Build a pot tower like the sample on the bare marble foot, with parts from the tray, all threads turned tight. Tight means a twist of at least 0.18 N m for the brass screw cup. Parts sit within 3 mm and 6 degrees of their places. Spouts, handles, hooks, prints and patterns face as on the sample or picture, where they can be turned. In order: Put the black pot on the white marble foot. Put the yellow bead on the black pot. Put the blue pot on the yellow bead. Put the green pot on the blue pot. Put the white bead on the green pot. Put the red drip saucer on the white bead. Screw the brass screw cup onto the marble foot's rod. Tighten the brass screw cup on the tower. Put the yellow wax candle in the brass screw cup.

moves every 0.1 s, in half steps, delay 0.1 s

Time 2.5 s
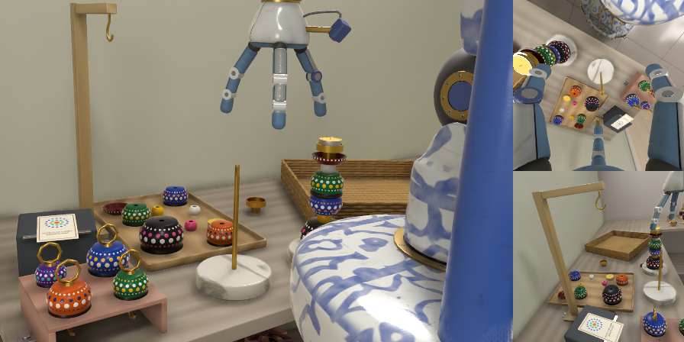C514 R507525442500600500414500449142t500418647i571541647m429541647e555426388

hold
B503496502
B510485507
B519471513
B525463517
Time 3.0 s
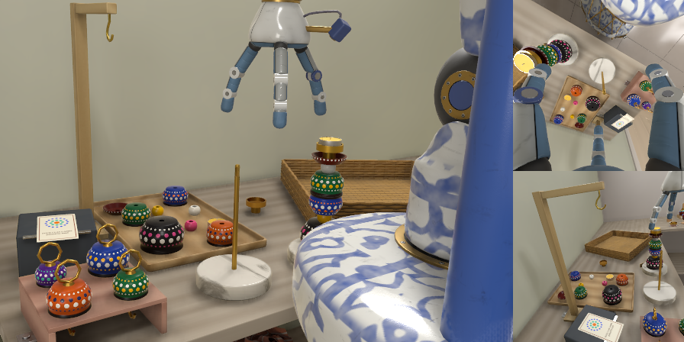C514 R507525445500600500415500448142t500418647i571541647m429541647e556426390

B525463517
B520471514
B511483508
hold
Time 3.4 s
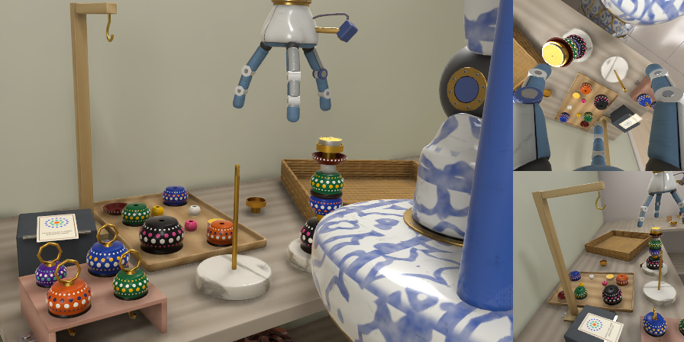C514 R512525459500600499417500444142t500418647i571541647m429541647e563426406

hold
hold
hold
hold
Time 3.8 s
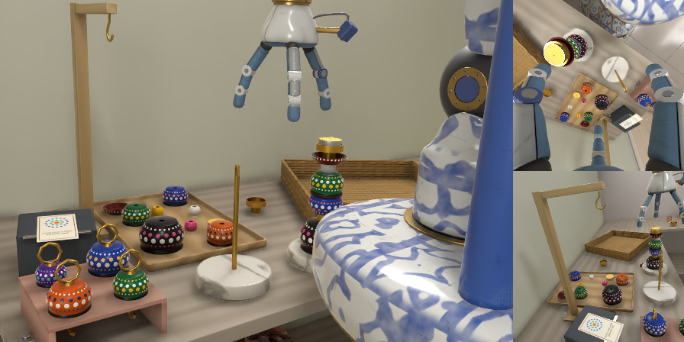C514 R512525458500600500417500444142t500418647i571541647m429541647e563426407

hold
R500492500t500504500i497498500m503498500
R499486503499498503500t500509500i492495500m508495500
R490486507496498506500t500512500i490494500m510494500
R479490517493496508500t500510500i491495500m509495500
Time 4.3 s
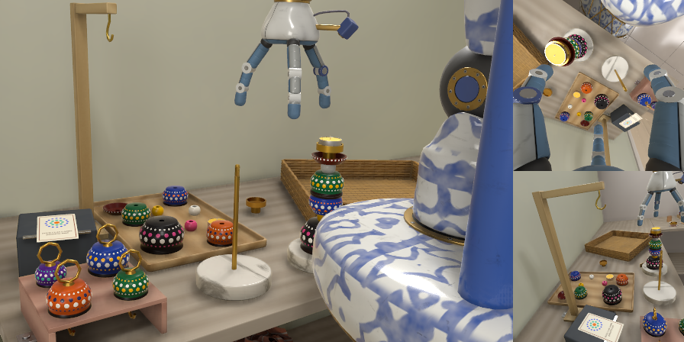C514 R512524458500600499417499444139t500423647i567539647m433539647e564426407

R465500528489494510500t500507500i497498500m503498500
R451512537488492512500t500505500i497498500m503498500
R438532546489492514500t500499500i499500500m501500500
R426548554490492516500t500504501i486492501m514492501
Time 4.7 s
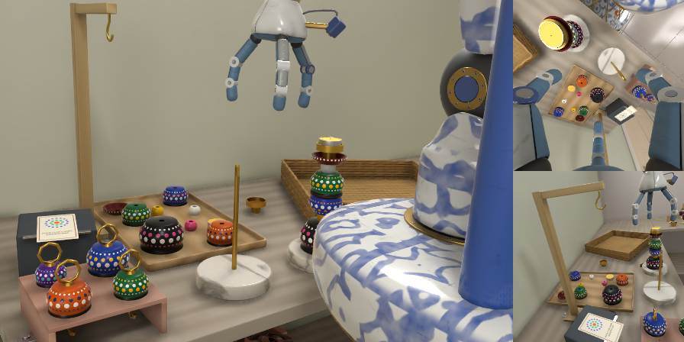C514 R506523462494600494419492442120t500433647i560534647m441534647e559427413

R422558558488492517500t500498500i499500500m501500500
R422558558488492517500t500503500i497498500m503498500
R423558557488492517500t500517500i482490499m518490499
R425560556488492517500t500501499i502501499m498501499
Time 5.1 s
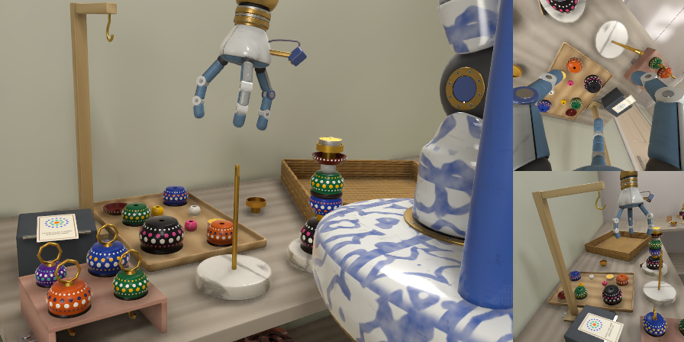C514 R489534475483597483425476438111t500434647i554531648m446531648e546433432

R431566551488494517500
R441572544490494516500
R455580531490494516500
R467584518492494515500
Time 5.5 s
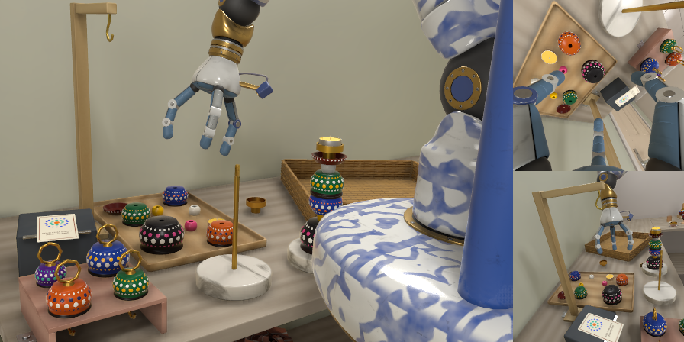C514 R475548485475593473432463437110t500436647i554531647m446531647e536446450

R481576507493496512500
R488566499495496509500
R493546495498498505500
R495526494
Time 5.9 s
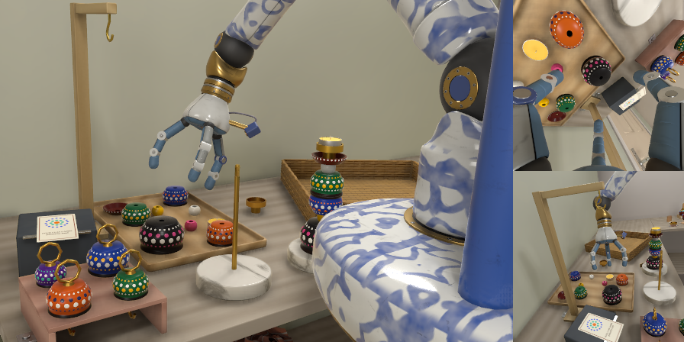C514 R469564487468589466438454437113t500436646i556532647m444532647e533458462

R497512495
hold
hold
hold
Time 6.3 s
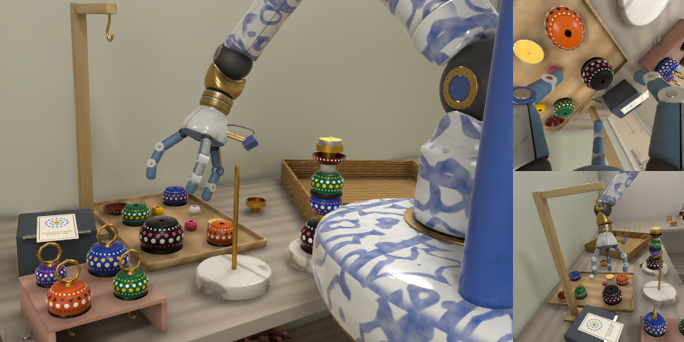C514 R469567486468588466439453436113t500436646i556532647m444532647e533459463

hold
R497506499t500504500i498499500m502499500
R495512498t500506500i496498500m504498500
R489524492498500501500
R485536487i496497500m504497500
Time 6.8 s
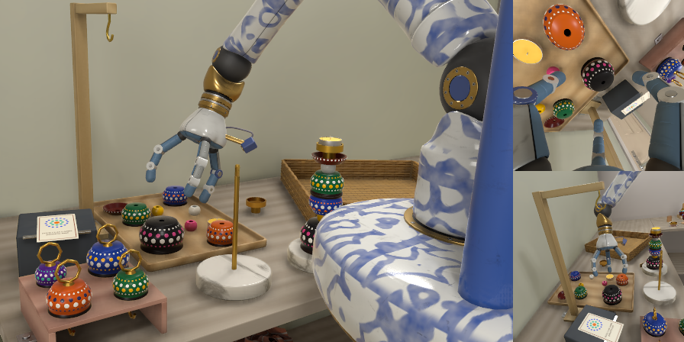C514 R468569486468588466439453436106t500440646i553531647m447531647e532460463

R481548483i496497500m504497500
R479554479t500501500i496497500m504497500
R480550481t500502500i495498500m505498500
R483544484t500503500i495498500m505498500
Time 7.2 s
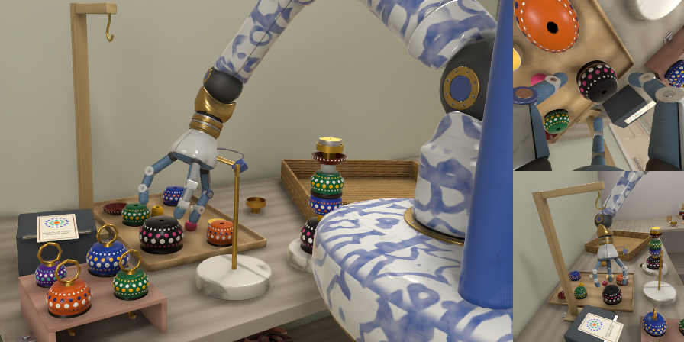C514 R464579482467588466439453437098t500442646i549528647m451528647e529466466

R489532487t500504500i495498500m505498500
R494520492t500504500i496497500m504497500
R496508497t500503500i496497500m504497500
Rt500503500i496497500m504497500
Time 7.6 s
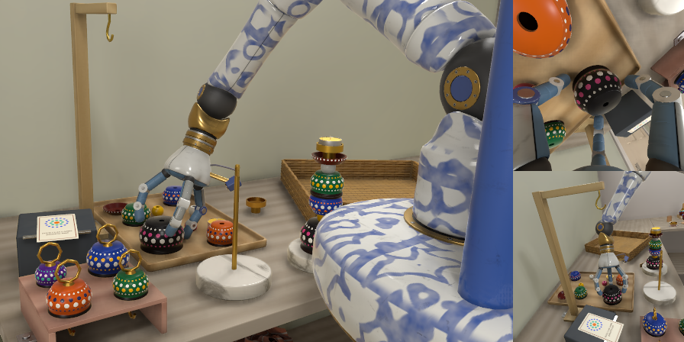C514 R462585480467588466439453437087t500446646i544525646m456525647e526471467

Rt500504500i496498500m504498500
Rt500505500i496498500m504498500
Rt500505500i496498500m504498500
Rt500505500i496498500m504498500
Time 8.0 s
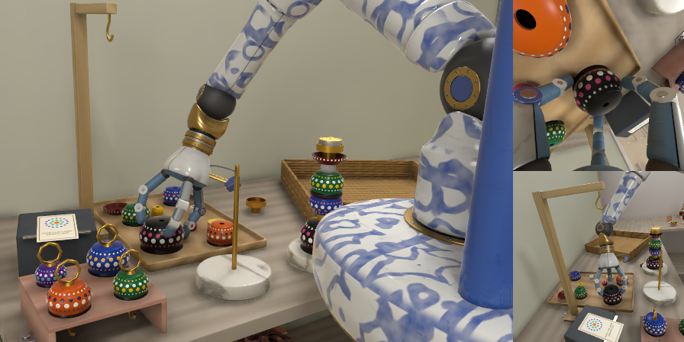C514 R461586480467588466439453437077t500451646i539523647m461523647e526471467

Rt500505500i496498500m504498500
Rt500505500i496498500m501500500
Rt500505500i500501500
Rt500506499i492495498m509495498
Rt500512497i483490495m518489495
Rt500517496i476485492m525485492
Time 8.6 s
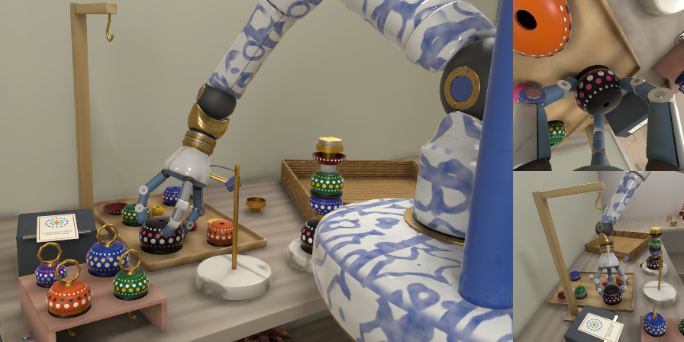C514 R461586480467588466439453437070t500457646i537522647m463522647e526471467

hold
Rt500517496i477487493m523487493
Ri477488493m522487493
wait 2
R500494500
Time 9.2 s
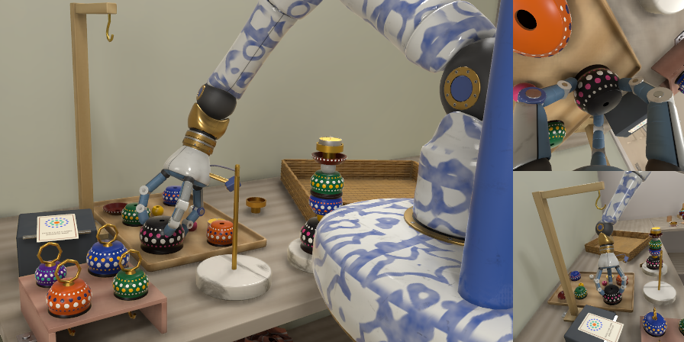C514 R461585480467588466439453437067t500457646i535520646m464520646e526471467

R500486500500498500500
R500468500500494500500e500480487
R502450499500490500500e502472481
R505432493500484500500e507462477
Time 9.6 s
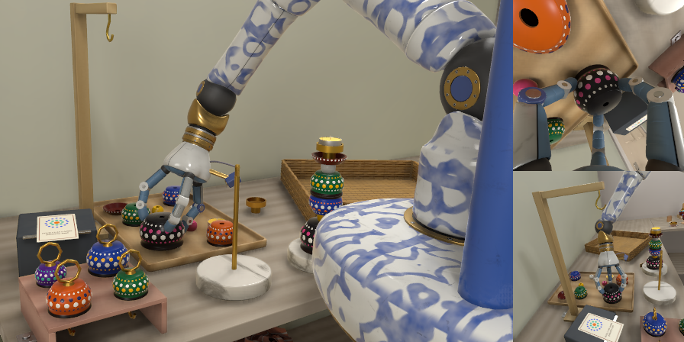C514 R461584480468588465439453436067t500457646i535520646m464520646e526469466

R509418487500478500500
R516408474500472500500
R523408464500470500500
R533410453500468500500
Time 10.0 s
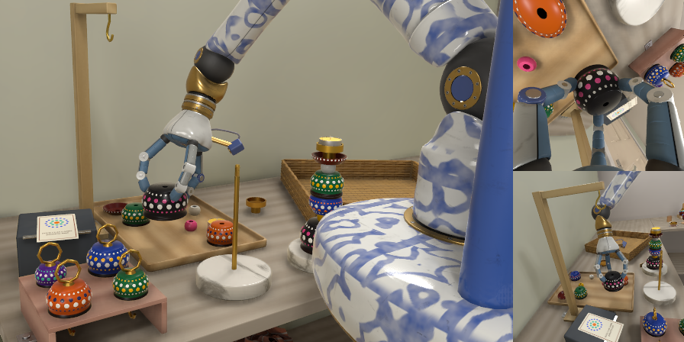C514 R463566477473588461450453427067t500457646i535520646m464520646e529459460

R537412444500466500500
R541412438499466498500
R543416437499468498500
R543418437497466499500
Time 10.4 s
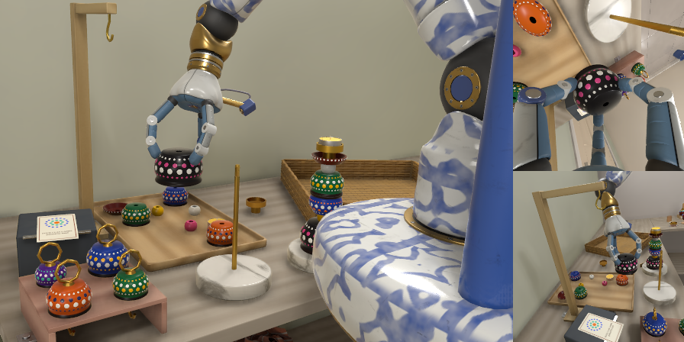C514 R471548466482589457468454417067t500457646i535520646m464520646e535447451

R542422440497466499500
R536438447499468498500
R531456454499470498500
R523480464497474499500
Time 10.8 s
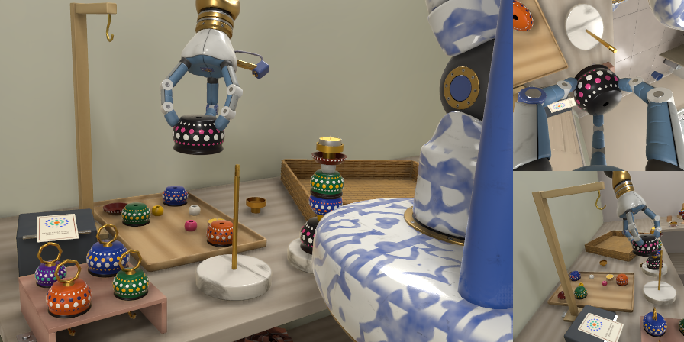C514 R479532454493589454488454412067t500457646i535520646m464520646e542438440

R515496477497480499500
R507508488497486499500
R503512496500492500500
R500510500
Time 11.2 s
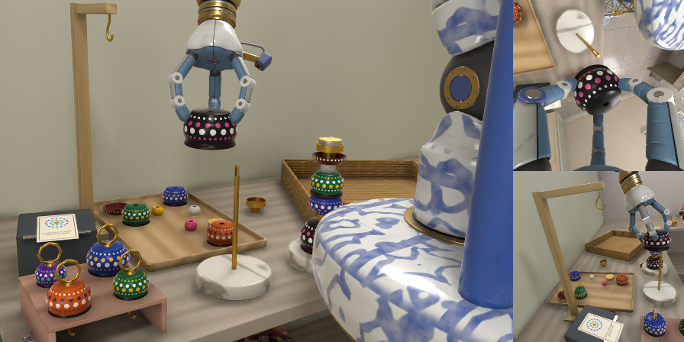C514 R483530448500588453501453412067t500457646i535520646m464520646e543436438

hold
hold
hold
R506500499
R513504500498500501500
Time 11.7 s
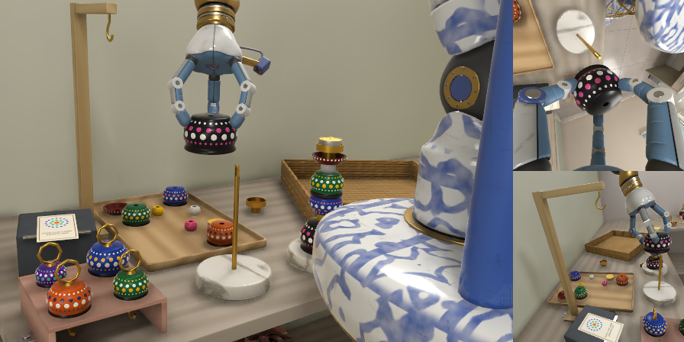C514 R483531448501588453502453412067t500457646i535520646m464520646e543437438

R525508501
R532512502498500501500m523488493
R536520500499500503500
R535528499497500504500
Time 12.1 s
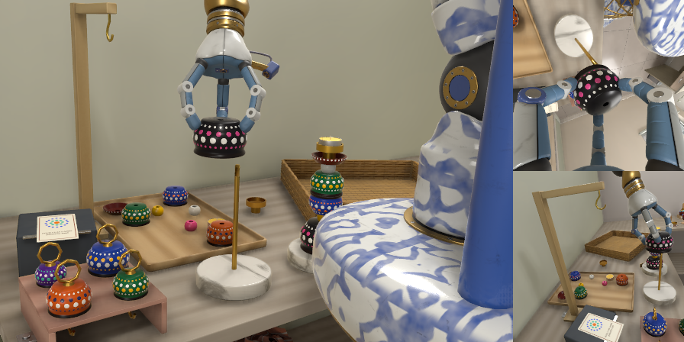C514 R488533448500588452502452412067t500457646i535520646m464520646e545436438

R529538499
R518544500
R507544501
R503538501
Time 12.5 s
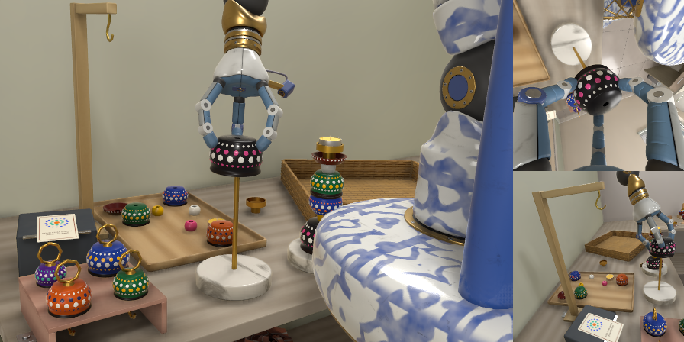C514 R493541448498587451503451413067t500457646i535520646m464521646e546436440

R500528500
R500518500
R500508500
hold
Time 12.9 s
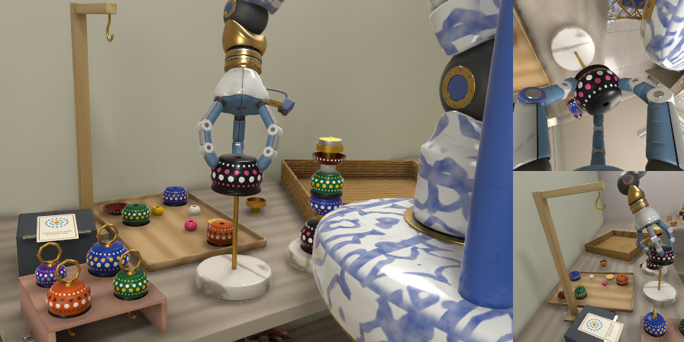C514 R494547448499587451503451413067t500457646i535520646m465521646e544438443

hold
hold
R500502500
R500506500
R500508500e493502499
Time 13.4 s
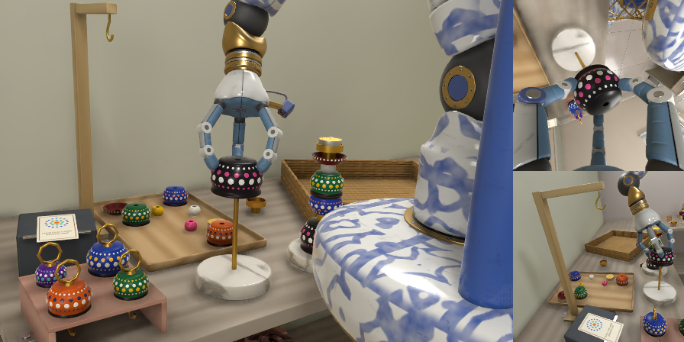C514 R494548448498587451503451413067t500457646i535520646m465521646e544439443

R500510500
R502510499
R502510499
R500508500501500502500
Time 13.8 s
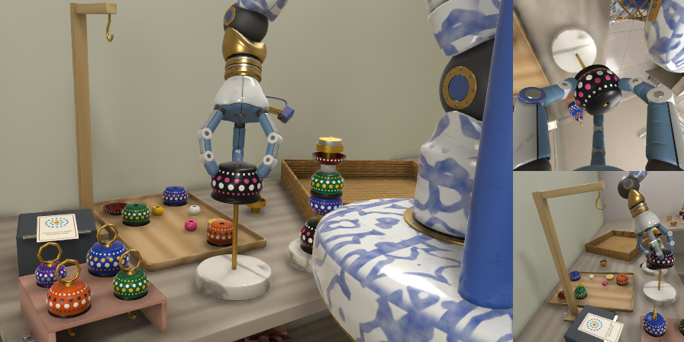C514 R494550448499587451503451413067t500457646i535520646m464520646e543439444

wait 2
Ri477489493
hold
R500502500
R500508500
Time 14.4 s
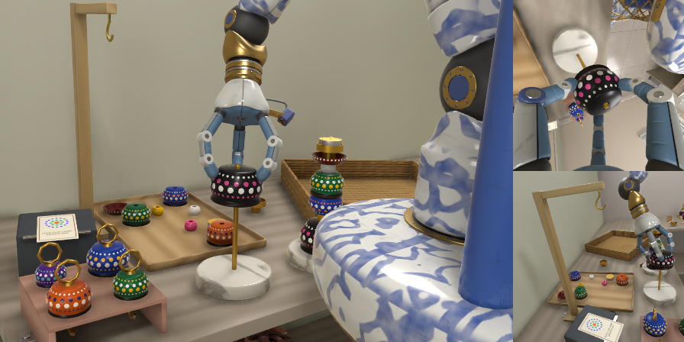C514 R494551448498587452503452413067t500457646i535520646m464521646e543440444

R500518500
R500528500
R500540500
R501558497i478485493
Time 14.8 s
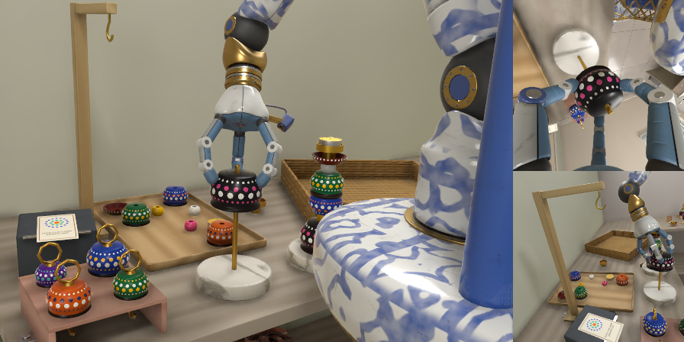C514 R494554449498587451503451413068t500460645i535524646m464524646e542441446

R499574494
R497578490t500514497i479484494m523484493
R501556497502500499500t500518496i478489494m521488494
R502554499
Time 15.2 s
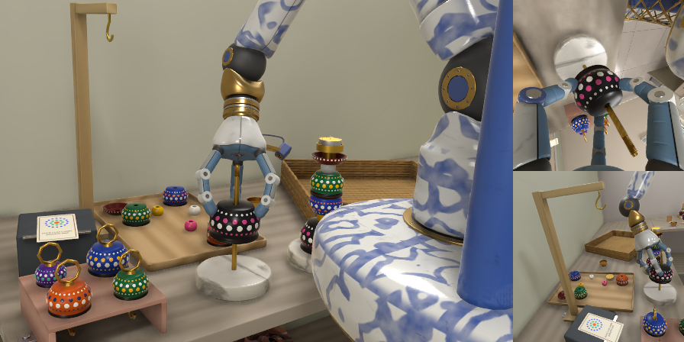C514 R494567448498587451503451413068t500458646i536521646m464522646e538447452

R499552503
R501546502
R500536500
R500524500
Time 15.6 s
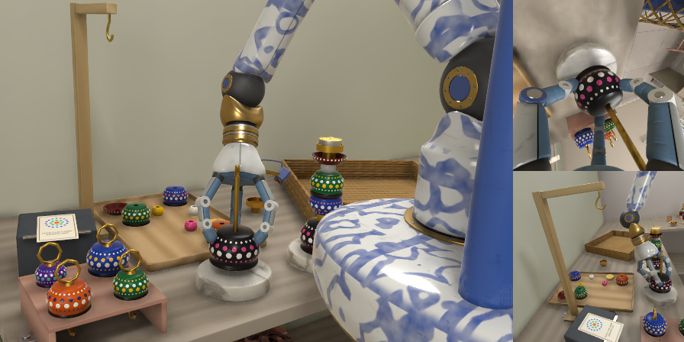C514 R494578448499587451503451413068t500459646i535522646m464523646e534454458

R500516500
hold
R500502500
hold
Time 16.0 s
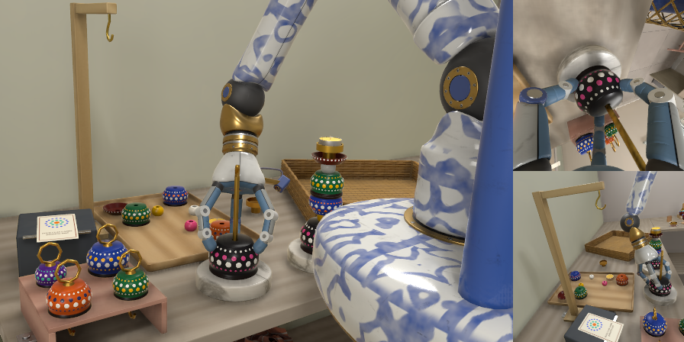C514 R494580448499587451503451413068t500459646i535522646m464523646e533456460

hold
Rt500509498i488494498m511493498
R500502500499502498500t500499500i500499500m501500500
R500502500501504497500i501500500m499500500
R500500500t500499500i501500500m499501500
R501492502500502500500t500498500i502501500m499501500
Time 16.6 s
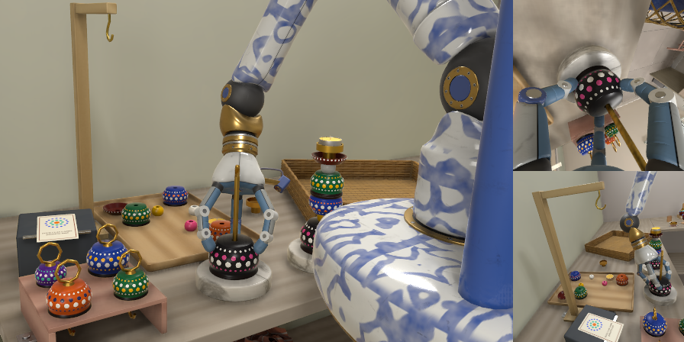C514 R494581448499587451502451413070t500457646i536523646m463523647e532456460

R500484509t500497500i502501500m498501500
R500468518t500491500i508504500m493503500e506482486
R500456522t500488500i511505500m489505500
R501450526t500490500i510504500m491504500
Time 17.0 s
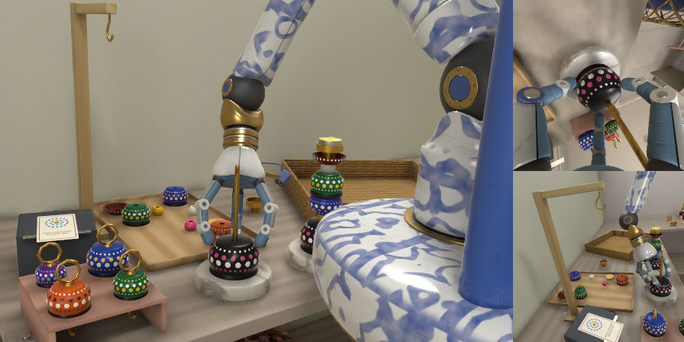C514 R494577450498587451500451413077t500453646i539524646m460525647e534454459

R502452528
R502464521
R502478513
R501488506
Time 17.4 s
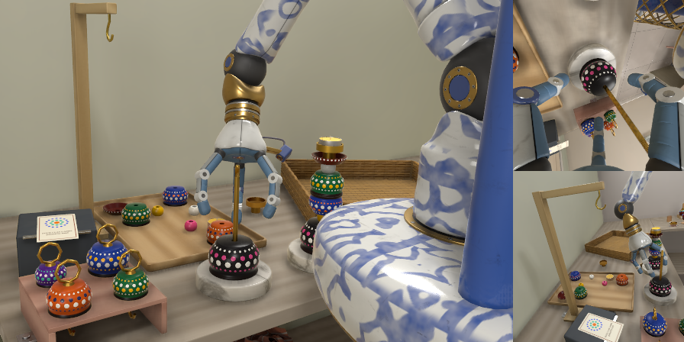C514 R494568455498587451501451413096t500444646i548528646m451529647e537450456

hold
hold
hold
R495500504502502499500t500507500i495497500m504497500
R492500511504504498500t500513500i490494500m509494500
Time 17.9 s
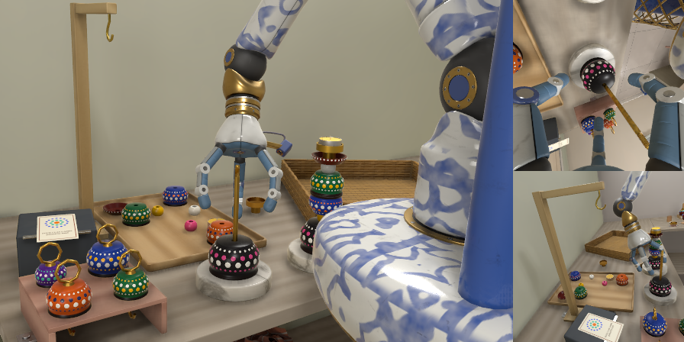C514 R494566456499587451501451413097t500444646i549528646m451529647e537449455

R483500524506508499500t500513500i489494500m510494500
R475500536508512498500t500511500i489494500m510494500
R462500554514518497500t500510500i490494500m510494500
R455502567518522496500t500504500i496497500m509495500
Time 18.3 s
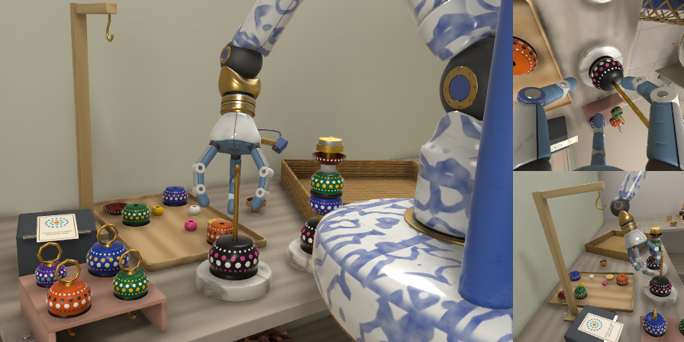C514 R491566461497589455495455411072t500457646i538522646m461523647e536450455

R448502576521526497500t500505500i496498500m504497500
R442502582521528497500t500501500i499499500m501499500
R441502584521528497500t500506499i493496499m506497498
R441502584522528496500t500501500i499499500m502499500
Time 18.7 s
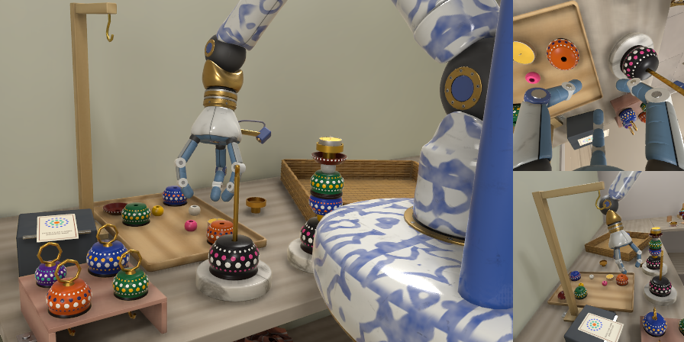C514 R480567476493594468478467408058t500464646i533519646m468518647e530454456

R441500584522528496500t500504499i496497499m506497499e454532496
R440500582522528496500t500499501i501501501m499501501
R439502585522528496500
R441504584522528496500i501501501
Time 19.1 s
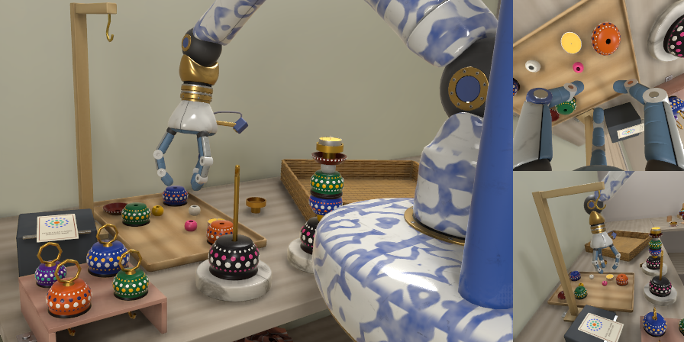C514 R468567495492598484459482411050t500467646i529516646m472516646e521462457

R444508581523530498500t500499500
R448516572523528498500
R459528558521524497500
R468538544518522496500
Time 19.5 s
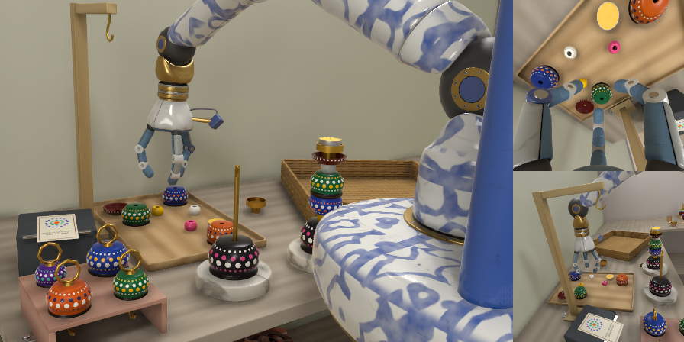C514 R456569512494600500441496419054t500465647i530518647m470518647e512474458

R478542528514516497500
R488542517511512499500
R497534508
R499522503503504501500
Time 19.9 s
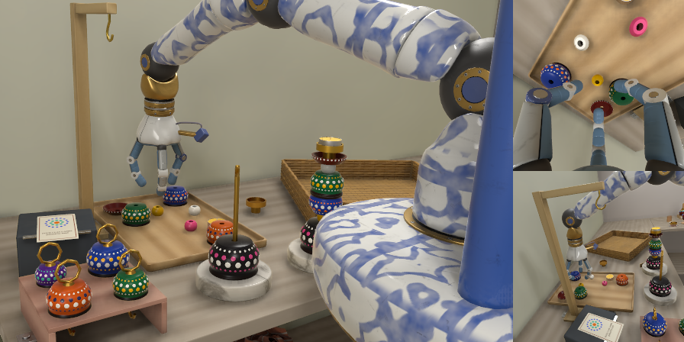C514 R452577519497599510432505427054t500465647i530518647m470518647e506485458

R500510500
R500504500
hold
hold
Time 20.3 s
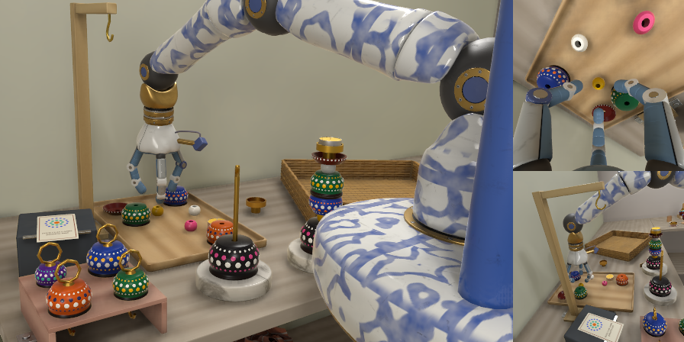C514 R451581519497599511430506429054t500465647i530518647m470518647e505487458

R500504500t500503500i497498500m503498500
R500510500t500505500i495497500m505497500
R499520503t500505500
R499528503501498502500t500505500i495497500m505497500
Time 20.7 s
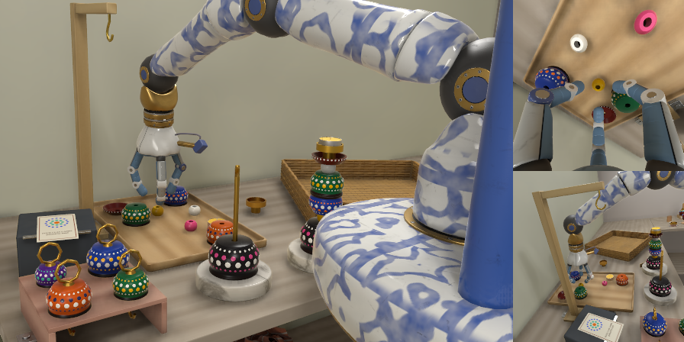C514 R451582520497599511430506429047t500468647i527516647m473516647e505488458

R499534503t500505500i495497500m505497500
R499534503t500505500i495497500m505497500
R499526503t500505500i495497500m505497500
R499516503t500505500i495497500m505497500
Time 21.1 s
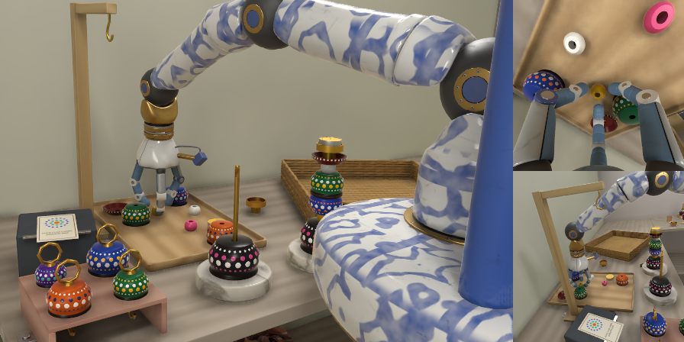C514 R451589520496599512431506428034t500474647i522513647m479513647e505492459

R501506502t500505500i495497500m505497500
Rt500505500i495497500m505497500
Rt500505500i495497500m505497500
Rt500501499i498499499m502499499
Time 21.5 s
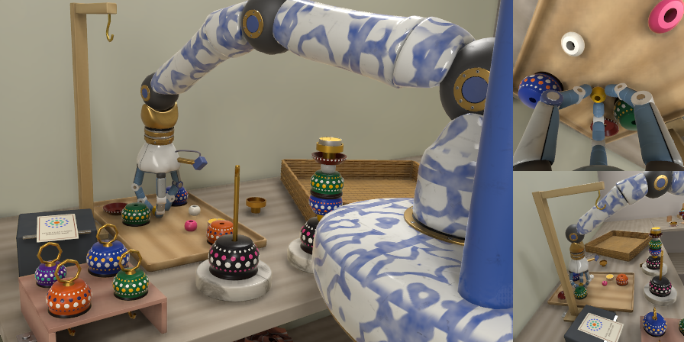C514 R451591521496599512431506428023t500480647i517510647m483510647e505494460

Rt500504497i494496496m506496496
Rt500508496i489494494m511493494
Rt500510496i487493493m513493493
Ri488493494
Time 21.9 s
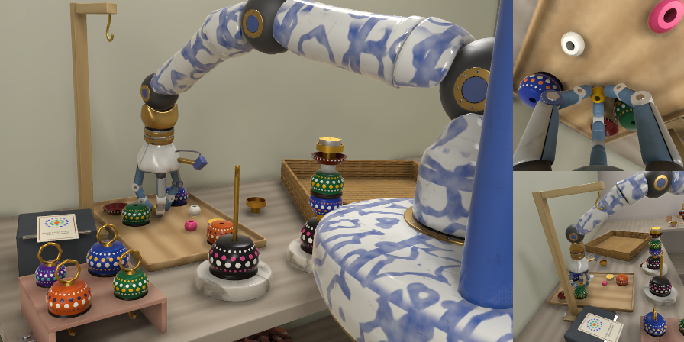C514 R451591521496599512431506428021t500481646i515509646m484509646e505494460

hold
hold
R500494500
R500488500500502500500
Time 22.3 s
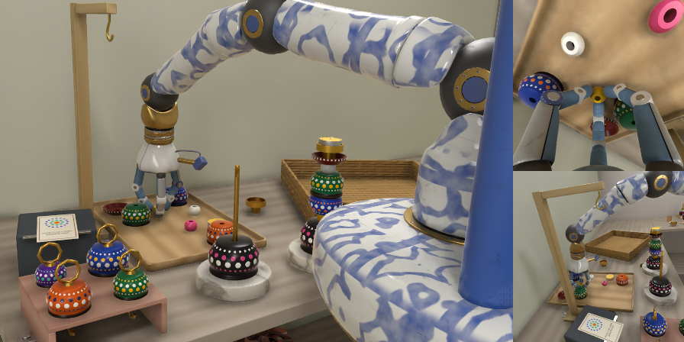C514 R451591521496599512431506428020t500481646i515509646m485509646e505494460

R500474500500506500500
R500462500500512500500
R501446497500518500500
R504438494499524498500
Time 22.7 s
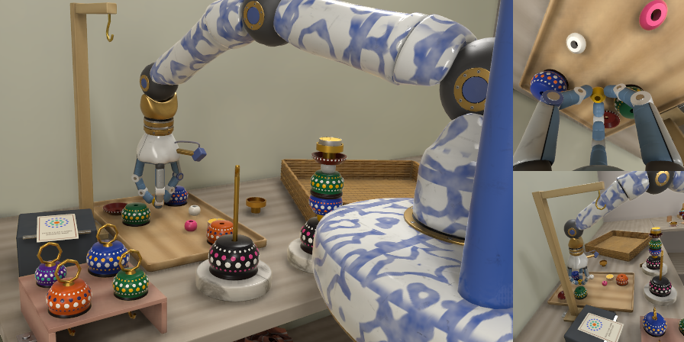C514 R451585521497599512427506432020t500481646i515509646m485509646e505491459

R508436485500530500500
R515440475500534500500
R524444462500536500500e500432458
R533452453499536498500
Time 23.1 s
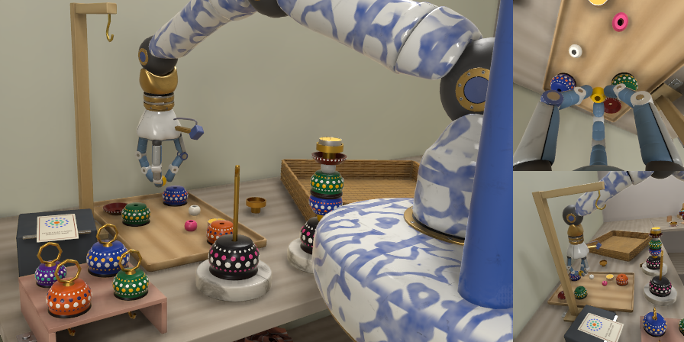C514 R453572517499599513413506450020t500481646i515509646m485509646e505480455

R536460442499538498500
R540464436499538498500
R542466435499538498500
R542466435497536499500
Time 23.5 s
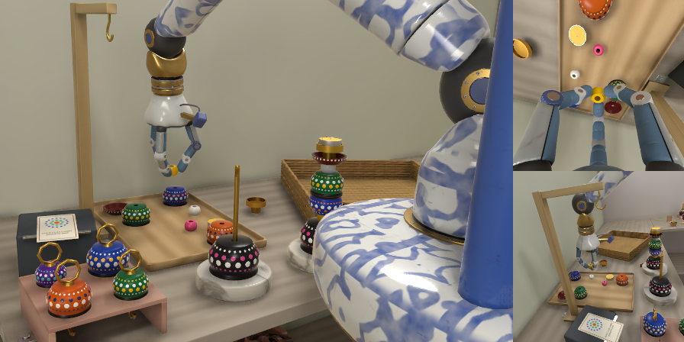C514 R460564506503599513404506472020t500481646i515509646m485509646e507465444

R542466435497536499500
R540466436499538498500
R541466433499538498500
R542466435499538498500
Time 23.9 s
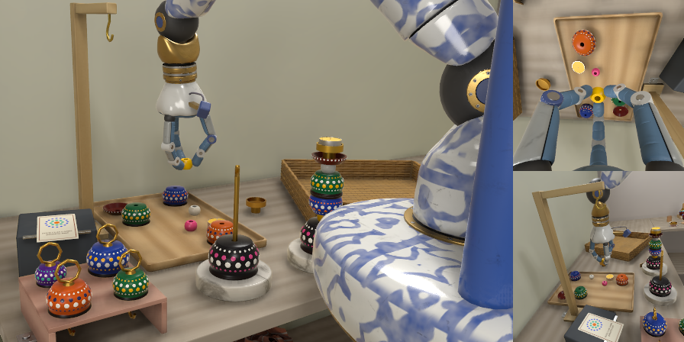C514 R470556491506599511400506502020t500481646i515509646m485509646e511453433

R542464435497538499500
R542466435497538499500
R542466435499536498500e534464450
R542466435499536498500e536466451
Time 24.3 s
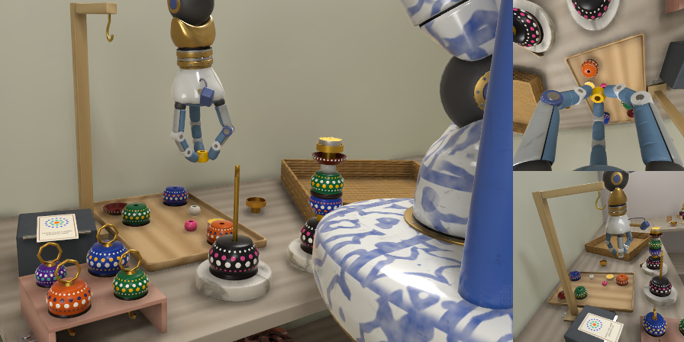C514 R479549477508599509405505529020t500481646i515509646m485509646e518443423

R540466436499538498500
R541466438499538498500
R539466439497536499500i489492494m511493494
R536468442497532499500
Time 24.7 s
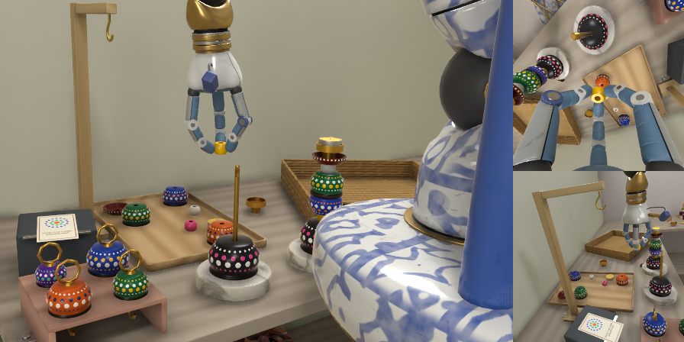C514 R487542464510599506416505554020t500481646i515509646m485509646e528436413

R531474454499528498500
R525480464499522498500
R514488478499514498500
R507492488
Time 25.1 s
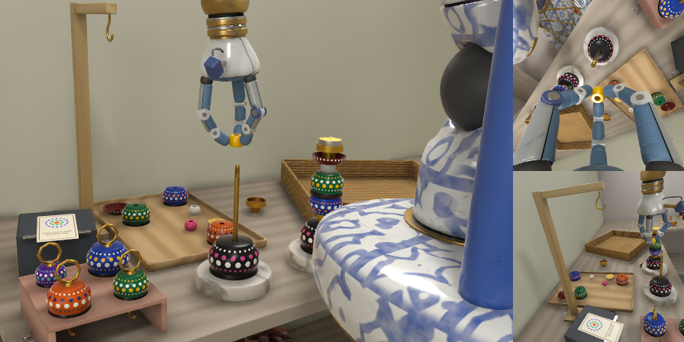C514 R493537455511599504427506568020t500481646i515509646m485509646e538431409

R502496495499502498500
hold
hold
hold
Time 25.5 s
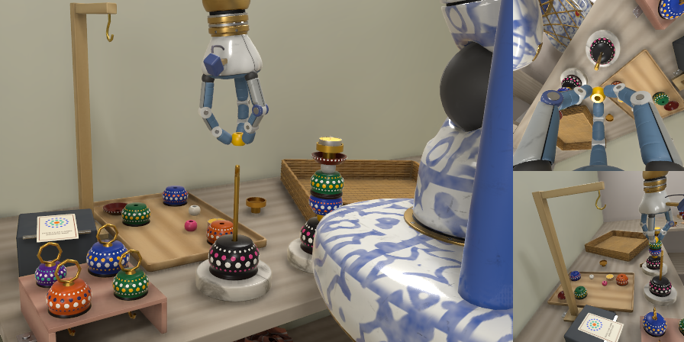C514 R493536454512599503428507569020t500481646i515509646m485509646e540430409

R500502496498500501500
R502506490
R500510482499500503500
R499514476497500504500
R500518473
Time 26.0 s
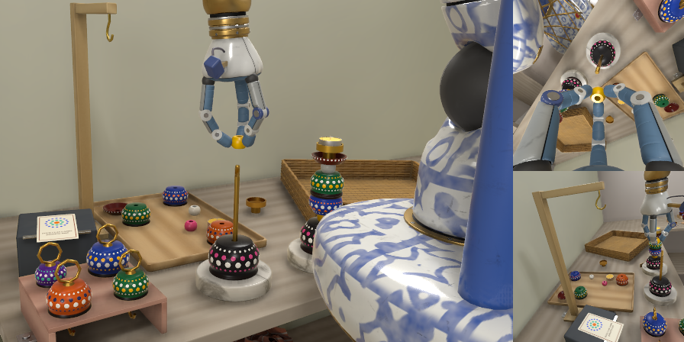C514 R493538452511599502428507569020t500481646i515509646m485509646e540430409

R501518475496500502500
R500514482
R500508491499500503500
R500504496
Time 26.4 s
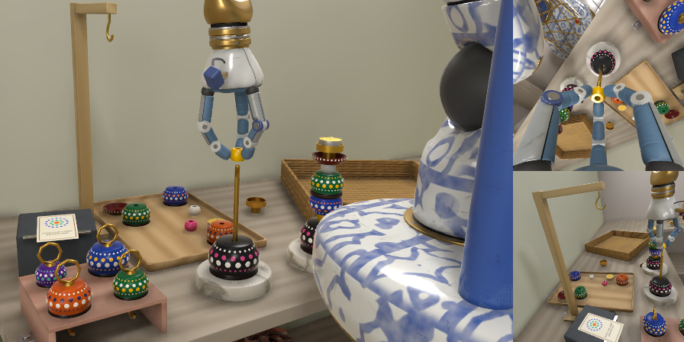C514 R493541447510600500428507569020t500481646i515509646m485509646e540430408

hold
hold
hold
R500502500
R500506500499500498500
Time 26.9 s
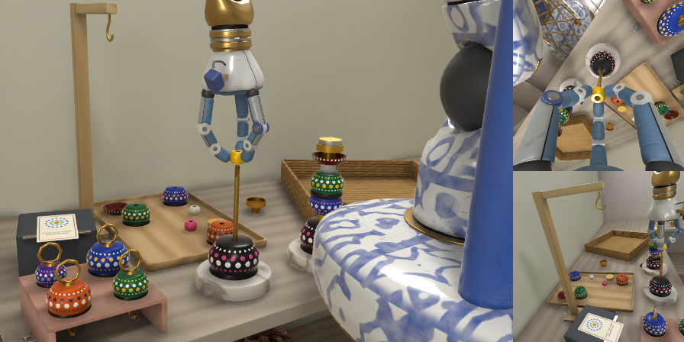C514 R493542446509600500428506569020t500481646i515509646m485509646e541430408

R500510500
R501510502
R501510502
R500510500
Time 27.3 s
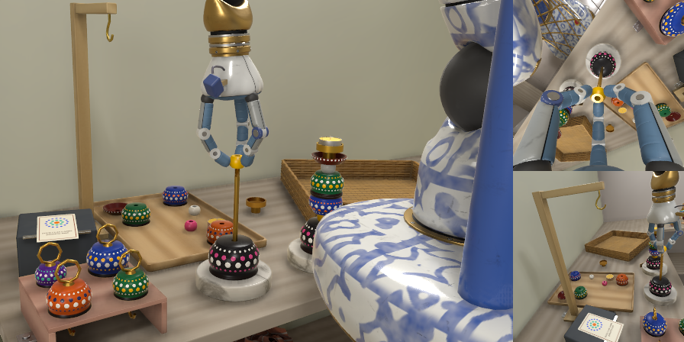C514 R493544446510600500428507569020t500481646i515509646m485509646e539431408

R500508500
R500504500
hold
hold
R500506500
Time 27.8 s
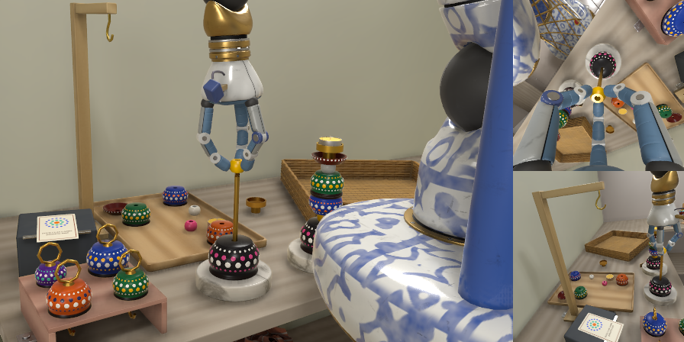C514 R493545446510600500428507569020t500481646i515509646m485509646e538431408

R500512500
R500524500
R500534500
R500544500
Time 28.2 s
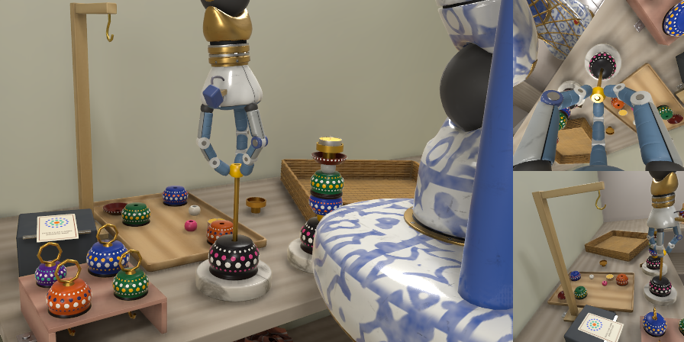C514 R493548446510600500428507569020t500481646i515509646m485509646e536432408

R500550500
R500552500e461520501
R500552500e459520502
R500548500e465520506
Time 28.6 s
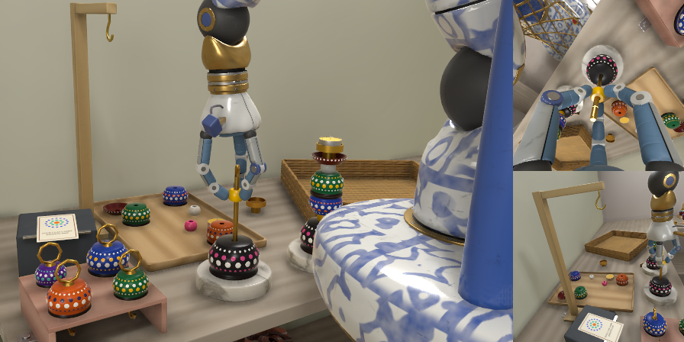C514 R493558446510599500428507569020t500481646i515509646m485509646e528435409

R500542500e471516510
R500532500e479512508
R500520500e487508504
R500510500e495504503
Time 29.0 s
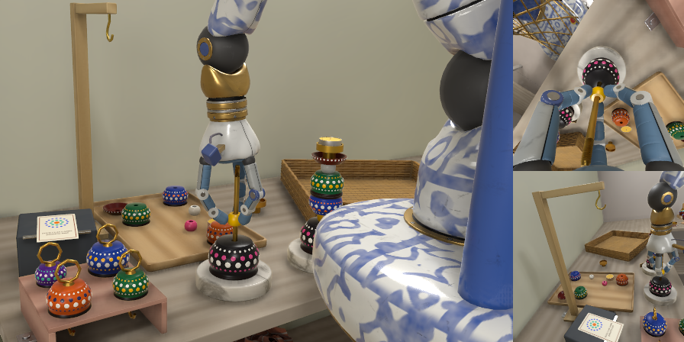C514 R493567446510599500428507569020t500481646i515508646m485509646e521439411

R500504500501500502500e498502501
R500502500
hold
hold
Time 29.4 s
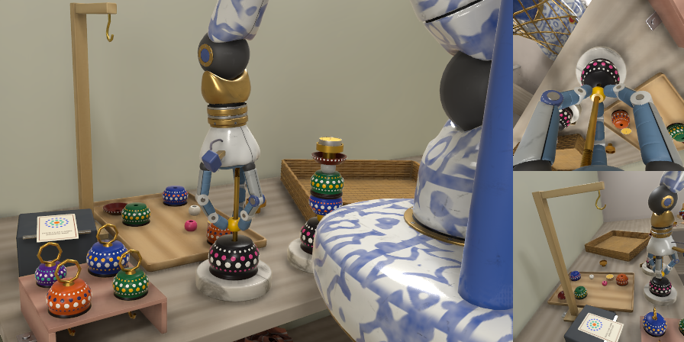C514 R493569446509600500428506569020t500481646i515508646m485509646e520440411

hold
R500500500498498501500t500505498i494496497m505497497
R500500500498496501500t500499500i499500500m501500500
R500498500500496500500i501500500m499500500
R500498500500496500500t500499500i502501500m499501500
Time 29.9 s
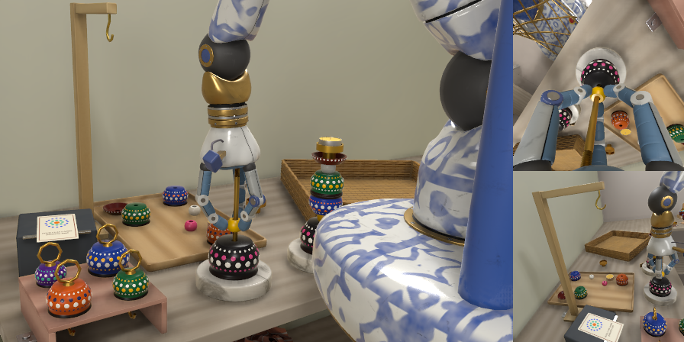C514 R493569446509600500427507568022t500480646i516509646m484509646e520440412

R500494500t500498500m498501500
R500486500500498500500t500497500i502501500m498501500
R500472500501496497500t500492500i508505500m492505500
R497456499502494495500t500487500i513508500m488507500
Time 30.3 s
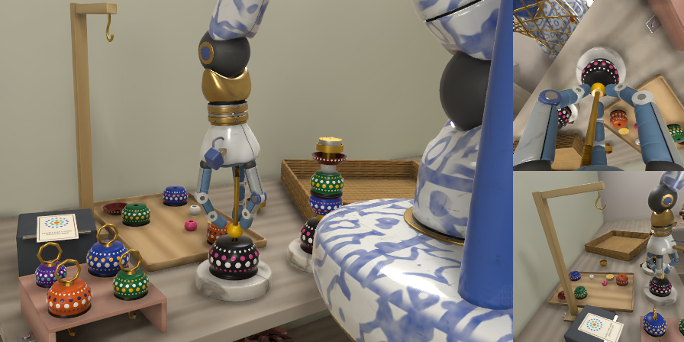C514 R493567446509600500426507567026t500477647i518510647m482510647e522439411

R497438499503488492500t500483500i516509500m484509500
R497422499504482489500t500484500i515509500m485509500
R497408499505474487500t500490500
R497400499507470483500
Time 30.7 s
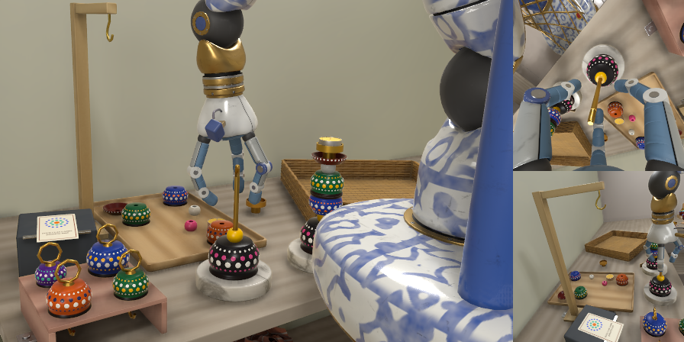C514 R493555446514599503421509560061t500460647i533519647m467519647e529435408

R498398501508468480500
R497402504508468480500
R493414517506466481500
R487430533506466481500
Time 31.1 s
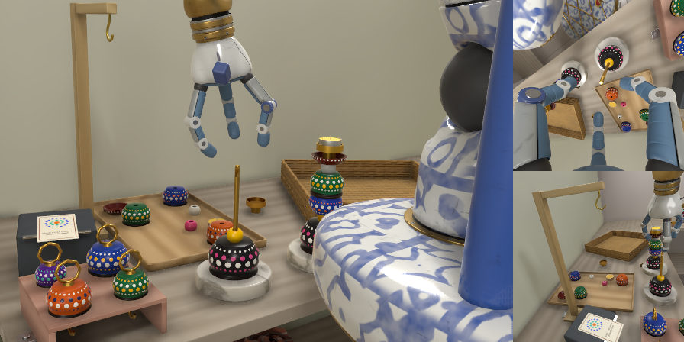C514 R492534446524596512411517542072t500456647i538522647m462522647e538431405

R478452551507468479500
R472470567507468479500e447520497
R467486583508466480500
R463494593509466482500
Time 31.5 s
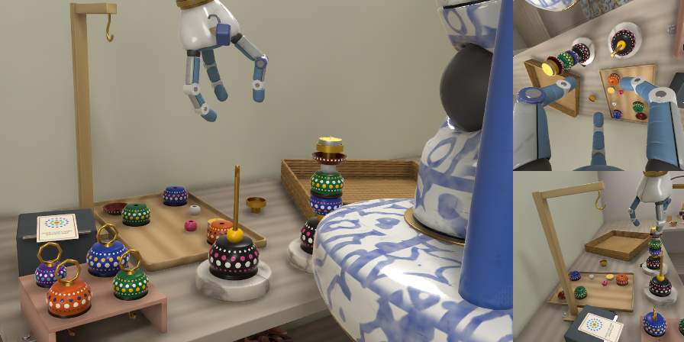C514 R489523457532592523406528521072t500456647i538522647m462522647e534433406

R461498599509466482500
R461500599508466480500
R461500599508466480500
R464500600509466482500
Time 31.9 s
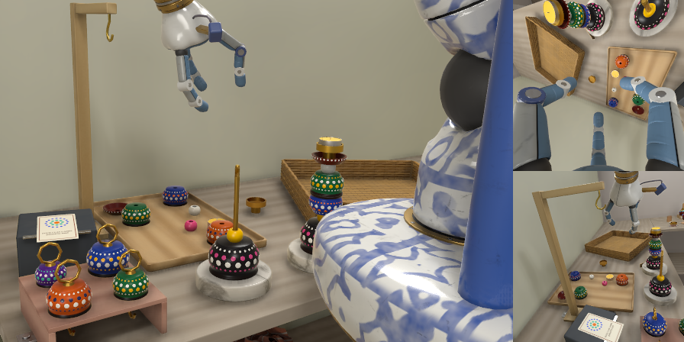C514 R481522477537586535408540500072t500456647i538522647m462522647e520440410

R462500601510464484500
R463500598510464484500
R462500601509464482500
R462500601509466482500
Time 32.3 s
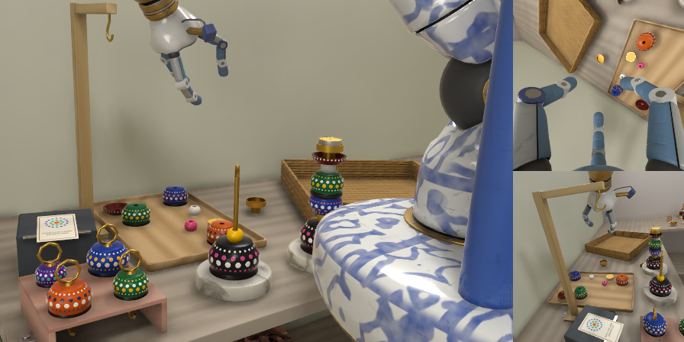C514 R474521497538579549416552482073t500456647i538522647m462522647e511448417

R462500601509466482500e466548539
R463500598509464482500e470548539
R463500598509464482500
R466504594507464483500
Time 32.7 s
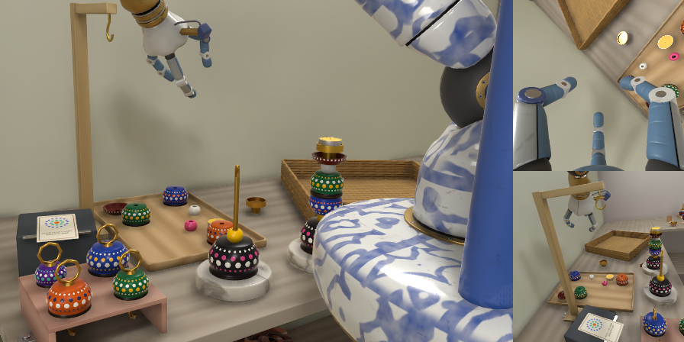C514 R466520518535571562431564466073t500456647i538522647m462522647e504458426

R470514586507464483500
R473530573509466482500
R479550553510466484500
R486570536509464482500
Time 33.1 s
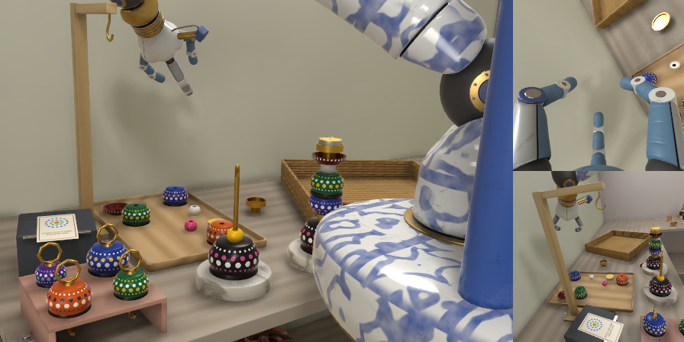C514 R460523536528563572450574455073t500456647i538522647m462522647e500468436

R494588519507464483500
R496602506507464483500
R500610500507466483500
R503610496507466483500
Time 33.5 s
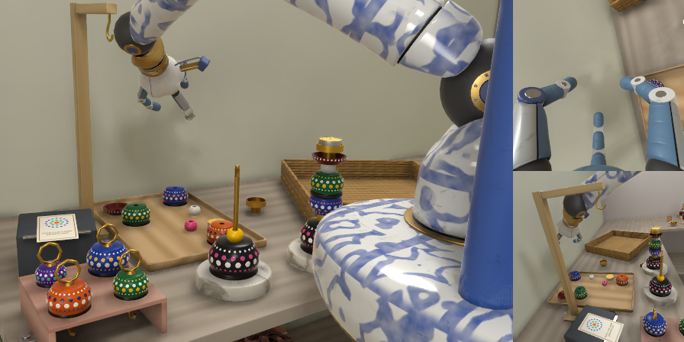C514 R458540542516556581472581449073t500456647i538522647m462522647e497473434

R503606496506468484500
R504600498505472487500
R504586498504478489500
R502570499503484492500
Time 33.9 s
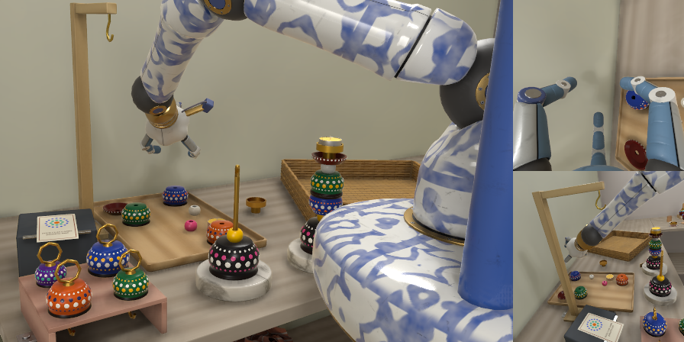C514 R458561542504551586493586449073t500456647i538522647m462522647e490484429

R499546498502490495500
R500530500
hold
R502504499
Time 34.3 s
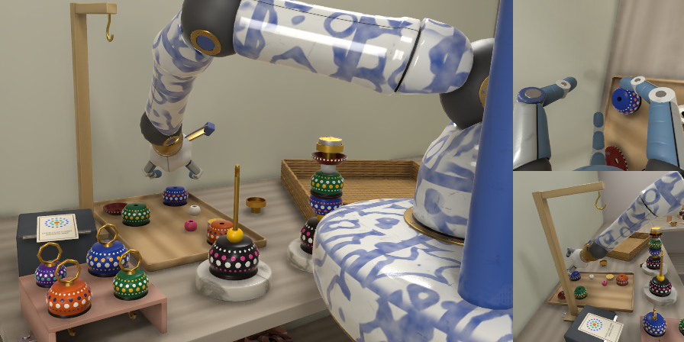C514 R458572542499550587501587450073t500456647i538522647m462522647e486494426

hold
hold
R501504502
R499512503
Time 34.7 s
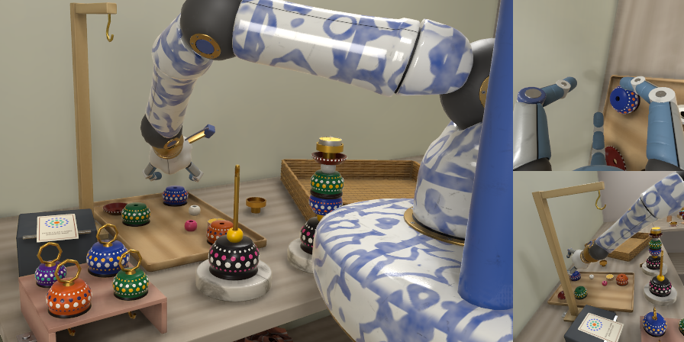C514 R458573542499550587501587450073t500456647i538522647m462522647e486495426

R499526503
R499536503
R499542503
R498542501
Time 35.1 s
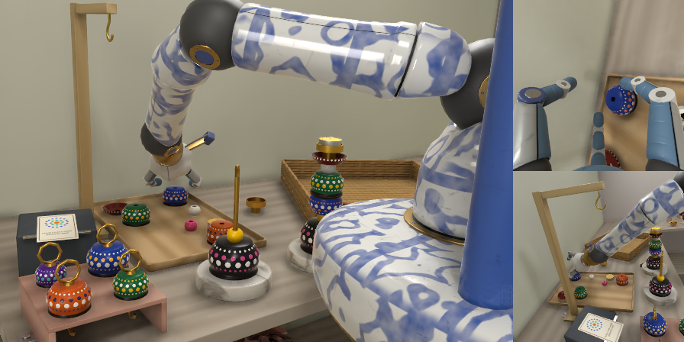C514 R458578542499550587501587450073t500456647i538522647m462522647e486499427

R500532500
R502520499
R500508500
hold
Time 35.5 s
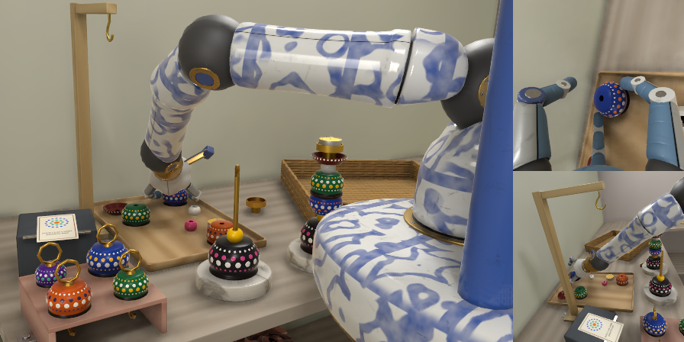C514 R458585542499550587501587450073t500456647i538522647m462522647e485505428

hold
hold
Rt500508501i495497501m505497501
Rt500505503i496498502m504498502
Rt500506502i496498502m504498502
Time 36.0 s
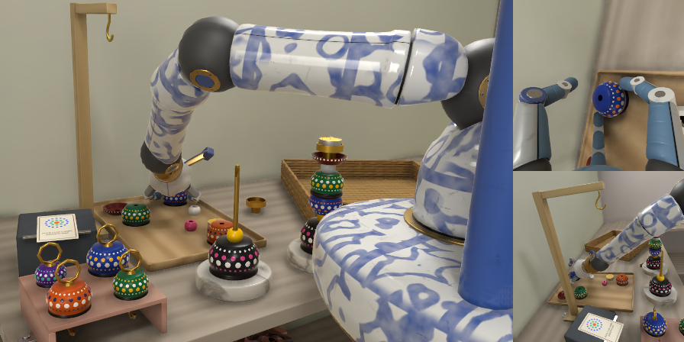C514 R457585542499550587501587450067t500459647i536521647m464521647e485505428

Rt500506502i496498502m504498502
Rt500507501
Rt500507501i496498501m504498501
Rt500509500i496498501m504498501
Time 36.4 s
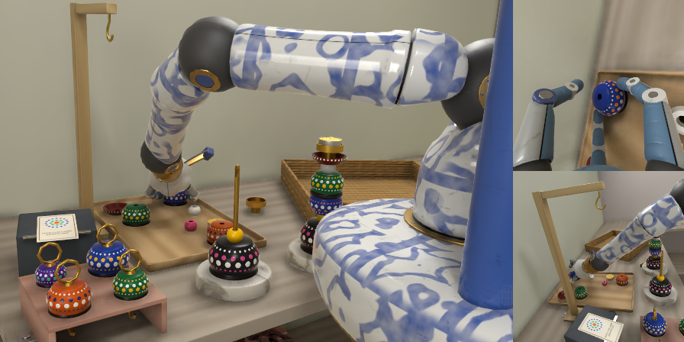C514 R457585542499550587501587450059t500467650i534519650m466519650e485505428

Rt500510499i495499501
Rt500510498i495499501m505499501
Rt500510498i494500501m505500501
Rt500510498i494501501m506501501
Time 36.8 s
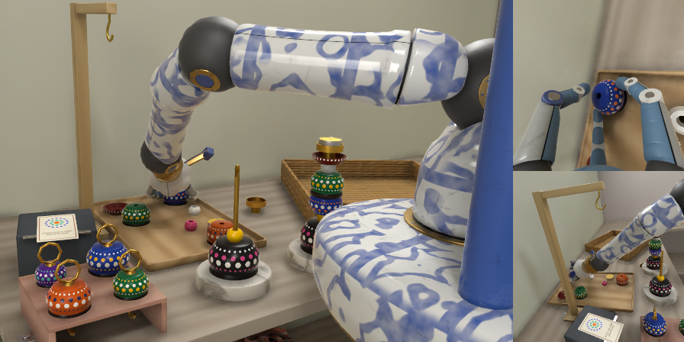C514 R457585542499550587501587450050t500478649i534518651m466519651e485505428

hold
hold
R501492502498500501500
R501478502496500502500
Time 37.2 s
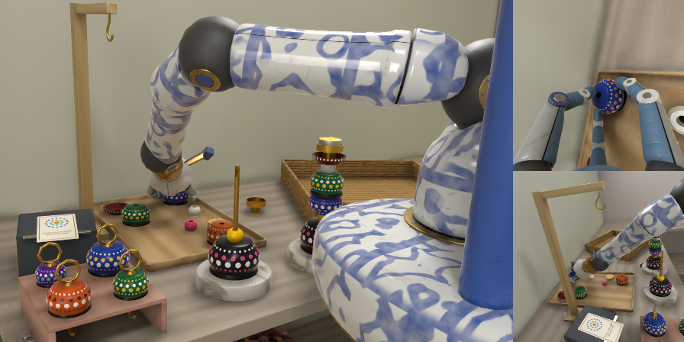C514 R457585542499550587501587450045t500487647i534519653m466519652e485505428

R502458499490502503500
R501442497482504504500
R500432491476506505500
R500434482470508508500
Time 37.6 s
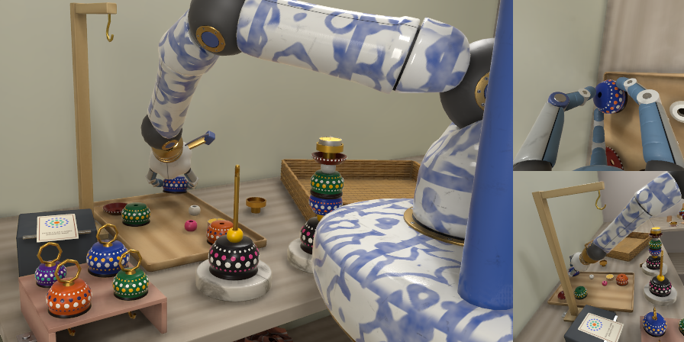C514 R458576542499557582498582443045t500487647i534520653m466520652e488494431

R498444472466508508500
R496456464466508508500
R495472458464508509500
R497484453464508509500
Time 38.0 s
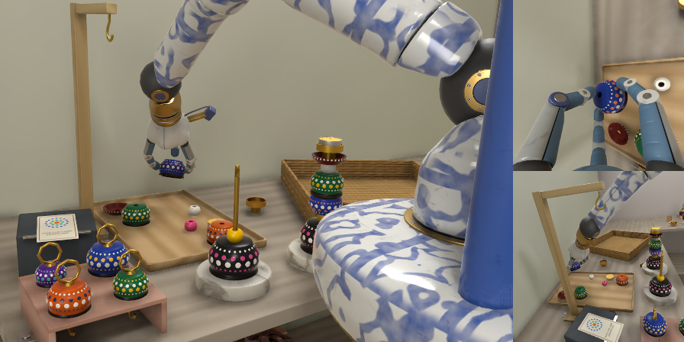C514 R457566535500574567490567426045t500487647i534520653m466520652e500474442

R497494453462508509500
R496500451462510509500
R496502451464510509500
R496504451463508507500
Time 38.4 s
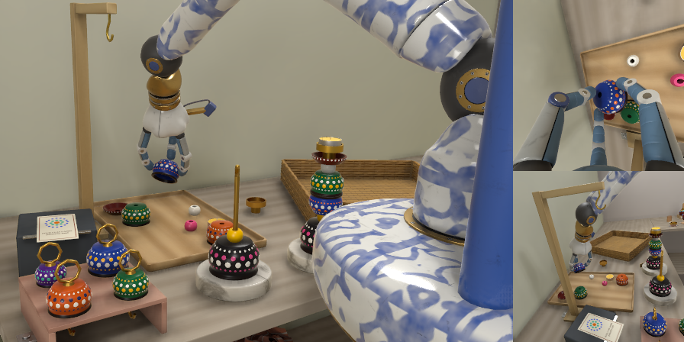C514 R456565524498589546480545413045t500487647i534520653m466520652e509467449

R497504453462508509500
R499504452462508509500
R498504450462510509500
R497506448464510509500
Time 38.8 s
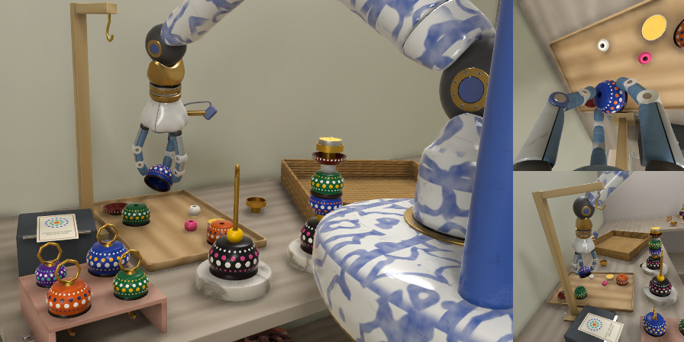C514 R455566513494597523473520406045t500487647i534520653m466520652e516466455

R498508450464508509500
R498510450464508509500
R497514448462510509500
R497522448461508508500e513522527
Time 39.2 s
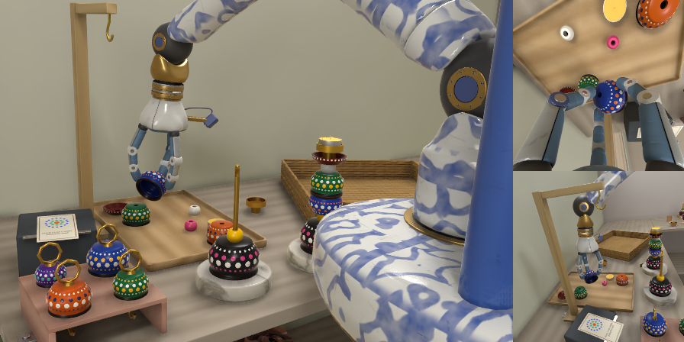C514 R454568502489599499466495406045t500487647i534520653m466520652e520467460

R498530454463508507500
R499540461464508509500
R500544473464510509500
R501546484464510509500
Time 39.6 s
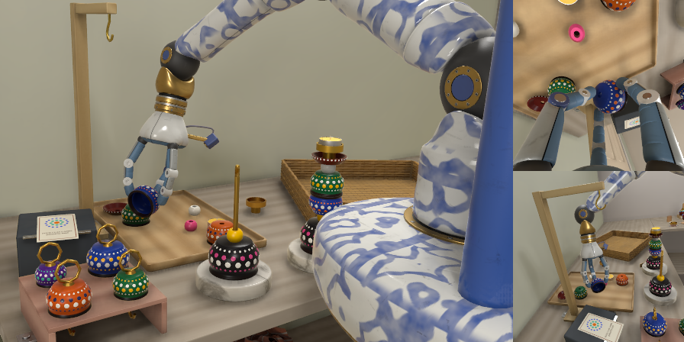C514 R453574492482595475462470413045t500487647i534520653m466520652e523473467

R501544493467508509500
R503538496471506510500
R503526501478506506500
R503518501487504504500
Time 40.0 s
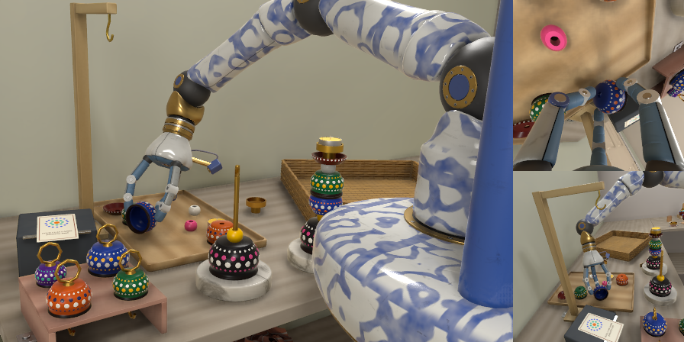C514 R454582490475586456460449424045t500487647i534520653m466520652e525486475

hold
hold
hold
R501504502
R501506502
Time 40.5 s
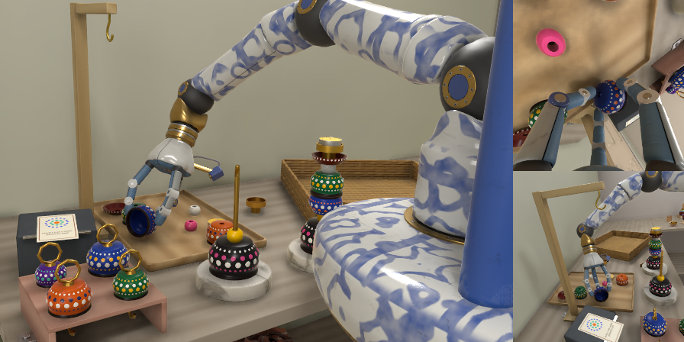C514 R454584490473584453460446426045t500487647i534520653m466520652e526491476

R501510502499500498500
R501512502
R503514505498500501500
R503512507496500502500
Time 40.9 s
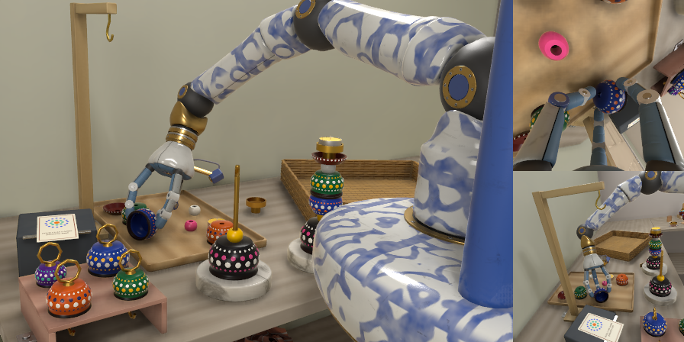C514 R454585490474584452459446427045t500487647i534520653m466520652e526493477

R507508510493500503500
R507508510491500504500
R508508512493500503500t500509497
R505506511495500503500
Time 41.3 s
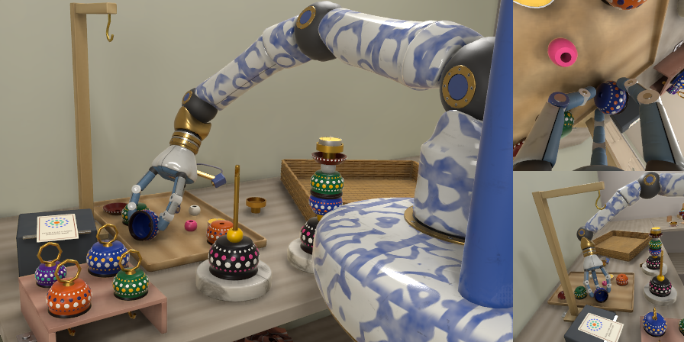C514 R455587492472581449461441429046t500487647i534521653m466522652e527497478

R504506509t500507498
R504504509
R506502508
R506502508
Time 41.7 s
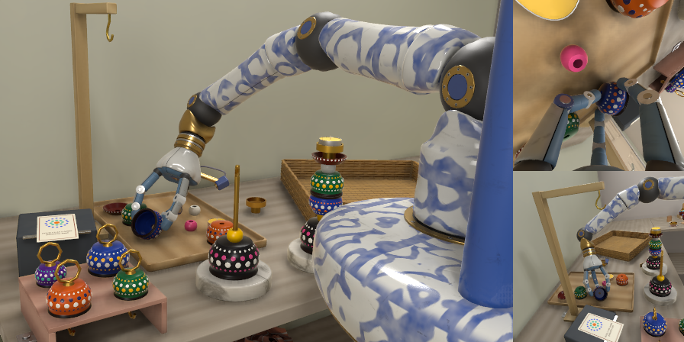C514 R456588494470579447462439431040t500495644i534521653m466522652e527501479

R503504507
R503504505
hold
hold
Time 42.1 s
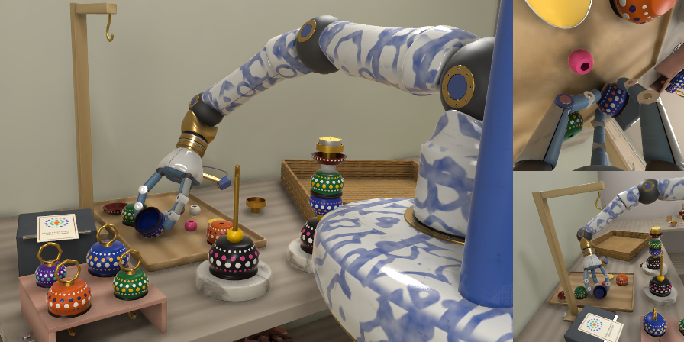C514 R457589496471579446462439431040t500496645i534521653m466522652e527502479

hold
Ri505502499m495502499
Ri504502499
Ri504502498
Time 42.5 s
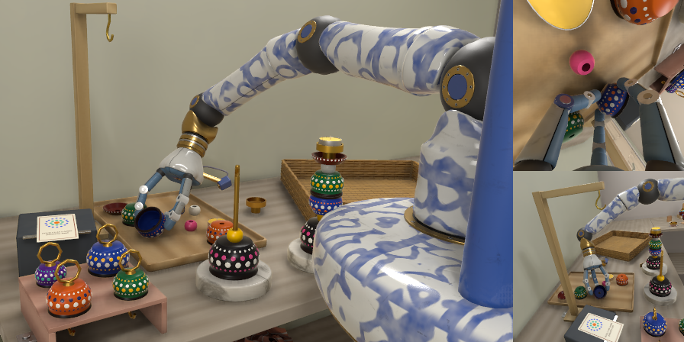C514 R457589496471579446462439431041t500496645i534522653m465522652e528502479

Ri504502498m496502498
Ri504502498m496502498
R500498500i504501498m496501498
Ri504501498m496501498
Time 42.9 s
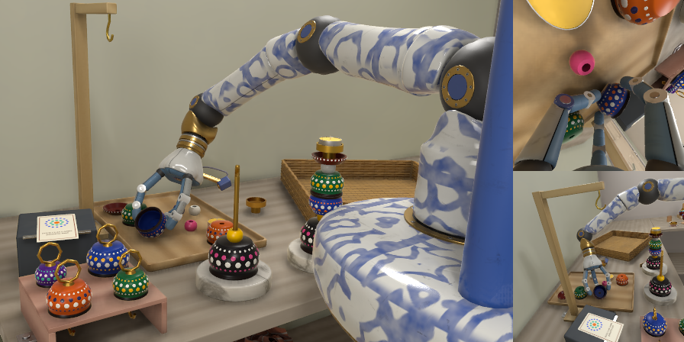C514 R457589496471579447461439431049t500495645i539524650m460524650e527502479

Ri504501498m497501498
Ri502501498
Ri500500498m500500498
Rm501499499
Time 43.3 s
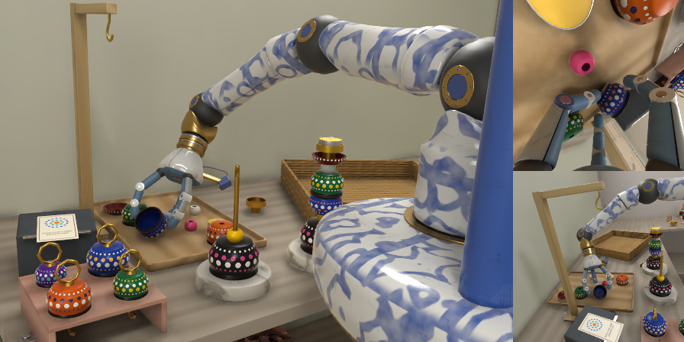C514 R457589496471579447461439431053t500495645i543525647m457525648e527502479

Rm501499499
Rt500487502i486492500m515491500
R500498500504500498500t500472502i490494500m510494500
R500498500507500497500t500468502i497498500m503498500
R501496502514500493500t500469500i507505499m492505499
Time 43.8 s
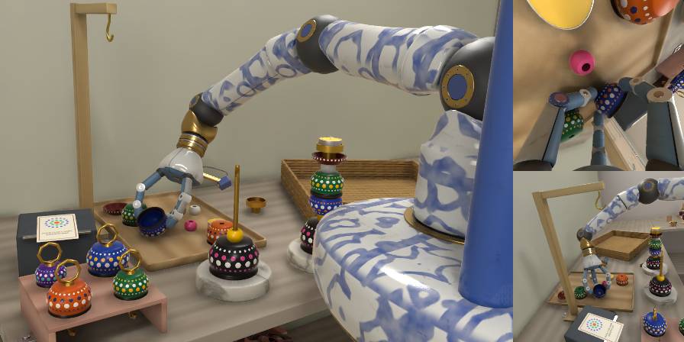C514 R457589496471579447461439431048t500489646i537521647m464521647e527501479

R501498502521500488500t500473500i508506499m491506499
R500498500528500484500t500473501i506504500m494504500
R501500497532500482500t500476501i502501500m498501500
R499502494532500482500t500478501m501500500
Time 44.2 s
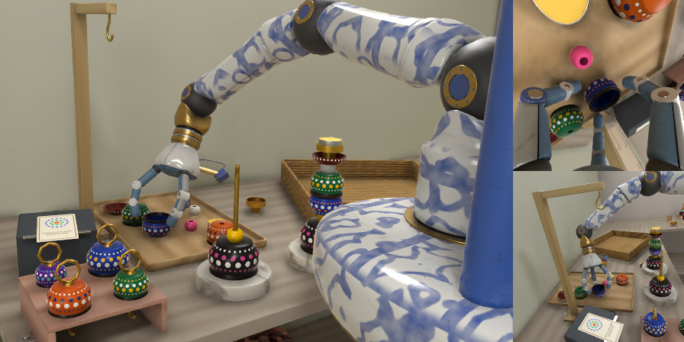C514 R457588496477588459457453423075t500461645i542524646m458524647e525492476

R496502491531500481500t500482501
R493502486532500482500
R491500482530500483500t500495500
R491496482528500484500t500509501
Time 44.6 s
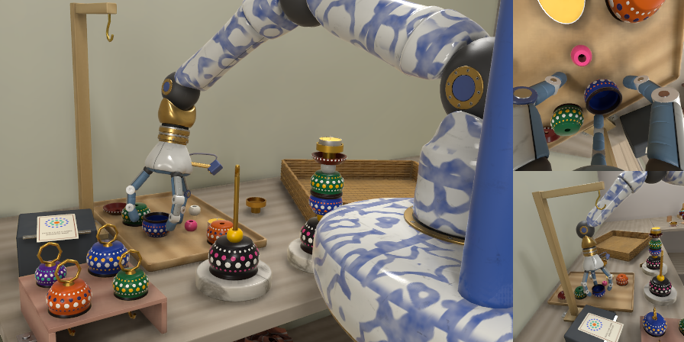C514 R456588495489597480453477415090t500439646i542525647m458524647e518482468

R490496485526500485500t500513501
R492498488520500490500t500512500
R496498491513500494500t500506500
R498500496
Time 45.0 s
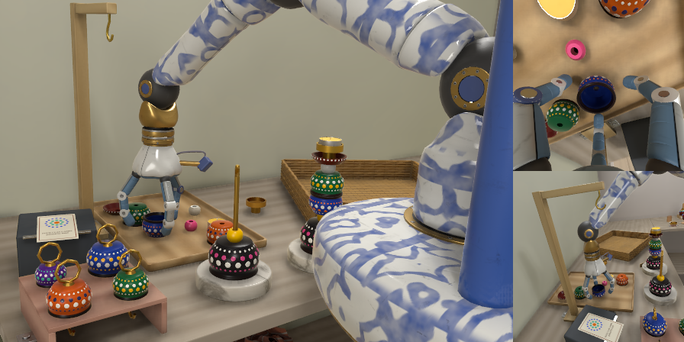C514 R455588493499600498451497413082t500450647i542525647m458524647e511477458

hold
hold
hold
R501500502
R504500505
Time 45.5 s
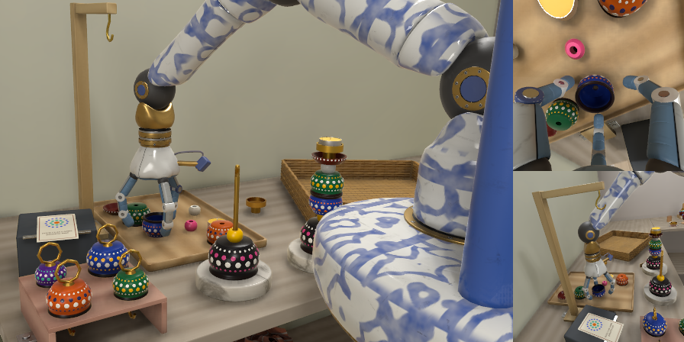C514 R455588492500600500451500413081t500452647i542525647m458524647e509476457

R505502506
R504502505
hold
hold
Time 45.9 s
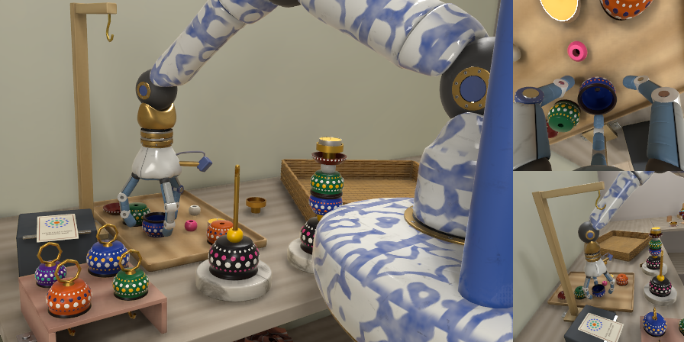C514 R455588493500600500451500413081t500452647i542525647m458524647e510476457

hold
Rt500505500i496497500m504497500
hold
Rt500505500i496497500m504497500
Rt500505500i496498500m504497500
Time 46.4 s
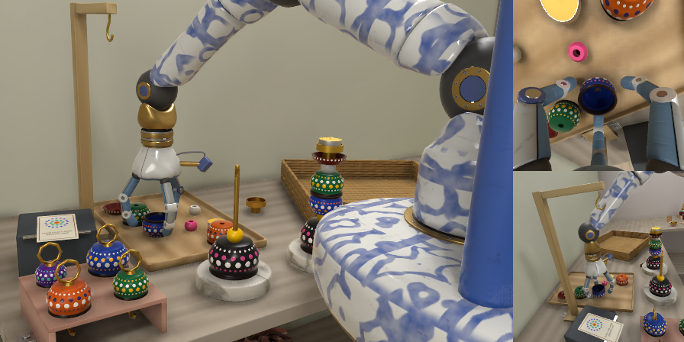C514 R455588493500600500451500413073t500456647i539522647m461522647e510476457

Rt500505500i496498500m505497500
Rt500505500i496498500
Rt500505500i496498500m505498500
Rt500505500i496498500m505498500
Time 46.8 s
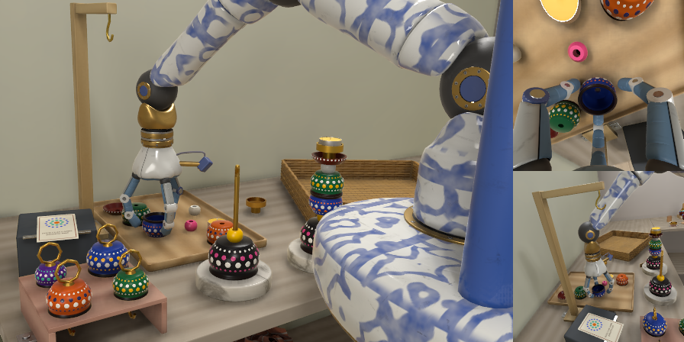C514 R455588493500600500451500413063t500462647i535520647m466519647e510476457

Rt500506500i496498500m505497500
Rt500506500i496497500m505497500
Rt500500499i496497500m500499500
Rt500503499i497498499m504497499
Rt500509497i491495497m510493496
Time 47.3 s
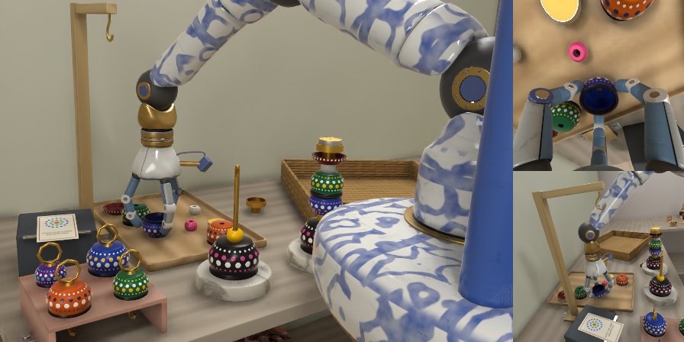C514 R455588493500600500451500413055t500466647i531518647m469519647e510476457

Rt500515496i486492495m517490494
Rt500516495i484491494m518489493
hold
hold
R500494500
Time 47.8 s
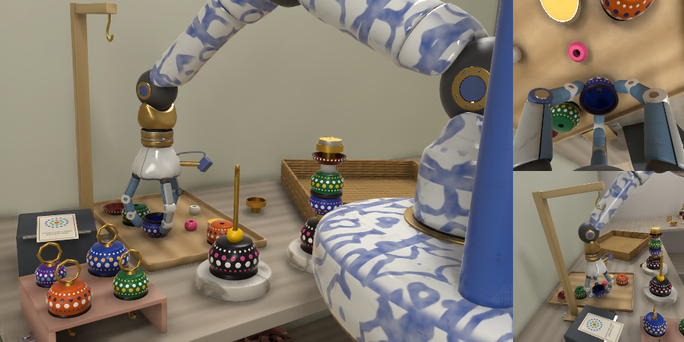C514 R455588493500600500451500413052t500467646i530517646m471518646e510476457

R500484500
R500468500
R502450499
R505434493
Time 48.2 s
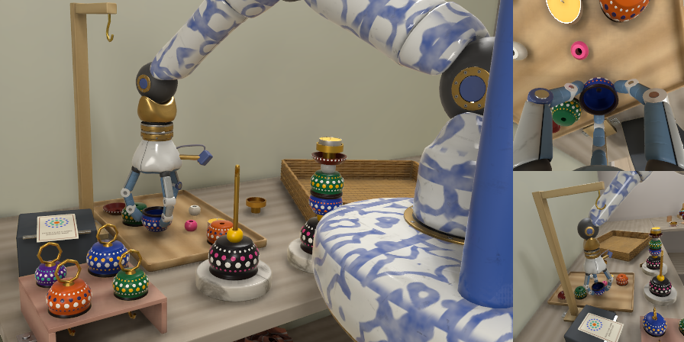C514 R455584493500600500451500413052t500467646i530518646m471518646e511474457

R514422482
R523418469
R532420456
R543426441
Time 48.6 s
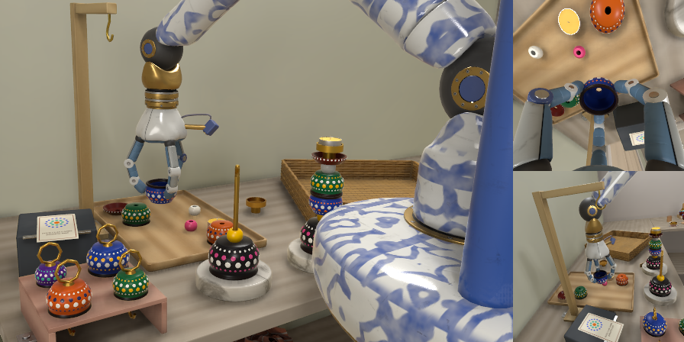C514 R459568489500600500451500413052t500467646i530518646m471518646e516463453

R550432429
R555438425
R555438422
R557436421i484490494m517488493
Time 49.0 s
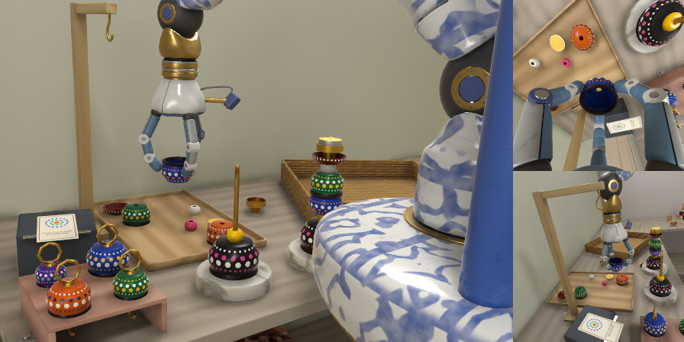C514 R469554474499600501451500413052t500467646i530518646m471518646e526446442

R555436422
R555440425
R550444429
R542452440
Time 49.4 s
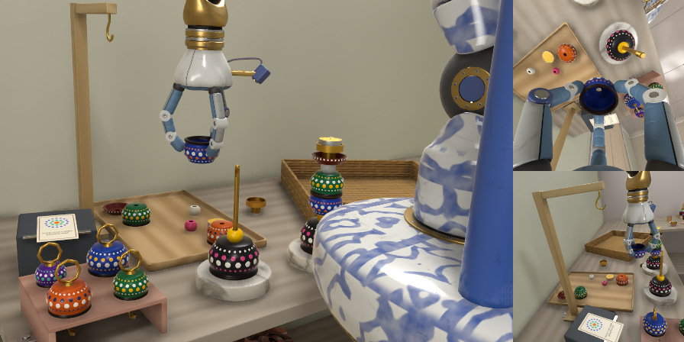C514 R480541459499600501451500413052t500467646i530517646m471518646e539434429

R534464455
R521478470
R512486483
hold
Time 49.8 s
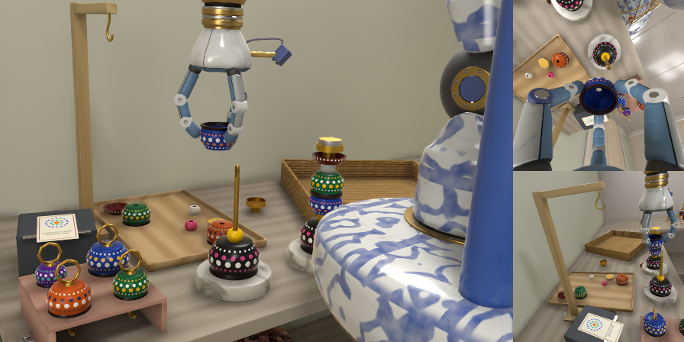C514 R486534450500600500451500413052t500467646i530517646m471518646e548429419

R501498497
Rm516487494
hold
R502500499
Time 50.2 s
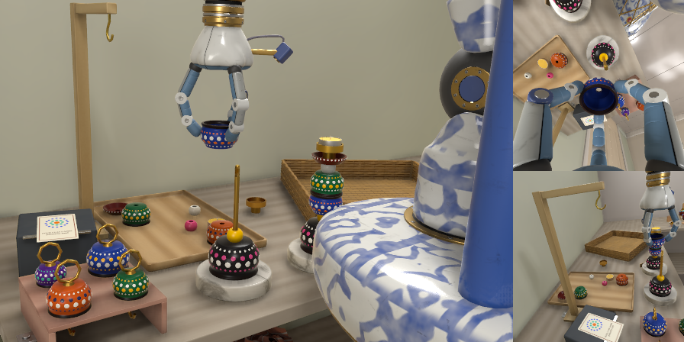C514 R487534449500600500451500413052t500467646i529517646m470517646e549429418

R506502499
R509504496
R516510492
R523514489
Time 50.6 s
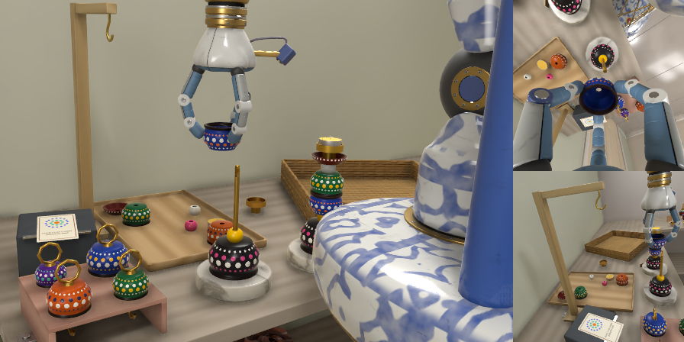C514 R488535449500600500451500413052t500467646i529518646m470517647e550428418

R527516487
R525516488
R516512492i486489494m517488493
R509508496
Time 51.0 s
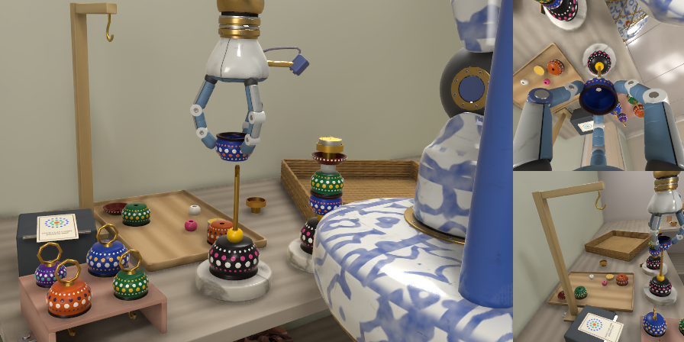C514 R493538446500600500451500413052t500467646i529518646m470517647e552428416

R504504498
hold
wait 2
R501502502
R501506502
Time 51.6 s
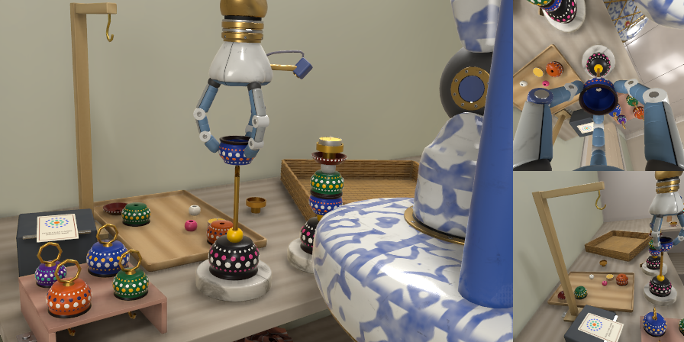C514 R494539446500600500451500413052t500467646i529517646m470517646e552428416

R500510500
R500512500
R500510500
R500510500
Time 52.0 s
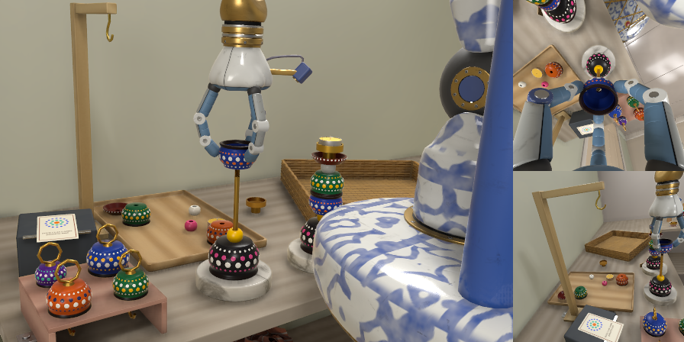C514 R494541446500600500451500413052t500467646i529517646m470517646e551428417

R500508500
hold
hold
hold
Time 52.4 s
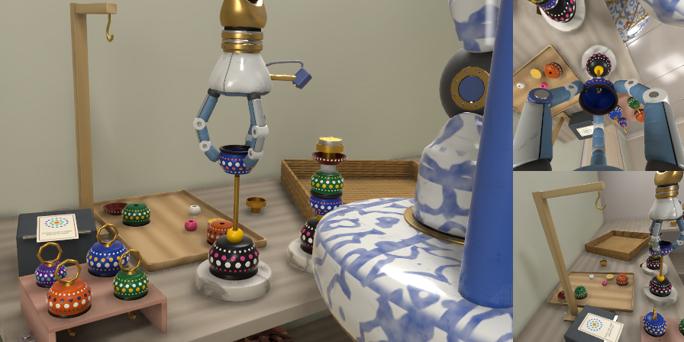C514 R494542446500600500451500413052t500467646i529517646m470517646e550428417

R500506500
R500514500
R500524500
R500534500
R500544500
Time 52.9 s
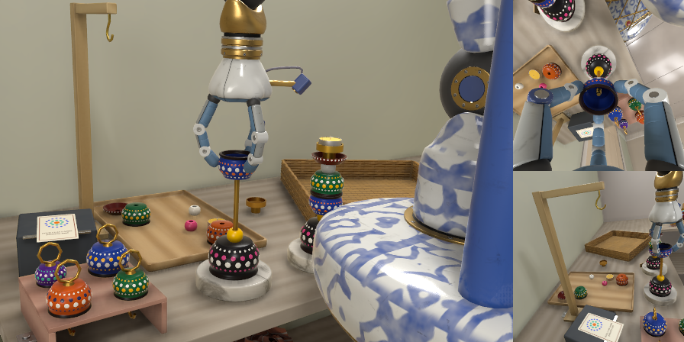C514 R494544446500600500451500413052t500467646i529517646m470517646e549429419

R500550500
R501554497
R501552497
R500548500e466518517
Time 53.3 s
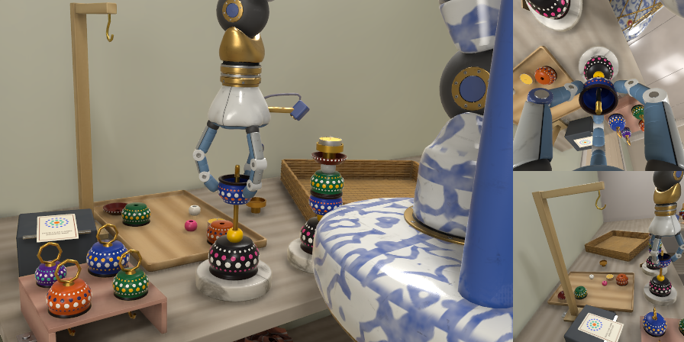C514 R494556446500600500451500413052t500467646i529517646m470517646e543431424

R500542500
R500532500
R500522500
R500512500
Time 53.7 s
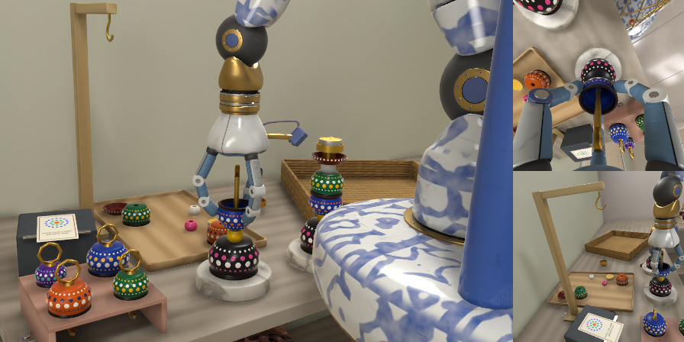C514 R494565446500600500451500413052t500467646i529517646m470517646e537435428

R500506500
hold
hold
R500500500
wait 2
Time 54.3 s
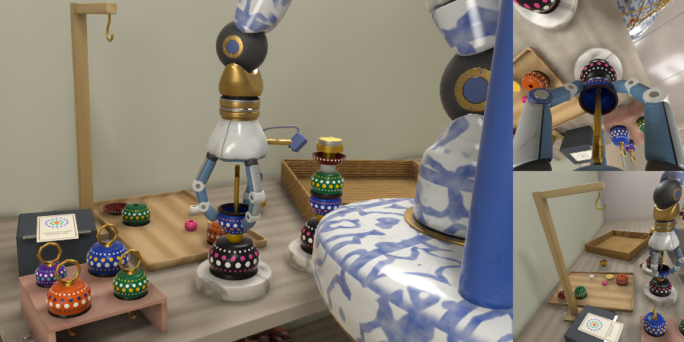C514 R494566446500600500451500413052t500467646i530517646m470517646e535435428

hold
R500500500
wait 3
Rt499514496i486490495m516489494
R500502500500498500500t500507498i493495498m508495498
R500502500500496500500t500499500i500500501m500500501
R500502500500496500500i501500500m499500500
R500500500500496500500t500499500i501501500m499501500
R500496500t500498500i502501500m498501500
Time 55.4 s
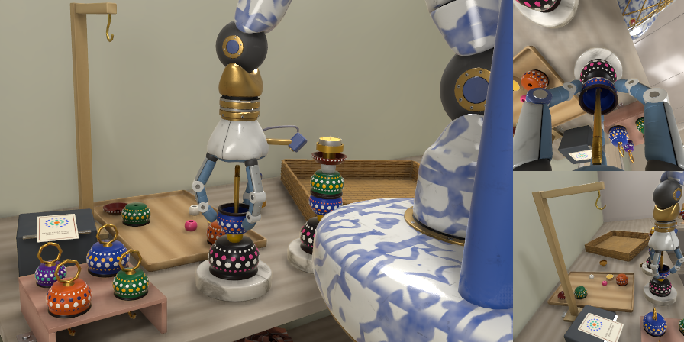C514 R494566446500600500453500412055t500465647i531518647m469518647e535435428

R501488502t500497500i503502500m497501500
R501474502t500490500i508505500m492504500
R502460499t500486500i512507500m488506500
R501440497502500499500m490506500
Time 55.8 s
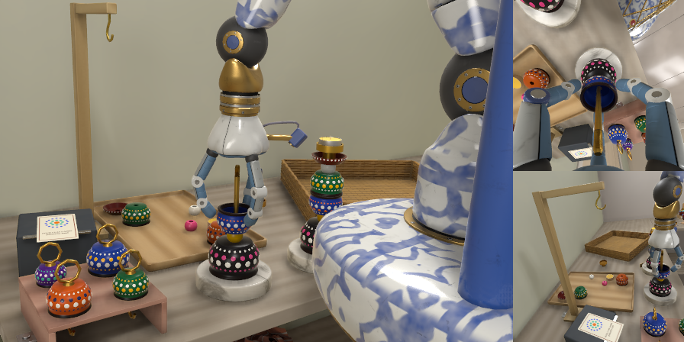C514 R494564446500600500454500411063t500461647i534520646m466520647e537434427

R500424500503500501500
R500410500503500501500
R499402503504500503500
R493412508504500503500
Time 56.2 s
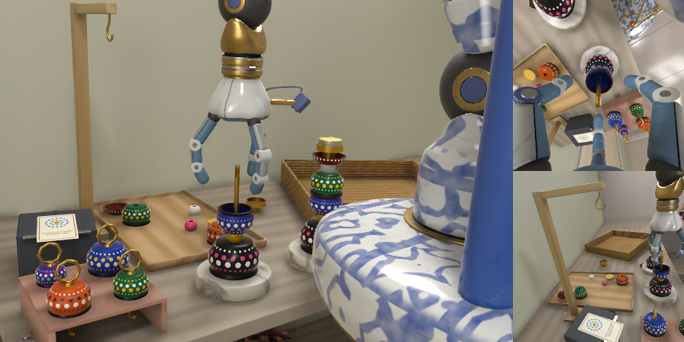C514 R494548446499600502454501411085t500449647i544525646m456525647e548429419

R485428519504500503500
R472458534503500501500
R462484545504502500500
R451514559505502502500
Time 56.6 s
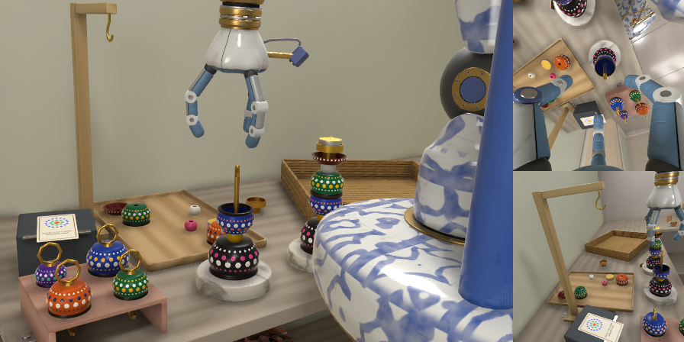C514 R491533449497600505454503411086t500449647i544525646m456525647e553427414

R441534571504500505500
R438544574504500505500
R435546576506500504500
R437546575506500504500
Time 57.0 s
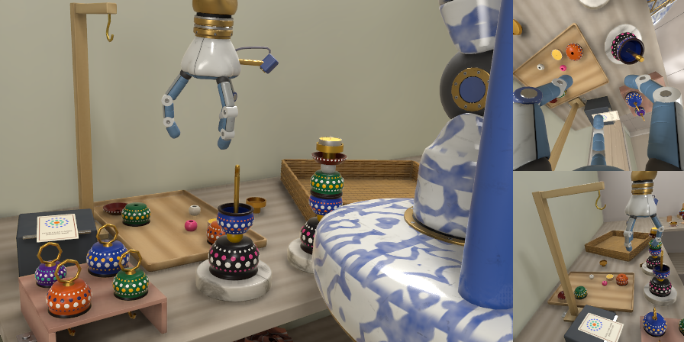C514 R479539463496600507453505412086t500449647i544525646m456525647e542432426

R437546577506502504500
R437548577507502505500
R435548576
R435546576507500505500
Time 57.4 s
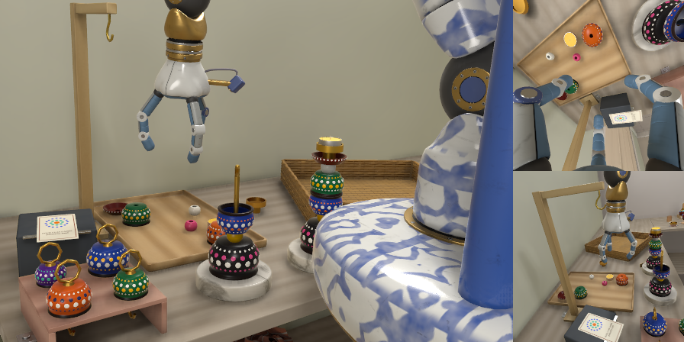C514 R466548479494599511452507412086t500449647i544525646m456525647e529442438

R435548576507500505500
R437550573507500505500
R444554567
R454558556506500504500
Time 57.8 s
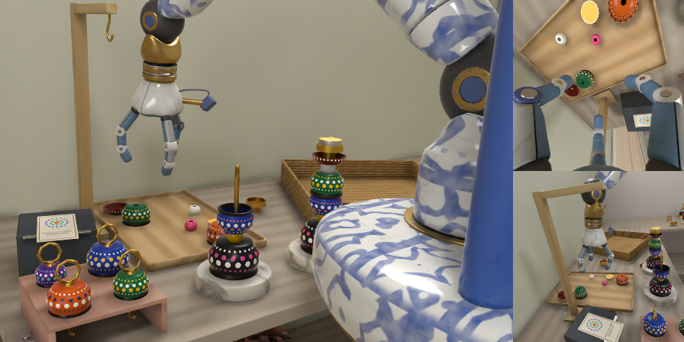C514 R453558495492599514452509413086t500449647i544525646m456525647e518457448

R462562545507502505500
R475558530
R485554519
R491540509
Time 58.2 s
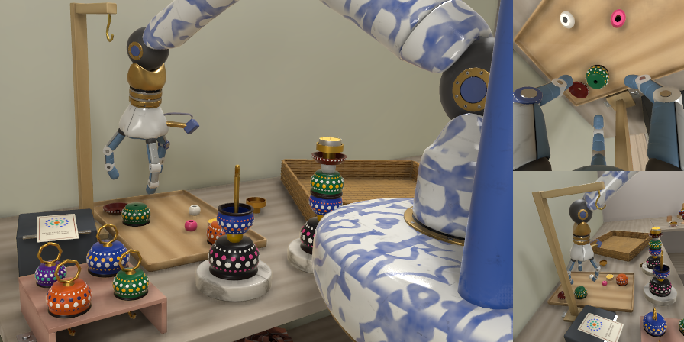C514 R445571505491598517451510413086t500449647i544525646m456525647e511471454

R495526503
R498512501
R500504500501500502500
hold
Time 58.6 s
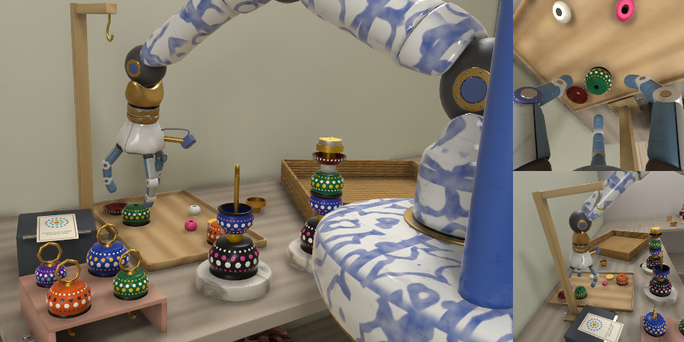C514 R444577506490598518451511413086t500449647i544525646m456525647e509475456

hold
R501504502t500503500i497499500m502499500
R499512503t500505500i495497500m504498500
R495524504t500505500
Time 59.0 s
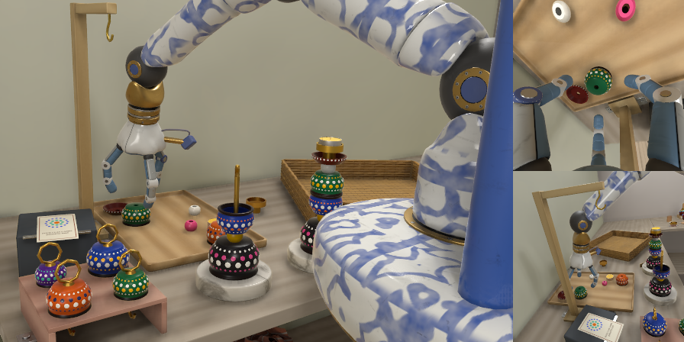C514 R444577506490598518451511413085t500450647i544525646m456525647e509475456

R495534507t500505500i496497500m504497500
R495542507t500505500i496498500m504497500
R495540509501500502500t500505500i496498500m504497500
R496530506t500505500i496498500m505498500
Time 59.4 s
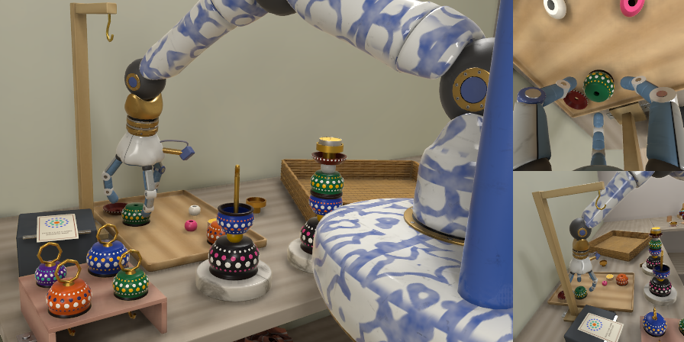C514 R443584508490598518451511413073t500456647i539522646m461522647e507481457

R499518503t500505500i496498500m505498500
R500508500t500505500i496498500m505497500
Rt500505500i496498500m505497500
Rt500505500i496498500m505497500
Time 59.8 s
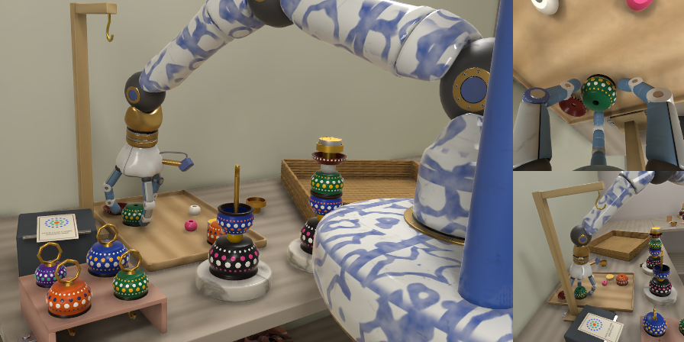C514 R442588508489598518451510413062t500462647i534520646m466520647e507484458

Rt500505500i496497500m505497500
Rt500501500i496497500m501499500
Ri499499500
Rt500506498i494497498m508495497
Rt500512496i488494496m515492495
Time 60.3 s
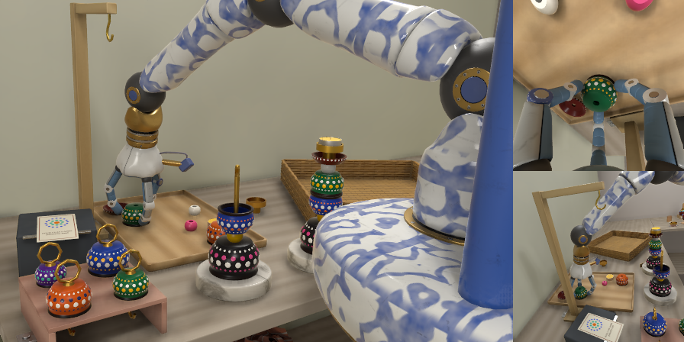C514 R443588508489598518451511413055t500465647i530517647m469518647e507484458

Rt500516495i483491494m519489493
hold
Rt500513496i484491494
R500496500
R500488500500502500500
R500472500500506500500
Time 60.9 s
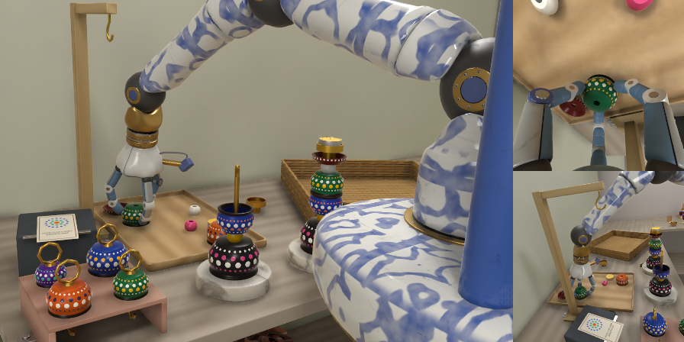C514 R443588508489598518451511413050t500468646i529517646m471517646e507484458

R500456500500510500500
R505440496500516500500
R512430488499520498500
R521426474500526500500e508436463
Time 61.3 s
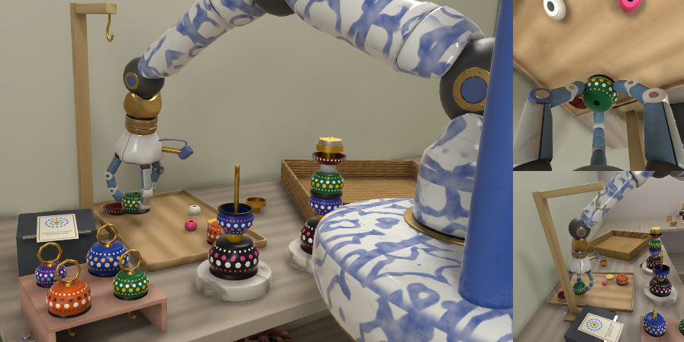C514 R443580508490598519445511417050t500468646i529517646m471517646e508478456

R530428461500530500500e511428455
R542436449499534498500e519422448
R552444437497534499500e525424446
R558450432497534499500
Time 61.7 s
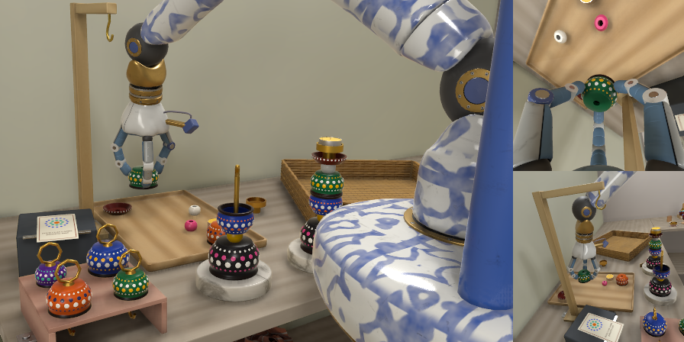C514 R449565501494598521429511430050t500468646i529517646m471517646e511463447

R562450426499534498500
R560452426499534498500
R560454426499534498500
R563454427497534499500
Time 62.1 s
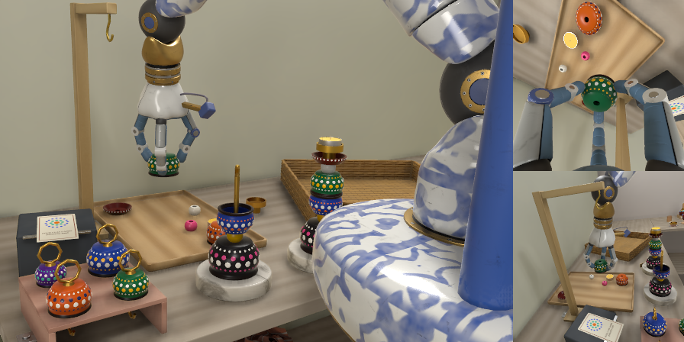C514 R461555486499598521414510450050t500468646i529517646m471517646e518448434

R564452427497534499500
R563452427499534498500
R559454429498534496500
R557456430498534496500
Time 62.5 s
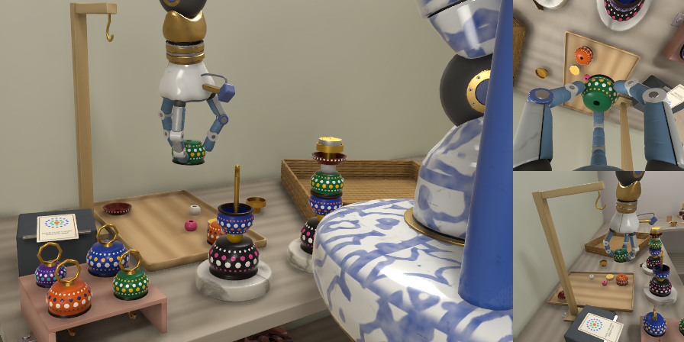C514 R474545471503598521404509472050t500468646i529517646m471517646e529437422

R554460436497530499500
R545466447497524499500
R534472459499520498500
R521482474499514498500
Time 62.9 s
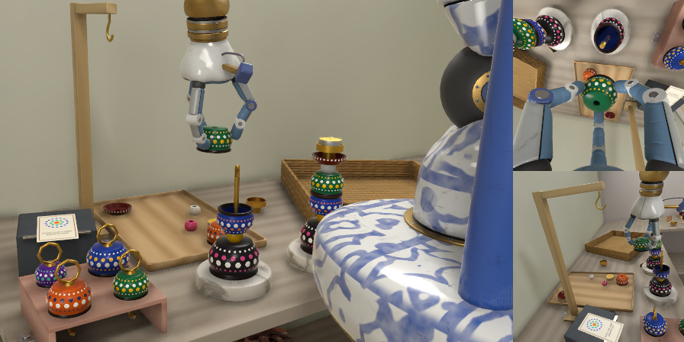C514 R485537458508598519401509493050t500468646i529517646m471517646e541431414

R513492485
R505496493499502498500
hold
hold
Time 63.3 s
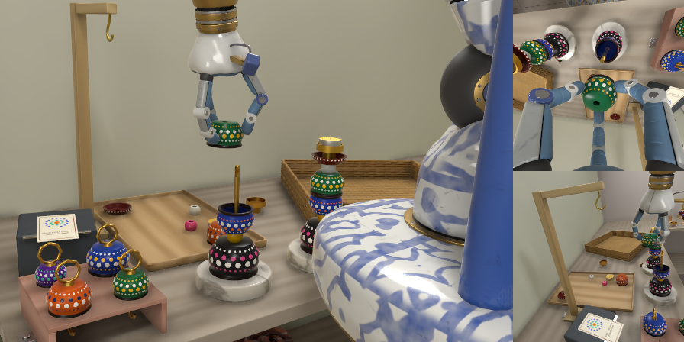C514 R488534454510598518400510499050t500468646i529517646m471517646e545429412

hold
R505502496i483492494
R508504489
R515510480502500499500
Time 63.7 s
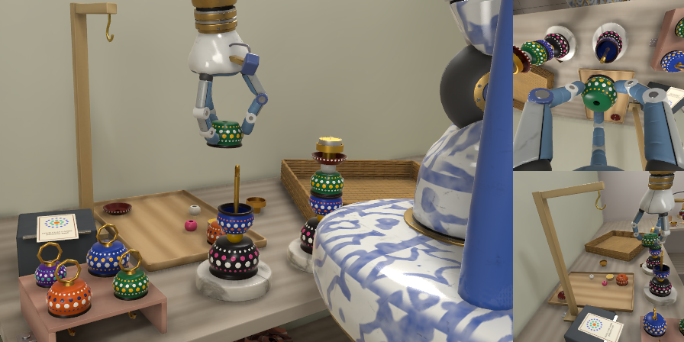C514 R489534453510598518401510499050t500468646i529517646m471517646e545429412

R519516471504500498500
R520526468504500500500
R517534472
R511540481502500499500
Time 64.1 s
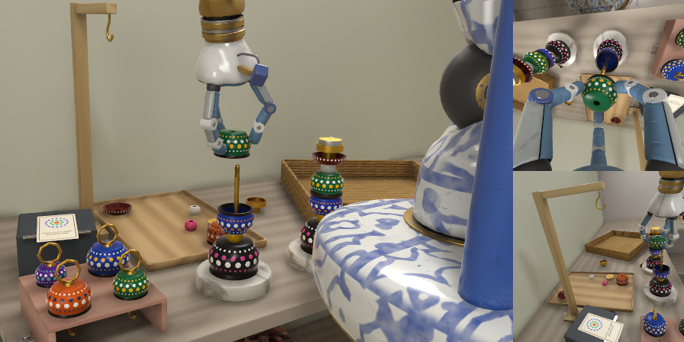C514 R492538448510597520401511499050t500468646i529517646m471517646e547429411

R506538490
R503530496
R502520499
R500510500
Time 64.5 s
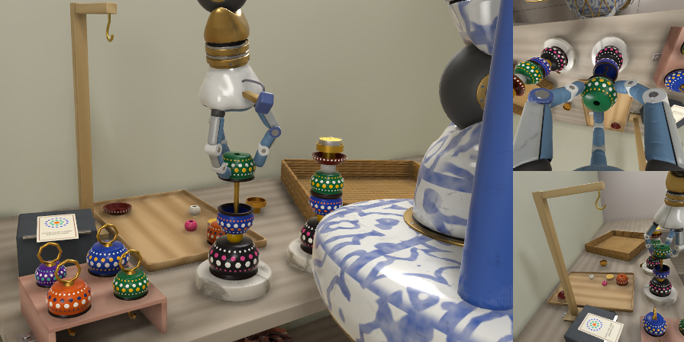C514 R494545445511597521401511500050t500468646i529517646m471517646e543430411

hold
R500500500
hold
hold
R500504500
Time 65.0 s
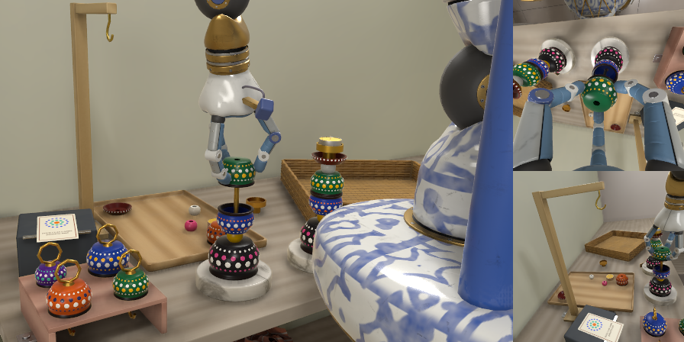C514 R494547445511597521401511500050t500468646i529517646m471517646e542430411

R500508500
R502510499
R502510499
R500512500
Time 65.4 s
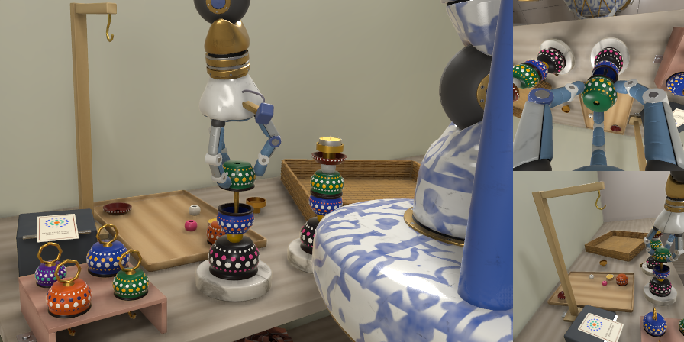C514 R494549445511597521401511500050t500468646i529517646m471517646e541430411

R498512501
R500510500
R502510499
R500512500
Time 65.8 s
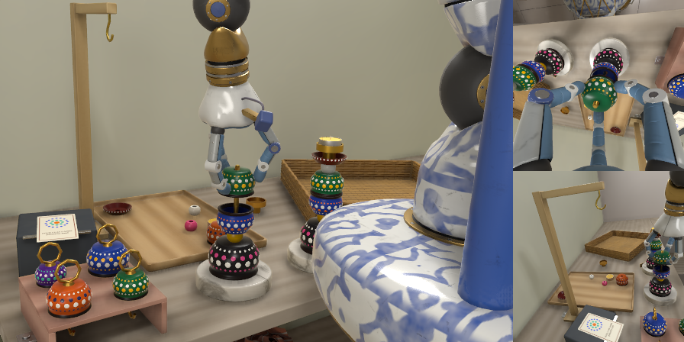C514 R494551445511597521401511500050t500468646i529517646m471517646e539431412

R500512500
R500510500
R500510500
R500512500
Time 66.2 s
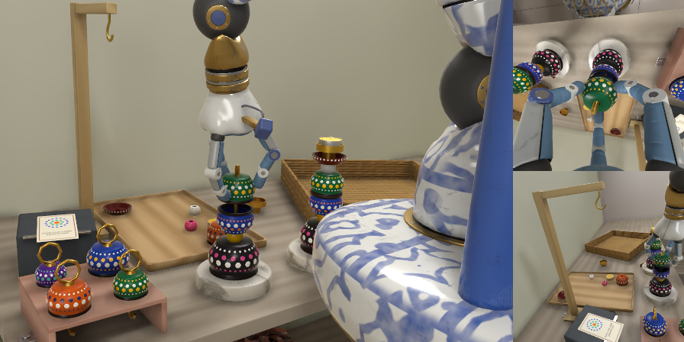C514 R494554445511597521401511500050t500468646i529517646m471517646e538432412

R500512500
R500510500
R500510500
R500512500501500502500
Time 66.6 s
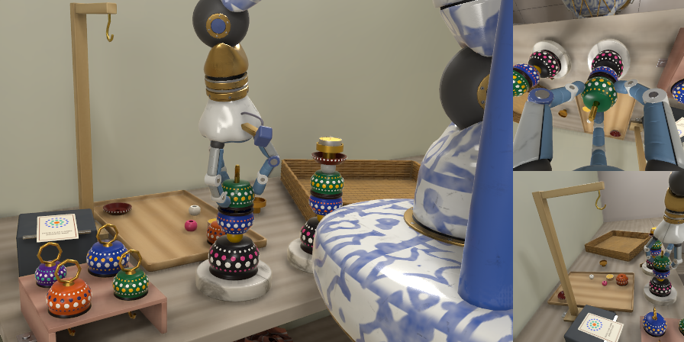C514 R494556445511597521401511499050t500468646i529517646m471517646e536432413

R500510500
R500500500
hold
Ri484490494
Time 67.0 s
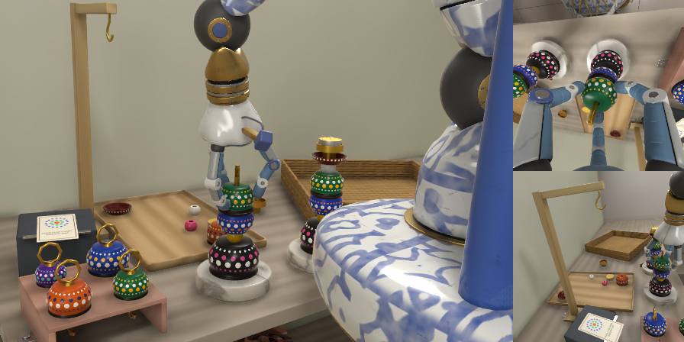C514 R494557445510597522401510500050t500468646i529517646m471517646e535433413

hold
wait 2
Rt500512496i485491494m517491494
R500500500500502500500t500506499i492496498m508495498
R500500500500504500500t500499500i500500501m500499500
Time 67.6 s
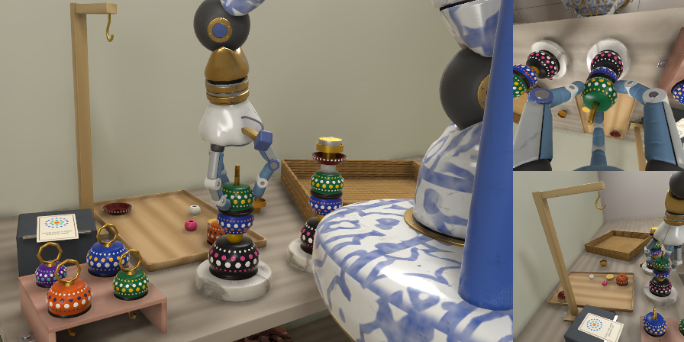C514 R494557445510597521401510500050t500468646i529517646m471517646e535433413

Ri501501500m499500500
R500500500501504502500t500499500i501501500m499501500
R502496499t500499500i502501500m499501500
R501488497t500497500i503501500m498502500
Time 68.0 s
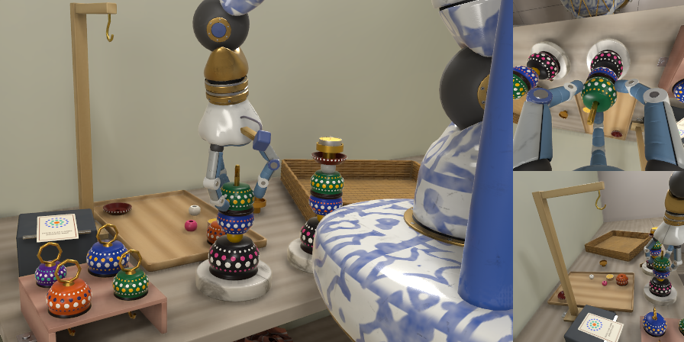C514 R494557445510597521401510502054t500466647i531518646m469518647e535433413

R498476496t500490500i508504500m493504500
R496462495500502500500i506504500
R498446496498504501500i505503500
R497436499498506501500
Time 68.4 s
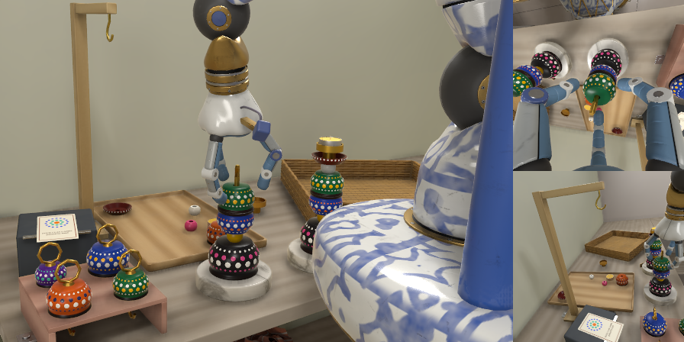C514 R493552445510597522401510503068t500458647i536521646m464521647e539431412

R494438512496508502500
R491452527495510503500
R485476547495514503500
R481498562495514504500
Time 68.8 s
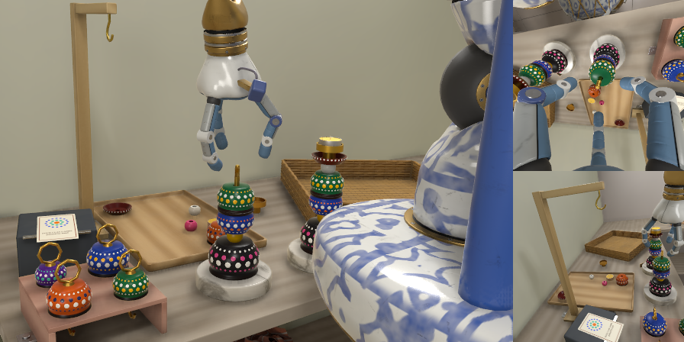C514 R492540447510598518401508508072t500456647i538522646m462522647e546429411

R478522578495514504500
R477538589495514504500
R474548593495514504500
R474550593495514504500
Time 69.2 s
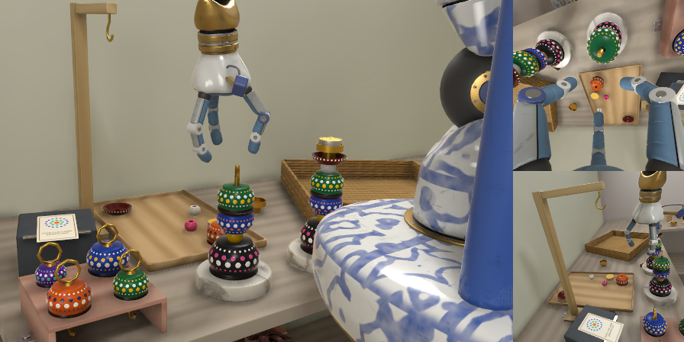C514 R488543462509599513402506518072t500456647i538522646m462522647e537433418

R475550595496514506500
R475548595496514506500
R475548595496514506500
R474548593496514506500
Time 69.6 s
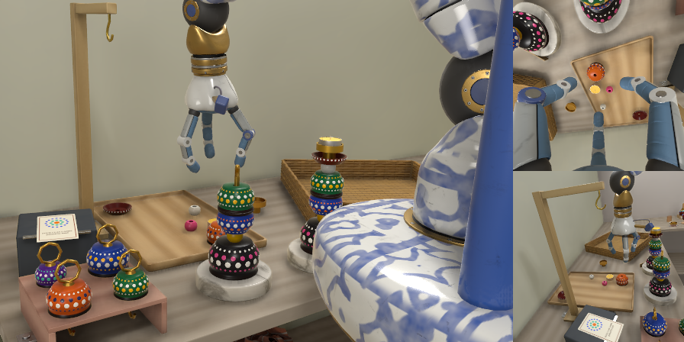C514 R482554481507599509404504528072t500456647i538522646m462522647e525442431

R474548593496514506500
R472550594496514506500
R472550594496514506500
R474550593496514506500
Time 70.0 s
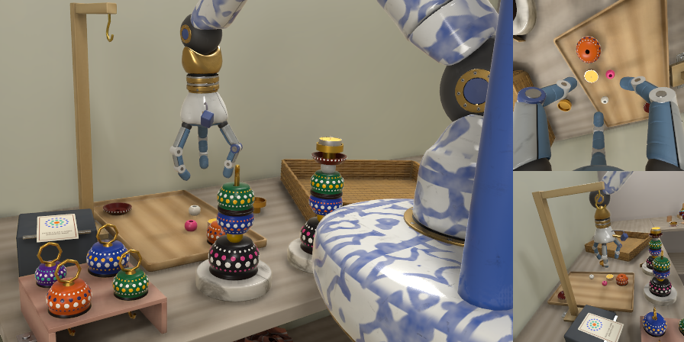C514 R477564500505600504408503538072t500456647i538522646m462522647e518455446

R478550584496512506500
R481550571498510505500
R483544553499508503500
R487538537499506503500
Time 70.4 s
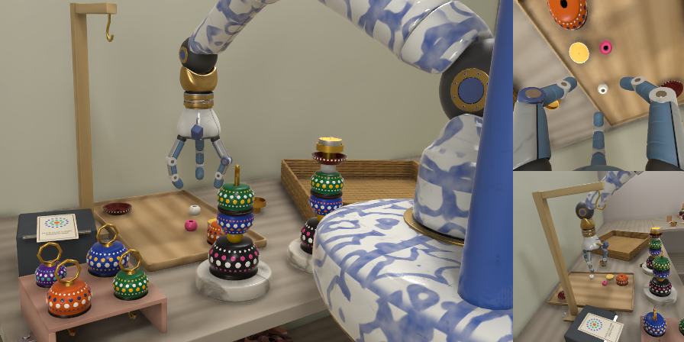C514 R473574518502600500411501546072t500456647i538522646m462522647e515473460

R492528520
R497518508
R499508503
hold
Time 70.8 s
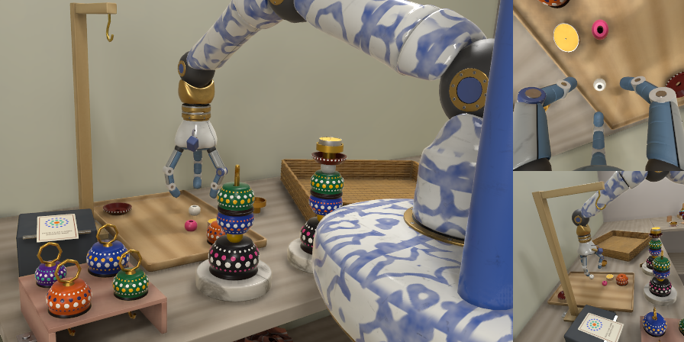C514 R471580523501600500412501548072t500456647i538522646m462522647e514482464

hold
hold
R500500500t500503500i498499500m503498500
R500504500t500505500i496498500m505497500
R498508501t500505500
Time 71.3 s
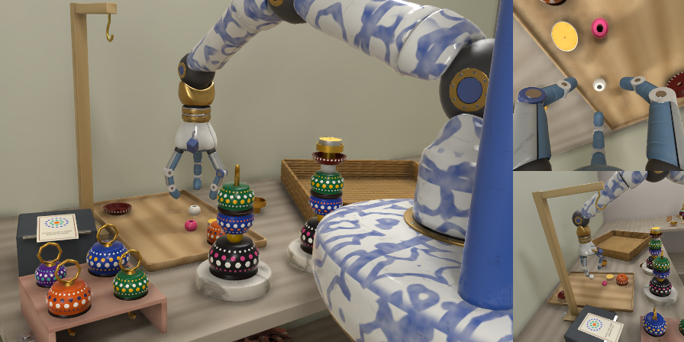C514 R471581523500600500412500548070t500457647i538522646m463521647e514482464

R498512501t500505500i496498500m505497500
R498514501t500505500i496498500m505497500
R498518501t500505500i496498500m505497500
R498520501501502502500t500505500i496498500m505497500
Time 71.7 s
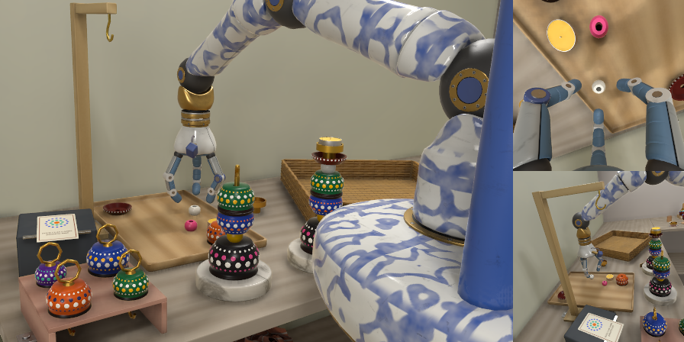C514 R470584523501600500412500548058t500464647i533519646m469518647e513484465

R499520503t500505500i496498500m505497500
R499518503t500505500i496497500m505497500
R498518501t500505500i496497500m505497500
R500516500t500505500i496497500m505497500
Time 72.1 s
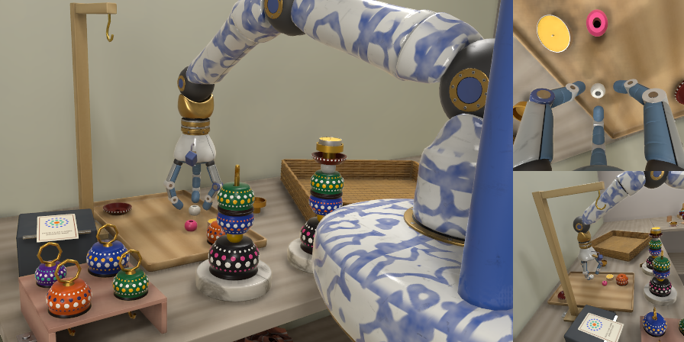C514 R470588524500600500413500549046t500470647i529517646m475515647e513487466

R502512499t500505500i496498500m505497500
R500508500t500505500i496498500m505497500
R500506500t500505500i496498500m505497500
Rt500505500i496498500m505497499
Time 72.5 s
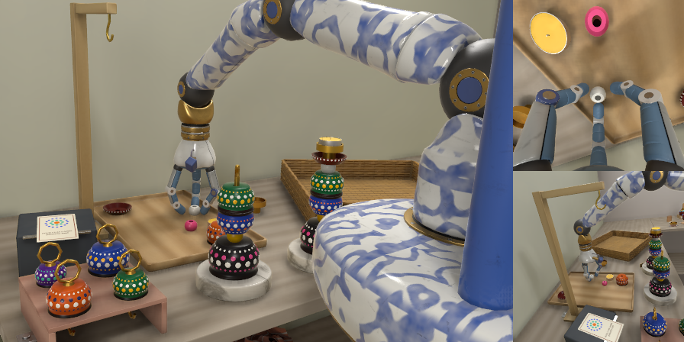C514 R470591524500600500413500549033t500476647i524514646m481511647e513489466

Rt500505500i496498500m505497499
R500500500t500505500i496498500m505497500
Rt500505500i496498500
Rt500501500i496498500m502499500
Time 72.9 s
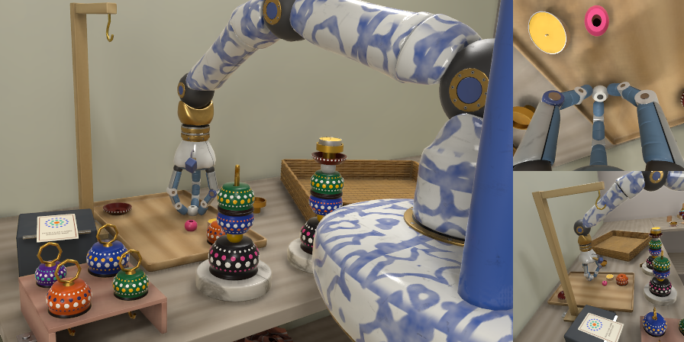C514 R470591524500600500413500549023t500482647i520512647m486508647e513489466

Rt500503499i497498499m504498498
Rt500506497i492495496m509495495
Rt500509496i490494495m511493494
hold
Rt500507497i493496497m508495496
hold
R500494500
R501486497
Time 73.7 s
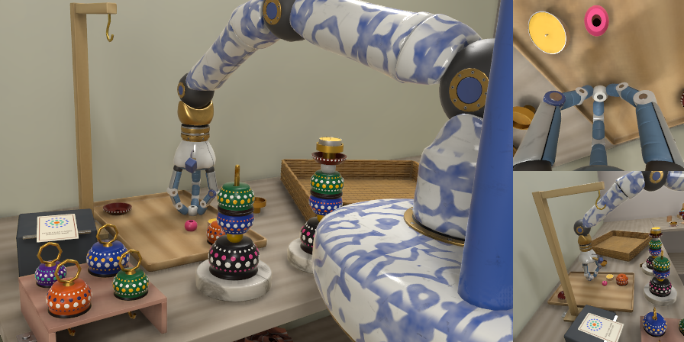C514 R470591524500600500413500549020t500483647i519511646m487508647e513489466

R502470495
R504456489
R508444476
R515436462
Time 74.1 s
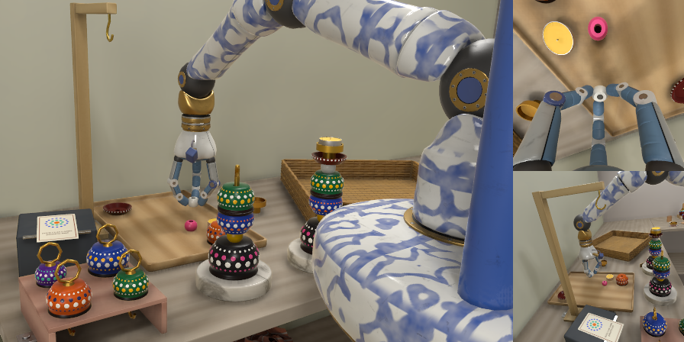C514 R470584522500600501413499549020t500483647i519511646m487508647e513484465

R521434443i492495496m509495495e511414455
R527436427497498499500t500508496i490494495m510494494
R530438414t500509496i489494495m511493494
R531440409i489494494
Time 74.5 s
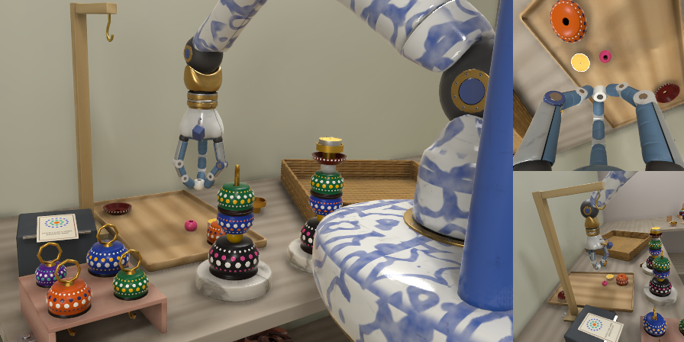C514 R475571509499600500412499548020t500483646i519511646m487508646e516466456

R532442406m511493494
R532442406
R533440408
R535440407
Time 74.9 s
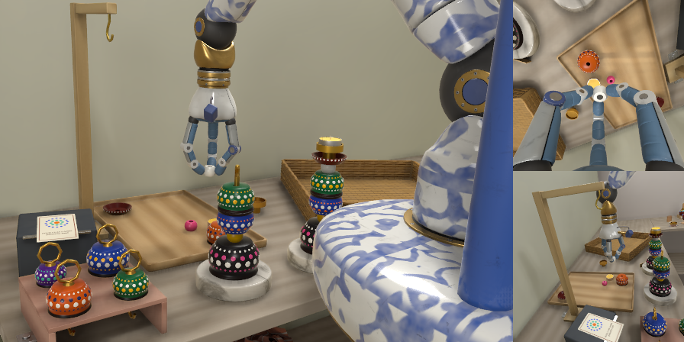C514 R482558490499600501412499548020t500483646i518511646m487507646e524448442

R532442406
R531442407
R532444411
R530446416
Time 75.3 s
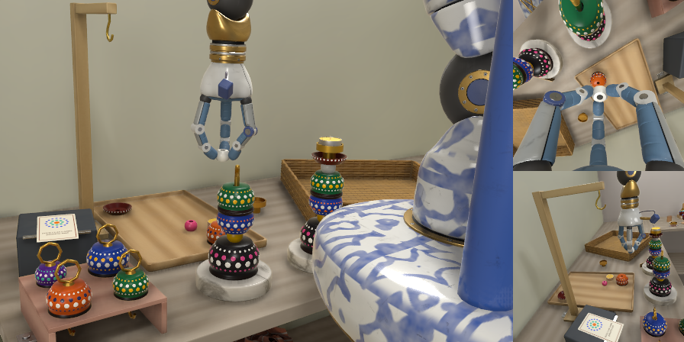C514 R488546471499600501412499548020t500483646i518511646m487507646e535436428

R524456431
R519466447
R511478463
R507486479
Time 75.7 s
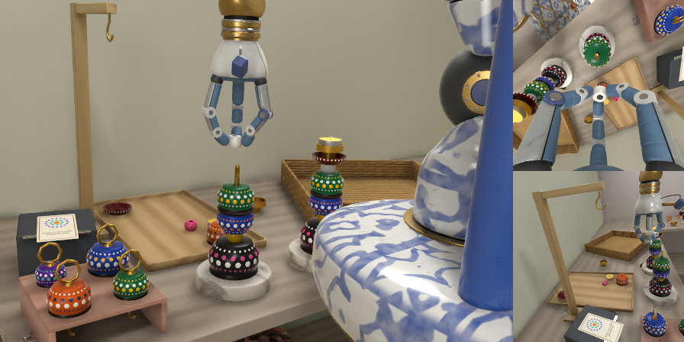C514 R493538458499600500412499548020t500483646i518511646m487507646e546430417

hold
hold
Ri490493496
hold
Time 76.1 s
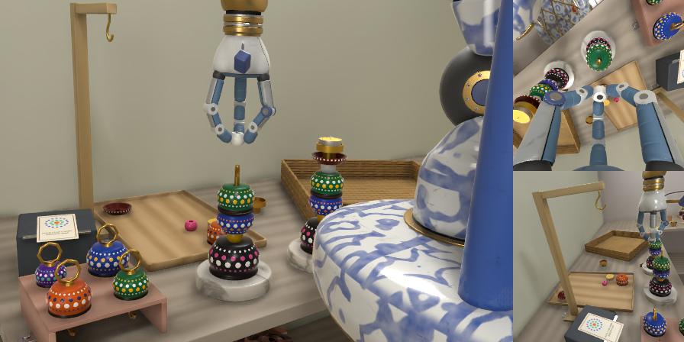C514 R494537456500600500412500548020t500483646i518511646m487507646e549429416

hold
R499502494
R500504487499500498500t500508496i491495496m510494495
R502510477501500497500t500507497i493496497m508496496
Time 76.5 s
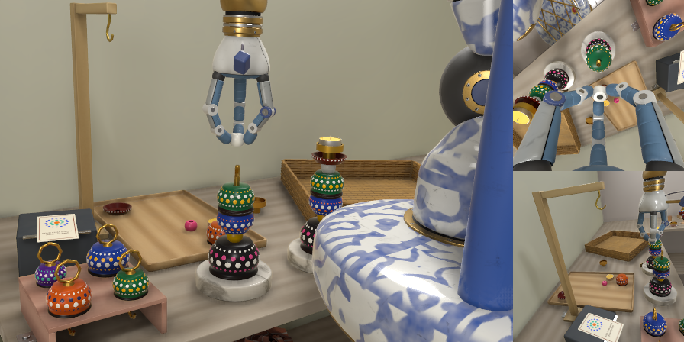C514 R494537455500600500412500548020t500483646i519510646m487507646e549429416

R501514470
R502518468501500497500m508495496
R503516470
R502514477
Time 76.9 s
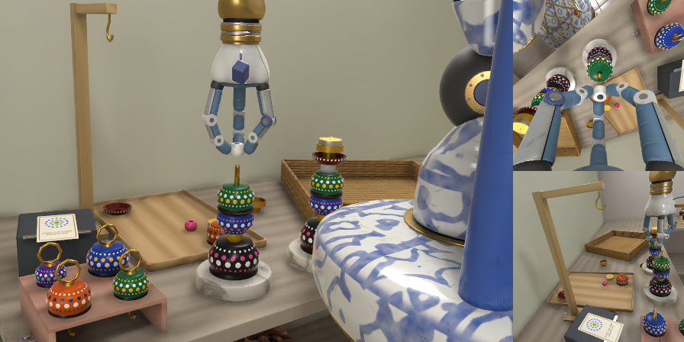C514 R494540449502600500412502548020t500483646i519511646m487508646e548429414

R500510487
hold
hold
hold
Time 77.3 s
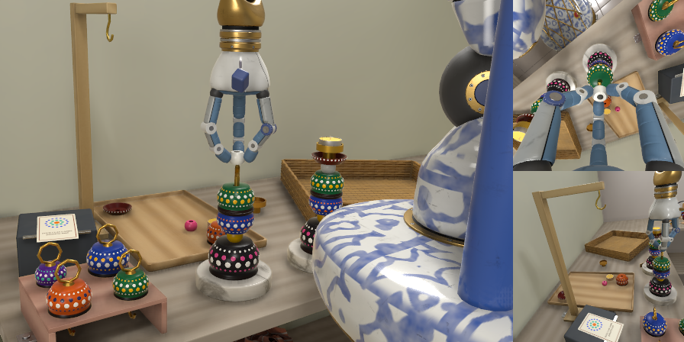C514 R494542447502600500412502548020t500483646i519511646m487508646e548429414

R500502500502500499500
R500506500
R500510500
R500510500
R500510500
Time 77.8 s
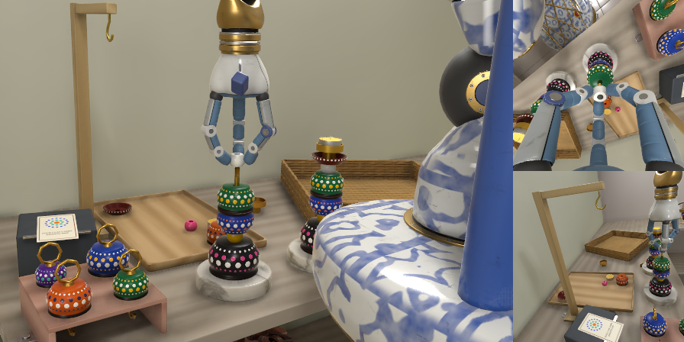C514 R494543447503600501412502548020t500483646i519511646m487508646e547429414

R500512500
R500512500
R500512500
R500510500
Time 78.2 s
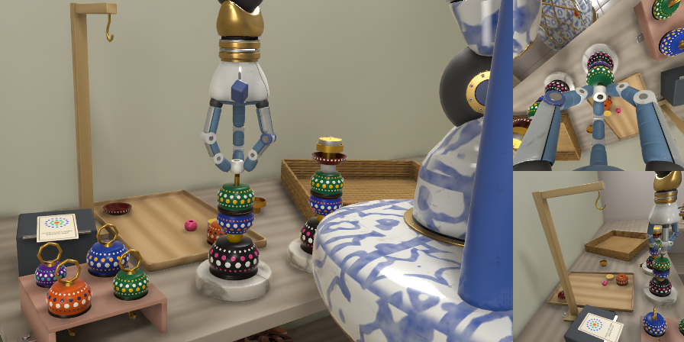C514 R494546447503600501412502548020t500483646i519511646m487508646e546430415

R500510500
R500510500
R500512500
R500512500
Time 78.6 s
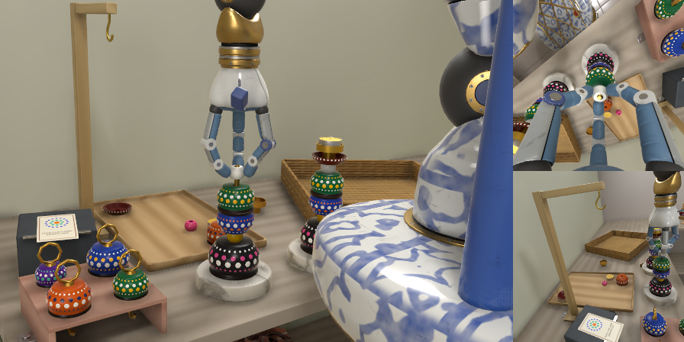C514 R494548447503600501412502548020t500483646i519511646m487508646e544430416

R500512500
R500512500
R500512500
R500508500
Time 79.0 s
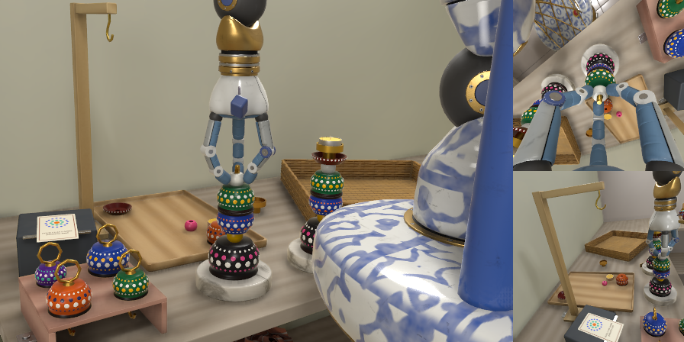C514 R494551447503600501412502548020t500483646i519511646m487508646e543431417

R500498500t500508496i491495496m509493495
hold
hold
hold
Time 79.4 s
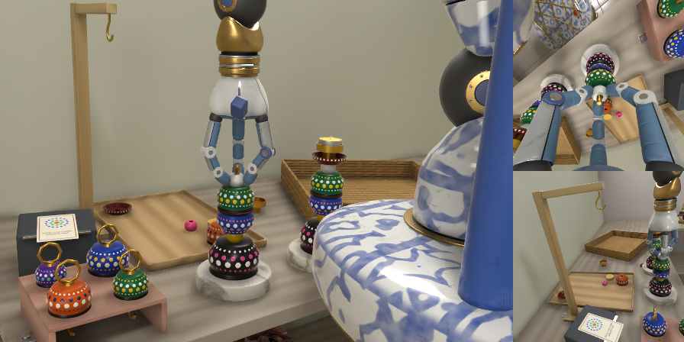C514 R494551447502600501412502548020t500483646i519511646m487507646e543431417

hold
hold
Rt500505498i495497498m505497497
R500500500500502500500t500501500i499500500m501500500
R500500500500504500500t500499500i501500500m499500500
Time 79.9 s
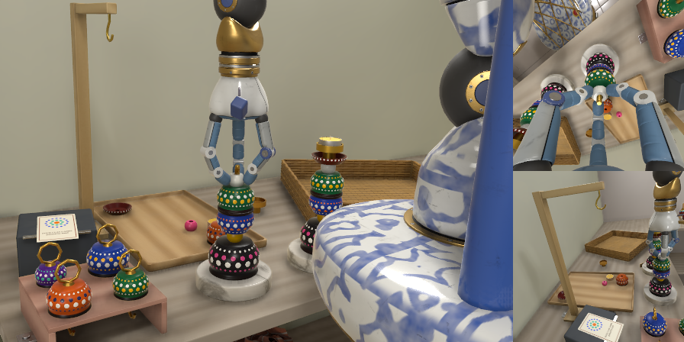C514 R494551447502600501412502548020t500483646i518511646m486507646e543431417

R500500500500504500500t500498500i501501500m499501500
R500494500t500498500i502501500m498501500
R500488500500502500500t500498500i502501500m498501500
R500472500t500492500i507504500m491505500
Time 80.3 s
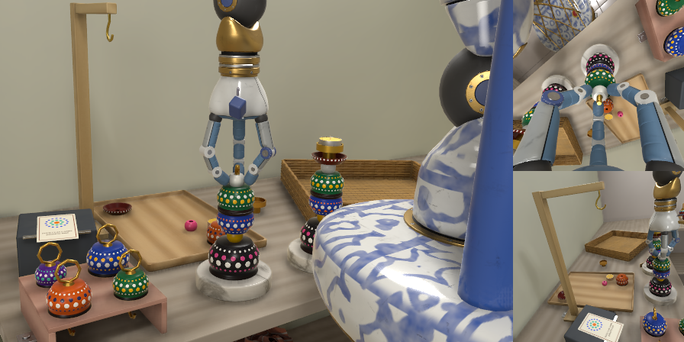C514 R494550446503600501414502550024t500480647i520512646m485508647e543431416

R501458502499502503500t500487500i512507500m487508500
R498444505497504508500t500483500i515509500m483510500
R494438510496508511500t500483500i515509500m484510500
R484446521497510512500i509505500
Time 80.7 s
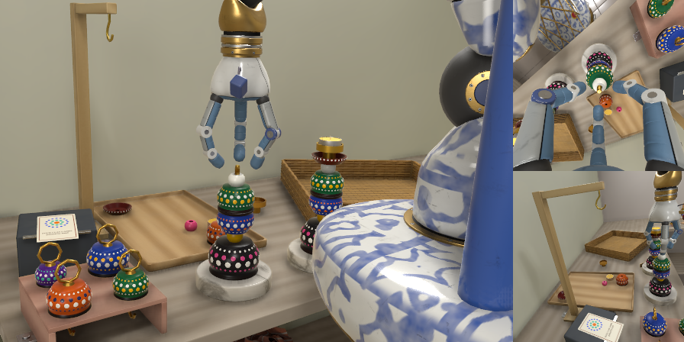C514 R494542447500600500415500552050t500468647i530518646m473515647e549429414

R472466534495510513500i504502500
R456492550494510516500i500499500
R446516562495512518500i499499500
R440532569495512518500
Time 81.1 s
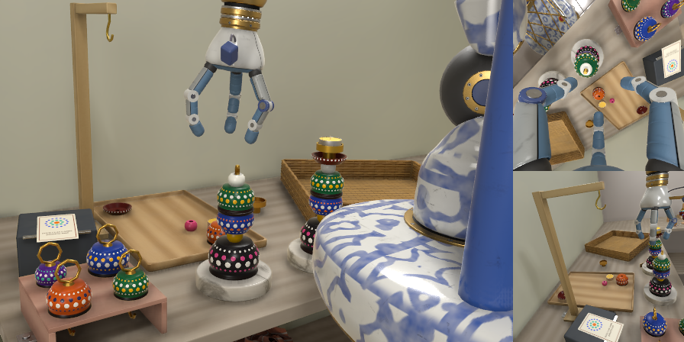C514 R488535454490599497419493558072t500456647i539522646m463522647e550429415

R436540573496512520500
R433544577496512520500
R433546577496512520500
R433546577496512520500
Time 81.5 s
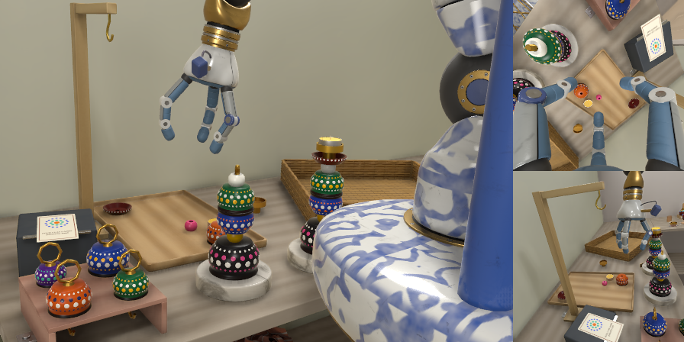C514 R474542468477597495426486565072t500456647i538522647m462522647e538434426

R433546577496512520500
R435544576496512520500
R433544577496512520500
R434544574496512520500
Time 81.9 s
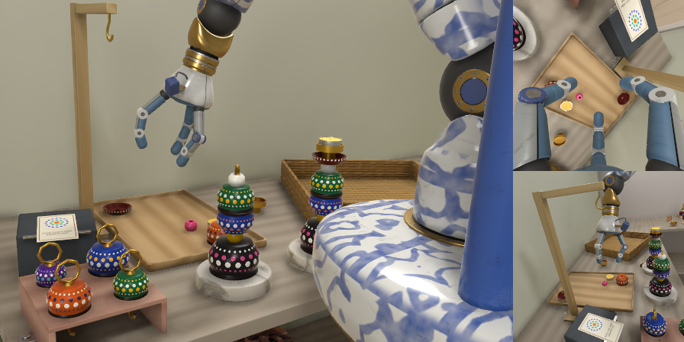C514 R460551485465593494434479572072t500456647i538522647m462522647e529445441

R434544574496514520500
R434546574497514521500
R433546577497512521500
R434544574496512520500
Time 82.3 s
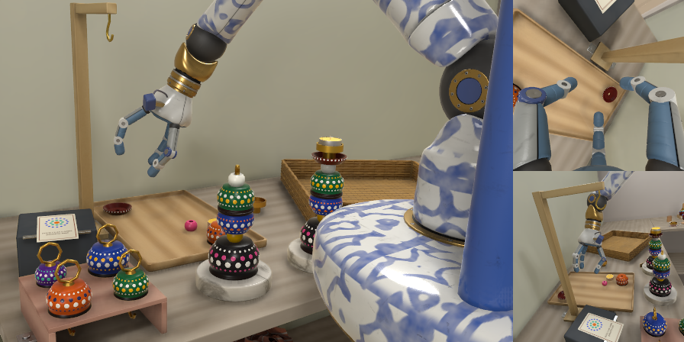C514 R446560501452588495444474578072t500456647i538522647m462522647e523459455

R436544573496512520500
R439546567497512517500
R447548561497510517500
R457544545498508514500
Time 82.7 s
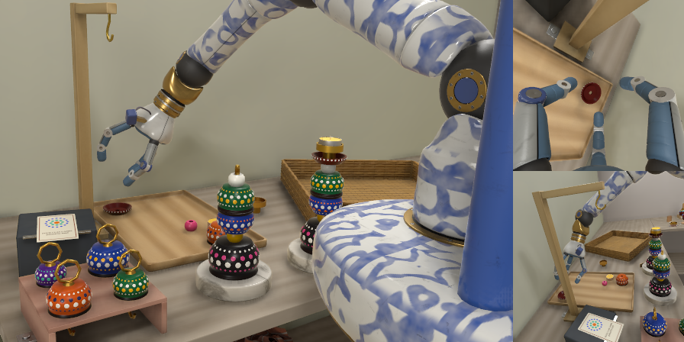C514 R433569516442581497454470583072t500456647i538522647m462522647e518479466

R470538530498506510500
R484528517501504506500
R492520506
R496510502501502502500
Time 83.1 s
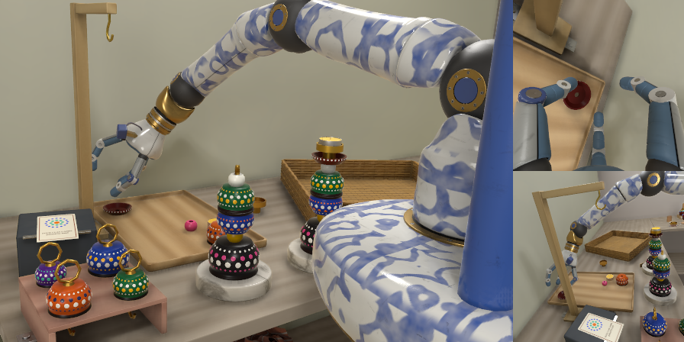C514 R426577523436577498459469586072t500456647i538522647m462522647e515494470

hold
hold
hold
R502504499
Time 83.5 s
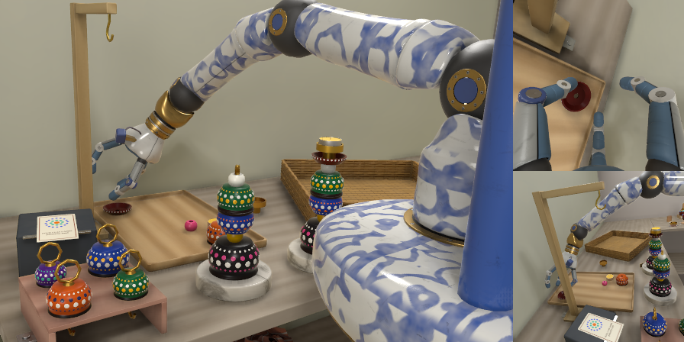C514 R426579523436577499460468586072t500456647i538522647m462522647e515495470

R502510499
R504520498
R504526498
R503530496
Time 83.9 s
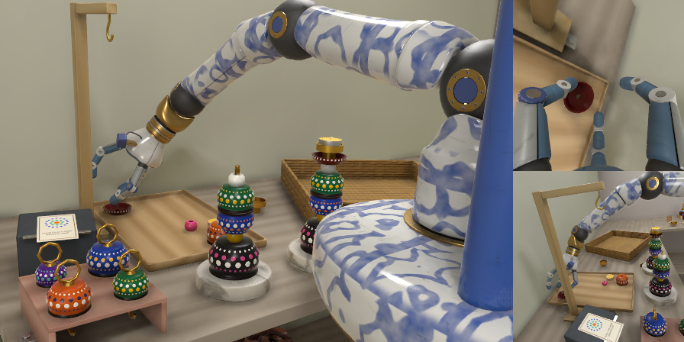C514 R426582523436577498460468586072t500456647i538522647m462522647e515496470

R501530497
R502524499
R501514502
R500506500
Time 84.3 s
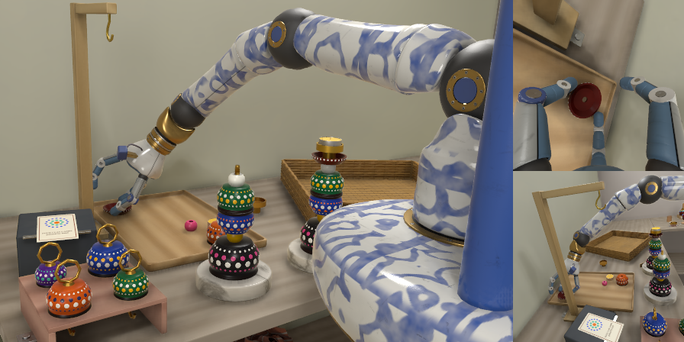C514 R426587523436577499460468586072t500456647i538522647m462522647e515500471

R500502500
hold
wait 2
Rt500511500m507496500
Rt500505503m504498502
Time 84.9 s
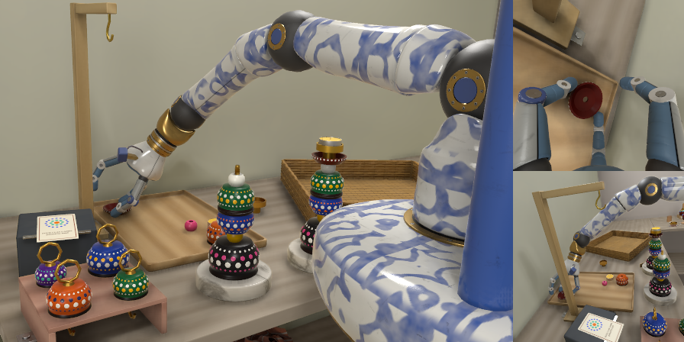C514 R426588523436577499460468586071t500456647i538522647m462522647e515501471

Rt500505503m504497502
Rt500505502
Rt500506502m502494502
Rt500506501m501493501
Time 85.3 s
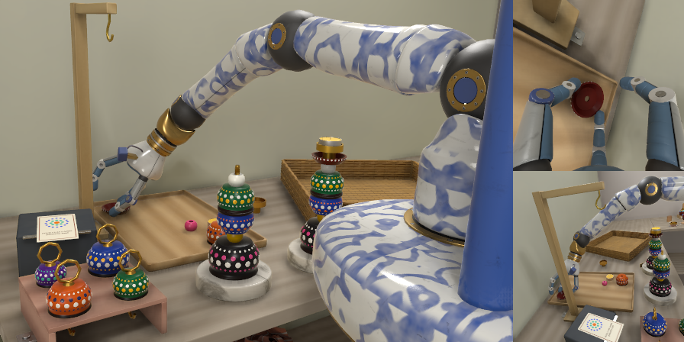C514 R426588523436577499460468586067t500461650i538522647m464523649e515501471

Rt500507501m501492501
Rt500508501m500491501
Rt500508500
hold
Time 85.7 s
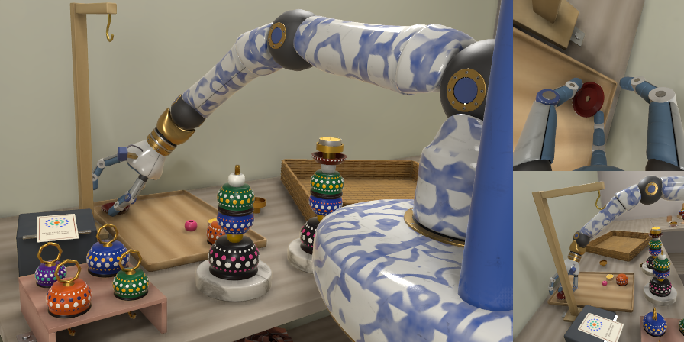C514 R426587523436577499460468586067t500464653i538522647m462523651e515501471

hold
R500498500
R500492500
R503478496500498500500
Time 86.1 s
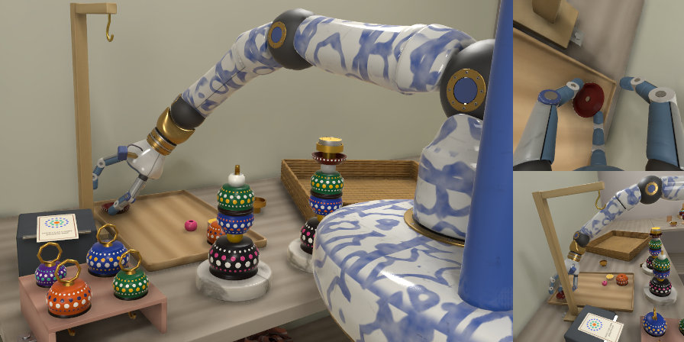C514 R426587523436577499460468586068t500465653i538522647m459522652e515500471

R505464493500494500500
R514450482500490500500e506450495
R522444472500486500500
R532440456500482500500
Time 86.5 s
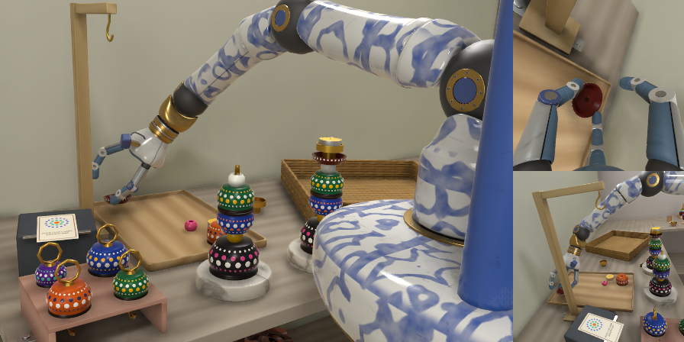C514 R428579520436577496456467584068t500465653i538522647m457521652e516494470

R542444444499478498500
R550448433499476498500
R555450426499476498500
R558452423497476499500
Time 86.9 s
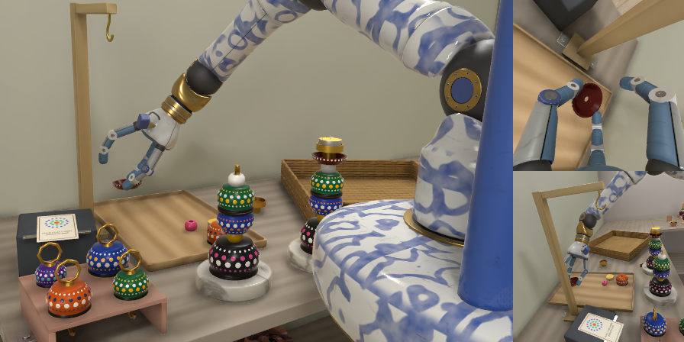C514 R437568508437577487444467576068t500465653i538522647m457521652e523477469

R556454424497476499500
R556454424499476498500
R556454424499474498500
R556454424497474499500
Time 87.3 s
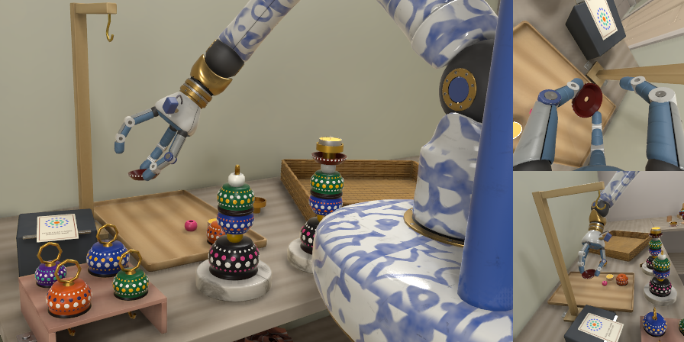C514 R447559494440577478434467567068t500465653i538522647m457521652e533461464

R555454422497476499500
R556452424500476500500
R556452424500476500500
R556454424497476499500
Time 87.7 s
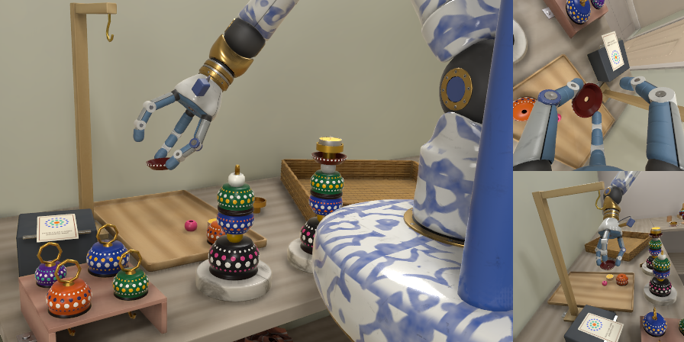C514 R461548476445577468422467553068t500465653i538522647m457521652e541449456

R556454424497476499500
R554456427499476498500
R547460433499478498500
R540466445497482499500
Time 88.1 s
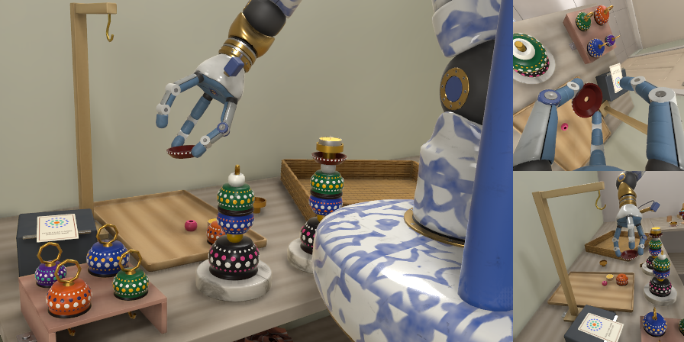C514 R471540462450577460416467542068t500465653i538522647m457521652e549439445

R531474458497486499500
R520482473499490498500
R510490484499494498500
R504496494
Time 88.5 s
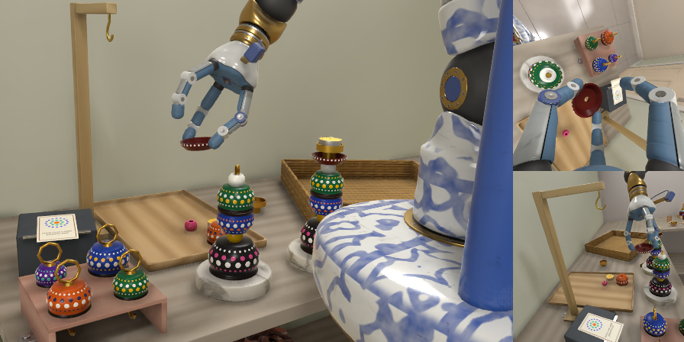C514 R478534452455577455411468533068t500465653i538522647m457521652e552434437

hold
hold
R505500497
R513502494499500503500
R525504488501500506500
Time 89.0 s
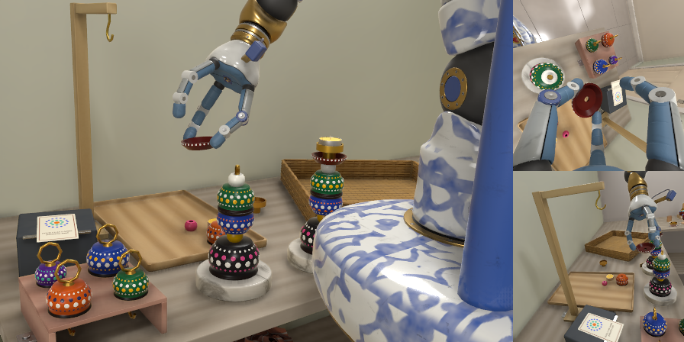C514 R479534451456577454411468533068t500465653i538522647m457521652e553434437

R536506483502500508500
R545510478503500510500
R549512476503498510500
R545512478502498508500
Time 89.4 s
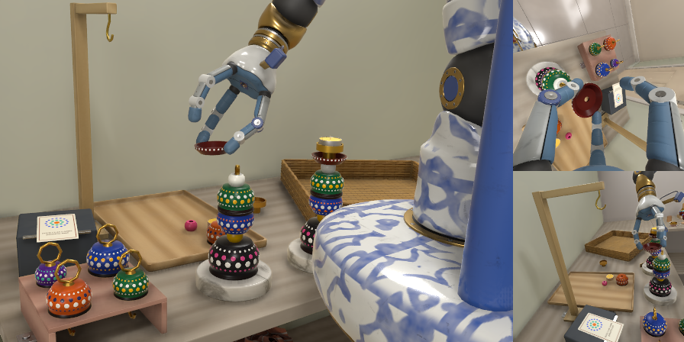C514 R485535448451575455413463533068t500465653i538522647m457521652e556432433

R538510482501500506500
R525510488
R514508493501500502500
hold
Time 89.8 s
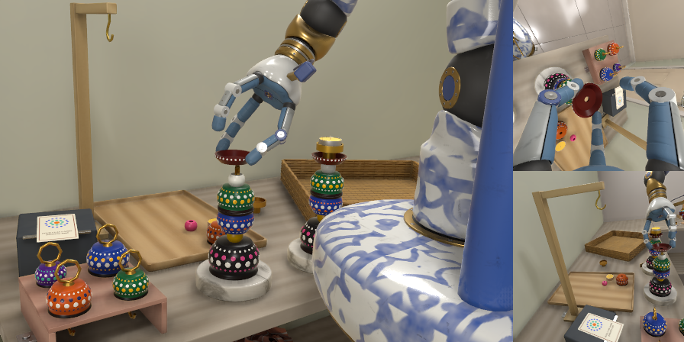C514 R493537444447573456415458532068t500465653i538522647m457521652e559430429

hold
hold
R499502498
R499504498
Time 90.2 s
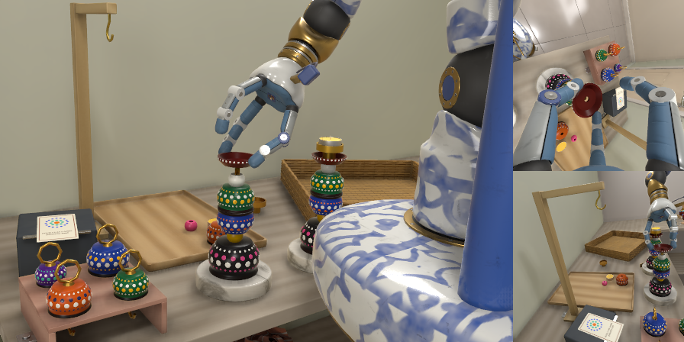C514 R494538444447573456415458532068t500465653i538522647m457521652e559430429

R499508498500498500500
R500510500
R500510500
R500510500
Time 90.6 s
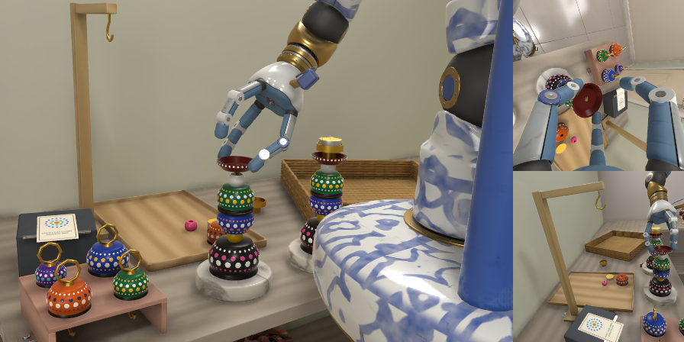C514 R493540443447573456415458531068t500465653i538522647m457521652e559431431

R500510500
R500510500
R500510500
R500508500
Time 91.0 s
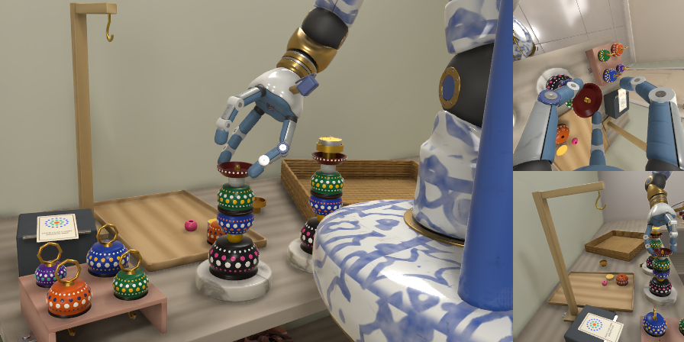C514 R493542443447573456415458531068t500465653i538522647m457521652e559432433

R500498500
hold
hold
hold
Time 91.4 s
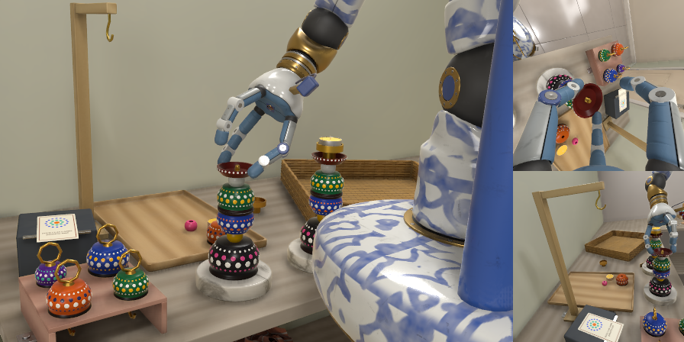C514 R494542443448573456415458531068t500466652i538522647m457521652e559432433

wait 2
Rt500504500m505495500
R500500500503498501500t500501500m502498500
Rt500499500i501500500m499500500
R498500501503498501500i501501500m499501500
R498494501501498502500t500498499i502501500m498501501
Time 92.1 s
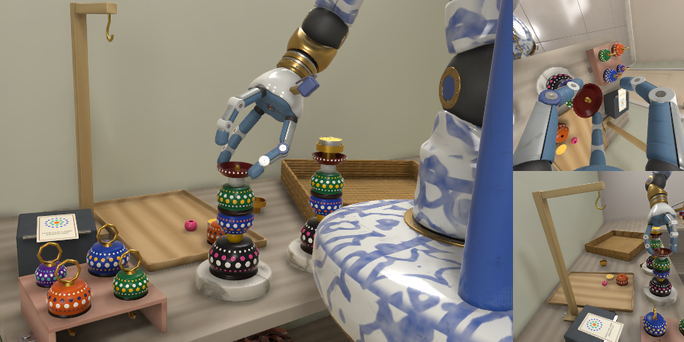C514 R494542443448573456415457530069t500465653i538522647m456522652e559432433

R500486500501498502500t500498499i503502500m498501501
R500470500503496501500t500496498i506503500m492505501
R500456500506492499500t500494496i508505500m483512498
R501444506510486497500t500494496i506504500m481514496
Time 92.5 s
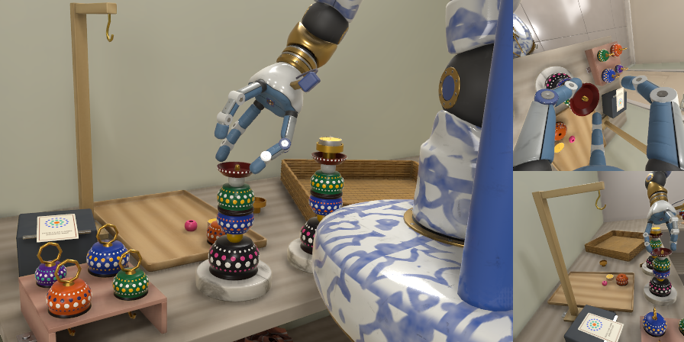C514 R493539443448573456415456528076t500462652i541523647m453524653e559431430

R501442515512480497500t500492497i502501500m486511495
R501456533515474495500t500493498i498499500m492506496
R502476550520470495500i497498500m497502497
R505506571520468495500t500499499i496498500m500500498
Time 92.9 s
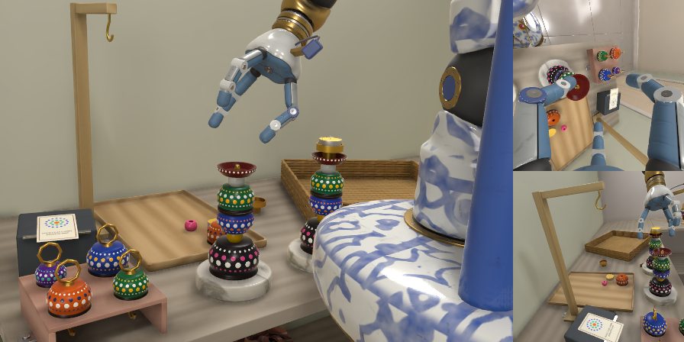C514 R494528447456578456411457512101t500453647i546526647m435537649e560429423

R507530583520468495500m502499499
R506546595522470494500m503499499
R507552597522470496500m503499499
R507554597522468496500m503499500
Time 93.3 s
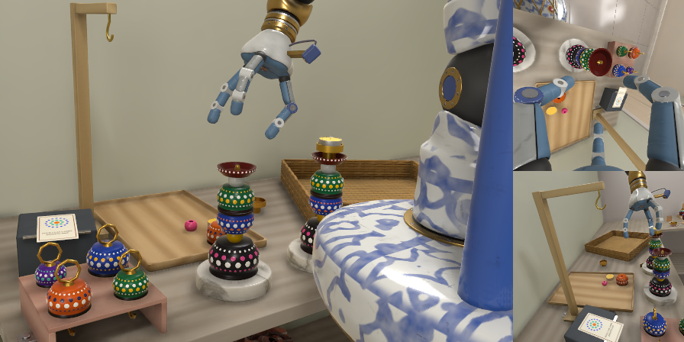C514 R496533464469586460409460485098t500452646i542525647m436537647e557433436

R509554600522468496500m503498500
R510554598524470495500m504498500
R510556598524468495500m504498500
R507556597524468495500m504498500
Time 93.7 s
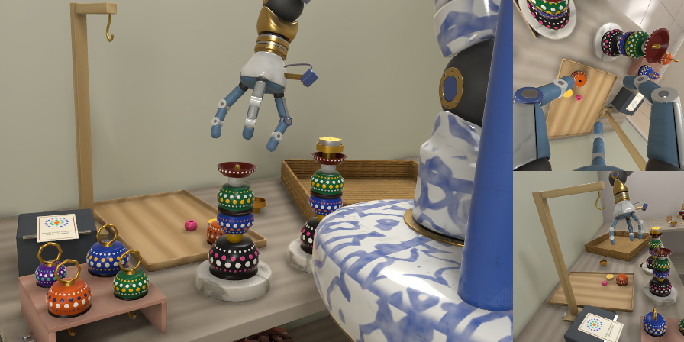C514 R498544484480592467415467459095t500452646i542524647m440535647e553442451

R508556598524470495500m504498500
R510554598524470495500m504497500
R510554598524468495500m504497500
R510554598524468495500m504497500
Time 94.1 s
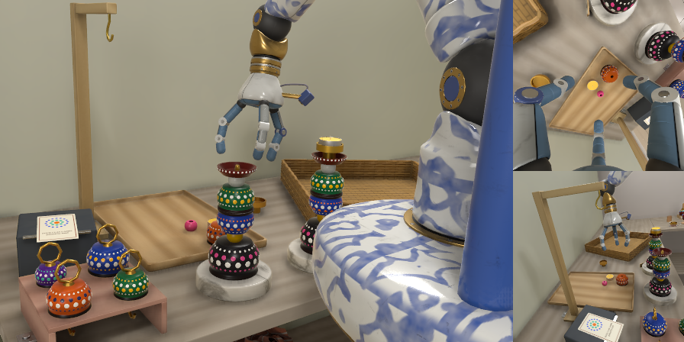C514 R500556505490597479426479436091t500452646i542524647m445532647e548452463

R509556596522468496500m504498500
R507554588522472494500m504498500
R506554577520476495500m504498500
R505550560516480497500m505497500
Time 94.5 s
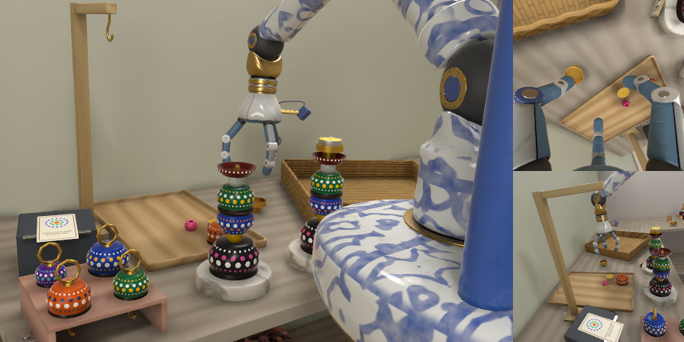C514 R503567525497600492442492419088t500452646i542524647m449529647e544464471

R505542542511486499500m505497500
R502532523507492501500m505497500
R501522511m504498500
Rm504498500
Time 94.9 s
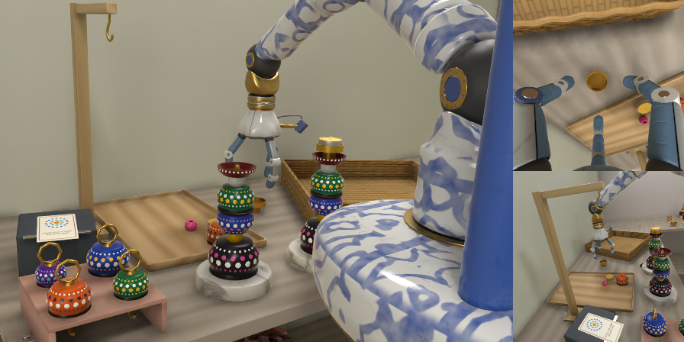C514 R504576535499600499451499413084t500452646i542524647m455526647e542473476

R500502500502500499500
hold
hold
R500502500t500505500i496497500m504497500
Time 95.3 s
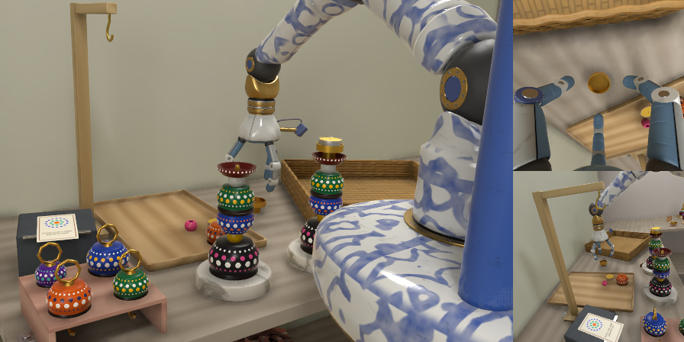C514 R504578535500600500451500413081t500452646i542524647m458524647e542473476

R499508498
R499516498t500505500i496498500m504498500
R497522499t500505500i496498500m504498500
R497530499t500505500i495498500m504498500
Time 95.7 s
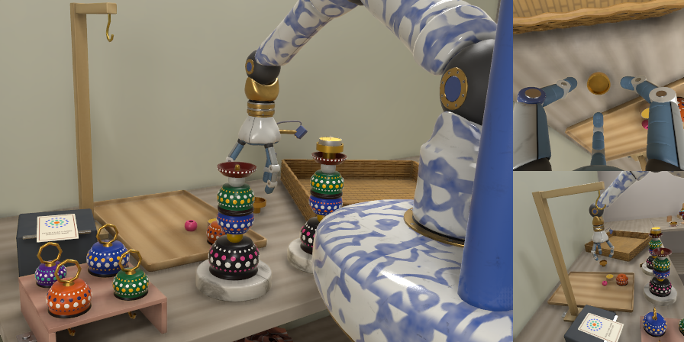C514 R504579535500600500451500413072t500457646i539522647m461522647e542474476

R499534498t500505500i496498500m504498500
R499532498t500505500i496497500m504498500
R500528500t500505500i496497500m504498500
R500520500t500505500i496497500m504497500
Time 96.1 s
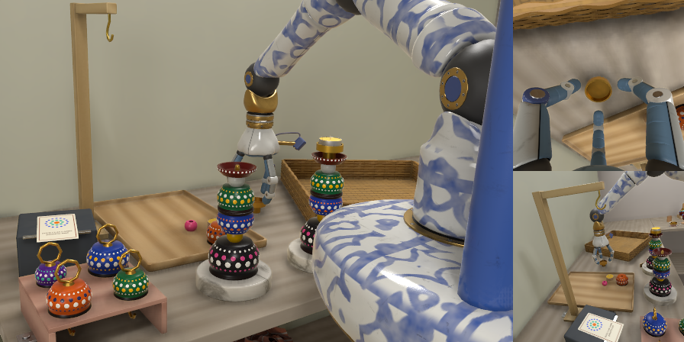C514 R503586535500600500451500413062t500462646i534520647m466520647e541478478

R500512500t500505500i495498500m504497500
Rt500505500i495498500m504497500
R502502499t500505500i495498500m505498500
Rt500505500i496497500m505498500
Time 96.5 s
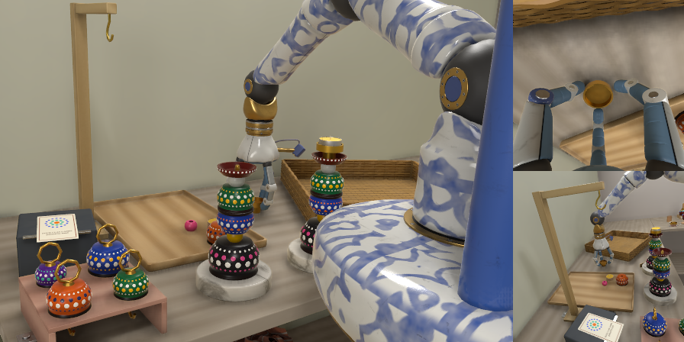C514 R503589535500600500451500413050t500469646i529517647m470517647e540480479

Rt500499500i496497500m505498500
Ri496497500m504497500
Rt500504499i496498499m504497499
Rt500511497i489494496m511494496
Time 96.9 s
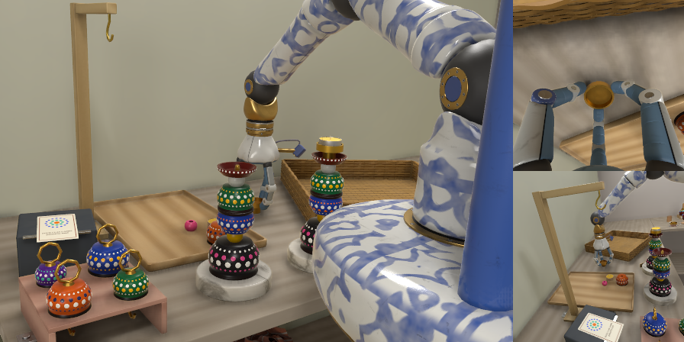C514 R503589535500600500451500413044t500470647i526514647m474515647e540480479

Rt500516495i483491492m517491492
Rt500515495i482490491m519490491
hold
R500498500i482490492m518490492
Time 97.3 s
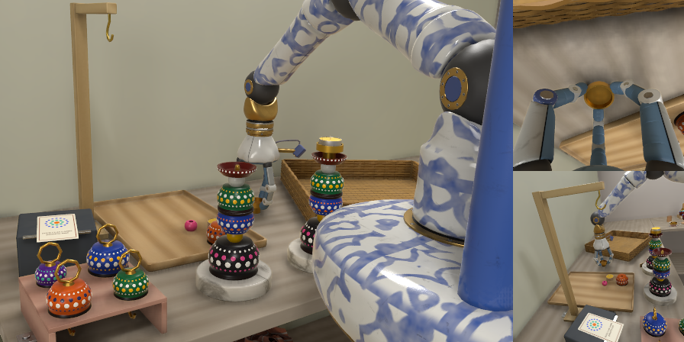C514 R503589535500600500451500413040t500473646i525514646m475514646e540480479

R500492500
R500484500500498500500i482491492
R500470500500496500500
R499454498500494500500
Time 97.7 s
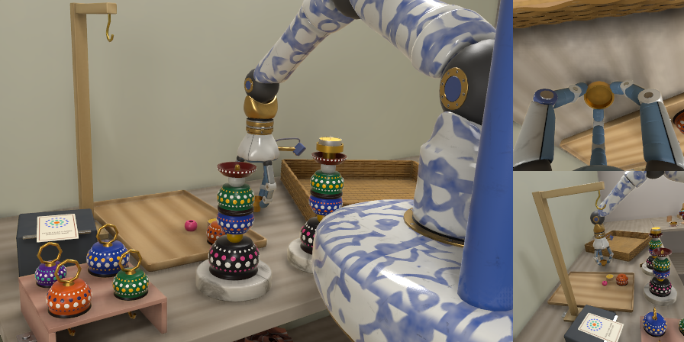C514 R503588535500600500452500412040t500473646i525513646m475514646e540479478

R497436490500490500500
R497426479500486500500
R495424462500484500500
R493426445499482498500
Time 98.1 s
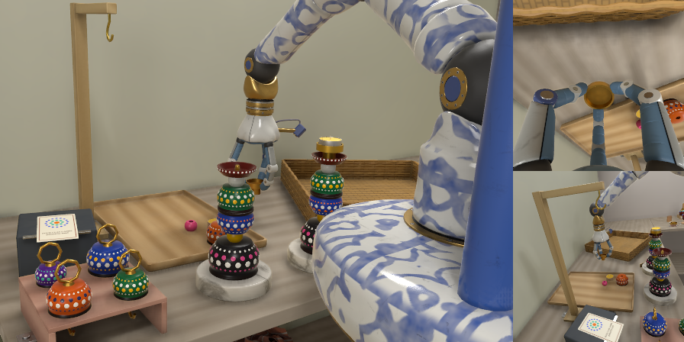C514 R503576533500600501458500409040t500473646i525514646m475514646e542471475

R489436427499480498500
R487444413499478498500
R485450405498480501500
R484450403498480501500i481492492m518491492
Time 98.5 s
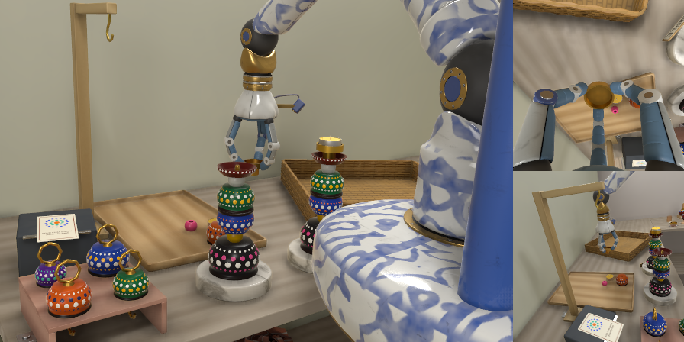C514 R501562519500600501471501404040t500473646i525514646m475514646e545456465

R484452403497480499500
R483452401497480499500
R482450400497480499500
R483450401497480499500
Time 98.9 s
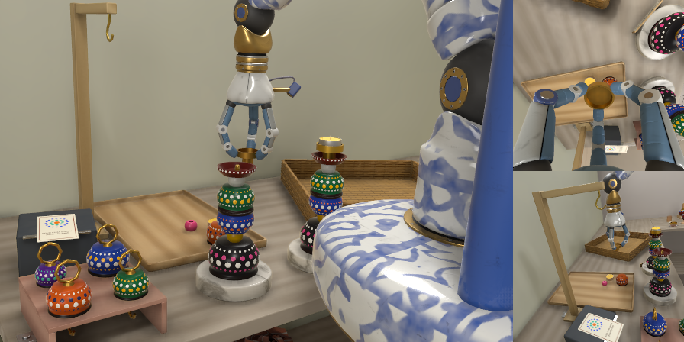C514 R497552498500600501485501401040t500474646i524514646m475514646e547444452

R483452401497480499500
R485452401498480501500
R485450401498480501500i482491492m518492492
R483450401499478498500
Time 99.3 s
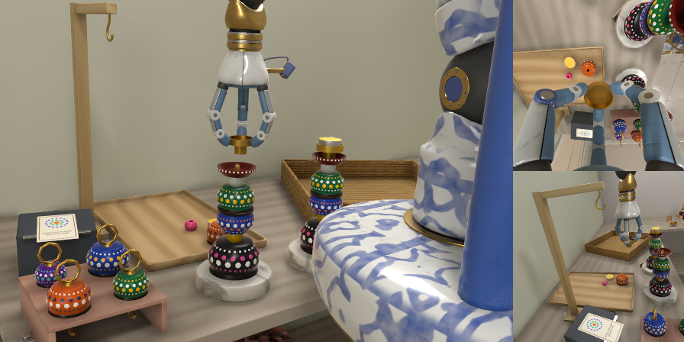C514 R494542478500600501500501400040t500474646i524514646m475514646e550435438

R481452402499478498500
R482456404497480499500
R487468413497482499500
R487484428497482499500
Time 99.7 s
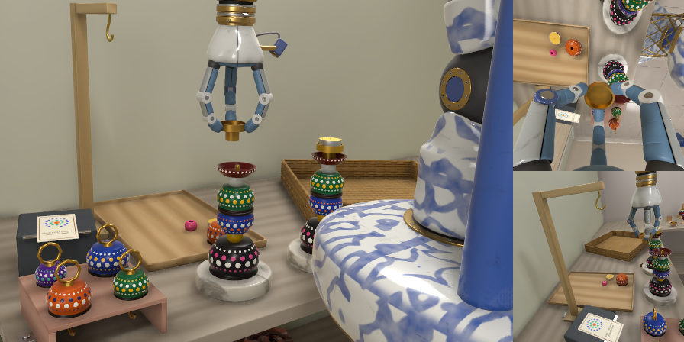C514 R491532458500600501515501401040t500474646i524515646m475515646e553430423

R491500449498484501500i482492492m519491492
R494510465498488501500
R498514481498492501500
R497512493
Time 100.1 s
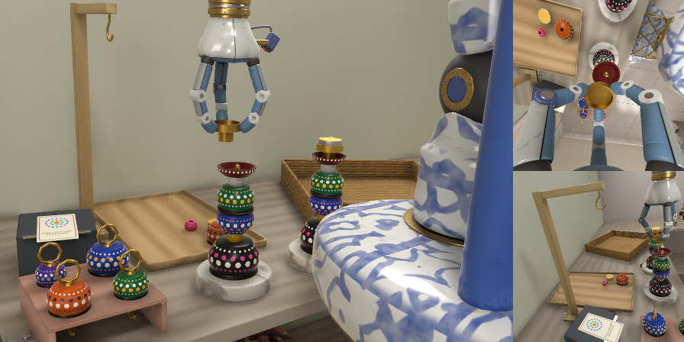C514 R489531446500600501526501403040t500474646i524515646m475515646e554428418

R499508498
hold
hold
R500500500500498500500
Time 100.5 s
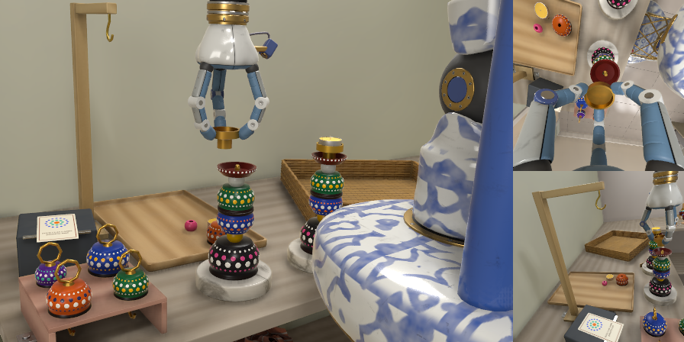C514 R489533445500600500527500404040t500474646i525515646m475515646e553429419

hold
hold
R503500501i481492492m519492492
R508504503
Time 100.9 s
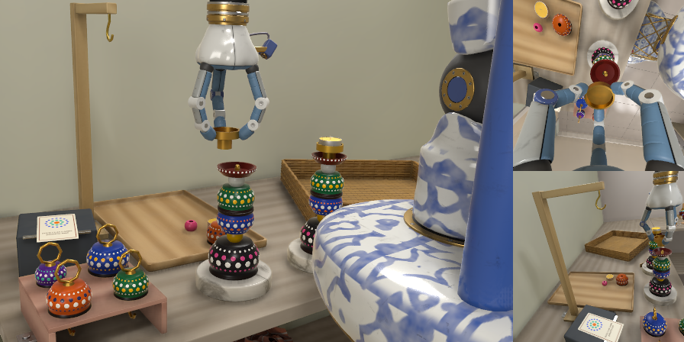C514 R489533445500600500528500404040t500474646i525515646m475515646e553429419

R512510503
R517514503
R519516502
R517516503
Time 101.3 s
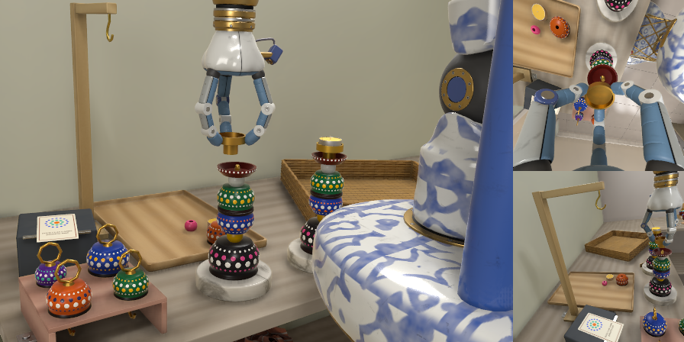C514 R491536446500600500528500404040t500474646i524515646m476516646e554428419

R512514503
R507510501
hold
hold
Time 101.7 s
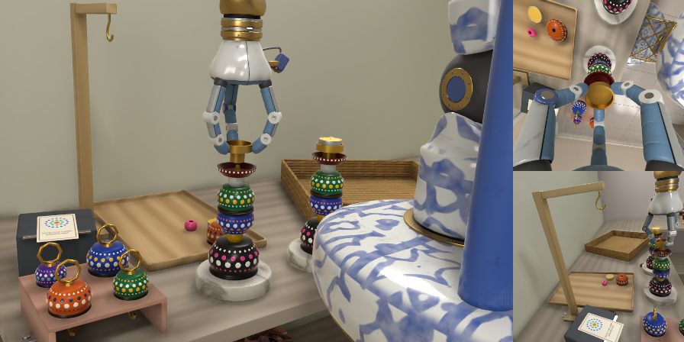C514 R494538446500600500528500404040t500474646i524515646m476516646e554428419

hold
R501500502
R503504501
R502508499
R502510499i481493493m518492493
R500508500
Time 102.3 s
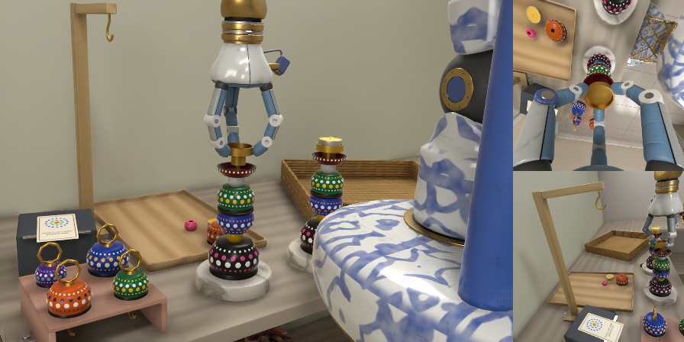C514 R494540446500600500528500404040t500474646i524515646m476516646e554429419

R500508500
R500508500i480492491m519492492
R500510500
R502508499
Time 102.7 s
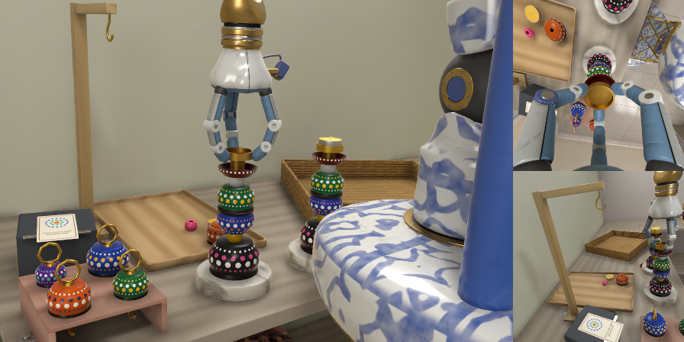C514 R494541446500600500528500404040t500475646i524516646m475516646e553429420

R500498500t500512495i482492493m518492493
hold
hold
Ri481492492m519491492
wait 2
R502500499500514500500t500517492i474488487m526487487
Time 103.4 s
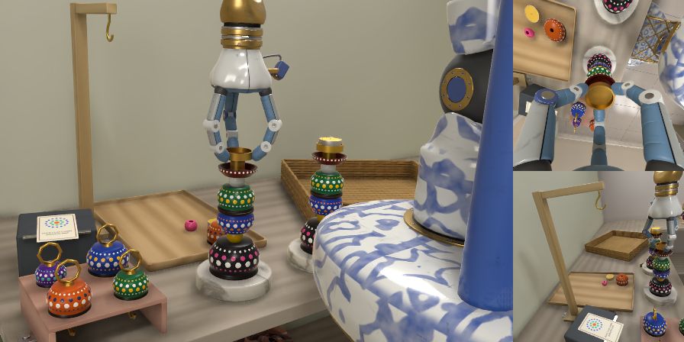C514 R494541446500600500528500404040t500475646i524516646m475517646e553429421

R502502499500542500500t500520491i471486485m529485485
R502502499500572500500t500520490i470486484m529485484
R499502498500592500500
R499502498500604500500
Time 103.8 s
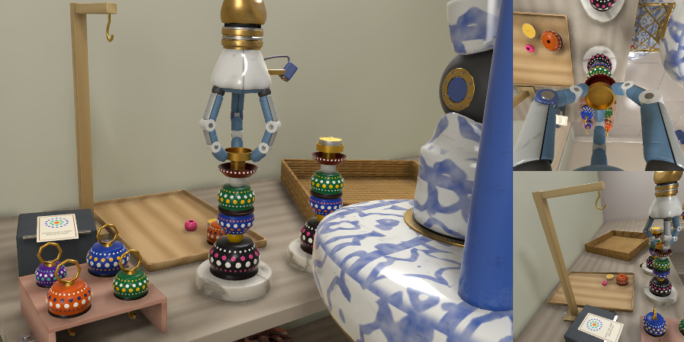C514 R494541446500600500501500400039t500475646i524516646m476516646e553429420

R499502498500608500500i471487485
R499502498500606500500m529485485
R498502501501608502500
R498504501501608502500
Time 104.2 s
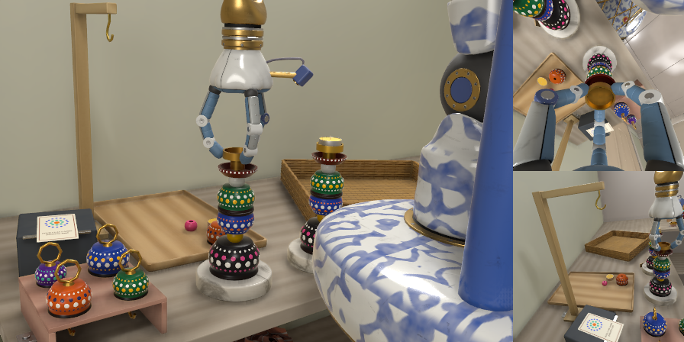C514 R494541446501600500432501426039t500476645i524516646m476516646e552429419

R498502501498608501500
R498502501498610501500
R496502502500608500500
R498502501500608500500
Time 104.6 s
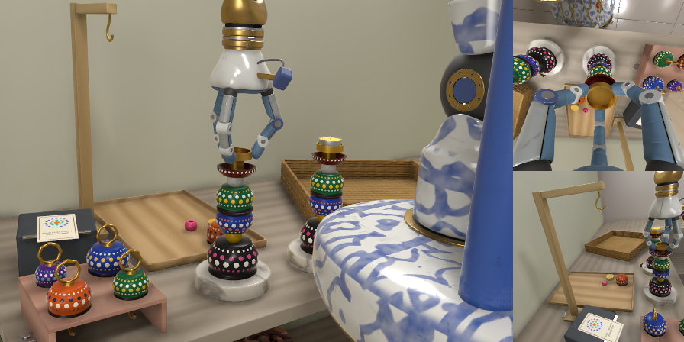C514 R494541446500600499400500495039t500476645i524516646m476517646e552429418

R499502503500606500500
R499502503500608500500
R501504502500608500500
R501504502500608500500
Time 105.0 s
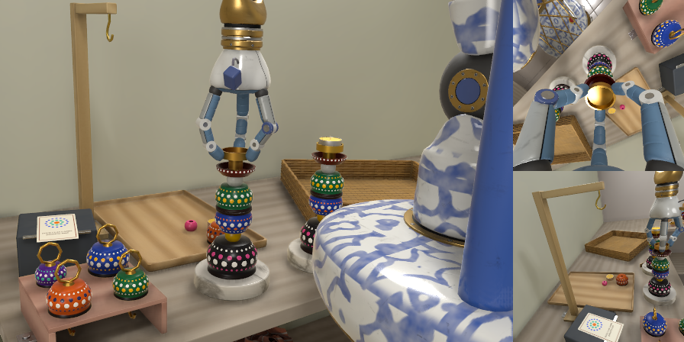C514 R494541446500600500425500567039t500476645i524516646m476517646e551429417

R501502502500608500500
R501502502500608500500
R503502501500608500500i470488485
R502502499500610500500
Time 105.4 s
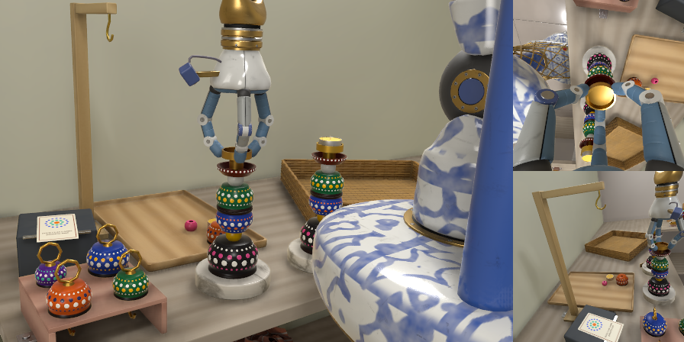C514 R494541446500600500493500600039t500476645i525516646m476517646e551429417

R502504499498608501500
R500504500498606501500t500518492m527485486
R502502499500606500500
R502502499500606500500
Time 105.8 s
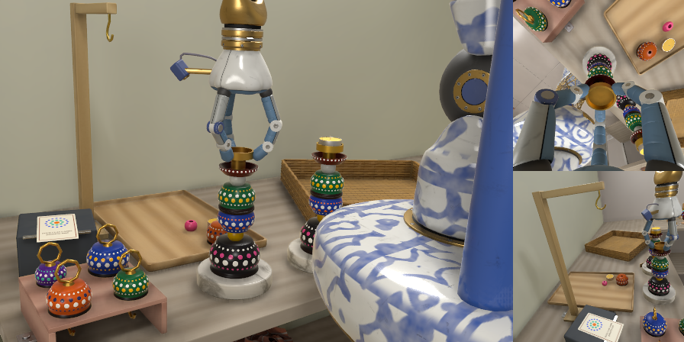C514 R494542446500600500566500575039t500476645i524517646m476517646e550429416

R502504499500608500500m529485485
R502504499498602501500
R501502497499590503500
R501504497500566500500
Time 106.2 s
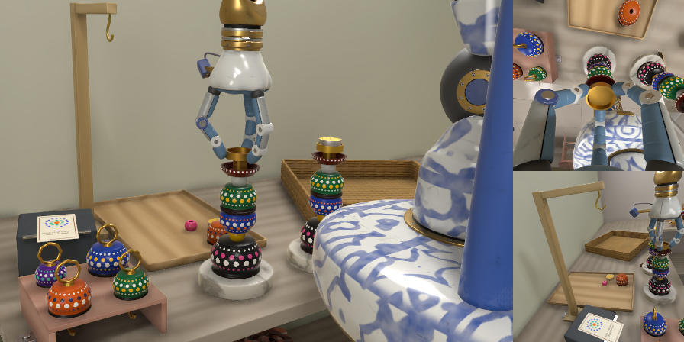C514 R494542447500600500600500510039t500476645i524517646m476517646e550429415

R501504497500534500500
hold
hold
R500500500500500500500
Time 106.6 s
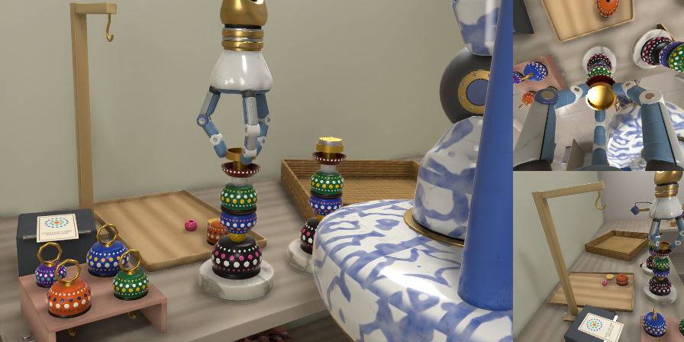C514 R494542447500600501598500479039t500476645i524517646m476517646e550429415

hold
hold
Rt500518492i469488485m528485486
R500500500
hold
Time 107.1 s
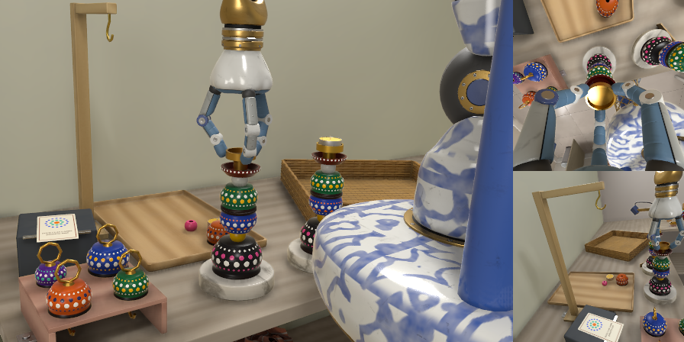C514 R494542447500600501598500479039t500476645i524517646m476517646e550429415

hold
Ri469487484m529486485
hold
Rt500509496i483493493m516493494
R499502498500496500500t500499500i499500500m501500500
R499504498500494500500i501500500m499500500
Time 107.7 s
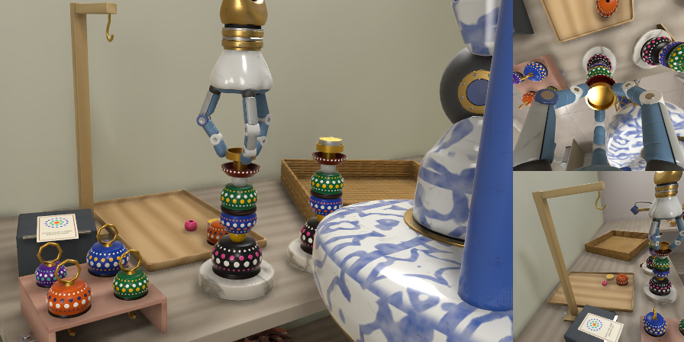C514 R494541447500600500598500479040t500476645i524517646m475517646e550429415

R499504498t500499500i501501500m499501500
R499502498500478500500t500498500i501501500m499501500
R499500498500446500500t500497500i501501500m498501500
R502500499500416500500t500491501i505501500m495502500
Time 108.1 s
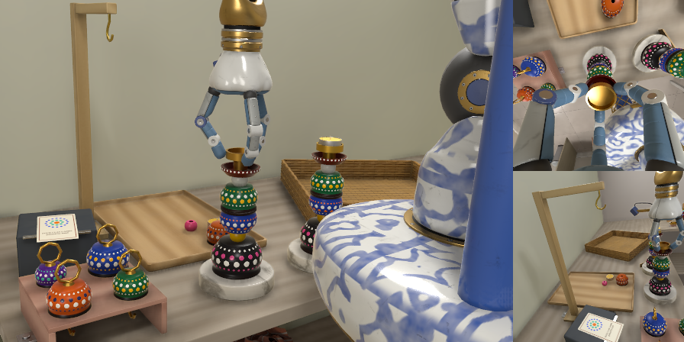C514 R494542446500600500600500492045t500473645i527519647m474518646e550429415

R503498501500396500500i506500500m496501500
R501498502500384500500i504499500m497500500
R501498502500380500500i501499500
R501498502500380500500t500499500
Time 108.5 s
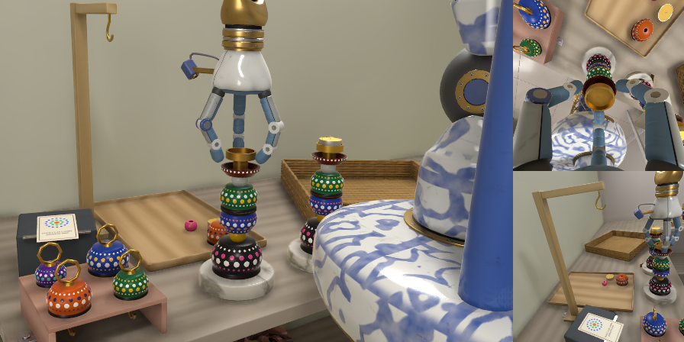C514 R494542446500600500578500563056t500465646i532519647m470519646e551429415

R503498501501380497500
R502498499501380497500
R500498500500378500500
R501498502500378500500
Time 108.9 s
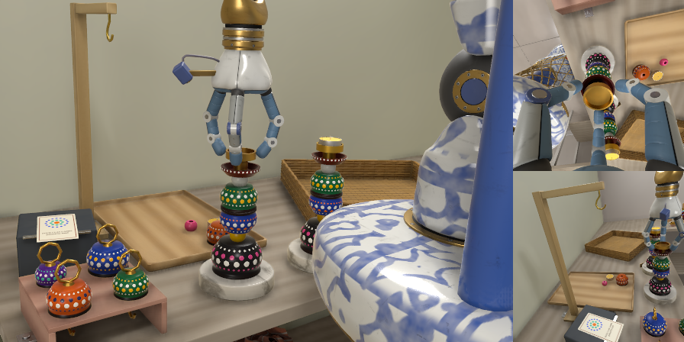C514 R494541446500600501502499600056t500464646i532519647m469518646e551429416

R503498501500378500500
R503498501501380497500
R502498499501382497500
R500498500499380498500
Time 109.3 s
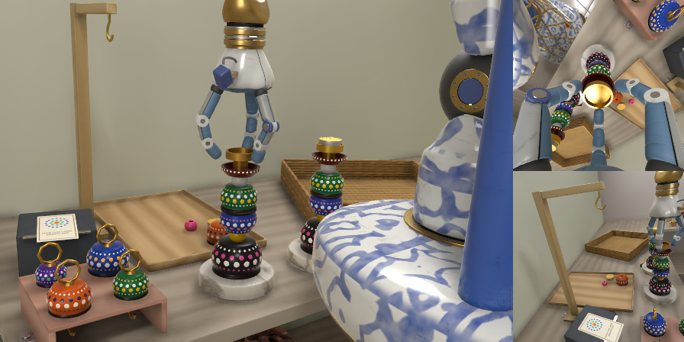C514 R495541447500600501425500566056t500464646i532519647m469518646e552428416

R500498500500378500500
R501500502500378500500
R500500500502380499500
R500500500501380497500
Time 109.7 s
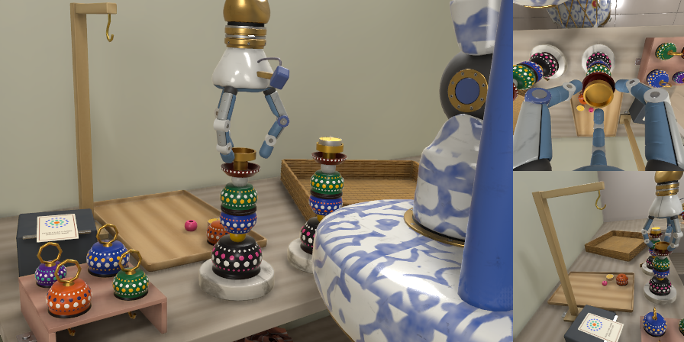C514 R495541447500600501401500485056t500464646i532519647m469518646e552428416

R500500500501378497500
R500500500500380500500
R500498500500380500500
R500498500502380499500
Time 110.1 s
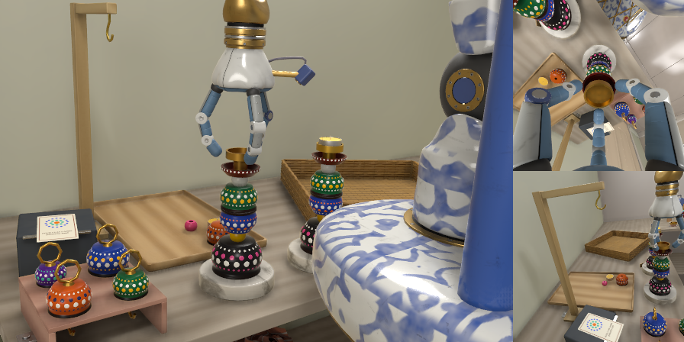C514 R495541447500600500448500414056t500464646i532519647m469518646e553428417

R500500500502378499500
R500500500501380497500
R500500500499380498500
R501500502500388500500
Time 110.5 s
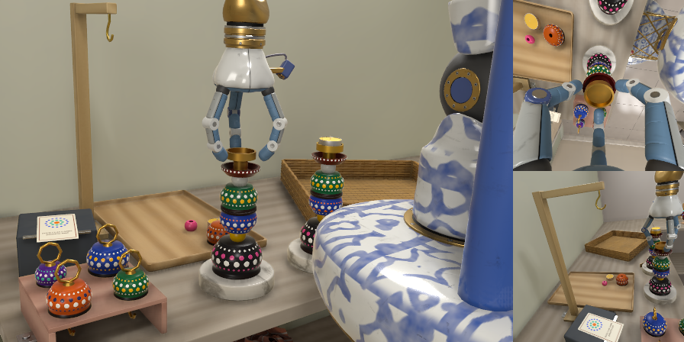C514 R495541447500600501532501405056t500464646i532519647m469518646e553428418

R503500501500400500500
R502500499500428500500
R500500500500466500500
hold
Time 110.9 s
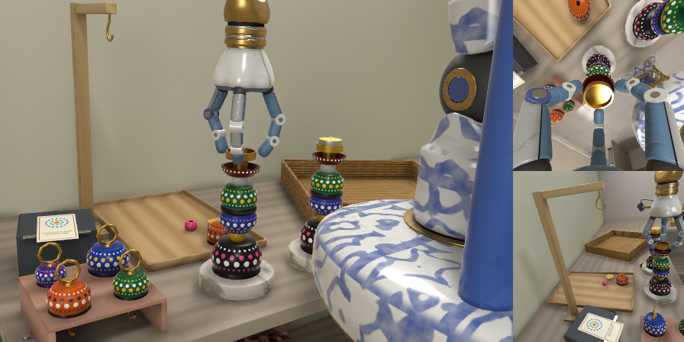C514 R495541447500600500581500442056t500464646i532519647m469518646e554429419

hold
Rt500502500i498498500m502498500
R500500500500502500500t500504500i496497500m504497500
R500500500500504500500t500504500i496497500
R502500499500504500500t500504500i495498500m504498500
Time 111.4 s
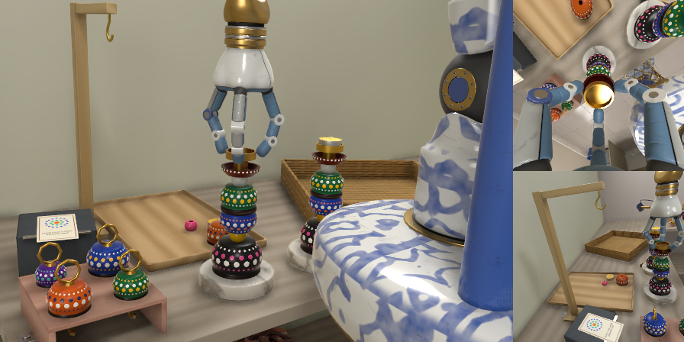C514 R495541447500600500582500442050t500467646i529517647m472517646e554429419

R502500499500504500500t500504500i495498500m504498500
R500500500500504500500t500504500i495498500m504498500
R500500500500504500500t500501500i496497500m499500500
R500500500500504500500t500504499i494496498m506496498
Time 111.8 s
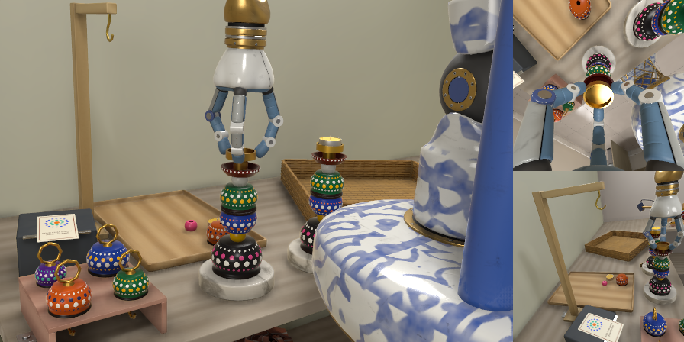C514 R495541447500600500580500440043t500471647i525515647m474515647e554429419

R500502500500510500500t500512495i483490492m517490492
R500504500500534500500t500521491i474485485m527484486
R500504500500564500500t500522490i472485484m528484485
R500504500500588500500m527484485
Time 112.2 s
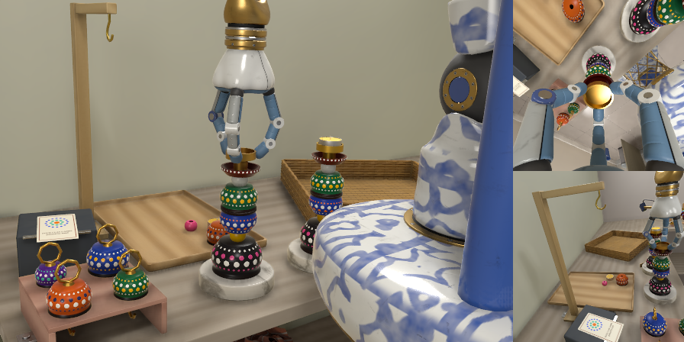C514 R495541447500600500572500431040t500472646i524513646m476514646e553429419

R500504500500606500500t500521491
R501502502498612501500
R500502500498614501500
R500504500500614500500
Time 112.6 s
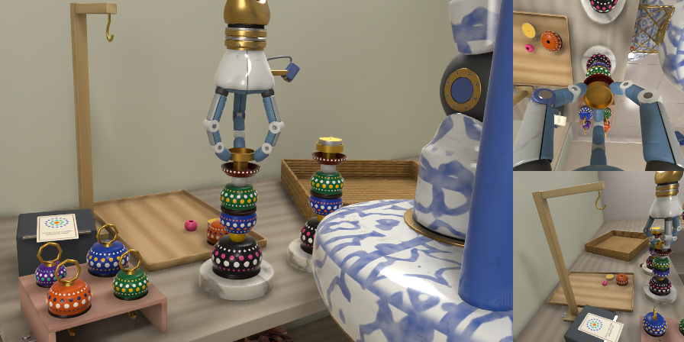C514 R495541447500600500501500400039t500473645i524513646m476514646e553429418

R500504500500614500500
R500502500498614501500
R500502500498614501500
R499504503500614500500
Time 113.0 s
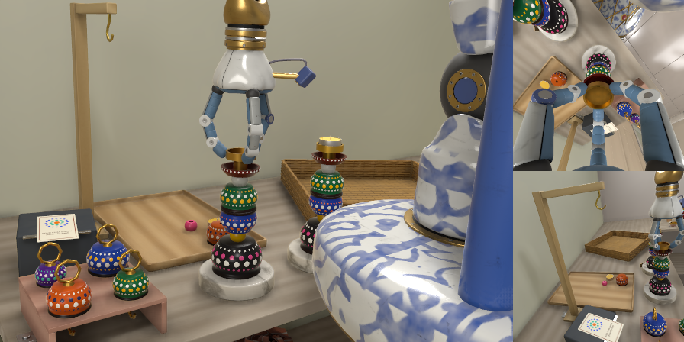C514 R495541446500600500428500431039t500473645i524513646m476514646e552428417

R498504501500614500500
R500502500498612501500
R501502502498614501500
R501504502500614500500i472487484
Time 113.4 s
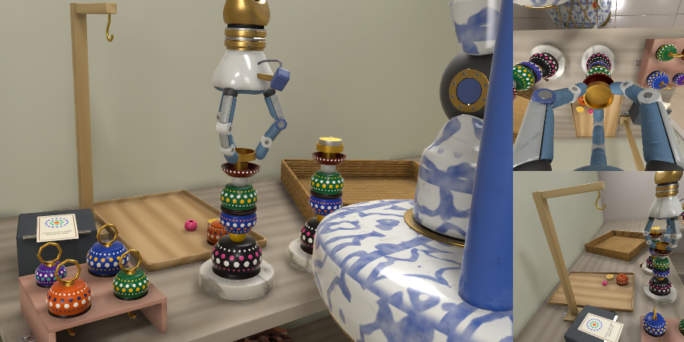C514 R495541446500600500400500505039t500473645i524513646m476514646e552428417

R501504502500614500500
R501502502501616502500
R501502502501614502500
R501504502498614501500
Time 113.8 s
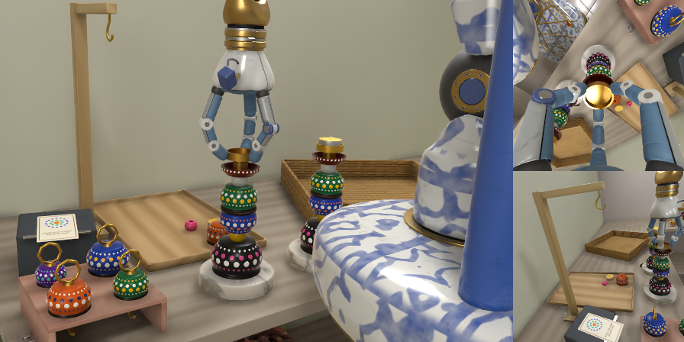C514 R495542446500600500435500576039t500473645i524514646m476514646e552428416

R501504502498614501500
R501504502500612500500
R500502500500612500500
R501502502498612501500
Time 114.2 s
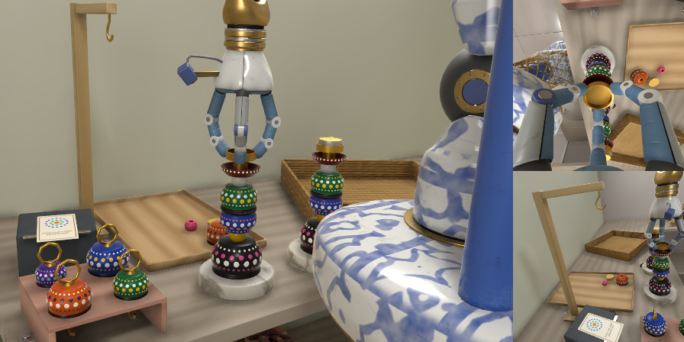C514 R495542447500600500510500599039t500473645i523514646m476514646e551428416

R501504502499616503500
R502504499501614502500
R502502499500612500500i473487485m528486485
R500502500500614500500
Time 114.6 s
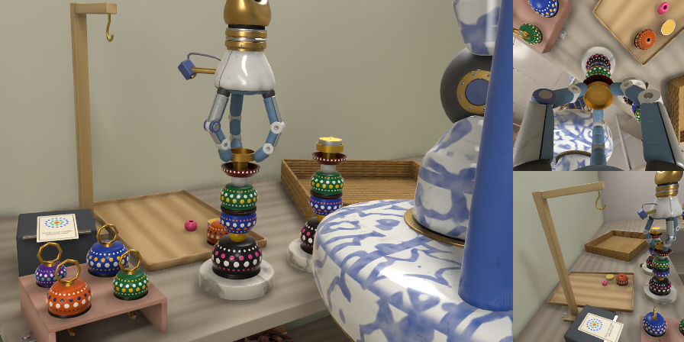C514 R495542447499600500580500560039t500473645i523514646m475513646e551428415

R500504500500610500500
R502504499500600500500
R502504499500582500500
R502502499500548500500
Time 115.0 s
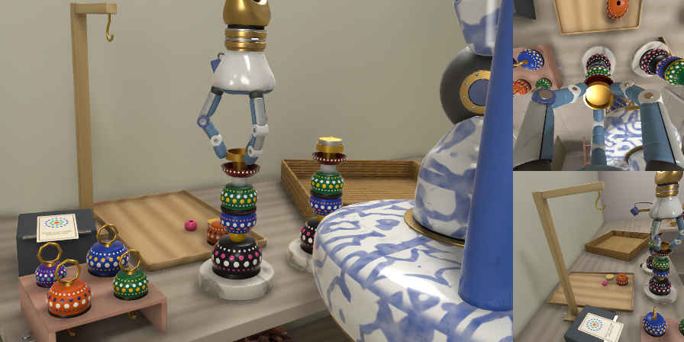C514 R495542447500600501600500497039t500473645i524514646m476514646e551428414

R500502500500520500500
hold
hold
R502504499500498500500t500515494i478489490m521489490
R502504499500496500500t500505498i492496497m508496497
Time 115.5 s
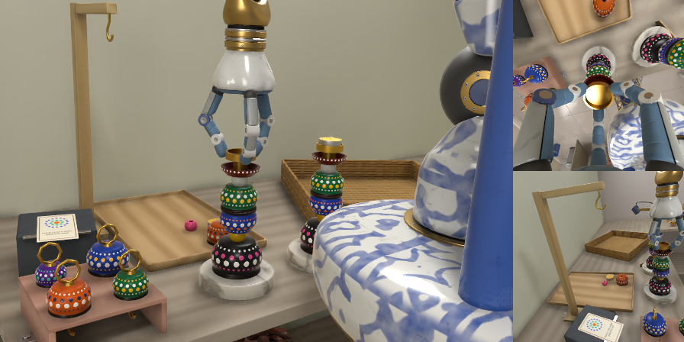C514 R495542447500600501597501475039t500473645i524514646m476514646e550428414

R500502500500494500500t500499500i501500500m500500501
R500502500499490498500t500499500i501501500m499501500
R500502500499464498500t500498500i501501500m499501500
R502502499500430500500t500498500i501501500m499501500
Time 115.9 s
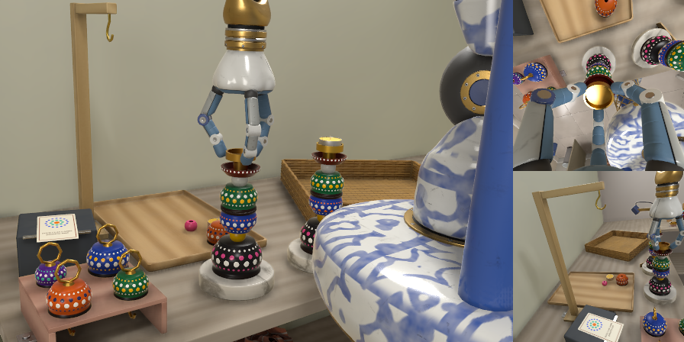C514 R495542447500600500598500479043t500471646i525515646m474515646e550428414

R502500499502402499500t500495500i505502500m496502500
R501498502502388499500t500495500i505502500m496502500
R501498502502382499500
R500498500500378500500t500498501m498501500
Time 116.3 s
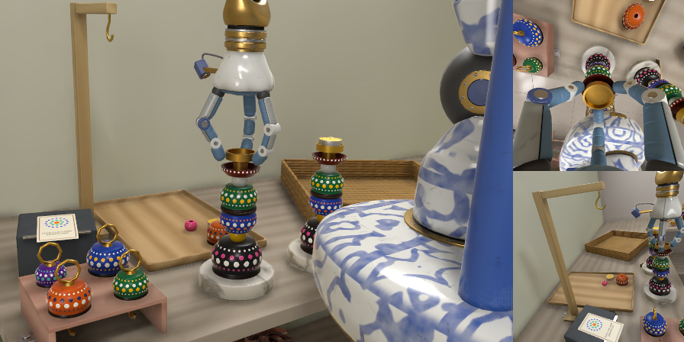C514 R495542447500600501591500540051t500467646i529517646m471517646e551428415

R500498500501378497500
R500500500501380497500
R500500500501380497500
R500498500500380500500
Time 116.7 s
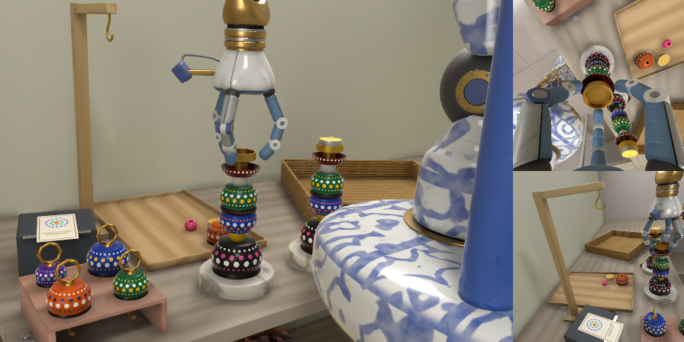C514 R495542447500600501527499596055t500464647i531518646m469518646e551428415

R501498502500378500500
R501498502502378499500
R500498500501380497500
R500498500501380497500
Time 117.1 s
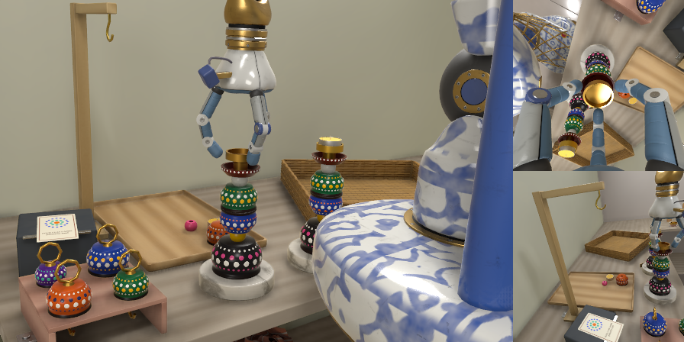C514 R495541447499600501444498583055t500464647i531518646m469518646e552428415

R500500500501378497500
R502500499502378499500
R502500499500378500500
R500498500499380498500
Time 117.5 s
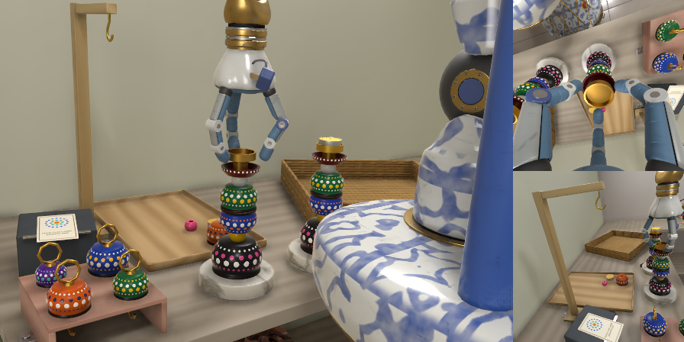C514 R495541447499600501400499510055t500464647i531518646m469518646e552428416

R500500500501380497500
R500500500502380499500
R500500500502380499500
R500500500502378499500
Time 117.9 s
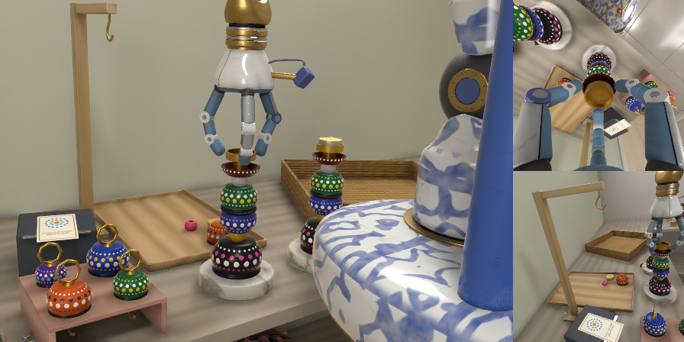C514 R495541447499600501428500430055t500464647i531518646m469518646e553428416

R500500500502380499500
R500500500502378499500
R500498500501380497500
R500498500501382497500
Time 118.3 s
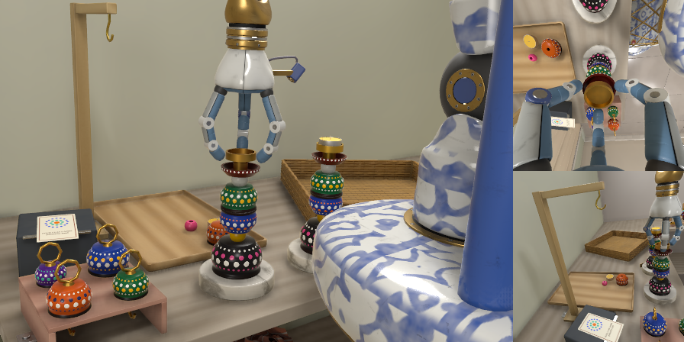C514 R495541447499600501508501400055t500464647i531518646m469518646e553428417

R501500502502392499500
R500500500500410500500
R500500500500448500500
R500500500500482500500
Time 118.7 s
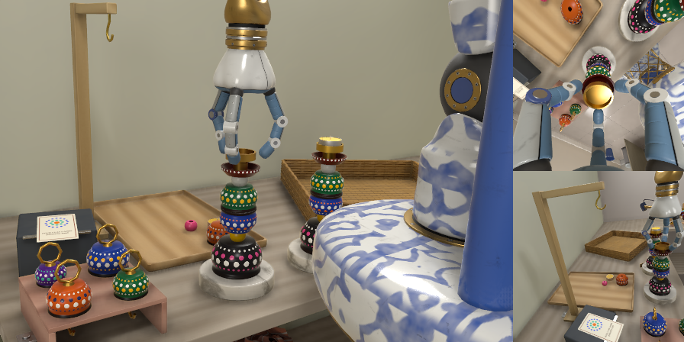C514 R495541447500600500575501434055t500464647i531518646m469518646e553428418

hold
hold
Rt500503500i498499500m502499500
R500500500500502500500t500505500i496498500m504498500
R500500500500504500500t500505500
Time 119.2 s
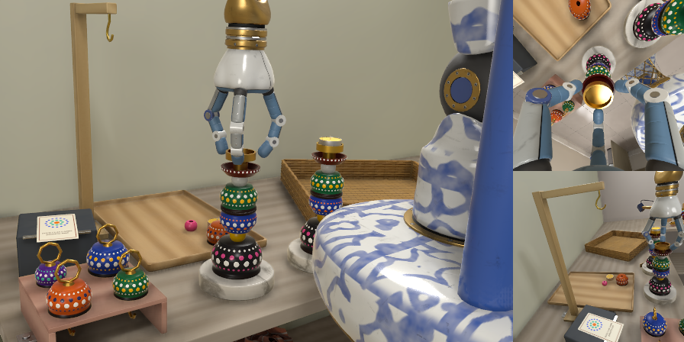C514 R495541447500600500580501440054t500465647i531518646m469517646e553428418

R500500500500504500500t500505500i496498500m504498500
R500498500500504500500t500505500i497498500m504498500
R500498500500504500500t500505500i497498500m504498500
R500500500500504500500t500500499i497498500m499500500
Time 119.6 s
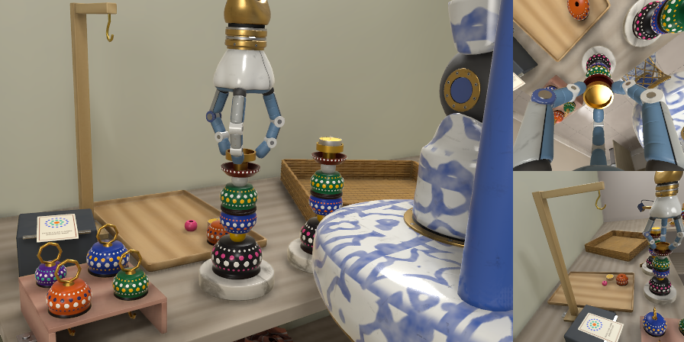C514 R495541447500600500578500438044t500471647i526515646m473515646e553428418

R501502502500504500500t500502499i499500500m501499500
R501504502500510500500t500511496i489494496m512493495
R500504500500534500500t500520493i479488490m523486489
R500504500500564500500t500524489i473484485m529483484
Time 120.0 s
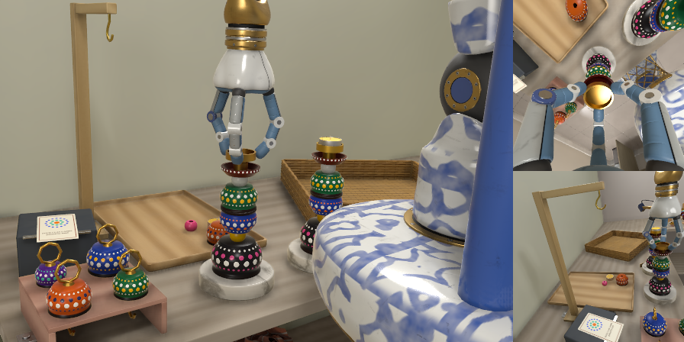C514 R495541447500600500576501434042t500472646i525515646m474515646e553429418

R500504500498588501500
R502502499498604501500t500522490
R502502499498612501500
R500504500500612500500
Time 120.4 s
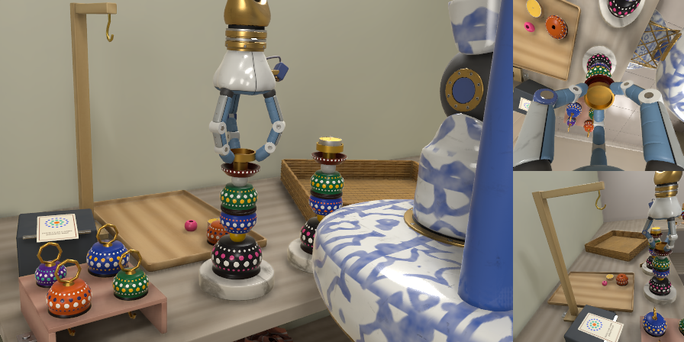C514 R495542447499600500527500404039t500474646i524514646m475515646e552429418

R500502500500614500500
R500502500500614500500
R498504501498612501500
R498504501498612501500
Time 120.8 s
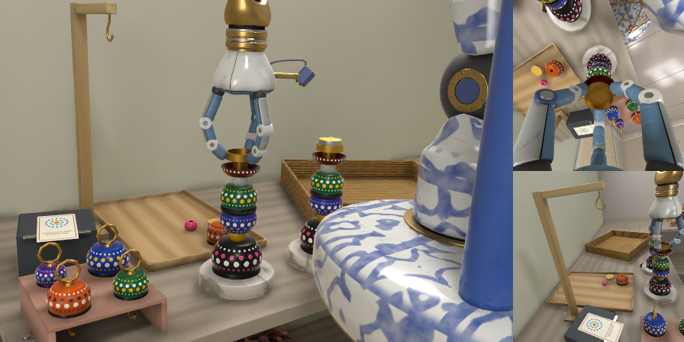C514 R495542447500600501448500414039t500474646i524513646m476515646e552428417

R498502501498612501500i472487485m527482485
R498502501500614500500
R498504501501614502500
R501504502501612502500
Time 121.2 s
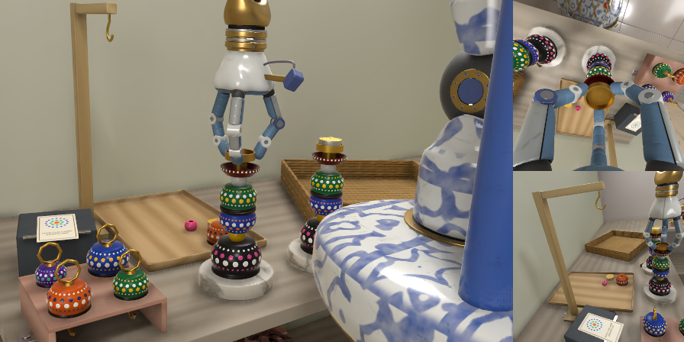C514 R495542447500600500402500478039t500474646i524514646m476515646e551429417

R501504502498612501500
R501504502498614501500
R501502502498614501500
R501504502498614501500
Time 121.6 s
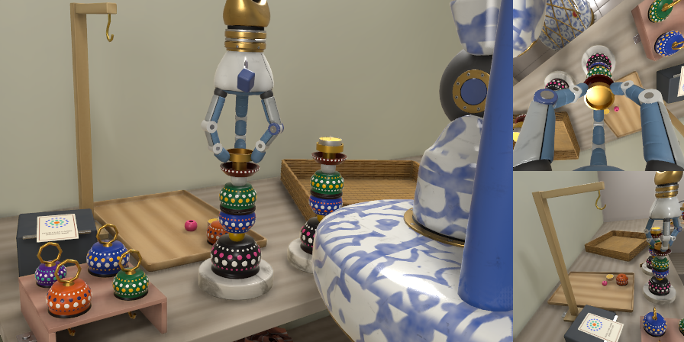C514 R495542447500600500417500556039t500474646i524514646m475515646e551428416

R501504502498612501500
R502502499500612500500
R502502499500612500500
R502504499498612501500
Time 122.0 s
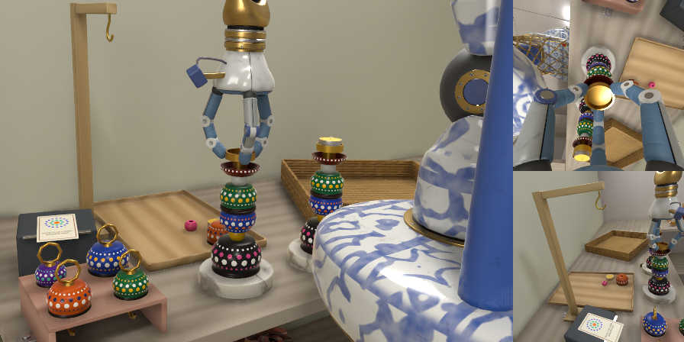C514 R495542447500600500484500599039t500475646i524514646m475515646e551429415

R502504499499614503500
R502504499500614500500
R504502498500614500500
R502504499498612501500
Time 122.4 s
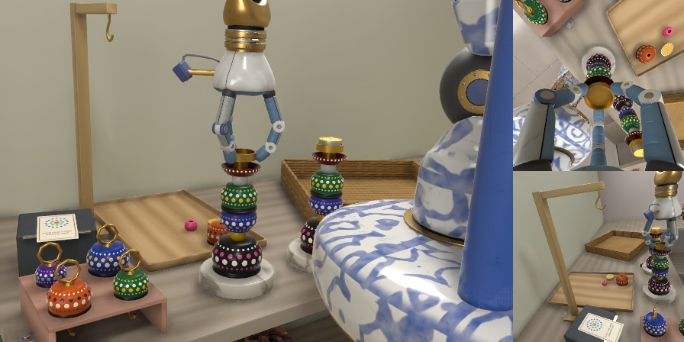C514 R495542447499600500561500579039t500474646i524514646m475515646e550429415

R502504499498614501500t500520491i472486485m528484485
R501504497500610500500
R501504497500600500500
R501502497500582500500
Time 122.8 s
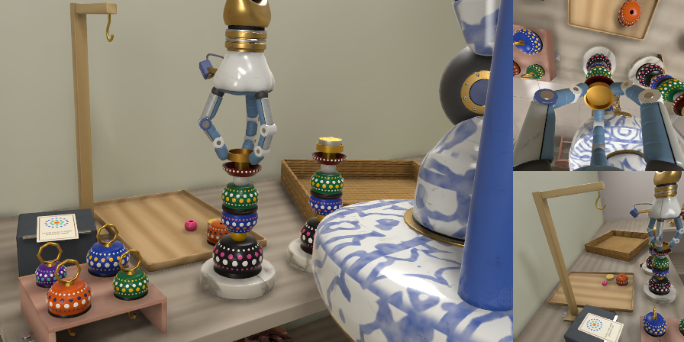C514 R495542447500600500599500512039t500474646i524514646m475515646e550429414

R501504497500550500500
hold
hold
hold
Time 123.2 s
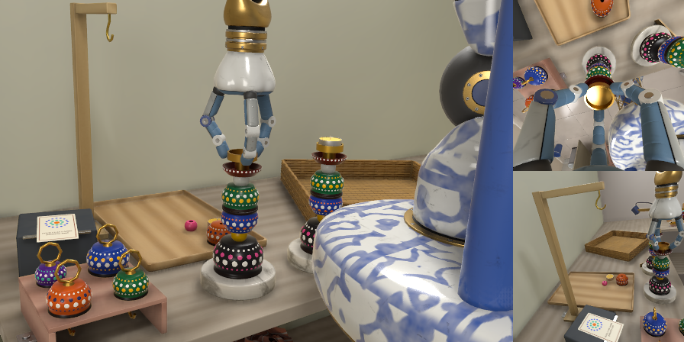C514 R495542447500600501596501473039t500474646i524514646m475515646e550428414

R500500500500500500500i471487484
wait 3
R500500500
hold
hold
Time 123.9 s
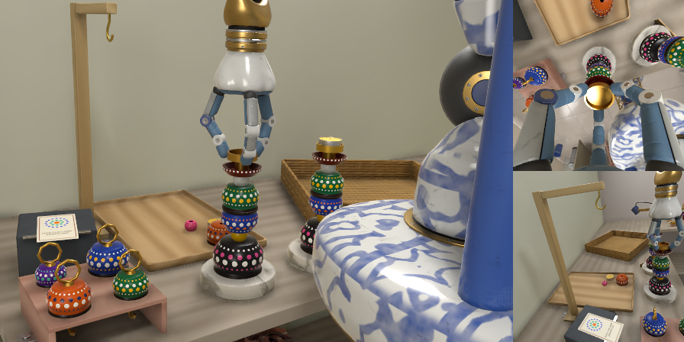C514 R495542447500600500596500473039t500474646i524514646m475515646e550428414

hold
R499502498500498500500t500514495i479491491m520488491
R498504496500496500500t500504499i494497498m506496498
R499504498500496500500t500499500i501500500m499500500
R499504498500490500500t500499500i501500500m499501500
R501502497500464500500t500498500i501501500m499501500
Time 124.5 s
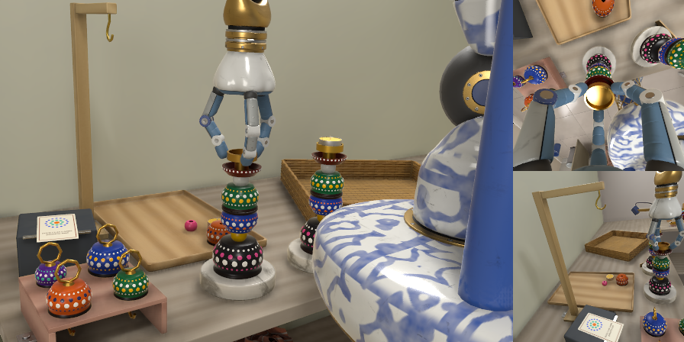C514 R495542447500600500597500475042t500473646i525515646m474515646e550428414

R502500499500432500500t500498500i501501500m498501500
R500498500502404499500t500493500i505502500m496503500
R500498500502386499500t500492500i506502500
R500498500502380499500t500494500i504501500m497501500
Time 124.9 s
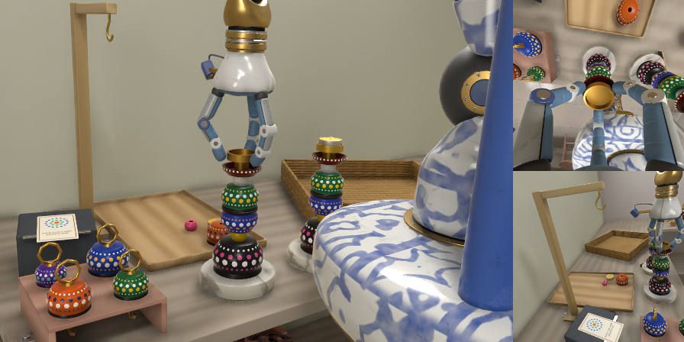C514 R495542447500600501596500528050t500468646i528517646m471517646e550429414

R501498502500380500500t500498500
R501498502499380498500
R501498502501380497500
R500498500502380499500
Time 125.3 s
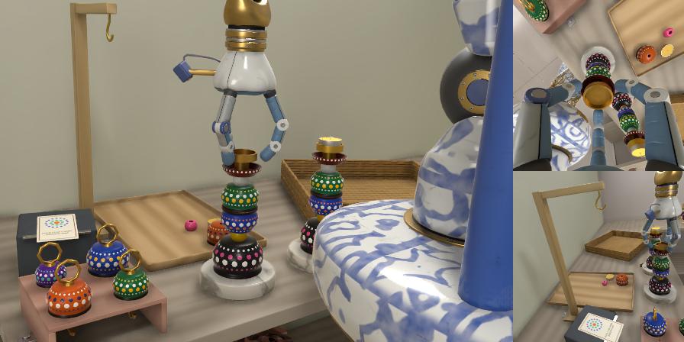C514 R495542447500600500540500592056t500464646i531518646m469518646e551428415

R500498500500380500500
R502498499500378500500
R502498499502378499500
R501498502502380499500
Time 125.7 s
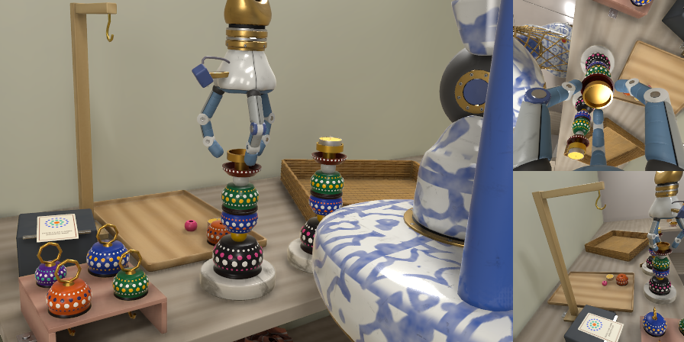C514 R495541447499600501456499590056t500464646i531518646m469517646e551428415

R500498500501378497500
R500500500501378497500
R500500500502380499500
R501500502500380500500
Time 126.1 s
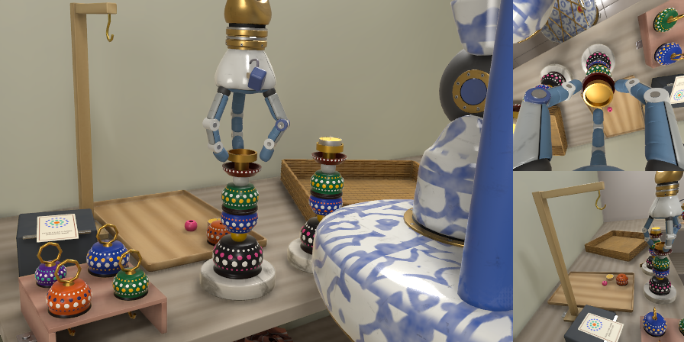C514 R495541447500600501403499523056t500464646i531518646m469517646e552428415

R500500500501380497500
R500500500501378497500
R500500500502378499500
R500500500500378500500
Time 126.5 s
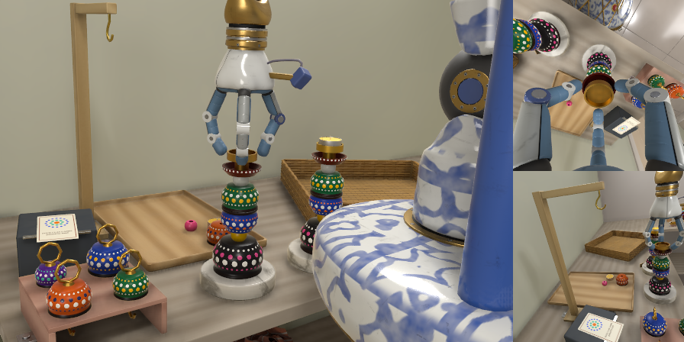C514 R495541447500600501420500440056t500464646i531518646m469517646e552428416

R502498499502378499500
R500498500502380499500
R500500500502382499500
R500500500501380497500
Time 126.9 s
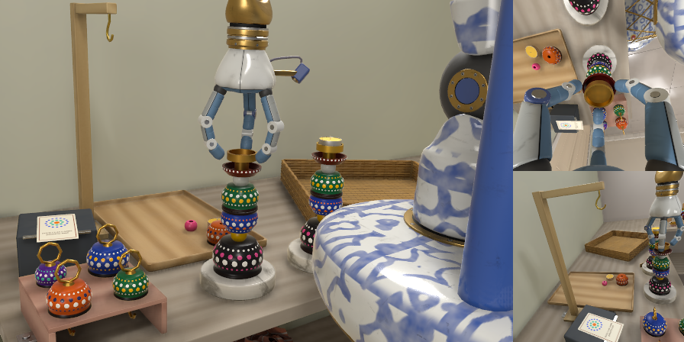C514 R495541447499600501494501400056t500464646i531518646m469517646e553428416

R500500500501380497500
R500500500500394500500
R501500502500412500500
R500500500500448500500
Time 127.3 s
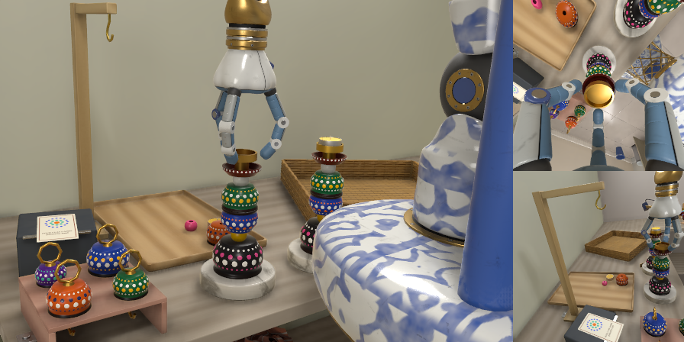C514 R495541447499600500568500427056t500464646i531518646m469517646e553428417

hold
hold
hold
Rt500504500i496498500m504498500
R503500501500502500500
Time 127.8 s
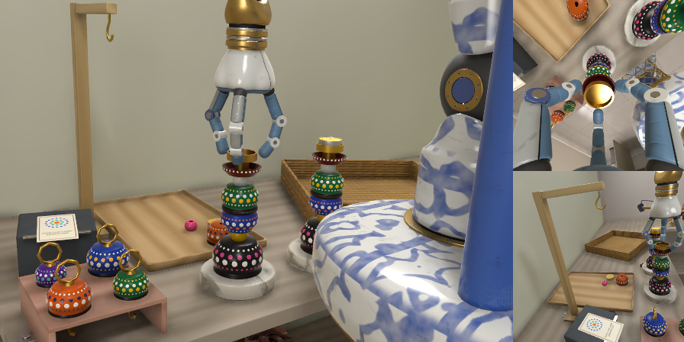C514 R495541447499600500578500438056t500464646i531518646m469517646e553428418

R503500501500504500500t500504500
R503500501500504500500t500504500i496498500m504498500
R500500500500504500500t500504500m504498500
R500500500500504500500t500504500i497498500
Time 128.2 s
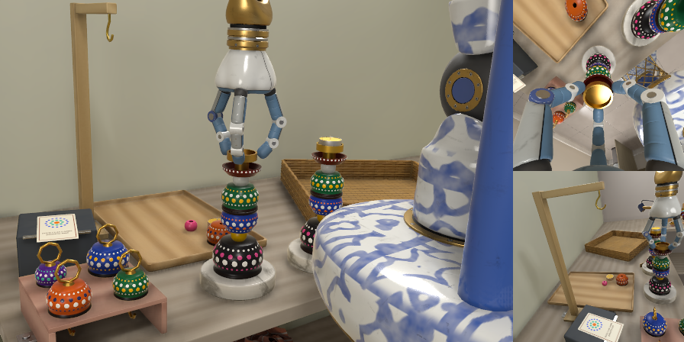C514 R496541447499600500577500436045t500469646i526515646m473515646e553428418

R500500500500504500500t500499500i497498500m499501500
R500502500500504500500t500501500i499500500m501499500
R500504500500520500500t500509497i490494496m512493496
R500504500500550500500t500518493i479488490m522487490
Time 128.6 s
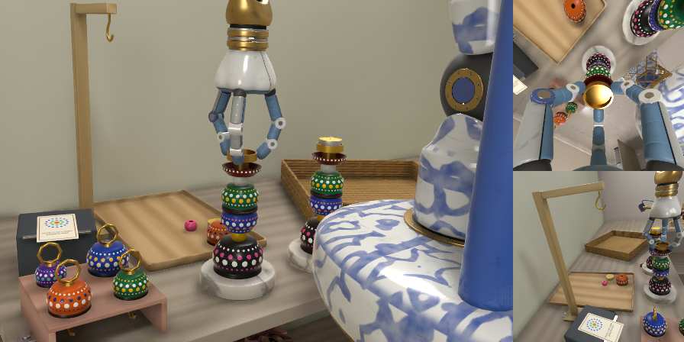C514 R496542447499600500574500433044t500470647i525514646m474515647e553428418

R500504500500578500500t500523490i473484485m528483485
R501502502500598500500i473485485
R501502502500608500500
R500502500498612501500i473487486m526482485
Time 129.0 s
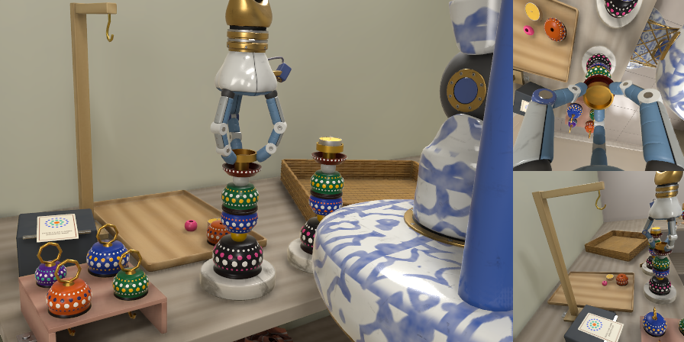C514 R496542447500600500524501403039t500473646i524513645m476516646e552428417

R500504500498612501500
R501504502500612500500
R498502501500612500500
R499504503498612501500
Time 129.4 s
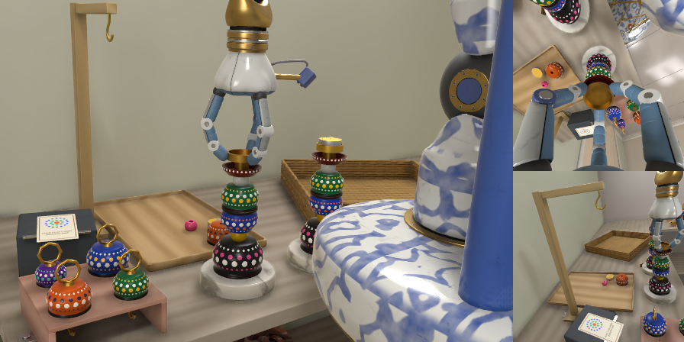C514 R496542447500600501446500416039t500473646i523513645m476516646e552428417

R499504503498612501500
R501504502498612501500
R501504502498612501500
R501502502498612501500
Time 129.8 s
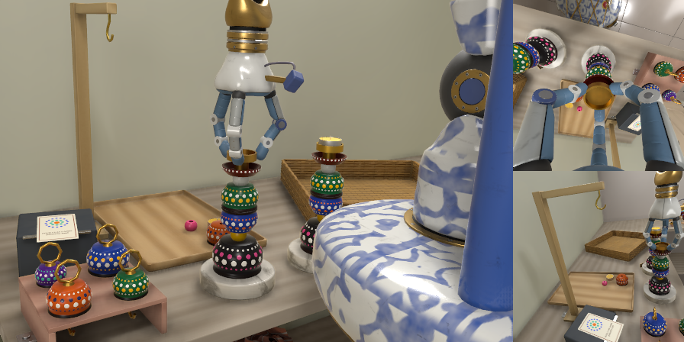C514 R495542447499600500402499481039t500473646i523513646m476516646e551428416

R501504502497612499500
R500504500497614499500t500520491m526481484
R502502499500614500500
R502504499500614500500
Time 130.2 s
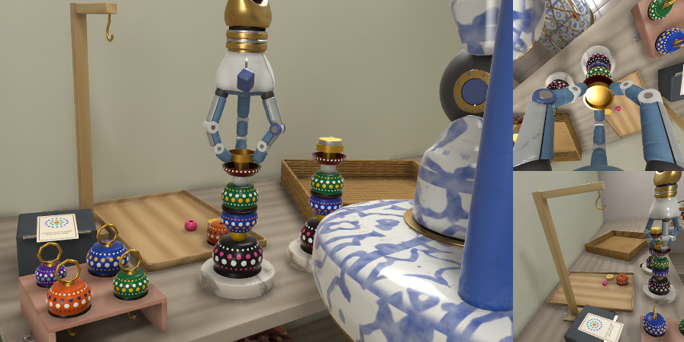C514 R495542447500600499419500558039t500473646i523513646m476516646e551429416

R502504499498610501500
R502502499498612501500m525481485
R502504499498612501500
R502504499498614501500
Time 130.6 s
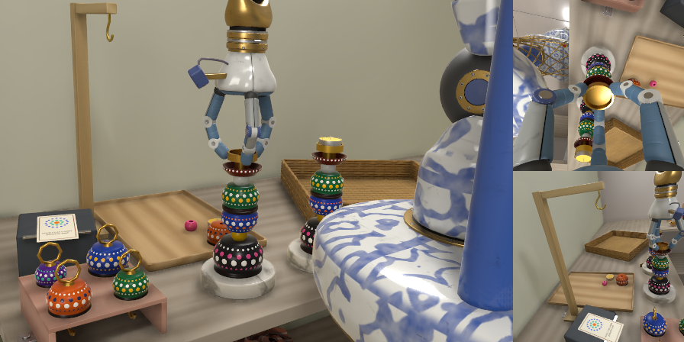C514 R495542447499600500486500599039t500473645i523513646m476516646e551428415

R502504499498614501500
R502504499500612500500
R501504497500612500500i473487485m525481485
R501504497498612501500
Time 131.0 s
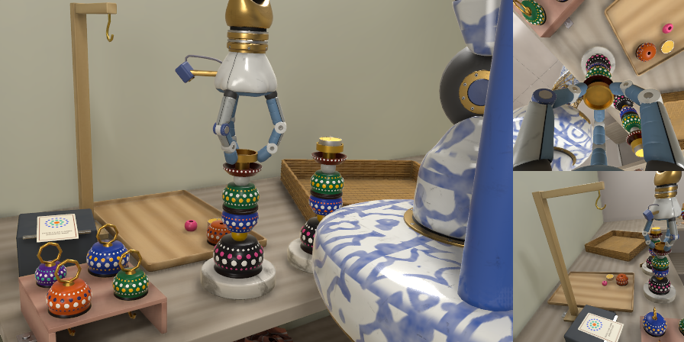C514 R495542447499600500562500578039t500473645i524513646m476515646e551428415

R501502497498612501500
R501504497498612501500
R501504497498606501500
R499504498500594500500
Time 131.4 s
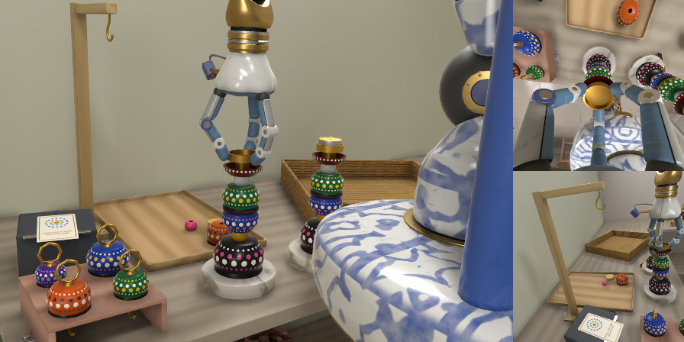C514 R496542447499600500600501510039t500473646i523513645m476515646e550428414

R499504498500566500500
R499502498500532500500
hold
hold
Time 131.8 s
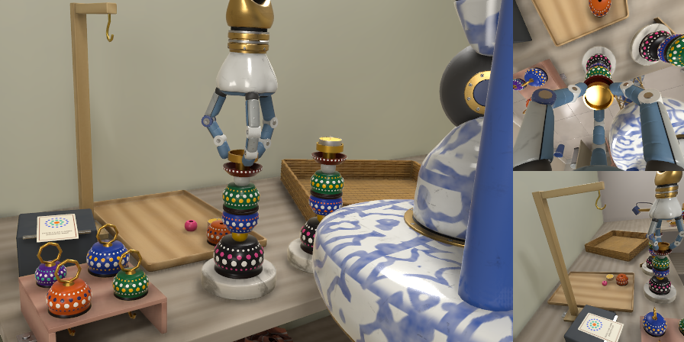C514 R496542447499600500595501470039t500473646i523513645m476515646e550428414

R500500500500500500500
hold
Ri473488486m525481485
hold
Rt500518493i477490489m522484488
R499502498500498500500t500508497i490495496m510493496
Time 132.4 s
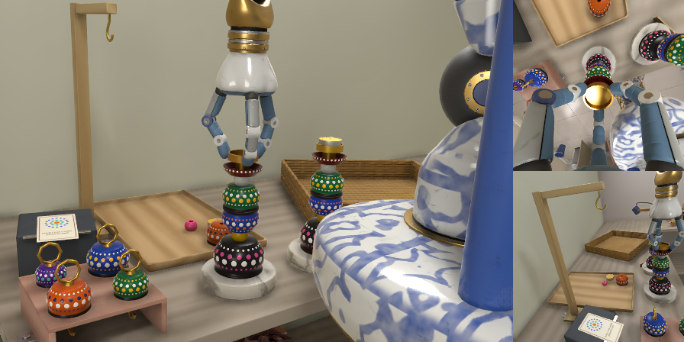C514 R496542447499600500595501470039t500473646i523514645m476515646e550428414

R499504498500496500500t500499500i500499500m501500500
R499504498500494500500t500499500i501500500m499501500
R499502498500492500500t500498500i501500500m499501500
R499502498500468500500t500498500i501501500m498501500
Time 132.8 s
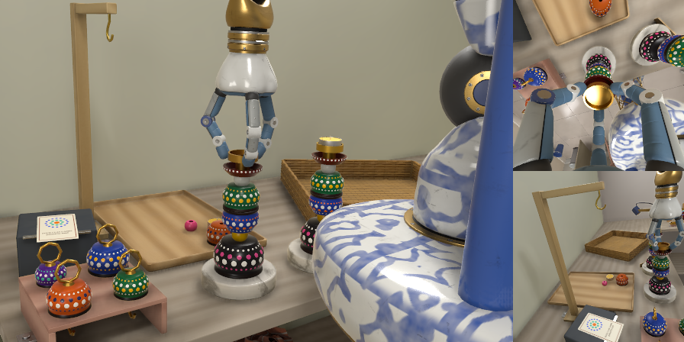C514 R496542447499600500596501472042t500471646i524514646m475515646e550428414

R500500500500438500500t500496500i503502500m496502500
R498498501502410499500t500496500i505502500m496502500
R498496501502390499500t500496500i505502500
R500496500502382499500
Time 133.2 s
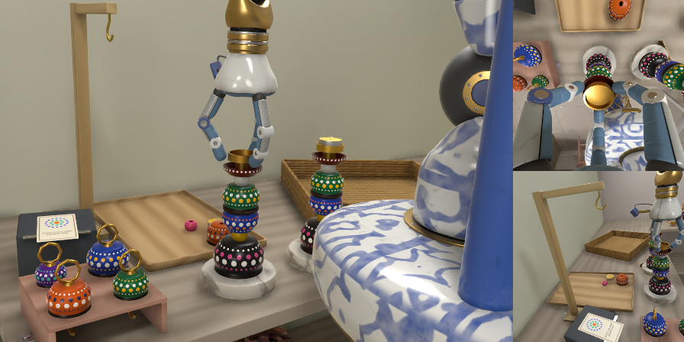C514 R496543447500600500599500512050t500467646i528517646m471517646e550428414

R503498501500378500500t500498501i501501501m499500501
R502498499500378500500
R500496500502380499500m499500500
R500496500502380499500
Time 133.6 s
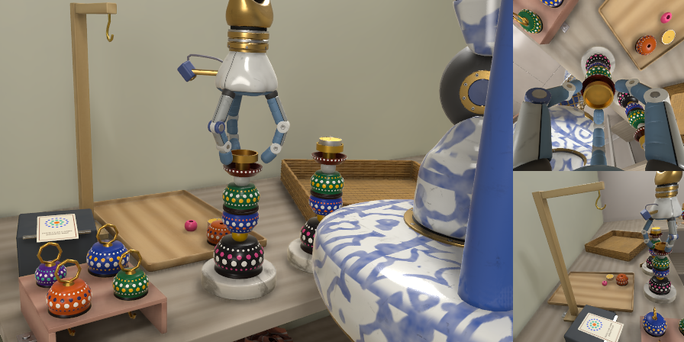C514 R496542447499600500555500583056t500464647i531518647m469518647e551428414

R501498502502378499500
R501498502502378499500
R500496500502380499500
R500496500501380497500
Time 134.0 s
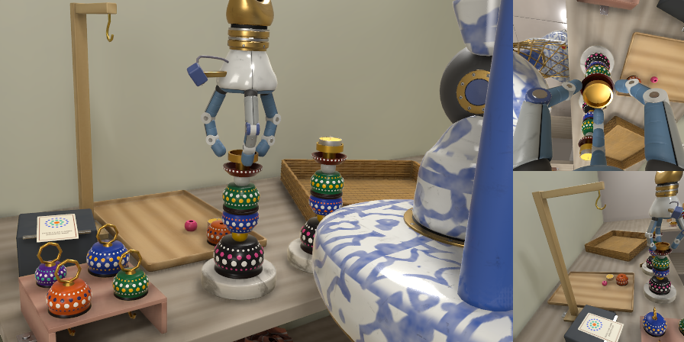C514 R496541447499600501471499596056t500464647i531518647m469518646e552428414

R500496500501380497500
R500498500502380499500
R500500500502380499500
R500500500502380499500
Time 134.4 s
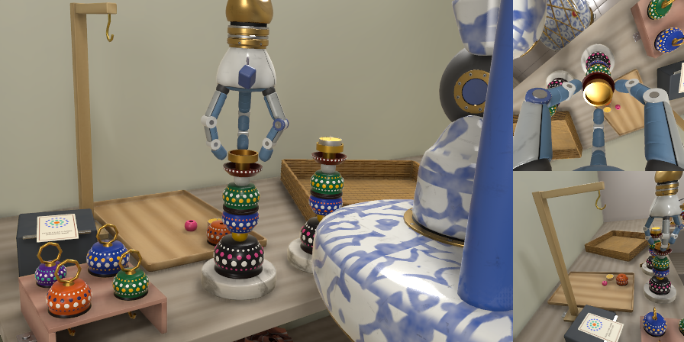C514 R496541447499600501408499539056t500464647i531518647m469518646e552428415

R500500500501378497500
R500500500501380497500
R500500500502380499500
R500500500500380500500
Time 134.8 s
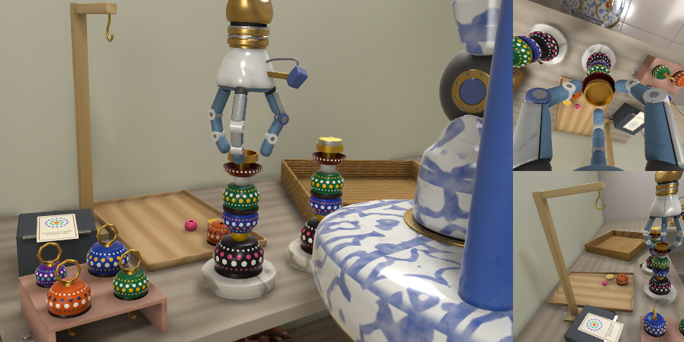C514 R496541447499600501411500455056t500464647i531518647m469518646e552428415

R502500499502378499500
R500500500502378499500
R500498500502378499500
R500498500502380499500
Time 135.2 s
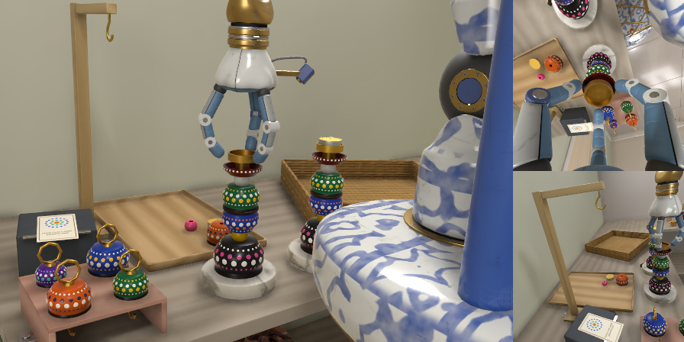C514 R496541447499600500478500402056t500464647i531518647m469518646e553428416

R501500502502380499500
R500500500502390499500
R500500500502408499500
R500500500500440500500
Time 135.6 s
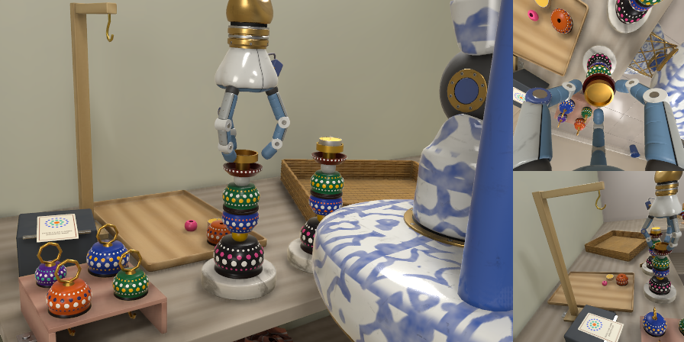C514 R496541447499600500558501418056t500464647i531518647m469518646e553428416

R500500500500474500500
hold
hold
Rt500505500i496497500m503498501
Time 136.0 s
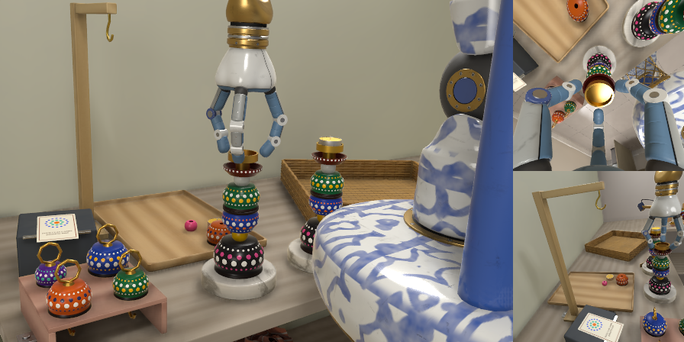C514 R495541447499600500578501437056t500464647i531518647m469518646e553428417

R503500501500504500500t500506500i495497500m504498501
Rt500506500i495497500m504498500
R502498499500504500500t500506500i495497500m505497500
R500498500500504500500t500506500i495497500m505497500
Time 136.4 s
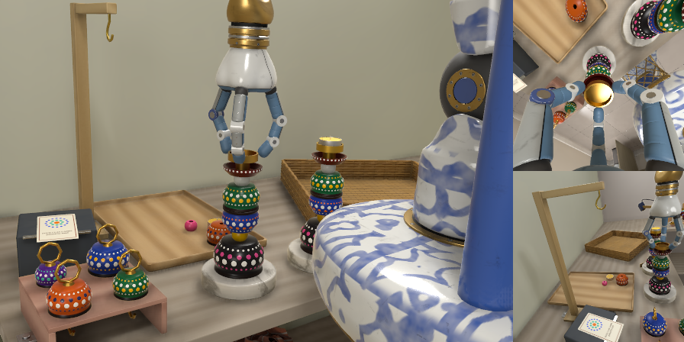C514 R496541447499600501577501436047t500469647i527516647m472516647e553428416

R500500500500504500500t500501500i495497500m505497500
R500504500500504500500t500505498i495497498m505497498
R500510500500504500500t500517493i481489490m519488490
R500514500500516500500t500527487i468482480m531482481
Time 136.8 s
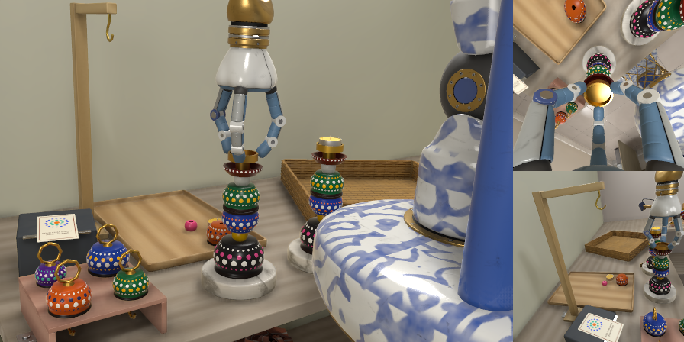C514 R496541447499600501575501434042t500471647i525514648m475515647e553428416

R500512500498540501500t500531484i464479475m535479476
R500512500498566501500i465480476
R500514500497588499500i465481477
R500514500497600499500t500529485m533477477
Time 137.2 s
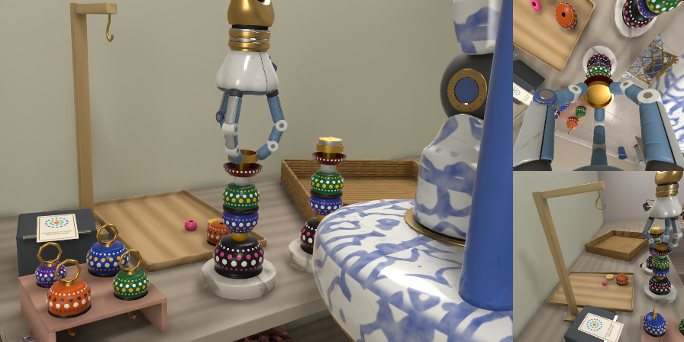C514 R496542447499600500555501416038t500473646i524513646m477516646e553428417

R500514500497604499500i465481477m534478478
R500514500498606501500
R500516500498604501500
R500516500498606501500
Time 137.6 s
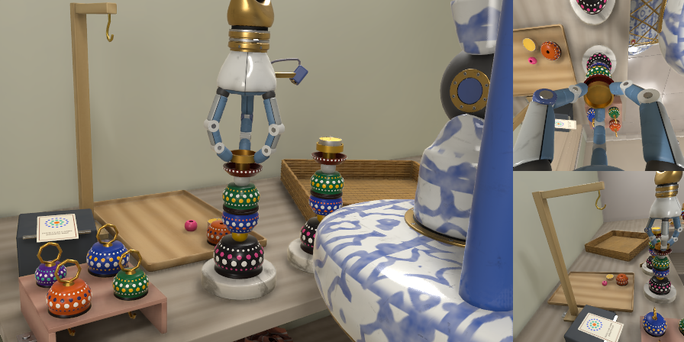C514 R496542447499600500485500401038t500474646i524513645m477516645e552428416

R500514500497606499500
R498514501497606499500
R498516501498604501500
R498516501498604501500
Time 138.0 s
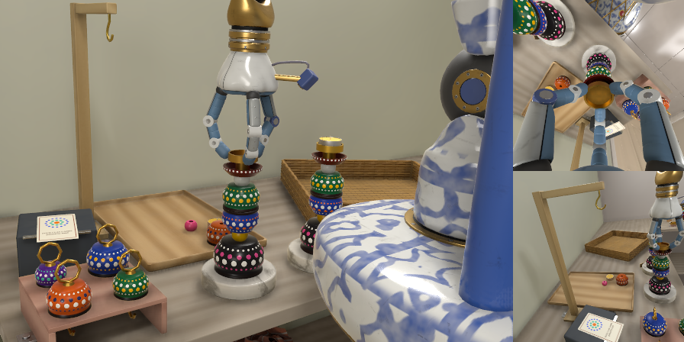C514 R496542447499600500421500438038t500474645i524513645m477516645e552428416

R498516501498606501500
R498516501498604501500
R498516501498604501500
R498516501498602501500
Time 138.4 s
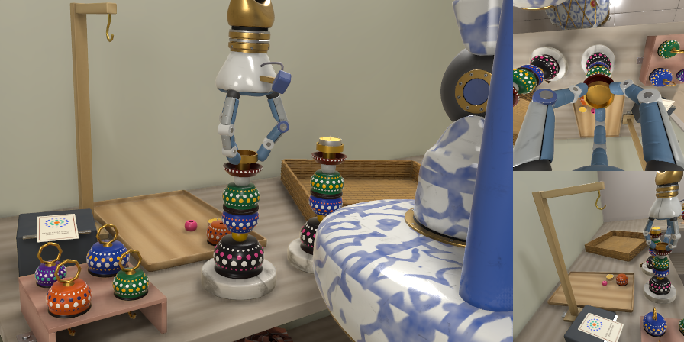C514 R496542447499600501400499508038t500474645i524513645m478517645e551428415

R499516503498588501500
R499516503498578501500
R499516503500570500500
R499516503500570500500
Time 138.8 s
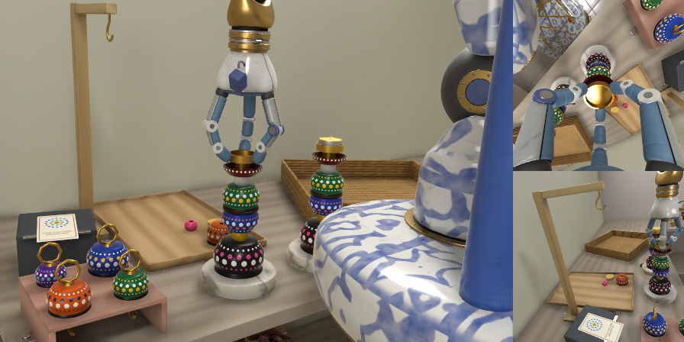C514 R496542447499600500425499566038t500474645i524512645m478517645e551428415

R499516503498570501500
R499516503498570501500
R499516503500570500500
R501516502500570500500
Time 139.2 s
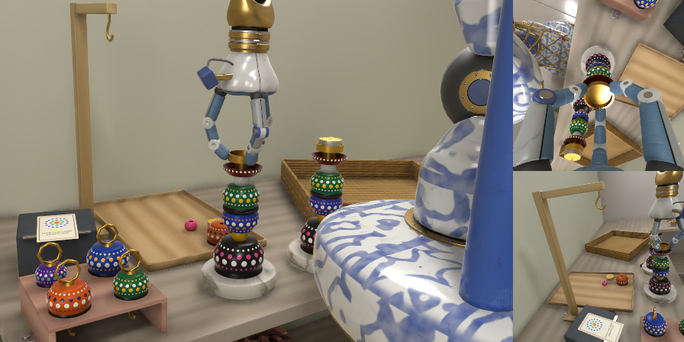C514 R496542447499600500466499594038t500474645i525512645m478517645e551428415

R501516502500568500500
R501516502498568501500
R499516503498568501500
R499516503500570500500
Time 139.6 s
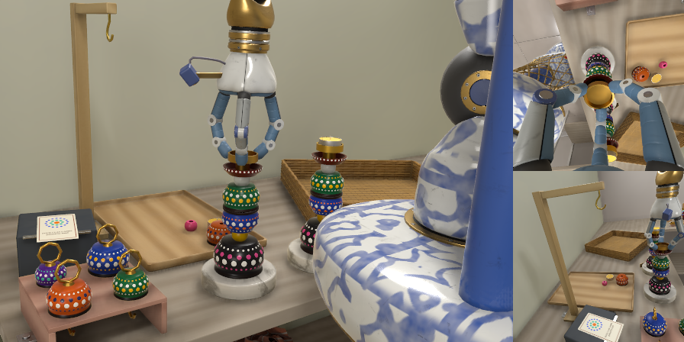C514 R496542447499600500514500599038t500474645i525511645m479518645e551428414

R499518503499570498500
R499516503497570499500
R499516503498570501500
R499516503500564500500
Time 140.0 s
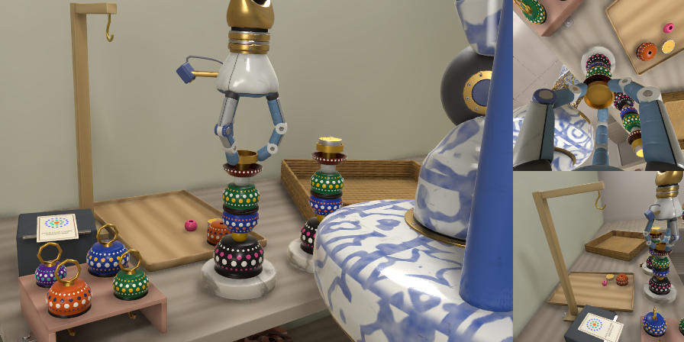C514 R496542447499600500559500581038t500474645i527508645m482520644e550428414

R501516502499548498500
R501516502499532498500
R498500501500494500500
hold
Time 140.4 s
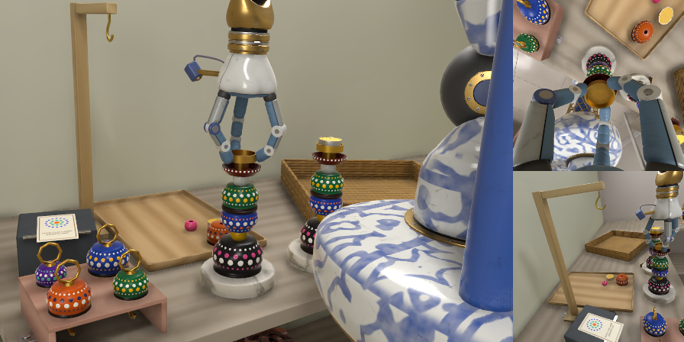C514 R496543447499600501583501556039t500474645i530505645m485521643e550428414

hold
hold
Ri460486477m527474479
R500504500
R500508500500494500500
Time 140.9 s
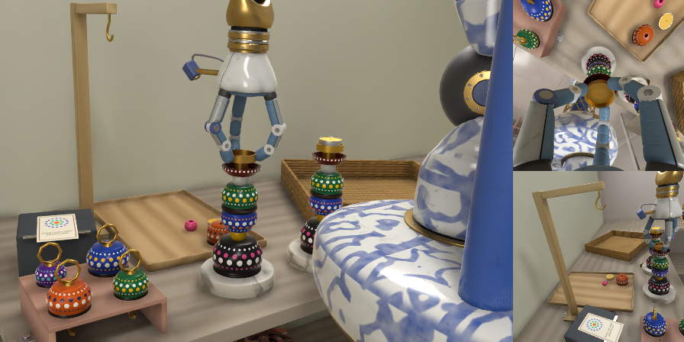C514 R495542447499600501578500562039t500474646i529507645m484521644e551428414

R500510500500488500500
R500510500499486498500
R500510500499488498500i461484477m527475480
hold
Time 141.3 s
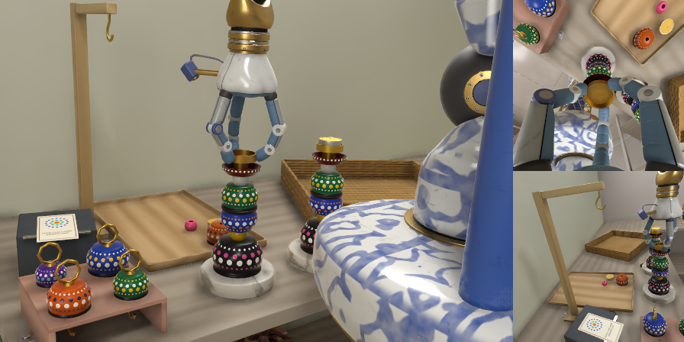C514 R495542447499600501573500568038t500474645i528507645m484520644e550428414

R500510500498496501500m529477479
hold
hold
R500508500t500521491i472487486m522483487
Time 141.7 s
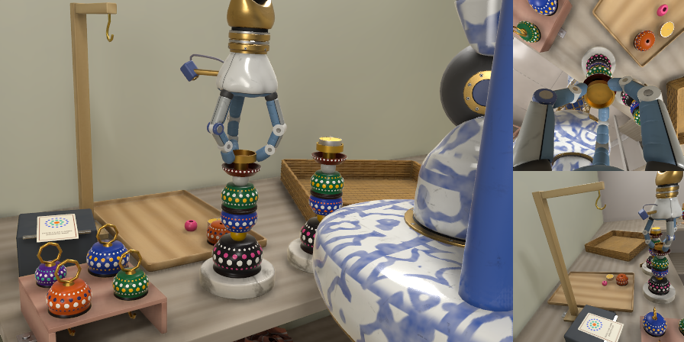C514 R495542447498600501572501570039t500473646i529508645m483520644e551428414

R500504500t500506498i491496497m507495497
R500502500t500499500i500500501m500500501
R500502500t500499500i501500500m499500500
R500498500t500499500i501500500m499501500
R500490500t500498500i501501500m499501500
R500476500t500494500i503504500m493502500
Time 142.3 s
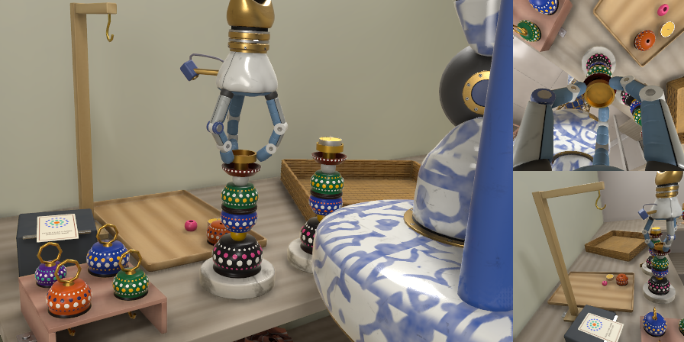C514 R496542447498600501572501570044t500471646i531509646m481522645e551428414

R500462500t500488500i507510500m485502501
R500448500t500490500i505510500m486500501
R500440504i503507500m490499501
R498446514i500504500
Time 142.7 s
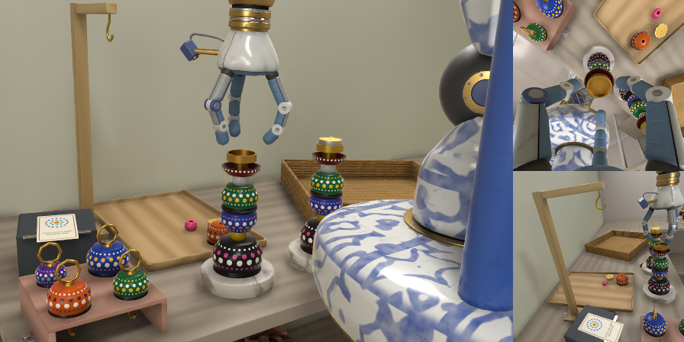C514 R495535447498600501571501570062t500461646i536517646m470523646e555427411

R494464525499500498500m497499500
R490494538m498499500
R487520551501498497500
R486548562
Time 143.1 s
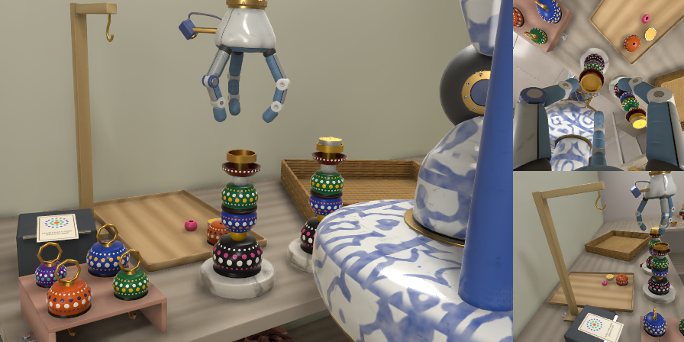C514 R494527452499600500571501570066t500459646i536520646m465521646e555427412

R483564570
R483574575500500500500
R483576575500498500500
R483574575
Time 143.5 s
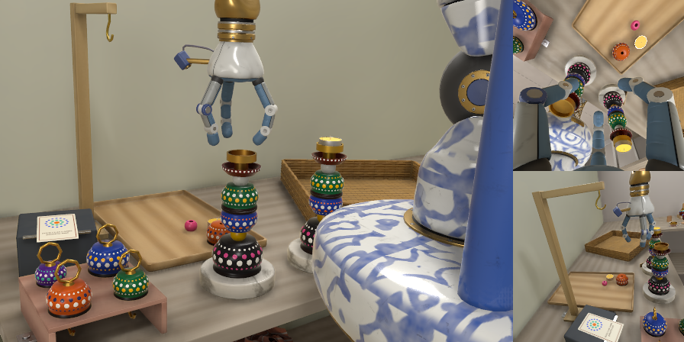C514 R491539466500600500571500571066t500459646i536520646m464521646e543432422

R484576577
R484576577
R485574574
R483574575501498502500
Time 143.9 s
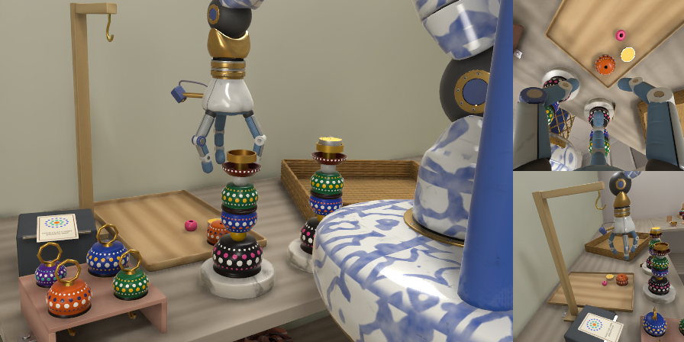C514 R488557484501600499570500571066t500459646i536520646m464521646e531441435

R482574573
R485572565
R487568555502500499500
R490558543
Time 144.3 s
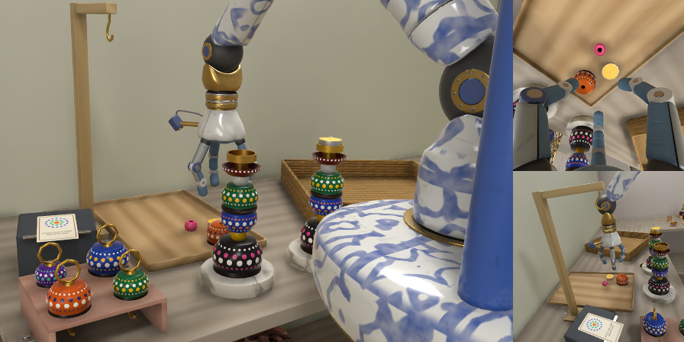C514 R485572498501600499570500572066t500459646i536520646m464521646e523454449

R492548530
R497532517
R499520507
R498510501
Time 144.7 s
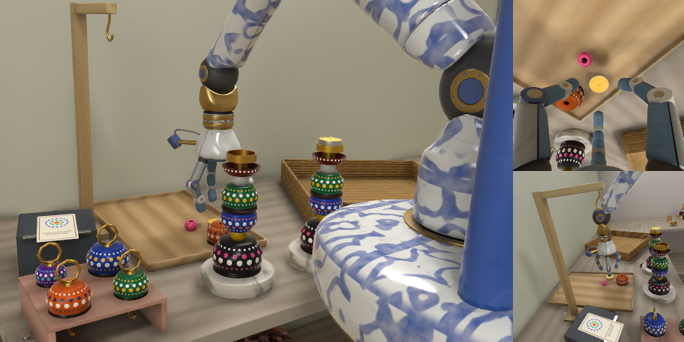C514 R483581504501600499570500572066t500459646i536520646m464521646e519463455

hold
hold
hold
R500504500t500504500i496498500m504498500
R501508502501498502500
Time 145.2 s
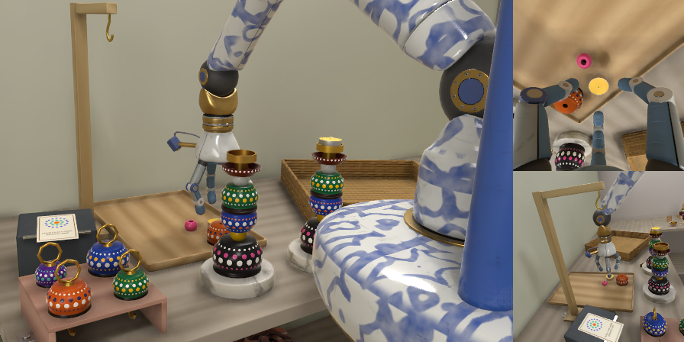C514 R483582504501600500570500572066t500459646i536520646m464521646e518464456

R501516502t500504500i496498500
R502524499t500504500i496498500m504498500
R500528500t500504500i496498500m504498500
R500526500t500504500i496498500
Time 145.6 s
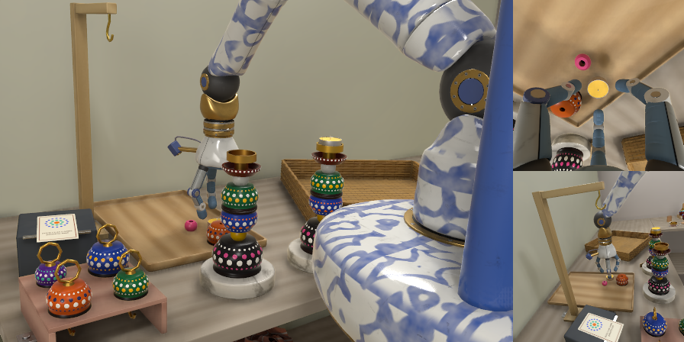C514 R483584504500600500569500572058t500463646i532519646m468519646e518465457

R500520500t500504500i496498500m503498500
R500514500501500502500t500504500i496498500m503498500
R500508500t500504500i496498500m503498500
Rt500504500i496498500m503498500
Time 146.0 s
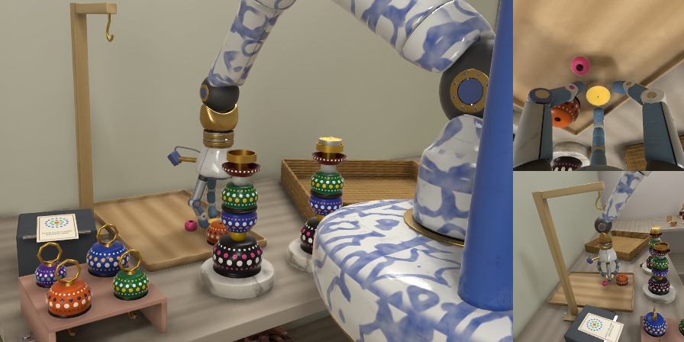C514 R483589504500600500569500572048t500468646i527516646m472517646e517468458

Rt500504500i496497500m503498500
Rt500504500i496497500m503498500
Rt500504500i496497500m503498500
Rt500504500i496498500m503498500
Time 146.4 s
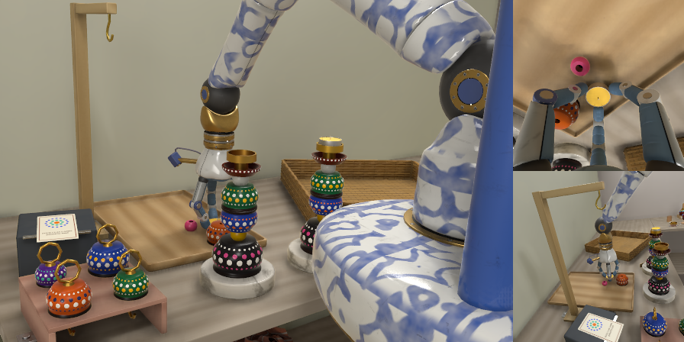C514 R483590504499600500569500572037t500474646i522513646m476514646e517468458

Rt500499500i499499500m501500500
Rt500503499i495497498m505497498
Rt500507497i490494495m510494496
Rt500510496i488493494m512493495
hold
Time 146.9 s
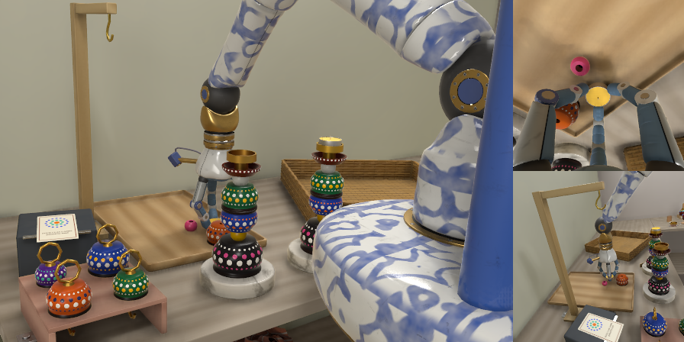C514 R483590504499600500569500572034t500475646i520511646m477513646e517468458

R502494499i489494495
R502486499t500508497
R500470500
R500454500
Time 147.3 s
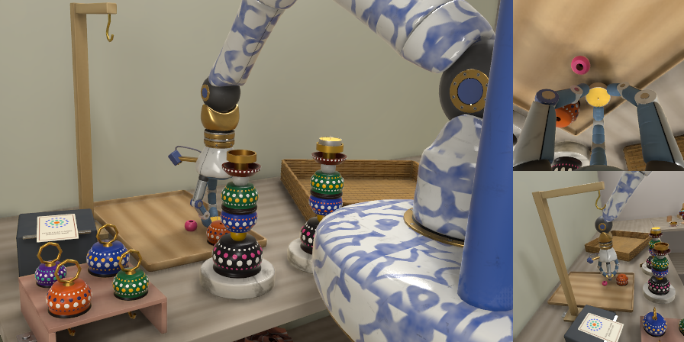C514 R483589504499600500569500572033t500476646i520511646m477513646e517467458

R502434499
R503420496
R505412487
R507408474
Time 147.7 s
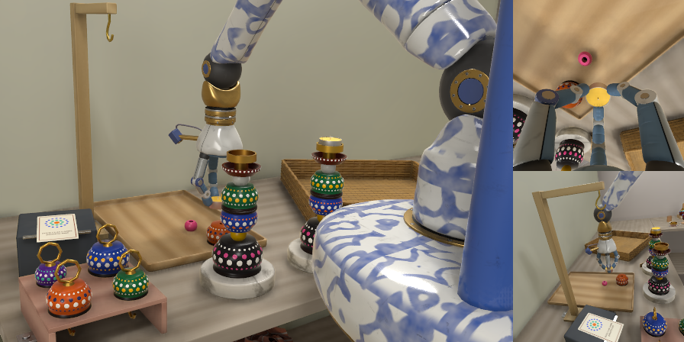C514 R484576503499600501569500573033t500476646i520511646m477513646e521460454

R516412459499502498500
R520420446
R525430432
R529434422
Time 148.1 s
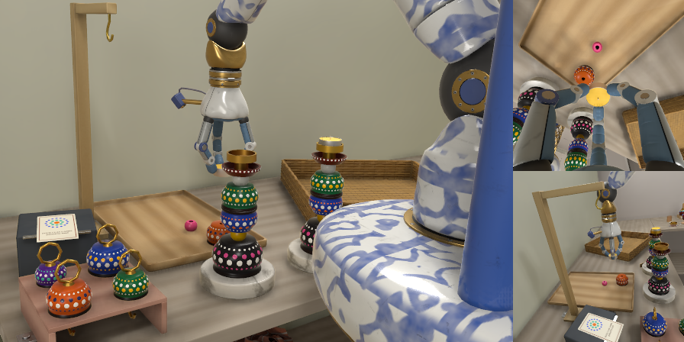C514 R486558496499600501570500572033t500476646i520511646m477513646e527447443

R529436417
R529436417
R529436417
R530438416
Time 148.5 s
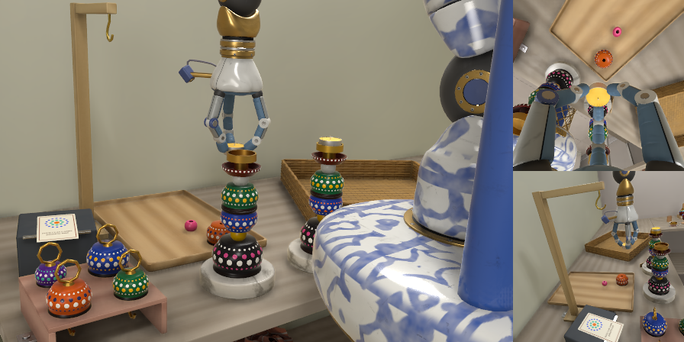C514 R492544479499600501569500572033t500476646i520511646m477513646e538435429

R530440419
R528442420
R524458431
R521476443
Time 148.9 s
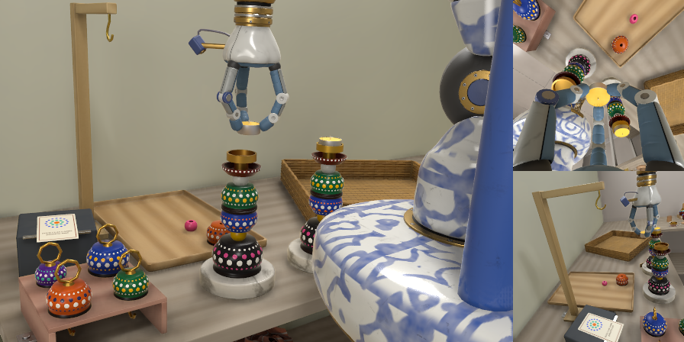C514 R498532462499600501569500572033t500476646i520511646m477513646e552428415

R515494457
R509506473
R505512487
R502512495497500499500
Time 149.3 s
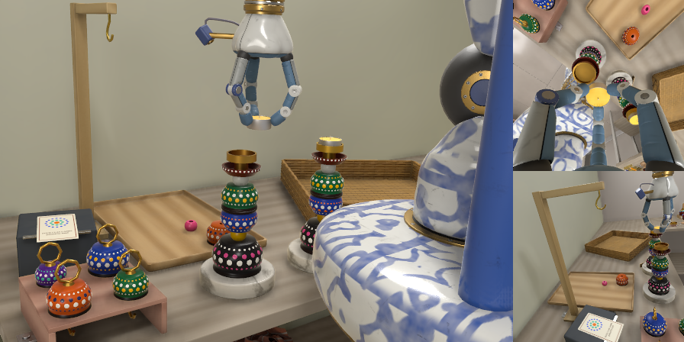C514 R501529453500600501570500572033t500476646i520511646m477513646e559427410

R499508498
hold
hold
hold
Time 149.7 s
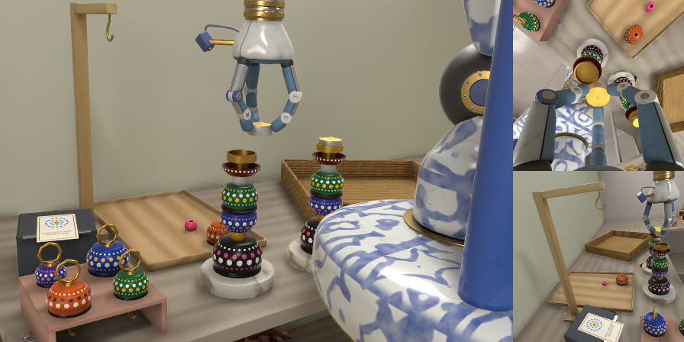C514 R501531452500600500570500572033t500476646i520511646m477513646e558427411

R496502497
R491506495i489495495m511492495
R484510490
R479514488
R476516487
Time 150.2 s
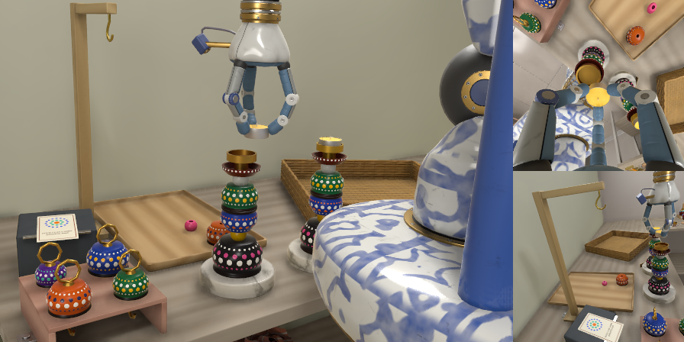C514 R500532451500600500570500572033t500476646i520511646m477512646e557427411

R479518488
R484514490
R490508494
R496504497
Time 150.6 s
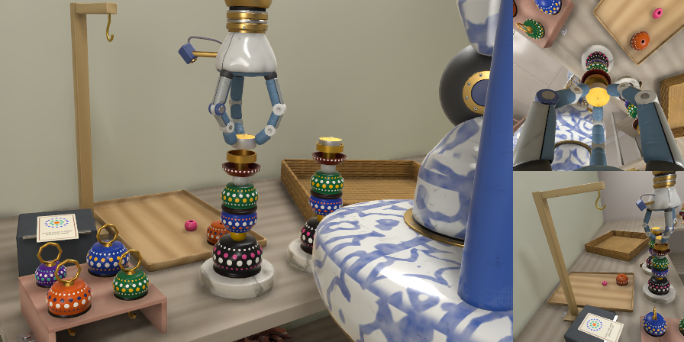C514 R495536448500600500570500572033t500476646i519511646m477512646e553428413

hold
Ri490494496m512494495
hold
hold
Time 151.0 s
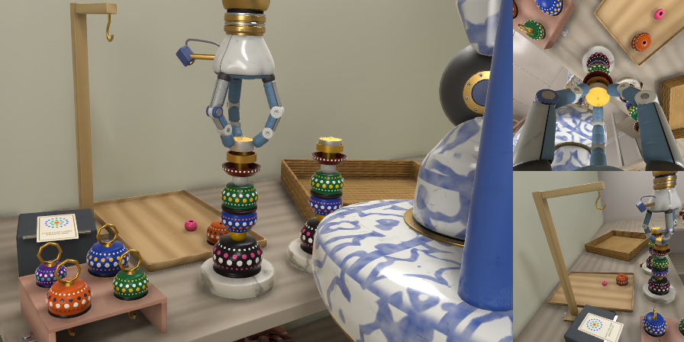C514 R495536448500600500570500572033t500476646i520511646m477512646e552428413

R501502502
R501506502
R500508500
R500508500
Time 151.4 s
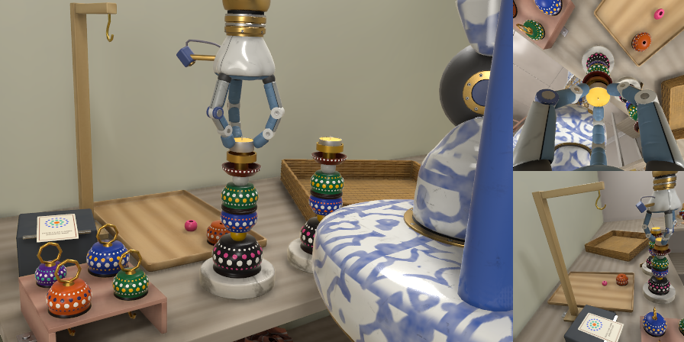C514 R495537448500600500570500572033t500476646i520511646m478513646e552428413

R500508500
R500510500
R500510500
R500508500
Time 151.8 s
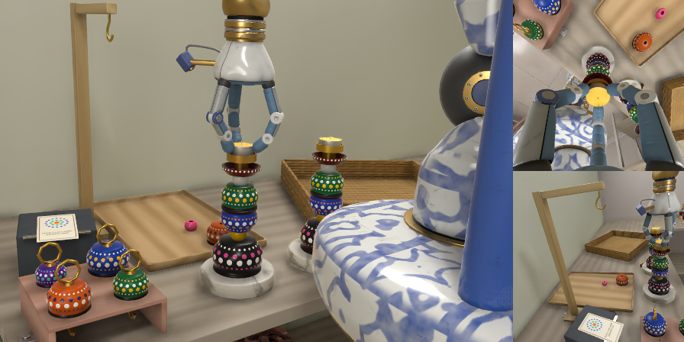C514 R495539448500600500570500572033t500476646i520511646m478513646e551428414

R500500500
hold
hold
hold
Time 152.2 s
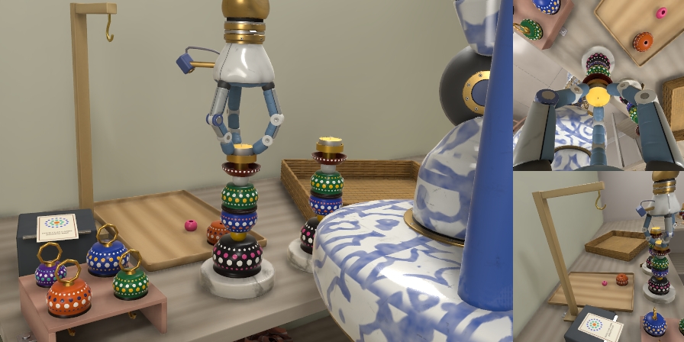C514 R495539448500600500570500572033t500476646i520511646m478513645e551428414

Rm510493496
hold
Rt500506498i492496497m508494497
R500500500500502500500t500502499i497499499m503498499
R500500500500504500500t500499500i501500500m499500500
R500500500500504500500t500499500i501501500m499501500
R500498500500504500500t500498500i501501500m498501500
R500494500t500498500i502501500m498501500
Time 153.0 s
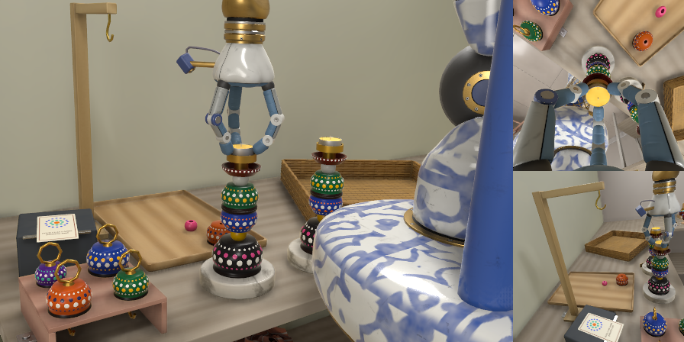C514 R495539448500600500571500570036t500474646i522512646m477514646e551428414

R500488500t500494500i506504500m495503500
R500478500t500489500i511507500m490506500
R502468499t500484500i515509500m486508501
R504454498t500484500i515509500m486508501
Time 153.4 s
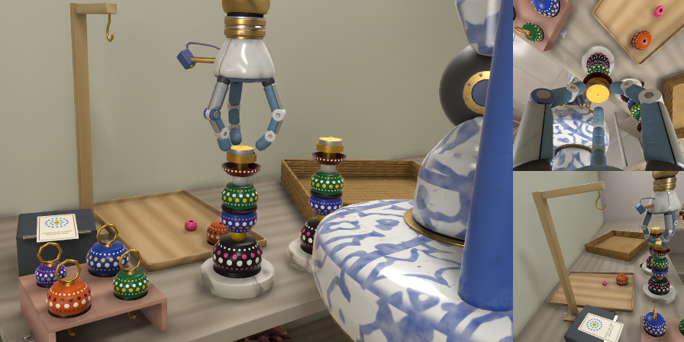C514 R495537448500600500572500570048t500468646i527515646m472516646e552428413

R507444497i510506500m491505500
R517436489500498500500
R528434480
R540438472500498500500
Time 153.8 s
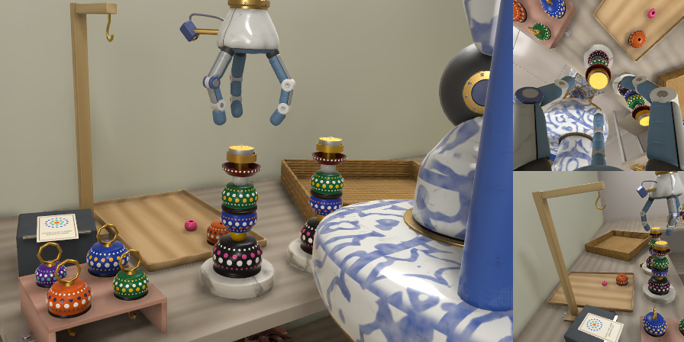C514 R496526447500600500571500570079t500452646i541523647m459524646e559427409

R547446468500498500500
R545460469499496498500
R539472475
R527482482
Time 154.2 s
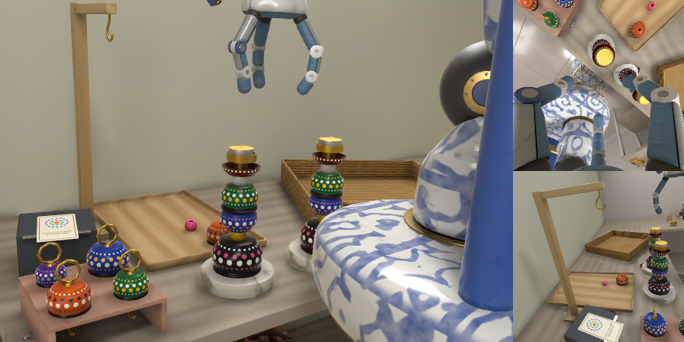C514 R505514441499600500570500571080t500452646i541524647m458524646e573427402

R515490490
R506496495
hold
hold
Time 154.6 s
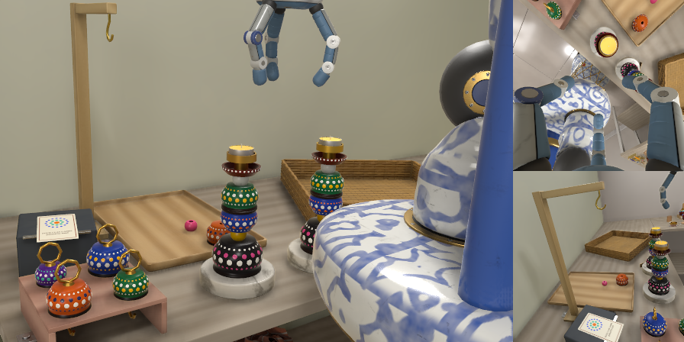C514 R509512438500600500570500572080t500452646i541524647m458524646e577427399

hold
hold
hold
hold
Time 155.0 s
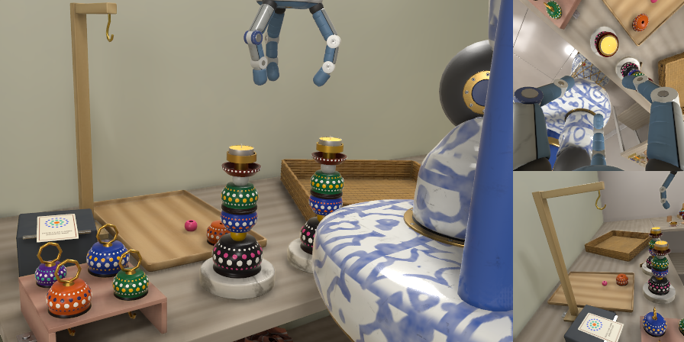C514 R509512438500600500570500572080t500452646i541524647m458524646e577427399

hold
hold
hold
hold
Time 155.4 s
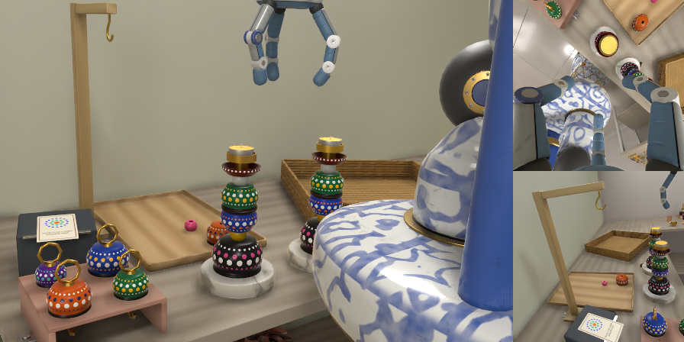C514 R509512438500600500570500572080t500452646i541524647m458524646e577427399

done
